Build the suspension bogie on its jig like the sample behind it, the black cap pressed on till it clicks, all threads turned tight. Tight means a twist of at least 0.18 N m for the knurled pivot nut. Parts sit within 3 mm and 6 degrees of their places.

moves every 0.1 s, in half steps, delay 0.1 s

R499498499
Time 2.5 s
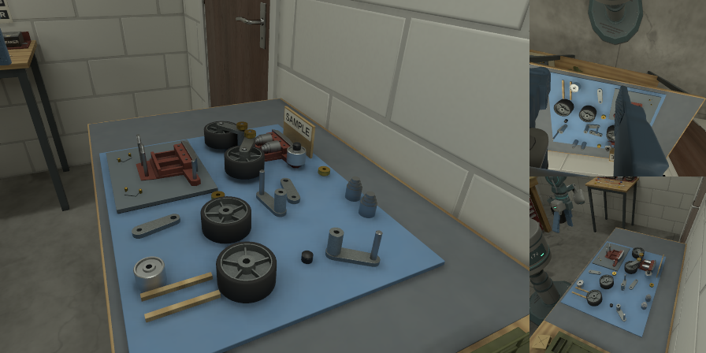C531 R412534367499600499466501594090e356408320

B504502500
B514507500
B528513500
B540519501
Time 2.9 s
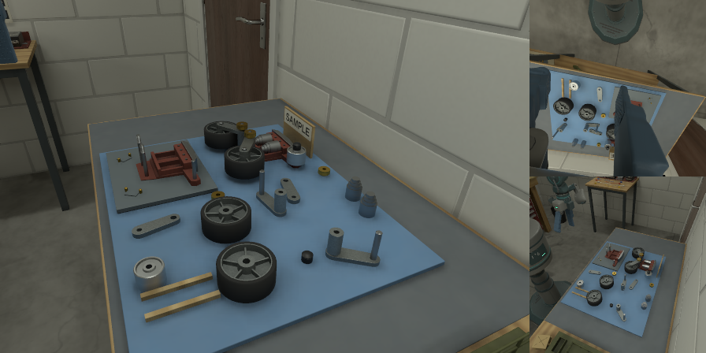C531 R414533369500600500466500594090e358409322

B548523501
B551525501
B550524500
B544521500
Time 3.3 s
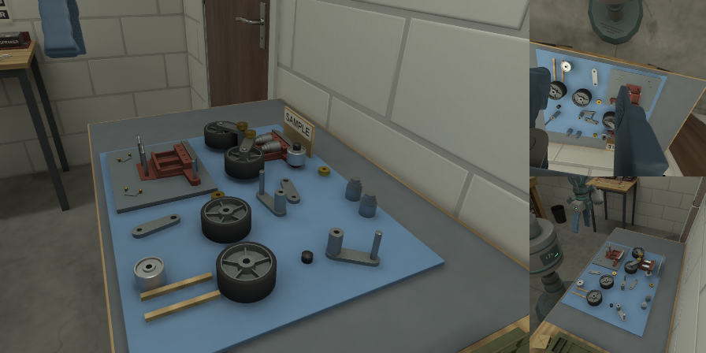C531 R431534387499600499466501594090e373409337

B534516500
B521510501
hold
hold
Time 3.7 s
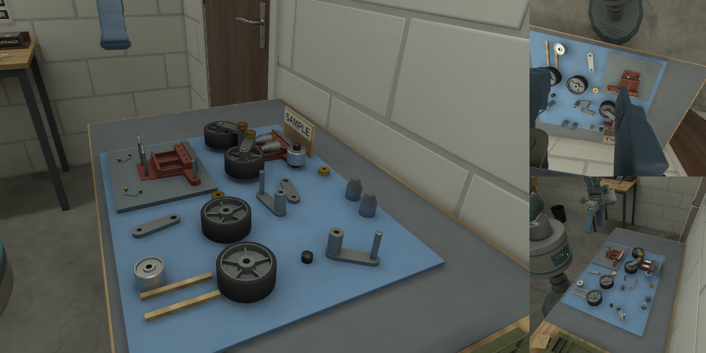C531 R441534397499600499466501594090e384408348

hold
hold
hold
hold
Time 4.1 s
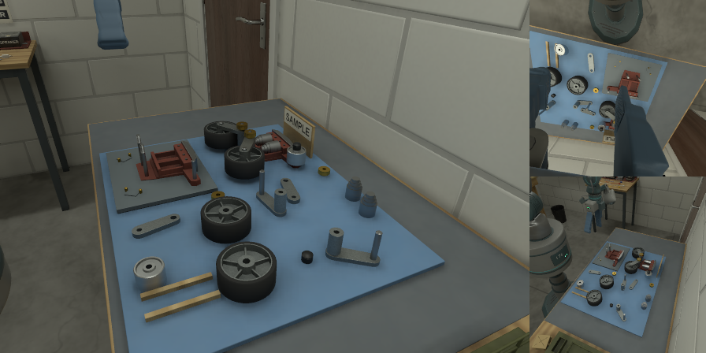C531 R440534396499600499466501594090e385408349

hold
hold
hold
hold
Re496510496
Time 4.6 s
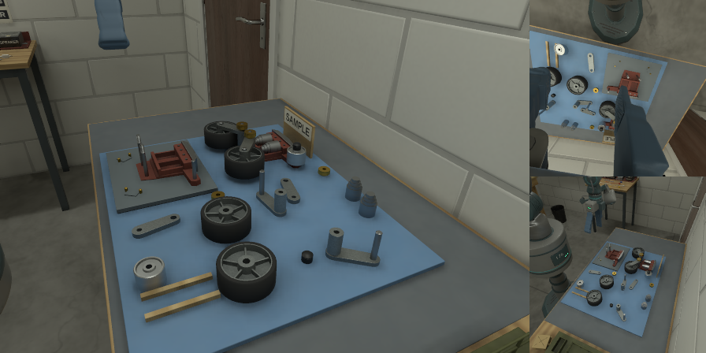C531 R440534396499600499466501594090e385408349

R499496499e492518491
Re489522491
Re489522491
Re488526490
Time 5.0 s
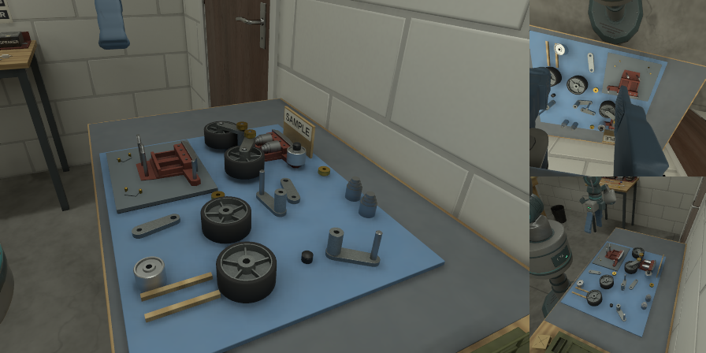C531 R440534396499600499466501594090e383411347

Re486530488
Re485534487
Re485536487
Re485538487
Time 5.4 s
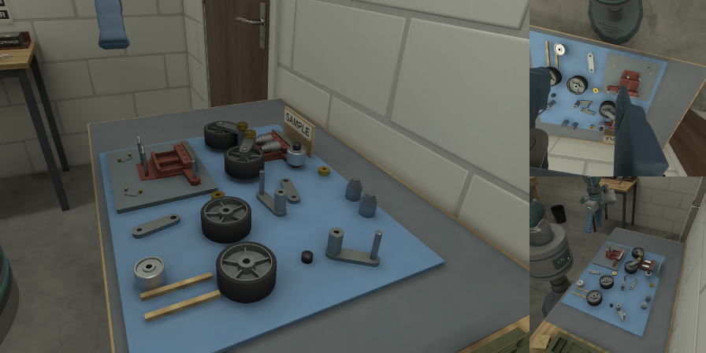C531 R440534396499600499466501594090e380418344

Re486538488
Re486538488
Re488538490
R497498497e488538490
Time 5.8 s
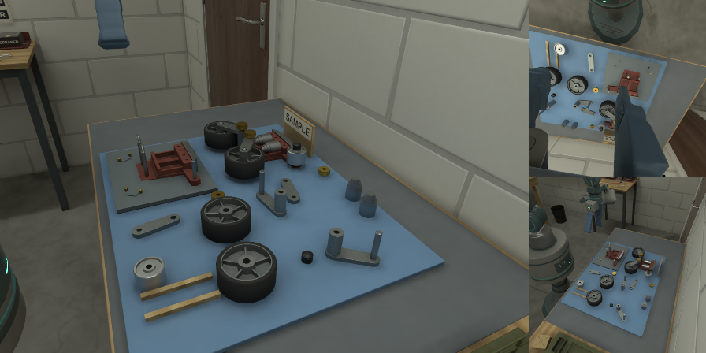C531 R441533396500600499466501594090e376426341

Re489538491
Re490538493
Re492538494
Re492540494
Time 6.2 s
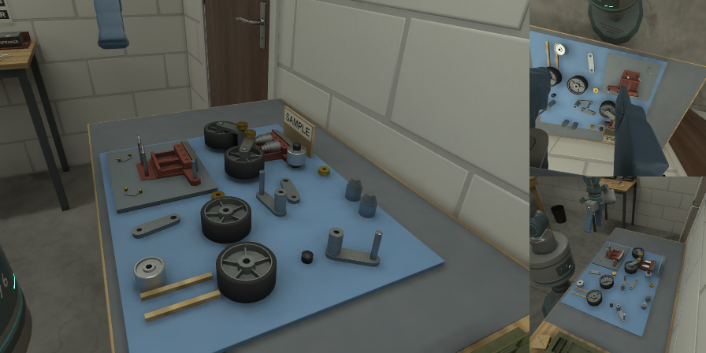C531 R440533396499600499466501594090e373434339

Re492542494
R499498499e495536494
Re497526497
Re499518499
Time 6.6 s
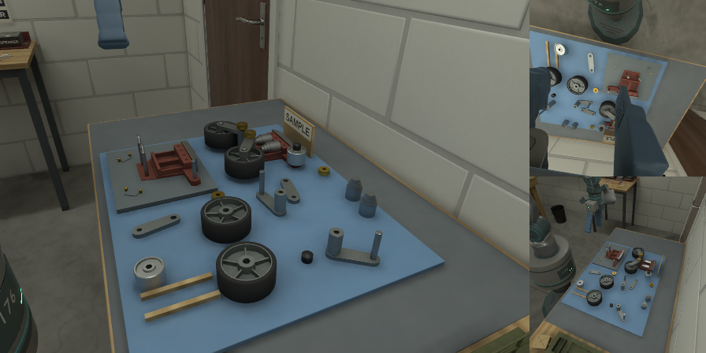C531 R440534396499600499466501594090e371443337

Re500514500
R497500497
hold
hold
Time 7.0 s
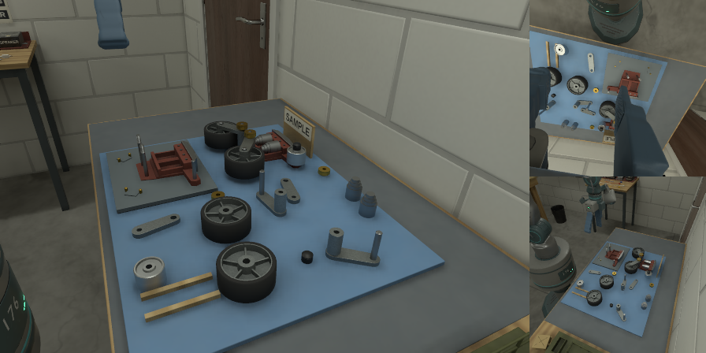C531 R440534396499600499466501594090e371446337

hold
R517510495500498500460
R539524492500494500460
R561538490500492500460
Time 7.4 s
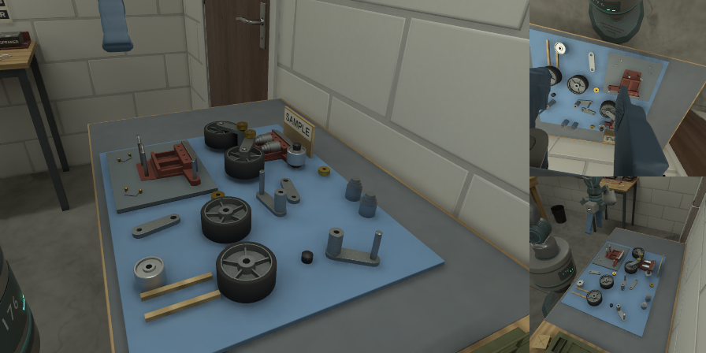C531 R443535396499600499465501594090e372446337

R576546488500490500460
R584550485500490500464
R587552485500488497500
R586552484500488497500
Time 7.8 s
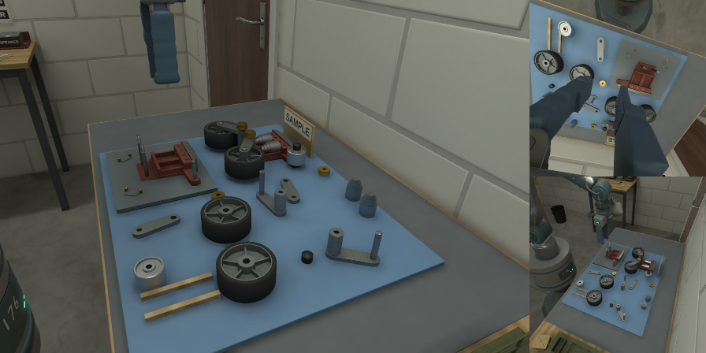C531 R460546393498600499458500591033e384447345

R586552484500488497500
R587552483500488497500
R588552484500490497500
R587552485500490500500
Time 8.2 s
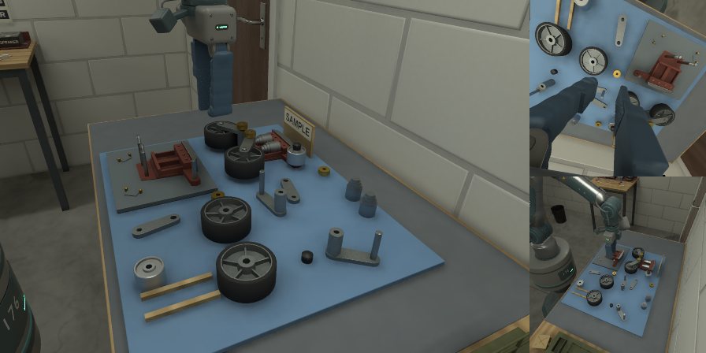C531 R479558390499600499450500587033e400452351

R587552485500488500500
R587552485500488497500
R581552485500490497500
R558554490500492497500
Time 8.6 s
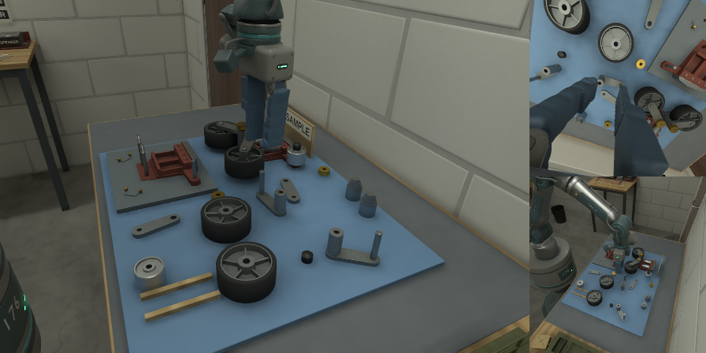C531 R498570386498600499443499582033e417461354

R536554494
R514538498500498497500
R504522499
R499510499
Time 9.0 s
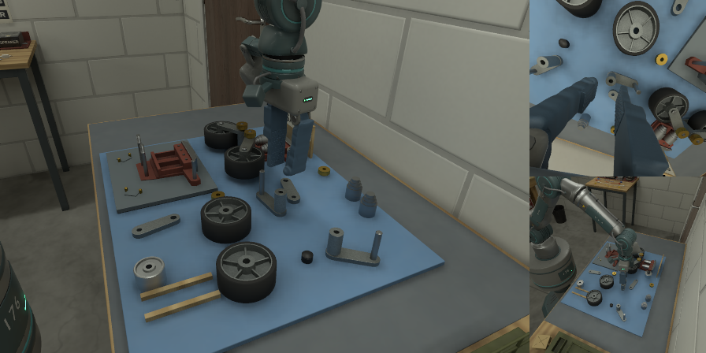C531 R505580385498600499441499580033e427468356

R497506500
R497502500
hold
hold
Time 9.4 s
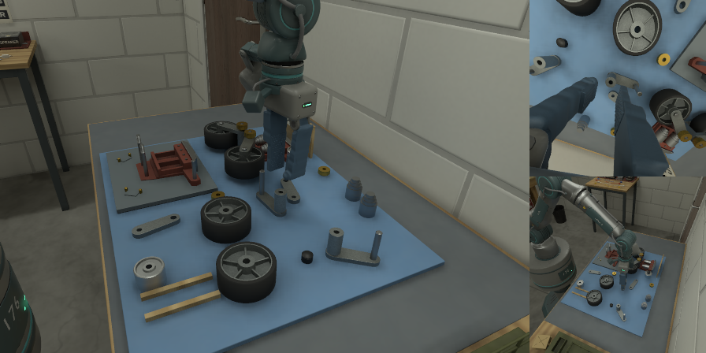C531 R505582385499600499441500580033e428468357

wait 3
R496496498
hold
R499496499
hold
hold
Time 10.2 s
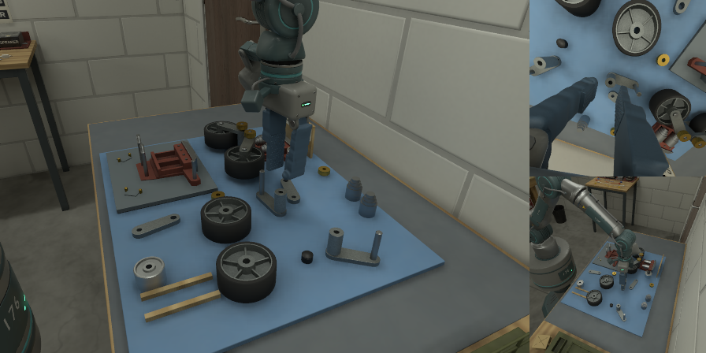C531 R505581385499600499441500580033e428468356

R497516497
R497536494
R497546494
R499544499
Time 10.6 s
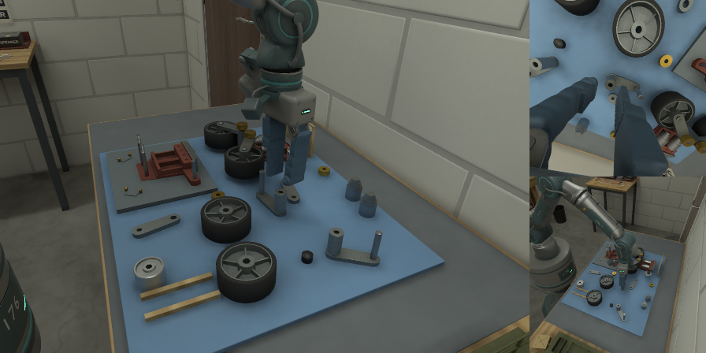C531 R505585384499600499441500580033e429470357

R499540499
R499534499
R500522497
R500510497
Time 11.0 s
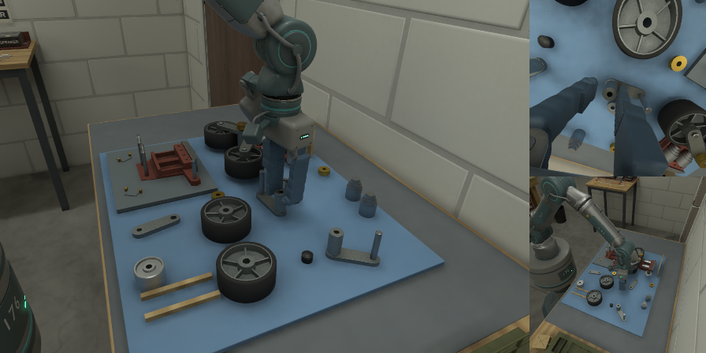C531 R505595384499600499441500580033e433473358

R500502497
hold
hold
R499498499500500500477
hold
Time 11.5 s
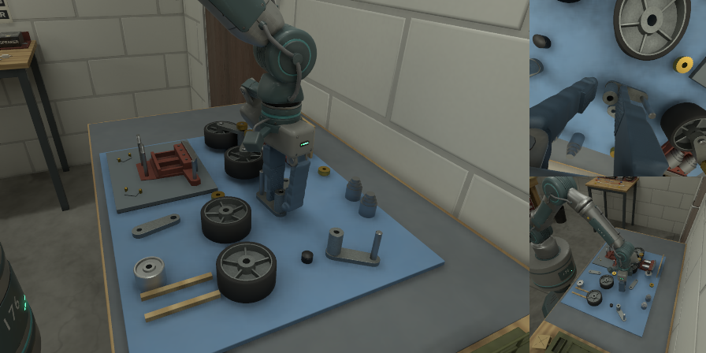C531 R505596384499600499441500580033e434474358

hold
hold
hold
hold
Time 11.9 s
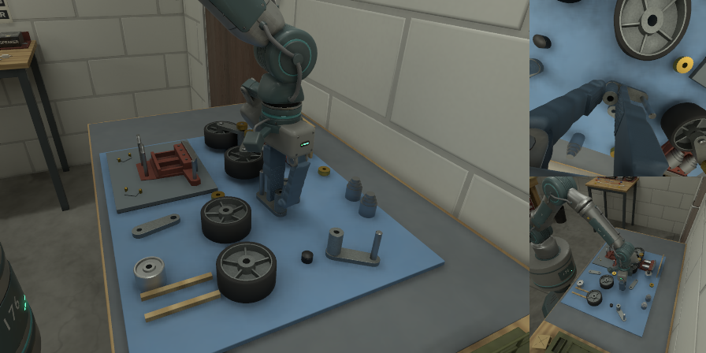C531 R505596384499600500441500580021e434474358

R497464500
R491432502500498500500
R467422514500494500500
R438436527500490500500
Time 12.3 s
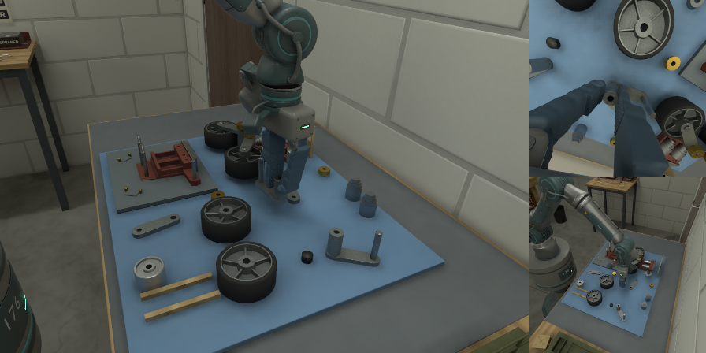C531 R504587384499600500440500580021e431471357

R419454539500486500500
R409468543499486501500
R406476545500484503500
R406478545501484501500
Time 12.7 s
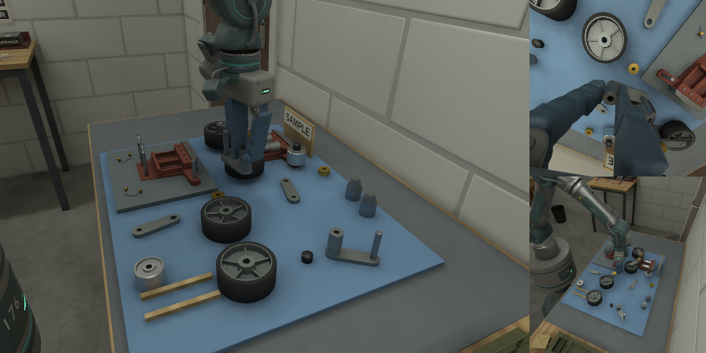C531 R487579393499600499432501573021e417462358

R405476544501484501500
R405476544501484501500
R406476543500484503500
R406476543500484503500
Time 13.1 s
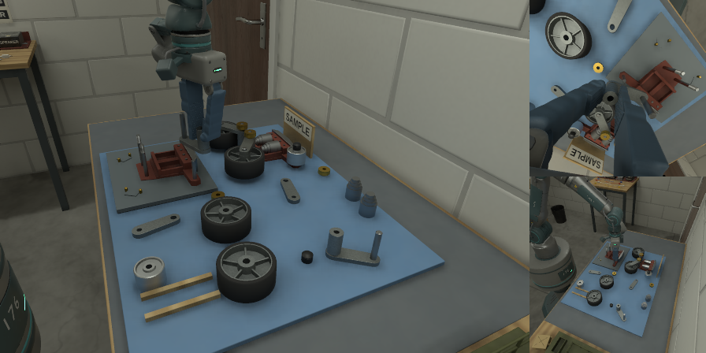C531 R466574403500600499424500565021e404455358

R405476544501484501500
R405474544501484501500
R406474543501484501500
R410480541500486503500
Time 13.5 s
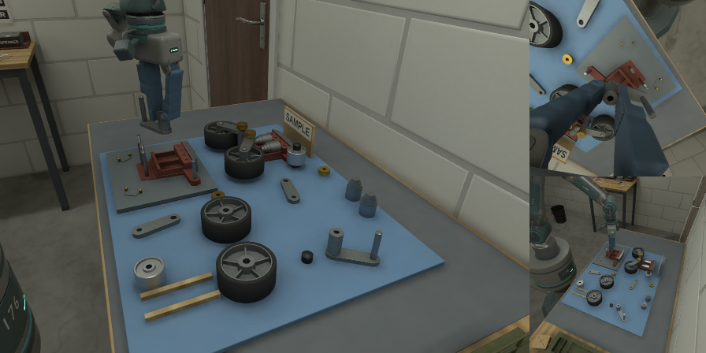C531 R446569413500600499416501555021e392451358

R428500534500488503500
R448518523501490501500
R473524512
R490518504
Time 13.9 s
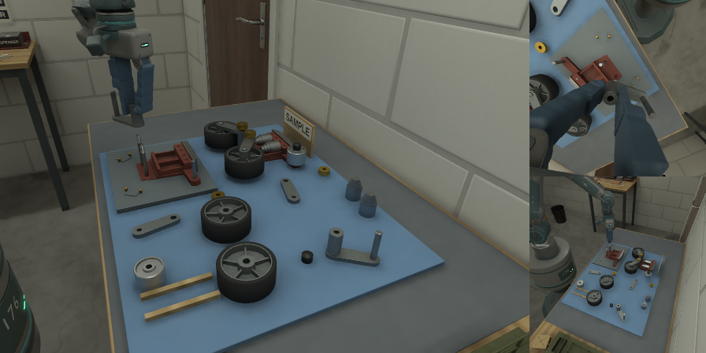C531 R433570420499600498412500547021e386450358

R499512499
hold
R499500499
R499498499
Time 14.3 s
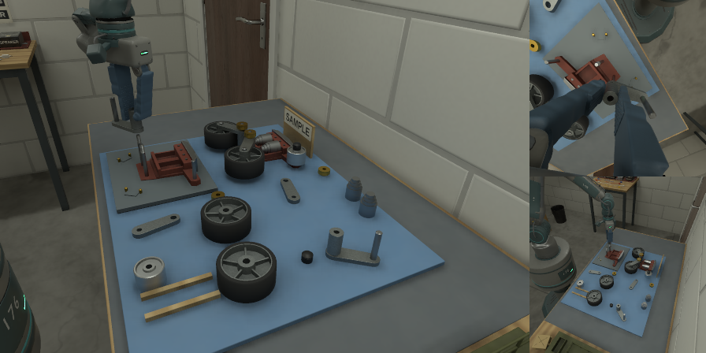C531 R432573420499600499412500548021e387451360

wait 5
R499496496
hold
hold
hold
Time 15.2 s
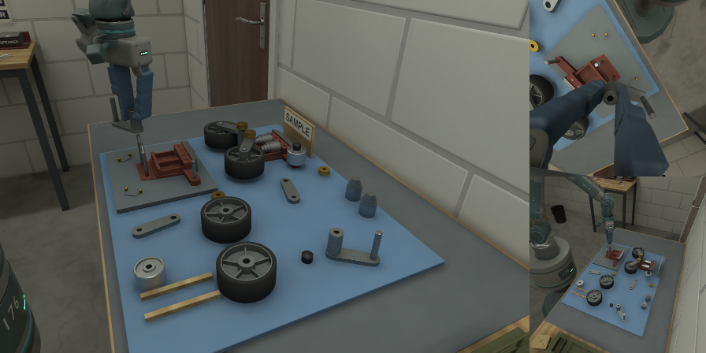C531 R432573420499600499412500548021e387451360

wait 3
R500500497
R499504499
R499508499501500501500
R497510497
R499508496
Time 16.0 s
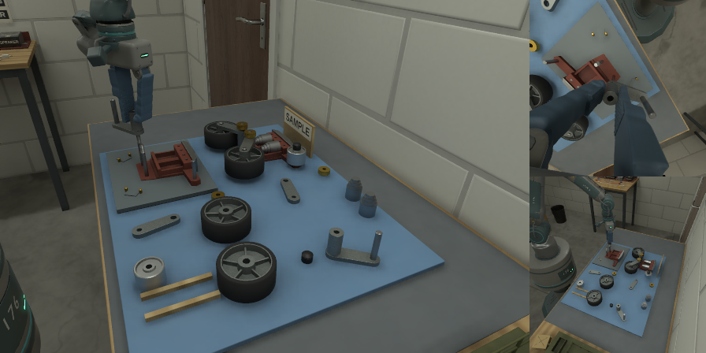C531 R432575420499600499412499548021e388451361

R500508497
R499508499
R499508499
R497508497
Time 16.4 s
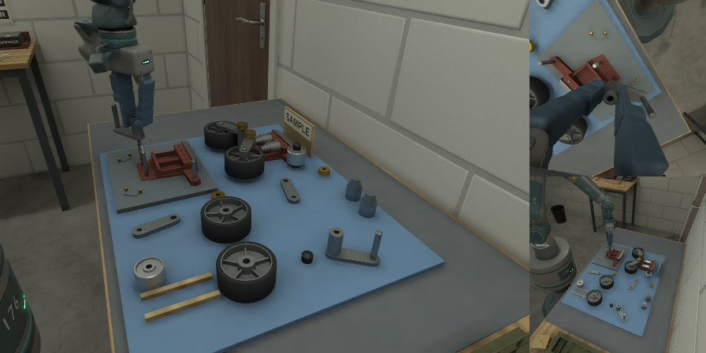C531 R432577420498600499412499548021e389452362

R499508496
R500508497
R499508499
R499508499
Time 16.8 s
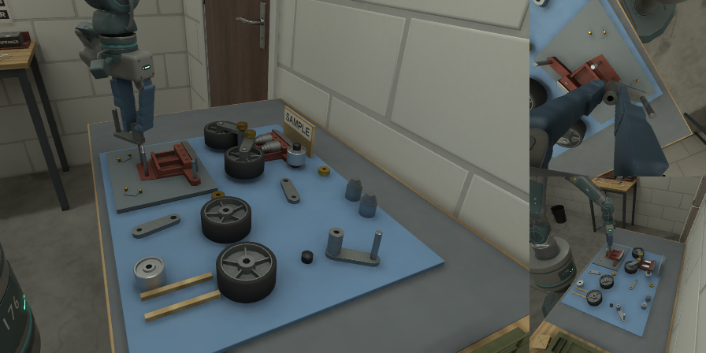C531 R432580420498600499412499548021e390452363

R499508499
R500508497
R499508496
R499508499
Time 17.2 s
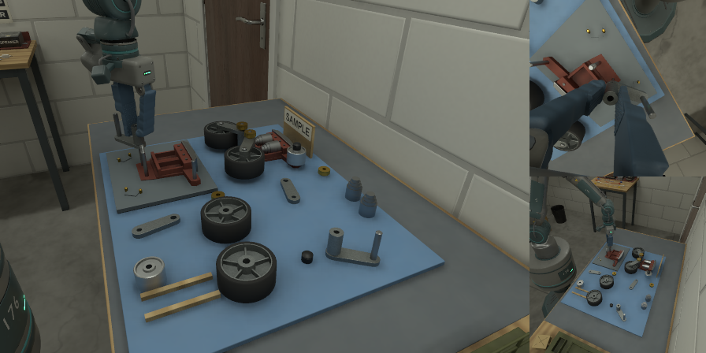C531 R432582420498600499412499548021e391453364

R499508499
R499508499
R499508496
R499510496
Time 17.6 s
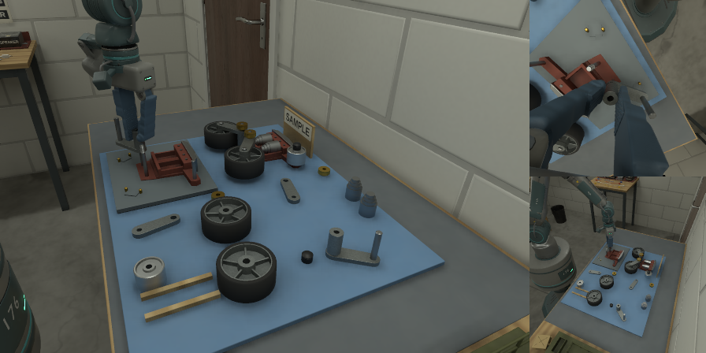C531 R432585420498600499412499548021e392454366

R499508499
R499508499
R499508499
R500508497
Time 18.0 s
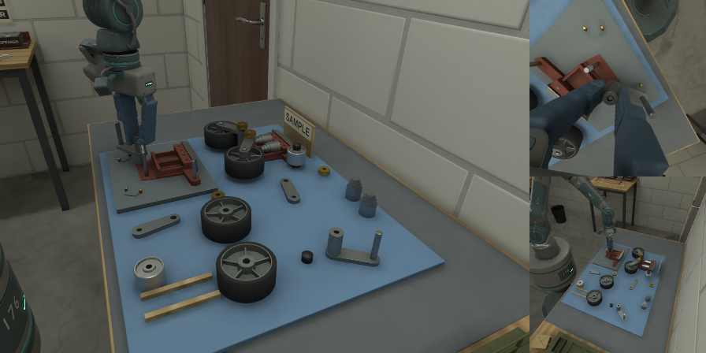C531 R432587420498600499412499548021e393454367

R500508497
R499508499
R499508499
R499508499
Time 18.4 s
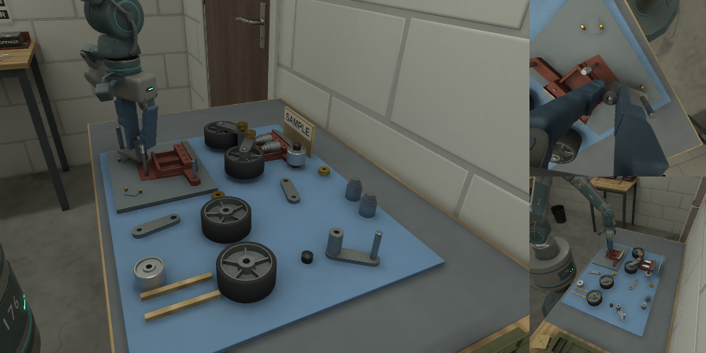C531 R432590420498600499412499548021e394455368

R500508497
R500508497
R499508499
R499506499
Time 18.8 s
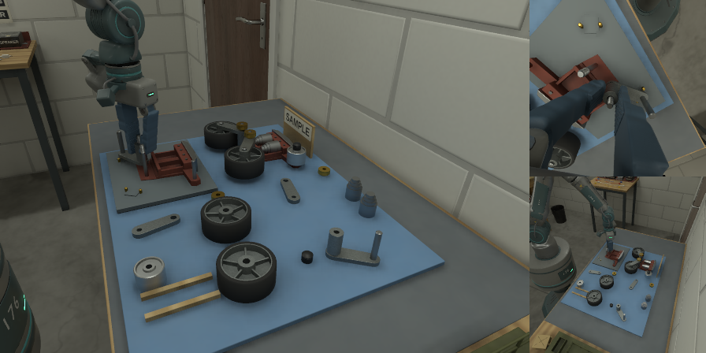C531 R432592420498600499412499548021e395456370

hold
R500498497
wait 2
R499500499500500500510
R499500499500500500505
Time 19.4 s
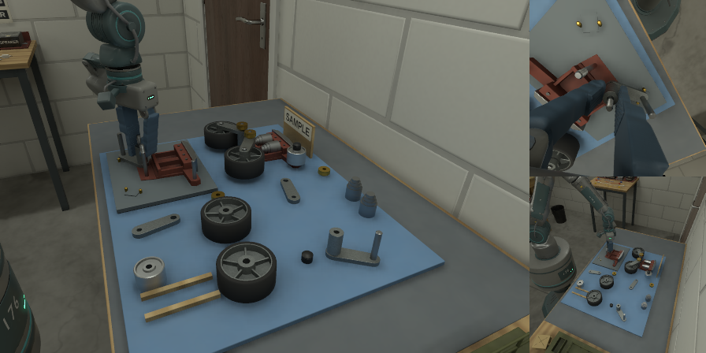C531 R432593420498600499412499548021e395456371

hold
hold
hold
R497496497
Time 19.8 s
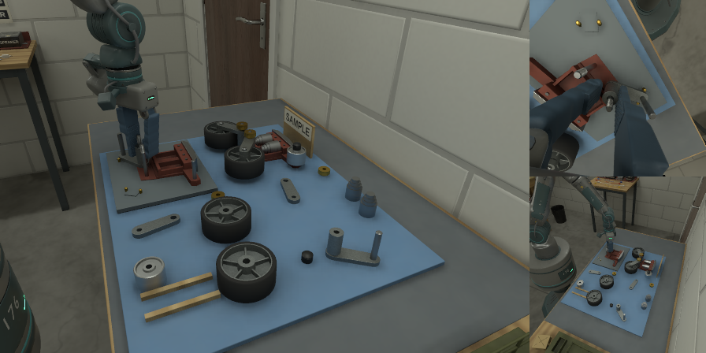C531 R432594420498600499412499548026e395457371

R496494498
R496490498
R499476499
R500448497
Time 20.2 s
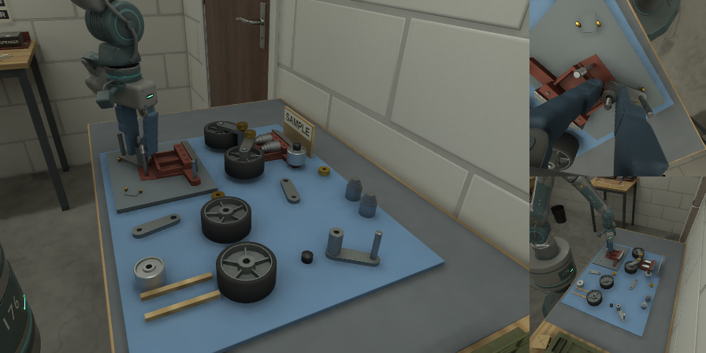C531 R432592420498600499412499548026e395456370

R503424494
R513410488500496500500
R531418474500492500507
R558452457500488500500
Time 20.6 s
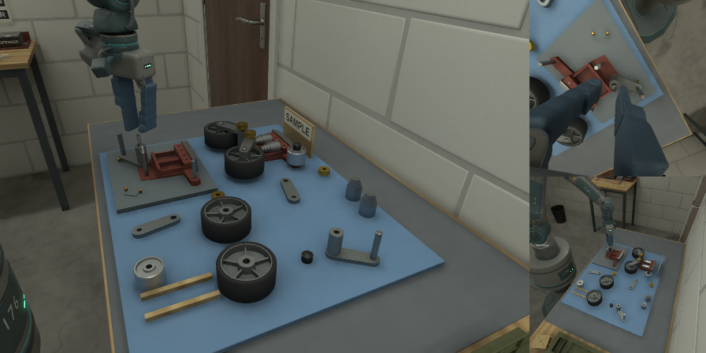C531 R434576419499600500411499546026e389452362

R578484442499482501500
R588500436499480501500
R586506434499480499500
R586506434500480497500
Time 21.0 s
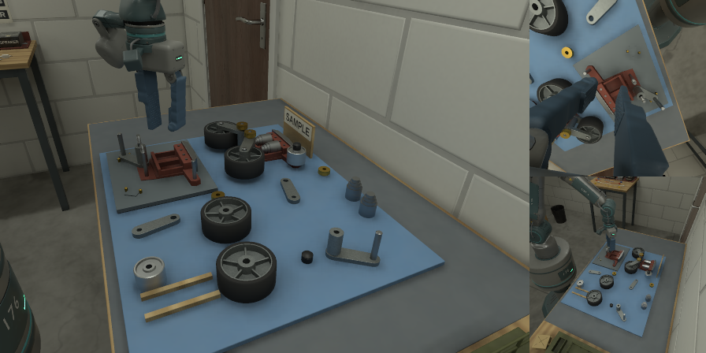C531 R451573407497600500406498534033e393451357

R588506436499480499500
R588506436499482499500
R588506436499482499500
R586506434500480497500
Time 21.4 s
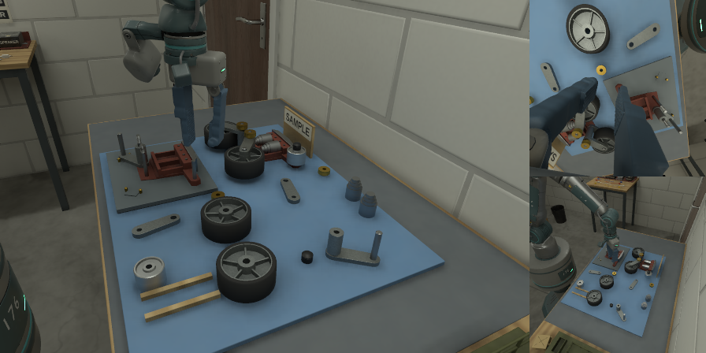C531 R469574393498600500402498520033e402454355

R588506436500480497500
R588506436497480497500
R588508436497480497500
R586508437499480499500
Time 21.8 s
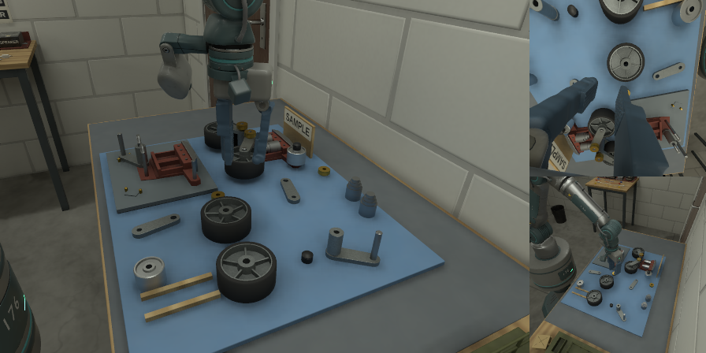C531 R488575379498600500400498505033e413458352

R586506437499482499500
R588506439500482497500
R586506437500480497500
R585506439499480499500
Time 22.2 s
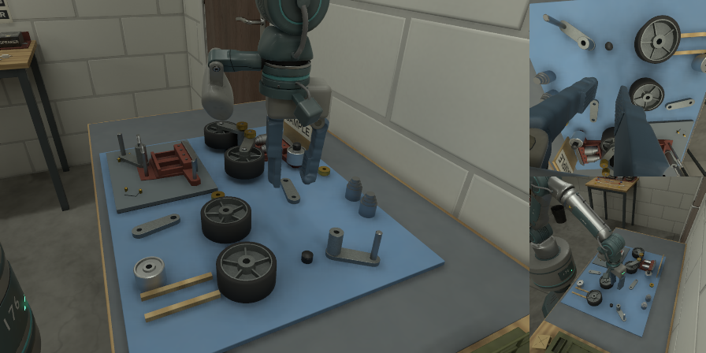C531 R507577365498600500400498491033e425464348

R576512444499484499500
R558526457499488499500
R538534473500492497500
R515528489500496497500
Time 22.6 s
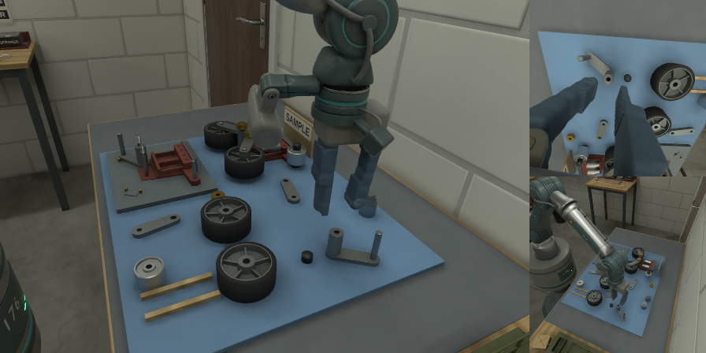C531 R522582354498600500402498479033e437473343

R501518499
R497508503
R497506503
hold
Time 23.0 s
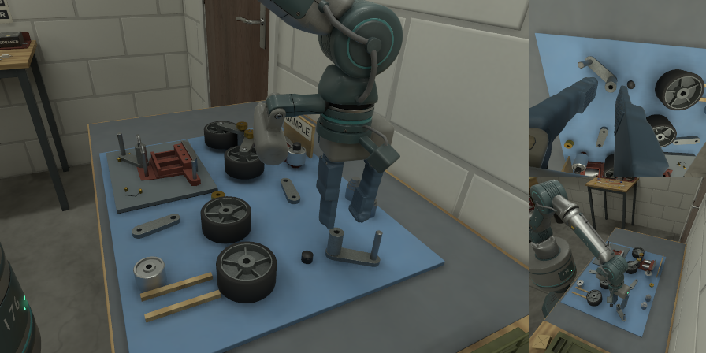C531 R523586354499600500402499478033e440476343

R497498500
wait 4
R497498503
hold
R497498503
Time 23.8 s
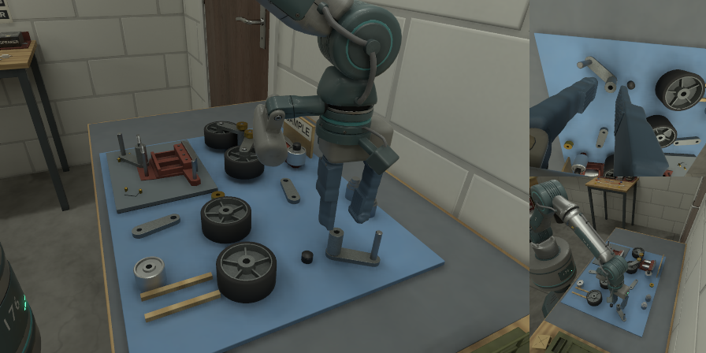C531 R523586354499600500402499478033e440476343

hold
hold
R497516500
R497534500
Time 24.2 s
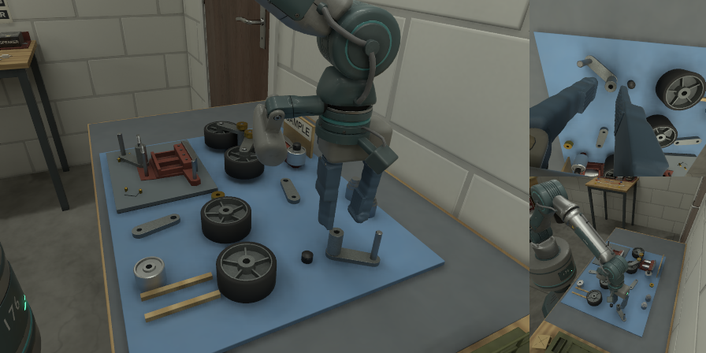C531 R523586354499600500402499478033e440476343

R497542500
R499538499
R500526500
R501512501
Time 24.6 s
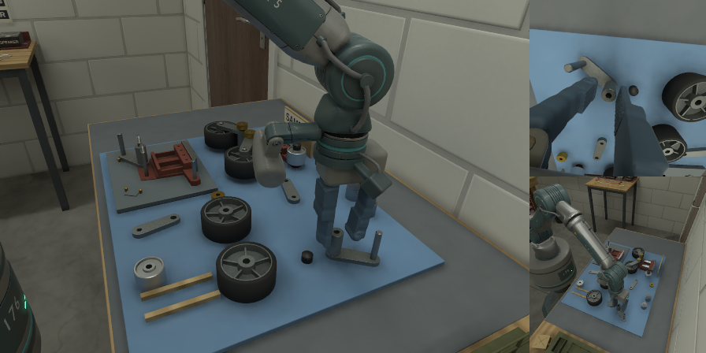C531 R523596354499600500402499478033e443479344

R501500501
hold
hold
R499498501500500500477
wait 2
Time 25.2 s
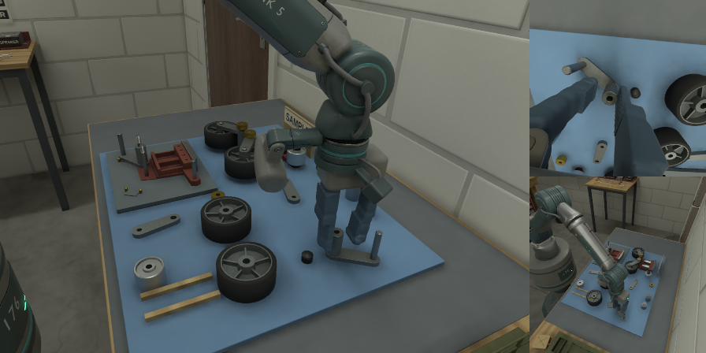C531 R524597354499600500402499478033e444481344

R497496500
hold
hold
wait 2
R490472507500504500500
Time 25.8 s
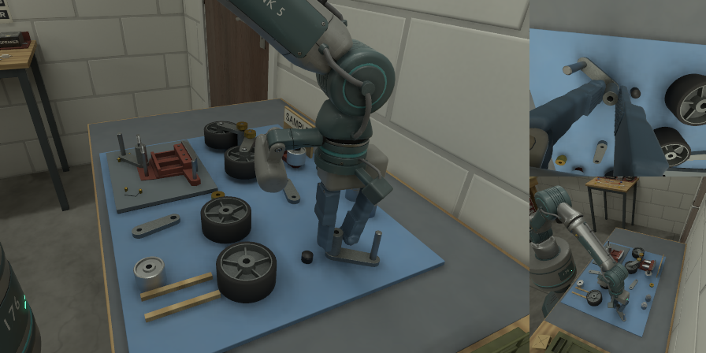C531 R524597354499600500402499478021e444481344

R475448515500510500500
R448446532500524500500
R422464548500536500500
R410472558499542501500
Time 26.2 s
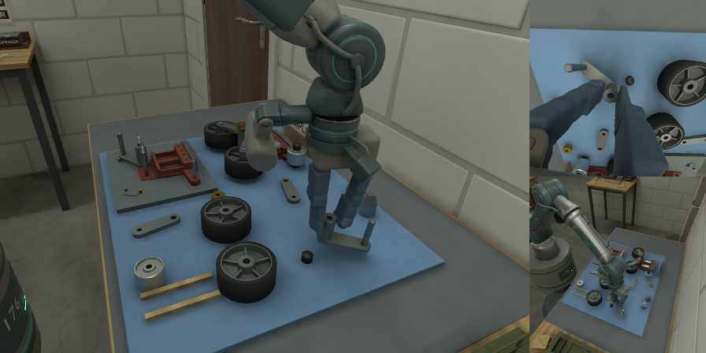C531 R518589357499600500401499488022e438474345

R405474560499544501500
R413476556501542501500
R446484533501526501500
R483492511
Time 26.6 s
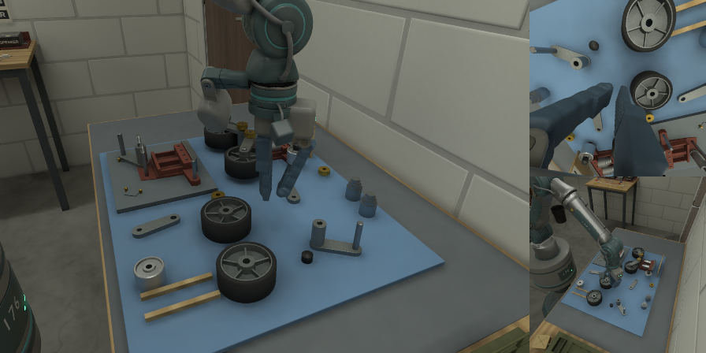C531 R499584370500600499402500519010e424464350

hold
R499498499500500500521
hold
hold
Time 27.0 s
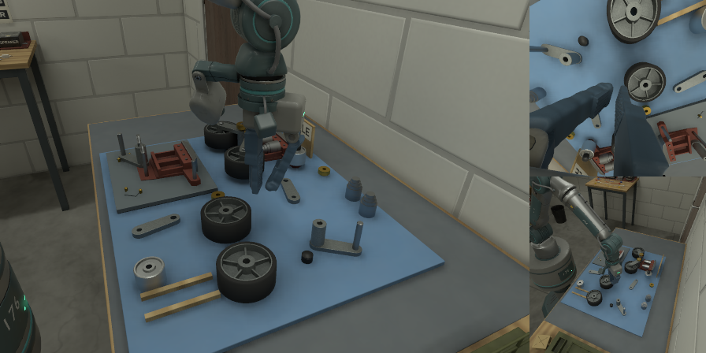C531 R497583371499600499403499523010e423463350

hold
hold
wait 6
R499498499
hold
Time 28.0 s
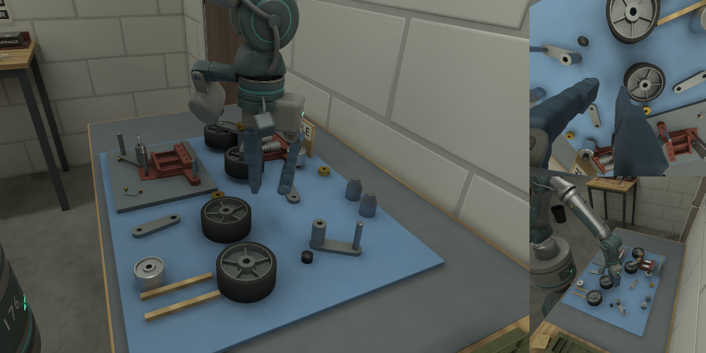C531 R497583371499600499403499523031e422463350

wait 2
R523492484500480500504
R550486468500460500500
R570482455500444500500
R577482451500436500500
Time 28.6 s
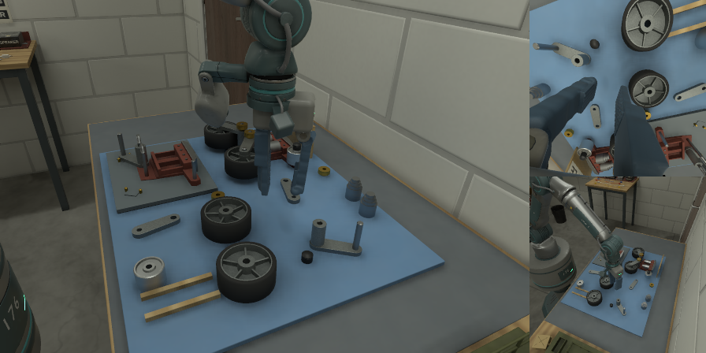C531 R503582368499600499400499509035e425465349

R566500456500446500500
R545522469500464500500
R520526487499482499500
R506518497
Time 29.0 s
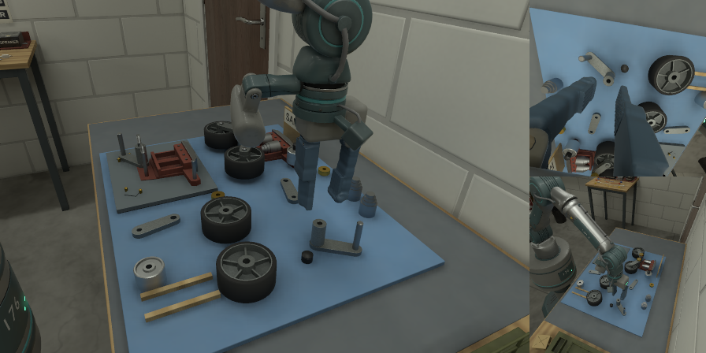C531 R517582359498600500404498471035e435472345

R496510501
R497506500
hold
hold
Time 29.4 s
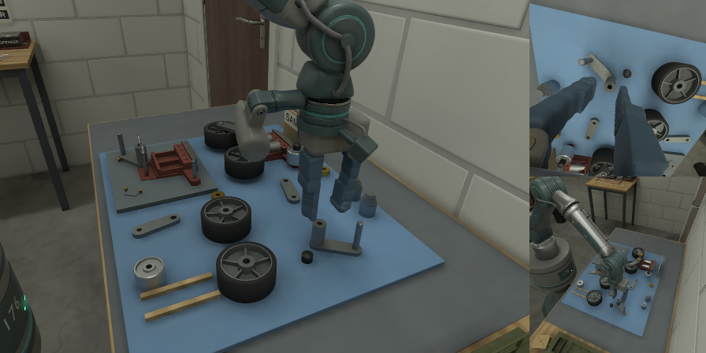C531 R517586358499600499405499468035e436473345

hold
R497516503501498499500
R497534503
R497544500
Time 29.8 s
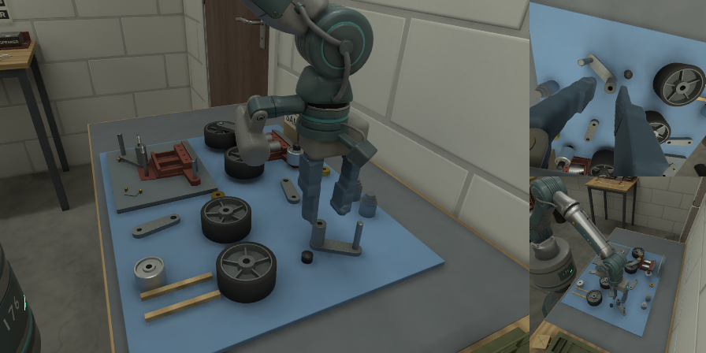C531 R518589358499600500405499468035e437473345

R499540501
R499526501
R501510501
R501502501
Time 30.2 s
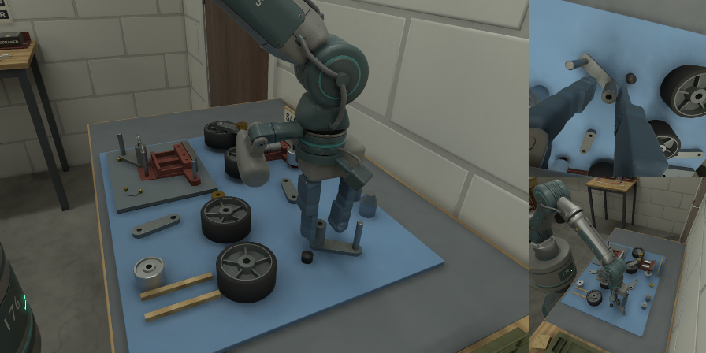C531 R518596359499600500405499468035e440477346

hold
hold
R497496500500500500475
hold
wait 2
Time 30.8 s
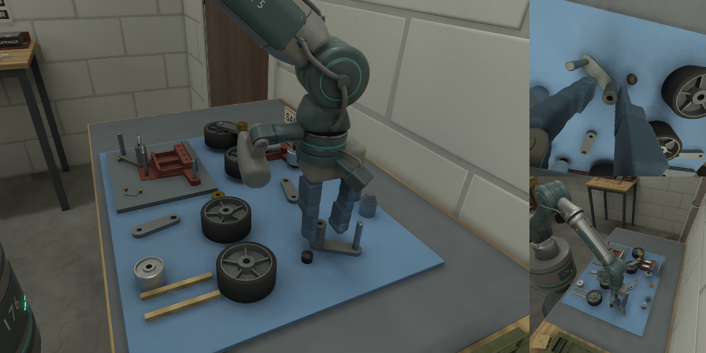C531 R518596359499600500405499468035e440477346

hold
hold
hold
hold
R491472505500504500500
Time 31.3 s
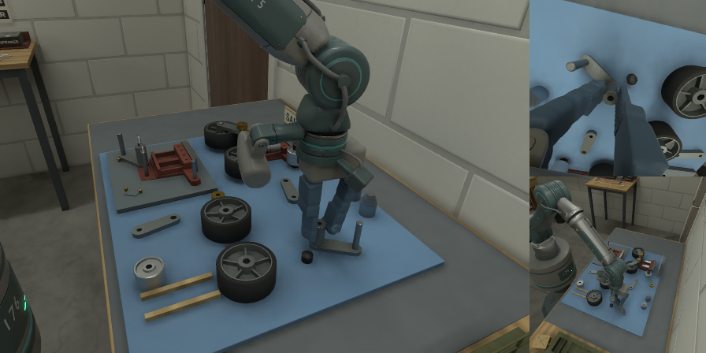C531 R518596359499600500405499468021e440477346

R478448512500510500500
R452448528500522500500
R430464542500534500500
R417472552500542500500
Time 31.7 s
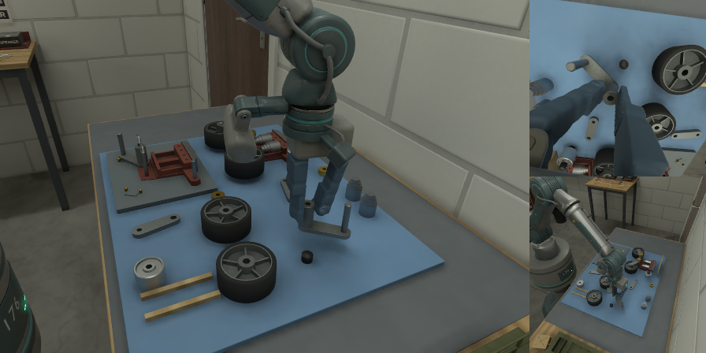C531 R511588363499600500402499480021e435472347

R411472554500546500500
R411470554501546501500
R411470554501546501500
R411472554501546501500
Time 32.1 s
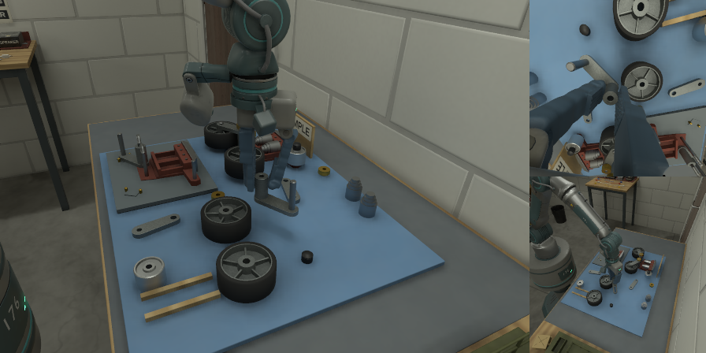C531 R493582375500600500401500514021e421462351

R411472554501546501500
R411472554501546501500
R411472554501546501500
R413470553500546503500
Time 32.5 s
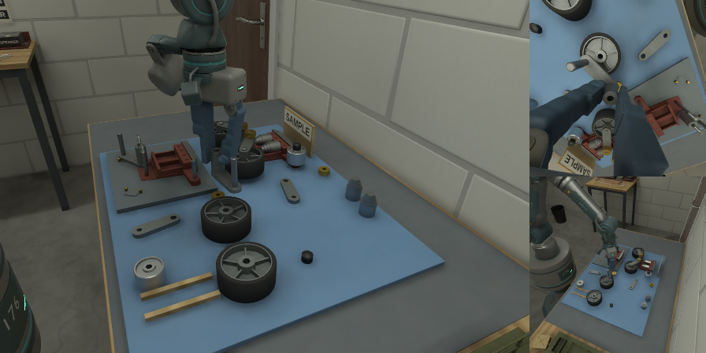C531 R474577387500600499412500547021e407455353

R413470553501548504500
R414472554501548501500
R413472553501546501500
R413470553501546501500
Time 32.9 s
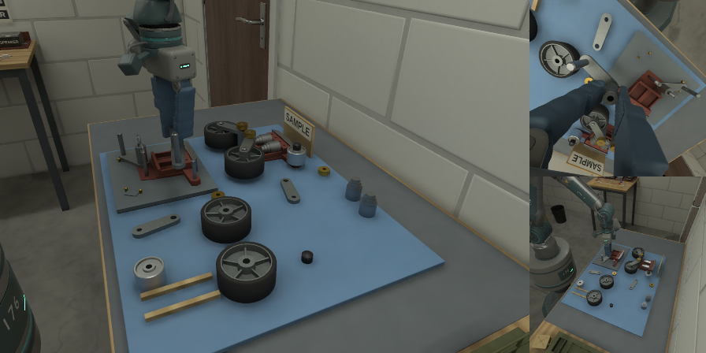C531 R456571399500600499434500575021e395451353

R419474550501544501500
R433496540501536501500
R452516528501526501500
R475522515501514501500
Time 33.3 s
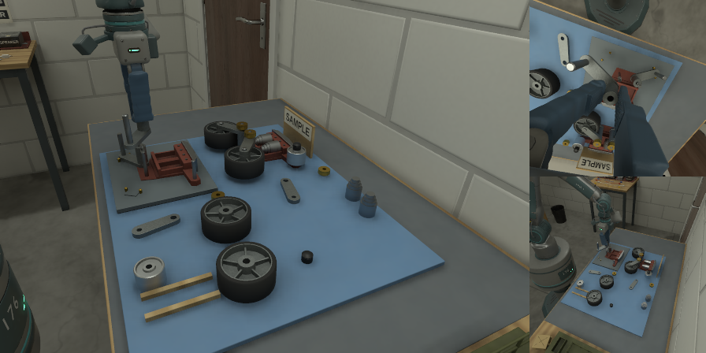C531 R440569409500600499459500591021e386449353

R491518505
R499510499
R500504497
hold
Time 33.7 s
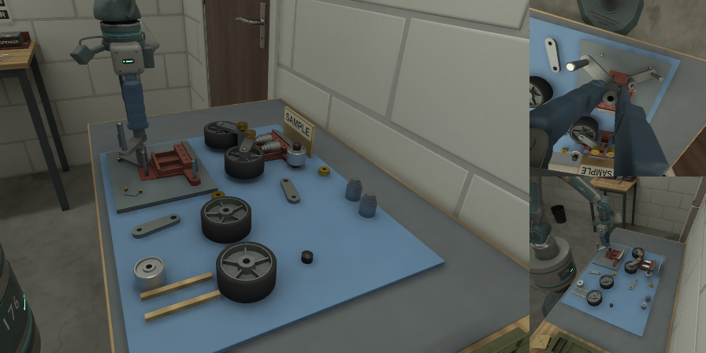C531 R438573410499600500462500593021e387450355

R499498499
R499498499
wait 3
R499496496
hold
hold
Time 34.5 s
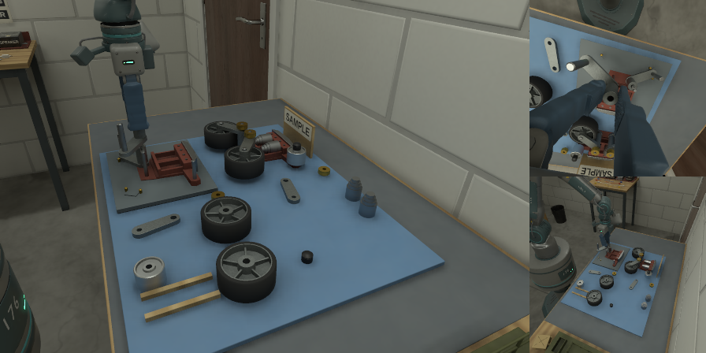C531 R438573410499600500462500593021e387450355

R500498497
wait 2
R499500499
R499504499500502500500
R499508499
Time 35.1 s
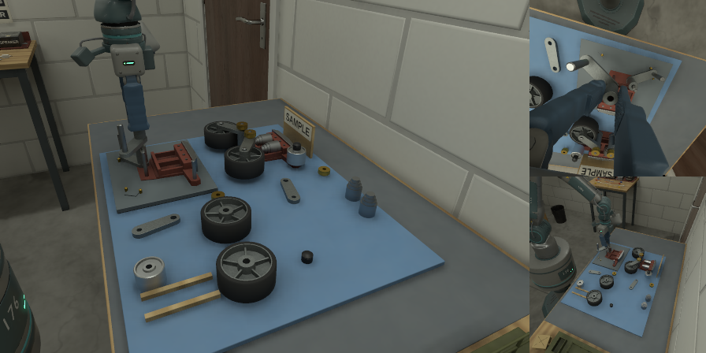C531 R438574410499600500462500593021e388450355

R499508499
R499508499
R497508497
R499508496
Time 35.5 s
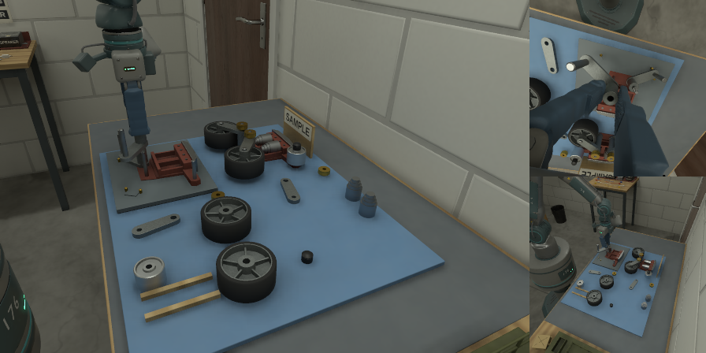C531 R438576410499600500463500593021e389450357

R500508497
R499508499
R499508499
R499508499
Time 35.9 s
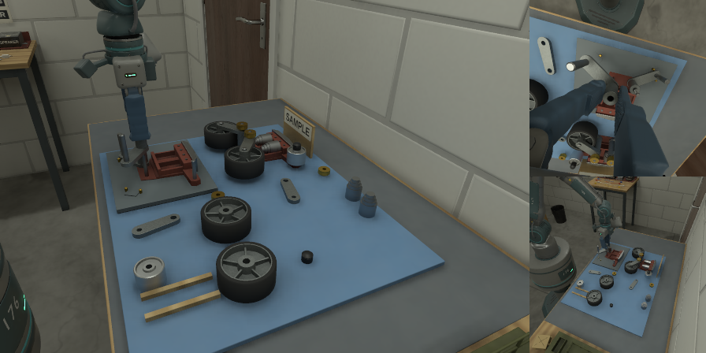C531 R438578410499600500463500593021e390451358

R500508497
R500510497
R499510499
R499508499
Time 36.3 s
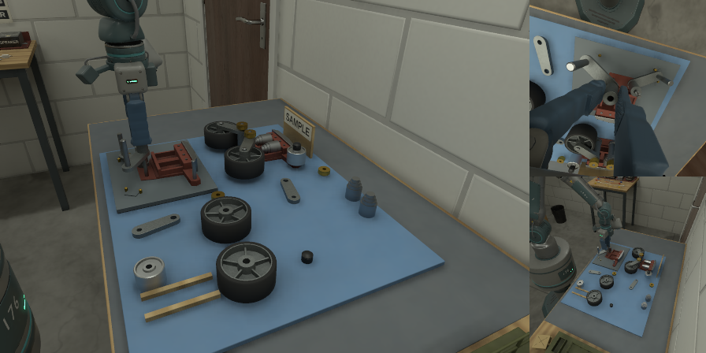C531 R439581410499600500463500593021e391451359

R497506497
R497508497
R499508499
R500508497
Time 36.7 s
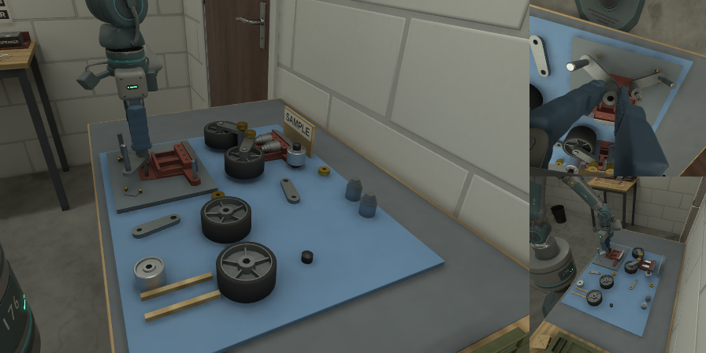C531 R438583410499600500463500593021e392452360

R500508497
R499510499
R499508499
R499508499
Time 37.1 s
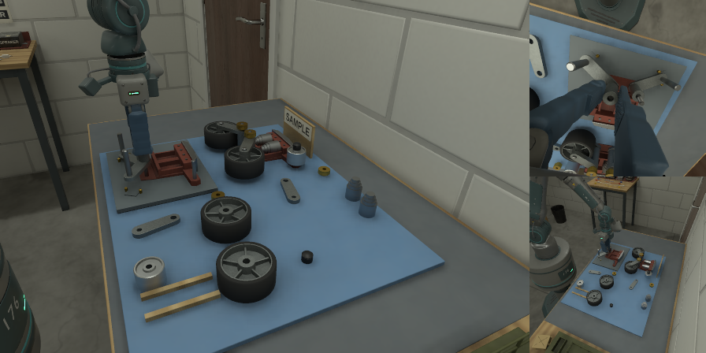C531 R438586410499600500463500593021e393453362

R500508497
R500508497
R497508497
R497508497
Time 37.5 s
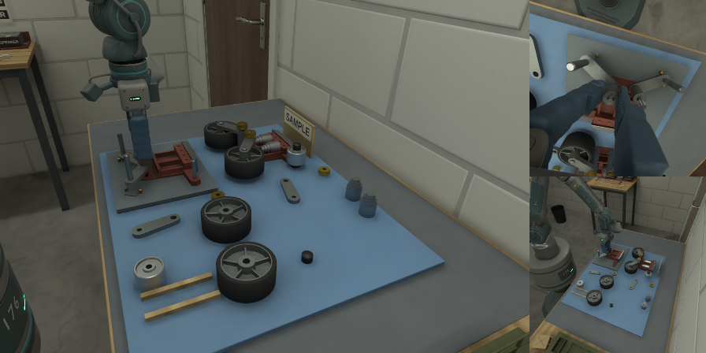C531 R438588410499600500463500593021e395453363

R499508499
R499508499
R500508497
R500508497
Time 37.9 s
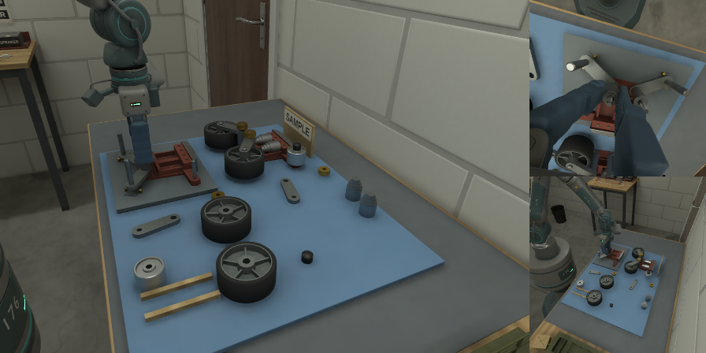C531 R438591410499600500463500593021e396454364

R499508499
R499506499
R497502497
hold
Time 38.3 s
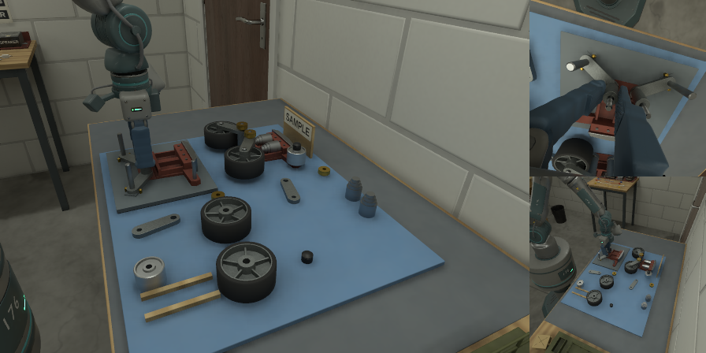C531 R438593410499600500463500593021e397455366

R499498499
hold
hold
R500498497500500500510
R500498497500500500505
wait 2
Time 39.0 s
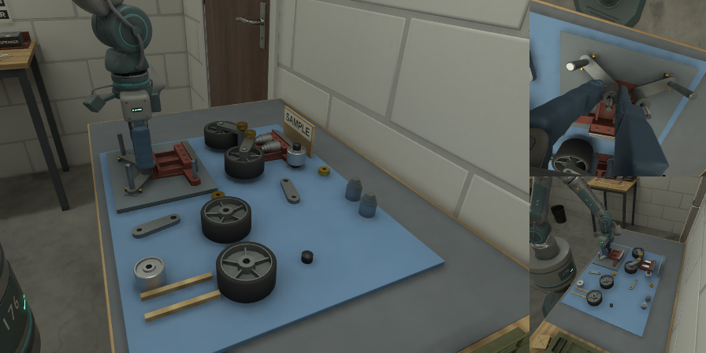C531 R438593410499600500463500593029e397455366

hold
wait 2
R497498500
R496496501
R497492500
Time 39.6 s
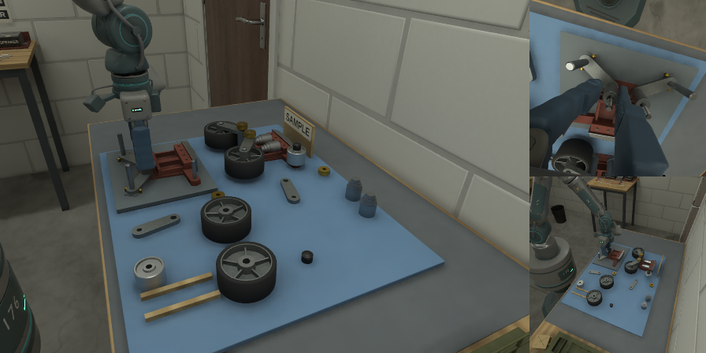C531 R438593410499600500463500593026e397455366

R499484499
R500462497
R500436497
R499414496
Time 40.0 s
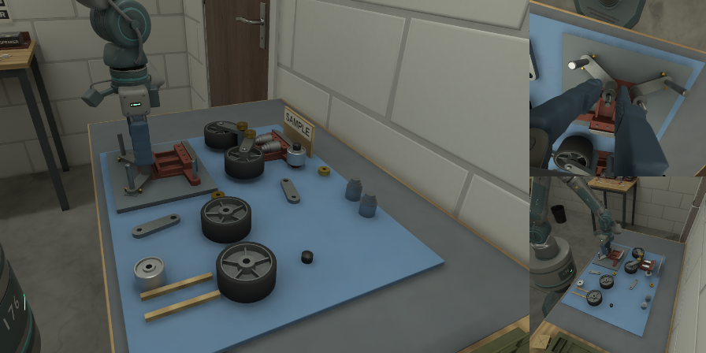C531 R438589411499600500463500593026e395454364

R499404493500500500526
R509424465
R520456433
R525490412500498500500
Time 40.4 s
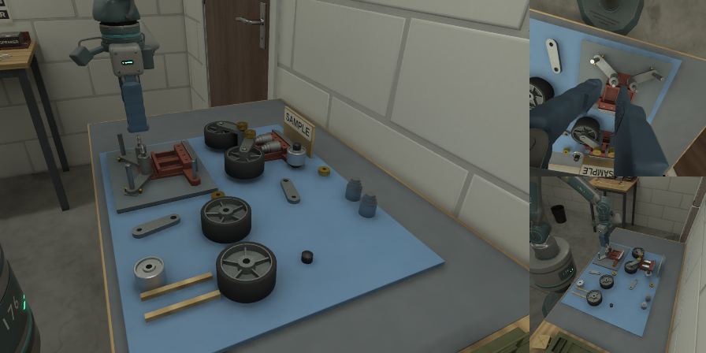C531 R439572408499600500463500593032e386449353

R527512405
R527524402
R528528401497498500500
R528528401497496500500
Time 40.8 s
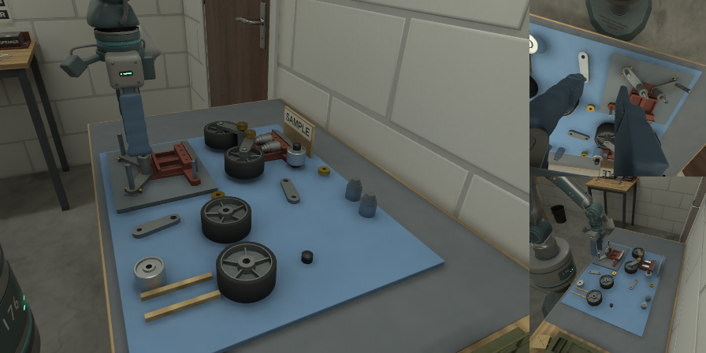C531 R445573388499600501462499593052e384448346

R527528402
R526526401499498499500
R526526401
R527528402
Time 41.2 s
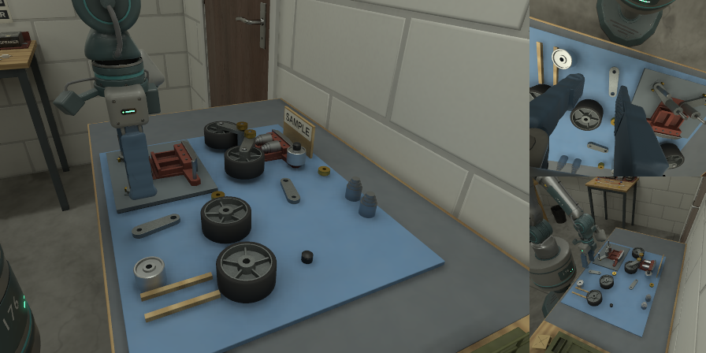C531 R450579367498600501460498592052e387448342

R527530408496498498500
R522536426
R514544450499498499500
R505540473
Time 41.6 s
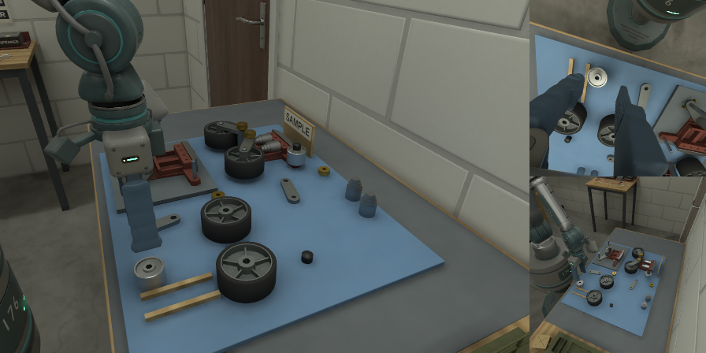C531 R456585348499600501459499591052e394449338

R502526490
R499514499
R497506500
R497502500
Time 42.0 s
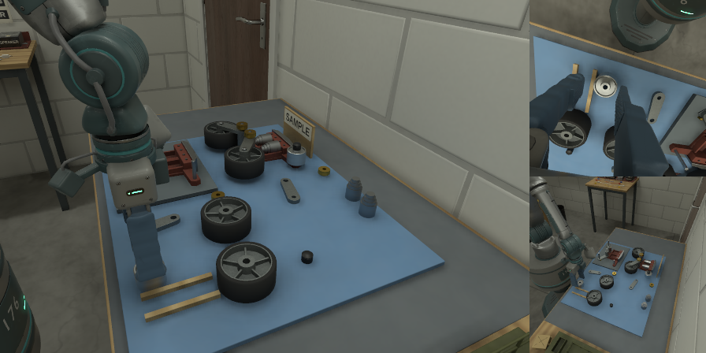C531 R457592345499600501458499591052e400451338

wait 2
R499498501
hold
R499498501
R497498503
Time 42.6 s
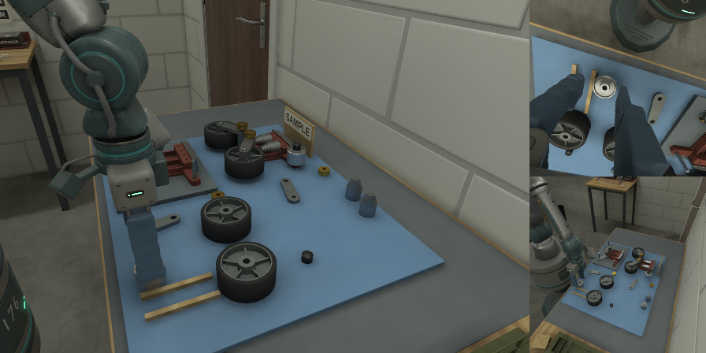C531 R457592345499600500459499591052e401451338

hold
hold
hold
R499510501
R499522501
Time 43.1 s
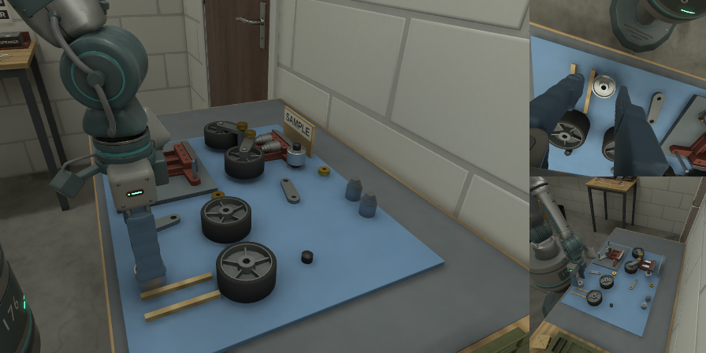C531 R456593345499600500458499591052e401451338

R499528499
R499526499
R500518497499500499500
R500510497
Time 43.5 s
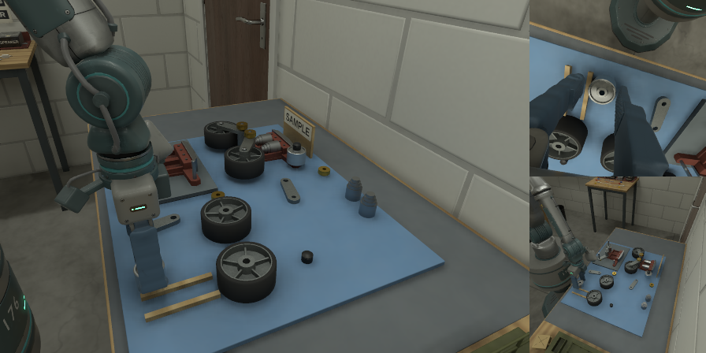C531 R456598345499600500458499591052e406453339

hold
R499498499
R499496499500500500477
hold
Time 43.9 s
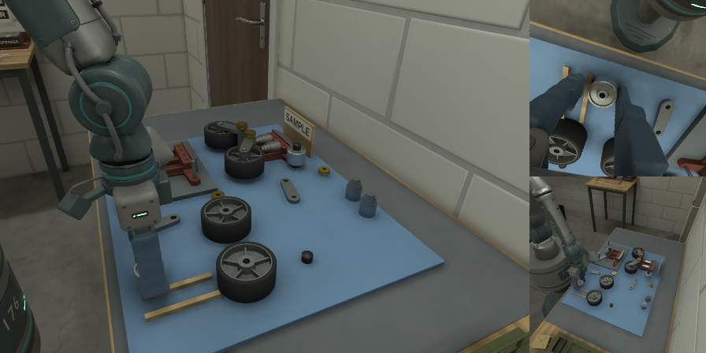C531 R457600345499600500458500591052e408454339

hold
hold
hold
hold
R498472510500498500500
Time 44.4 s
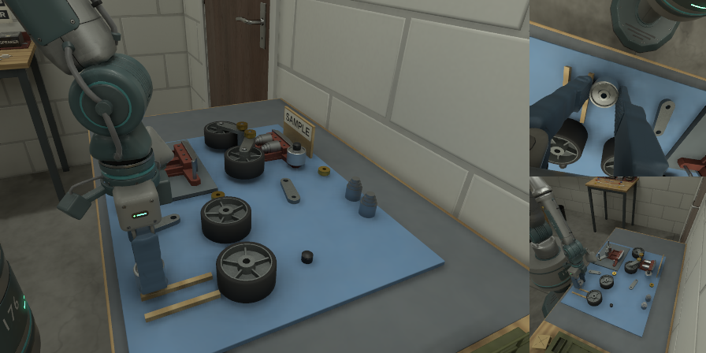C531 R457600345499600500458500591040e408454339

R499450523500492500500
R498448548500480500500
R500460576500468500500
R502468593501462501500
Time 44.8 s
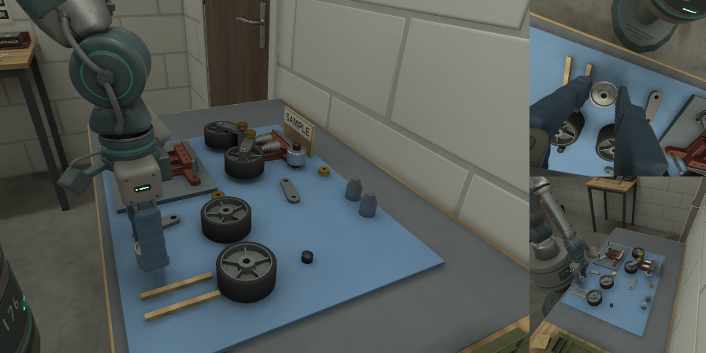C531 R457592350500600500452500588040e401451340

R502468596501462501500
R502468596501462501500
R502466596503460500500
R502468596503460500500
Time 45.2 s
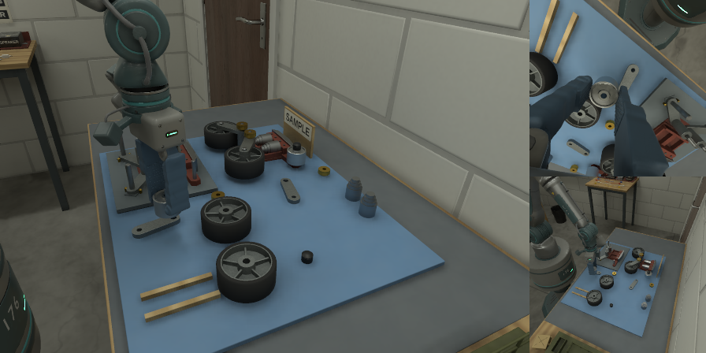C531 R458585370499600499429500571040e398451347

R503468595501460501500
R504468596501460501500
R506472592503462500500
R504492575503470500500
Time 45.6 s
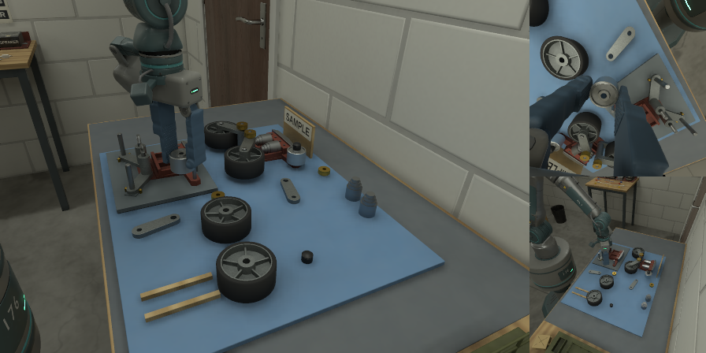C531 R459579391499600499411500546040e398452353

R501512554501478501500
R500522527501488501500
R501518507501496499500
R500510497
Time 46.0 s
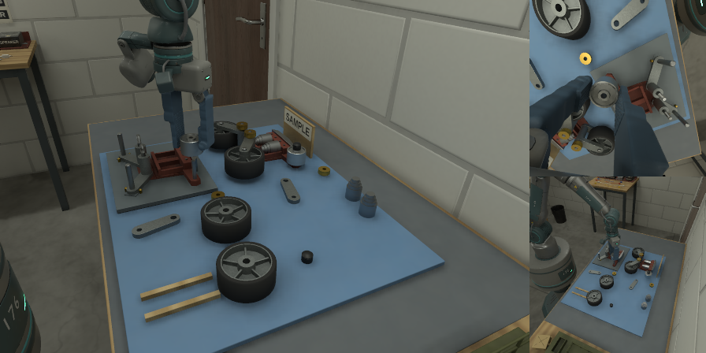C531 R460580404498600499405499530040e402455360

R497504497
R499502499
hold
hold
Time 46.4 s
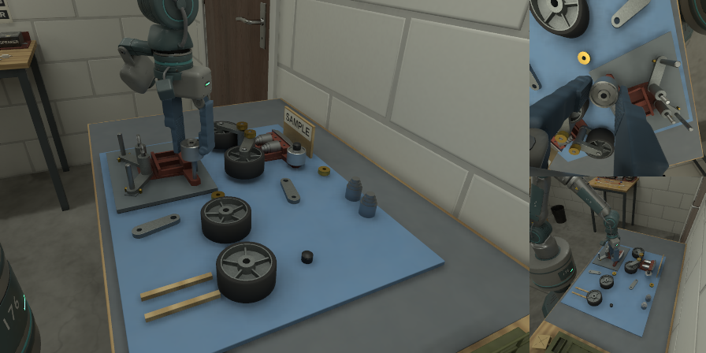C531 R460582404499600499405499530040e403455361

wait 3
R499496496
R500496494
hold
hold
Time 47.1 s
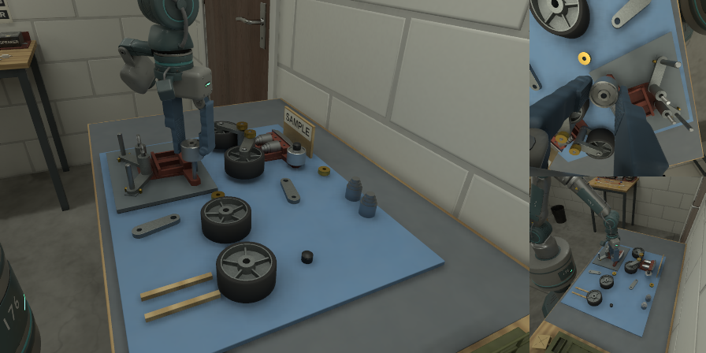C531 R460582403499600499405499530040e403455360

hold
R499500499
R499504499
R497506500
R496508498
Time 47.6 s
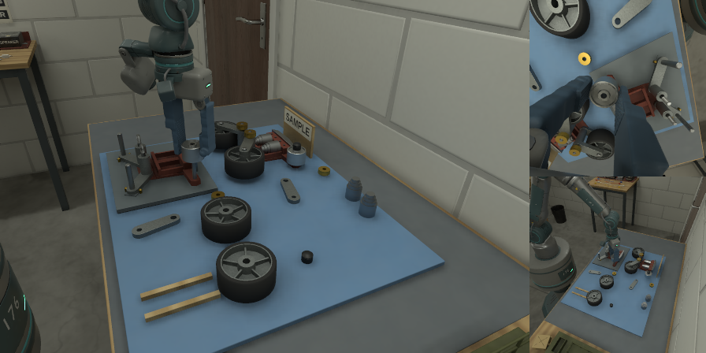C531 R461583403499600499405499530040e403456361

R497508497
R500508497
R499508499
R499508499
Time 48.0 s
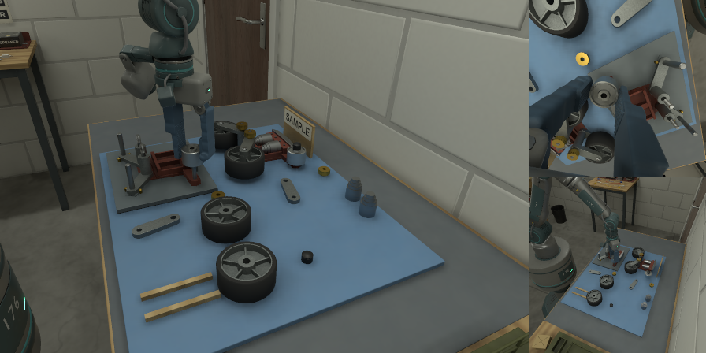C531 R460585403499600499405499530040e404456361

R499508499501500499500
R499508499
R499508499
R499508499
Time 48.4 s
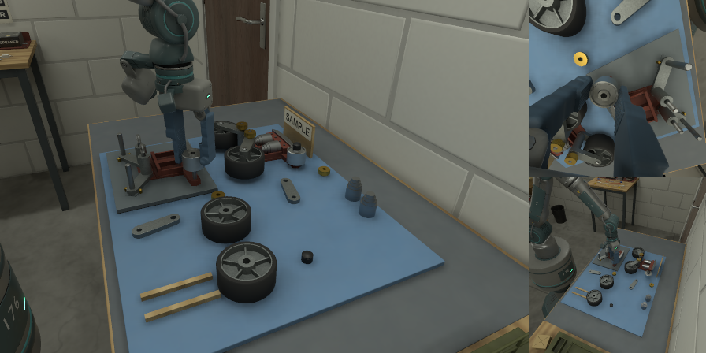C531 R460588404499600500405499530040e405457362

R497508497
R497508497
R499508499
R500508497
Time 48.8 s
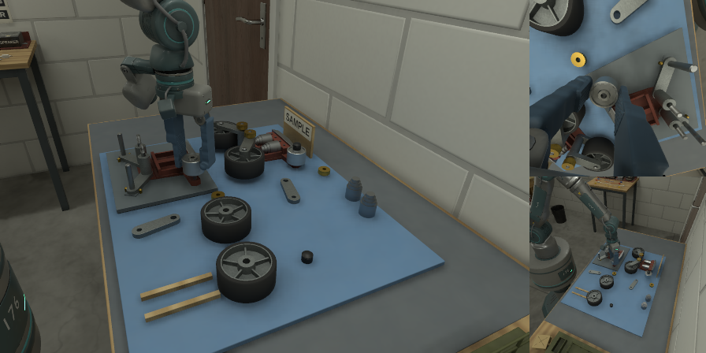C531 R460590403499600500405499530040e406458363

R500508497
R499508499
R499508499
R499508499
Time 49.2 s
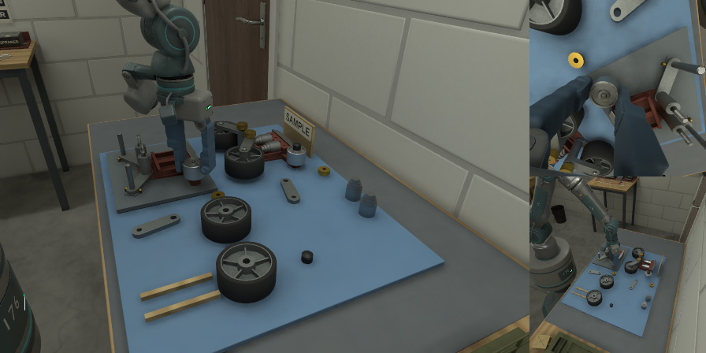C531 R460593403499600500405499530040e408459364

R499506499
hold
hold
R499500499500500500510
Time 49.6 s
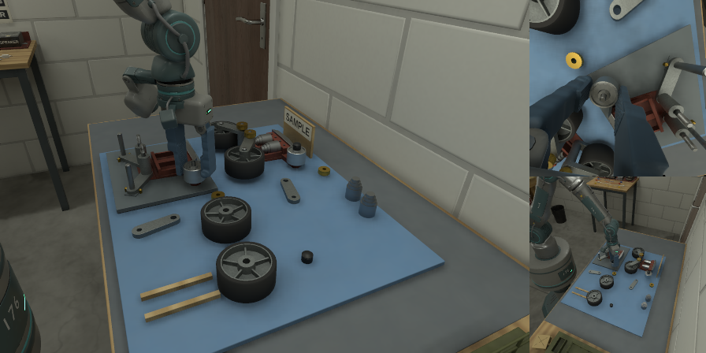C531 R460594403499600500405499530040e409459365

R499500499500500500505
hold
hold
hold
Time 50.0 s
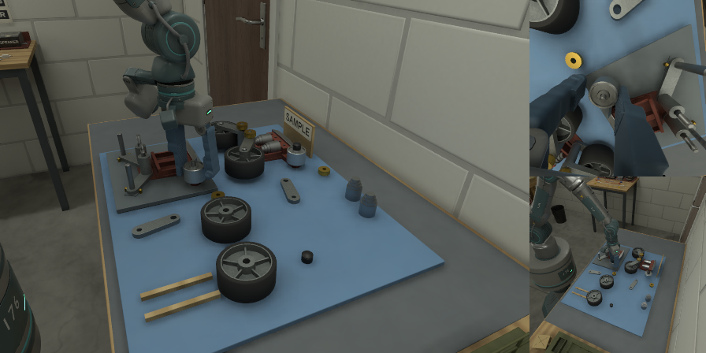C531 R460595403499600500405499530046e409459365

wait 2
R499496499
R496494498
R496490498
R497482497
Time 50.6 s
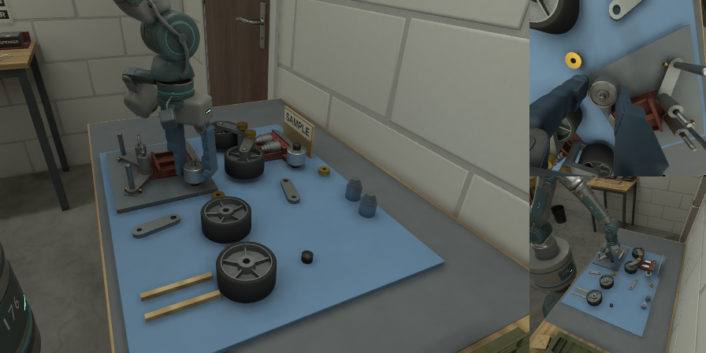C531 R460594403499600500405499530046e408459365

R499462499
R499438499
R500418494500502500500
R506416483500506500540
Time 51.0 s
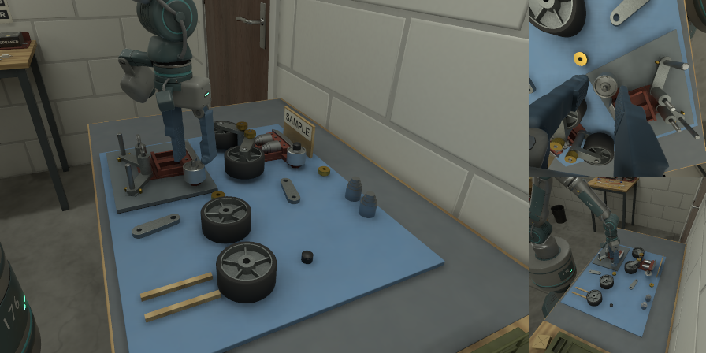C531 R460584403499600500405500530046e404456362

R520442460500518500540
R535472438500528500540
R544498427499534501538
R546512426499536501500
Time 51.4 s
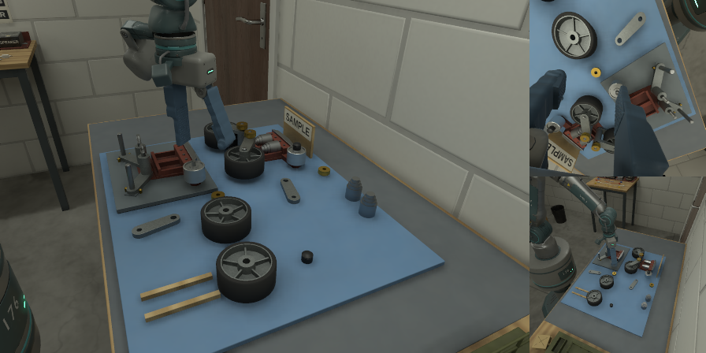C531 R465574394499600500410499544087e400453354

R540528428500532500500
R534542436499528499500
R525554456499520499500
R514558477499510499500
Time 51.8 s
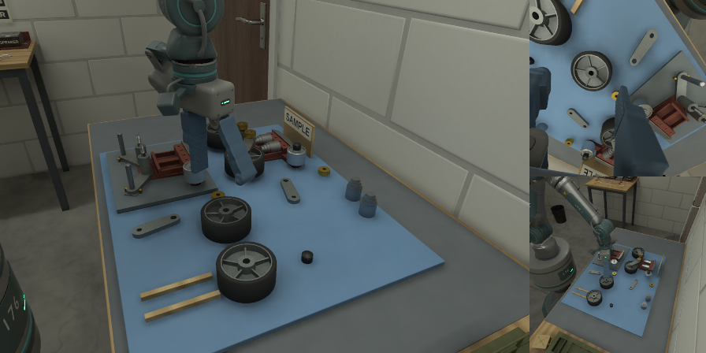C531 R474582380499600500423499564089e406455351

R505542490499504499500
R499522496
R497510500
R497506500
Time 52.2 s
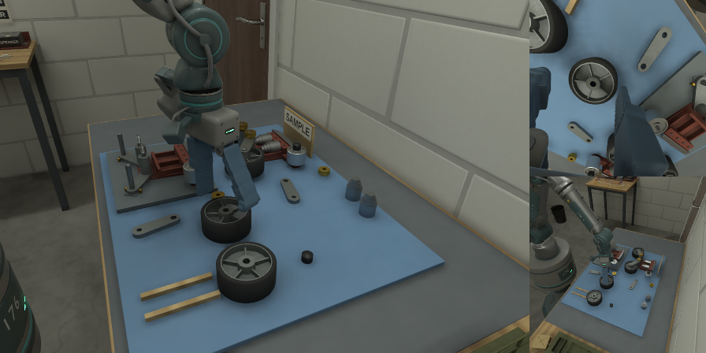C531 R475590378499600500425499566089e412458352

hold
hold
R499500499
R499514501
R499528501
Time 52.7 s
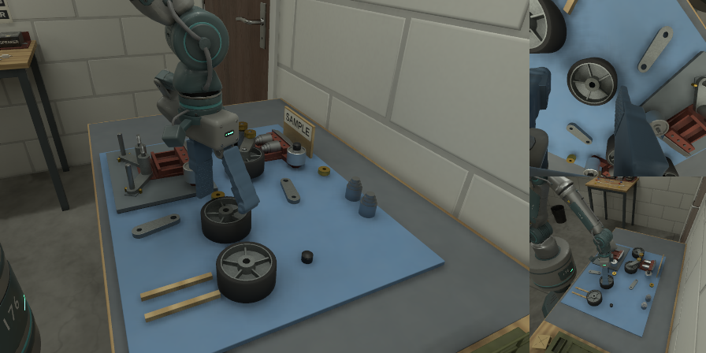C531 R475591378499600500425499566089e413458352

R500534500
R499532499
R499522499
R500510497
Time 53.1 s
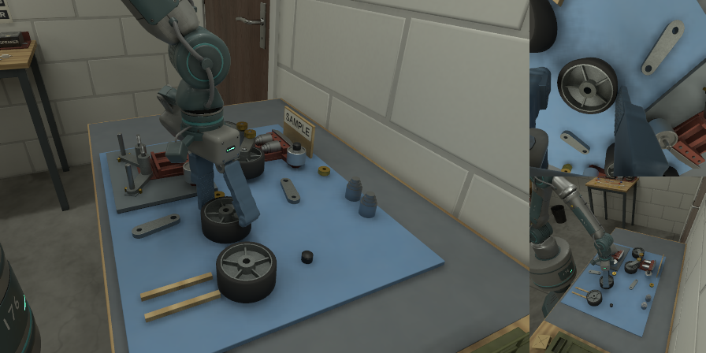C531 R475598378499600500425499566089e417461354

hold
hold
R499498499500500500483
hold
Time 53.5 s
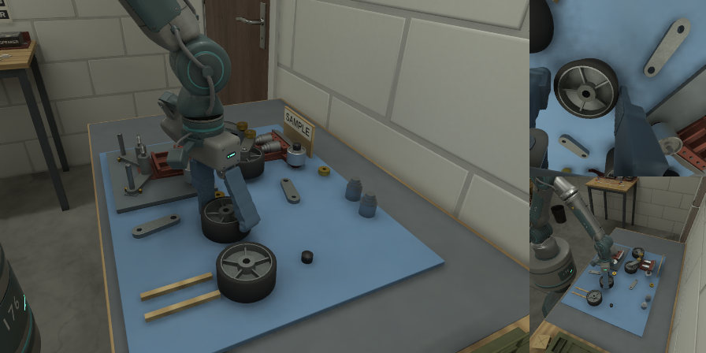C531 R475599378499600500425499566089e418462355

hold
hold
hold
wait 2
R490470504
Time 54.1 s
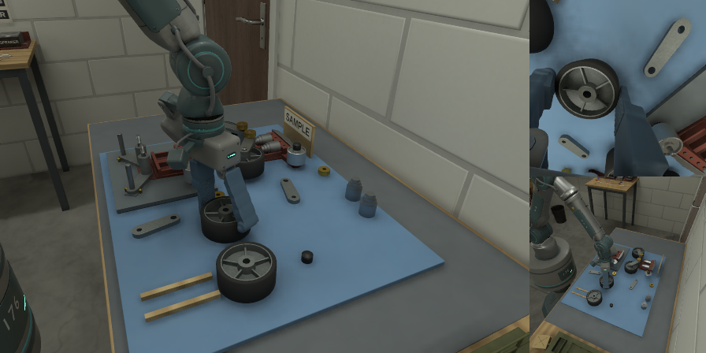C531 R475599377499600500425499566085e419462355

R478444509
R452440519
R426450532500502500500
R413454542
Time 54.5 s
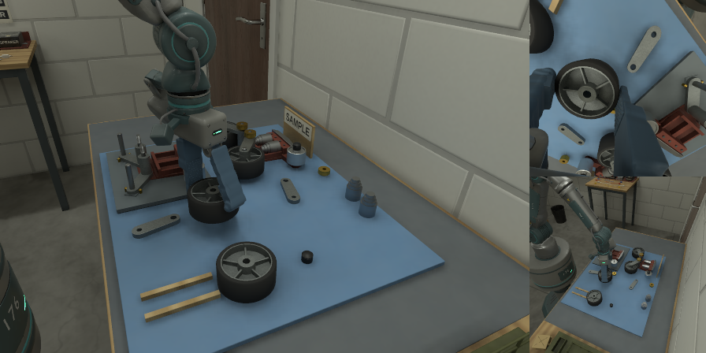C531 R468590381499600500425500566085e410457353

R409454543500502500500
R409454543501502501500
R406452543501504501500
R406452543
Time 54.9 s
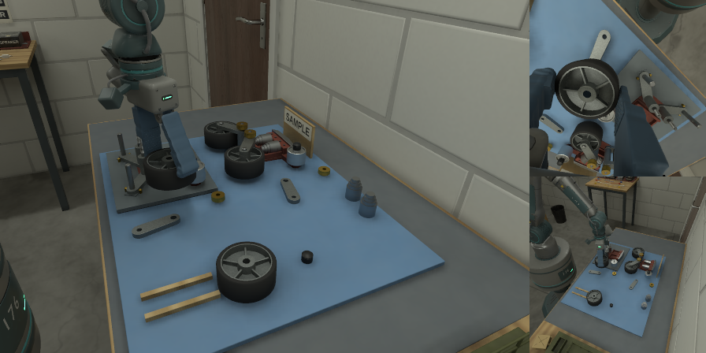C531 R449580390500600500426500568085e394451352

R410458541500502503500
R423480535
R442504526501502501500
R470516514
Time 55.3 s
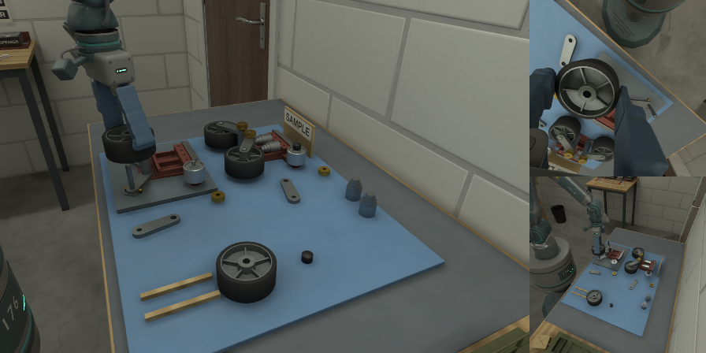C531 R431575399499600499428500569085e382447348

R490516504
R499510499
R499504499
R499500499
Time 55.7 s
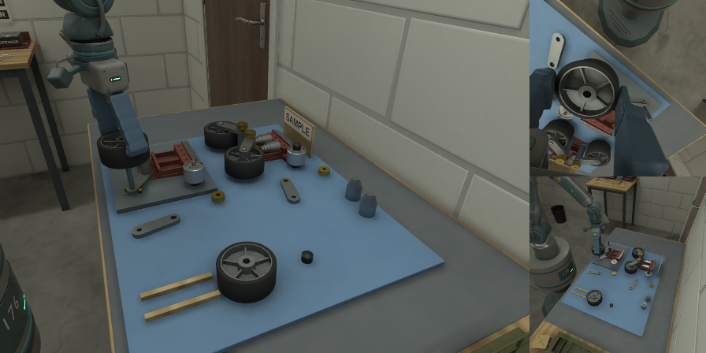C531 R429578400499600500428499569085e382448350

hold
hold
R500498497
R500502497
R500506497499500499500
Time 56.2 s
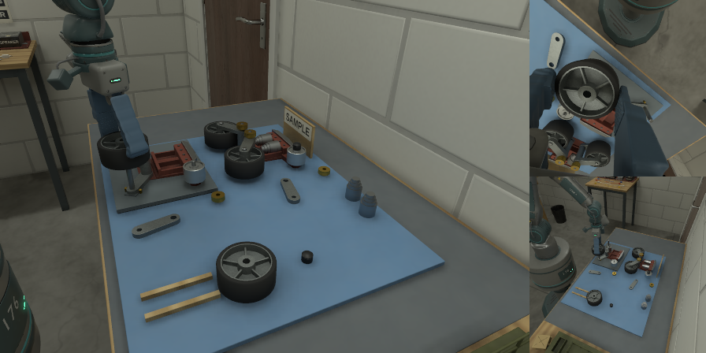C531 R429579400499600500428499569085e383448350

R499508499
R499508499
R499508499
R500508497
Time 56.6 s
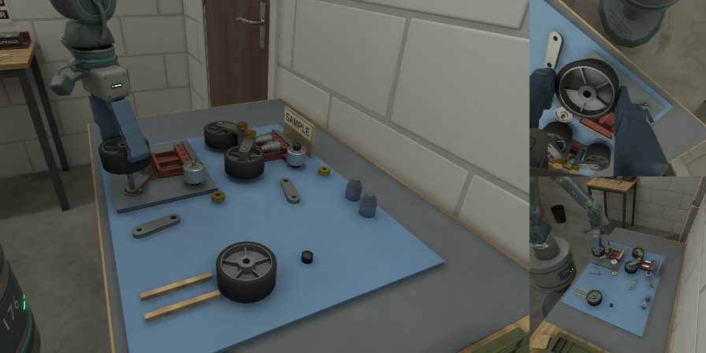C531 R429581400499600499428500569085e384448351

R497508497
R497508497
R499506499
R500506497
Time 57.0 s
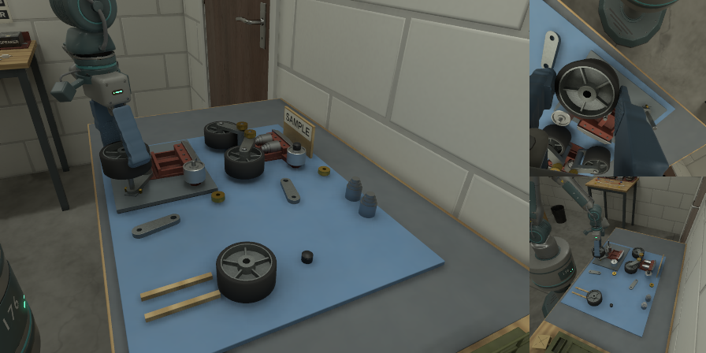C531 R429583400499600499428500569085e385449353

R500508497
R499510499
R499508499
R499506499
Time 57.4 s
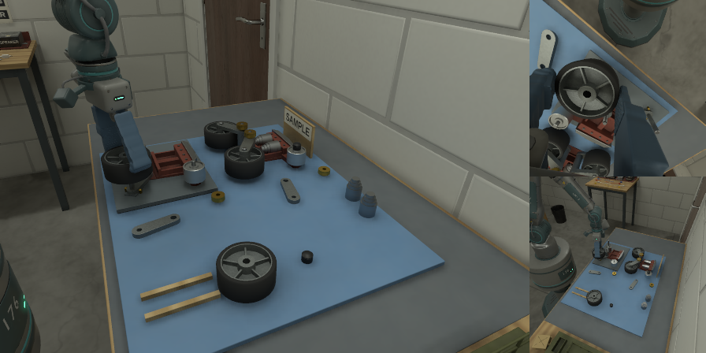C531 R429586400499600499428500569085e387449354

R499506499
R499508499
R499508499
R500508497
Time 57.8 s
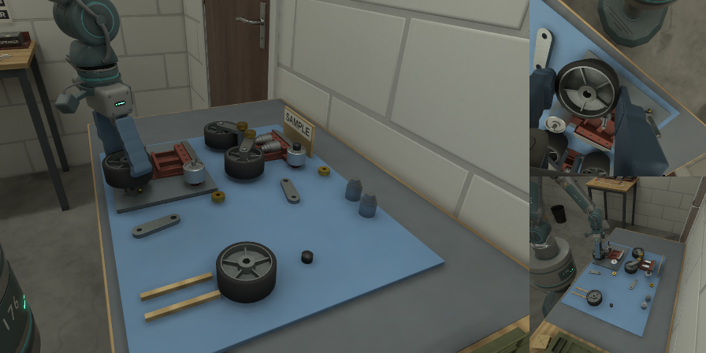C531 R429588400499600499428500569085e388450356

R500508497
R499508499
R497508497
R497508497
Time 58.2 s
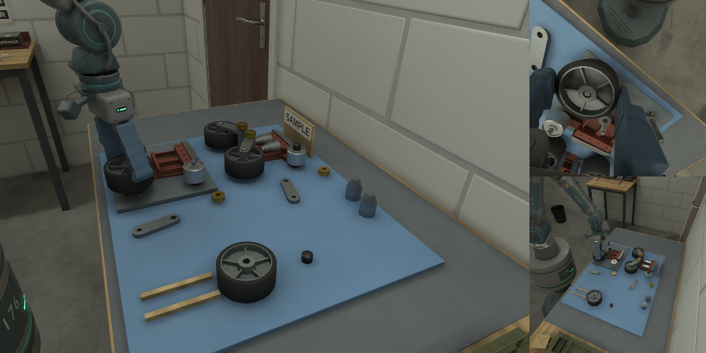C531 R429591400499600499428500569085e390451358

R499508499
R499508499
R500508497
R500504497
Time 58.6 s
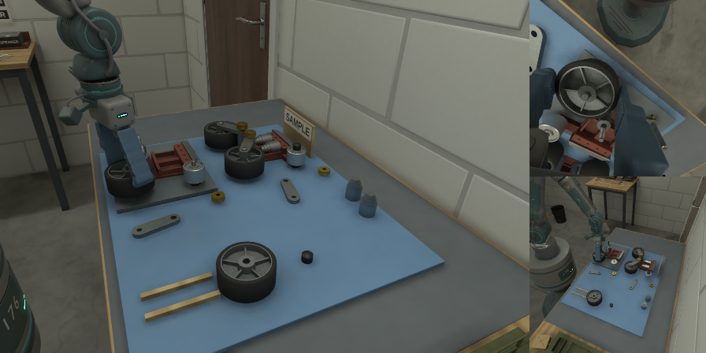C531 R429593400499600499428500569085e391451359

R499502499
hold
hold
R499498499500500500510
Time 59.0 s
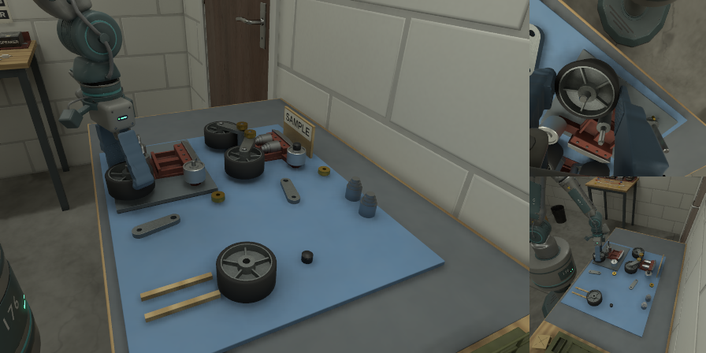C531 R429594400500600499428500569085e392452360

hold
hold
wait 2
R497498500
R497496500
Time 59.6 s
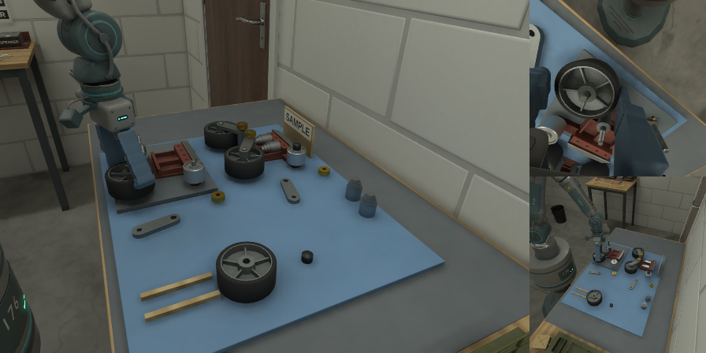C531 R429594400500600499428500569090e392452360

R497490500
R499476499
R499448499
R499420496
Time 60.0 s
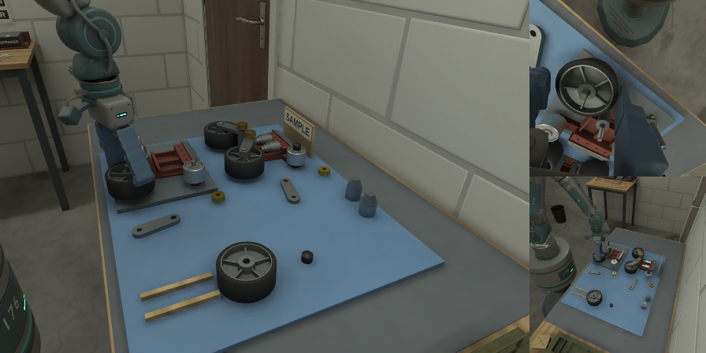C531 R429592401500600499428500569090e390451359

R500400494
R515406484
R544440459
R568476438499498501500
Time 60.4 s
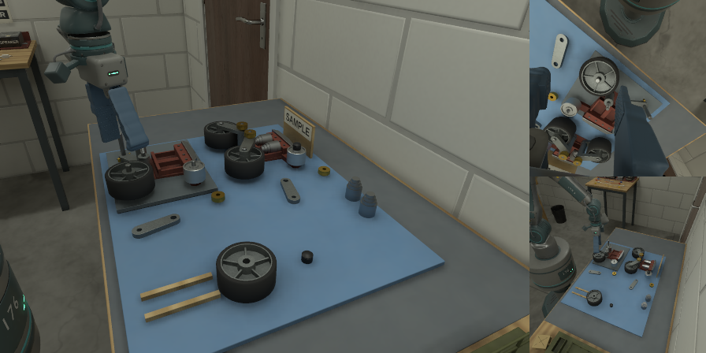C531 R430574399500600500428500569090e380447347

R580504427
R581516423
R580522421499498499500
R581522423
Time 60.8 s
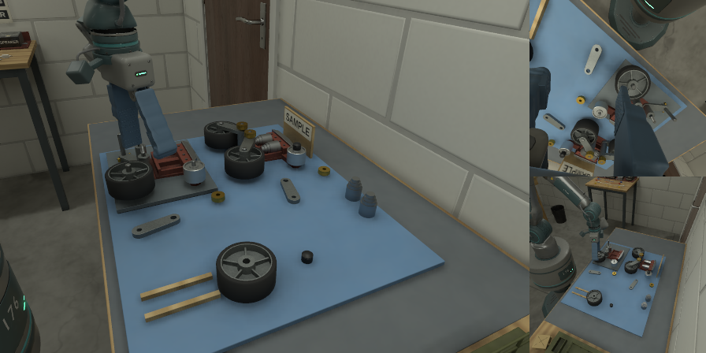C531 R446572385499600500427499569090e385447345

R581522423499498499500
R581522423499498499500
R581522423
R581520423497498497500
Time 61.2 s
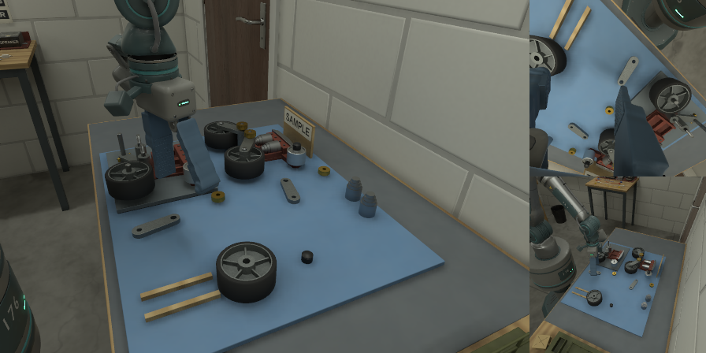C531 R463577369498600501426498568090e396450344

R580520424
R572526431499498499500
R555540447499498499500
R535544465
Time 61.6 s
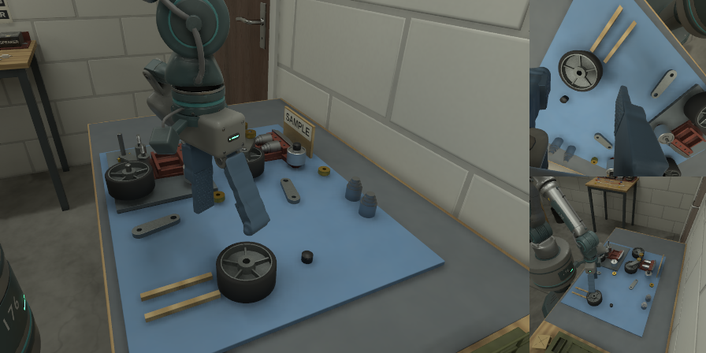C531 R480582353498600501425498567090e409455341

R516534485
R504520496
R497512500
hold
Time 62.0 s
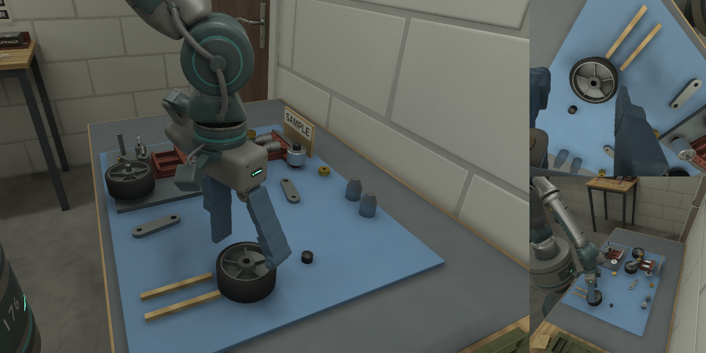C531 R485590348499600500425499566090e417458340

hold
R499500501
hold
hold
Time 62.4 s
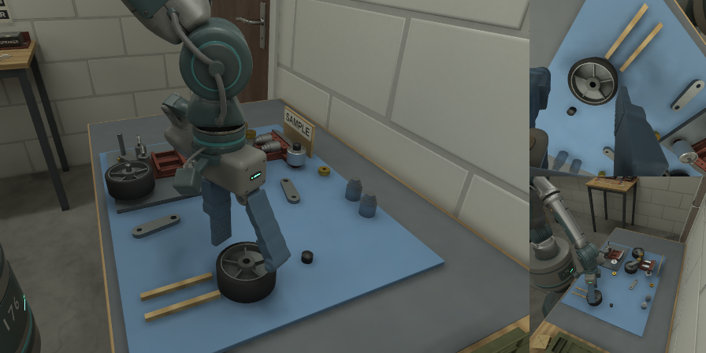C531 R485591348499600500425499566090e417459340

R497496500
R497498500
R497510500
R497524500
R497532500
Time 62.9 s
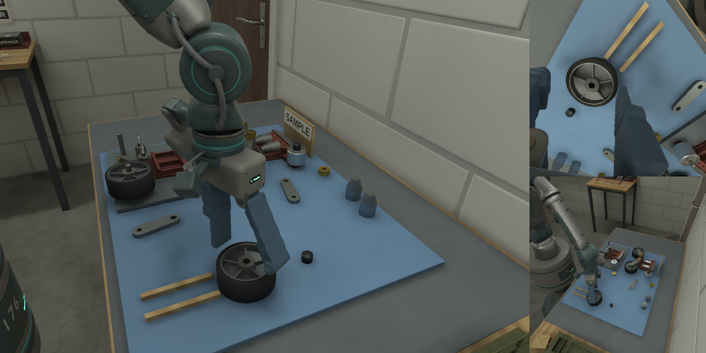C531 R484592348499600500425499566090e418459340

R499534501
R499524501
R499512499
R500502497
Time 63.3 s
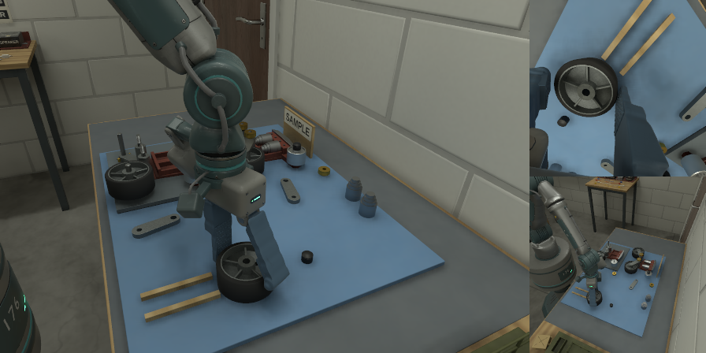C531 R485599348499600500425499566090e423462341

R499500499
hold
R497498500500500500483
hold
hold
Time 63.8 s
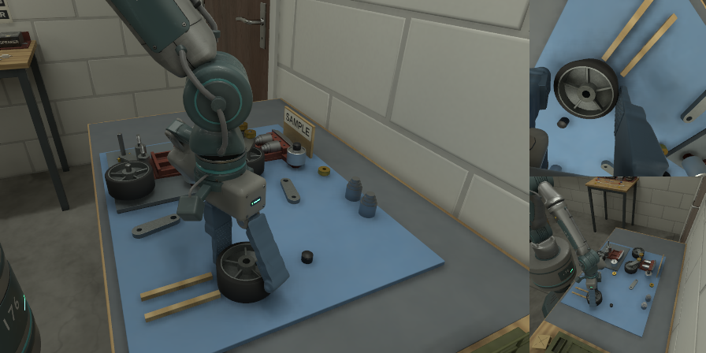C531 R485599348499600500425499566090e423462341

R499498501
hold
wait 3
R497498503
hold
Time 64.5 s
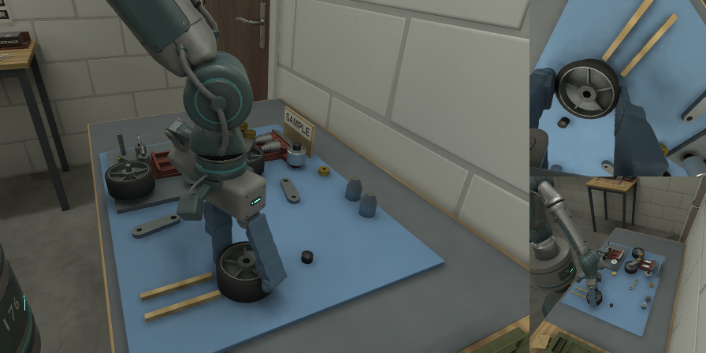C531 R485599348499600500425500566085e423462341

hold
hold
R491472508500498500500
R479448519500494500500
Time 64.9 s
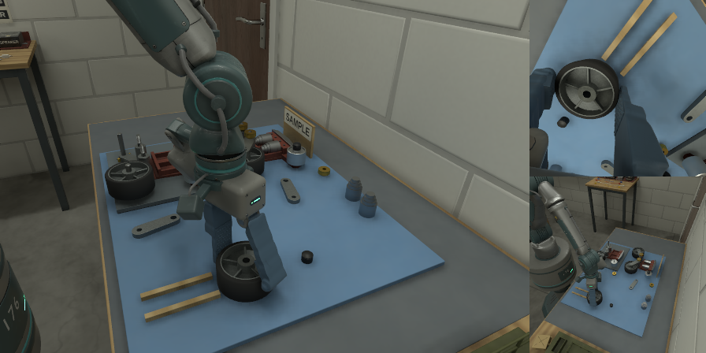C531 R485599348499600500425500566085e423462341

R457446539499486499500
R438460560500480500500
R428466572500476500500
R423468573500474500500
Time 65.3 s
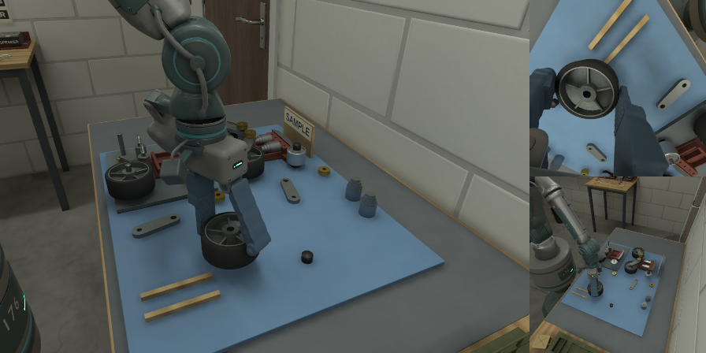C531 R477590356500600499419500559085e412456343

R423470573501474501500
R423470573501474501500
R426468573501474501500
R426468573501474501500
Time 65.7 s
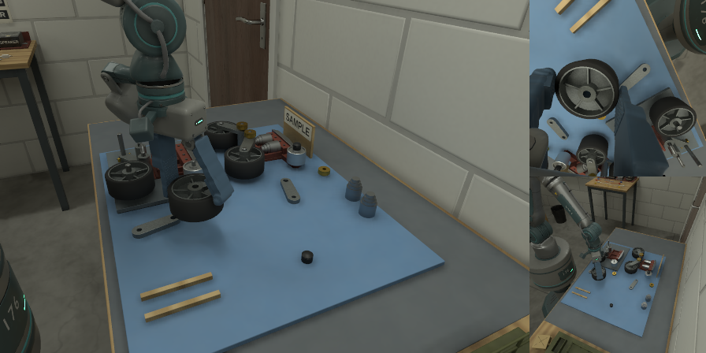C531 R461584372500600499409500542085e399451347

R425470572501474501500
R425470572501474501500
R428468572501474501500
R428468572501474501500
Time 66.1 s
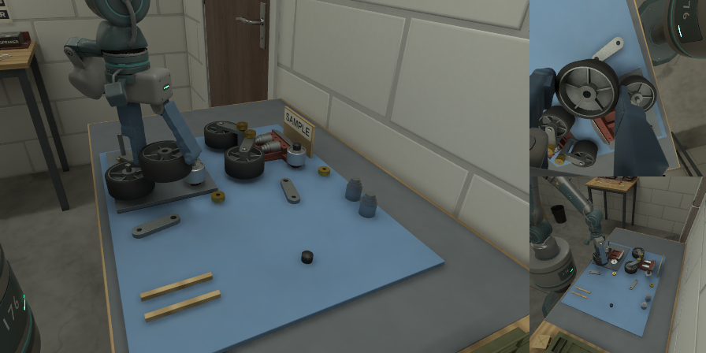C531 R445578388500600499403500524085e388449349

R429470573501474501500
R429468573503474500500
R429468573501474501500
R429470571501474501500
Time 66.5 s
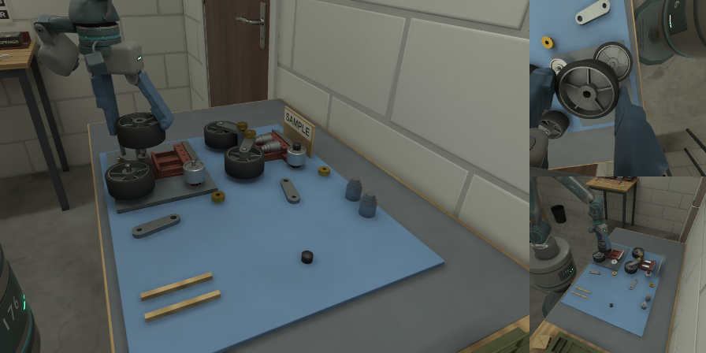C531 R430572404500600499400500504085e381447349

R430480572501474501500
R433492569501476501500
R447524554501482501500
R467548535501488501500
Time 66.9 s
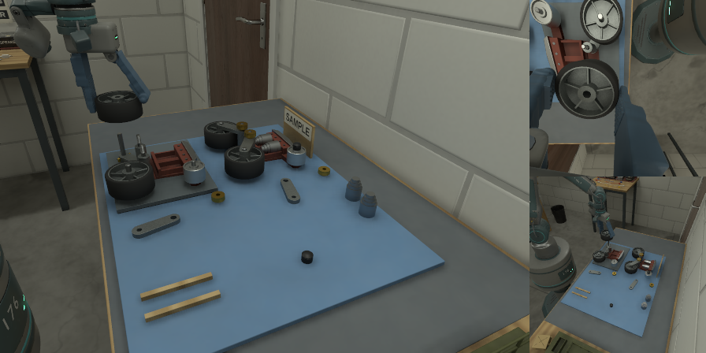C531 R416568420500600498401500485085e378448353

R485544516
R496524504503498500500
R497510497
R499504496
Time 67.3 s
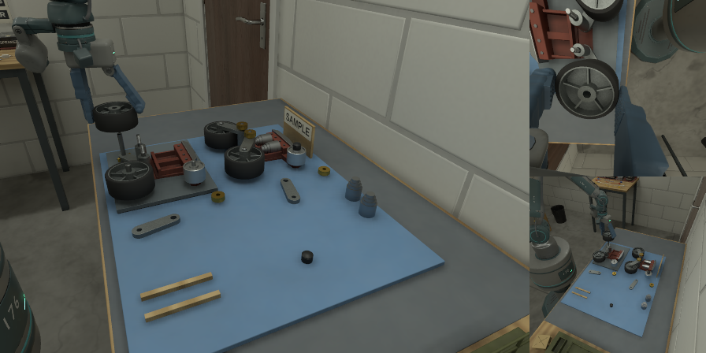C531 R411577425499600498402499479085e380450361

hold
R500498500
hold
hold
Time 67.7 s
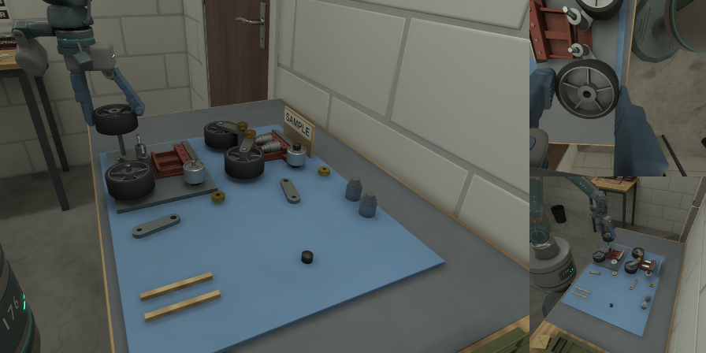C531 R411578425499600499402499479085e381450361

hold
hold
R500496494
hold
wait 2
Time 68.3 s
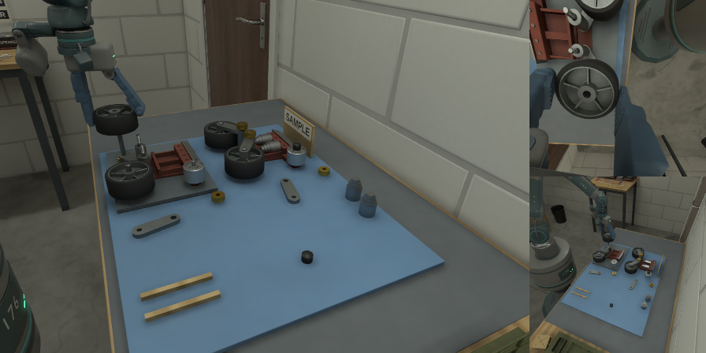C531 R411578425499600499402499479085e381450361

R500500497
R499504496
R499506496500500497500
R500508497
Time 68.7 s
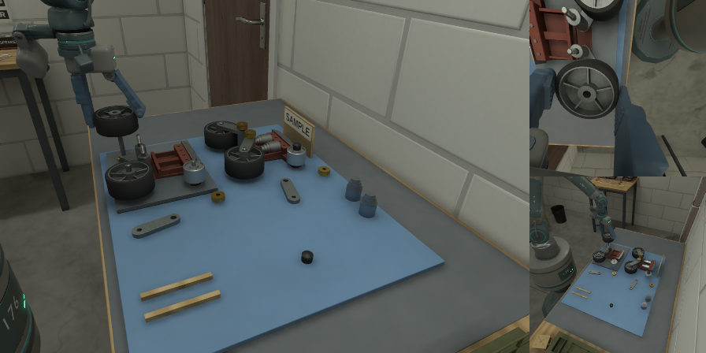C531 R412579424499600499402499479085e381450361

R500508497
R500508497
R497506497
R499506499
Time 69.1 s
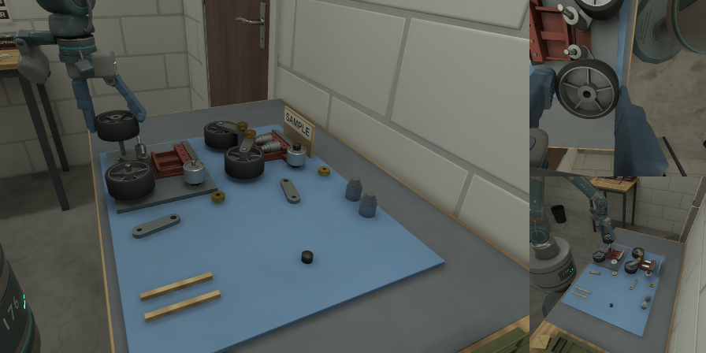C531 R412582424500600499402500479085e381451363

R499508499
R500508497
R500508497
R500508497
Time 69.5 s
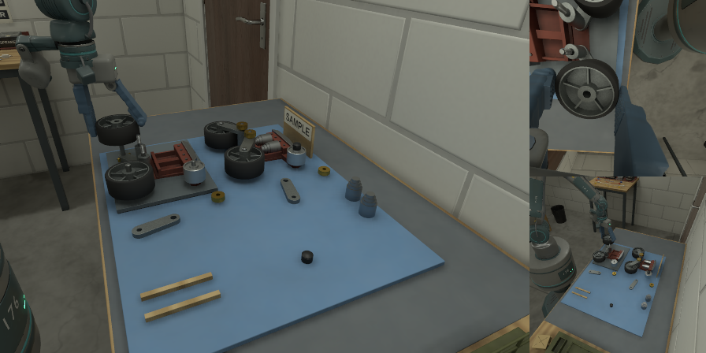C531 R412584424500600499402500479085e382451364

R499508499
R499506499
R497506497
R499508496
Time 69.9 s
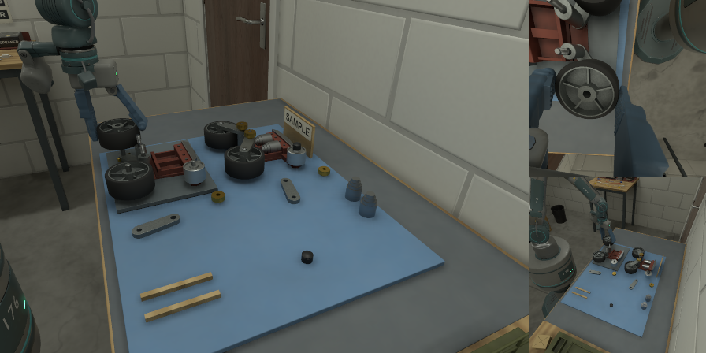C531 R412586424500600499402500479085e383452366

R500508497
R499508499
R499508499
R499508499
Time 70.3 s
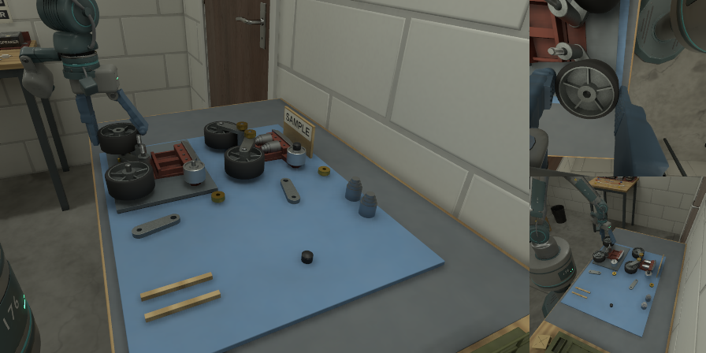C531 R412589424500600499402500479085e384453368

R500508497
R500508497
R499506499
R499506499
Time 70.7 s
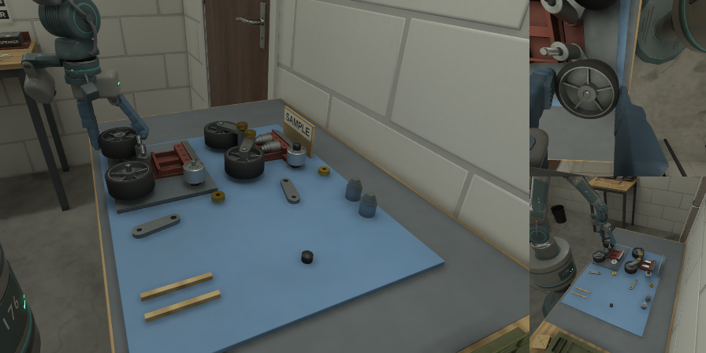C531 R412592424500600499402500479085e385453370

R499508499
R500508497
R500504497
hold
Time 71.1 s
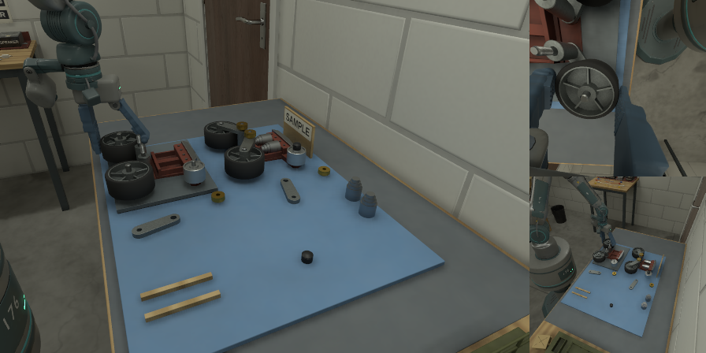C531 R412594424500600499402500479085e386454371

R499498499
hold
hold
R497498497500500500510
hold
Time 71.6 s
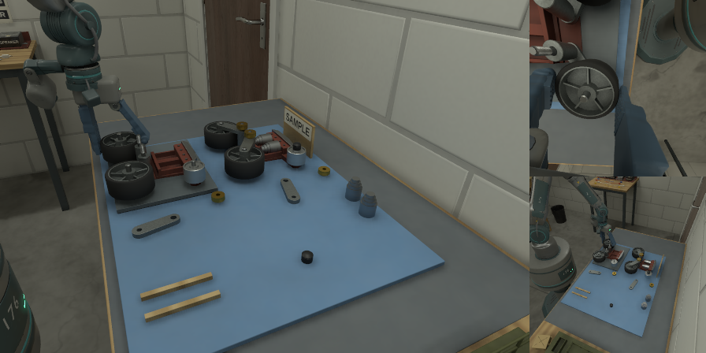C531 R412594424500600499402500479085e386454372

hold
R500498497
hold
R497498497
R494496497
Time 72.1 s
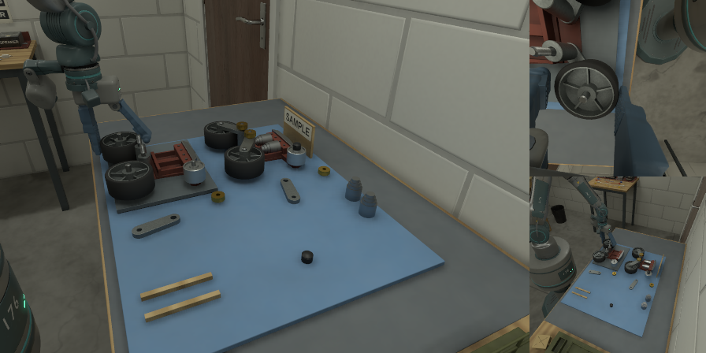C531 R412594424500600499402500479090e386454372

R496492498
R497482497
R499456499
R501430499
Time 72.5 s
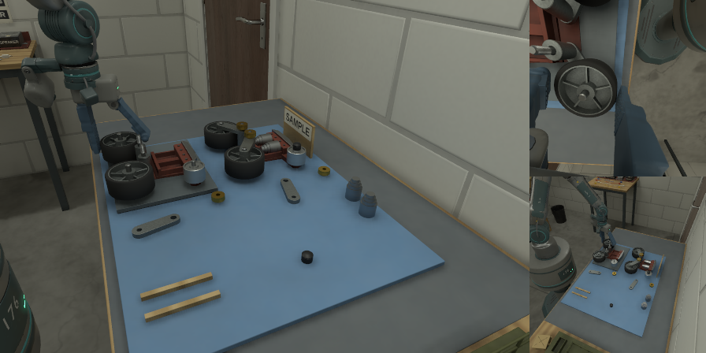C531 R411593424500600499402500479090e385454371

R513414493
R532414487500500503460
R562448481498500504460
R589488476497502506460
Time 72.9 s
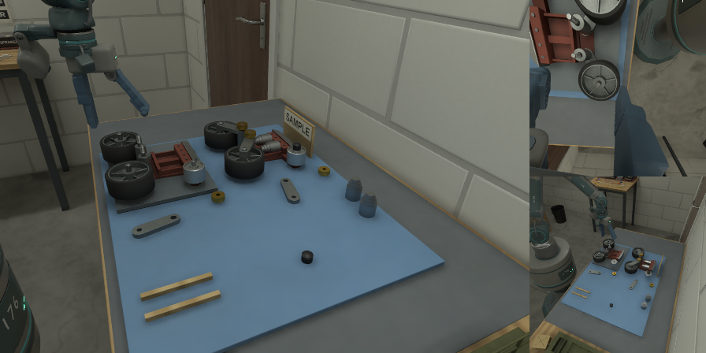C531 R414576423500600499402500479090e381450359

R603510473498502507460
R606514471498500507477
R603516470497500506500
R603516470498502504500
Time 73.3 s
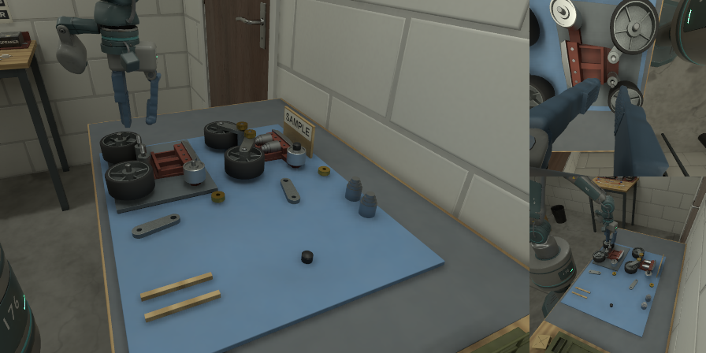C531 R435576418494600498402494480027e391452362

R603516470498502504500
R602516469498500504500
R603516470498500504500
R603516470498500504500
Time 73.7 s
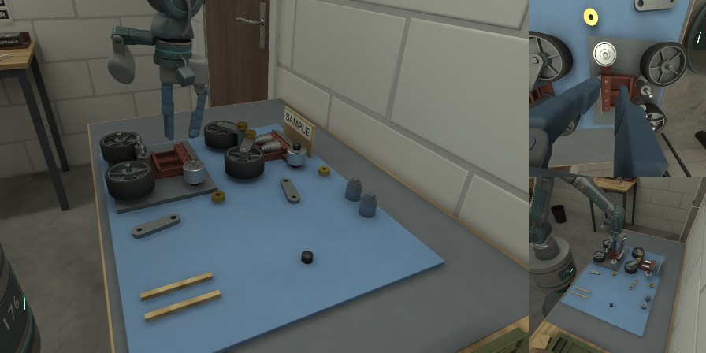C531 R457580412489599498403488481027e405458365

R602516472497500506500
R602516472497500506500
R603516473500502506500
R602516472500502506500
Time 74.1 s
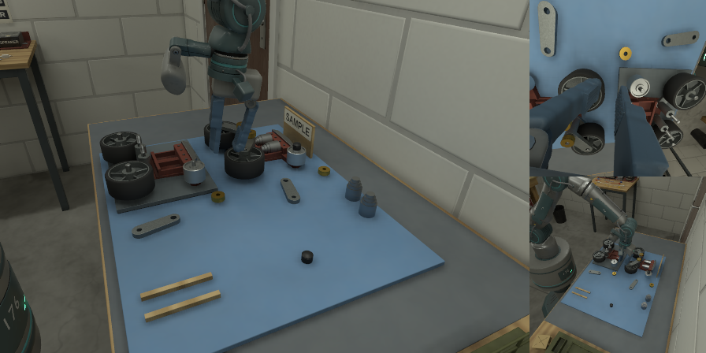C531 R480584406483599496403483481027e422467367

R602516472498500504500
R596518474498500504500
R576530479
R550540484499500501500
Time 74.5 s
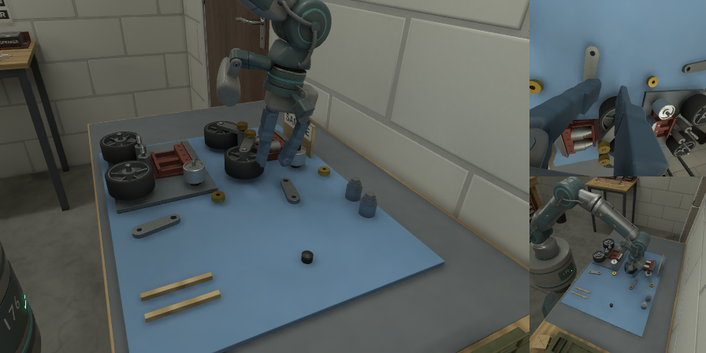C531 R502588400478597496404478482027e438481366

R523534492
R506522497
R497510500
R497506500
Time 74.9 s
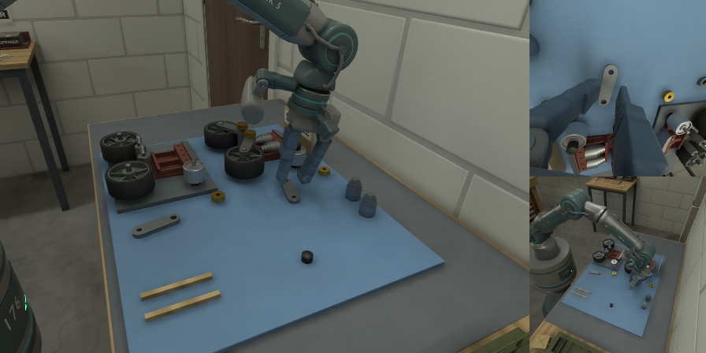C531 R509595397477597495404476482027e445489367

hold
hold
hold
hold
R499498499
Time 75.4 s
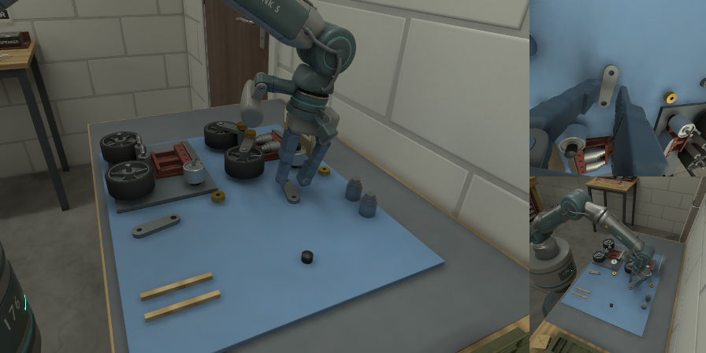C531 R509596398477597495404477482027e445490367

R499508499
R499526499
R497530500
R500520500
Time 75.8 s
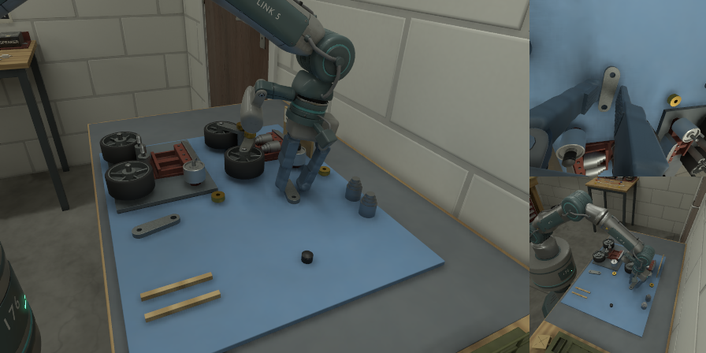C531 R509600397477597495404477482027e446491367

R500508500
hold
R499502499501500501491
hold
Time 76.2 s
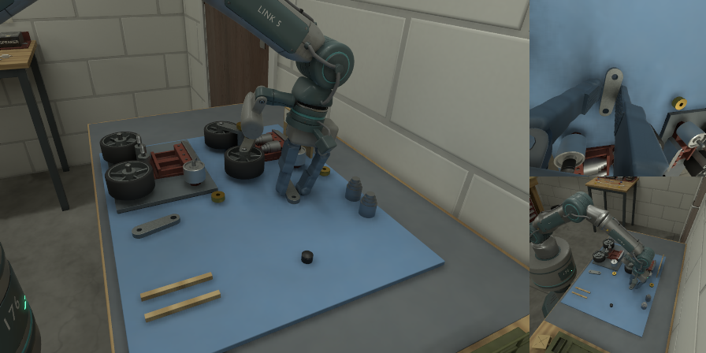C531 R509602398478597495404477482027e446492368

hold
R496500498500500500500
hold
R496500498500500500495
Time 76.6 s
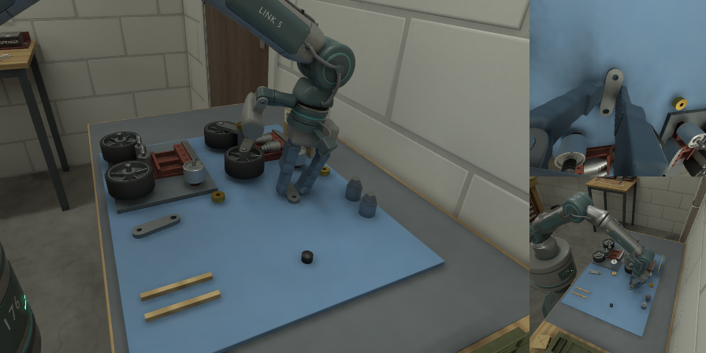C531 R509602398477597496404477482022e447493368

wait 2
R499468499
R496434498
R479416503501496499500
R456420511500488500500
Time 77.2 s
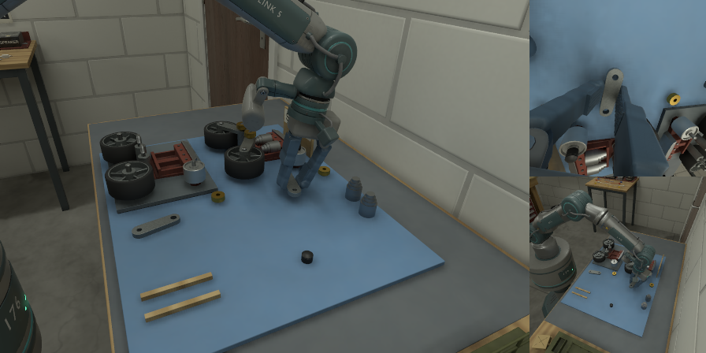C531 R509596398477597496404477482022e445489367

R431442517500480500500
R413464520499476501500
R404478523499474501500
R403480524499474501500
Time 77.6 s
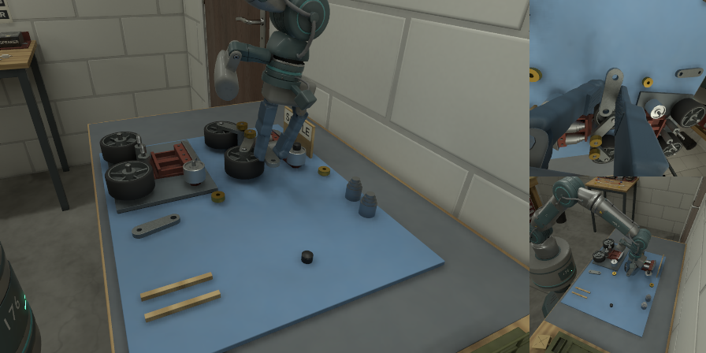C531 R496583401479597493407478469022e433477367

R403482524501474501500
R403480524501474501500
R403480521500474503500
R403482521500474503500
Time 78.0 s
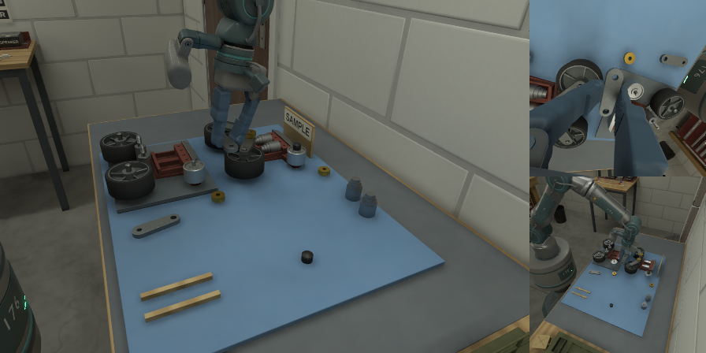C531 R475580407480597489415478452022e419467369

R404482523500474500500
R404480523500472500500
R403480521500472503500
R403482521500474503500
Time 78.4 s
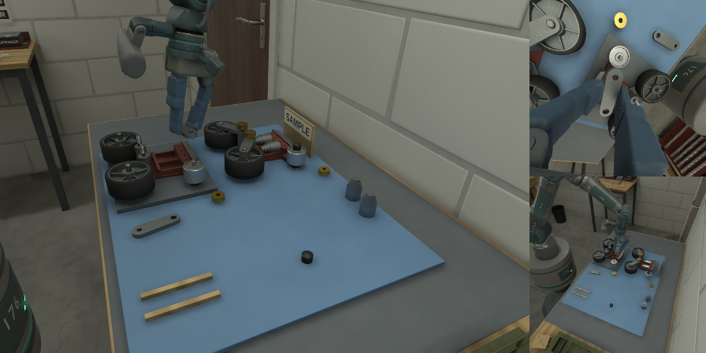C531 R454576413483597485427477435022e406460369

R404482523500474503500
R408484522501474501500
R427502515501480501500
R449522509500486503500
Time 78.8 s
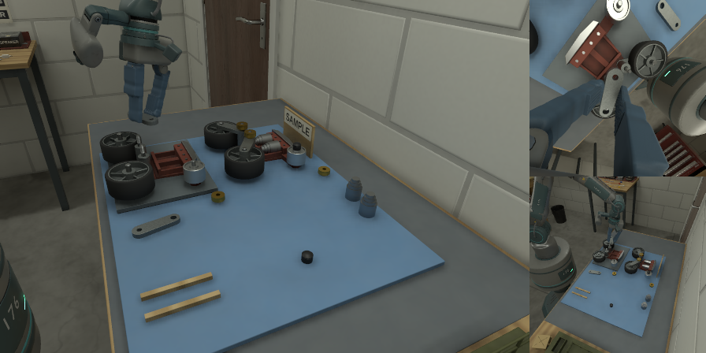C531 R434573418486597481442477422022e394455368

R474526505
R493518501500498500500
R499510499
R497506497
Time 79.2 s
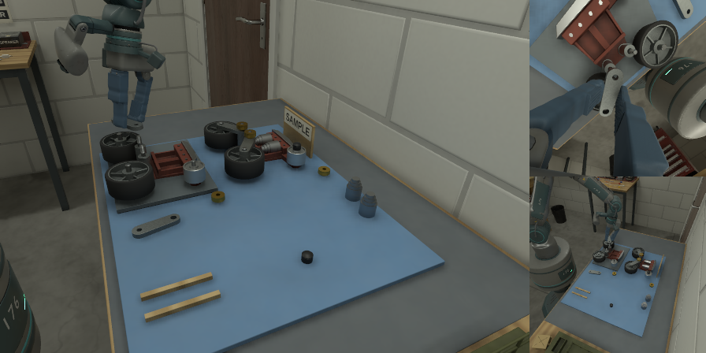C531 R427578420487597480447476418022e393456371

hold
hold
hold
R500500497
R500504497
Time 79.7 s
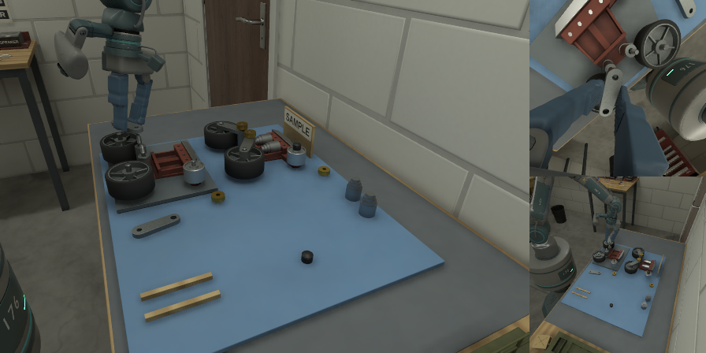C531 R427579420487597480447476418022e393456371

R500508497
R500508497500498500500
R499508499
R499508499500500500500
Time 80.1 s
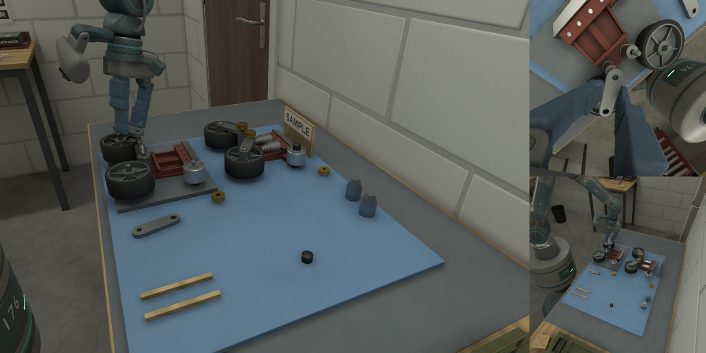C531 R427581420487597480448476418022e394457372

R499508499
R500508497
R500508497
R499510499
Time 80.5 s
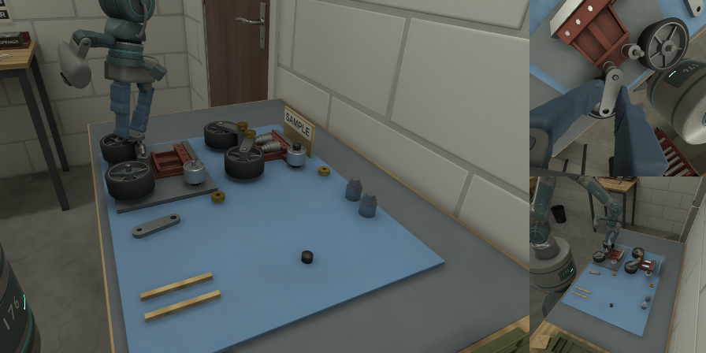C531 R427583420487597480448476418022e395457373

R499510499
R499508499
R500508497
R500506497
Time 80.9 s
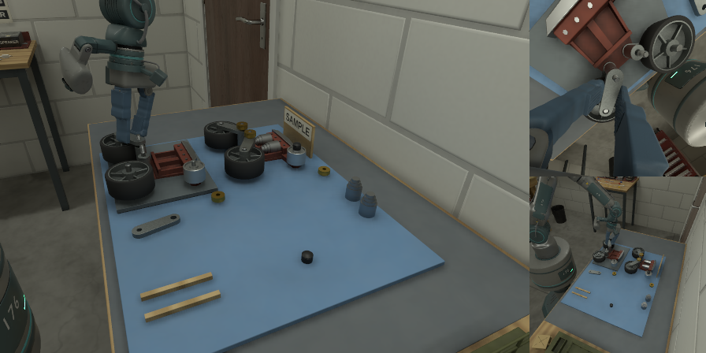C531 R427586420487597480448476418022e395458375

R499502499
R499500499
hold
hold
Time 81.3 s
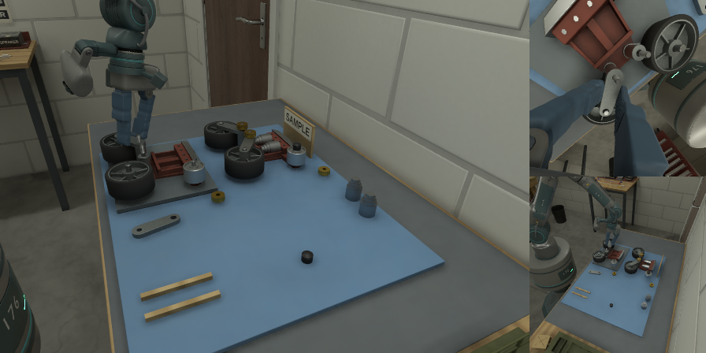C531 R427587420487597480448476418022e396459375

R500498497500500500510
R500498497500500500505
hold
hold
hold
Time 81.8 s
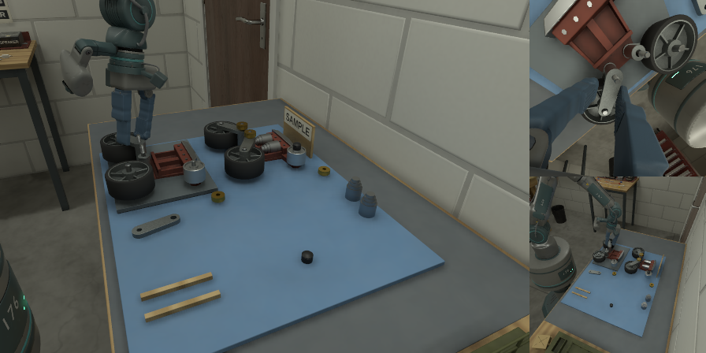C531 R427587420487597480448476418031e396459375

R499498499
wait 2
R497498497
R497494497
R497486497
R499466496
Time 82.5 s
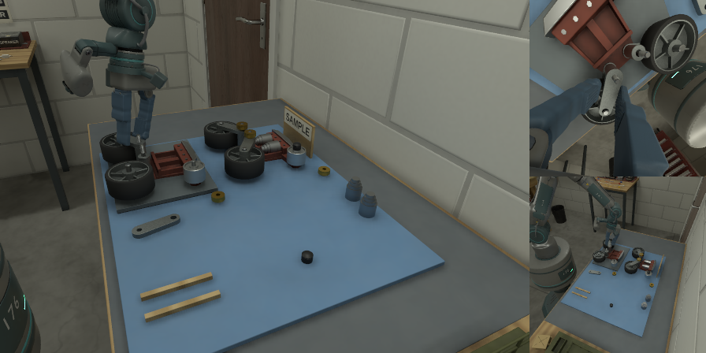C531 R427587419487597480448476418027e396458375

R502444490500496500500
R514448468500482500500
R529468440500464500500
R542488421500452500500
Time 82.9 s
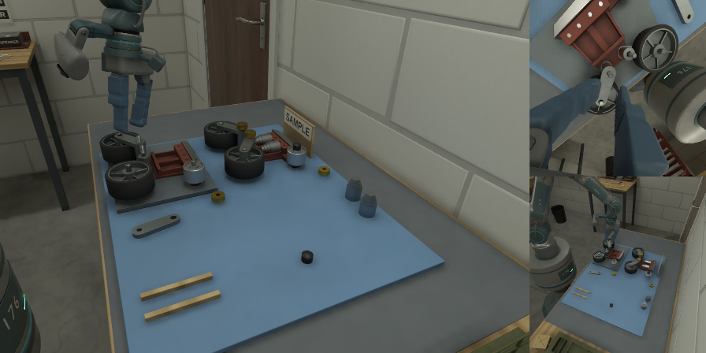C531 R428578417488597479453476415027e393455369

R545498413500446500500
R548502410501444499500
R548502410500442497500
R548502410499442499500
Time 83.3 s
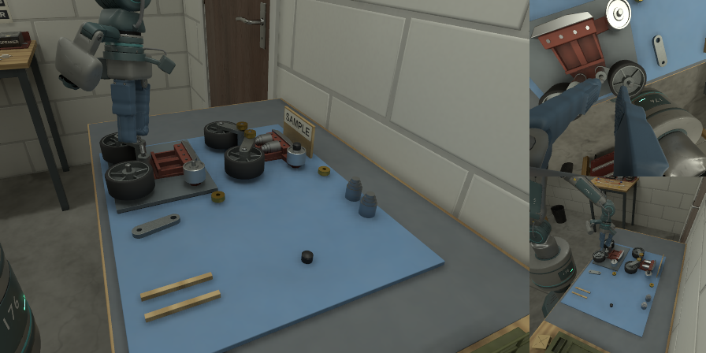C531 R438577399496597478488477403027e391452360

R549502412499442499500
R549506412499442499500
R548514413499442499500
R542532424500448497500
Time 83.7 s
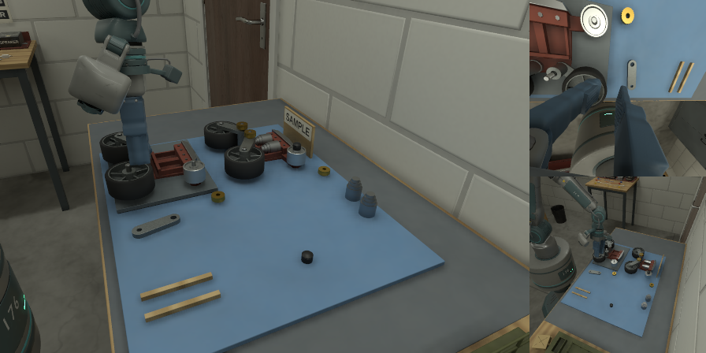C531 R448578380505598479530478407027e390449351

R534554436500458497500
R520564460499474499500
R508562485499488499500
R500546497
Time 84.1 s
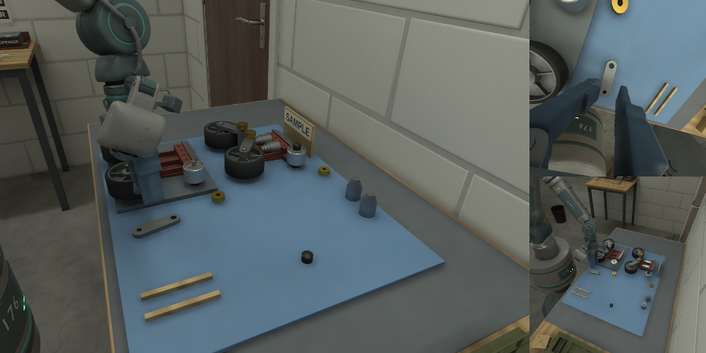C531 R455588367511598482557479421027e396451350

R497526500
R497514497
R499508499
hold
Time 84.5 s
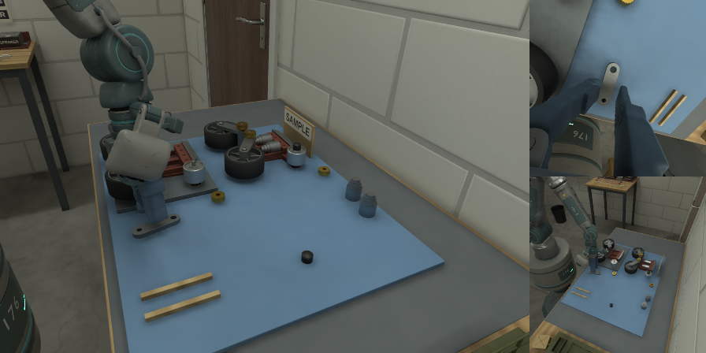C531 R455596367512598482558478422027e401453353

hold
hold
R499516499
R499532499
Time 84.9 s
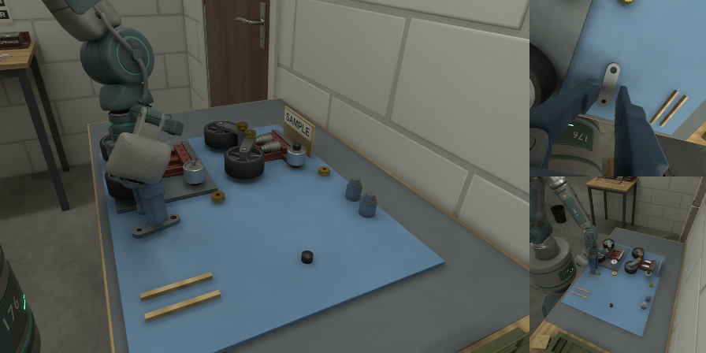C531 R455597367513598482558478422027e402453353

R499528501
R499512501
R497502500
R499504499499500499500
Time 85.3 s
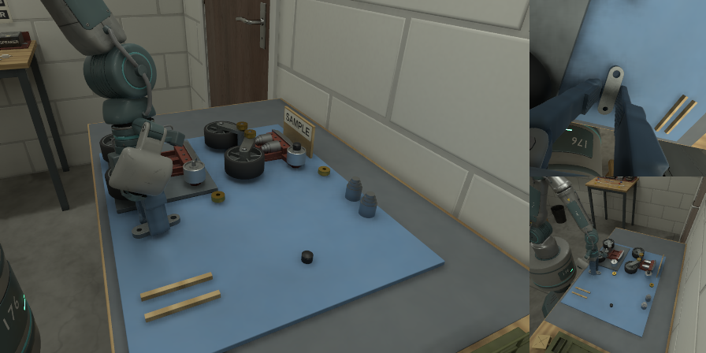C531 R455601367512598482558478422027e406455356

R499504499499500499491
hold
hold
hold
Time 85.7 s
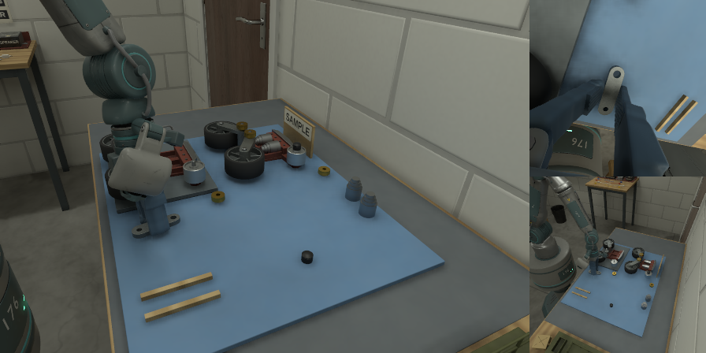C531 R455602367513597482558478422023e406456356

hold
hold
R499468499
R499434501500508500500
R494424511500534500500
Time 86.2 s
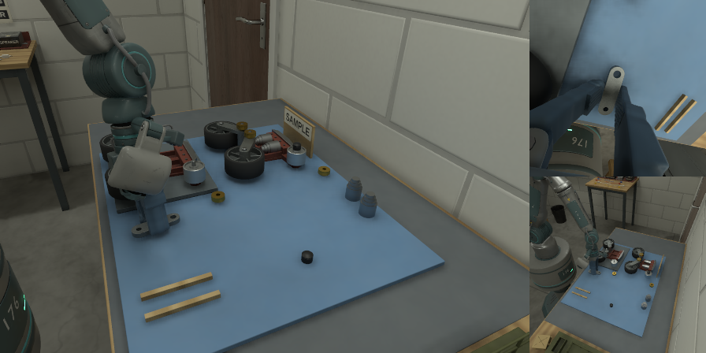C531 R455600367513597481558477422022e404455355

R489436521500560500500
R487454528500576500500
R483468529501582501500
R479476530501582501500
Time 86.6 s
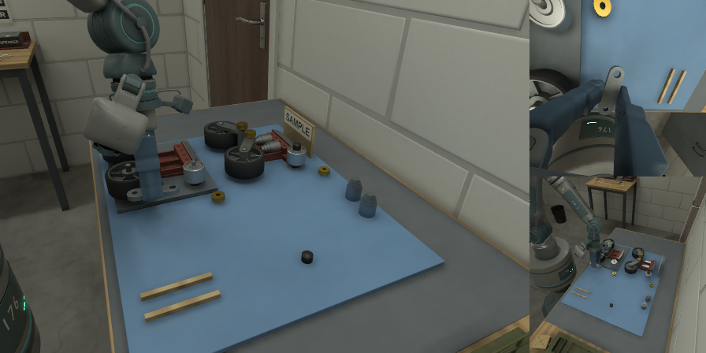C531 R454586371506597478523477406022e396451352

R477478532501582501500
R475478531501582501500
R472478534500582503500
R469476537500582500500
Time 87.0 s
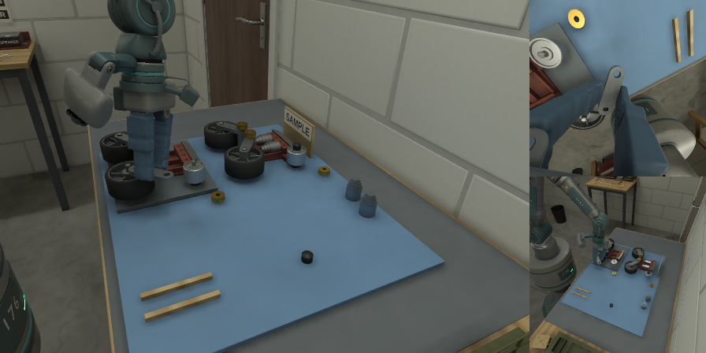C531 R449581378492597479464477410022e397452354

R467476541500582500500
R465476545501582501500
R467478547501582501500
R468478551503582500500
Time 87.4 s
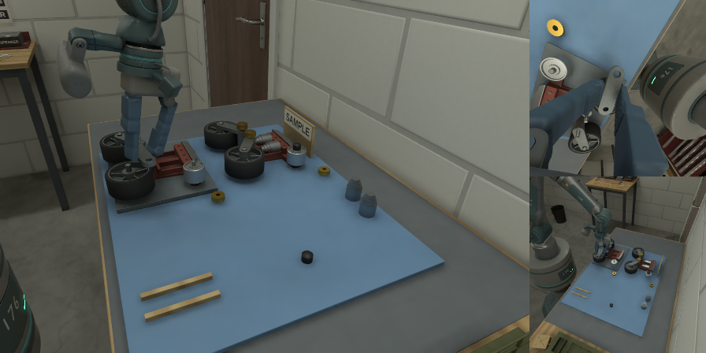C531 R443577387481597486418476448022e396452354

R468482554503580500500
R472498547501570501500
R480516537501554501500
R489522521503530500500
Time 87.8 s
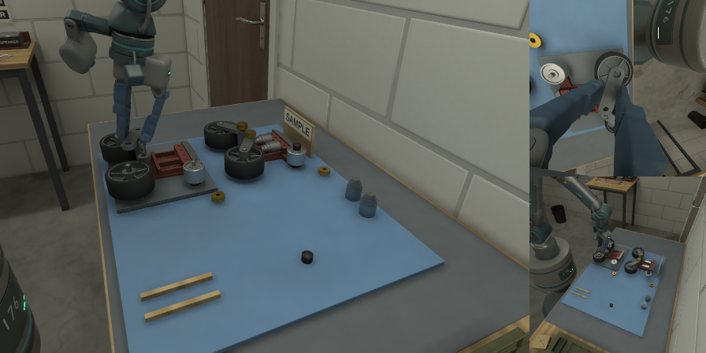C531 R436574399477597499403477502022e393451354

R494518505501510499500
R497512497
R500506497
hold
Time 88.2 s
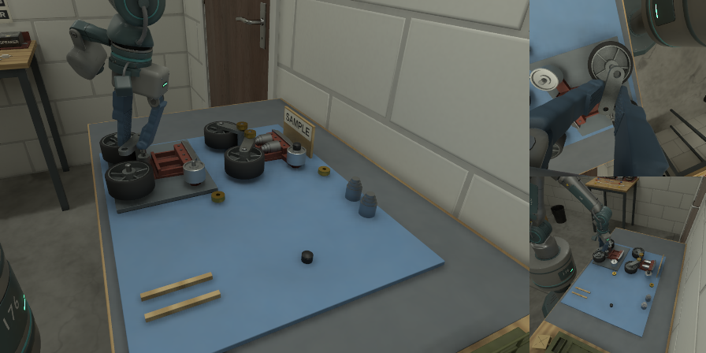C531 R435578402477597502404477515022e394451356

R499498499
hold
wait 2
R499502499
R499508499
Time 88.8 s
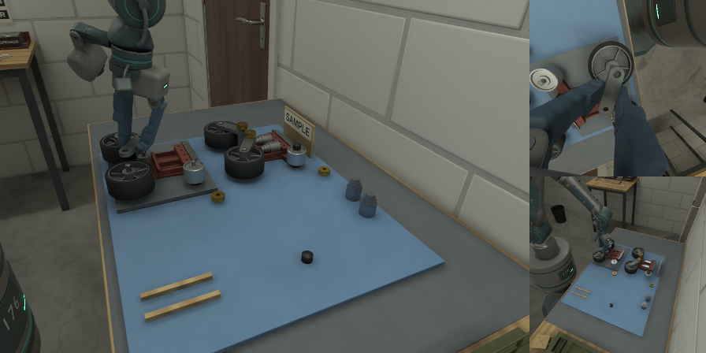C531 R435579402477597502404477514022e395452356

R499510499
R497508497503500500500
R497508497
R499510499
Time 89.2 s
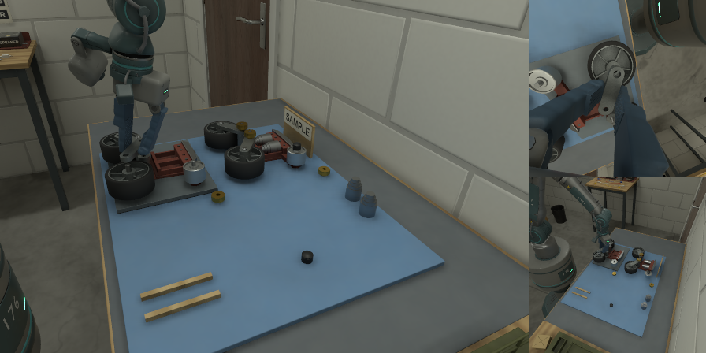C531 R435581402477597504404477514022e396452357

R499512499
R499510499
R499508499
R499508499
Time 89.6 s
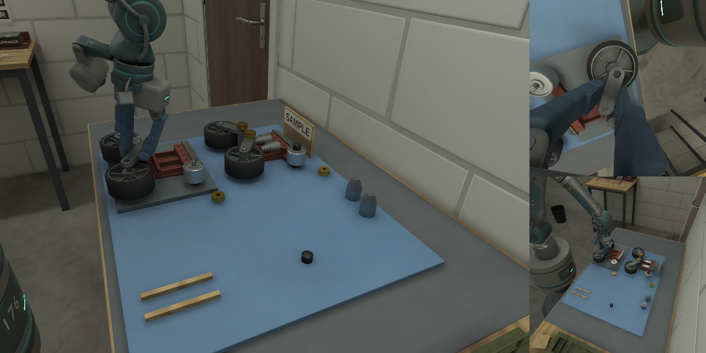C531 R435584402477597504404477514023e397453358

R499508499
R499508499
R499508499
R499506499
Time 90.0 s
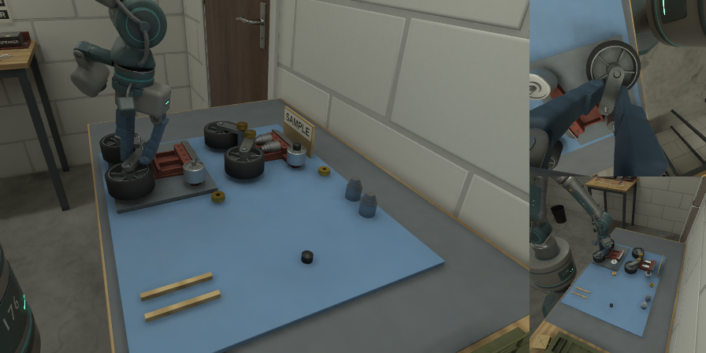C531 R435586401477597504404477514022e398453359

R499502499
hold
hold
R499500499499500501510
R499500499499500501504
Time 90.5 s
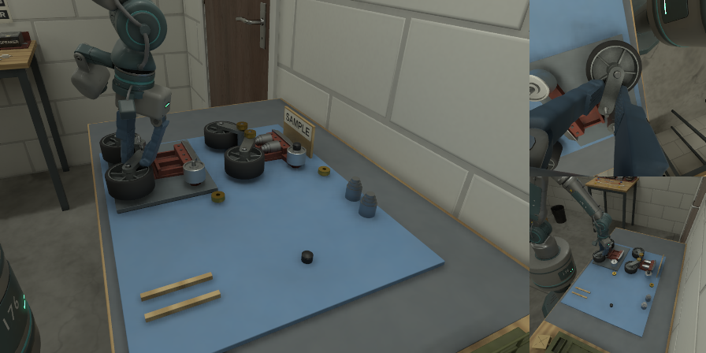C531 R435587402477597504404477514022e399454359

hold
hold
R499502499500500500500
R496498498501500499500
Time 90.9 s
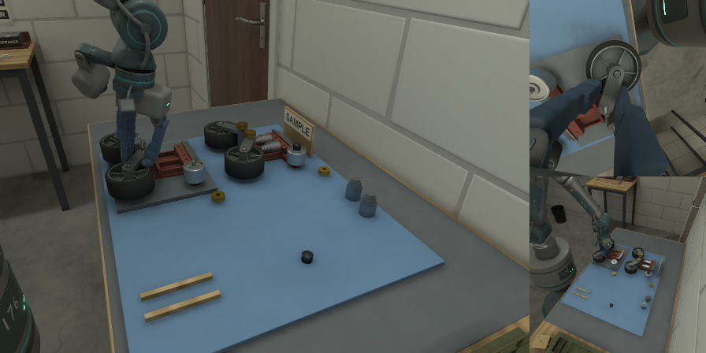C531 R435587401477597503404477514026e399454359

R496496498
R496490498
R499478499
R501456499500498500500
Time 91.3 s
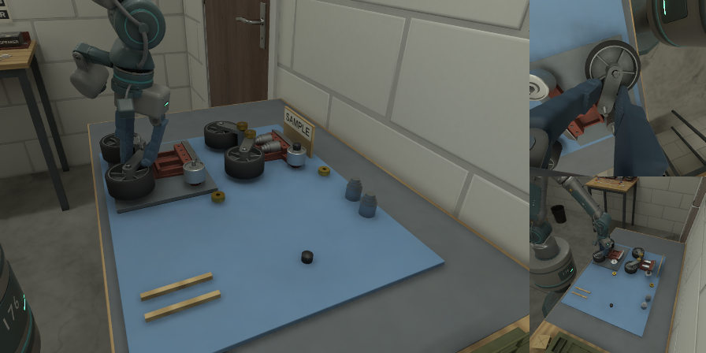C531 R435586402477597504404477514026e398453359

R514448492500490500507
R542466483500472497500
R569494475499456493500
R583512470500446492500
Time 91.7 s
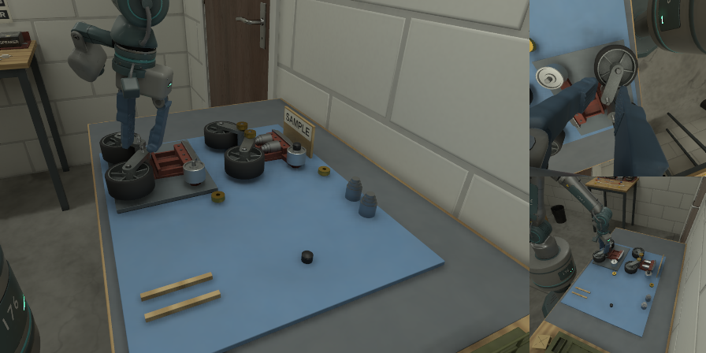C531 R439578400478598502403478505033e396452356

R588518468502442490500
R588520468502442490500
R586522470502444490500
R585530471503446489500
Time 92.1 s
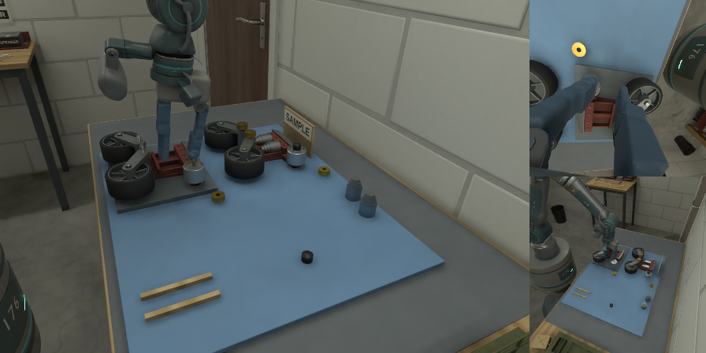C531 R458582394485599495408484464033e406456358

R575538475503452492500
R552548482502468493500
R529548490502482496500
R510534496
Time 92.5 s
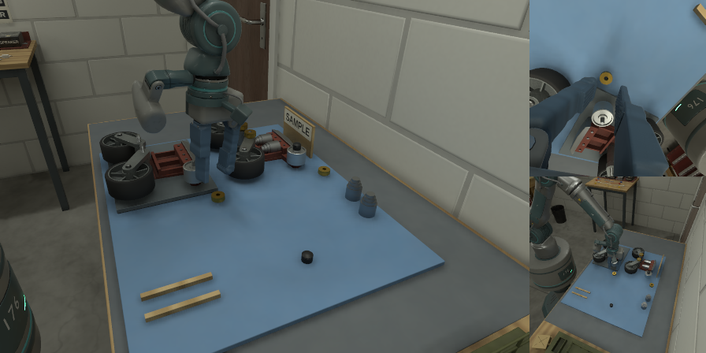C531 R473590388491599494425489435034e416461360

R501518499
R497510500500500497500
R497506500
hold
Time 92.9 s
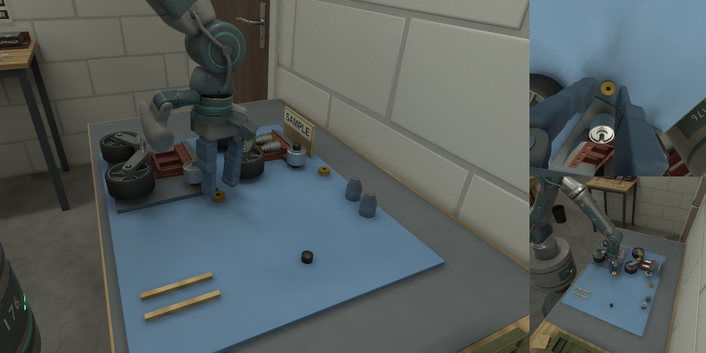C531 R475596388492600494427490433033e419464361

R499498499
hold
hold
R499516499
R499530499
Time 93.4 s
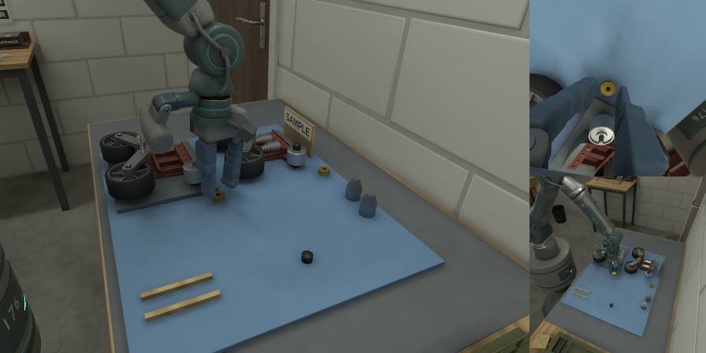C531 R475597388493600494427491433033e419464361

R500526500
R501512501
hold
hold
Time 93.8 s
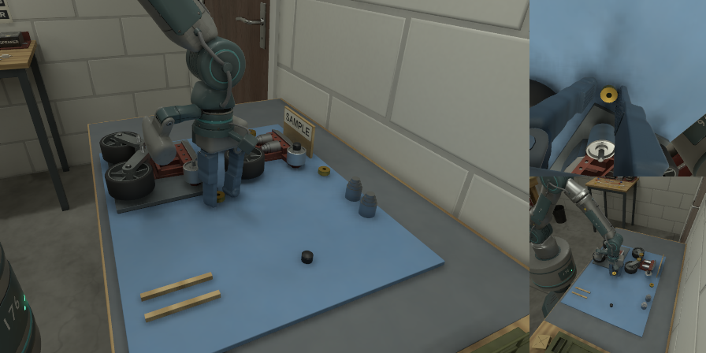C531 R475602388493600494427490433033e422466363

R499498499500500500466
R499498499
hold
hold
hold
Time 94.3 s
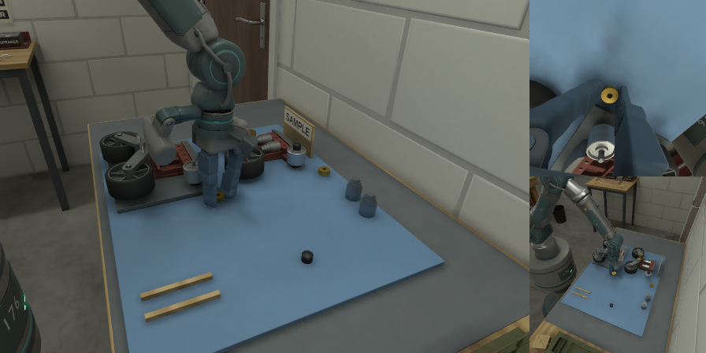C531 R475602388493600494427490433024e423467363

hold
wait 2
R499464499
R496432501500498500500
R481416509500482500500
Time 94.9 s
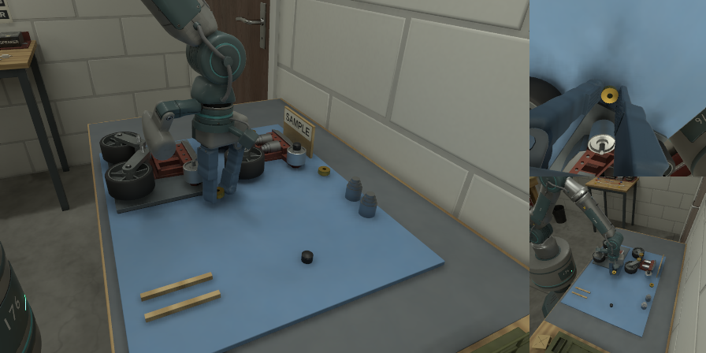C531 R475597388493600494427490432024e421465362

R464420520500460500500
R446438533500440500500
R435458541499426501500
R429470546499418501500
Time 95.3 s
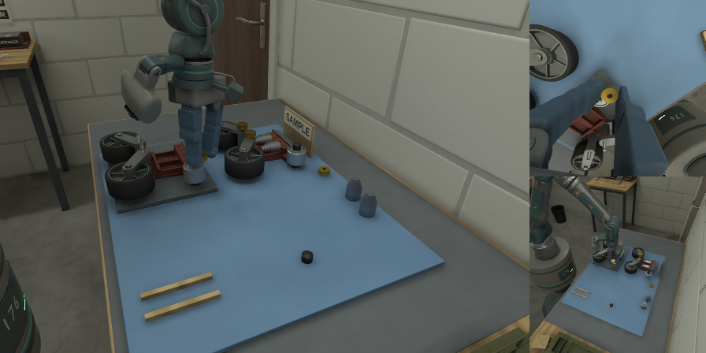C531 R466583394496600492454491412024e409458359

R429472546500418500500
R430472548500418500500
R429472549501418501500
R430474551500420503500
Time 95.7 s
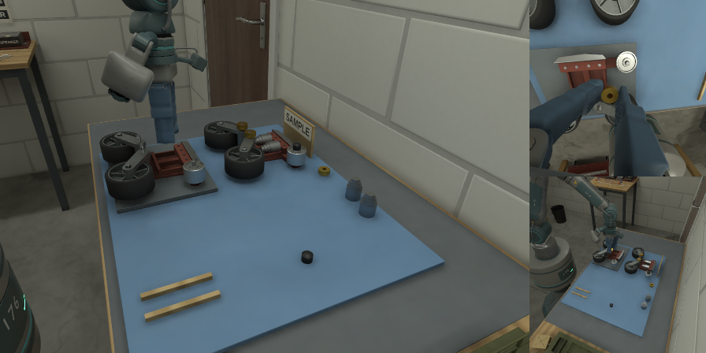C531 R451577405502599490515489402024e397453360

R431478549500422500500
R444498543500436500500
R459516529501454501500
R480522513501476501500
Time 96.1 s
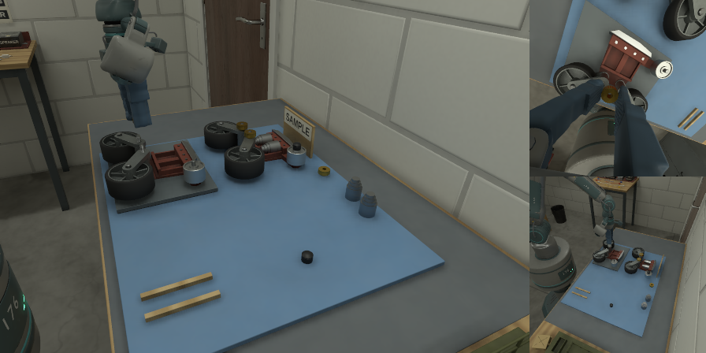C531 R438575415507599491562489423024e389451361

R494518503
R499512499
R499506499
hold
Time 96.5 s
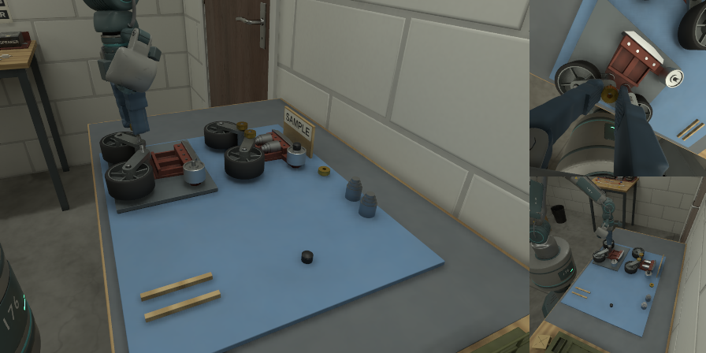C531 R437579417507599492567490427024e389452363

R499498496
hold
hold
R499498499
R499502499
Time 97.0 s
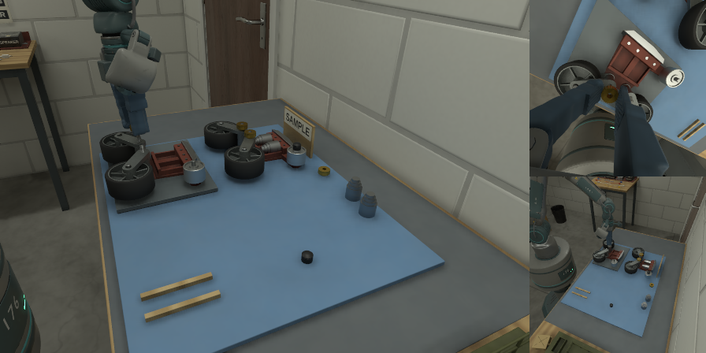C531 R437579416507599492567490427024e389452364

R499506496
R499508496
R499508499
R499510499
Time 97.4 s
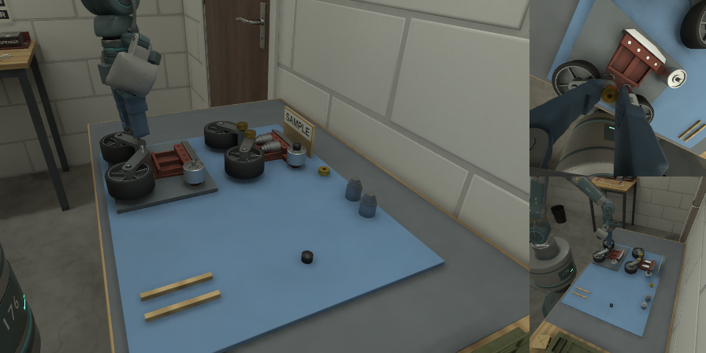C531 R437581416507599492567490427024e390453364

R499510499
R500508497
R499506499
R499504499
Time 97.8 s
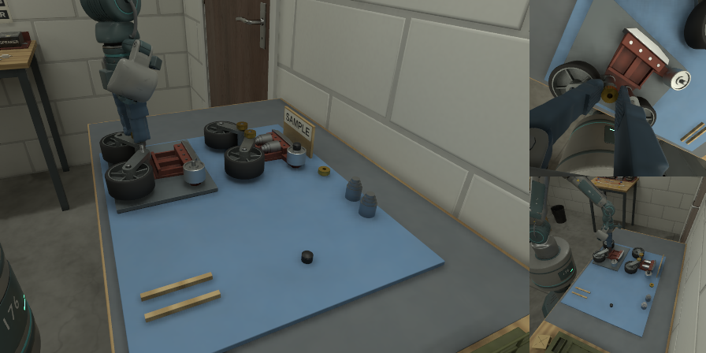C531 R437583416507599492567490427024e391453366

hold
hold
R496500496500528500500
R493500493500558500500
R490500493501584501500
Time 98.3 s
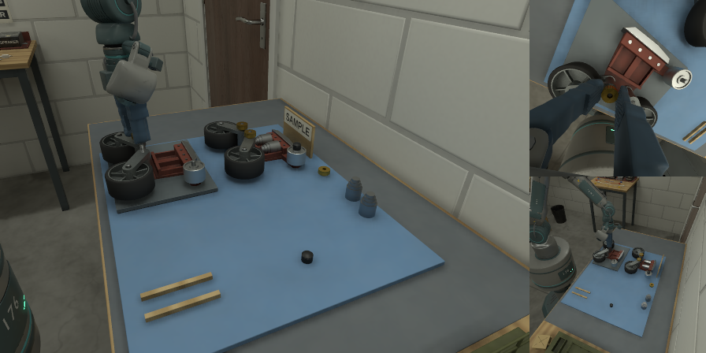C531 R437584416506599491561489422024e391454366

R487500495500600500500
R486500497500610500500
R486500499500612500500
R486500502500612500500
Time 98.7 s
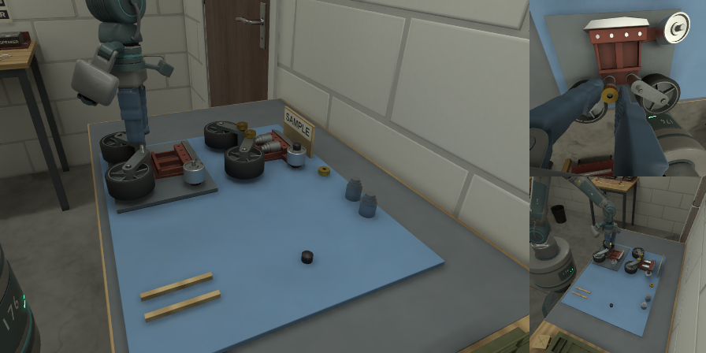C531 R434584415500599489496489401024e392454367

R487500504500612500500
R490500507501612501500
R491500508501612501500
R493500510500612500500
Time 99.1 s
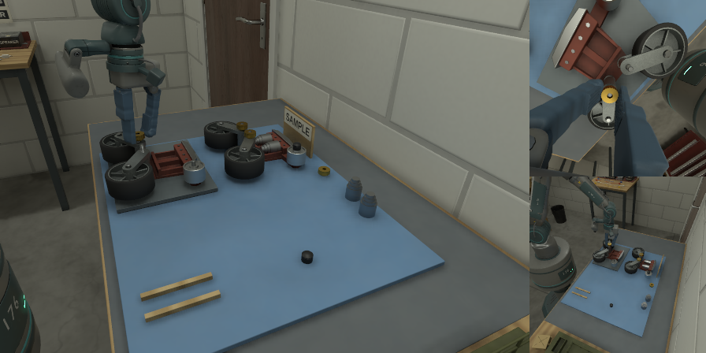C531 R432584417492599493424489436024e393454367

R495500510500612500500
R498500510501612501500
R501500510501610501500
R504500510500610500500
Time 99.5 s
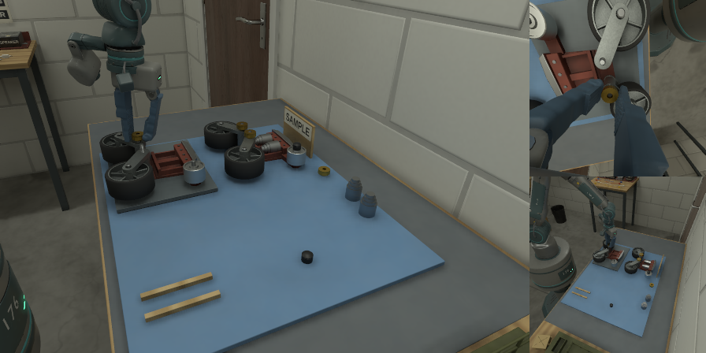C531 R431584419490599500401490514024e394454365

R505500509500612500500
R507500507500612500500
R510500505500612500500
R511500503501612499500
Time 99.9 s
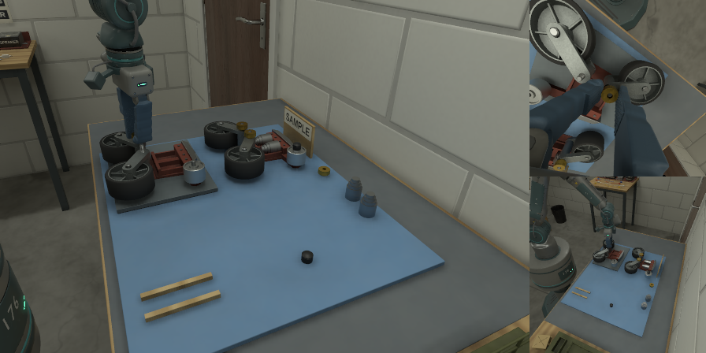C531 R433584421493600507443491582024e393453364

R511500500501612499500
R511500498500612500500
R512500495500612500500
R510500491501612499500
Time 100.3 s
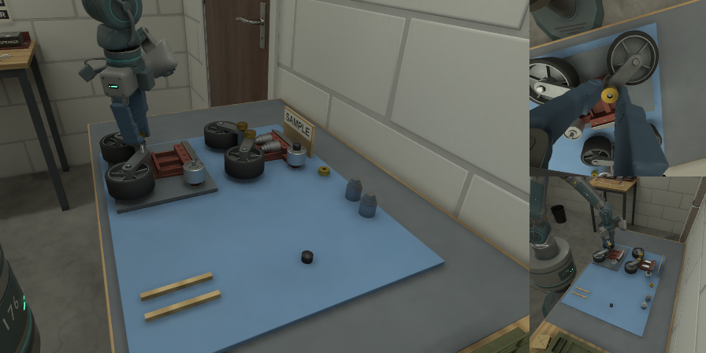C531 R435584422501600509522491597024e391453364

R509500489501610499500
R508500488500610500500
R505500487500610500500
R503500486500604500500
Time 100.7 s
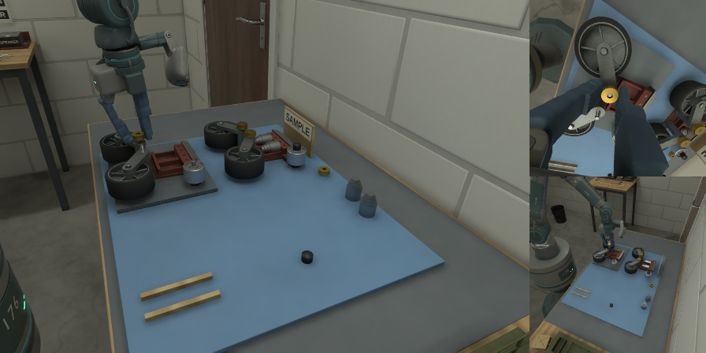C531 R437584420507600504586491550024e391453364

R501500486500594500500
R498500489500572500500
R498500491500548500500
R497500494500526500500
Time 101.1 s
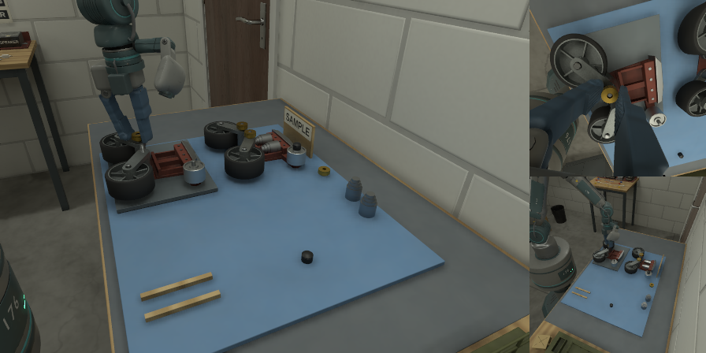C531 R438584418509600498598491485024e391453365

hold
hold
R499498499
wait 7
R499498499500500500510
R499498499500500500506
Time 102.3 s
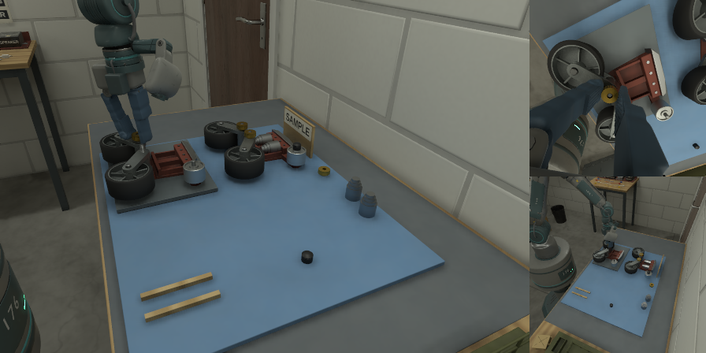C531 R438584418509600497596491474024e391453365

hold
hold
hold
R500496500500484500500
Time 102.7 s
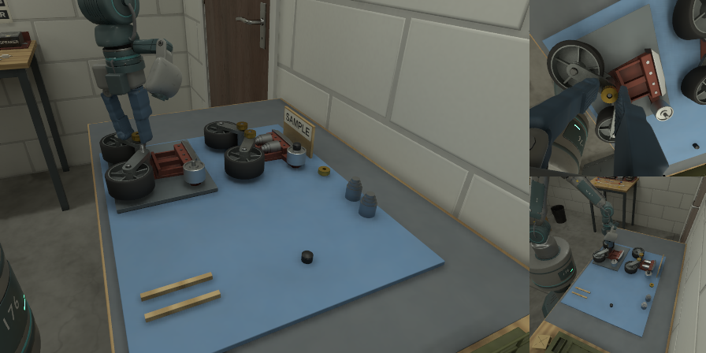C531 R438584418509600497596491474030e391453365

R501496501499456501500
R503496506499428501500
R500498508501406501500
R495498510501394501500
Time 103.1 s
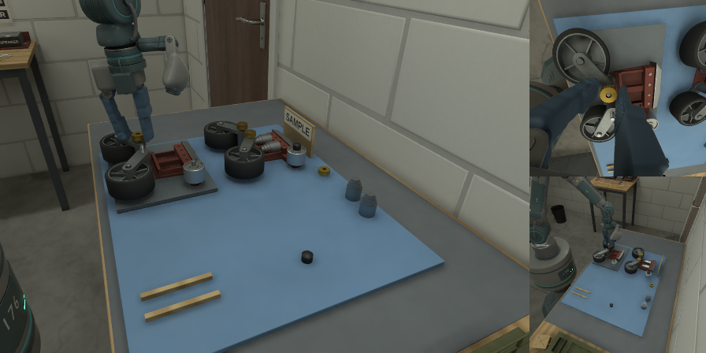C531 R438584419508600500599492513030e391453365

R493496510501390499500
R490496509501388499500
R487498507500388500500
R486498505500390500500
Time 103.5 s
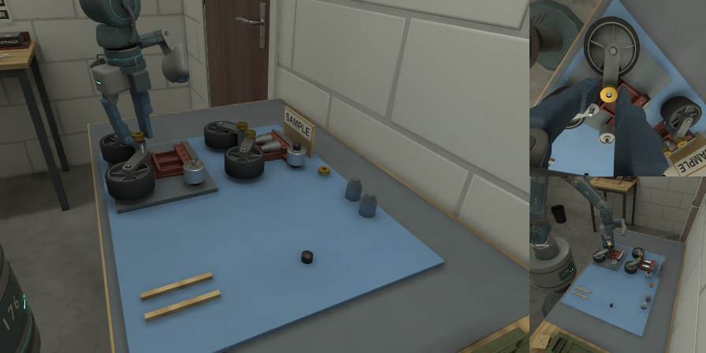C531 R437584422505600506557492582030e391453364

R486496502501390501500
R485496498501390501500
R485498495500388500500
R486498494500388500500
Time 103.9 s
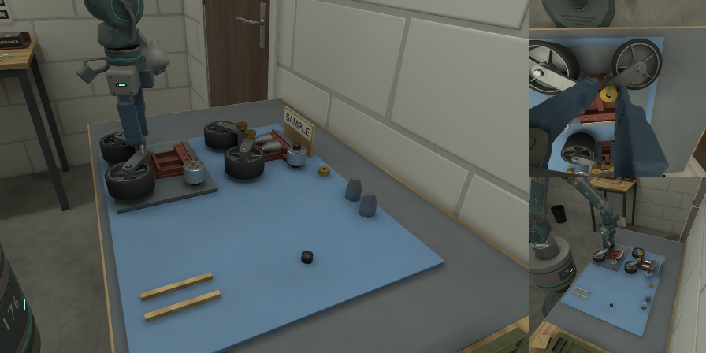C531 R434584422498600508479492597030e392453364

R488498490501390501500
R488498487501390501500
R489498485500390500500
R494498484500390500500
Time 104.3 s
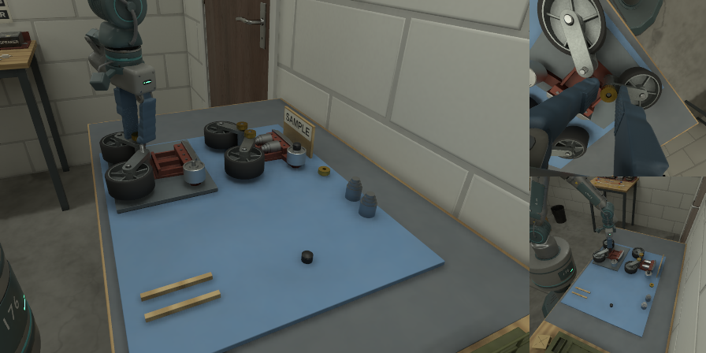C531 R431584421492600504414491550030e392453364

R498498483500390500500
R501498483500390500500
R502496485500390500500
R506496486500390500500
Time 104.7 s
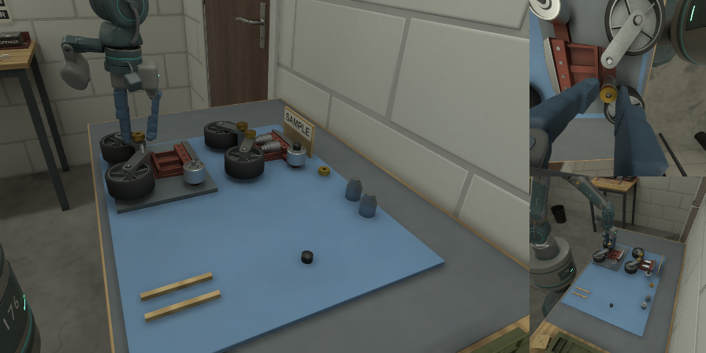C531 R431584418491600497405491470030e393454365

R508498488500390500500
R509498489500390500500
R510498491500390500500
R513498493500390500500
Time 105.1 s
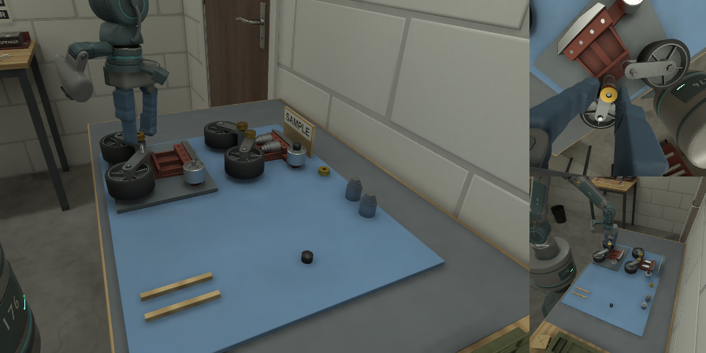C531 R433584415495600492458491410030e393454366

R513498496499390499500
R513496499500394497500
R511496500501402499500
R508498503500422500500
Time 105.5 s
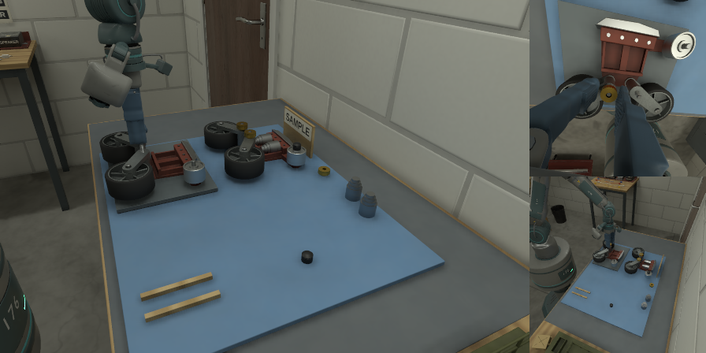C531 R436584415503600491537491407030e392454366

R506498503500444500470
R501498501500468500500
R499496499501488499500
hold
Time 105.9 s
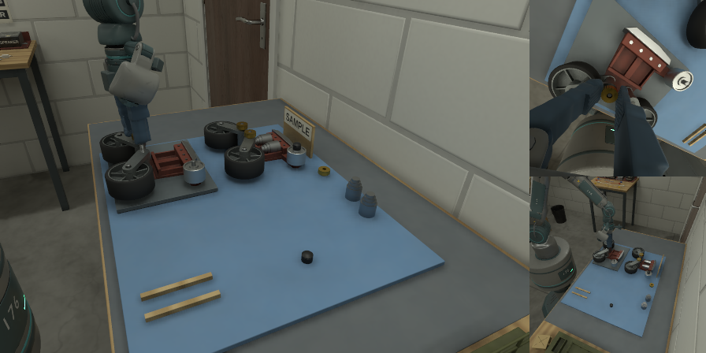C531 R437584416505600493568491427024e392454366

hold
R497496494500518500500
R495496494500544500500
R490498493500574500500
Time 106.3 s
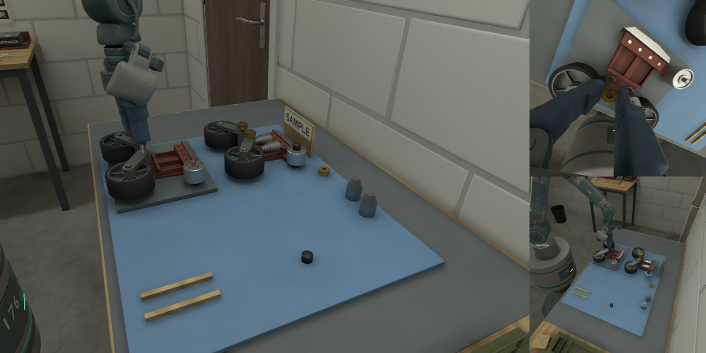C531 R437584416505600492561491421024e391453366

R488498492500598500500
R486498494501608501500
R486498497501610501500
R486496499500610500500
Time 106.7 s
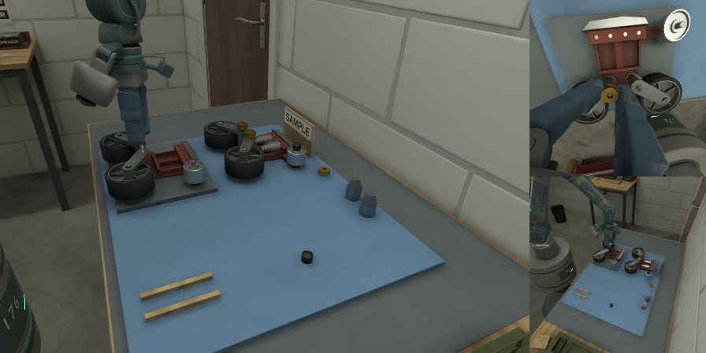C531 R434584415499600491493491401024e392454366

R486498502500610500500
R487498504501610501500
R490496507501610501500
R491496508501610501500
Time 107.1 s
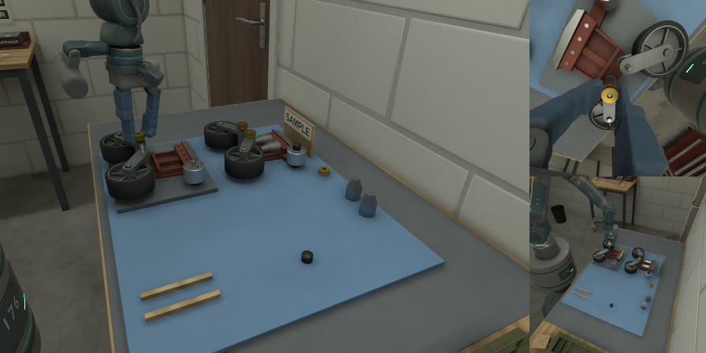C531 R432584417493600494422491438024e393454366

R494498511500610500500
R497498511500610500500
R500496511501610501500
R502496511501610501500
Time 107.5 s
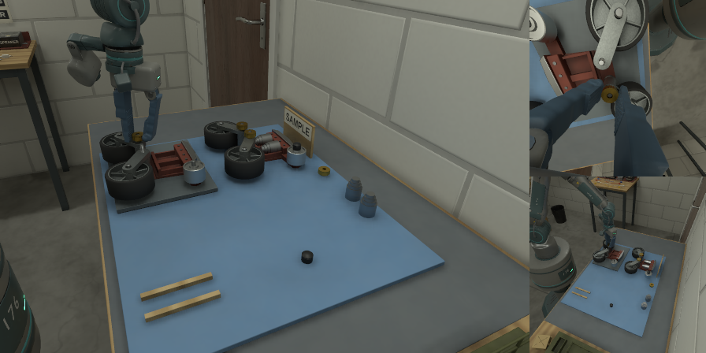C531 R431584419491600500402491516024e393454365

R504498510500610500500
R508498509501610499500
R510498507501610499500
R510498505500610500500
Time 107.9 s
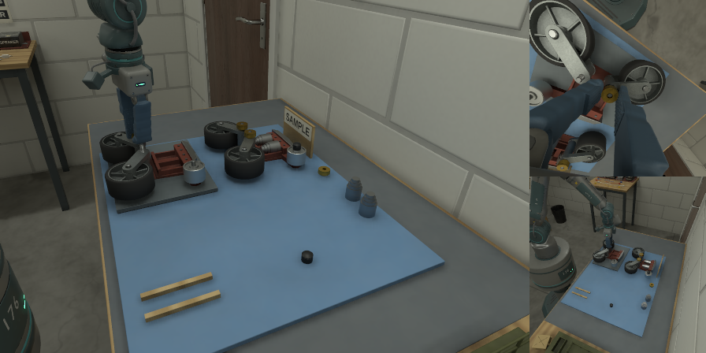C531 R433584421495600506445492583024e393453364

R513498502500610500500
R513498499501610499500
R513498496501610499500
R513498493500610500500
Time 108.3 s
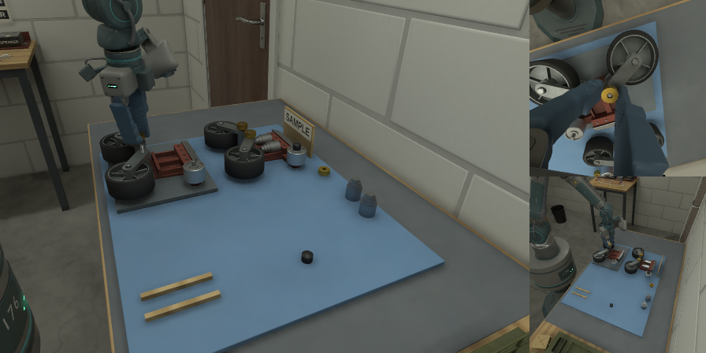C531 R435584422501600508525492597024e392453364

R510498491500610500500
R509498489500610500500
R508498488499610499500
R503496486499606499500
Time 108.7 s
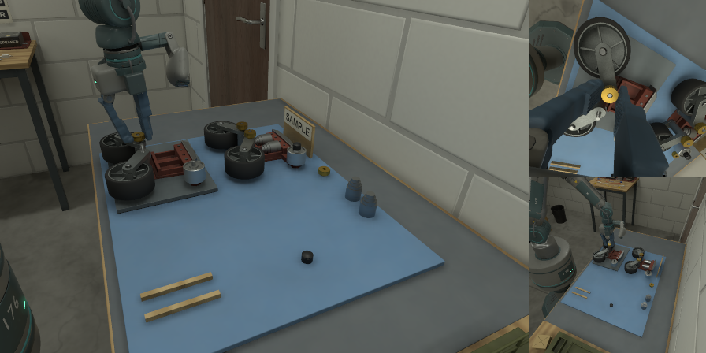C531 R437584420507600504588492547024e391453364

R502498487500598500500
R500498489500580500500
R499498490500558500500
R499498493500534500500
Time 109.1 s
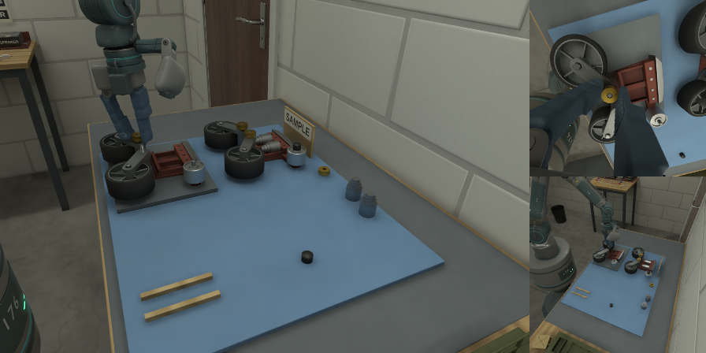C531 R438584418508600498598492483024e391453365

hold
hold
R500496497500500500510
R500496497500500500506
hold
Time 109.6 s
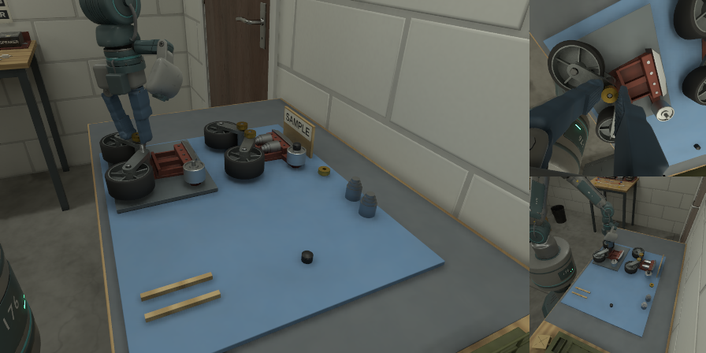C531 R438584418508600497596492473024e391453365

hold
R497498497
R499498499500482500500
R501498501500456500500
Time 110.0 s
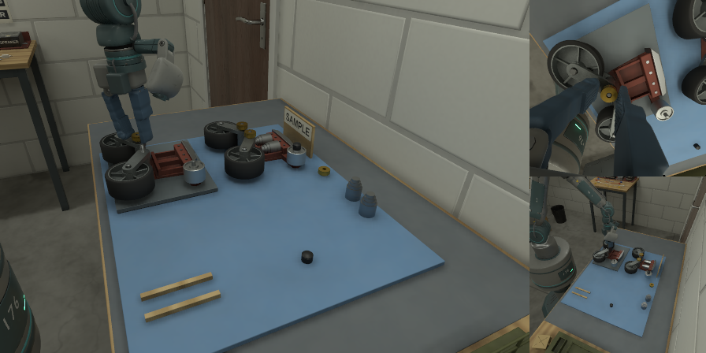C531 R438584418508600497596492473030e391453365

R501498507500428500500
R498498510500404500500
R495498510501392499500
R493498510501390499500
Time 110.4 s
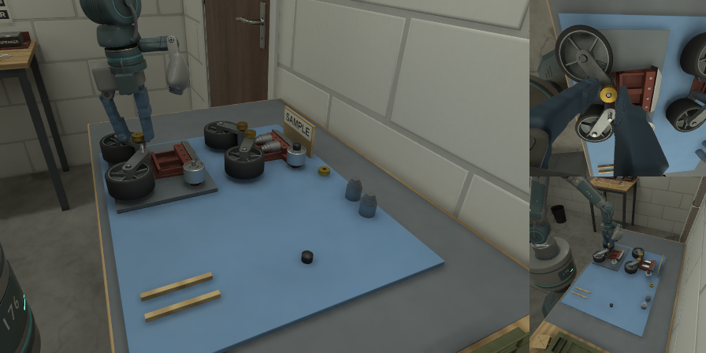C531 R438584420508600501597492523030e391453365

R490496509500390500500
R488496508501390501500
R486498505501390501500
R486498502500390500500
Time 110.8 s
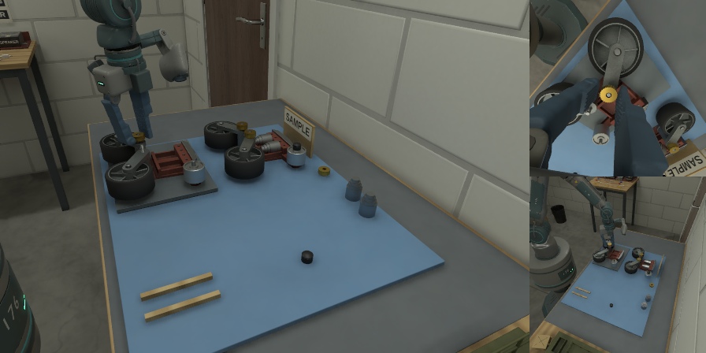C531 R436584422504600507549493587030e391453364

R485498498501388499500
R485498495501388501500
R485496492501390501500
R488496490500390500500
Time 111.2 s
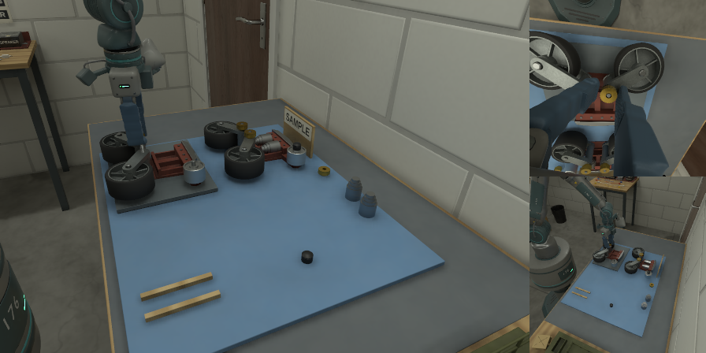C531 R433584422497600507468492594030e392453364

R489498488500390500500
R491498487500390500500
R494498484500390500500
R497498481500390500500
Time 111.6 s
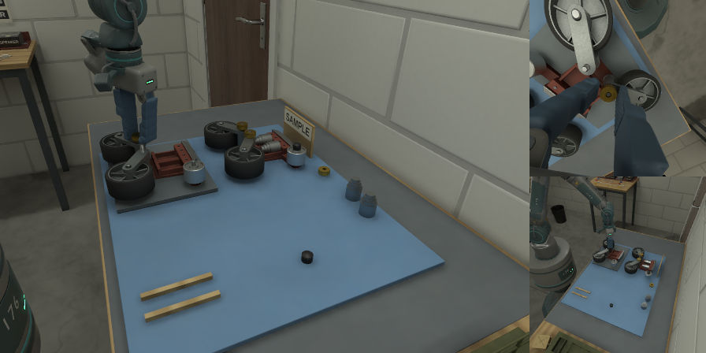C531 R431584420492600503409491541030e393454365

R501498483500390500500
R502498485500390500500
R505496485500390500500
R508496488500390500500
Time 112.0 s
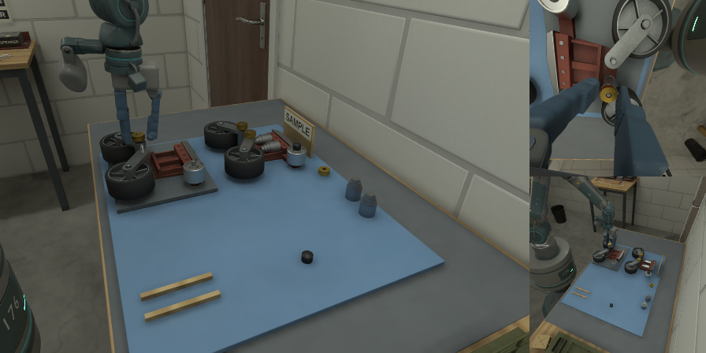C531 R431584417492600496409491460030e393454366

R512498489500390500500
R512498492499390499500
R512498495499390499500
R512498495500390500500
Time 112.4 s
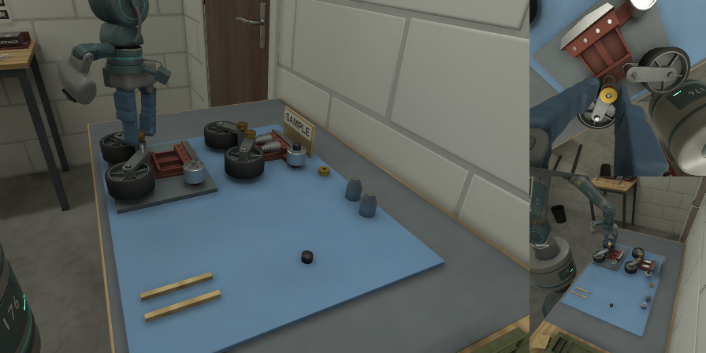C531 R434584415497600491468491406030e393454366

R513498496500394500500
R511496500500402500500
R507496505501422499500
R504498504501444499470
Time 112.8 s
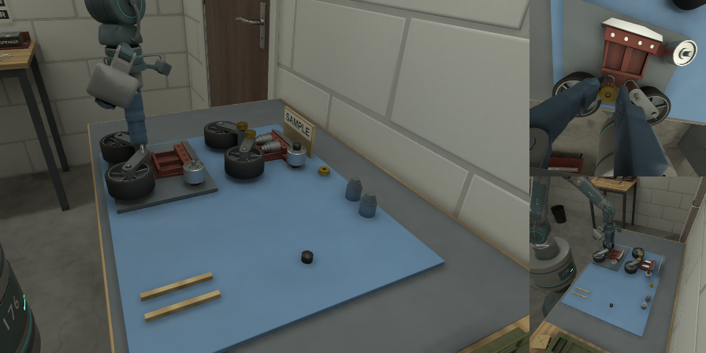C531 R436584415503600491545491411030e392454366

R501498501500468500500
R500498500500488500500
hold
hold
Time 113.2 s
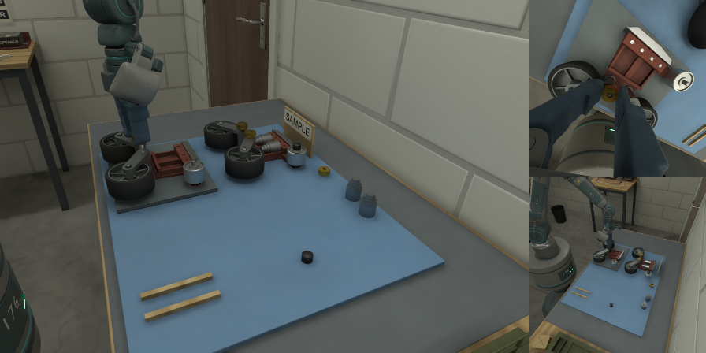C531 R437584416505600493568491427024e392454366

R499496496500518500500
R496496496500544500500
R493498493501572499500
R489498494500596500500
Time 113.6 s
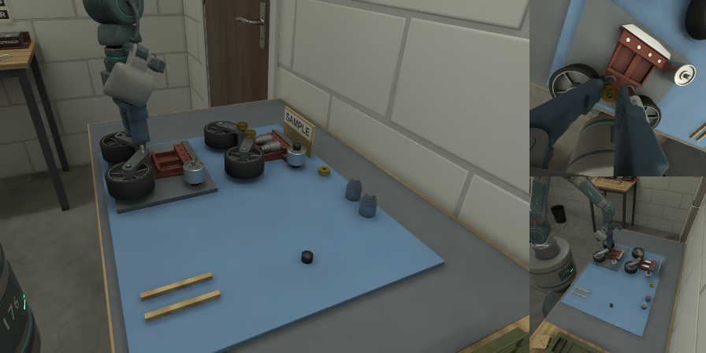C531 R436584416504600492556491418024e392454366

R487498495500608500500
R486498497500612500500
R486498499500612500500
R487498501501612501500
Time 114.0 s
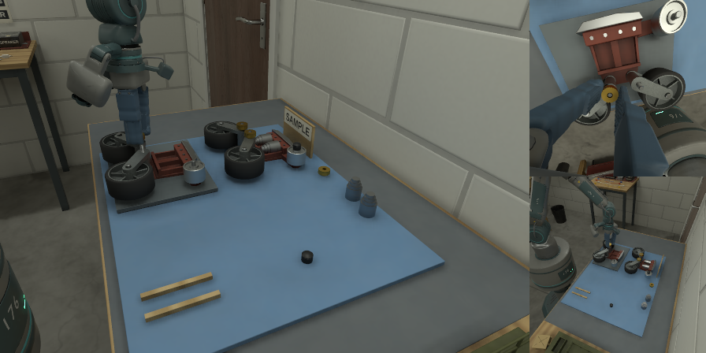C531 R434584415498600491483491402024e393454367

R488498505501610501500
R490498507500610500500
R491498508500610500500
R494498508500610500500
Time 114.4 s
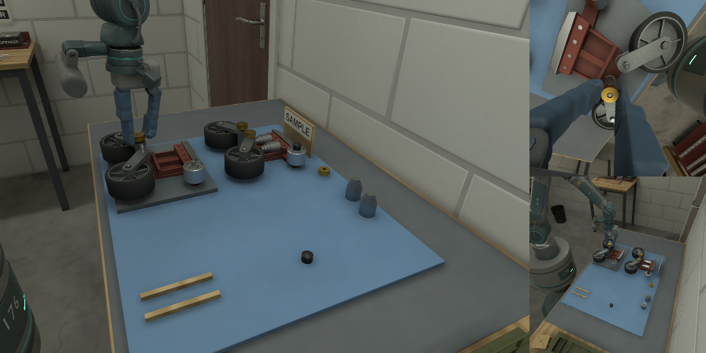C531 R432584417492600495416491446024e393454366

R497498508501610501500
R498496510501610501500
R501498510500610500500
R505498509500610500500
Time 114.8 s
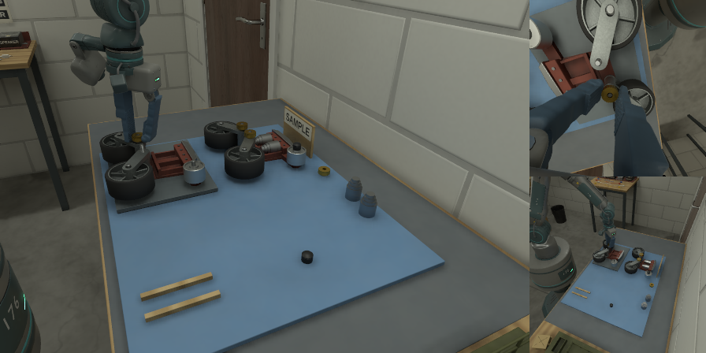C531 R431584420491600502404491526024e393454365

R507498507500610500500
R508498506500610500500
R510498505500610500500
R510498502501610499500
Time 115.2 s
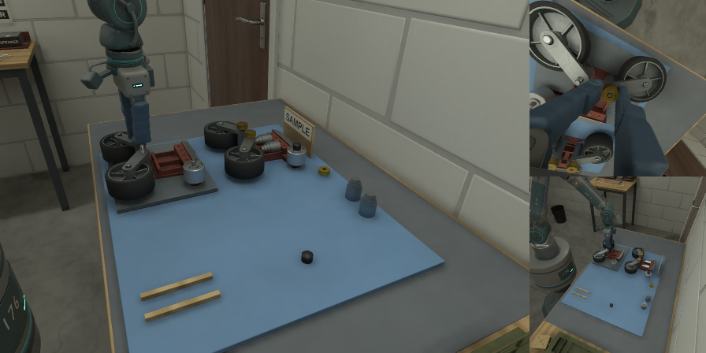C531 R433584422495600507454492588024e393453364

R511498498501612499500
R510498496500612500500
R510498493500610500500
R509498492500610500500
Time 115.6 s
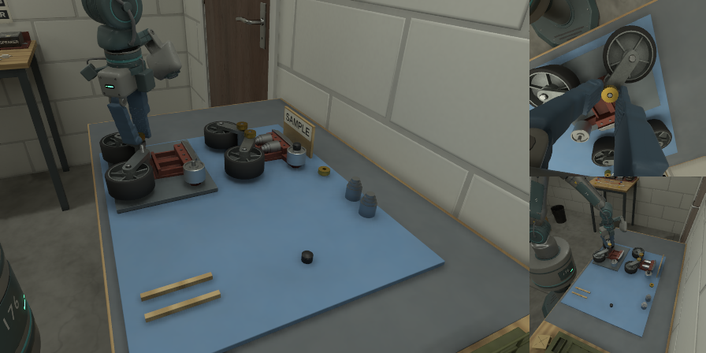C531 R436585422502600507535492593024e392453364

R507498490500610500500
R505498487500610500500
R503498486500606500500
R502498487500598500500
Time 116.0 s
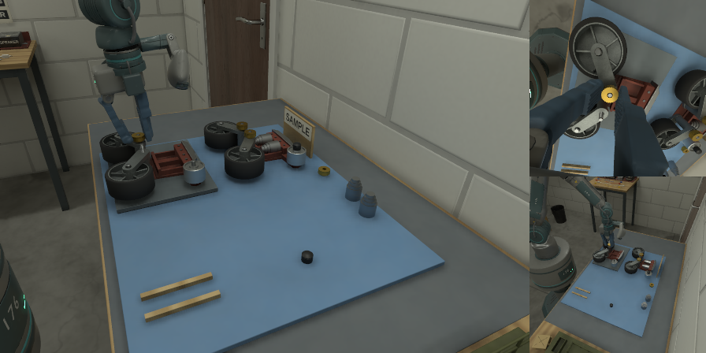C531 R438585420507600503592492538024e391453364

R500498489500580500500
R499496490500558500500
R499496493500534500500
hold
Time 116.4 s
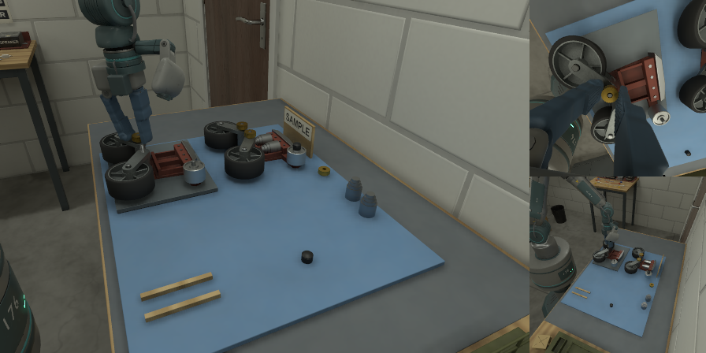C531 R438585418508600498597492479024e391453365

hold
R500496497500500500510
R500496497500500500506
hold
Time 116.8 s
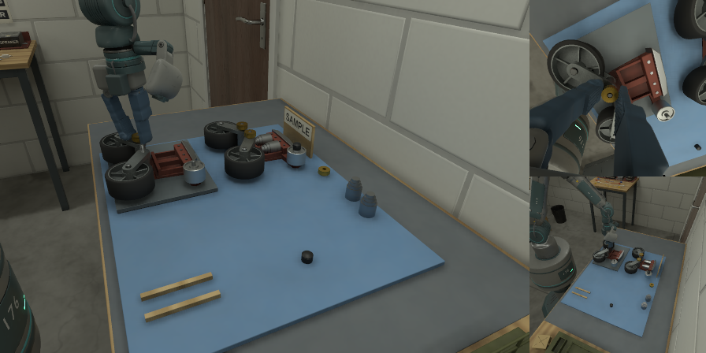C531 R438585418508600497596492473024e391453365

R499498499
hold
R500498500500482500500
R503498503500456500500
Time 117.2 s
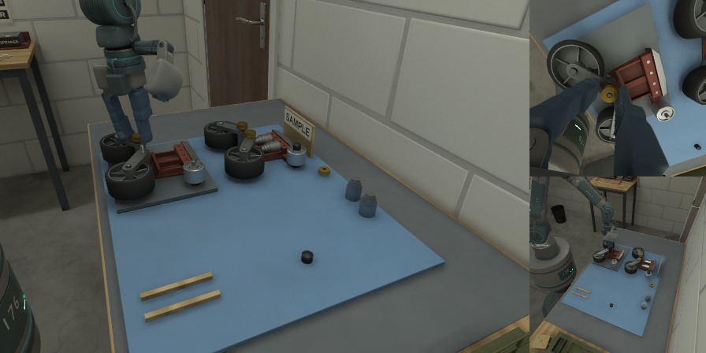C531 R438585418508600497596492473030e391453365

R501498507500428500500
R498498510500404500500
R495496510500392500500
R493496510501390499500
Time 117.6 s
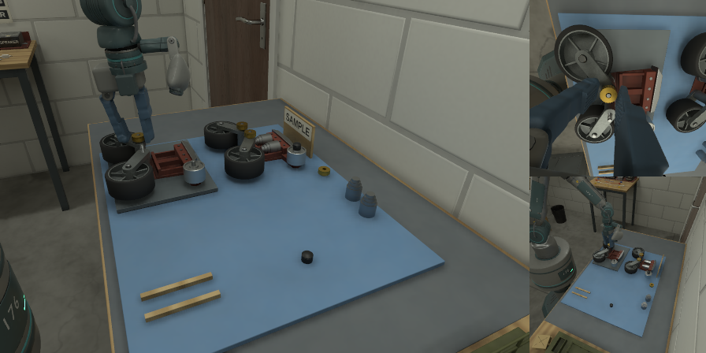C531 R438585420508600501597492523030e391453365

R490498509501390499500
R487498507500390500500
R486496505501390501500
R486496502501390501500
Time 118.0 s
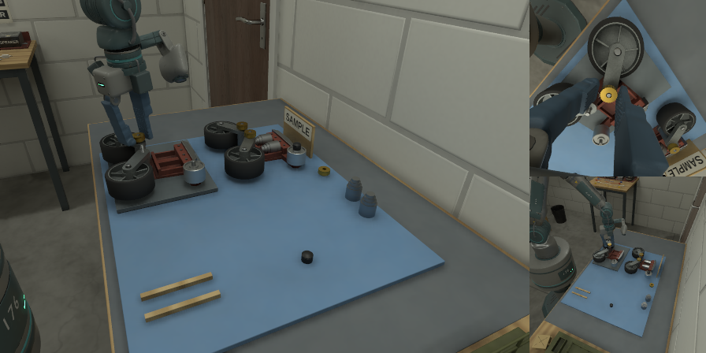C531 R436585422504600506549493587030e391453364

R485498498501388499500
R485498495500388500500
R485498492501390501500
R488498490501390501500
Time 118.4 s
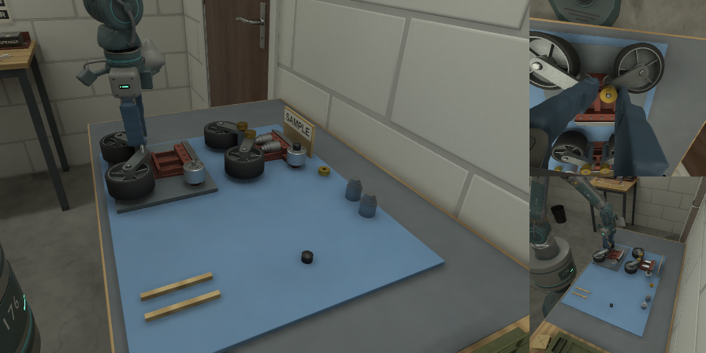C531 R433584422497600507468492595030e392453364

R489498488500390500500
R492496486500390500500
R494498484500390500500
R496498484500390500500
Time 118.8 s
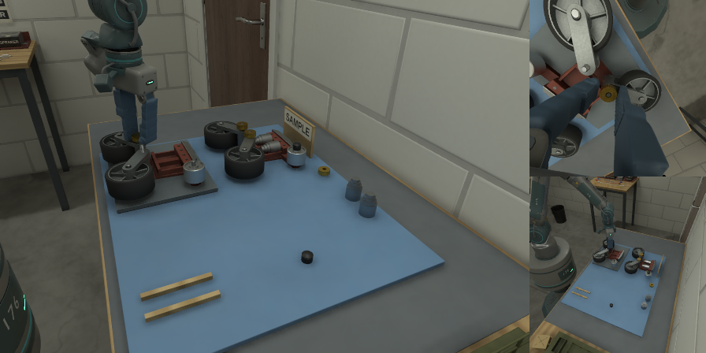C531 R431584420492600503409491541030e393454365

R499498484500390500500
R504496483500390500500
R505496485500390500500
R506498486500390500500
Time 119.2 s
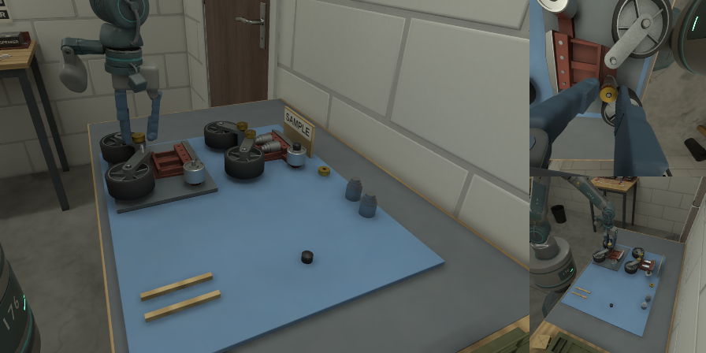C531 R431584417492600496409491460030e393454366

R510498488500388500500
R513498491500390500500
R512498495499390499500
R511498498500390497500
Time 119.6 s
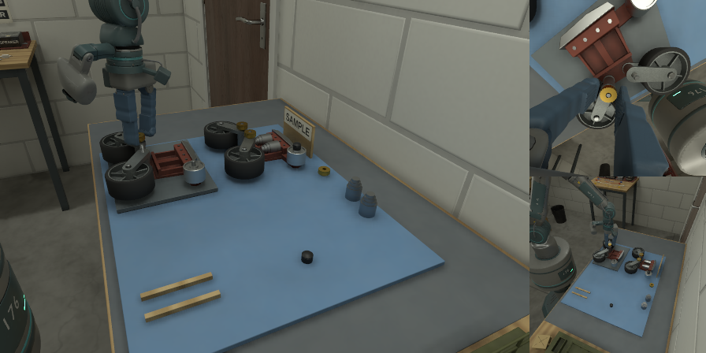C531 R433584415496600491468491406030e393454366

R513496499500394500500
R511496500500402500500
R508498503501422499500
R503498503501444499470
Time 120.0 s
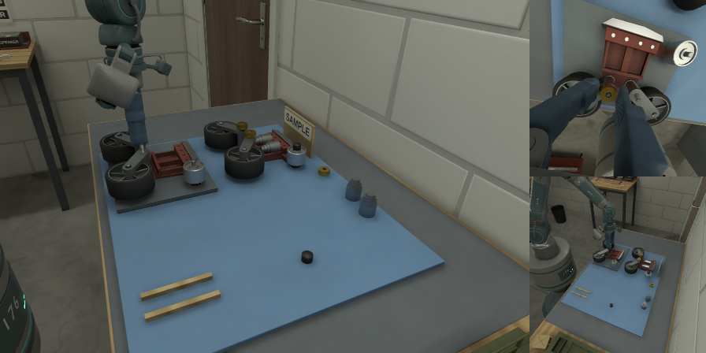C531 R436584415503600491545491411030e392454366

R501498501500468500500
R500498500500488500500
hold
hold
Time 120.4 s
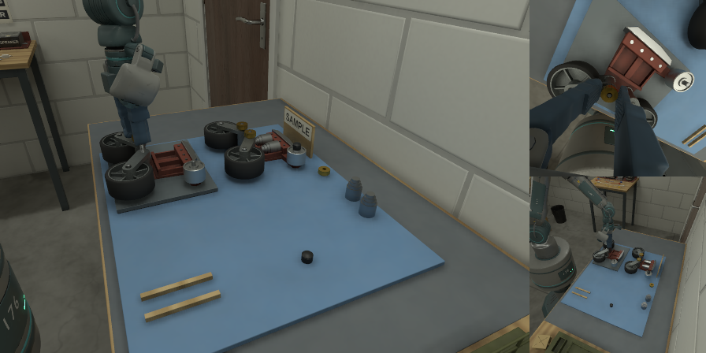C531 R437585416505600493568491427025e392454366

R499496496500518500500
R495496494500544500500
R492496494500572500500
R489496494500596500500
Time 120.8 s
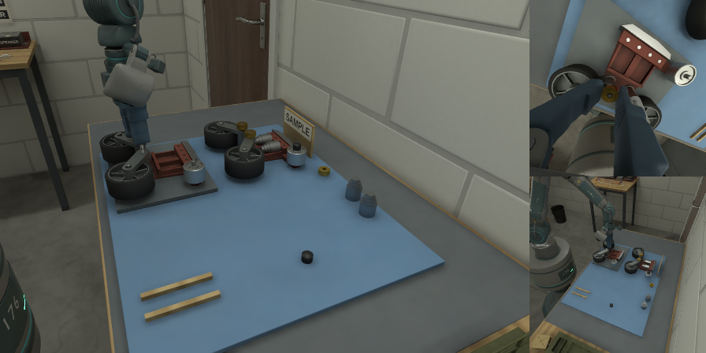C531 R436585416504600492556491418024e392454366

R487496495500608500500
R486496497500610500500
R486496499500610500500
R489496502500610500500
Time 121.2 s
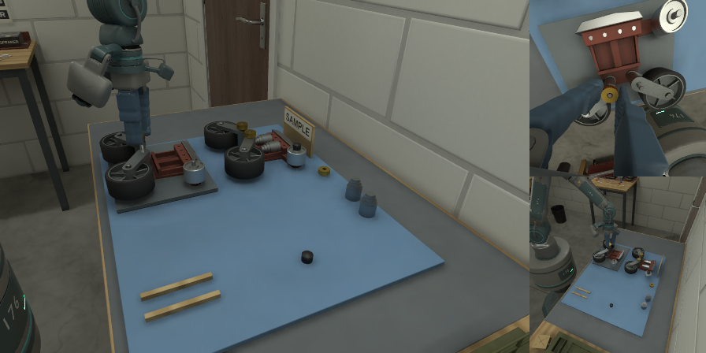C531 R434585415498600491483490402024e393454367

R488496505500610500500
R490496507500610500500
R491496508501610501500
R495496510501610501500
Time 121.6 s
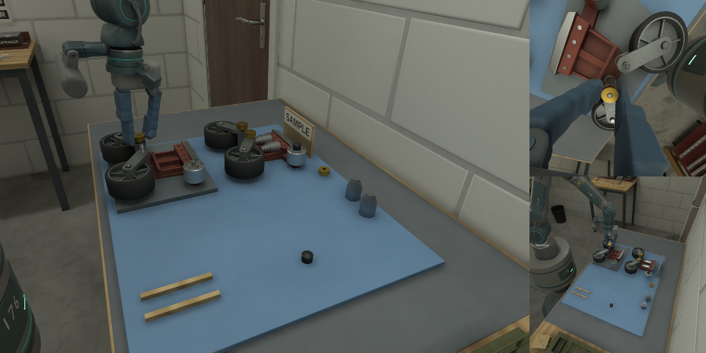C531 R432585417492600494416490446024e393454366

R497496511500610500500
R500496511500610500500
R501496510500610500500
R505496509501610499500
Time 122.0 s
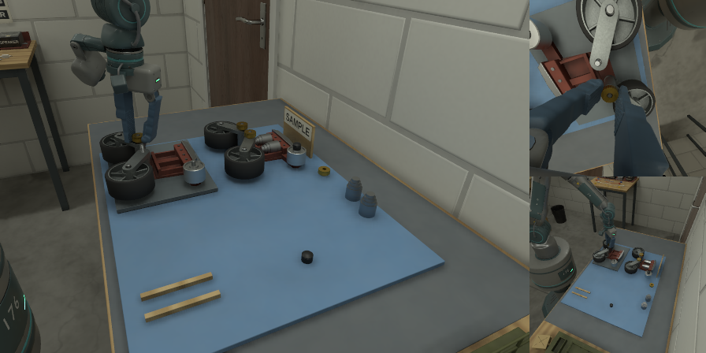C531 R431585420491600501404491526024e393454366

R507496507501610499500
R508496506500610500500
R510496505500610500500
R511496500500610500500
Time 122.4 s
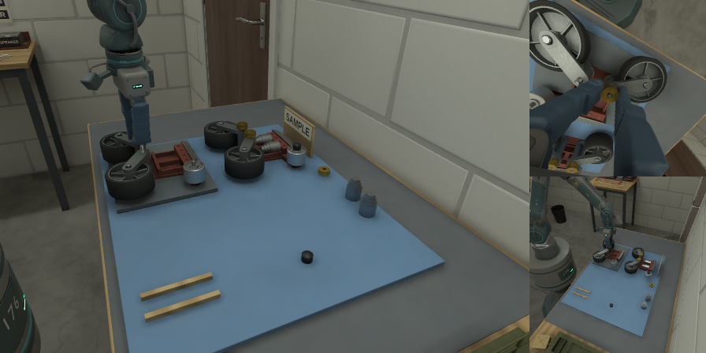C531 R433585422495600507454492588024e393453365

R511496498501610499500
R513496496500610500500
R510496493500612500500
R509496492499612499500
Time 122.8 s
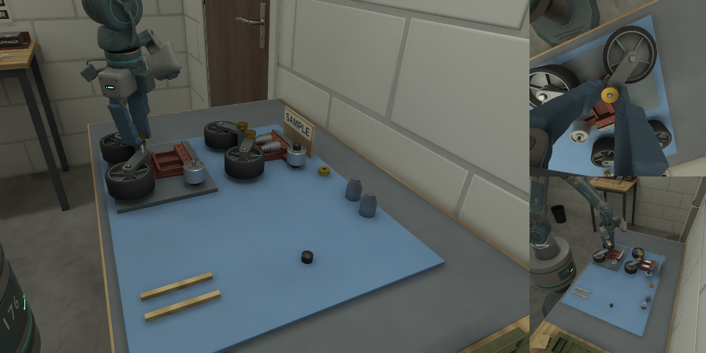C531 R436585422502600508534492594024e392453364

R507496490499610499500
R505496487500610500500
R503496486500606500500
R502496487500598500500
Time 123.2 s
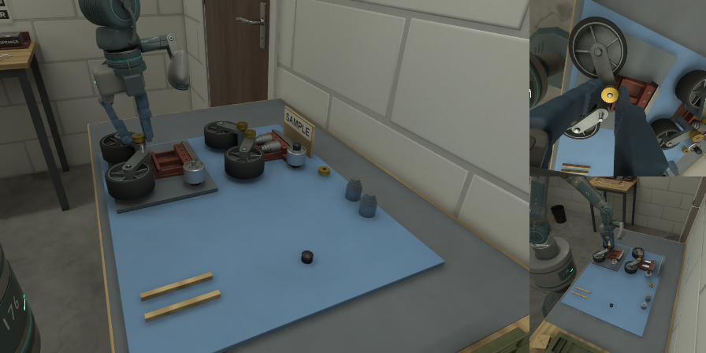C531 R438585420507600503592492538024e391453365

R500496489500580500500
R500496492500556500500
R499496493500534500500
hold
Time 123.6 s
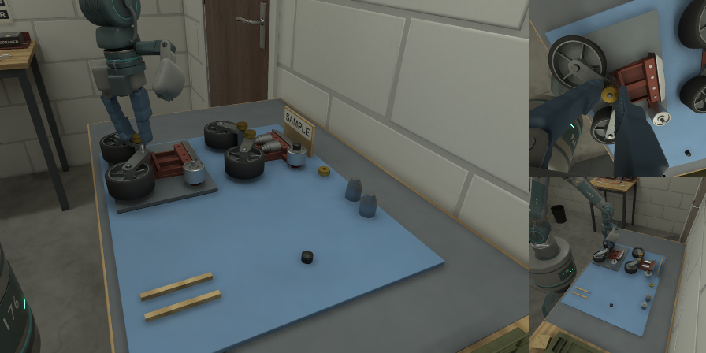C531 R438585418508600498598492480024e391453365

hold
R500496497500500500510
R500496497500500500506
hold
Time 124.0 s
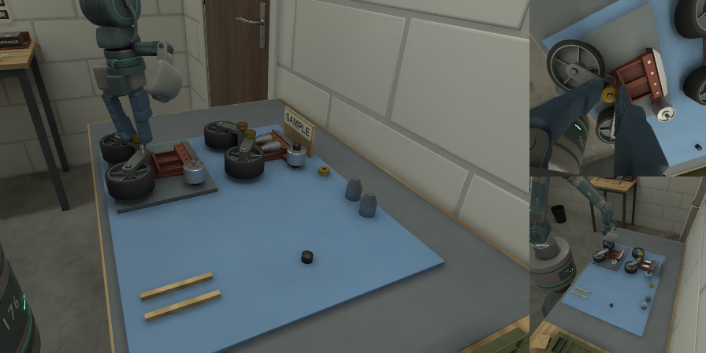C531 R438585418508600497596492473024e391453365

hold
hold
R499498501500482500500
R501498504500454500500
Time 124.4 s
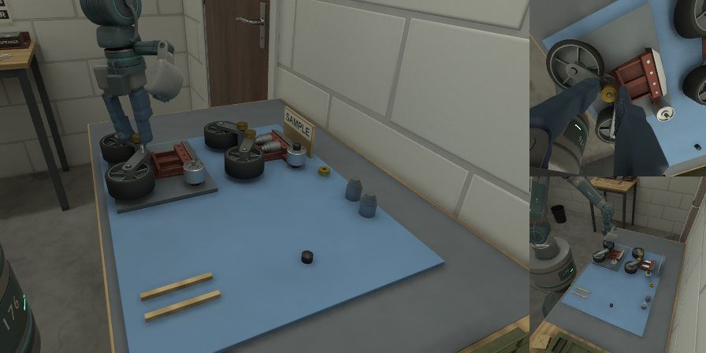C531 R438585418508600497596492475030e391453365

R501498507500426500500
R500498508500406500500
R495498510501394499500
R491498511501390499500
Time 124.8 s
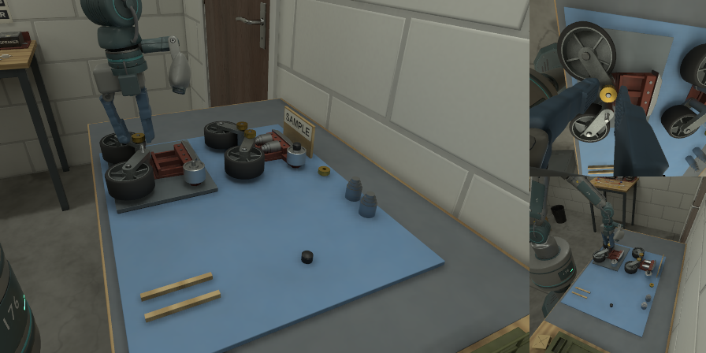C531 R438585420507600502594492533030e392453365

R488496508500388500500
R488496508501388501500
R487498504501388501500
R484498501501388499500
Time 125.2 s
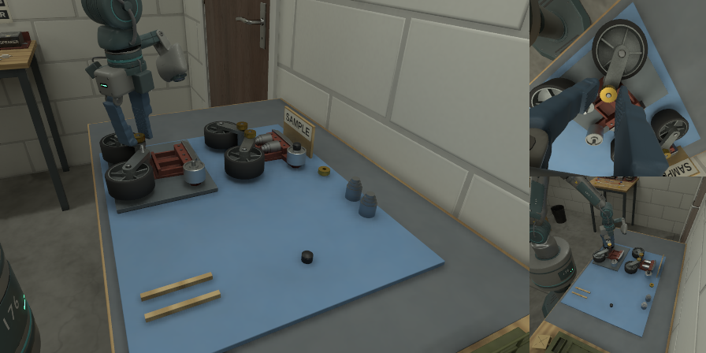C531 R436585422503600507539493592030e392453364

R485498498501390499500
R485496495501390501500
R486496494500388503500
R488498490500388500500
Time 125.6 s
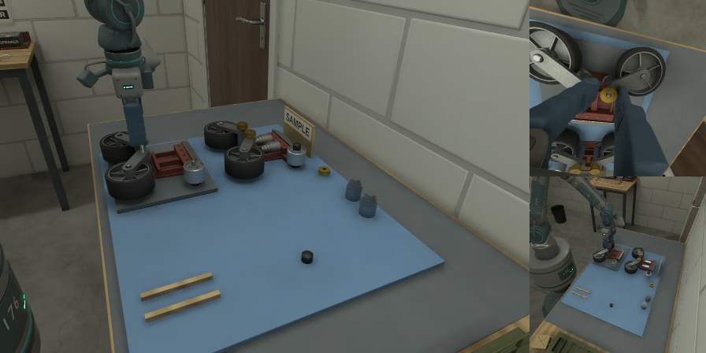C531 R433585422496600507458492590030e392453364

R488498487500390500500
R491498484500390500500
R495498486500394500500
R498498486500402500500
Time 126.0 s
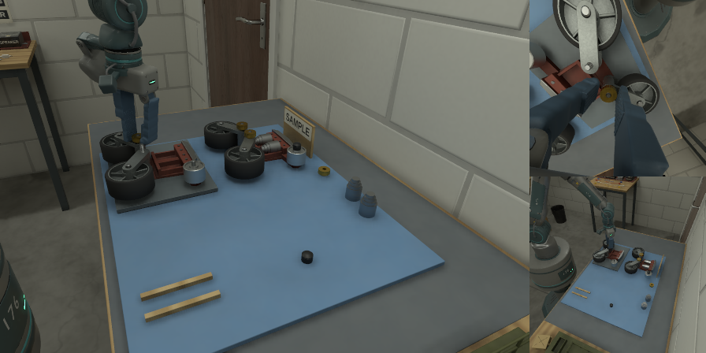C531 R431585420491600502405491530030e393454365

R500496489500420500500
R502496490500442500470
R500498494500468500500
R500498497500488500500
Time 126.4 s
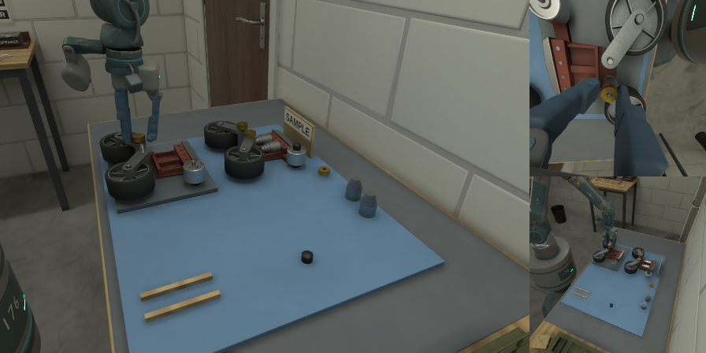C531 R431585418491600498403491477025e393454366

hold
R497498497
R497498500500516500500
R497498503500538500500
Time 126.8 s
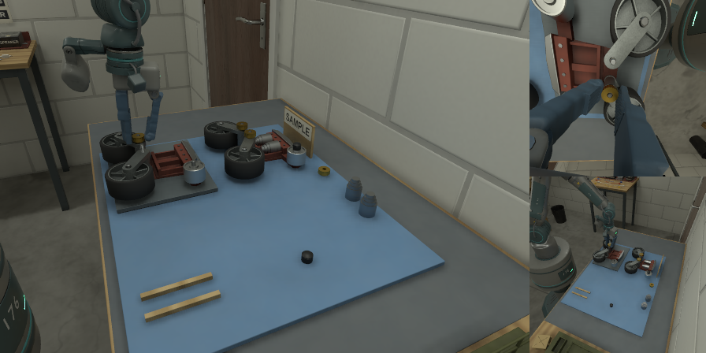C531 R431585418491600497403491476024e393454366

R498498504500564500500
R498498507500584500500
R500498508500594500500
R502498509500596500500
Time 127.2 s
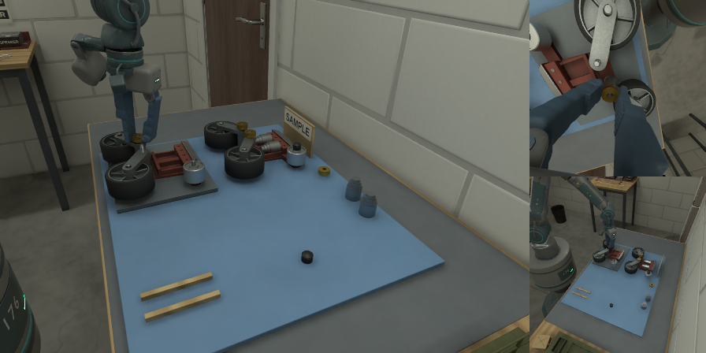C531 R431585420491600501404491527024e393454366

R504498507500598500500
R505498506501598499500
R507498505501596499500
R508498503500596500500
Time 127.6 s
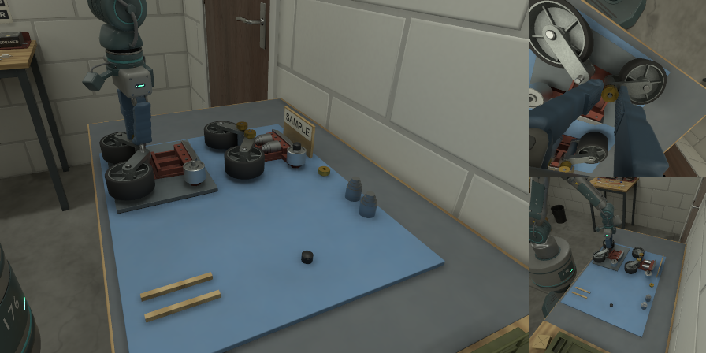C531 R433585422495600507446492584024e393453365

R508498500500592500500
R508498500500582500500
R507498499500570500500
R506498497500560500500
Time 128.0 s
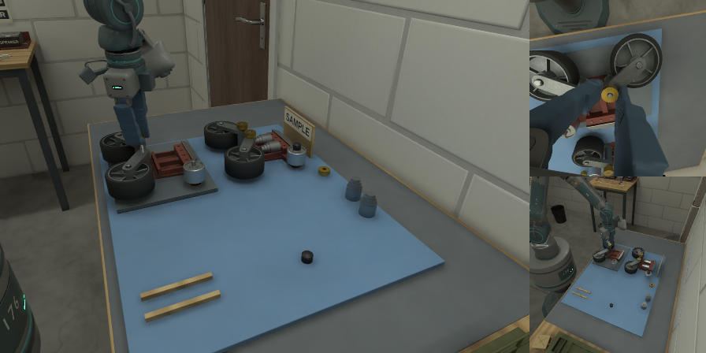C531 R435585422500600508508492599024e392453364

R504498496500552500500
R504498496500550500500
R504498496500550500500
R504498496500550500500
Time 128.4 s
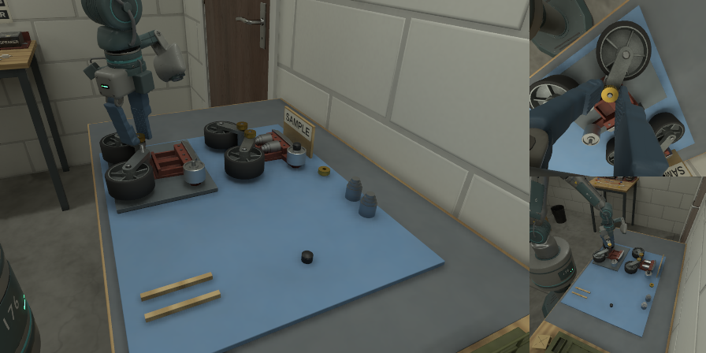C531 R436585422503600507546492588024e392453364

R503498494500550500500
R503498494501552499500
R502498493501552499500
R502498493500550500500
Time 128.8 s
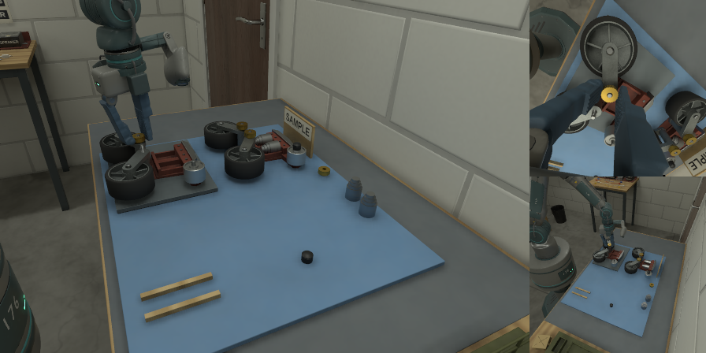C531 R437585421506600505575492565025e391453364

R502498493499542499500
R500498494499530499500
R500498497500518500500
R500498497501512501500
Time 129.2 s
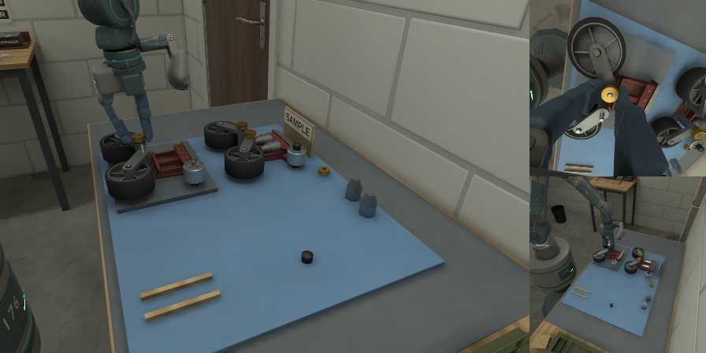C531 R438585420507600503590492543024e391453365

hold
hold
R500498497500506500500
R500498497500510500500
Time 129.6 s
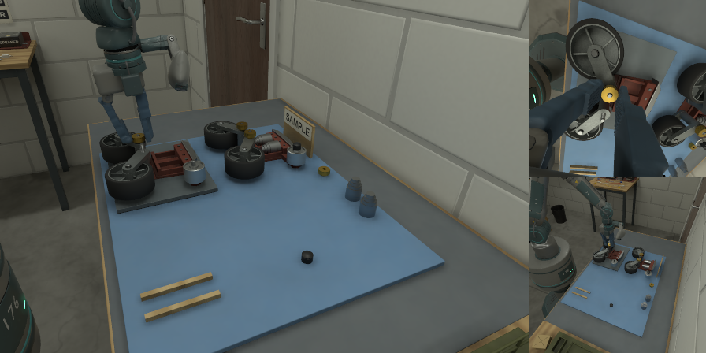C531 R438585420507600503591492540024e391453365

R500498497500514500500
R499498496501516499500
R499498496501514499500
R500498497499508499500
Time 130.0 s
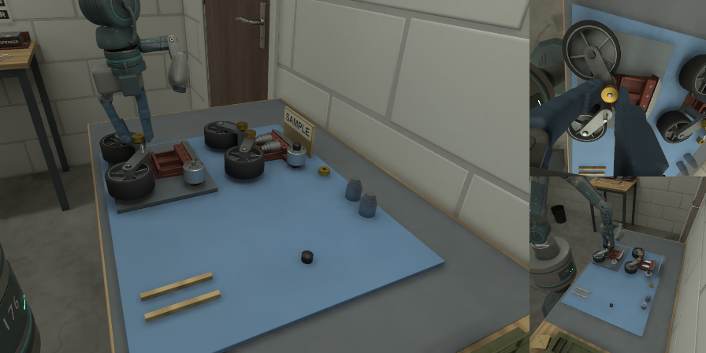C531 R438585420508600503595492531024e391453365

R500498497499504499500
R499498499500502500500
hold
hold
R499498499500502500510
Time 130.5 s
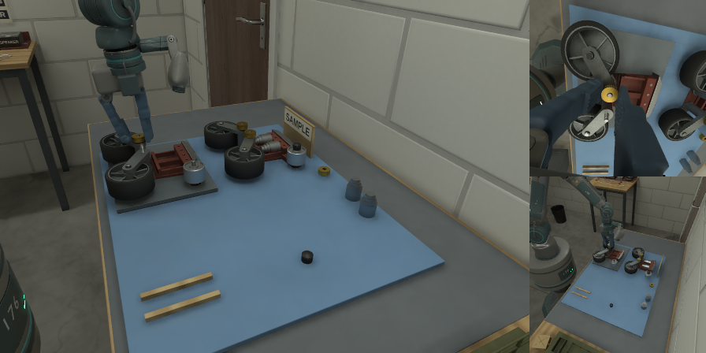C531 R438585420508600501595492529024e391453365

R499498499500502500505
hold
hold
hold
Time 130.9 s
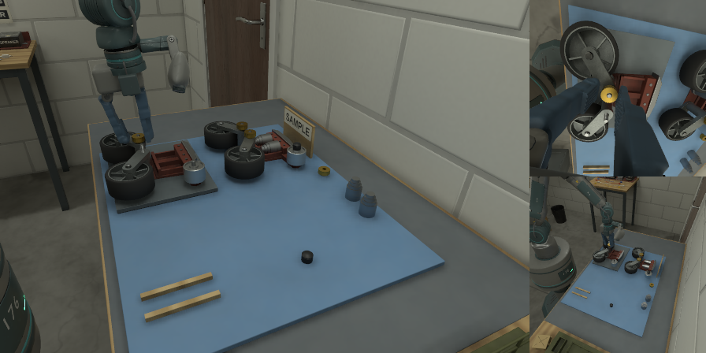C531 R438585420508600501596492528030e391453365

R500498497500498500500
R500494497
R501490499
R503472497
R507446499500496500500
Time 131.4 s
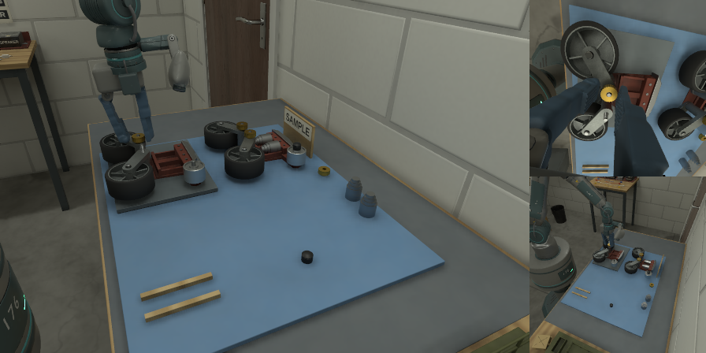C531 R438584420508600501595492529030e391453365

R528444498500484500504
R564468501500466500500
R592492503500454500500
R602504504500448500500
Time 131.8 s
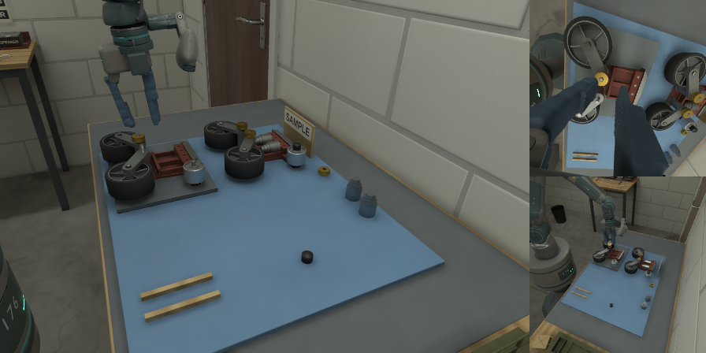C531 R445575420507600502591492541033e391452361

R602506502501444499500
R602508502501444499500
R602508502501446499500
R602508502501446499500
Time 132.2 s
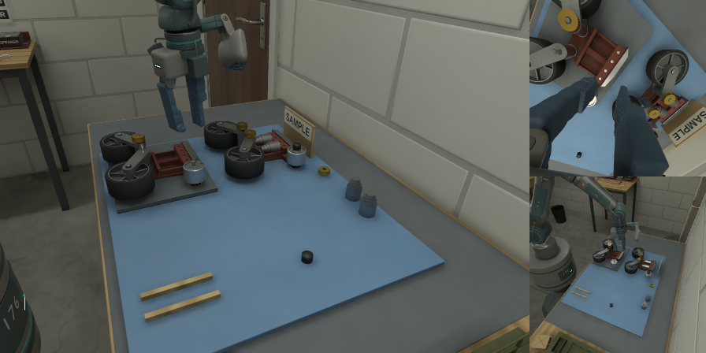C531 R468577421505600505567493574034e405458366

R600506500501444499500
R602506499500444497500
R600506500500446497500
R600508500501446499500
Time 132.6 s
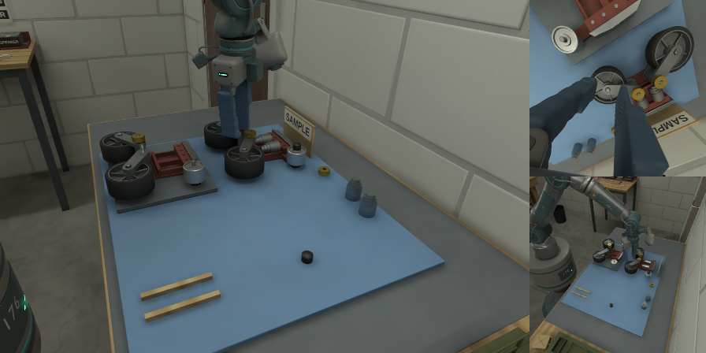C531 R490579421501600507532493595034e420467370

R600508500501446499500
R601508497501446499500
R598514497501446499500
R595526497501448499500
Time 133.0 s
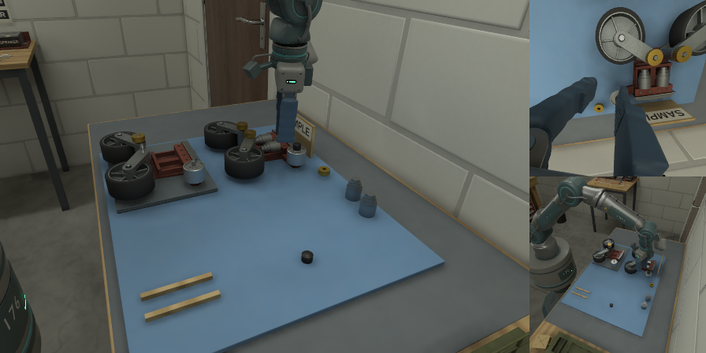C531 R512581421498600508491492599034e436482372

R578544496501458499500
R551560497501472499500
R526556498500484497500
R508534500
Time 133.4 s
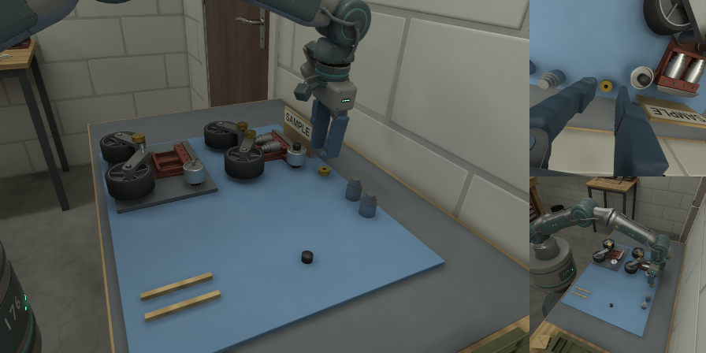C531 R529591420495600507461491592034e449502374

R499516501
R496508498
hold
R499500499
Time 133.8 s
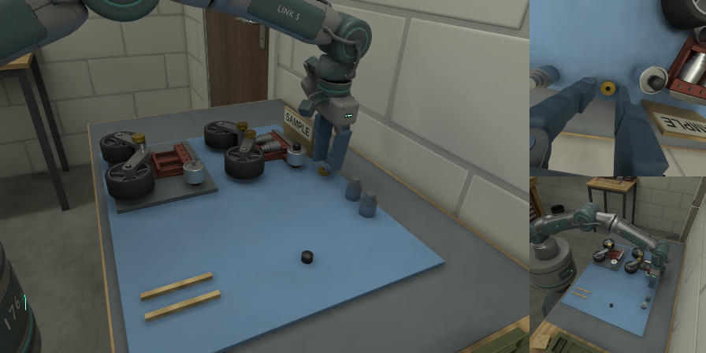C531 R530597420495600507459492591034e451505375

hold
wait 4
R496496498
hold
hold
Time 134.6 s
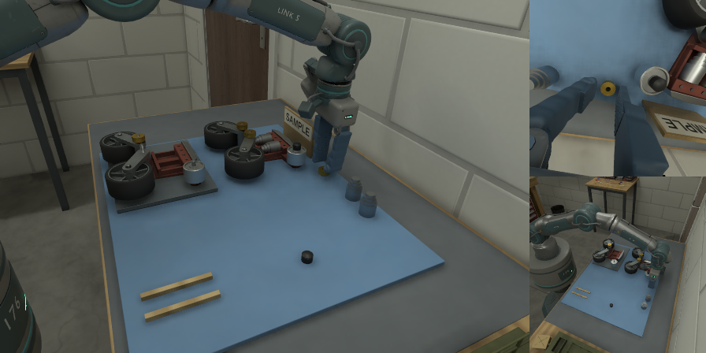C531 R530597420496600507459492591034e451505375

hold
R499514499
R499530499
R499528496
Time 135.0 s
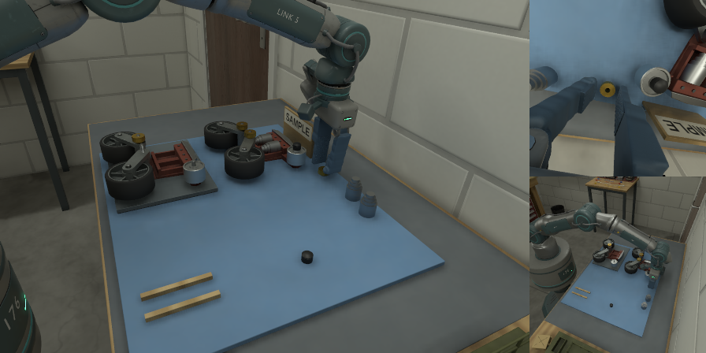C531 R530599420496600507459492591034e451505375

R500512494
hold
hold
R499498499500500500466
hold
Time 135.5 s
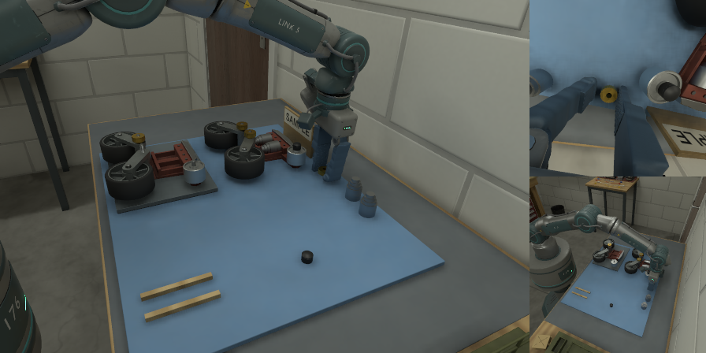C531 R530602420496600507459492591034e452507375

hold
hold
hold
hold
R499462499
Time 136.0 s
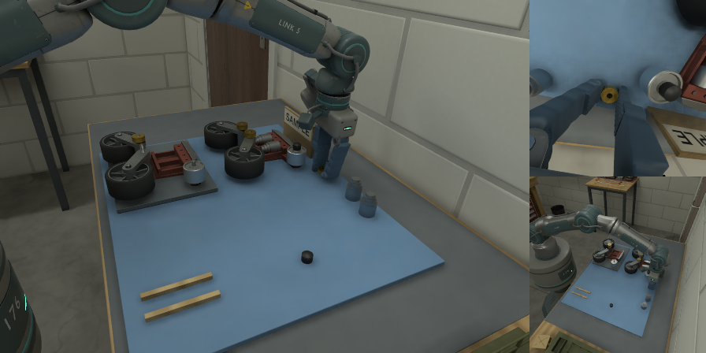C531 R531602420495600507459492591025e452507375

R493428498500496500500
R471412494500480500500
R441424489500460500500
R414446486500442500500
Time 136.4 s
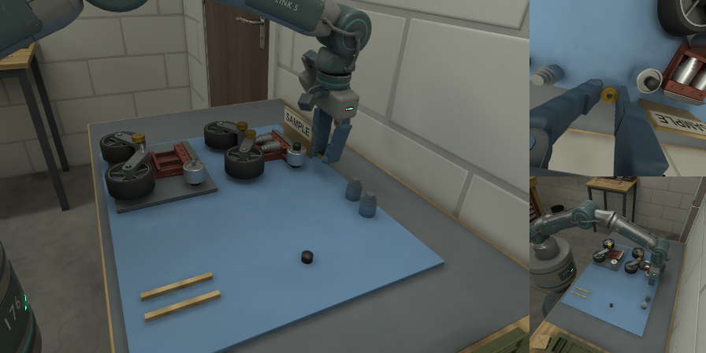C531 R528591420495600507453492588025e448500374

R397468483499428501500
R392480480499422501500
R391482478500420503500
R389482477500420503500
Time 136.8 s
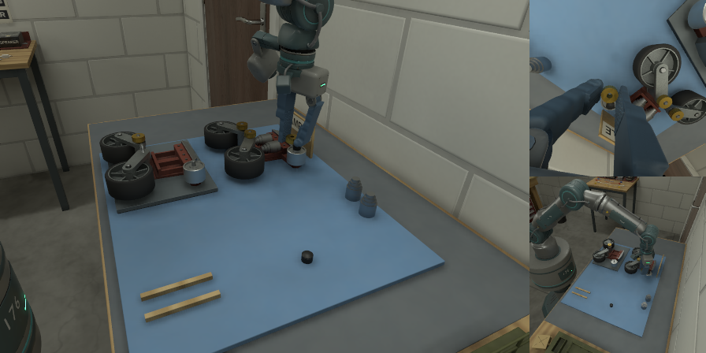C531 R508583417493600504416492554025e435481371

R391484475499420501500
R392482477499418501500
R392482477499418501500
R395482477499418501500
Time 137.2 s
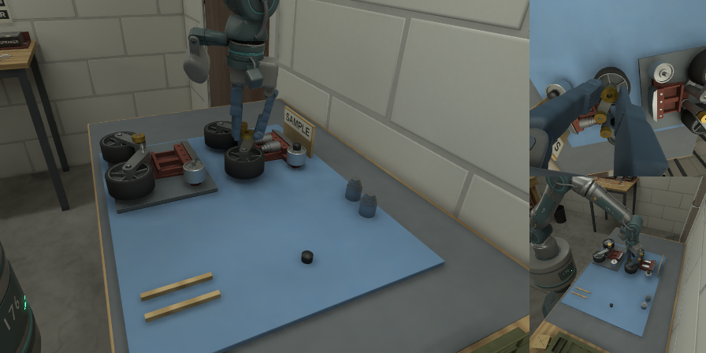C531 R484579412491600499400491496025e420467368

R395482477499416501500
R396482479499416501500
R398480477499418501500
R400480480499418501500
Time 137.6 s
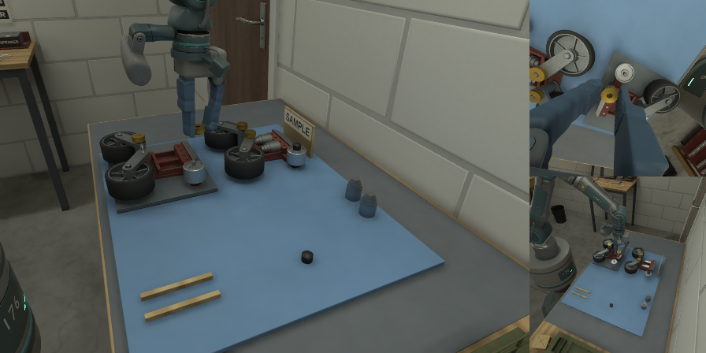C531 R462576408494600494422491438025e404457363

R405486482499420501500
R423504487501436501500
R447522489501456501500
R473526495500478503500
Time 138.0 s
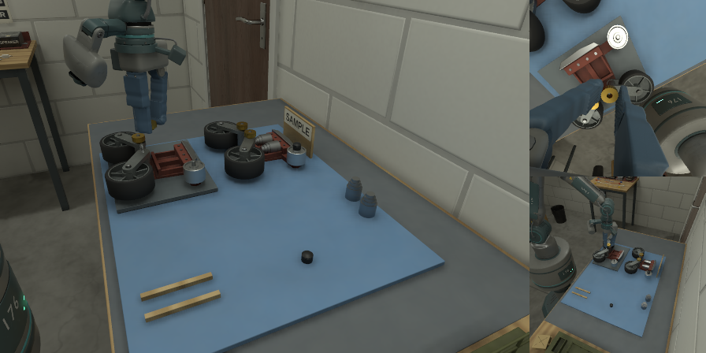C531 R442574405498600492467491406025e390451357

R492520497
R499512499500500500500
R499506499
hold
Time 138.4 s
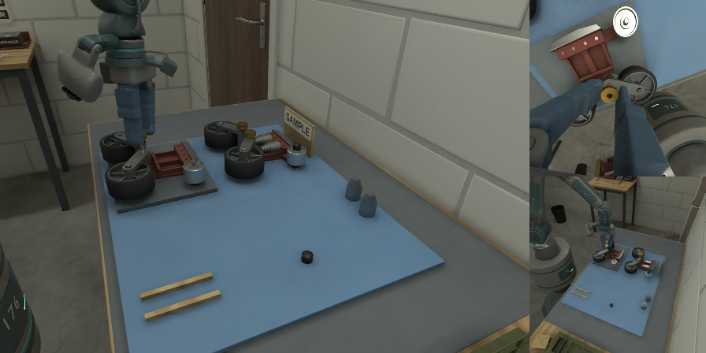C531 R439579404497600491477491403025e391451358

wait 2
R500498497
R500502497
R500506497
R499508499
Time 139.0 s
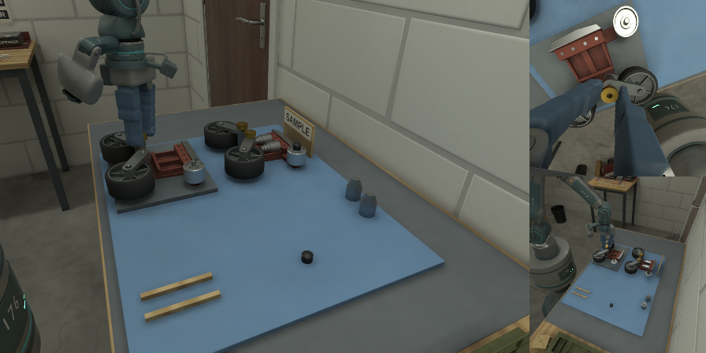C531 R439580404498600491477491403025e391451359

R499508499
R499510499
R499510499
R499508499
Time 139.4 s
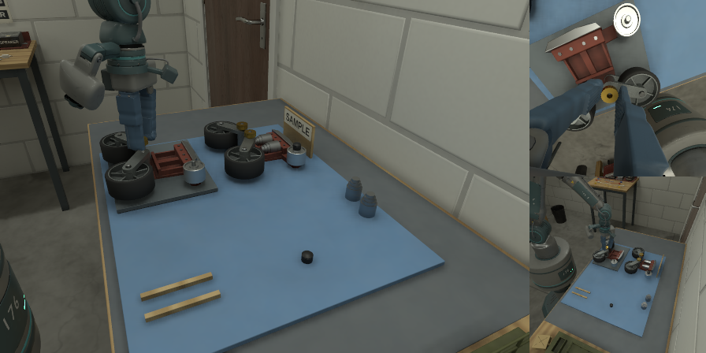C531 R439582404498600491477491403025e392452360

R499504499
R499502499
hold
hold
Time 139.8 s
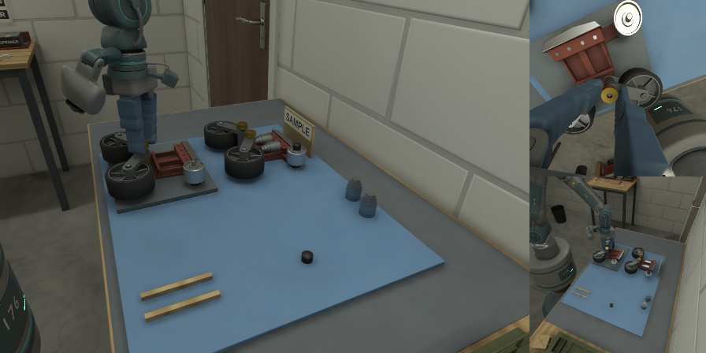C531 R439584405498600491477491403025e393452361

R496498498500526500500
R493498501500556500500
R491498502500582500500
R490498504500600500500
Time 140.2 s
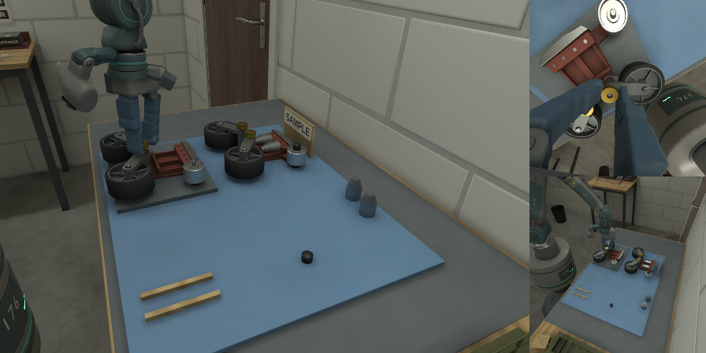C531 R438584405496600492451490413024e393453361

R490498507500608500500
R493498510500608500500
R495498510501608501500
R498498510501608501500
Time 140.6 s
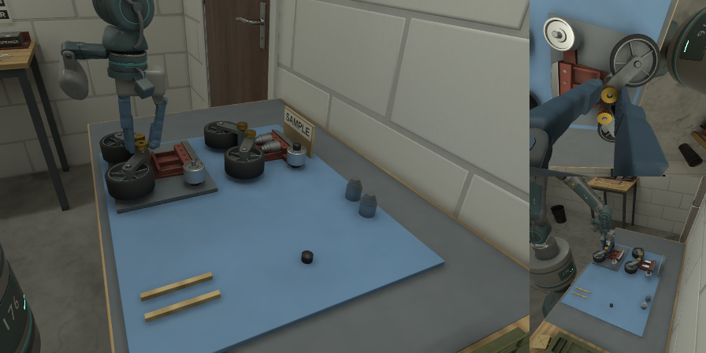C531 R436584407491600497404491475024e394453361

R501498510500608500500
R502498509500608500500
R505498509501608501500
R507498507500608500500
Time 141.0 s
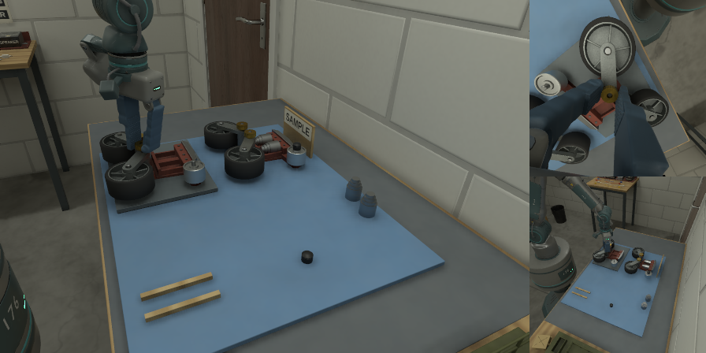C531 R437584410492600504416491553024e394452360

R508498506500608500500
R510498505501608499500
R511498500501608499500
R511498498501608499500
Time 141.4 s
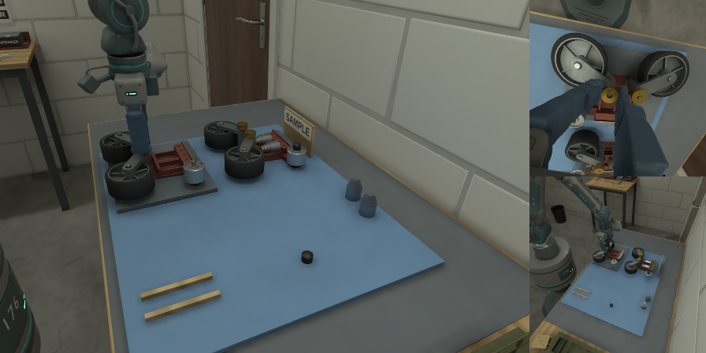C531 R439584411497600508481492598024e393452359

R510498496500608500500
R510498493500608500500
R509498492500610500500
R509498489500610500500
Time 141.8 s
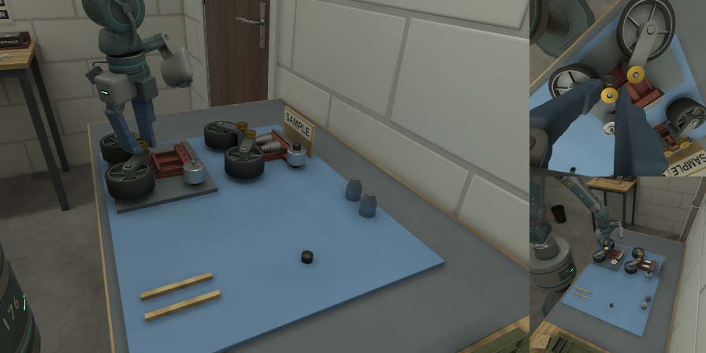C531 R441584411504600507558492581024e392451358

R505498487500610500500
R503498486500608500500
R502498487500600500500
R499498487500590500500
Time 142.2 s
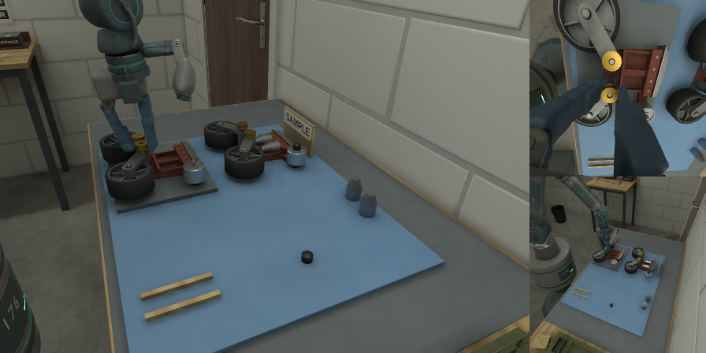C531 R443584408508600501599492513024e391451359

R499498490500570500500
R498498491500548500500
R499498496500524500500
hold
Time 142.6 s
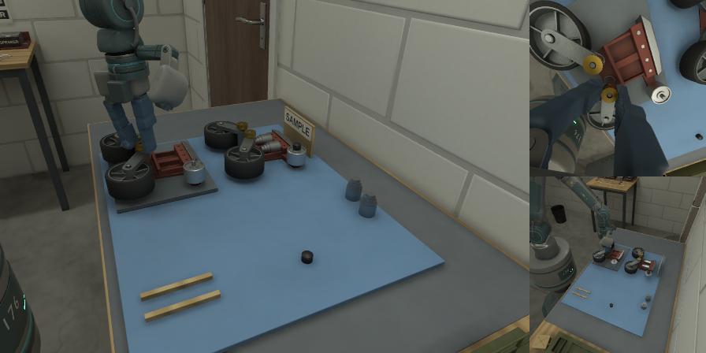C531 R443584407508600497594491468025e391452359

R499498499
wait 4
R499500499
hold
hold
R499498499
hold
hold
hold
R499498499500500500510
R499498499500500500506
hold
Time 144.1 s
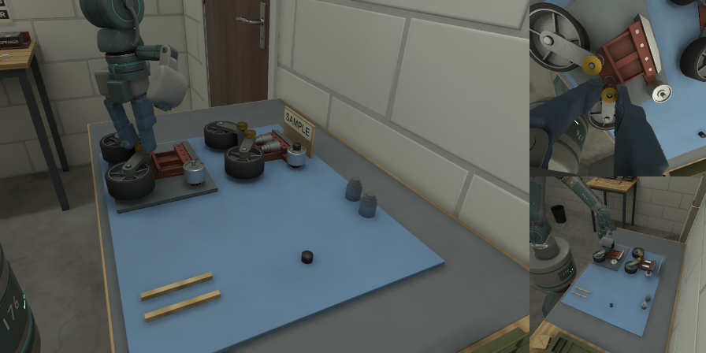C531 R443584407508600497594492467026e392452360

hold
hold
hold
R499498499500490500500
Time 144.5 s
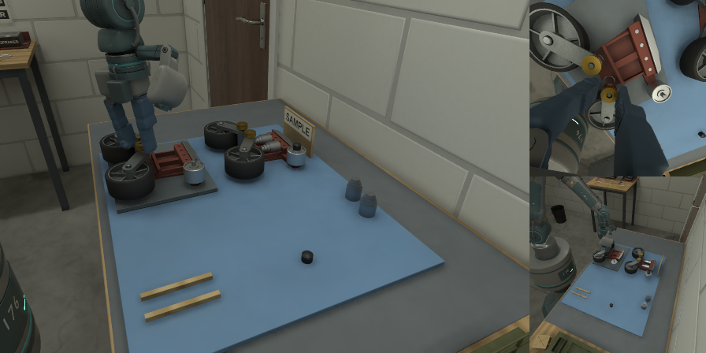C531 R443584407508600497594491467031e392452360

R501496501500464500500
R503496506500434500500
R501498510500406500500
R498498513500390500500
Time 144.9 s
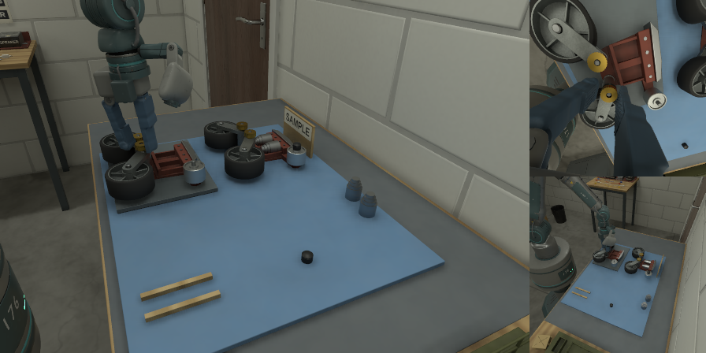C531 R443584408508600499599492493031e392452359

R494498511500386500500
R491496511501384499500
R487496509501382499500
R486498505500384500500
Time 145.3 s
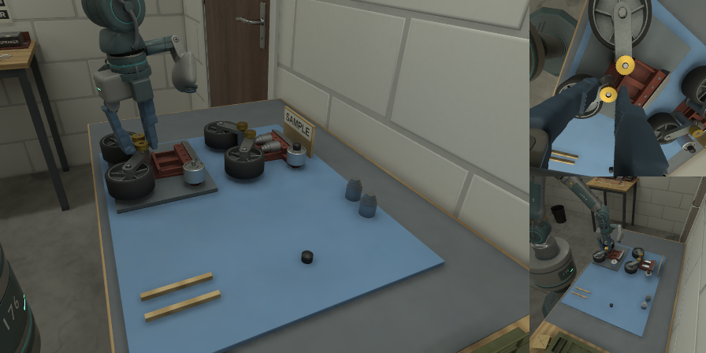C531 R442584410506600505571492570031e392452359

R486498502501384501500
R486498499501384501500
R485498495500384500500
R482498492500382500500
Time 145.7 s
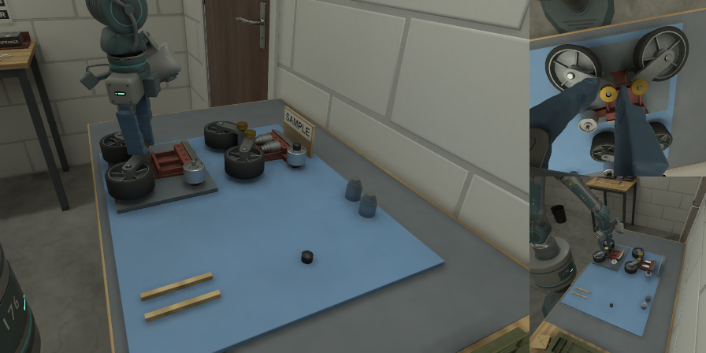C531 R439584412499600508492492599031e392452359

R485496489501382501500
R488498487501384501500
R492498486500384500500
R495498486500384500500
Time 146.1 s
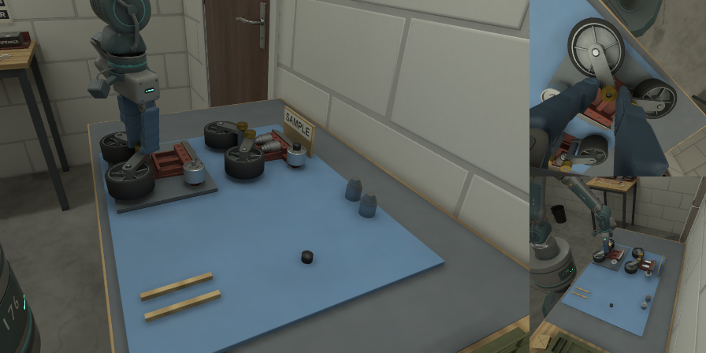C531 R436584410492600505419491558031e393452359

R496498484500384500500
R501498483500384500500
R504498483500384500500
R505498485500388500500
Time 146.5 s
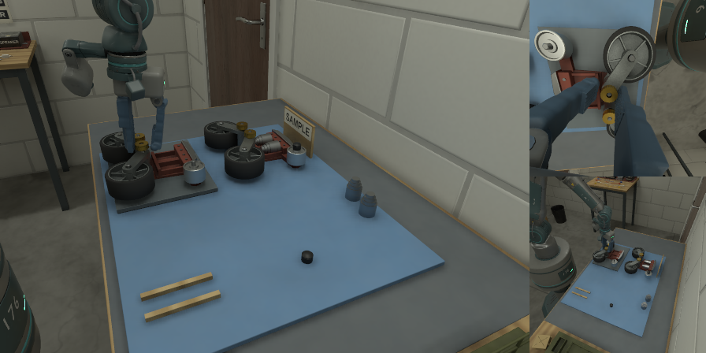C531 R436584407491600497404491474031e394452360

R508498488500396500500
R507496490500410500500
R506498495500432500500
R506498497499458499469
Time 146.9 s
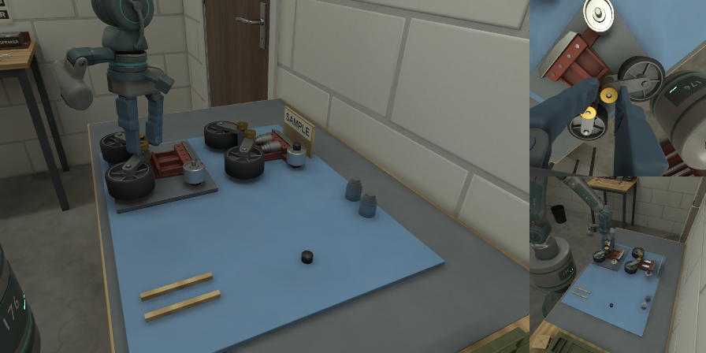C531 R438584405494600492449490414031e394453361

R501498499499482499500
R499496499501496499500
R499496499
R499496499500512500500
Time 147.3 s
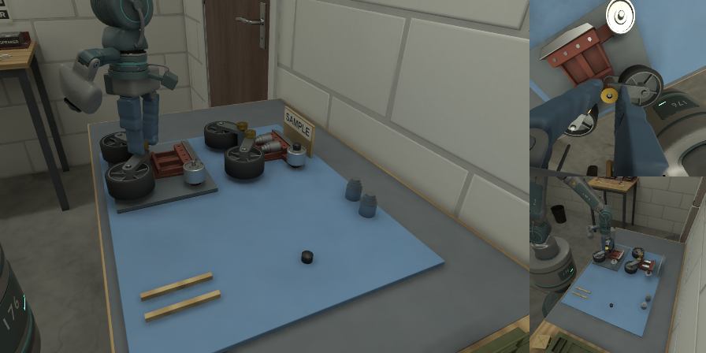C531 R438584405496600491467490406025e393453361

R494496500500538500500
R491496502500566500500
R490496504500592500500
R491496508500610500500
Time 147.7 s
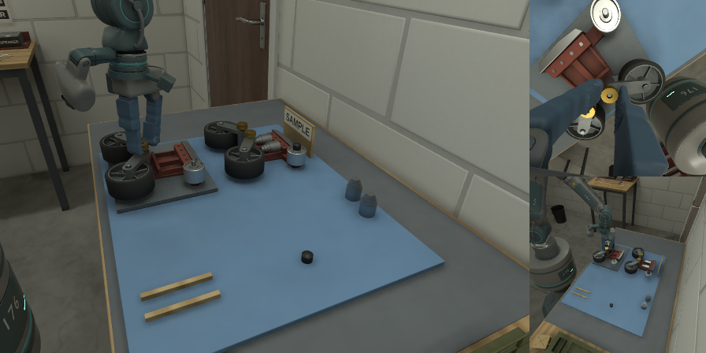C531 R438584405494600492443490418025e394453361

R493496510501616501500
R495496513503616500500
R498496513500616500500
R501496513500616500500
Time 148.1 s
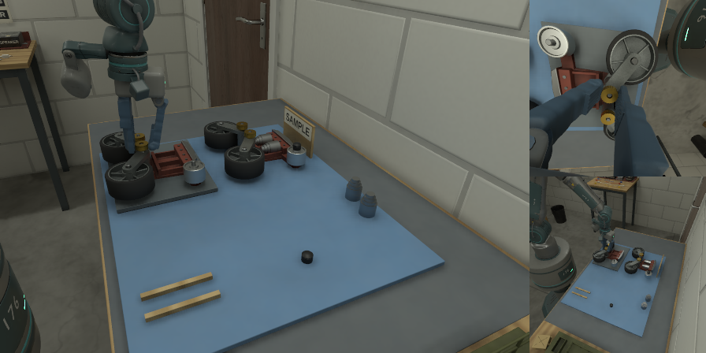C531 R436584407491600499401491488025e394452360

R504496513500616500500
R507496510501616499500
R511496509501616499500
R511496506501616499500
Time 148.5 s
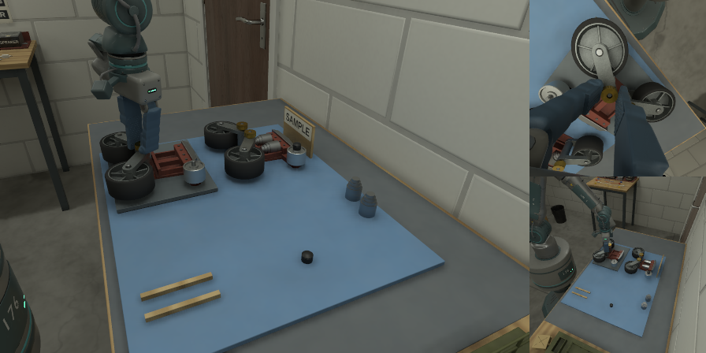C531 R437584410493600505428491569025e393452359

R514496503500616500500
R514496501500614500500
R514496498501614499500
R514496495500616497500
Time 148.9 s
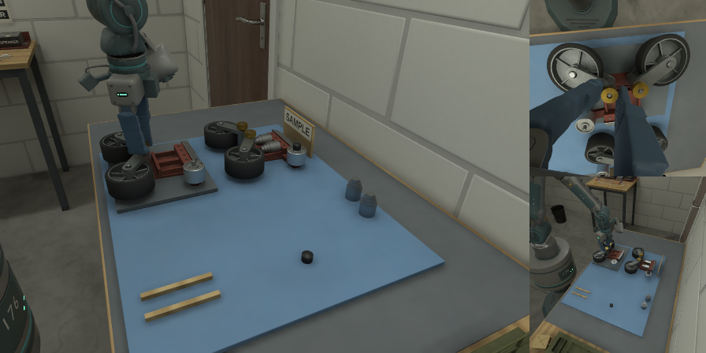C531 R439584411499600508506492599025e392452359

R513498491499616499500
R510498488500616500500
R509496486500616500500
R505496485500612500500
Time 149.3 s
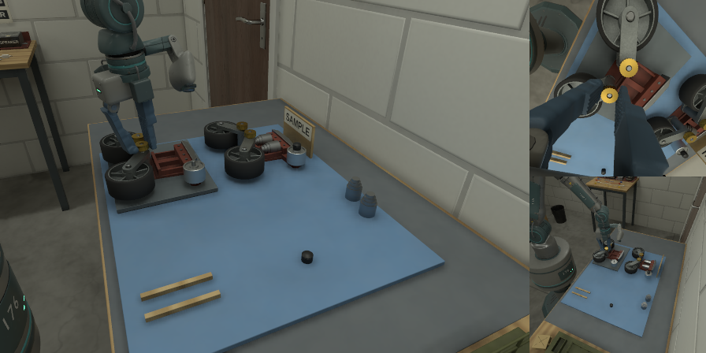C531 R442584410506600505580492559025e392451359

R502496485500606500500
R501498486499590501500
R499496490499566501500
R499496493500542500500
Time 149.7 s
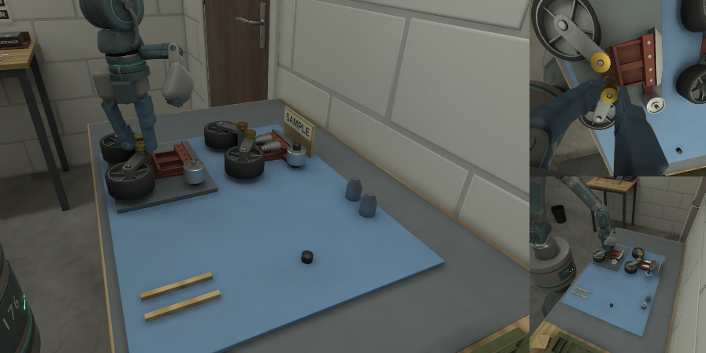C531 R443584407508600499599492486025e392452360

R500496494500520500500
hold
hold
R499498499
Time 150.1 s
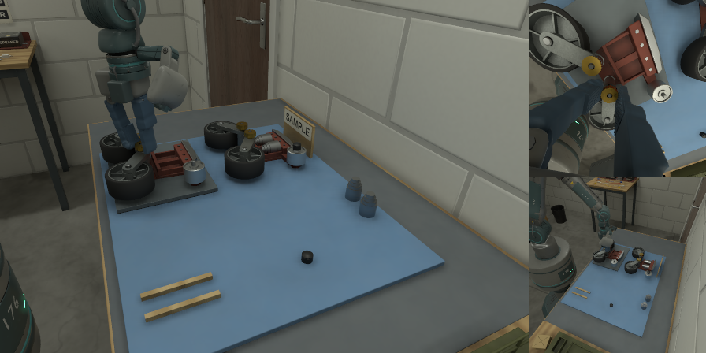C531 R443584407507600497594492467025e392452360

hold
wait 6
R499498499500500500510
R499498499500500500506
hold
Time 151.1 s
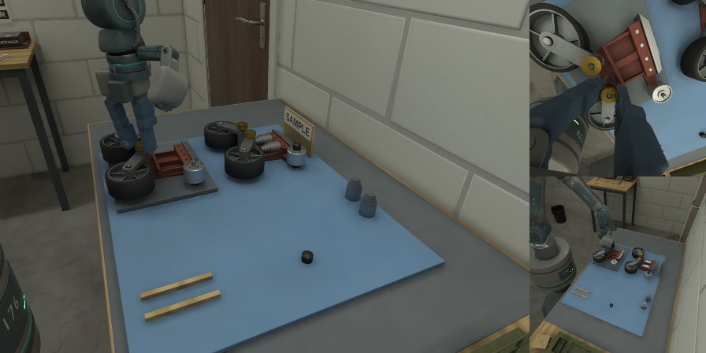C531 R443584407507600497594492467034e392452360

hold
hold
hold
R499498499500498500500
R500498500500474500500
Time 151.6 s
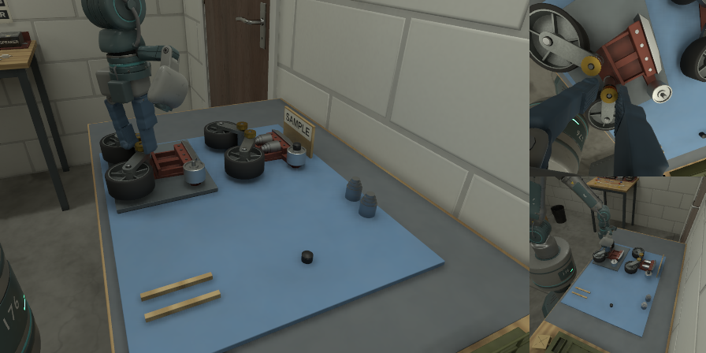C531 R443584407507600497594492467031e392452360

R503496503500444500500
R501496507501416499500
R500496511501396499500
R495498513500386500500
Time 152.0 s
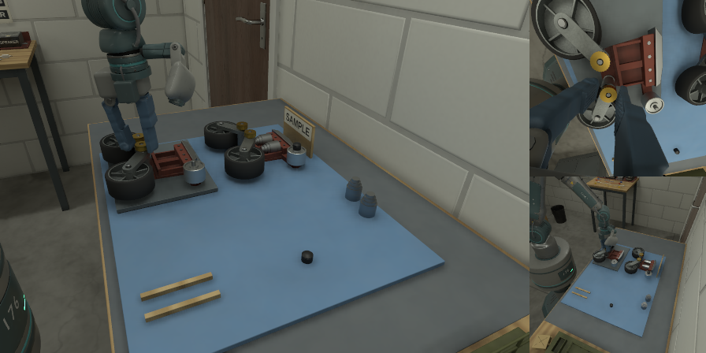C531 R443584408508600500600492504031e392452359

R492498512500384500500
R488498508501384499500
R486496505501384499500
R484496504500384500500
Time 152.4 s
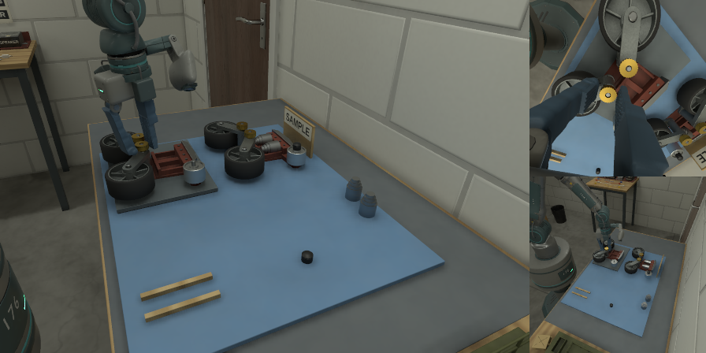C531 R442584411505600506562492578031e392452359

R486498502501384501500
R485498498501382501500
R483498494500382500500
R485498492500384500500
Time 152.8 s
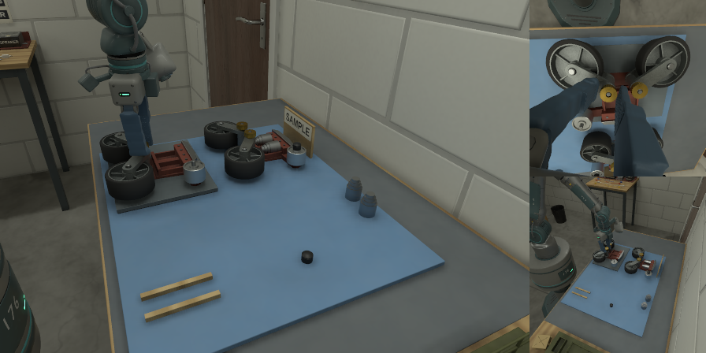C531 R439584412498600508479492597031e393452359

R488498490501384501500
R491498484501384501500
R492498483500384500500
R496498484500384500500
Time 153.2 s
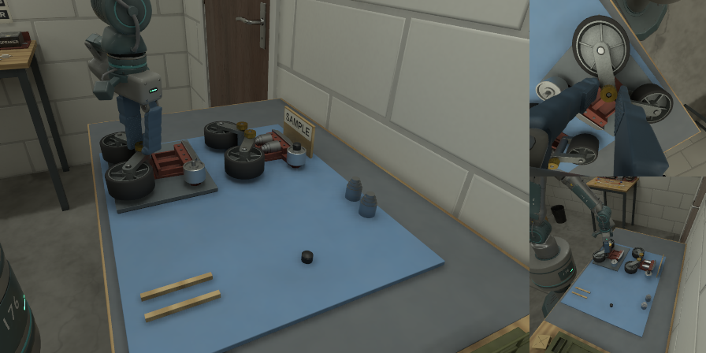C531 R436584410491600504412491546031e393452360

R499498484500384500500
R501498483500384500500
R504496483500384500500
R509496486500392500500
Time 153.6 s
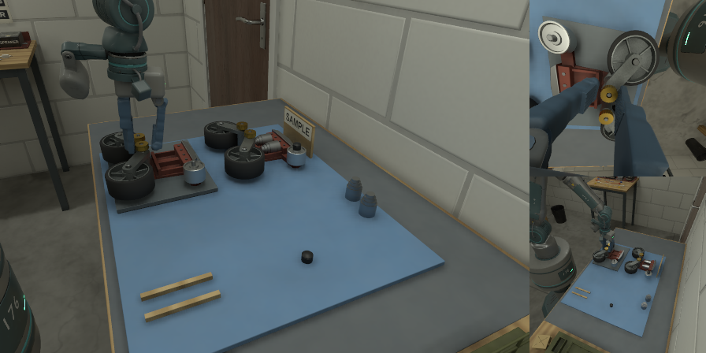C531 R436584406491600496408490462031e394453361

R509498489499402499500
R507498493499424499500
R506498497500448500469
R501498499500474500500
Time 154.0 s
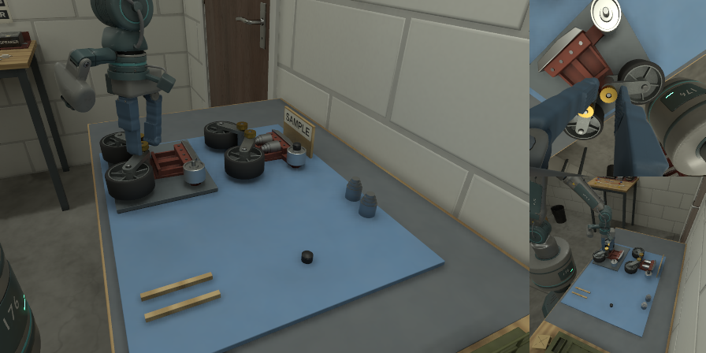C531 R438584404495600491456490411031e394453361

R500498497501492499500
R499498499
R499498499500500500500
hold
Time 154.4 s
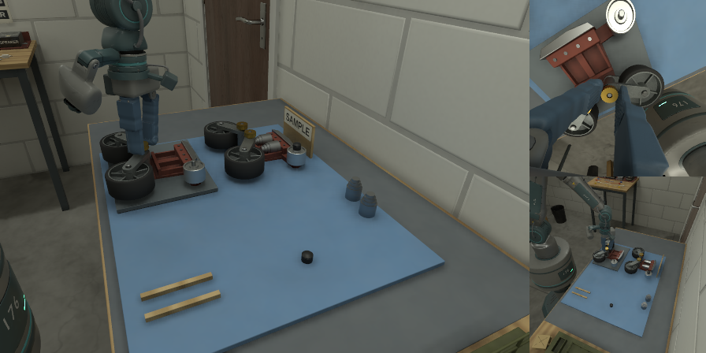C531 R438584405497600491467491406025e393453361

R499498499500504500500
R496498498500526500500
R493498501500554500500
R491498502500584500500
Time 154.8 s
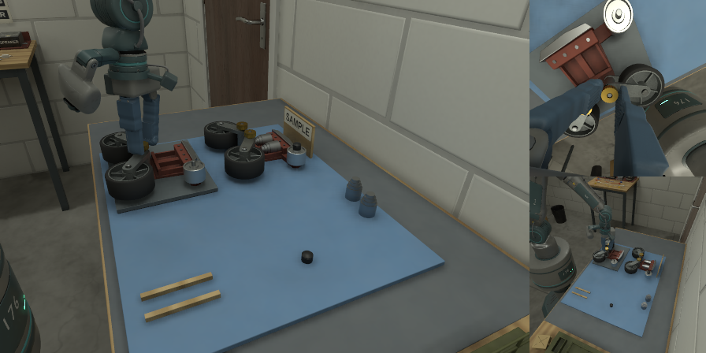C531 R438584405496600491460490409024e394453361

R490498507500606500500
R491498508500614500500
R494498511501616501500
R497498511501616501500
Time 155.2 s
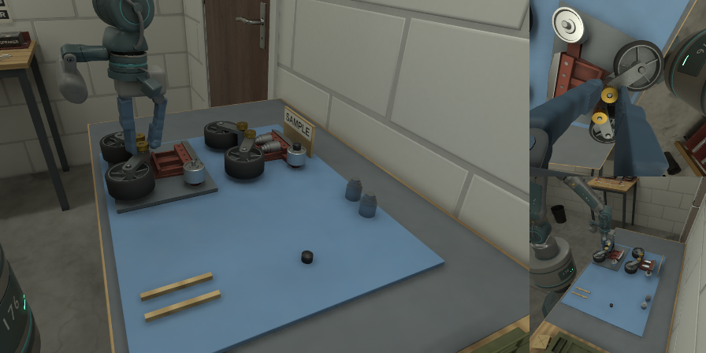C531 R436584406492600496409491459024e394453361

R500498511500616500500
R502498511500616500500
R505498512500616500500
R508498509501616499500
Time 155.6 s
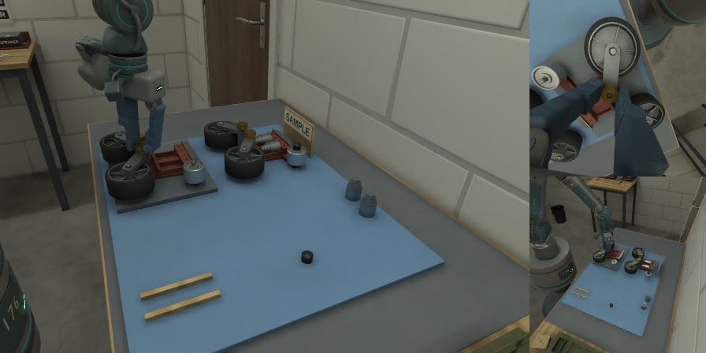C531 R436584409491600503410491544024e394452360

R510498507501616499500
R513498505500616500500
R513498502500616500500
R514498498501616499500
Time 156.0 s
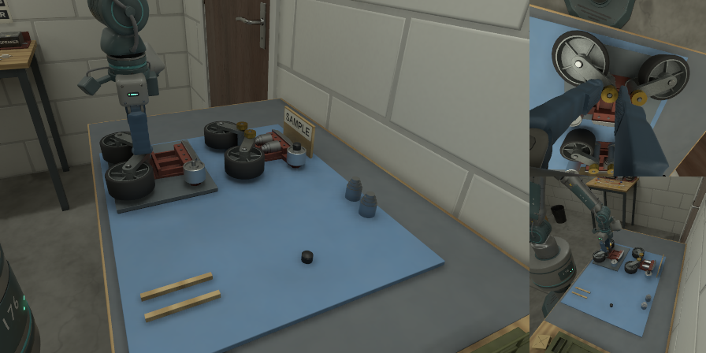C531 R439584411497600507476492597025e393452359

R513498496501616499500
R513498493500616500500
R510498491500616500500
R509498486500616500500
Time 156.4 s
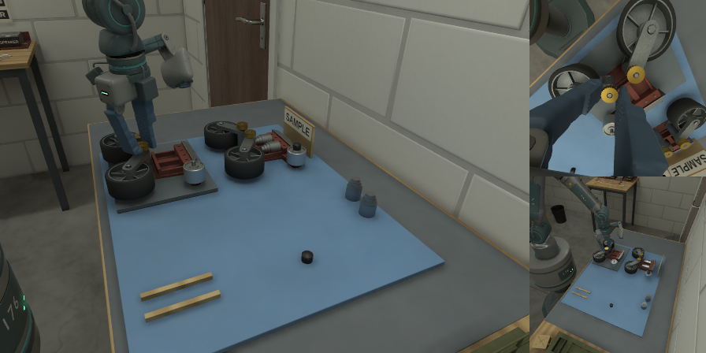C531 R441584411504600506559492581025e392452359

R506498486499614499500
R503498486499608499500
R501498486500600500500
R500498489500578500500
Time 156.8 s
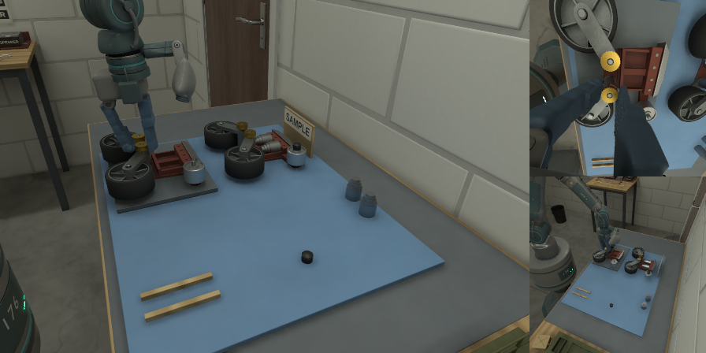C531 R443584408508600500599492509025e392452360

R499498493500552500500
R500498494500528500500
hold
R500498497
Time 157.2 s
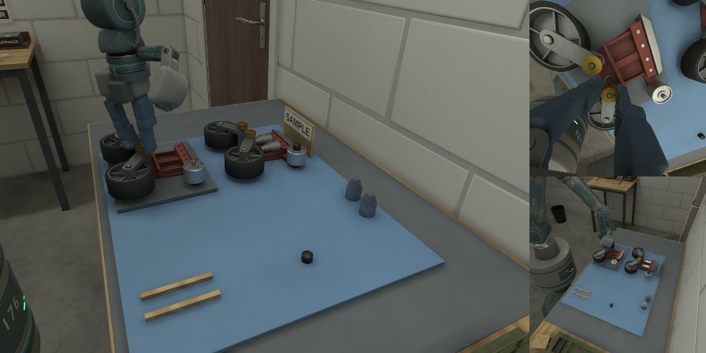C531 R443584407507600497594492468025e392452360

hold
R499498499500500500500
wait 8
R499498499500500500510
R499498499500500500506
hold
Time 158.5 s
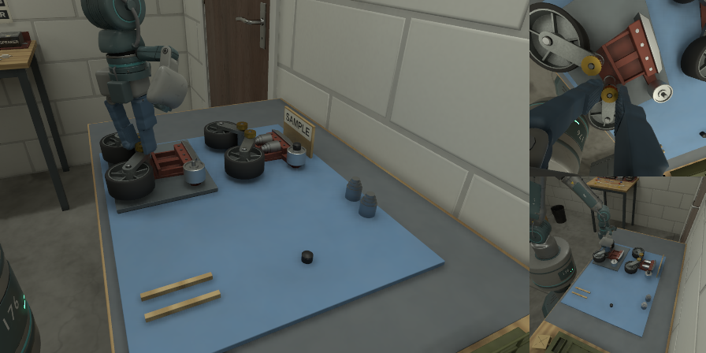C531 R443584407507600496594492467025e392452360

hold
R500498500500484500500
R503498503500456500500
R503496506501426499500
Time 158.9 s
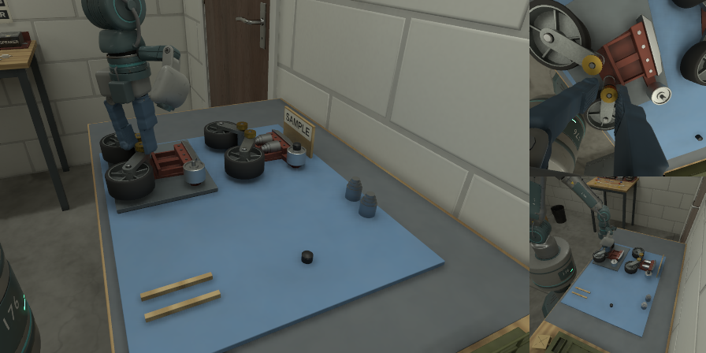C531 R443584407508600497597492475031e392452360

R500496508501402499500
R494498511500388500500
R492498512500384500500
R491498511501384499500
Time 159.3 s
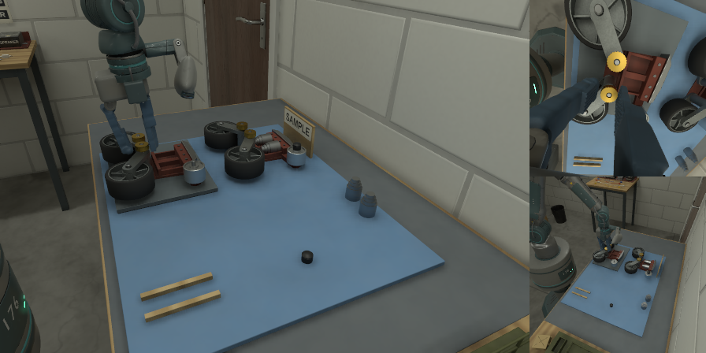C531 R443585410507600503588492547031e392452359

R488496508503384500500
R486496505501384501500
R486498502500384500500
R485498498500384500500
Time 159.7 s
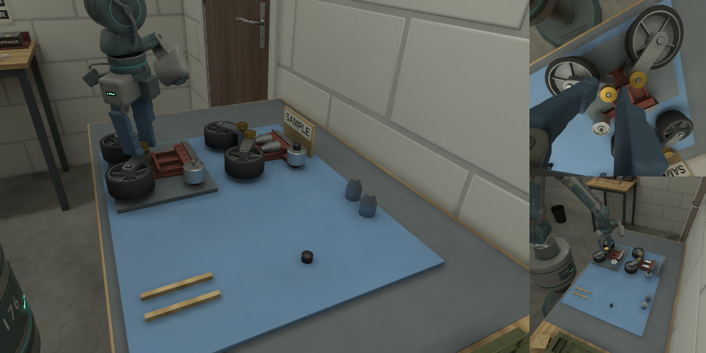C531 R440584412501600508520492598031e392452359

R483498496500384500500
R485498492500382500500
R485498489501384501500
R488498487501384501500
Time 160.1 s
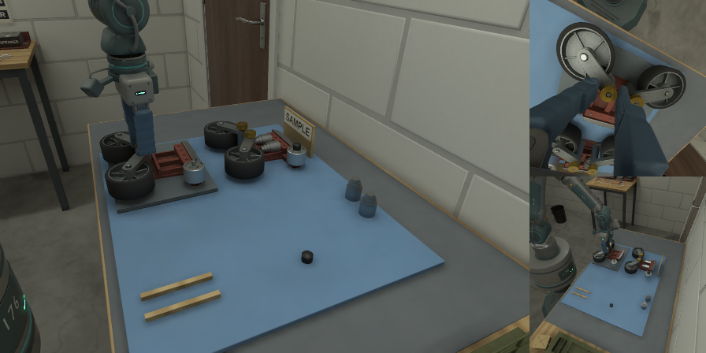C531 R437584411494600506438492578031e393452359

R492498486500384500500
R495498483500384500500
R498498483500384500500
R501496483500384500500
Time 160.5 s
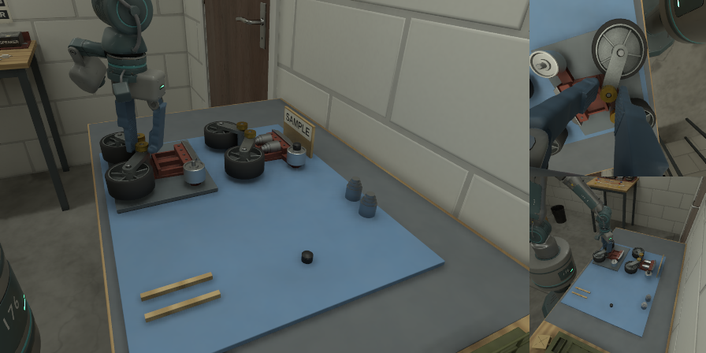C531 R436584408491600500400491503031e394452360

R504496483500384500500
R506498486500388500500
R508498488500396500500
R509498492500414500500
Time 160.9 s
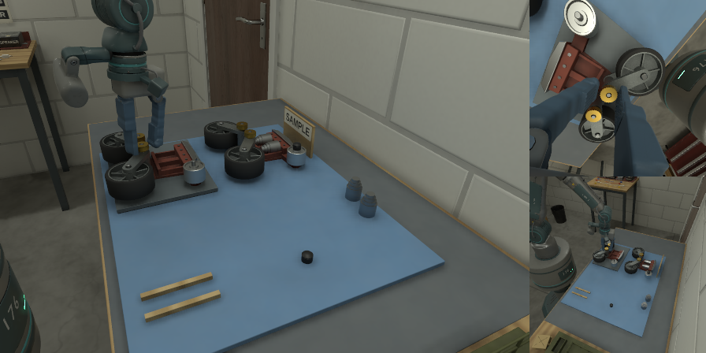C531 R437584405493600493433491427031e394453361

R507498496499438499500
R504498499499464499469
R501498499500486500500
hold
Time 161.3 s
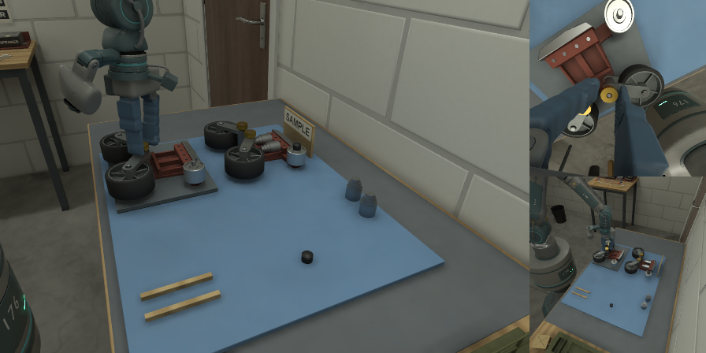C531 R438584404496600491467490406025e394453361

hold
R497498497501516499500
R494498500501544499500
R491498502500574500500
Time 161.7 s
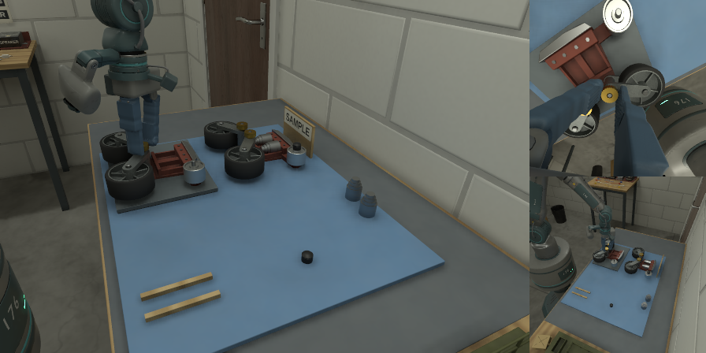C531 R438584405496600492459491409025e394453361

R491498505500598500500
R491498508500612500500
R493498510500616500500
R497498511501616501500
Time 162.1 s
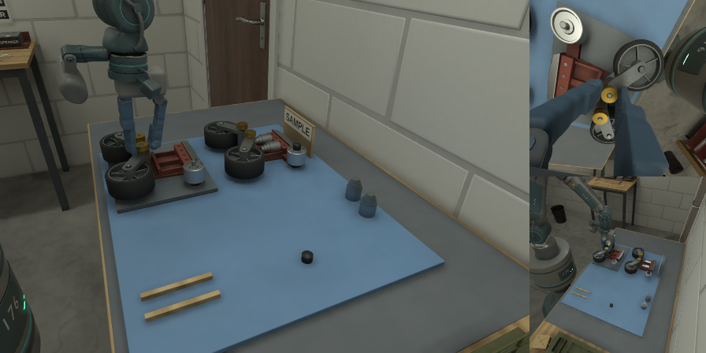C531 R436584406492600496408491461024e394453361

R498498513501616501500
R502498511500616500500
R505498512500616500500
R507498510501616499500
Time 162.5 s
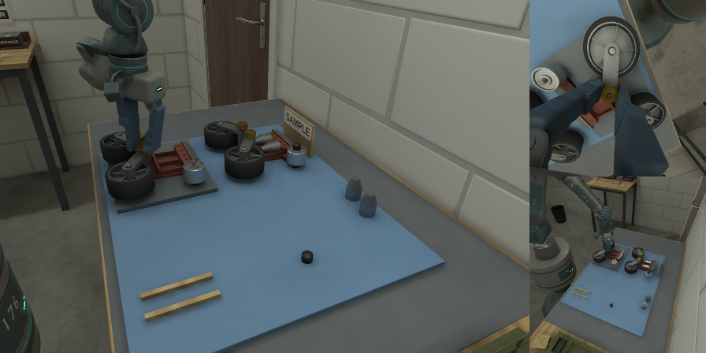C531 R436584409491600503411491545024e394452360

R510498507501616499500
R511498506500616500500
R513498502500616500500
R513498499501616499500
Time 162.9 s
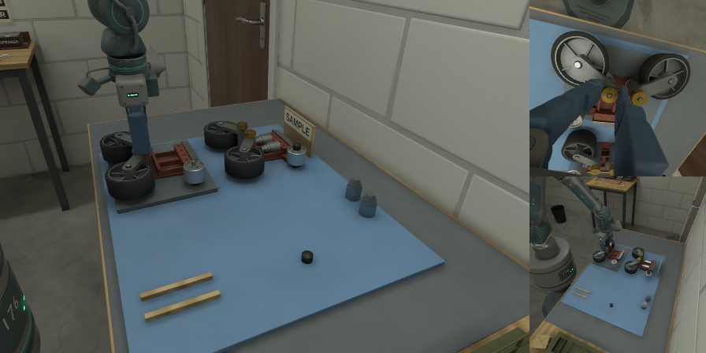C531 R439585411497600507478492597025e393452359

R513498496501616499500
R513498493500616500500
R512498492500616500500
R509498489500616500500
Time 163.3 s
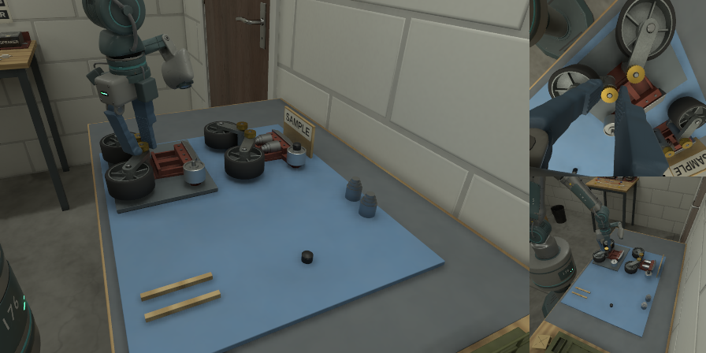C531 R441585411504600506560492579025e392452359

R508498488500616500500
R505498485500612500500
R502498485500604500500
R499498487499586499500
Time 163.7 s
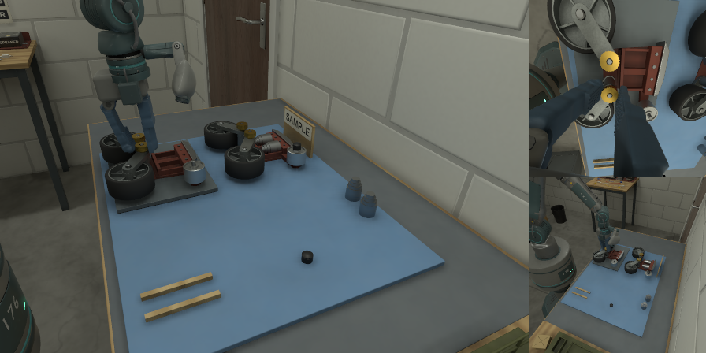C531 R443585408508600501599492507025e392452359

R499496490499562499500
R499498493500538500500
R499498496500516500500
hold
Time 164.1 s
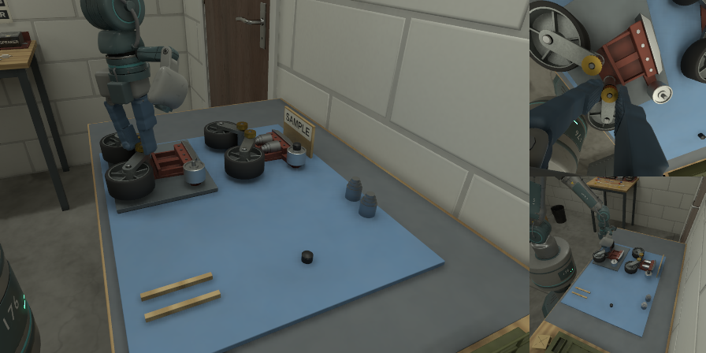C531 R443585407508600497594492467025e392452360

hold
R500498497500500500510
R500498497500500500505
hold
hold
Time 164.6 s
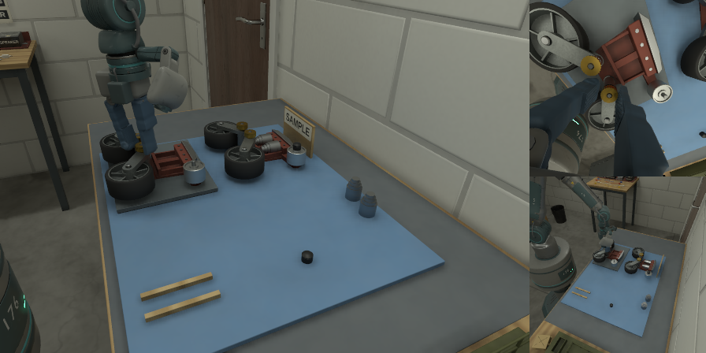C531 R443585407508600497594492467030e392452360

R499496499500494500500
R500496503500470500500
R501498504500442500500
R501498507500414500500
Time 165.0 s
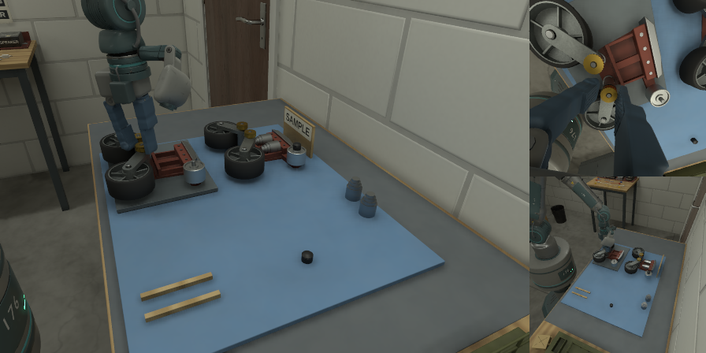C531 R443584407508600498598492482030e392452360

R498498510500394500500
R495498513501386499500
R491498511503384500500
R487496509500384500500
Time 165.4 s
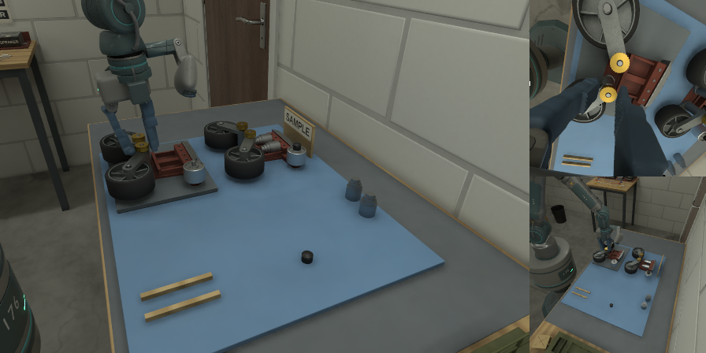C531 R443585410507600504582492556030e392452359

R487496507500384500500
R486498505500384500500
R484498501501384501500
R483498496501382501500
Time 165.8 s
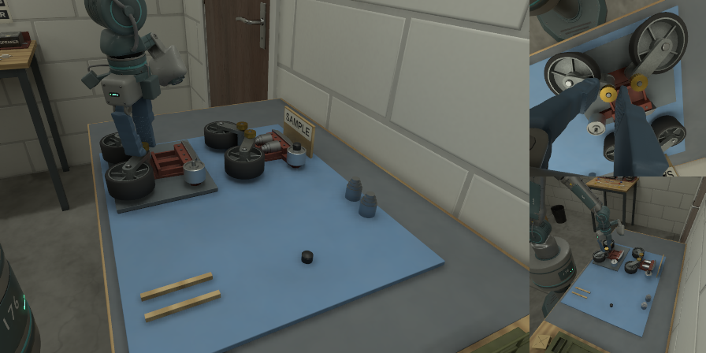C531 R440585412500600507510493599030e392452359

R485498492503382500500
R486498491500384500500
R486498488500384500500
R488498487500384500500
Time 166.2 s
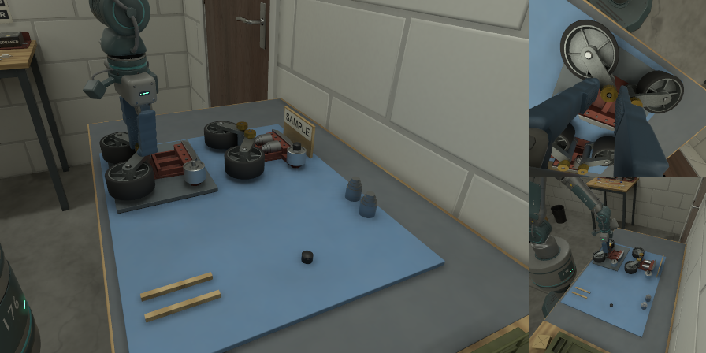C531 R437585410494600505430492571030e393452360

R494496484500384500500
R496496484500384500500
R499498482500384500500
R504498483500384500500
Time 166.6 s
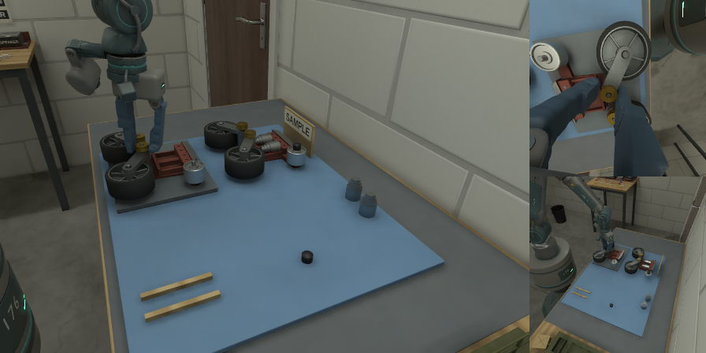C531 R436584408491600499401491492030e394452360

R505498485500386500500
R508498488500392500500
R507498490499404499500
R507498493499426499500
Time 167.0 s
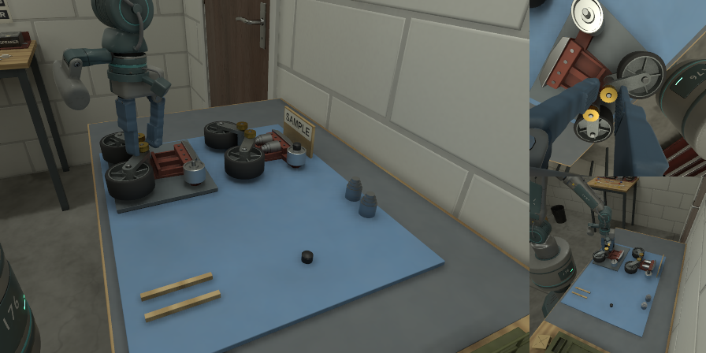C531 R437585405494600493439491421030e394453361

R504498496500450500470
R501498499500476500500
hold
R500496497500500500500
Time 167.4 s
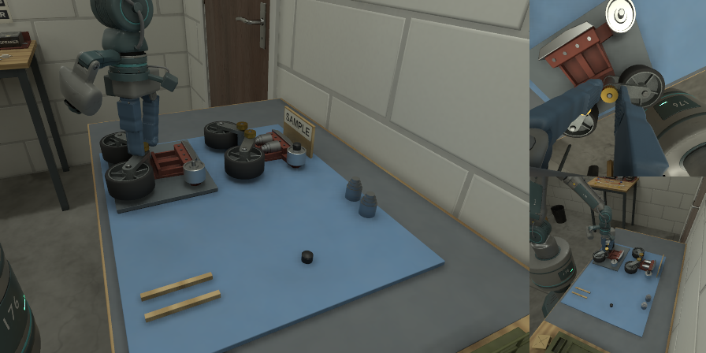C531 R438585405496600491467490406025e394453361

R499496499500504500500
R496496498500528500500
R493496501500558500500
R490496504500588500500
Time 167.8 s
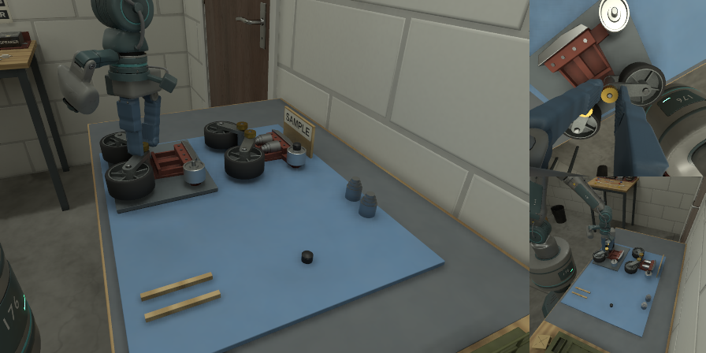C531 R438585405495600492454490412025e394453361

R490496507500606500500
R493496510500614500500
R494496511500616500500
R497496511501616499500
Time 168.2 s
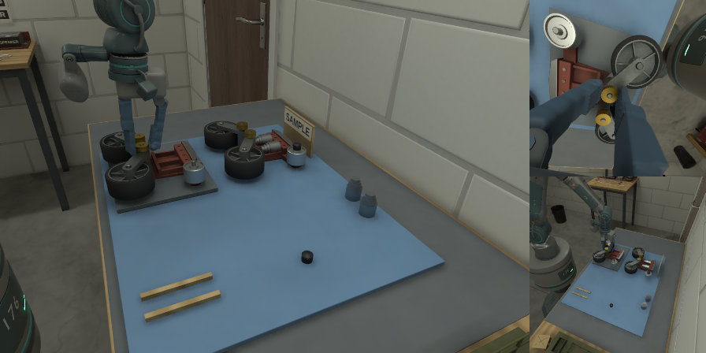C531 R436585407491600496405490471025e394453361

R500496511501616499500
R502496511501616501500
R507496510501616501500
R508496509500616500500
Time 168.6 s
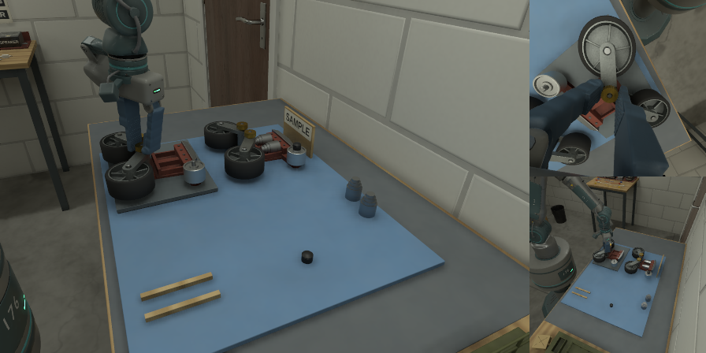C531 R437585410492600504417491555024e394452360

R511496506500616500500
R511496503501616499500
R513496502501616499500
R514498498500616500500
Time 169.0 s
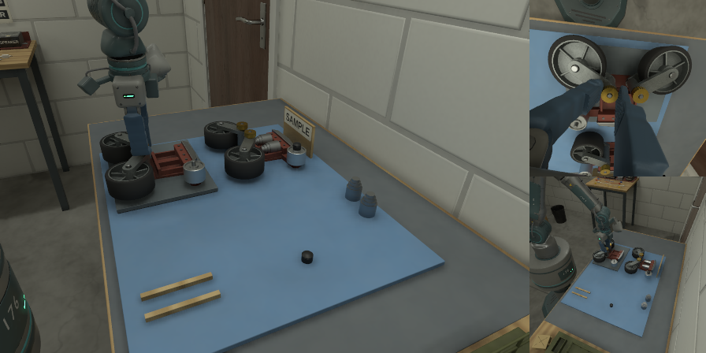C531 R439585411498600508489492599025e393452359

R513498496500616500500
R512498492500616500500
R510498491500616500500
R508498488500616500500
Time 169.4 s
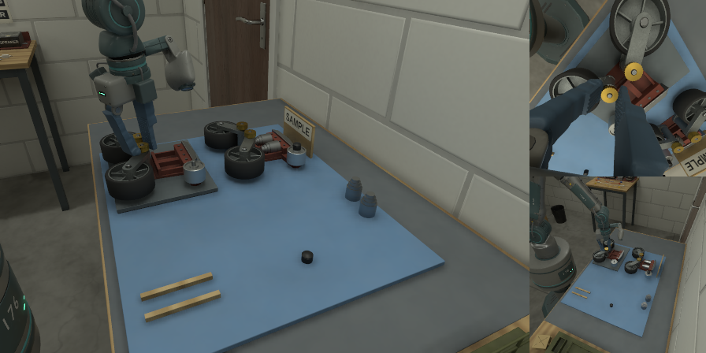C531 R442585410505600506569492572025e392452359

R506498486499614499500
R503498486500608500500
R501496486500598500500
R499496490500576500500
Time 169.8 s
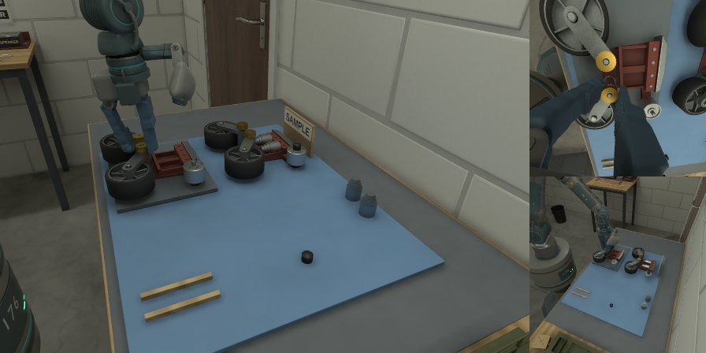C531 R443585408508600500600492498025e392452360

R499496493499550501500
R499496496500526500500
hold
hold
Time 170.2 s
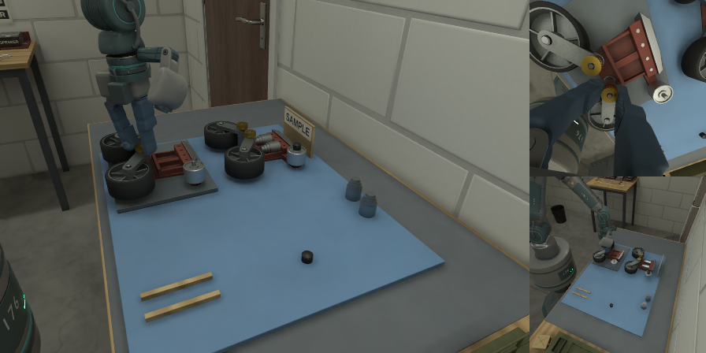C531 R443585407508600497594492467025e392452360

R500496497500500500510
R500496497500500500505
hold
hold
R499498499500494500500
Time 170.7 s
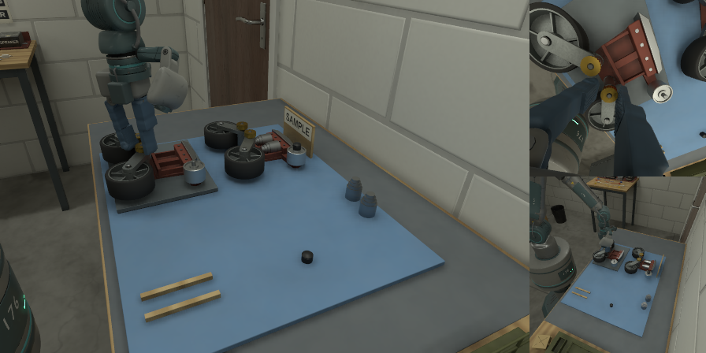C531 R443585407508600497594492467030e392452360

R500498500500472500500
R501498504500446500500
R501498507500422500500
R498498510500402500500
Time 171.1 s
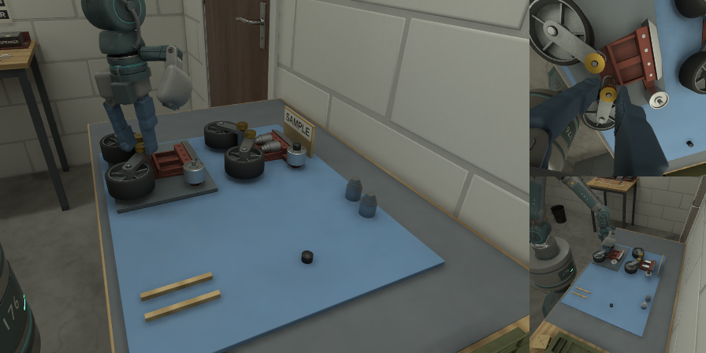C531 R443585407508600498599492487030e392452360

R494498511501394499500
R491498511501392499500
R490498509500392500500
R490496507500392500500
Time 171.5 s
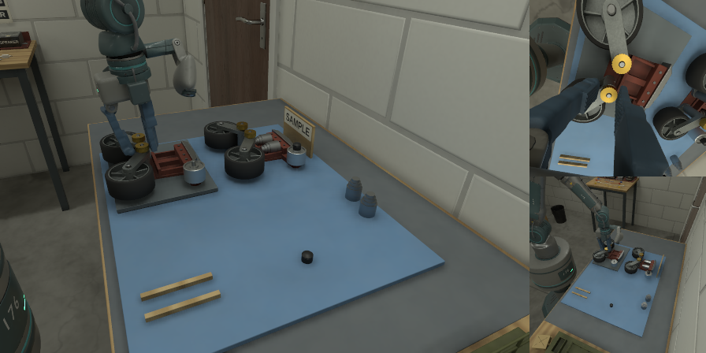C531 R442585410507600504580492559030e392452359

R488496505501394501500
R486498502501394501500
R485498498500392500500
R485498495501392499500
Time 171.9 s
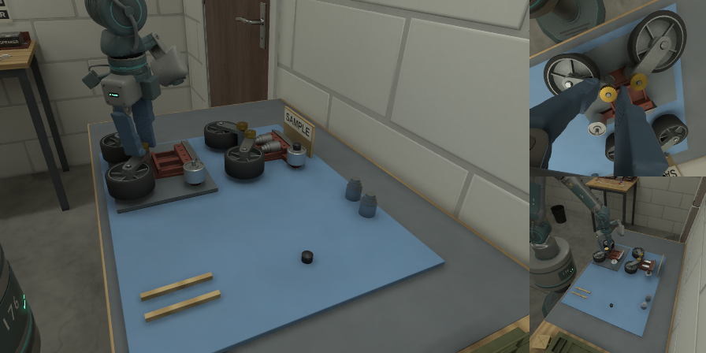C531 R440585412500600508513492599030e393452359

R486498494501392501500
R486498491501394501500
R489498491500400500500
R491498490500410500500
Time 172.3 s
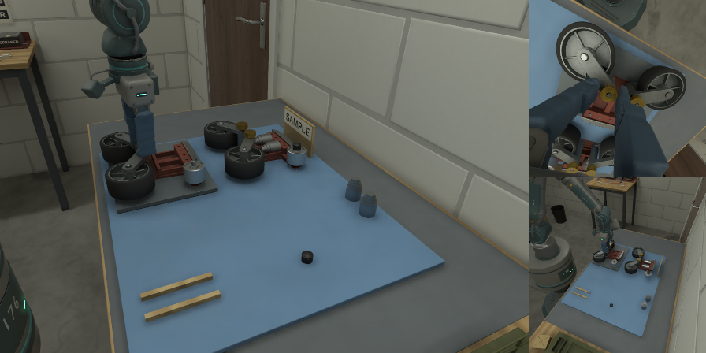C531 R437585411494600507438491578030e393452360

R495498491500432500500
R499496490500454500470
R500496494500476500500
hold
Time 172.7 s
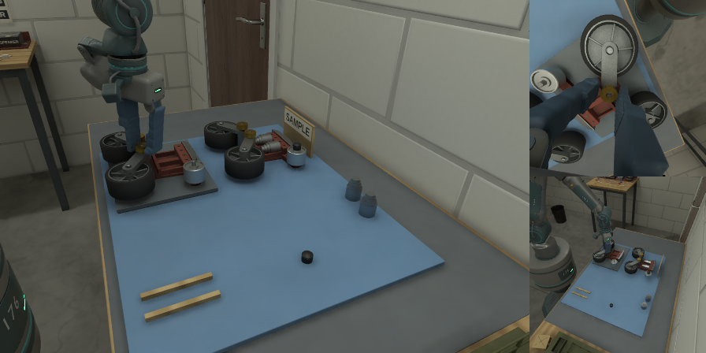C531 R436585409491600503407491536030e394452360

hold
R499498499500506500500
R500498500500526500500
R503498503500552500500
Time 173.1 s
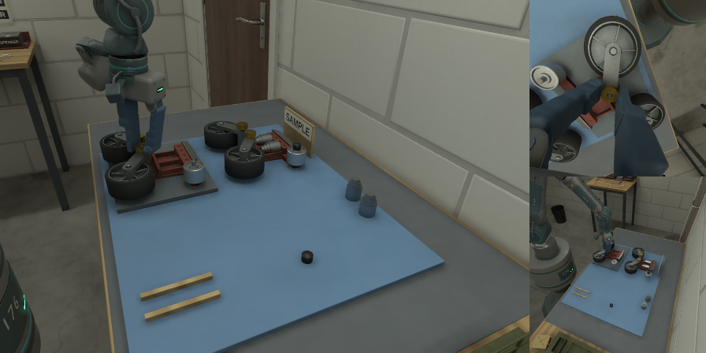C531 R436585409491600503406491534024e394453360

R504498504500576500500
R505498506500592500500
R508498506500600500500
R510498505500600500500
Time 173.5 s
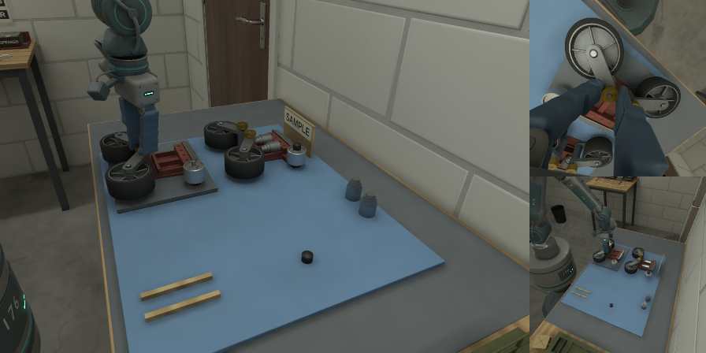C531 R437585410493600506436491576024e394452360

R510498502500592500500
R508498500499582499500
R507498499499568499500
R506498497501556499500
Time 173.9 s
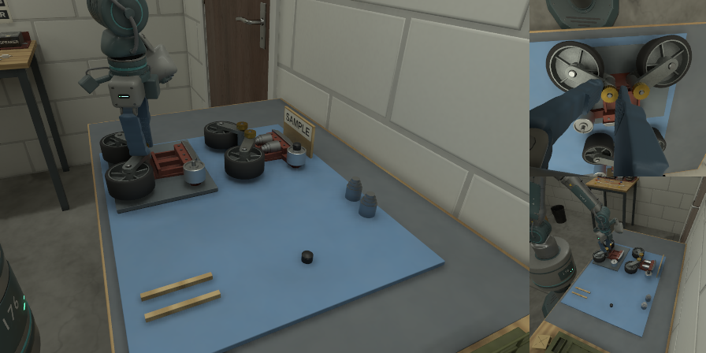C531 R439585411499600508500492600024e393452359

R506498497501550499500
R504498496500550500500
R504498496500550500500
R504498496500550500500
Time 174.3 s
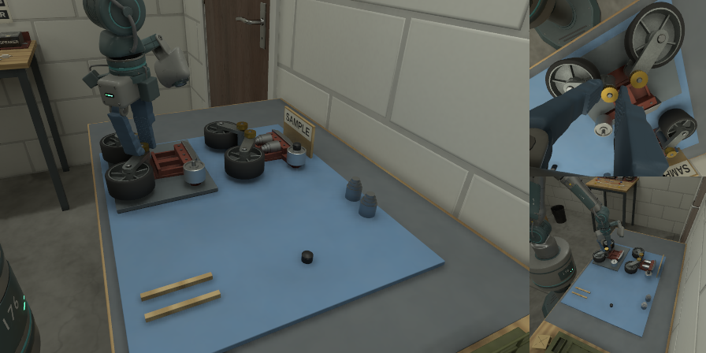C531 R441585411503600507539492592025e392452359

R504498496501550499500
R503498494501552499500
R503498494500552500500
R503498494500550500500
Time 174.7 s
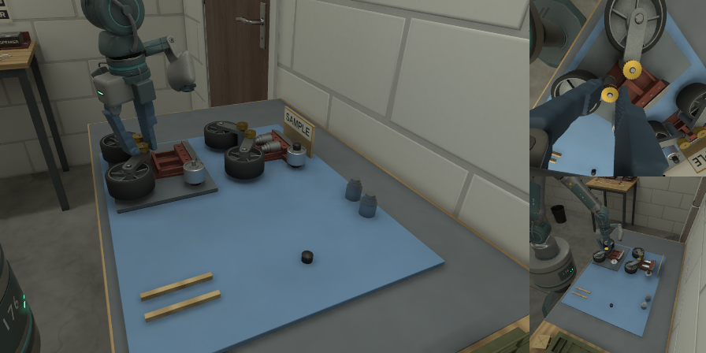C531 R442585410506600506569492571024e392452359

R502498496500538500500
R500498497501524499500
R500498497501514499500
R500498497500508500500
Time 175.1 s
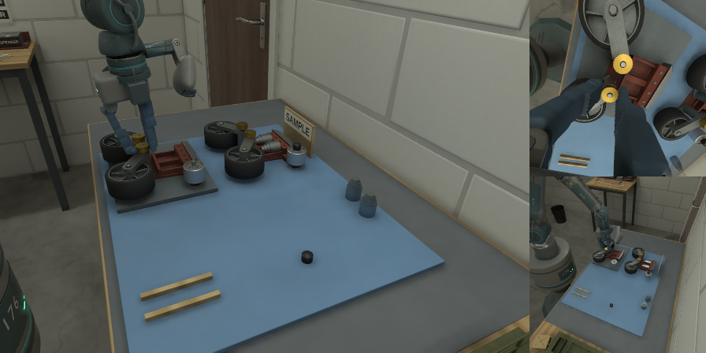C531 R442585409507600504587492549024e392452359

hold
hold
R500498497500518500500
R502498496500534500500
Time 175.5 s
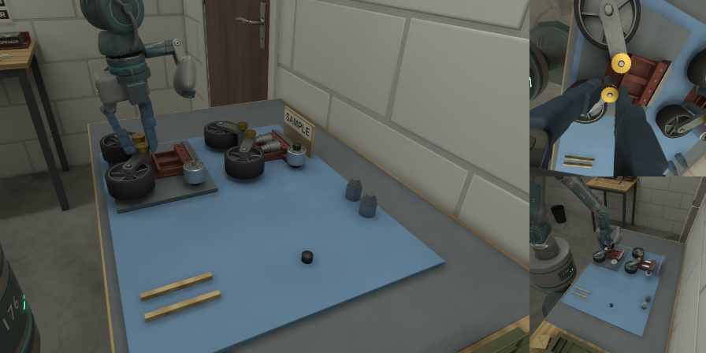C531 R442585409507600503588492546024e392452359

R500498494501532499500
R500498497501522499500
R500498497500514500500
R500498497500510500500
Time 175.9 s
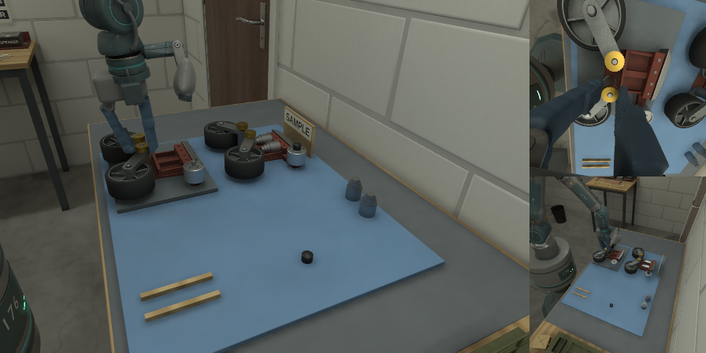C531 R443585409508600502596492528024e392452359

hold
hold
R500498500500502500510
R500498500500502500506
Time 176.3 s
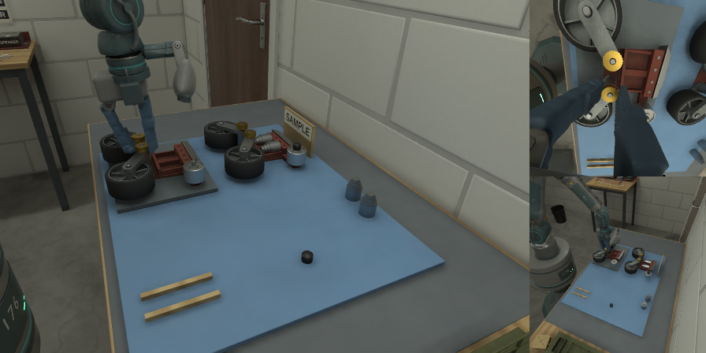C531 R443585408508600502597492524024e392452359

hold
hold
hold
hold
R500496497500498500500
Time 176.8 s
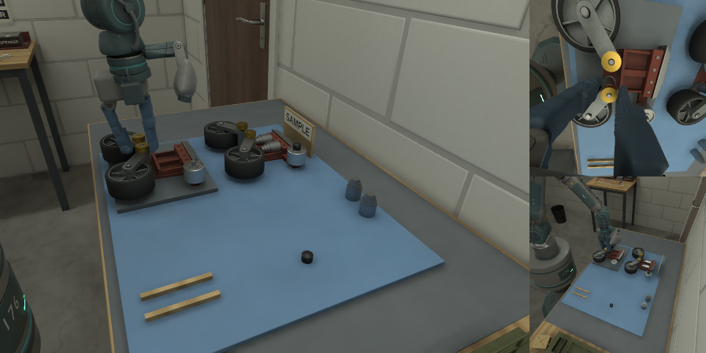C531 R443585409508600501597492523030e392452360

R500492497
R500484497
R503460494
R512442489501498499496
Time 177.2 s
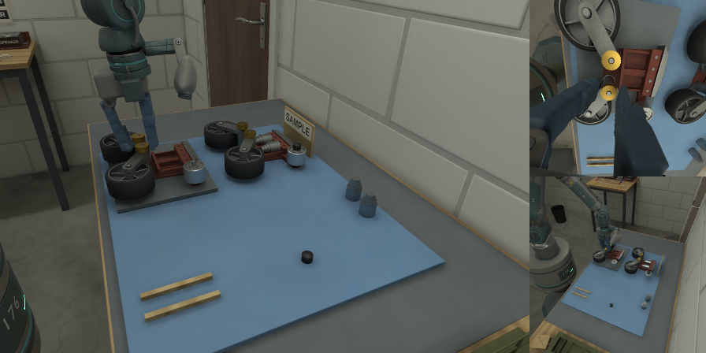C531 R443583409507600501597492524030e391451359

R534458472501490499500
R560486453500484497500
R578506442502480496500
R582512438502478496500
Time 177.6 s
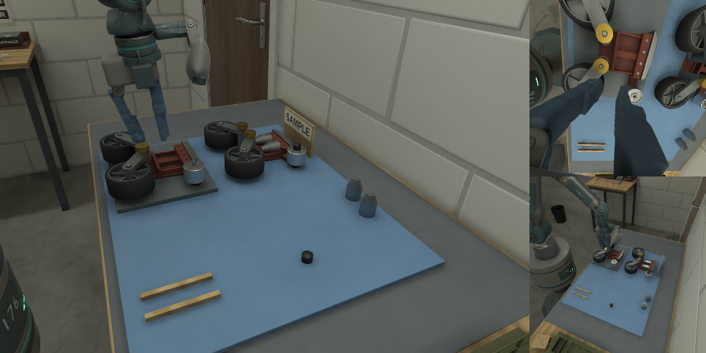C531 R453576402509600503594491532026e390450353

R581514437500478494500
R581514437500478494500
R582514438502478493500
R582514438503478494500
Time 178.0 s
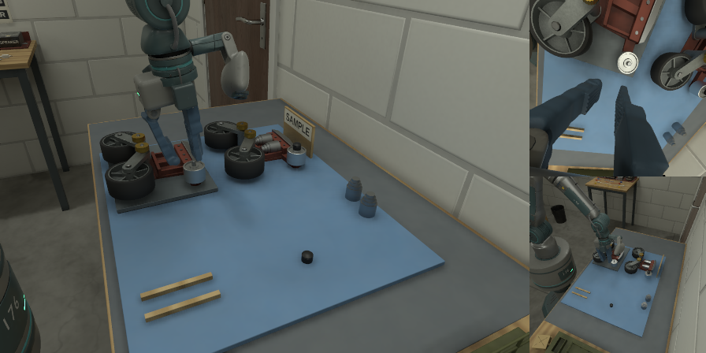C531 R470579388510599506587488547026e398452351

R582516438503478494500
R582516438500480494500
R581514437500480494500
R579514438503478494500
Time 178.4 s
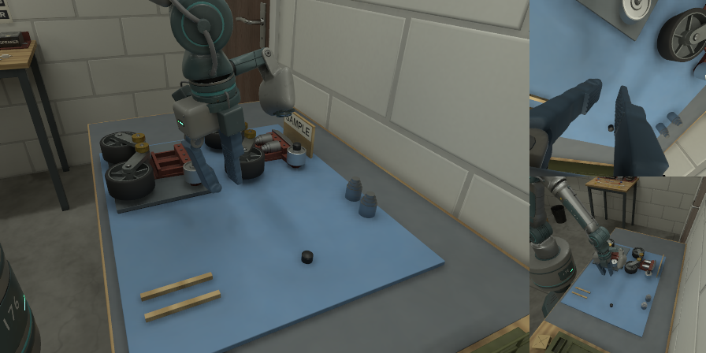C531 R488583375512599510578484561026e410456348

R580514440503478494500
R580514440503480494500
R579514441502480496500
R575518442502480496500
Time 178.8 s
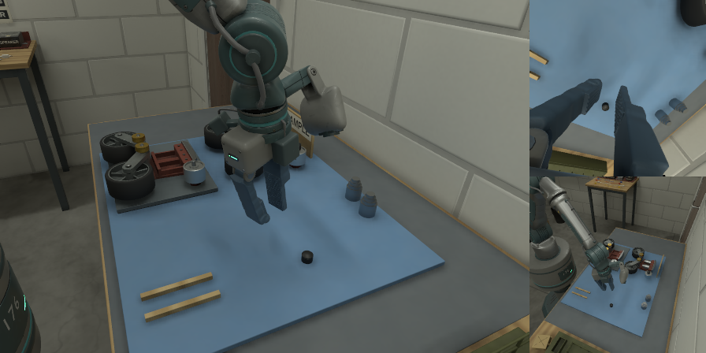C531 R506587362512598515567480572026e422462342

R557528456502484496500
R538538471502490496500
R518532487
R503520497
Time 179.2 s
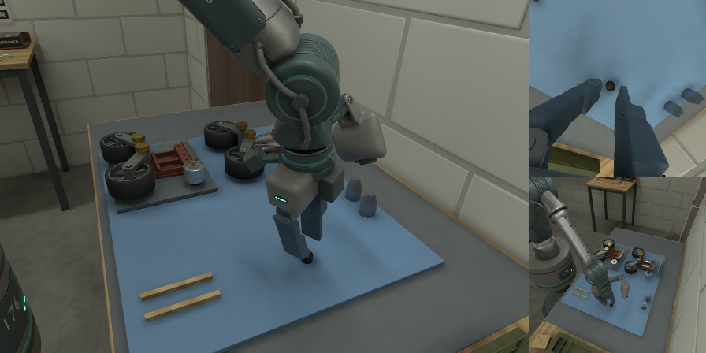C531 R517594353512598518558478578026e434470338

R497510500
R496506501500500500500
hold
hold
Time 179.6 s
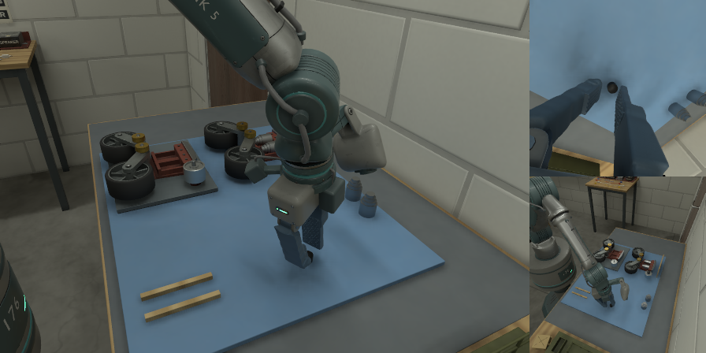C531 R517597353512598518558478578026e436472337

R499498501
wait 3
R496496501
R497496503
R497496503
hold
hold
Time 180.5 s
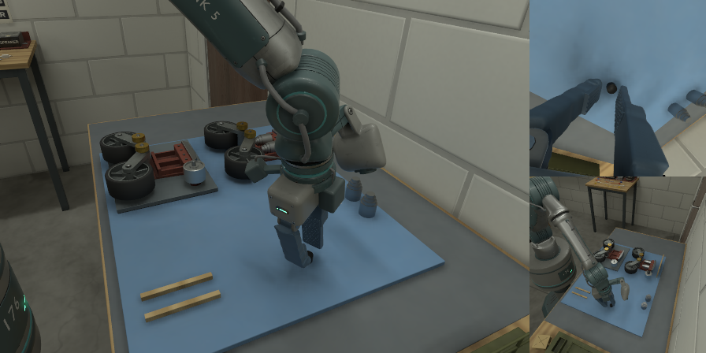C531 R517596353512598518558478578026e436472337

R498506507
R500514511499498499500
R500522508
R497522503
R496516498
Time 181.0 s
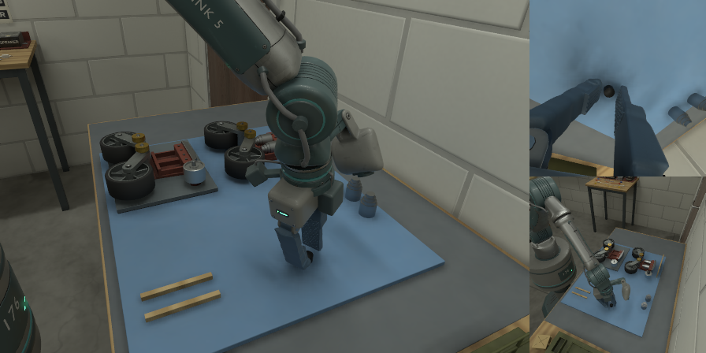C531 R517600355513598518557478579026e437473338

R497506497
R497502497
hold
R497500500500500500482
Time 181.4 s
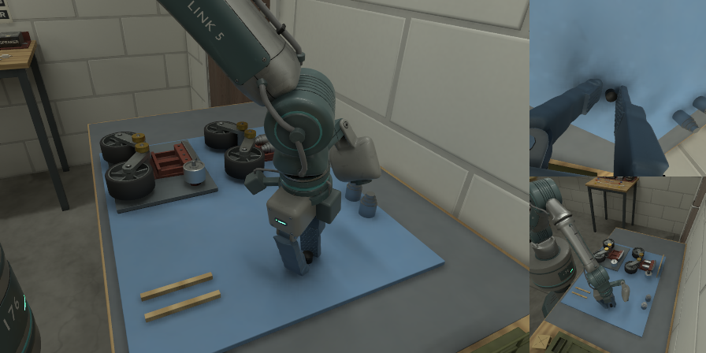C531 R517602354513598518558478579025e438474338

hold
hold
hold
hold
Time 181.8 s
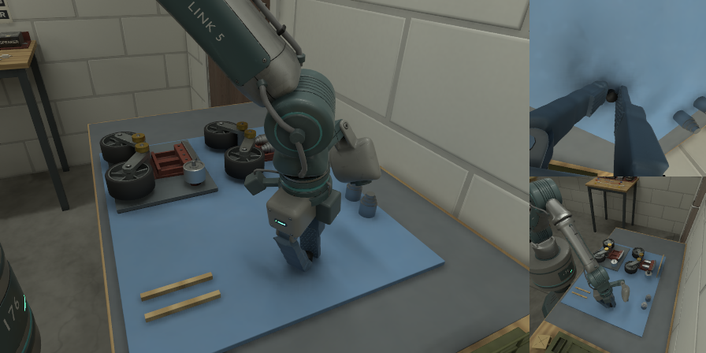C531 R517602354512598518558478579016e438474338

hold
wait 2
R493474507
R484450515
R462448535
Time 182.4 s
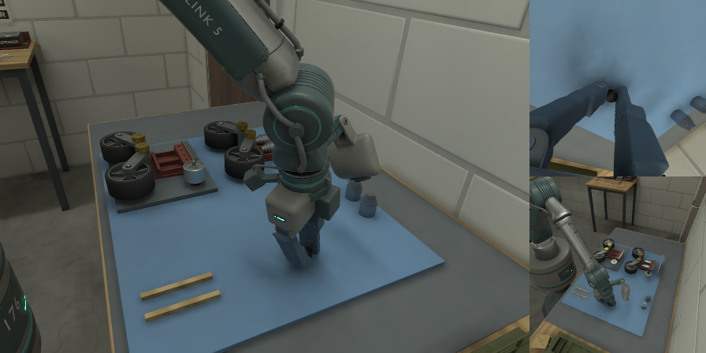C531 R516599355513598518558478579016e437473338

R441464557
R430472569
R429472571
R426472570500500500500
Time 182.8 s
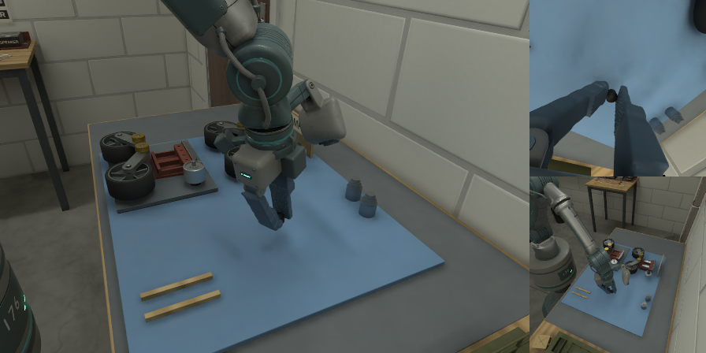C531 R504591367513598517558478579016e427465343

R426472570
R426472570501498499500
R428472572
R428472572
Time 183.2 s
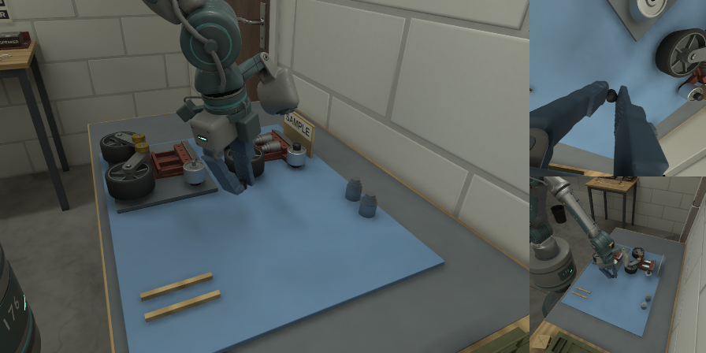C531 R489586383514597517557478579016e414458349

R426472570
R428472569
R431476566500500500500
R442496556
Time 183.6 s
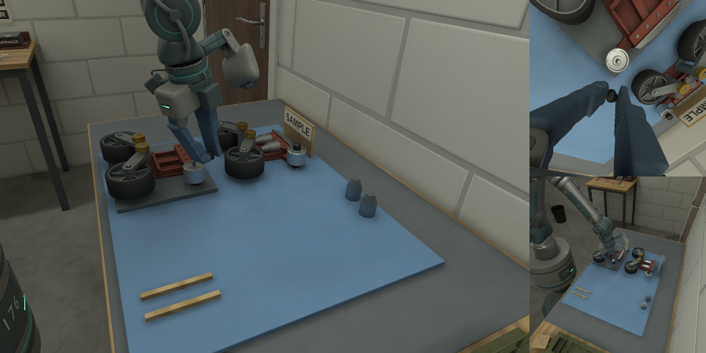C531 R474580398515597517557478579016e403454353

R459516541
R481522520
R493518504
R497512497
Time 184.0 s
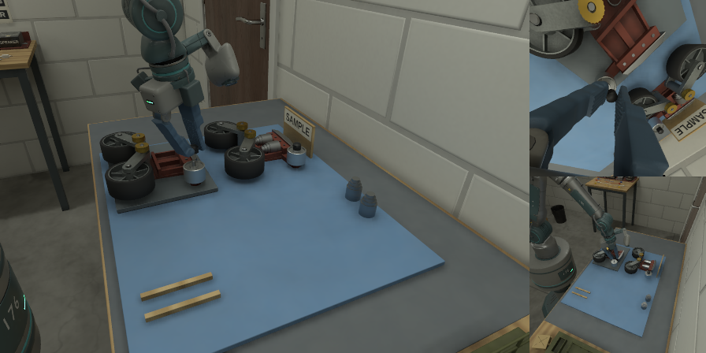C531 R466583406515598516557478579016e400453356

R497506497
hold
hold
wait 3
R502498496
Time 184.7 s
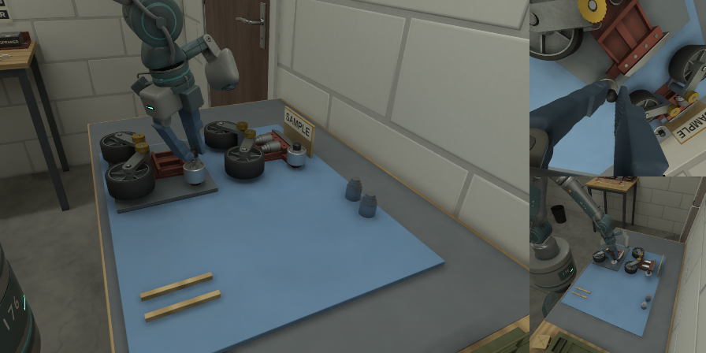C531 R466585406515598517557478579016e401454357

hold
hold
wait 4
R499500499
R496504498503500500500
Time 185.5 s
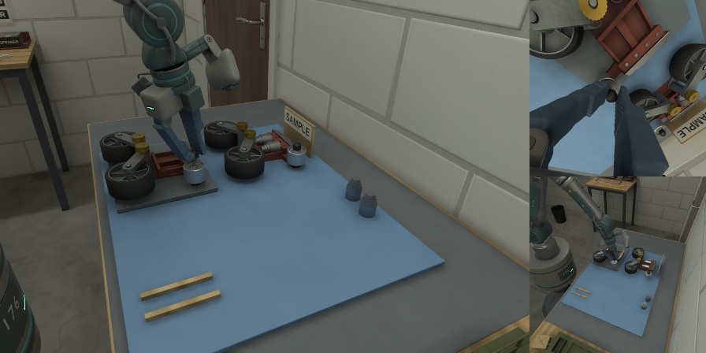C531 R467585405515597517557478579016e401454357

R494508497504500502500
R497508497
R499508499
R499512499
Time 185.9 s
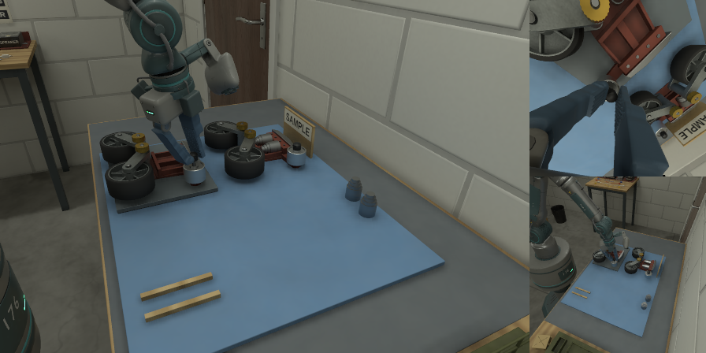C531 R466586405514597519557477579016e402454357

R499498499
hold
hold
hold
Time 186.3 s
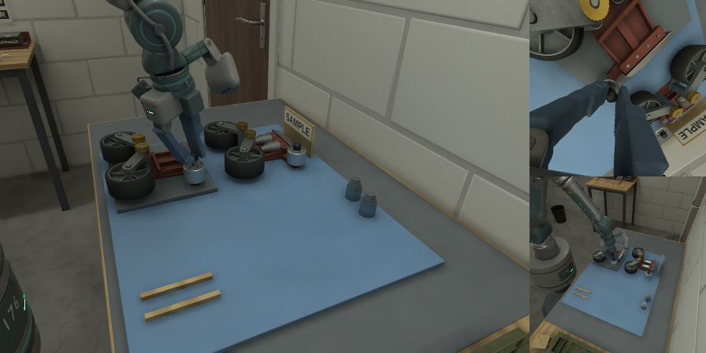C531 R466586405514597518557477579016e402454357

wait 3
R499496499
R499494499
hold
hold
R499502499
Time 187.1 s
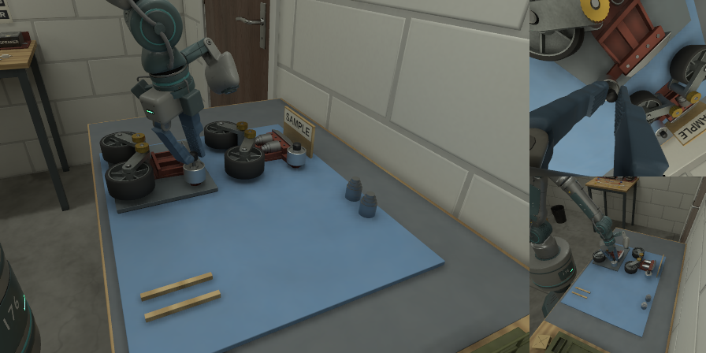C531 R466586405514597518557477579016e402454357

R499508499
R499510499
R499514499
R499498499
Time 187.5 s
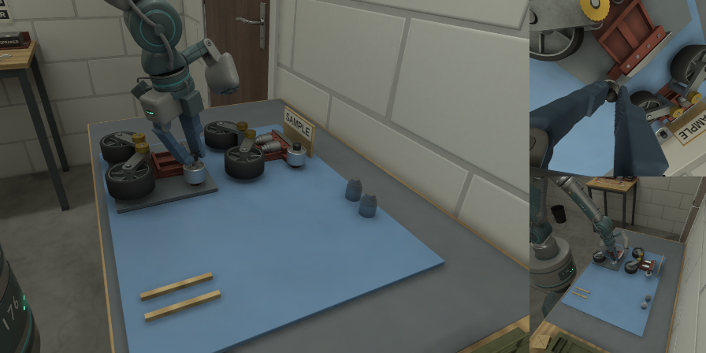C531 R466586405514597518557477579016e402454357

hold
hold
hold
hold
hold
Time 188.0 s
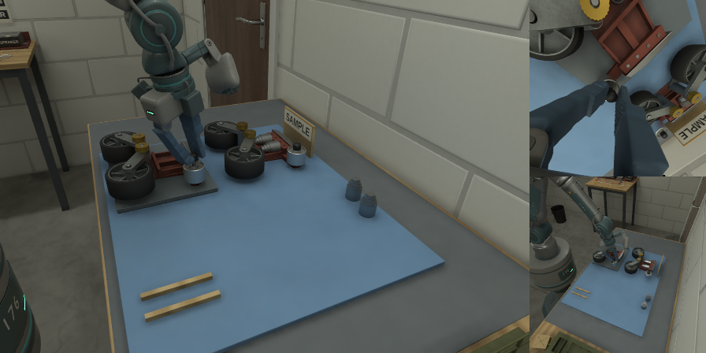C531 R466586405514597518557477579016e402454357

hold
R497500500
R499502501
hold
R500504500503500500500
hold
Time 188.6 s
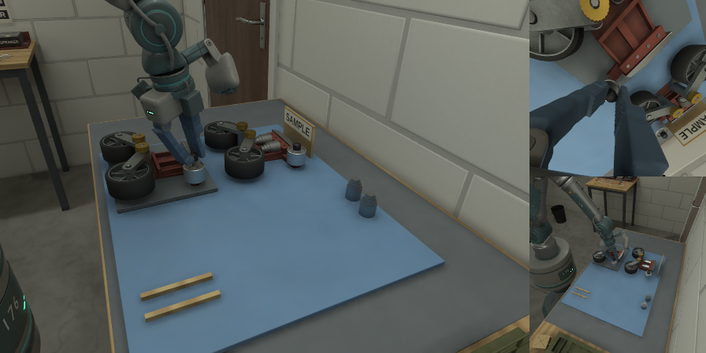C531 R466586405514597518557477579016e402454357

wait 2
R497504500
hold
R497502500
hold
R499502501
hold
R500504500
R501504499
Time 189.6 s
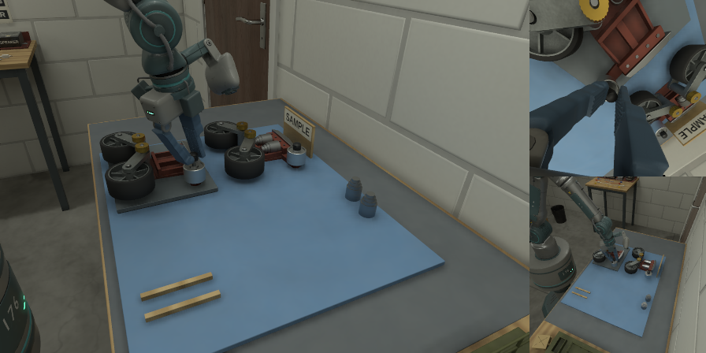C531 R466586405514597519557476579016e402454357

hold
R500504497
R499504496
hold
R497504494
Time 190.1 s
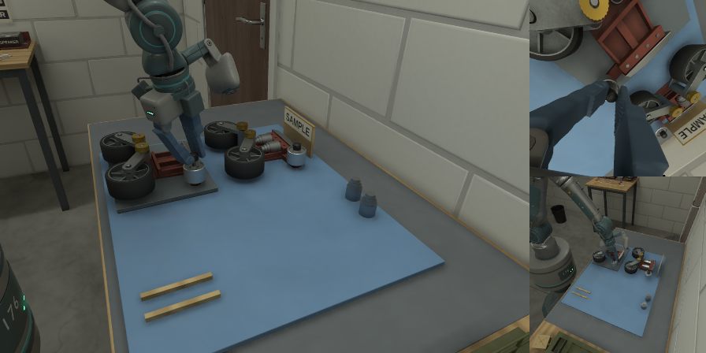C531 R466586405514597520557476579016e402454357

R496504493
R493506495
hold
R496502498
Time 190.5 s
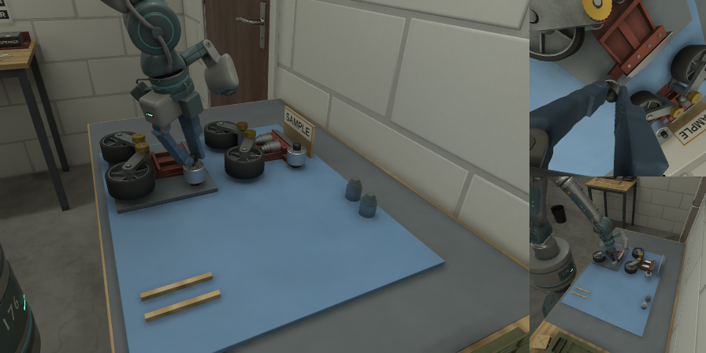C531 R466587405514597519557476579016e402454356

R499502499
hold
R500502500
R500500500500498500500
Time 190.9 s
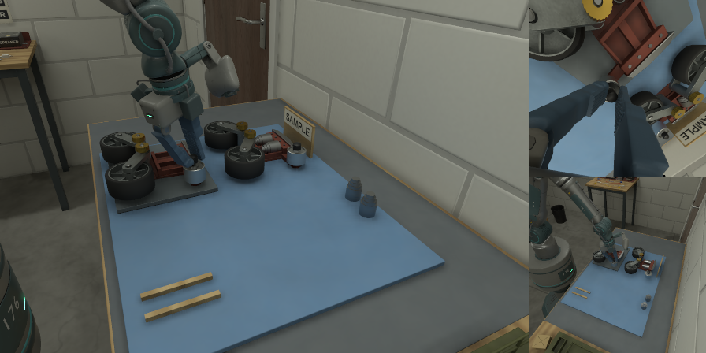C531 R466587405514597519557476579016e402454357

R500500500
R500502500
R500504500
hold
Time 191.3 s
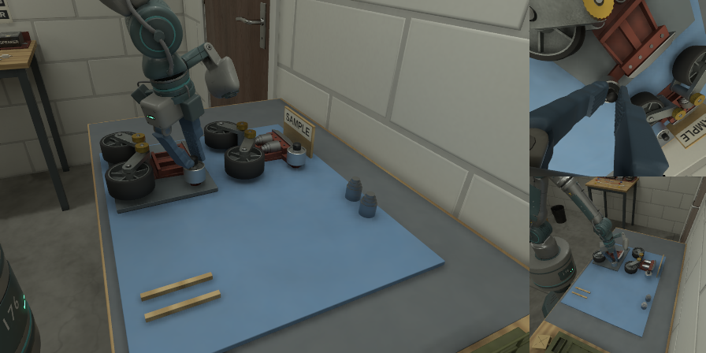C531 R466588405513597519556476579016e403455357

R500502500
hold
R500502500
hold
R499504501
R499504501499502501500
hold
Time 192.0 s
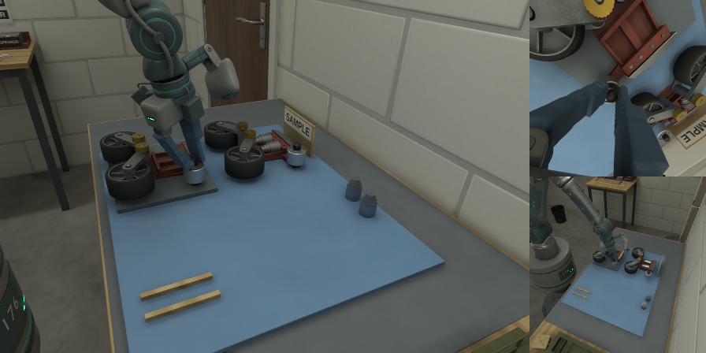C531 R466589405514597519556476579016e404455357

R499504499
hold
R499498499
hold
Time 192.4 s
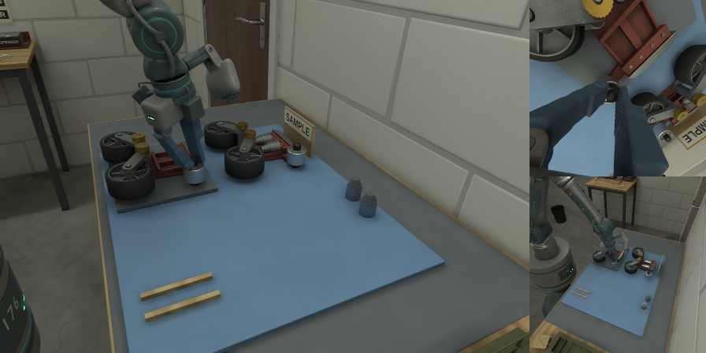C531 R466588405513597519557477579016e404455358

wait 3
R499504499
R499510499
R499514499
R499518499
hold
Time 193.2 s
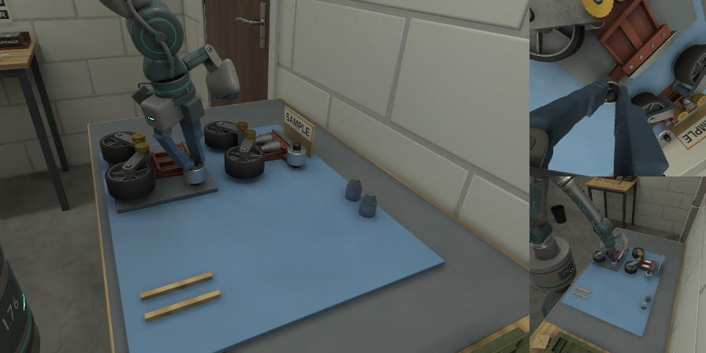C531 R466589405513597519557477579016e404455358

R499518499
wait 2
R499510499
R499504499
R499500499
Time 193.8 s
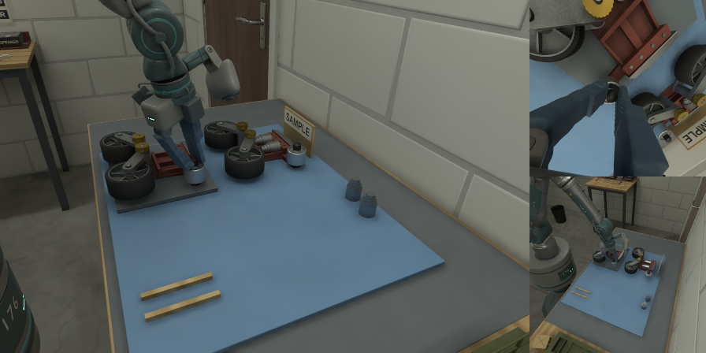C531 R466589405513597519557477579016e404455358

R499496499
hold
hold
R499496499500500500510
R499496499500500500505
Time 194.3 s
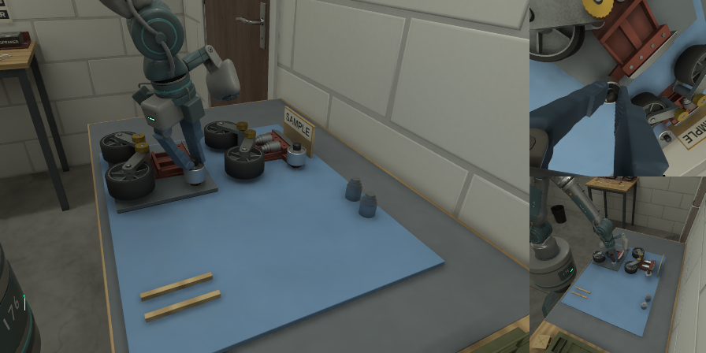C531 R466589405513597519557477579016e404455357

hold
hold
hold
hold
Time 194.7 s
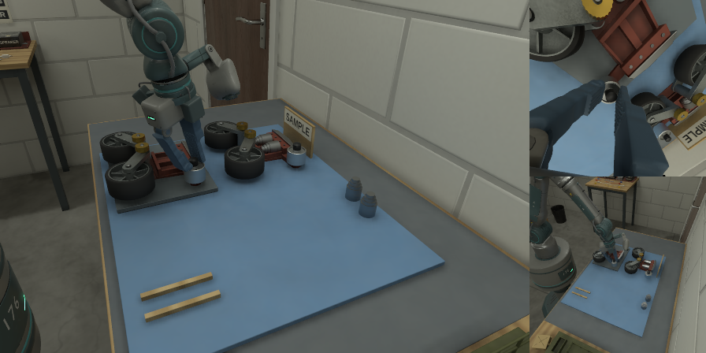C531 R466589405513597519557477579021e404455357

R500498500
hold
R499494501
R499490501
R501472499500502500500
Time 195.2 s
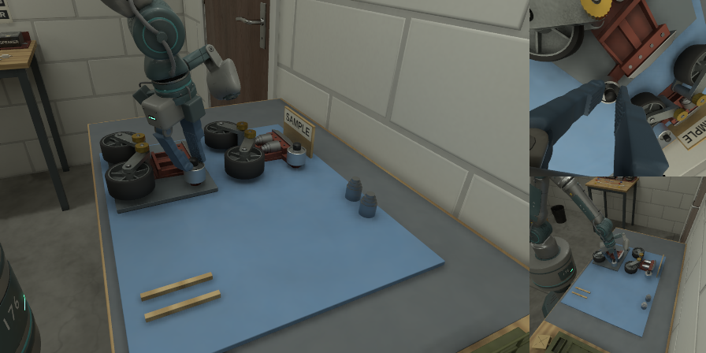C531 R466588405513597519557477579021e404455358

R507446496501504501500
R529442490504514507517
R560464483508530517500
R587488477513540523500
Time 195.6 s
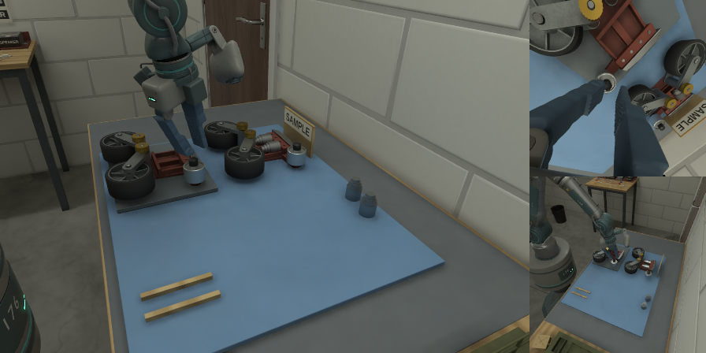C531 R469579404512597519562478575021e401453354

R600498473517546525500
R602498472519548523500
R602498472522548521500
R602498472525548518500
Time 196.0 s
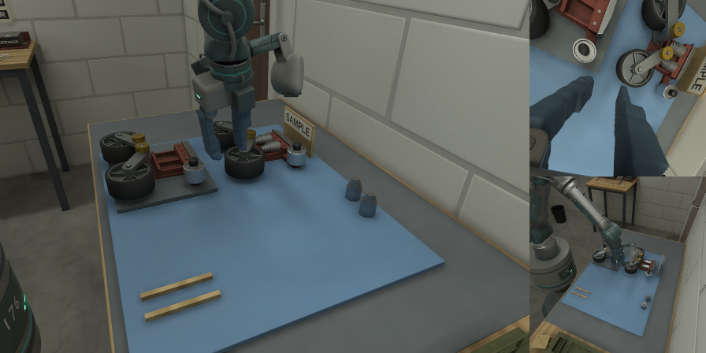C531 R490578399502596528586484548038e416460353

R603498470526548517500
R605498472528548513500
R605500472529548511500
R605498472531548507500
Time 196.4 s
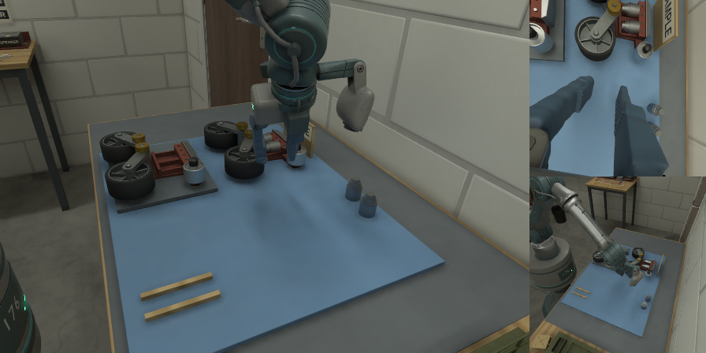C531 R513578393503589546599491512038e432469347

R606498473532548503500
R606498473533548500500
R605498472533548497500
R592508476527542494500
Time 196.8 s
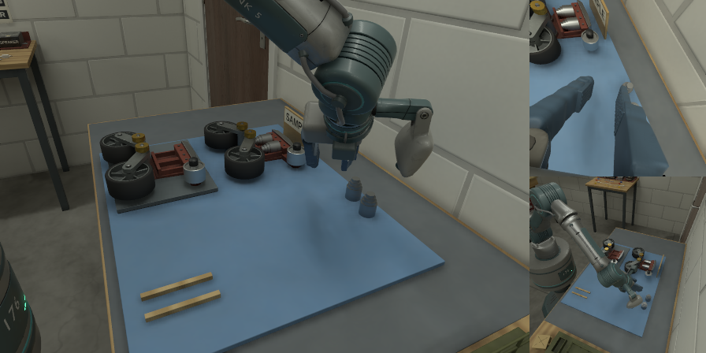C531 R536579386518576562597498475038e443479340

R569524483520532492500
R541532492513520493500
R514526498504510496500
R499514501
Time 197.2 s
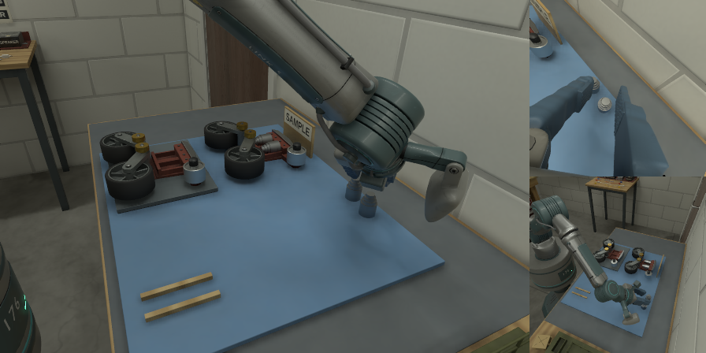C531 R552583382536565567588501452038e449487336

R496506504
R497504503
hold
hold
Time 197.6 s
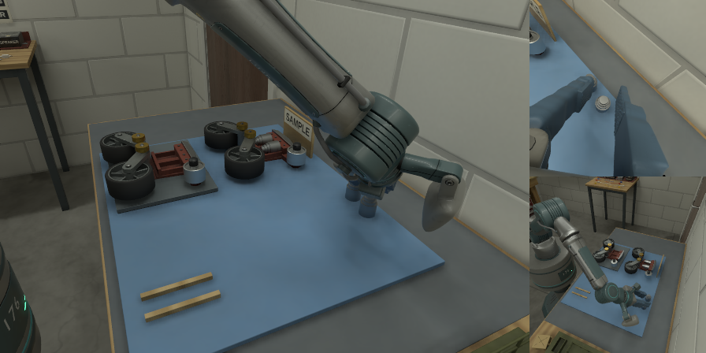C531 R552586382537565567587500451038e450488336

hold
hold
hold
R494498503
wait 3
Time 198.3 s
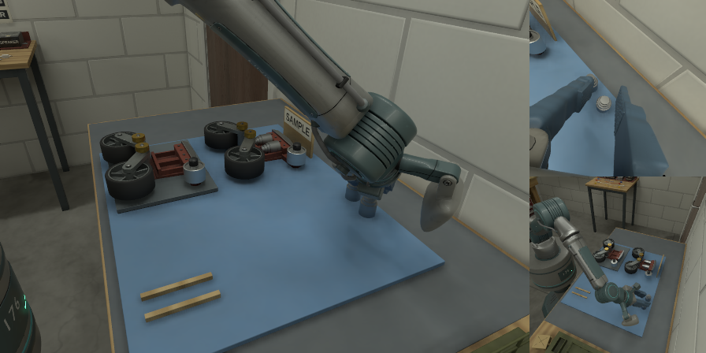C531 R552586382537565566587500451038e450488337

R497520500
R497542500
R497554500
R496550501
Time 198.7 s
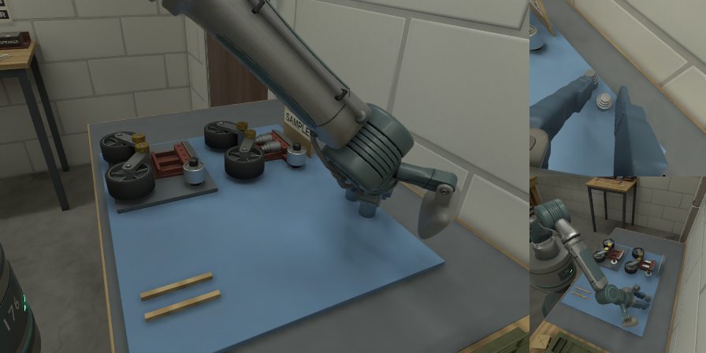C531 R552591382537565566587500451038e452490337

R494532503
R494514503
hold
hold
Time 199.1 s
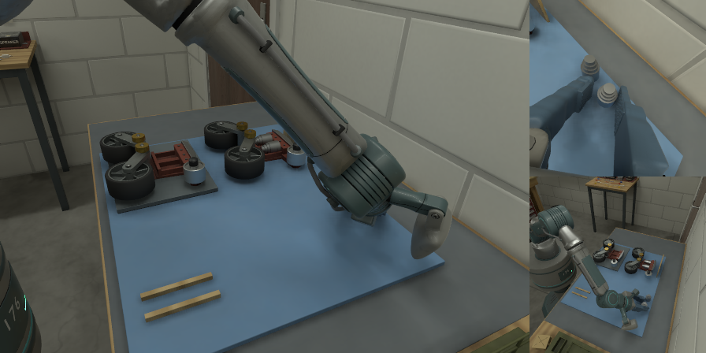C531 R551599382537565567587500451038e454494337

hold
R496496501500500500478
hold
hold
R499498501
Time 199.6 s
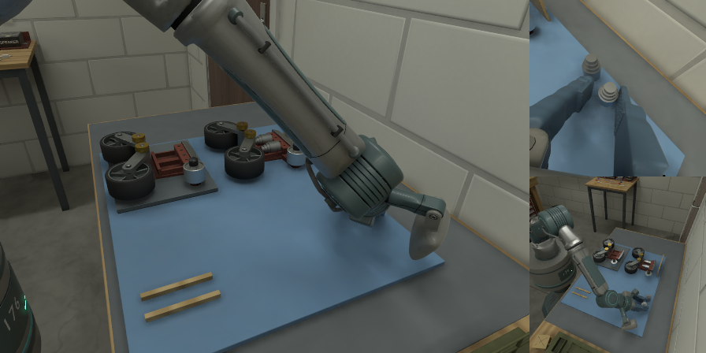C531 R551599382537565567587500451035e454494337

hold
hold
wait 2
R496468501497496500500
R491442505493490504500
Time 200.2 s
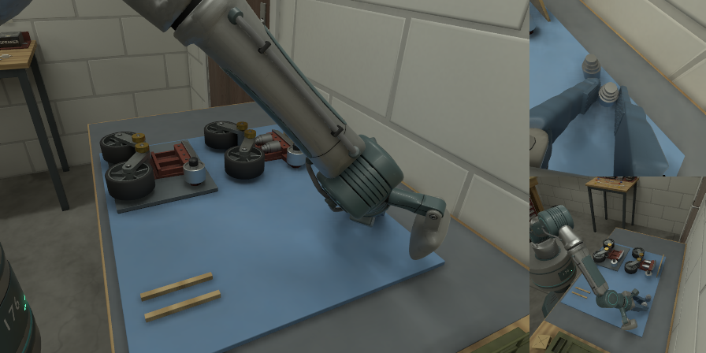C531 R551599382537565567587500451028e454494337

R478446512477474510500
R467476517461456514500
R462494518450446513500
R460502515446444512500
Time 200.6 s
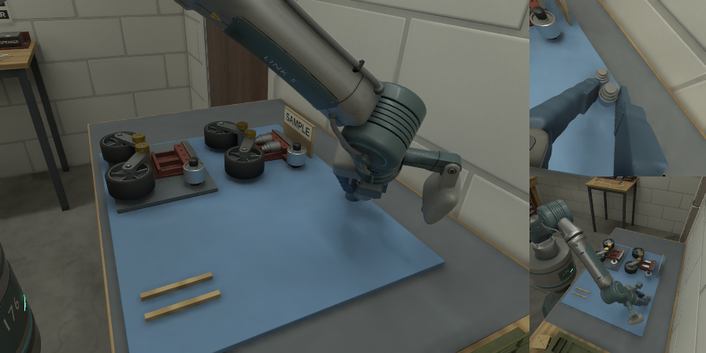C531 R547590384521577561595500468028e452491340

R458504514443444506500
R458504514442442499500
R458502517444442492500
R458502517444442486500
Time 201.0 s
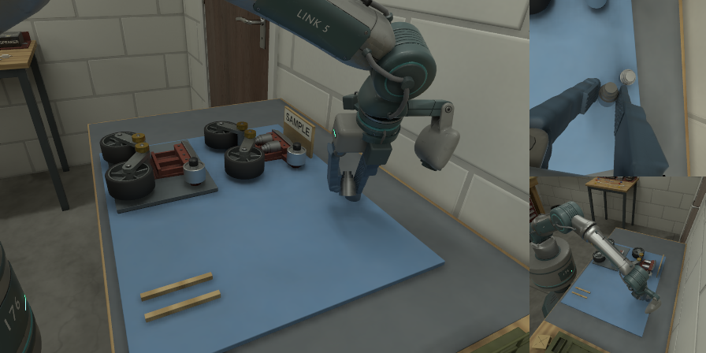C531 R539591387497596528599500511028e453495351

R458500517447442481500
R460500518449442477500
R461500517450442470500
R461504517455442465500
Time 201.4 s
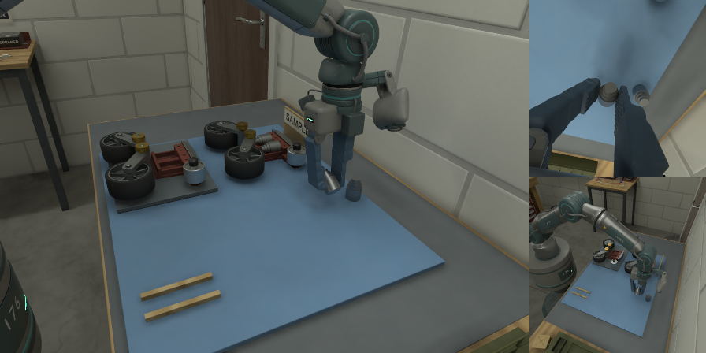C531 R531592390507599489586500551028e445489365

R465514515465450467500
R473528512474460472500
R483532508485476484500
R491524502
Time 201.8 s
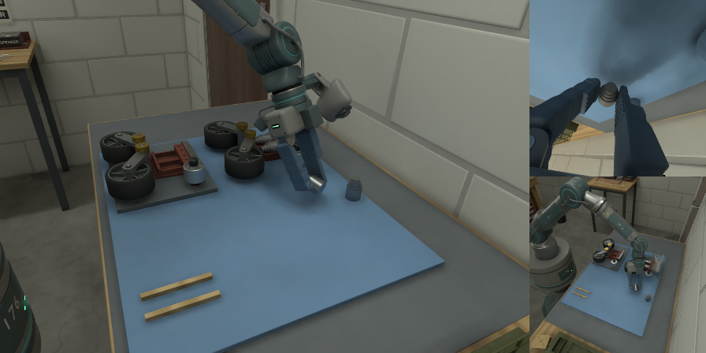C531 R525596394537588471561501579028e434481374

R499514499
R499506499500500500510
R497500497
hold
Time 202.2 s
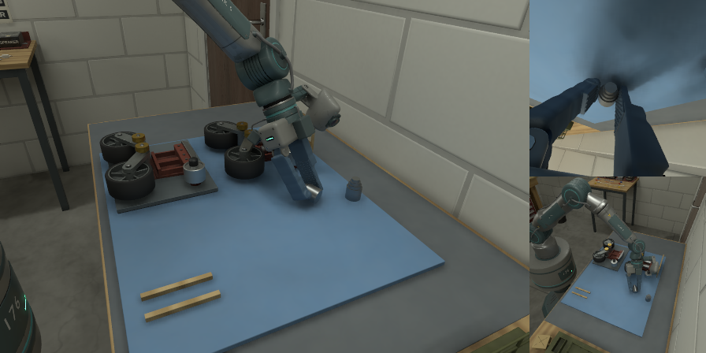C531 R524600394540586470558501581030e435483375

hold
R499498499
hold
hold
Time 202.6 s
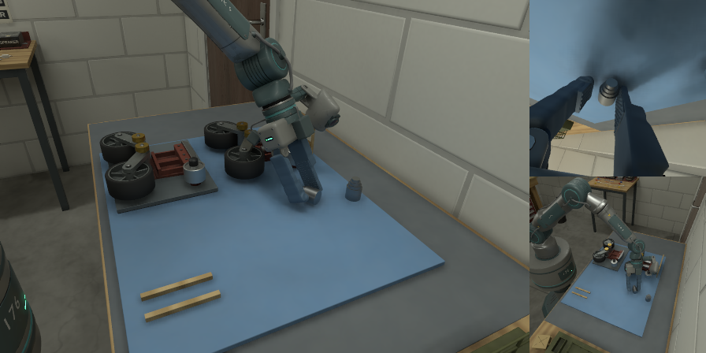C531 R524600394540586470558501581039e435483375

hold
hold
R499498496
hold
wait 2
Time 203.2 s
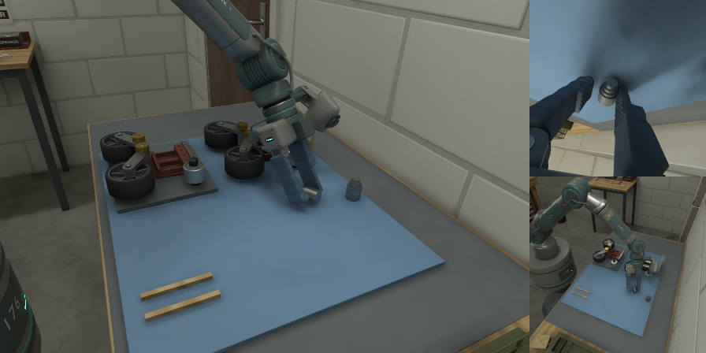C531 R524600394540586470558501581039e435483375

R497494500523496517500
R494488503544494530500
R497480500554494535500
R497482506558496536500
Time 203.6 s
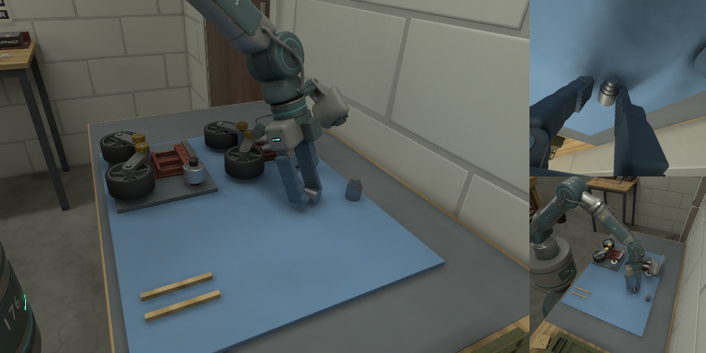C531 R523599394528595489557493582039e436480369

R501484507550496530500
R501492504528498515500
hold
hold
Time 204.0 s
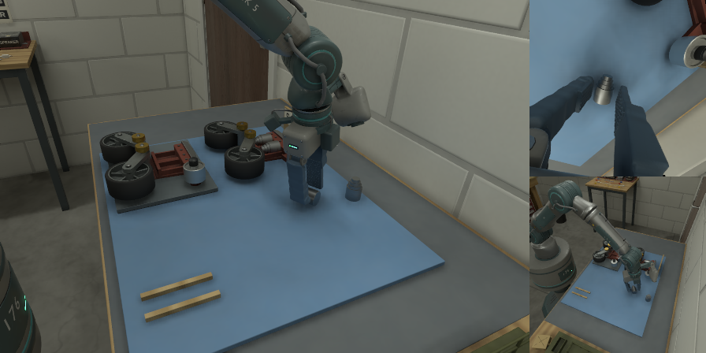C531 R523597396512598516558480579039e440480359

R497498500
hold
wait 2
R497500494500498500500
R496504490
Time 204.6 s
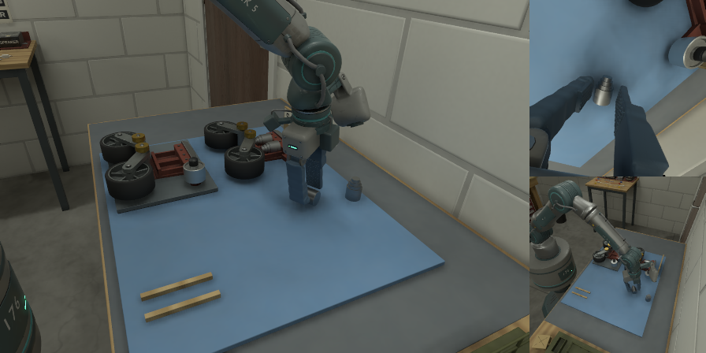C531 R523597396512598517557480579039e440480359

R496506490500498500500
R496506496
R497502497
hold
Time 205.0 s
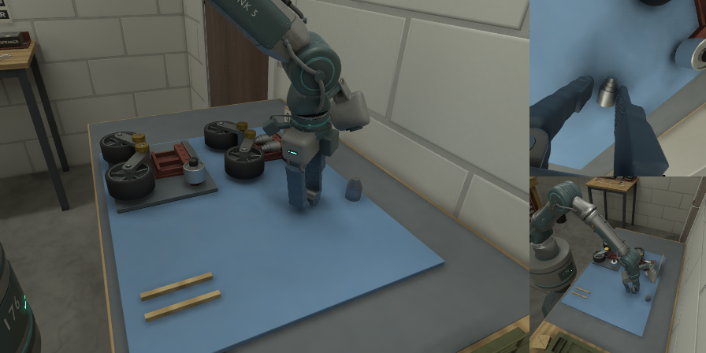C531 R523599394511598517556480580039e441481358

R499498499500500500477
R497498500
hold
hold
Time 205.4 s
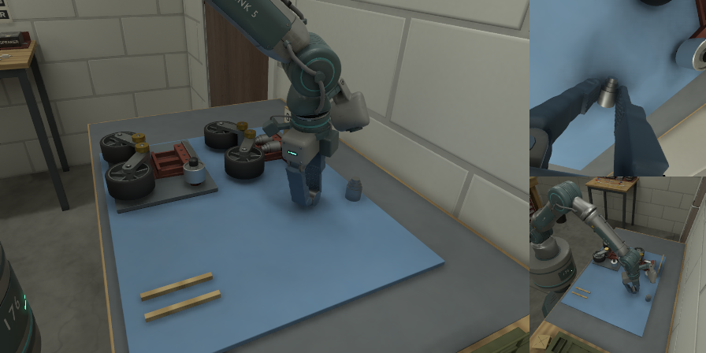C531 R523599394511598517556480580028e441481358

hold
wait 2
R497464500
R491432502500498500500
R463428513500486500500
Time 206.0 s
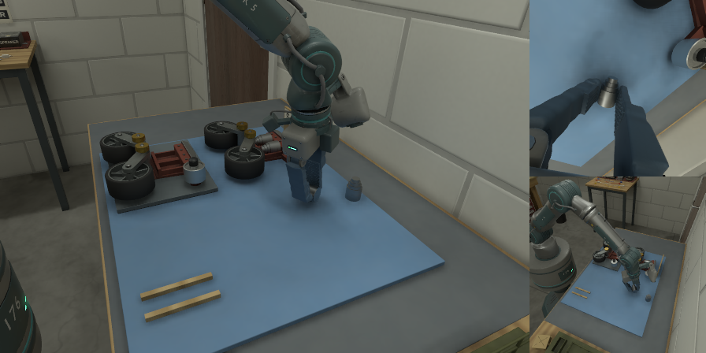C531 R522595394511598517556480580027e440480358

R432448527500474500500
R412468537500468500500
R402482541501464501500
R399490541500462503500
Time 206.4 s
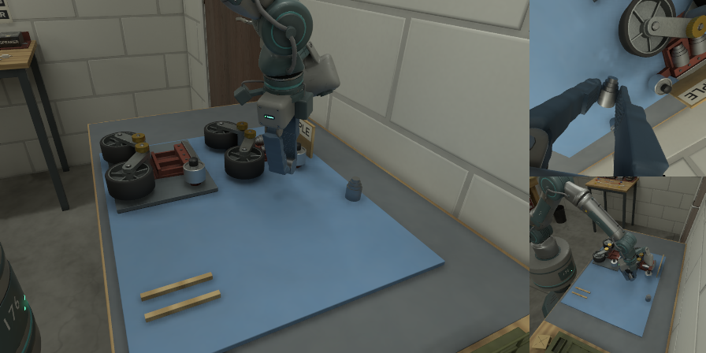C531 R508585401508598519540480589027e429470358

R398490539500462503500
R398490539501462501500
R398490539501462501500
R398490539500462503500
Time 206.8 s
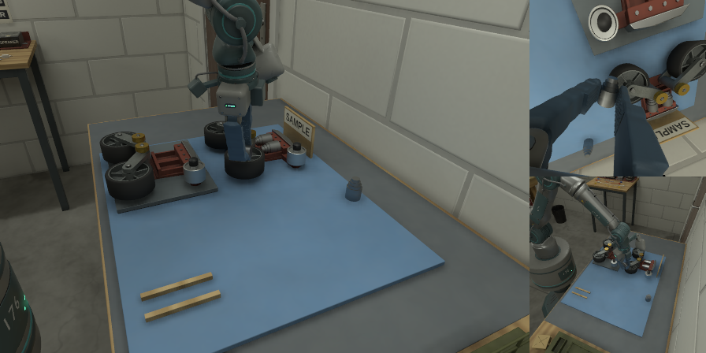C531 R486583410502598520513479597027e418463360

R399492538500462503500
R399492538501460501500
R399490538501460501500
R401490540501462501500
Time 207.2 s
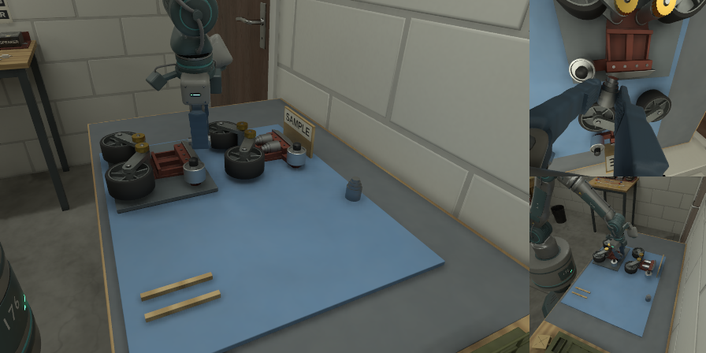C531 R464582419496598520484480597027e408458362

R406494537501464501500
R425510528499470501500
R447526519499478501500
R473528509
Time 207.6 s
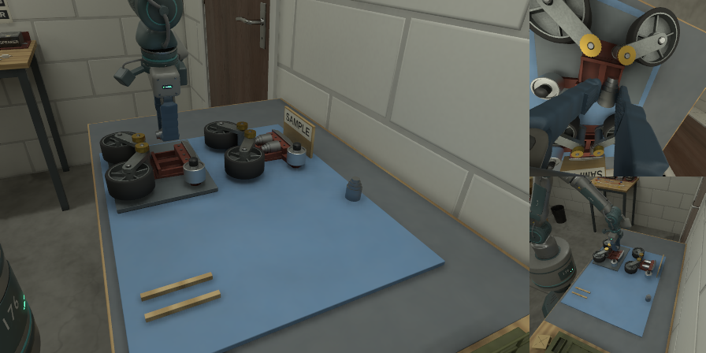C531 R447583426491598518461480590027e401456365

R490518501
R497510497
R499506499
hold
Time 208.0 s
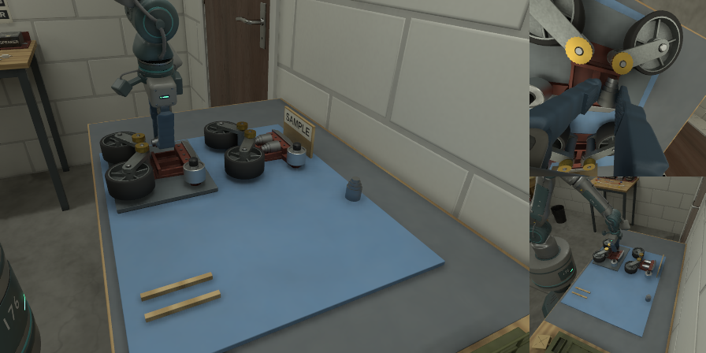C531 R444588427490598518459480589027e402457367

hold
hold
R500500497
R500504497
R500506497501498499500
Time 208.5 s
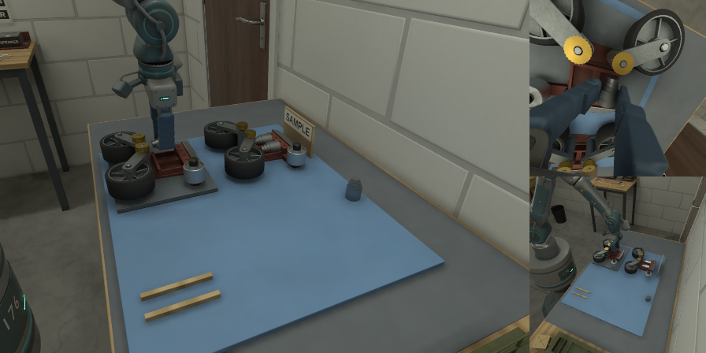C531 R444588427490598518459480589027e402458368

R500508497
R500508497
R501508499
R503506500
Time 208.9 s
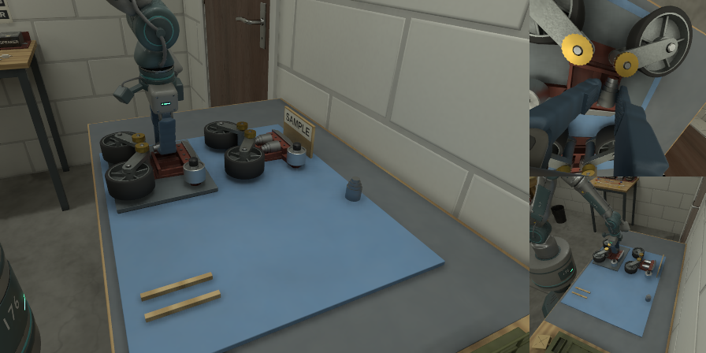C531 R445591427490598518458480589027e403458369

R503508500
R501508499
R499508499
R499506499
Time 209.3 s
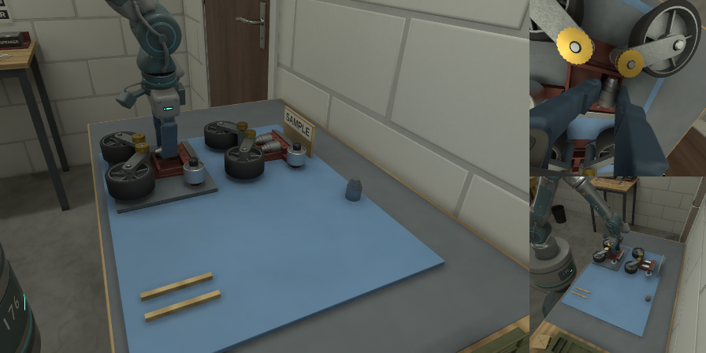C531 R445593427490598518458480589027e405460370

R499506499
R497504497
hold
hold
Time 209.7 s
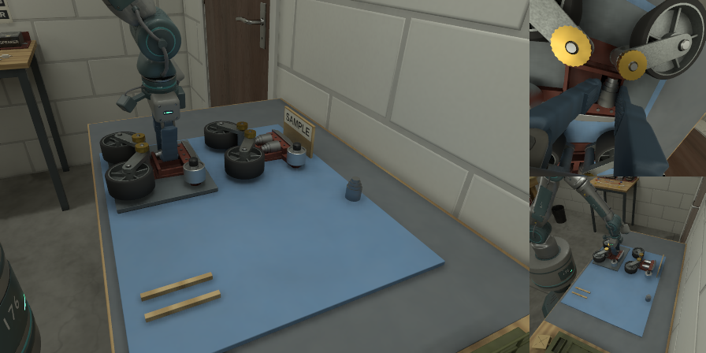C531 R445595427490598518458479589027e405460371

hold
R500498497500500500510
R500498497500500500505
hold
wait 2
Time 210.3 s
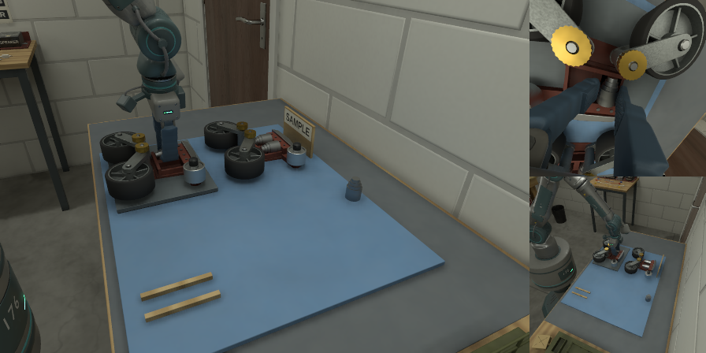C531 R445595427491598518458480589031e405460371

hold
R499500499
R497498500
R497496500
R497492500
R500474497
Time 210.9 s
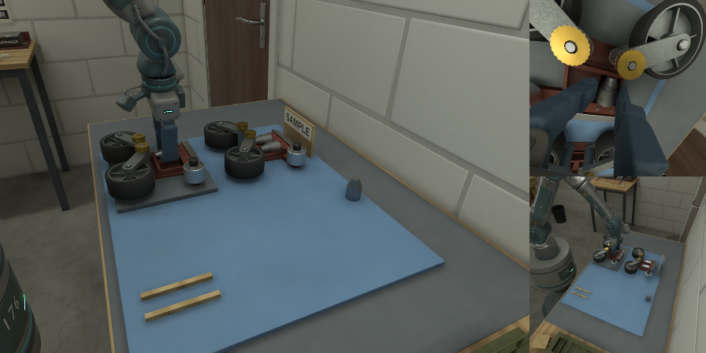C531 R445595428491598518458480589032e405460371

R504446496500504500500
R524440491497516506506
R557458483492534512500
R586480478491548519500
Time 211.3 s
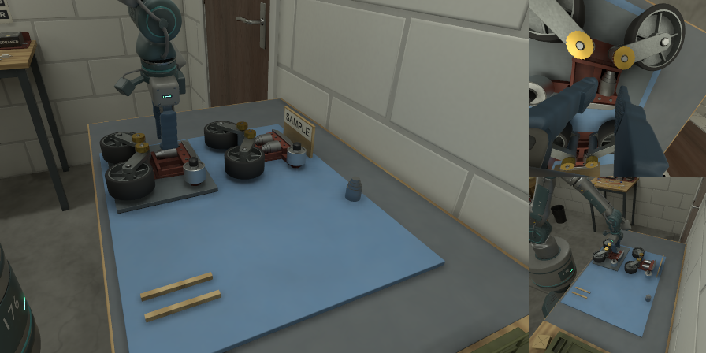C531 R447586427490598518463480591033e403458367

R596490474491554522500
R599494472492556524500
R599494472495556524500
R596494472498556524500
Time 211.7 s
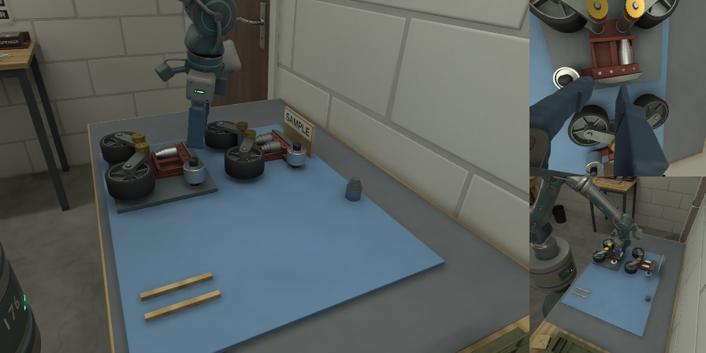C531 R467583422481597516504484599038e416464367

R596492472499554523500
R598492470503554521500
R598494470506556521500
R598494470509556522500
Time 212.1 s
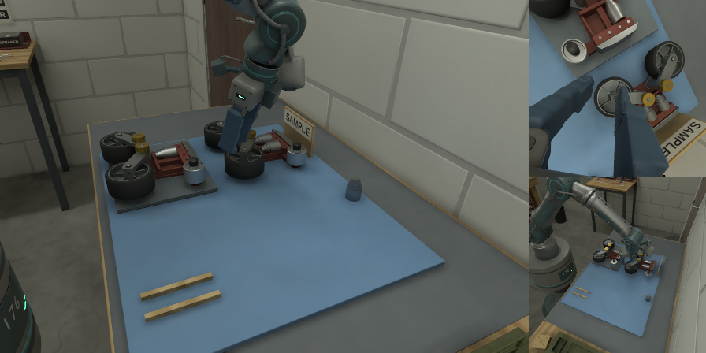C531 R489582416472592526546489588038e432474364

R598494470512556522500
R598492470515556519500
R599492469516556518500
R599492469519556515500
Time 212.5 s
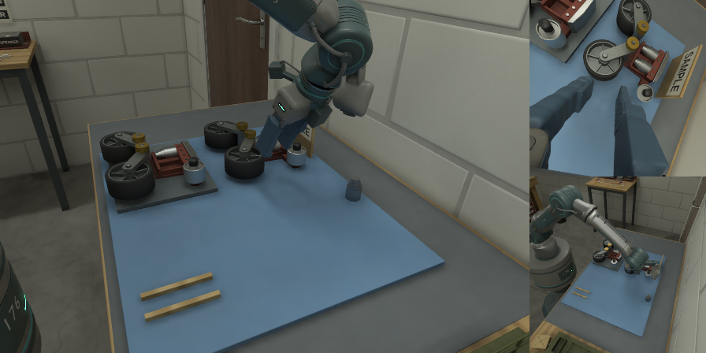C531 R510581409472585545580494560038e445485356

R600494468521556514500
R600492468524556511500
R602492469525558510500
R589502473521552505500
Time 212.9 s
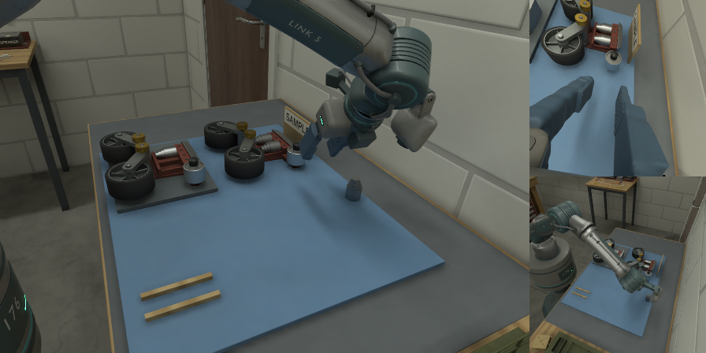C531 R532580402487574566598499521038e454494346

R566520480517538501500
R537530490510524499500
R513526496504510499500
R499516501
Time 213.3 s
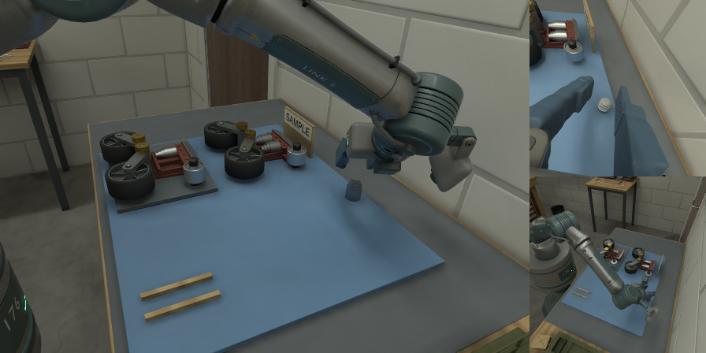C531 R548584397505564576600501492038e458501341

R497508503
R497502503
hold
hold
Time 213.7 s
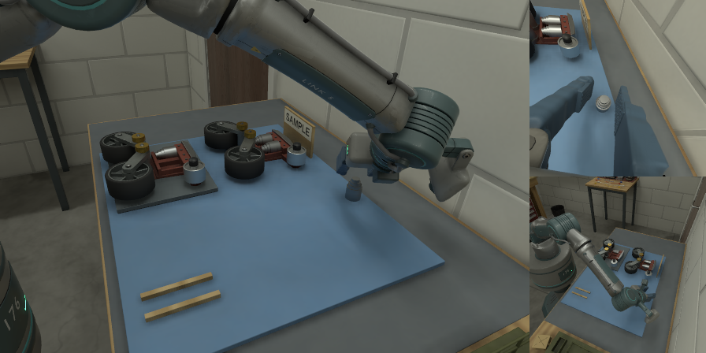C531 R548587397506564577600501491038e458502341

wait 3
R496498504
hold
hold
R497496500
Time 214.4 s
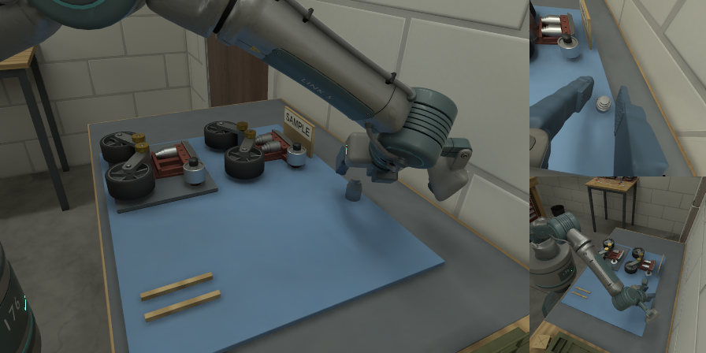C531 R548587397506564576600501491038e458502341

hold
R497508500
R497532500
R497548500
R497552500
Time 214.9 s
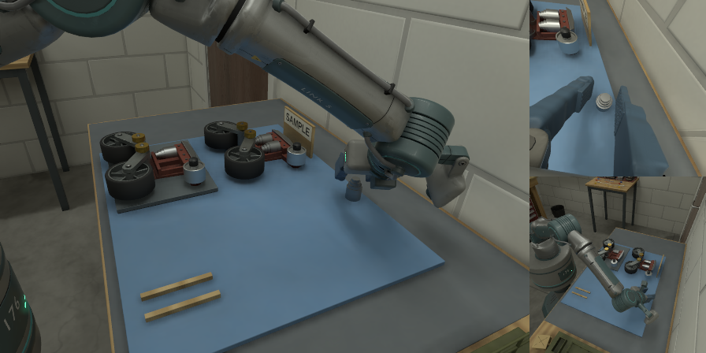C531 R548592397506564576600501491038e459503341

R497538500
R494522500
R493506501
hold
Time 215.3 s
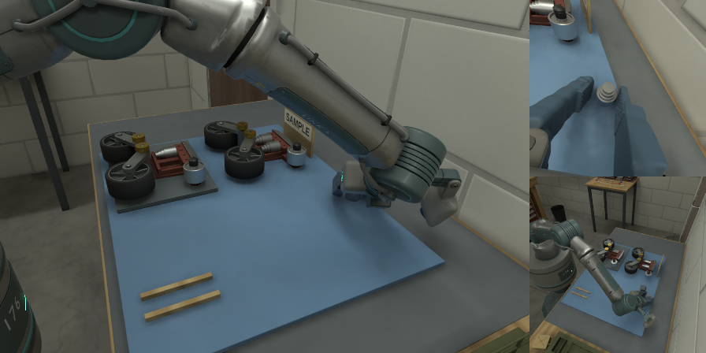C531 R547599397506564577600501491038e461508341

hold
R497498500500502500478
hold
hold
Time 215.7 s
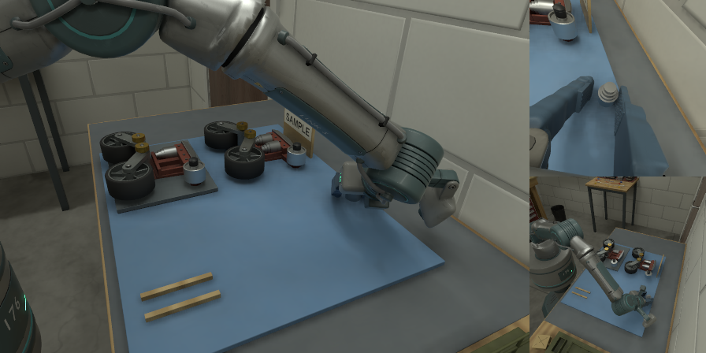C531 R547599397507564577600501490038e461507341

R499496501
hold
hold
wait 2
R494474503492490500500
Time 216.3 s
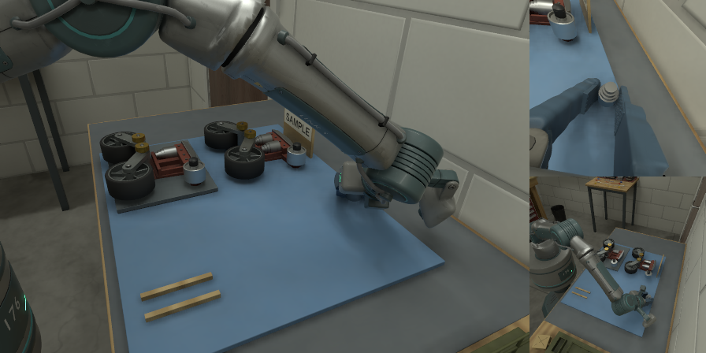C531 R547599397507564577600501490028e461507341

R491454505483480499500
R484462509468462497500
R477488510453448497500
R477502510448442491500
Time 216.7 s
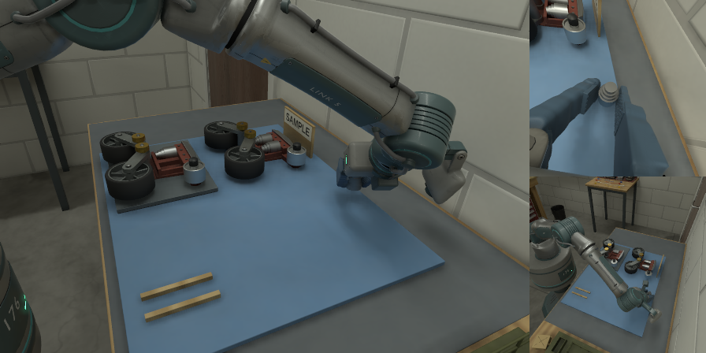C531 R546593398496573568600499506028e461507344

R476502509447442484500
R474498507449440477500
R476496509452440474500
R477496508456440467500
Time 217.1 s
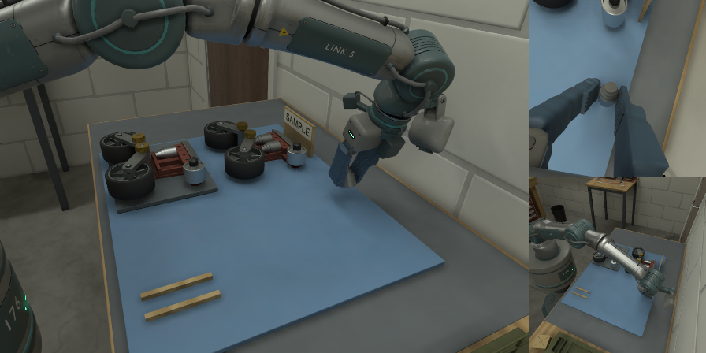C531 R541594399484594530588500548028e461513357

R477498508459440461500
R477494508464440457500
R478496509469440455500
R478496509475440452500
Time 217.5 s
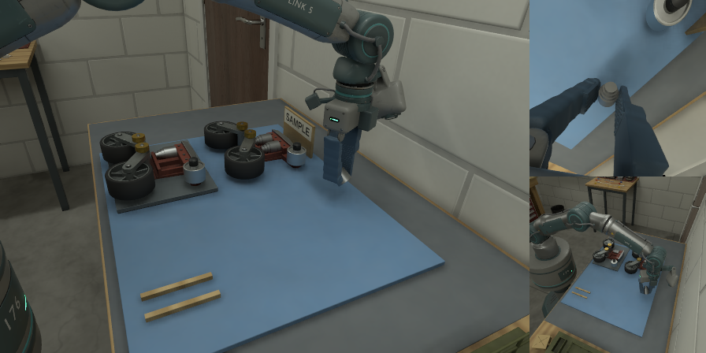C531 R537594401504600497558500581028e450499368

R477500508479442451500
R480512508486450456500
R484528506493460466500
R488530505497478481500
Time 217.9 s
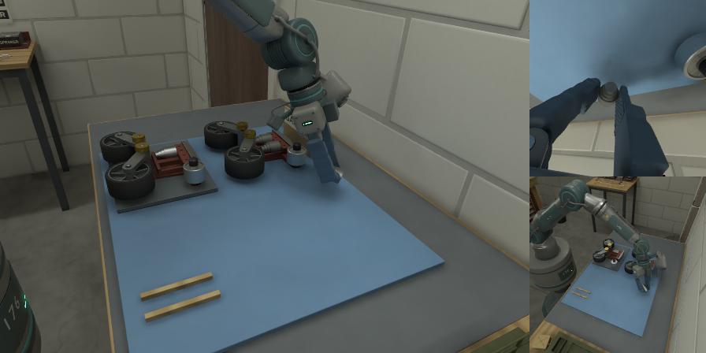C531 R534594403542591491520501598028e437482371

R493520501
R496510498
R499506496501500501510
hold
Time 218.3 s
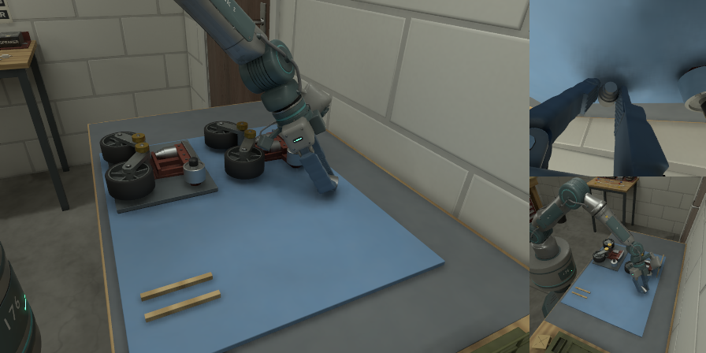C531 R532600404549587494510501600028e436482372

hold
hold
hold
hold
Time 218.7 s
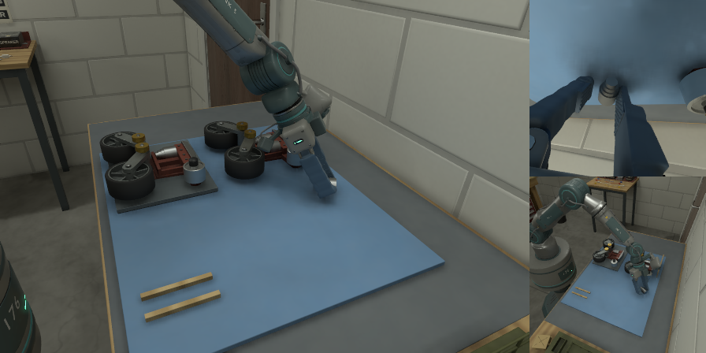C531 R532600404549587495510500600039e436482372

hold
hold
R499498496
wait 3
R496494498507498513500
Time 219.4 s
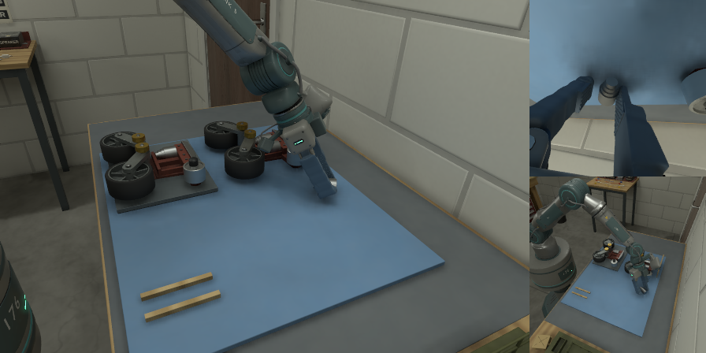C531 R532600403549587495510501600039e436482372

R496492498516496526500
R494490500520494533500
R493488501520492533500
R493486504525494542500
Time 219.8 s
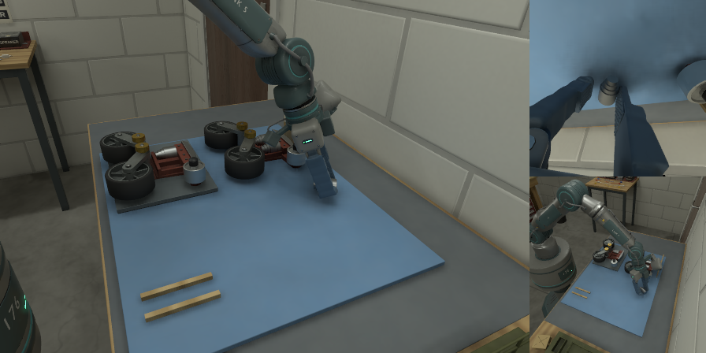C531 R532600403535594504508493599039e439483368

R493484504533496554500
R494486503528496542500
R496492501515496519500
hold
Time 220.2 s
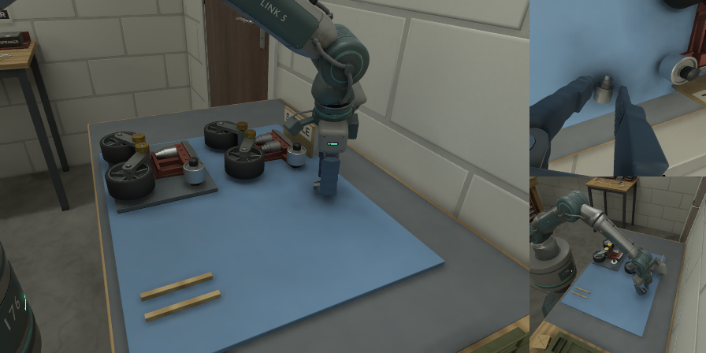C531 R531597404504597524510476597039e447490361

hold
R500500497
hold
hold
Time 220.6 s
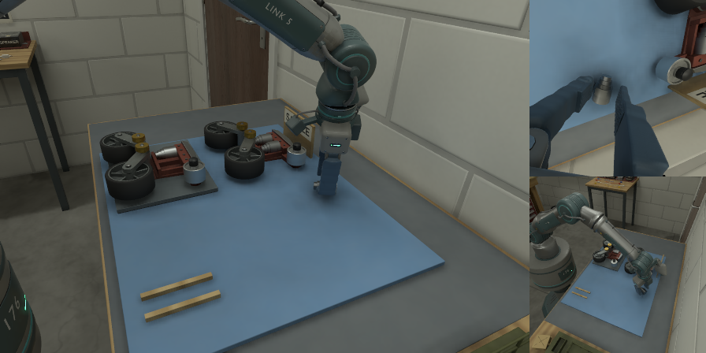C531 R530597404502597526509474596039e448491361

hold
R499500496
R499504490
R499508490
R499506493500498500500
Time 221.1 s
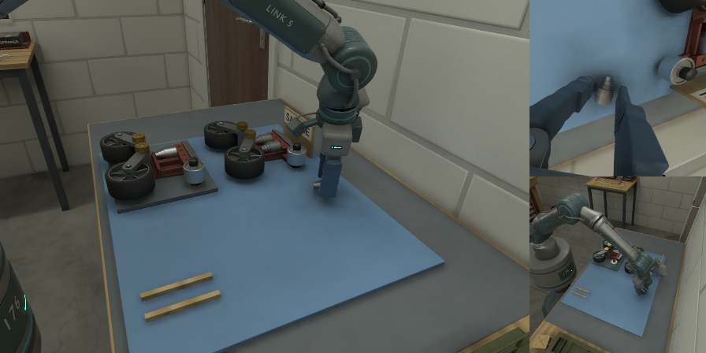C531 R531598403502597526509474596039e448491360

R497502497
hold
hold
R497498500499500499477
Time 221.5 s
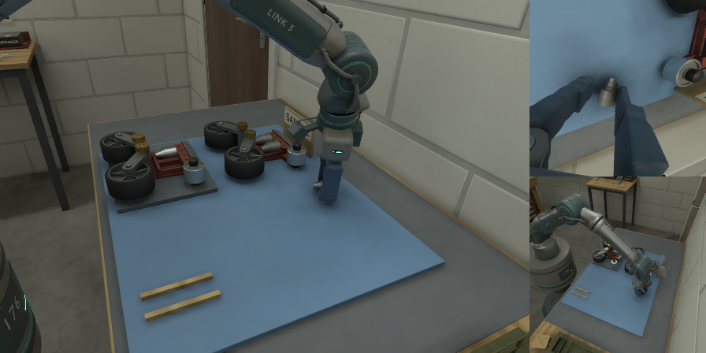C531 R531599403502597526508474596039e449492360

hold
hold
hold
hold
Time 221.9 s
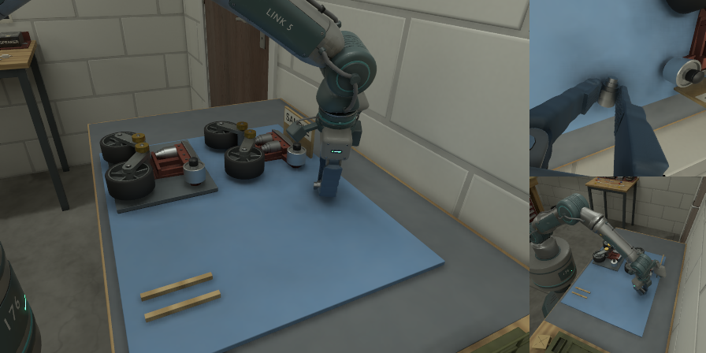C531 R531599403502597525508475596027e448491360

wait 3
R497464500
R490434501
R462426505499494499500
R429446511500488500500
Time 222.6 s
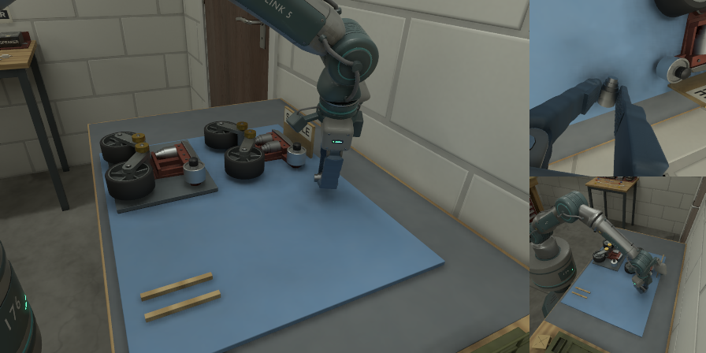C531 R530592403502597525508475596027e446488360

R407466514500484500500
R397482515500482500500
R396490517501480501500
R396490517500480503500
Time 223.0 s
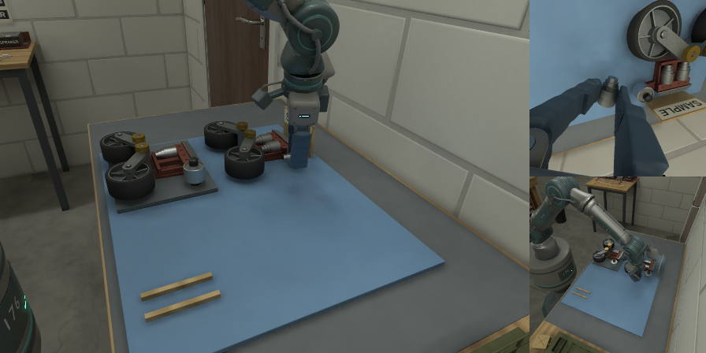C531 R512585406501597525497475597027e434474360

R395490515499480501500
R393490517500480500500
R395490515501482501500
R395490515500482503500
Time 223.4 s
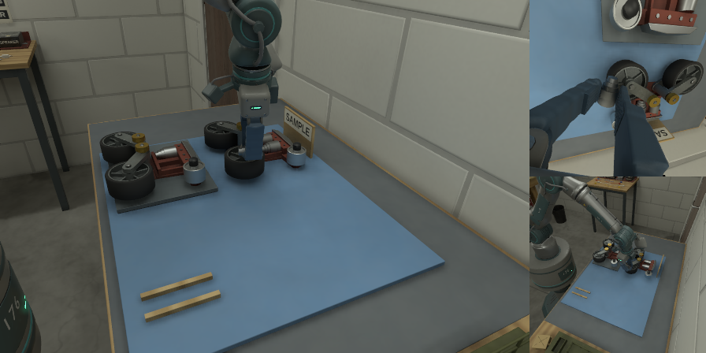C531 R490583410497597525483475595027e421465360

R395490515500480503500
R396490517500480500500
R397492515501482501500
R402494514500482503500
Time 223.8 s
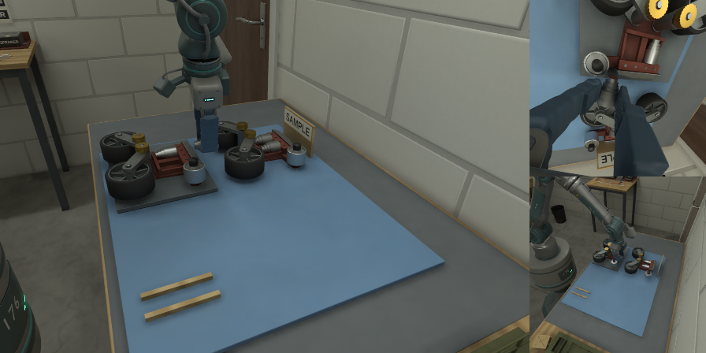C531 R467581414493597524470475592027e409458359

R420510511500486503500
R444526508500490500500
R473528503501494501500
R492518500
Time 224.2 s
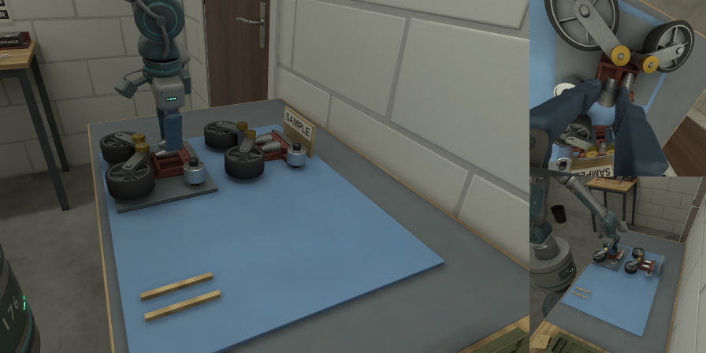C531 R450584417491597523460475588027e402455360

R497510497
R497506497
hold
hold
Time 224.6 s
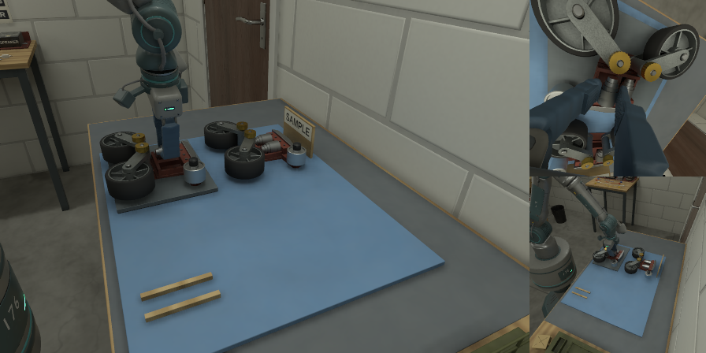C531 R449587417489597524460474588027e403456361

hold
R501500499
R501504499500500497500
R500508497
R499508496
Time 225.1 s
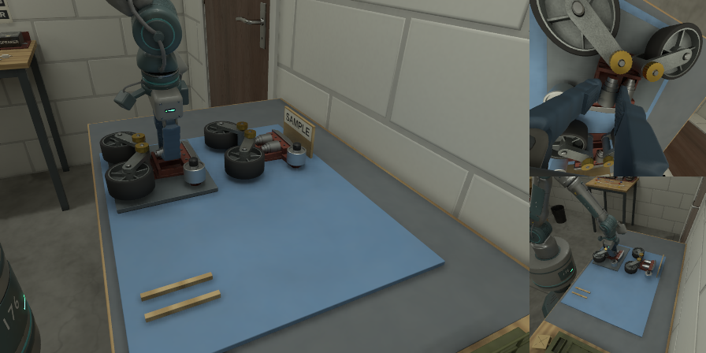C531 R449588417490597524459474588027e404456362

R501508499
R503508500
R503506500
R501506499
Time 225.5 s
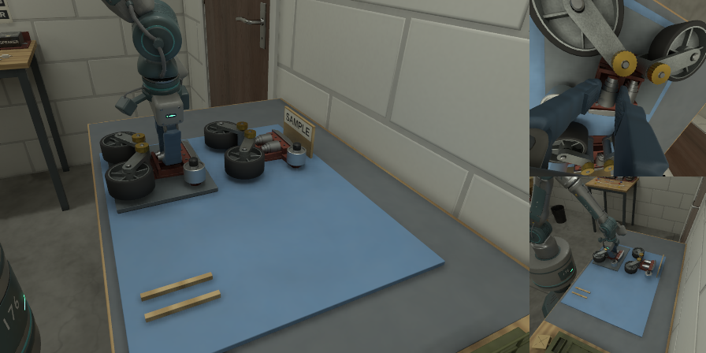C531 R449591417490597524459475588027e405457363

R499508499
R499510499
R499508499
R499506499
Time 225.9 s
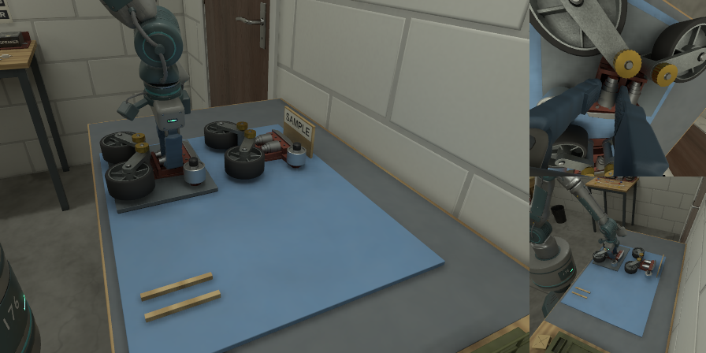C531 R450593417490597524459475588027e406458364

R499502499
R500500497
hold
hold
R499498499501500499500
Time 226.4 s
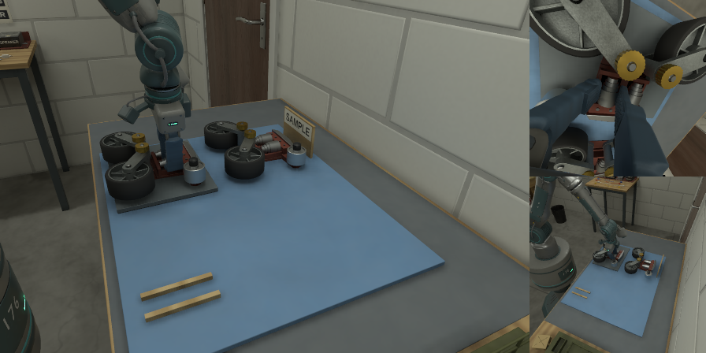C531 R450594417490597523459475588027e407459365

hold
hold
R499500499500500500510
R499500499500500500505
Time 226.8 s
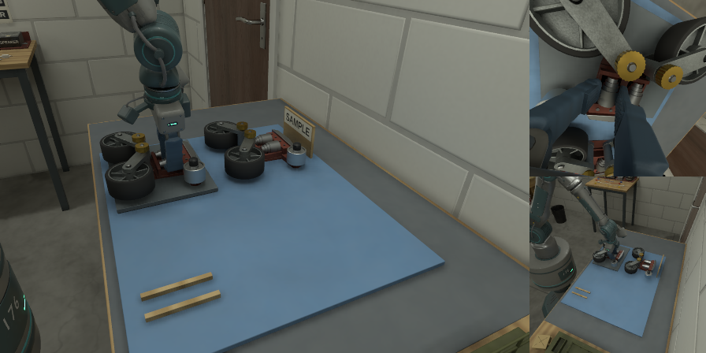C531 R450594417491597524459475588027e407458364

hold
hold
hold
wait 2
R499496499
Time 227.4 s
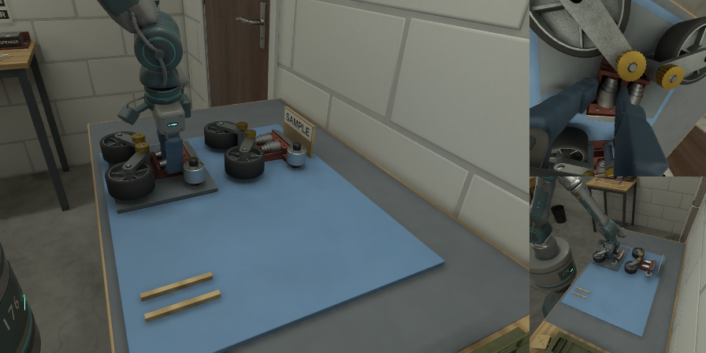C531 R450595417491597524459475588032e407459365

R500494500
R500490500
R499474499
R499448499
R500426497493500495528
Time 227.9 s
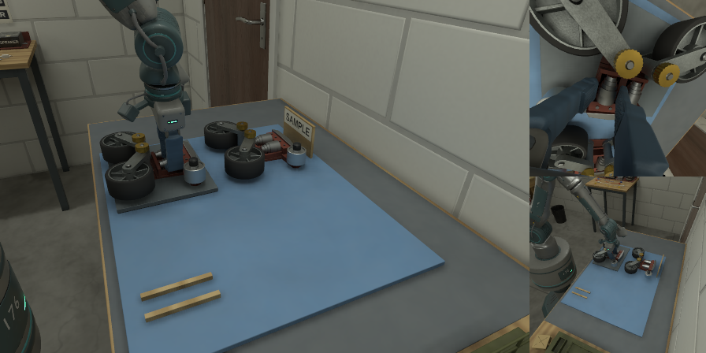C531 R450592417491597524459475588032e406458364

R500414494480500493500
R499420493472500490500
R499434493468500489500
R500456494472500490500
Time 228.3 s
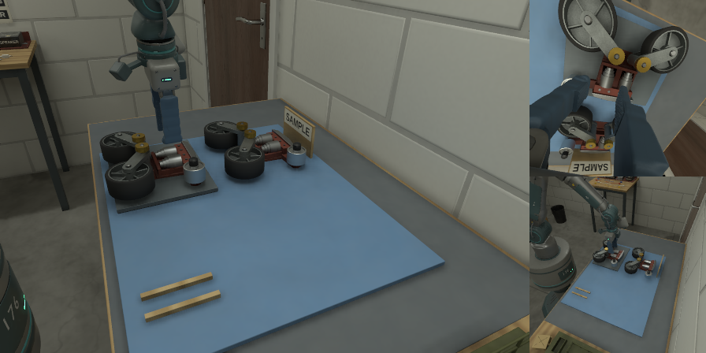C531 R450576417495599512458487590056e396453359

R502478496
hold
R500498497500500500500
R499498499
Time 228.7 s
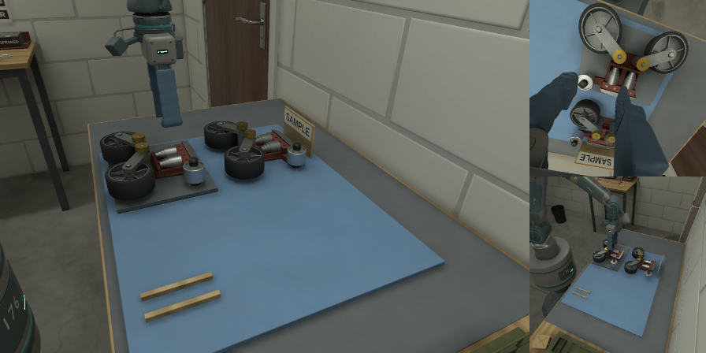C531 R450570416500600499458501591060e394453360

hold
hold
hold
hold
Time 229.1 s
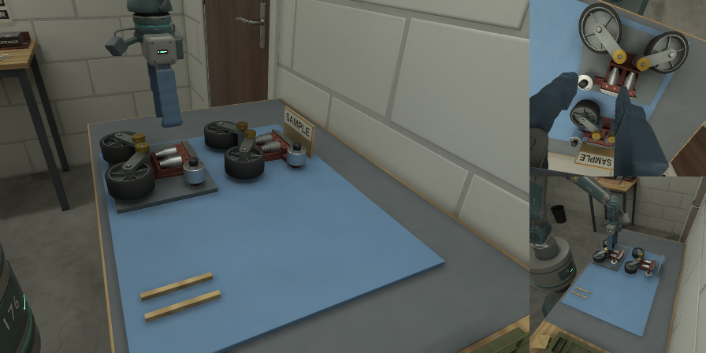C531 R450570416500600499458501591060e394453361

hold
hold
hold
hold
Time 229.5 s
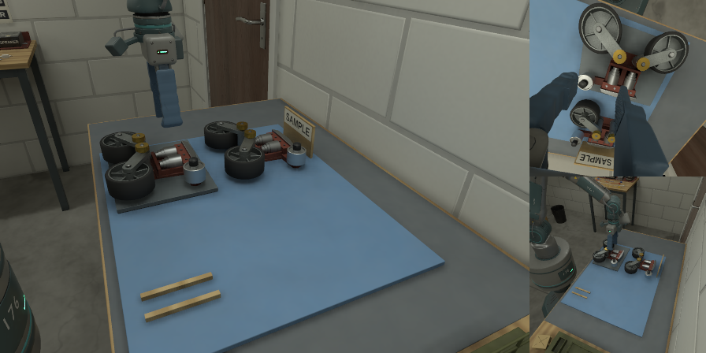C531 R450570416500600499458501591060e394453361

hold
hold
hold
hold
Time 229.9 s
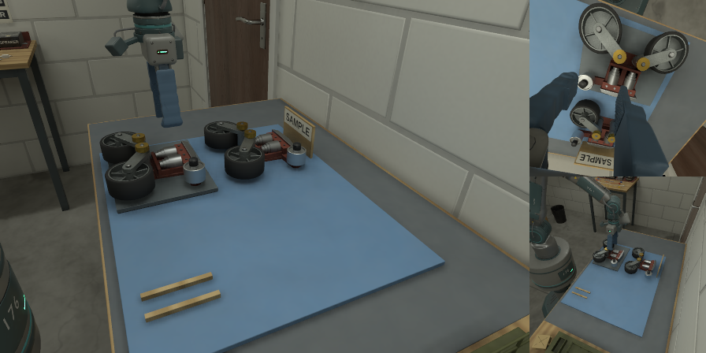C531 R450570416500600499458501591060e394453361

done
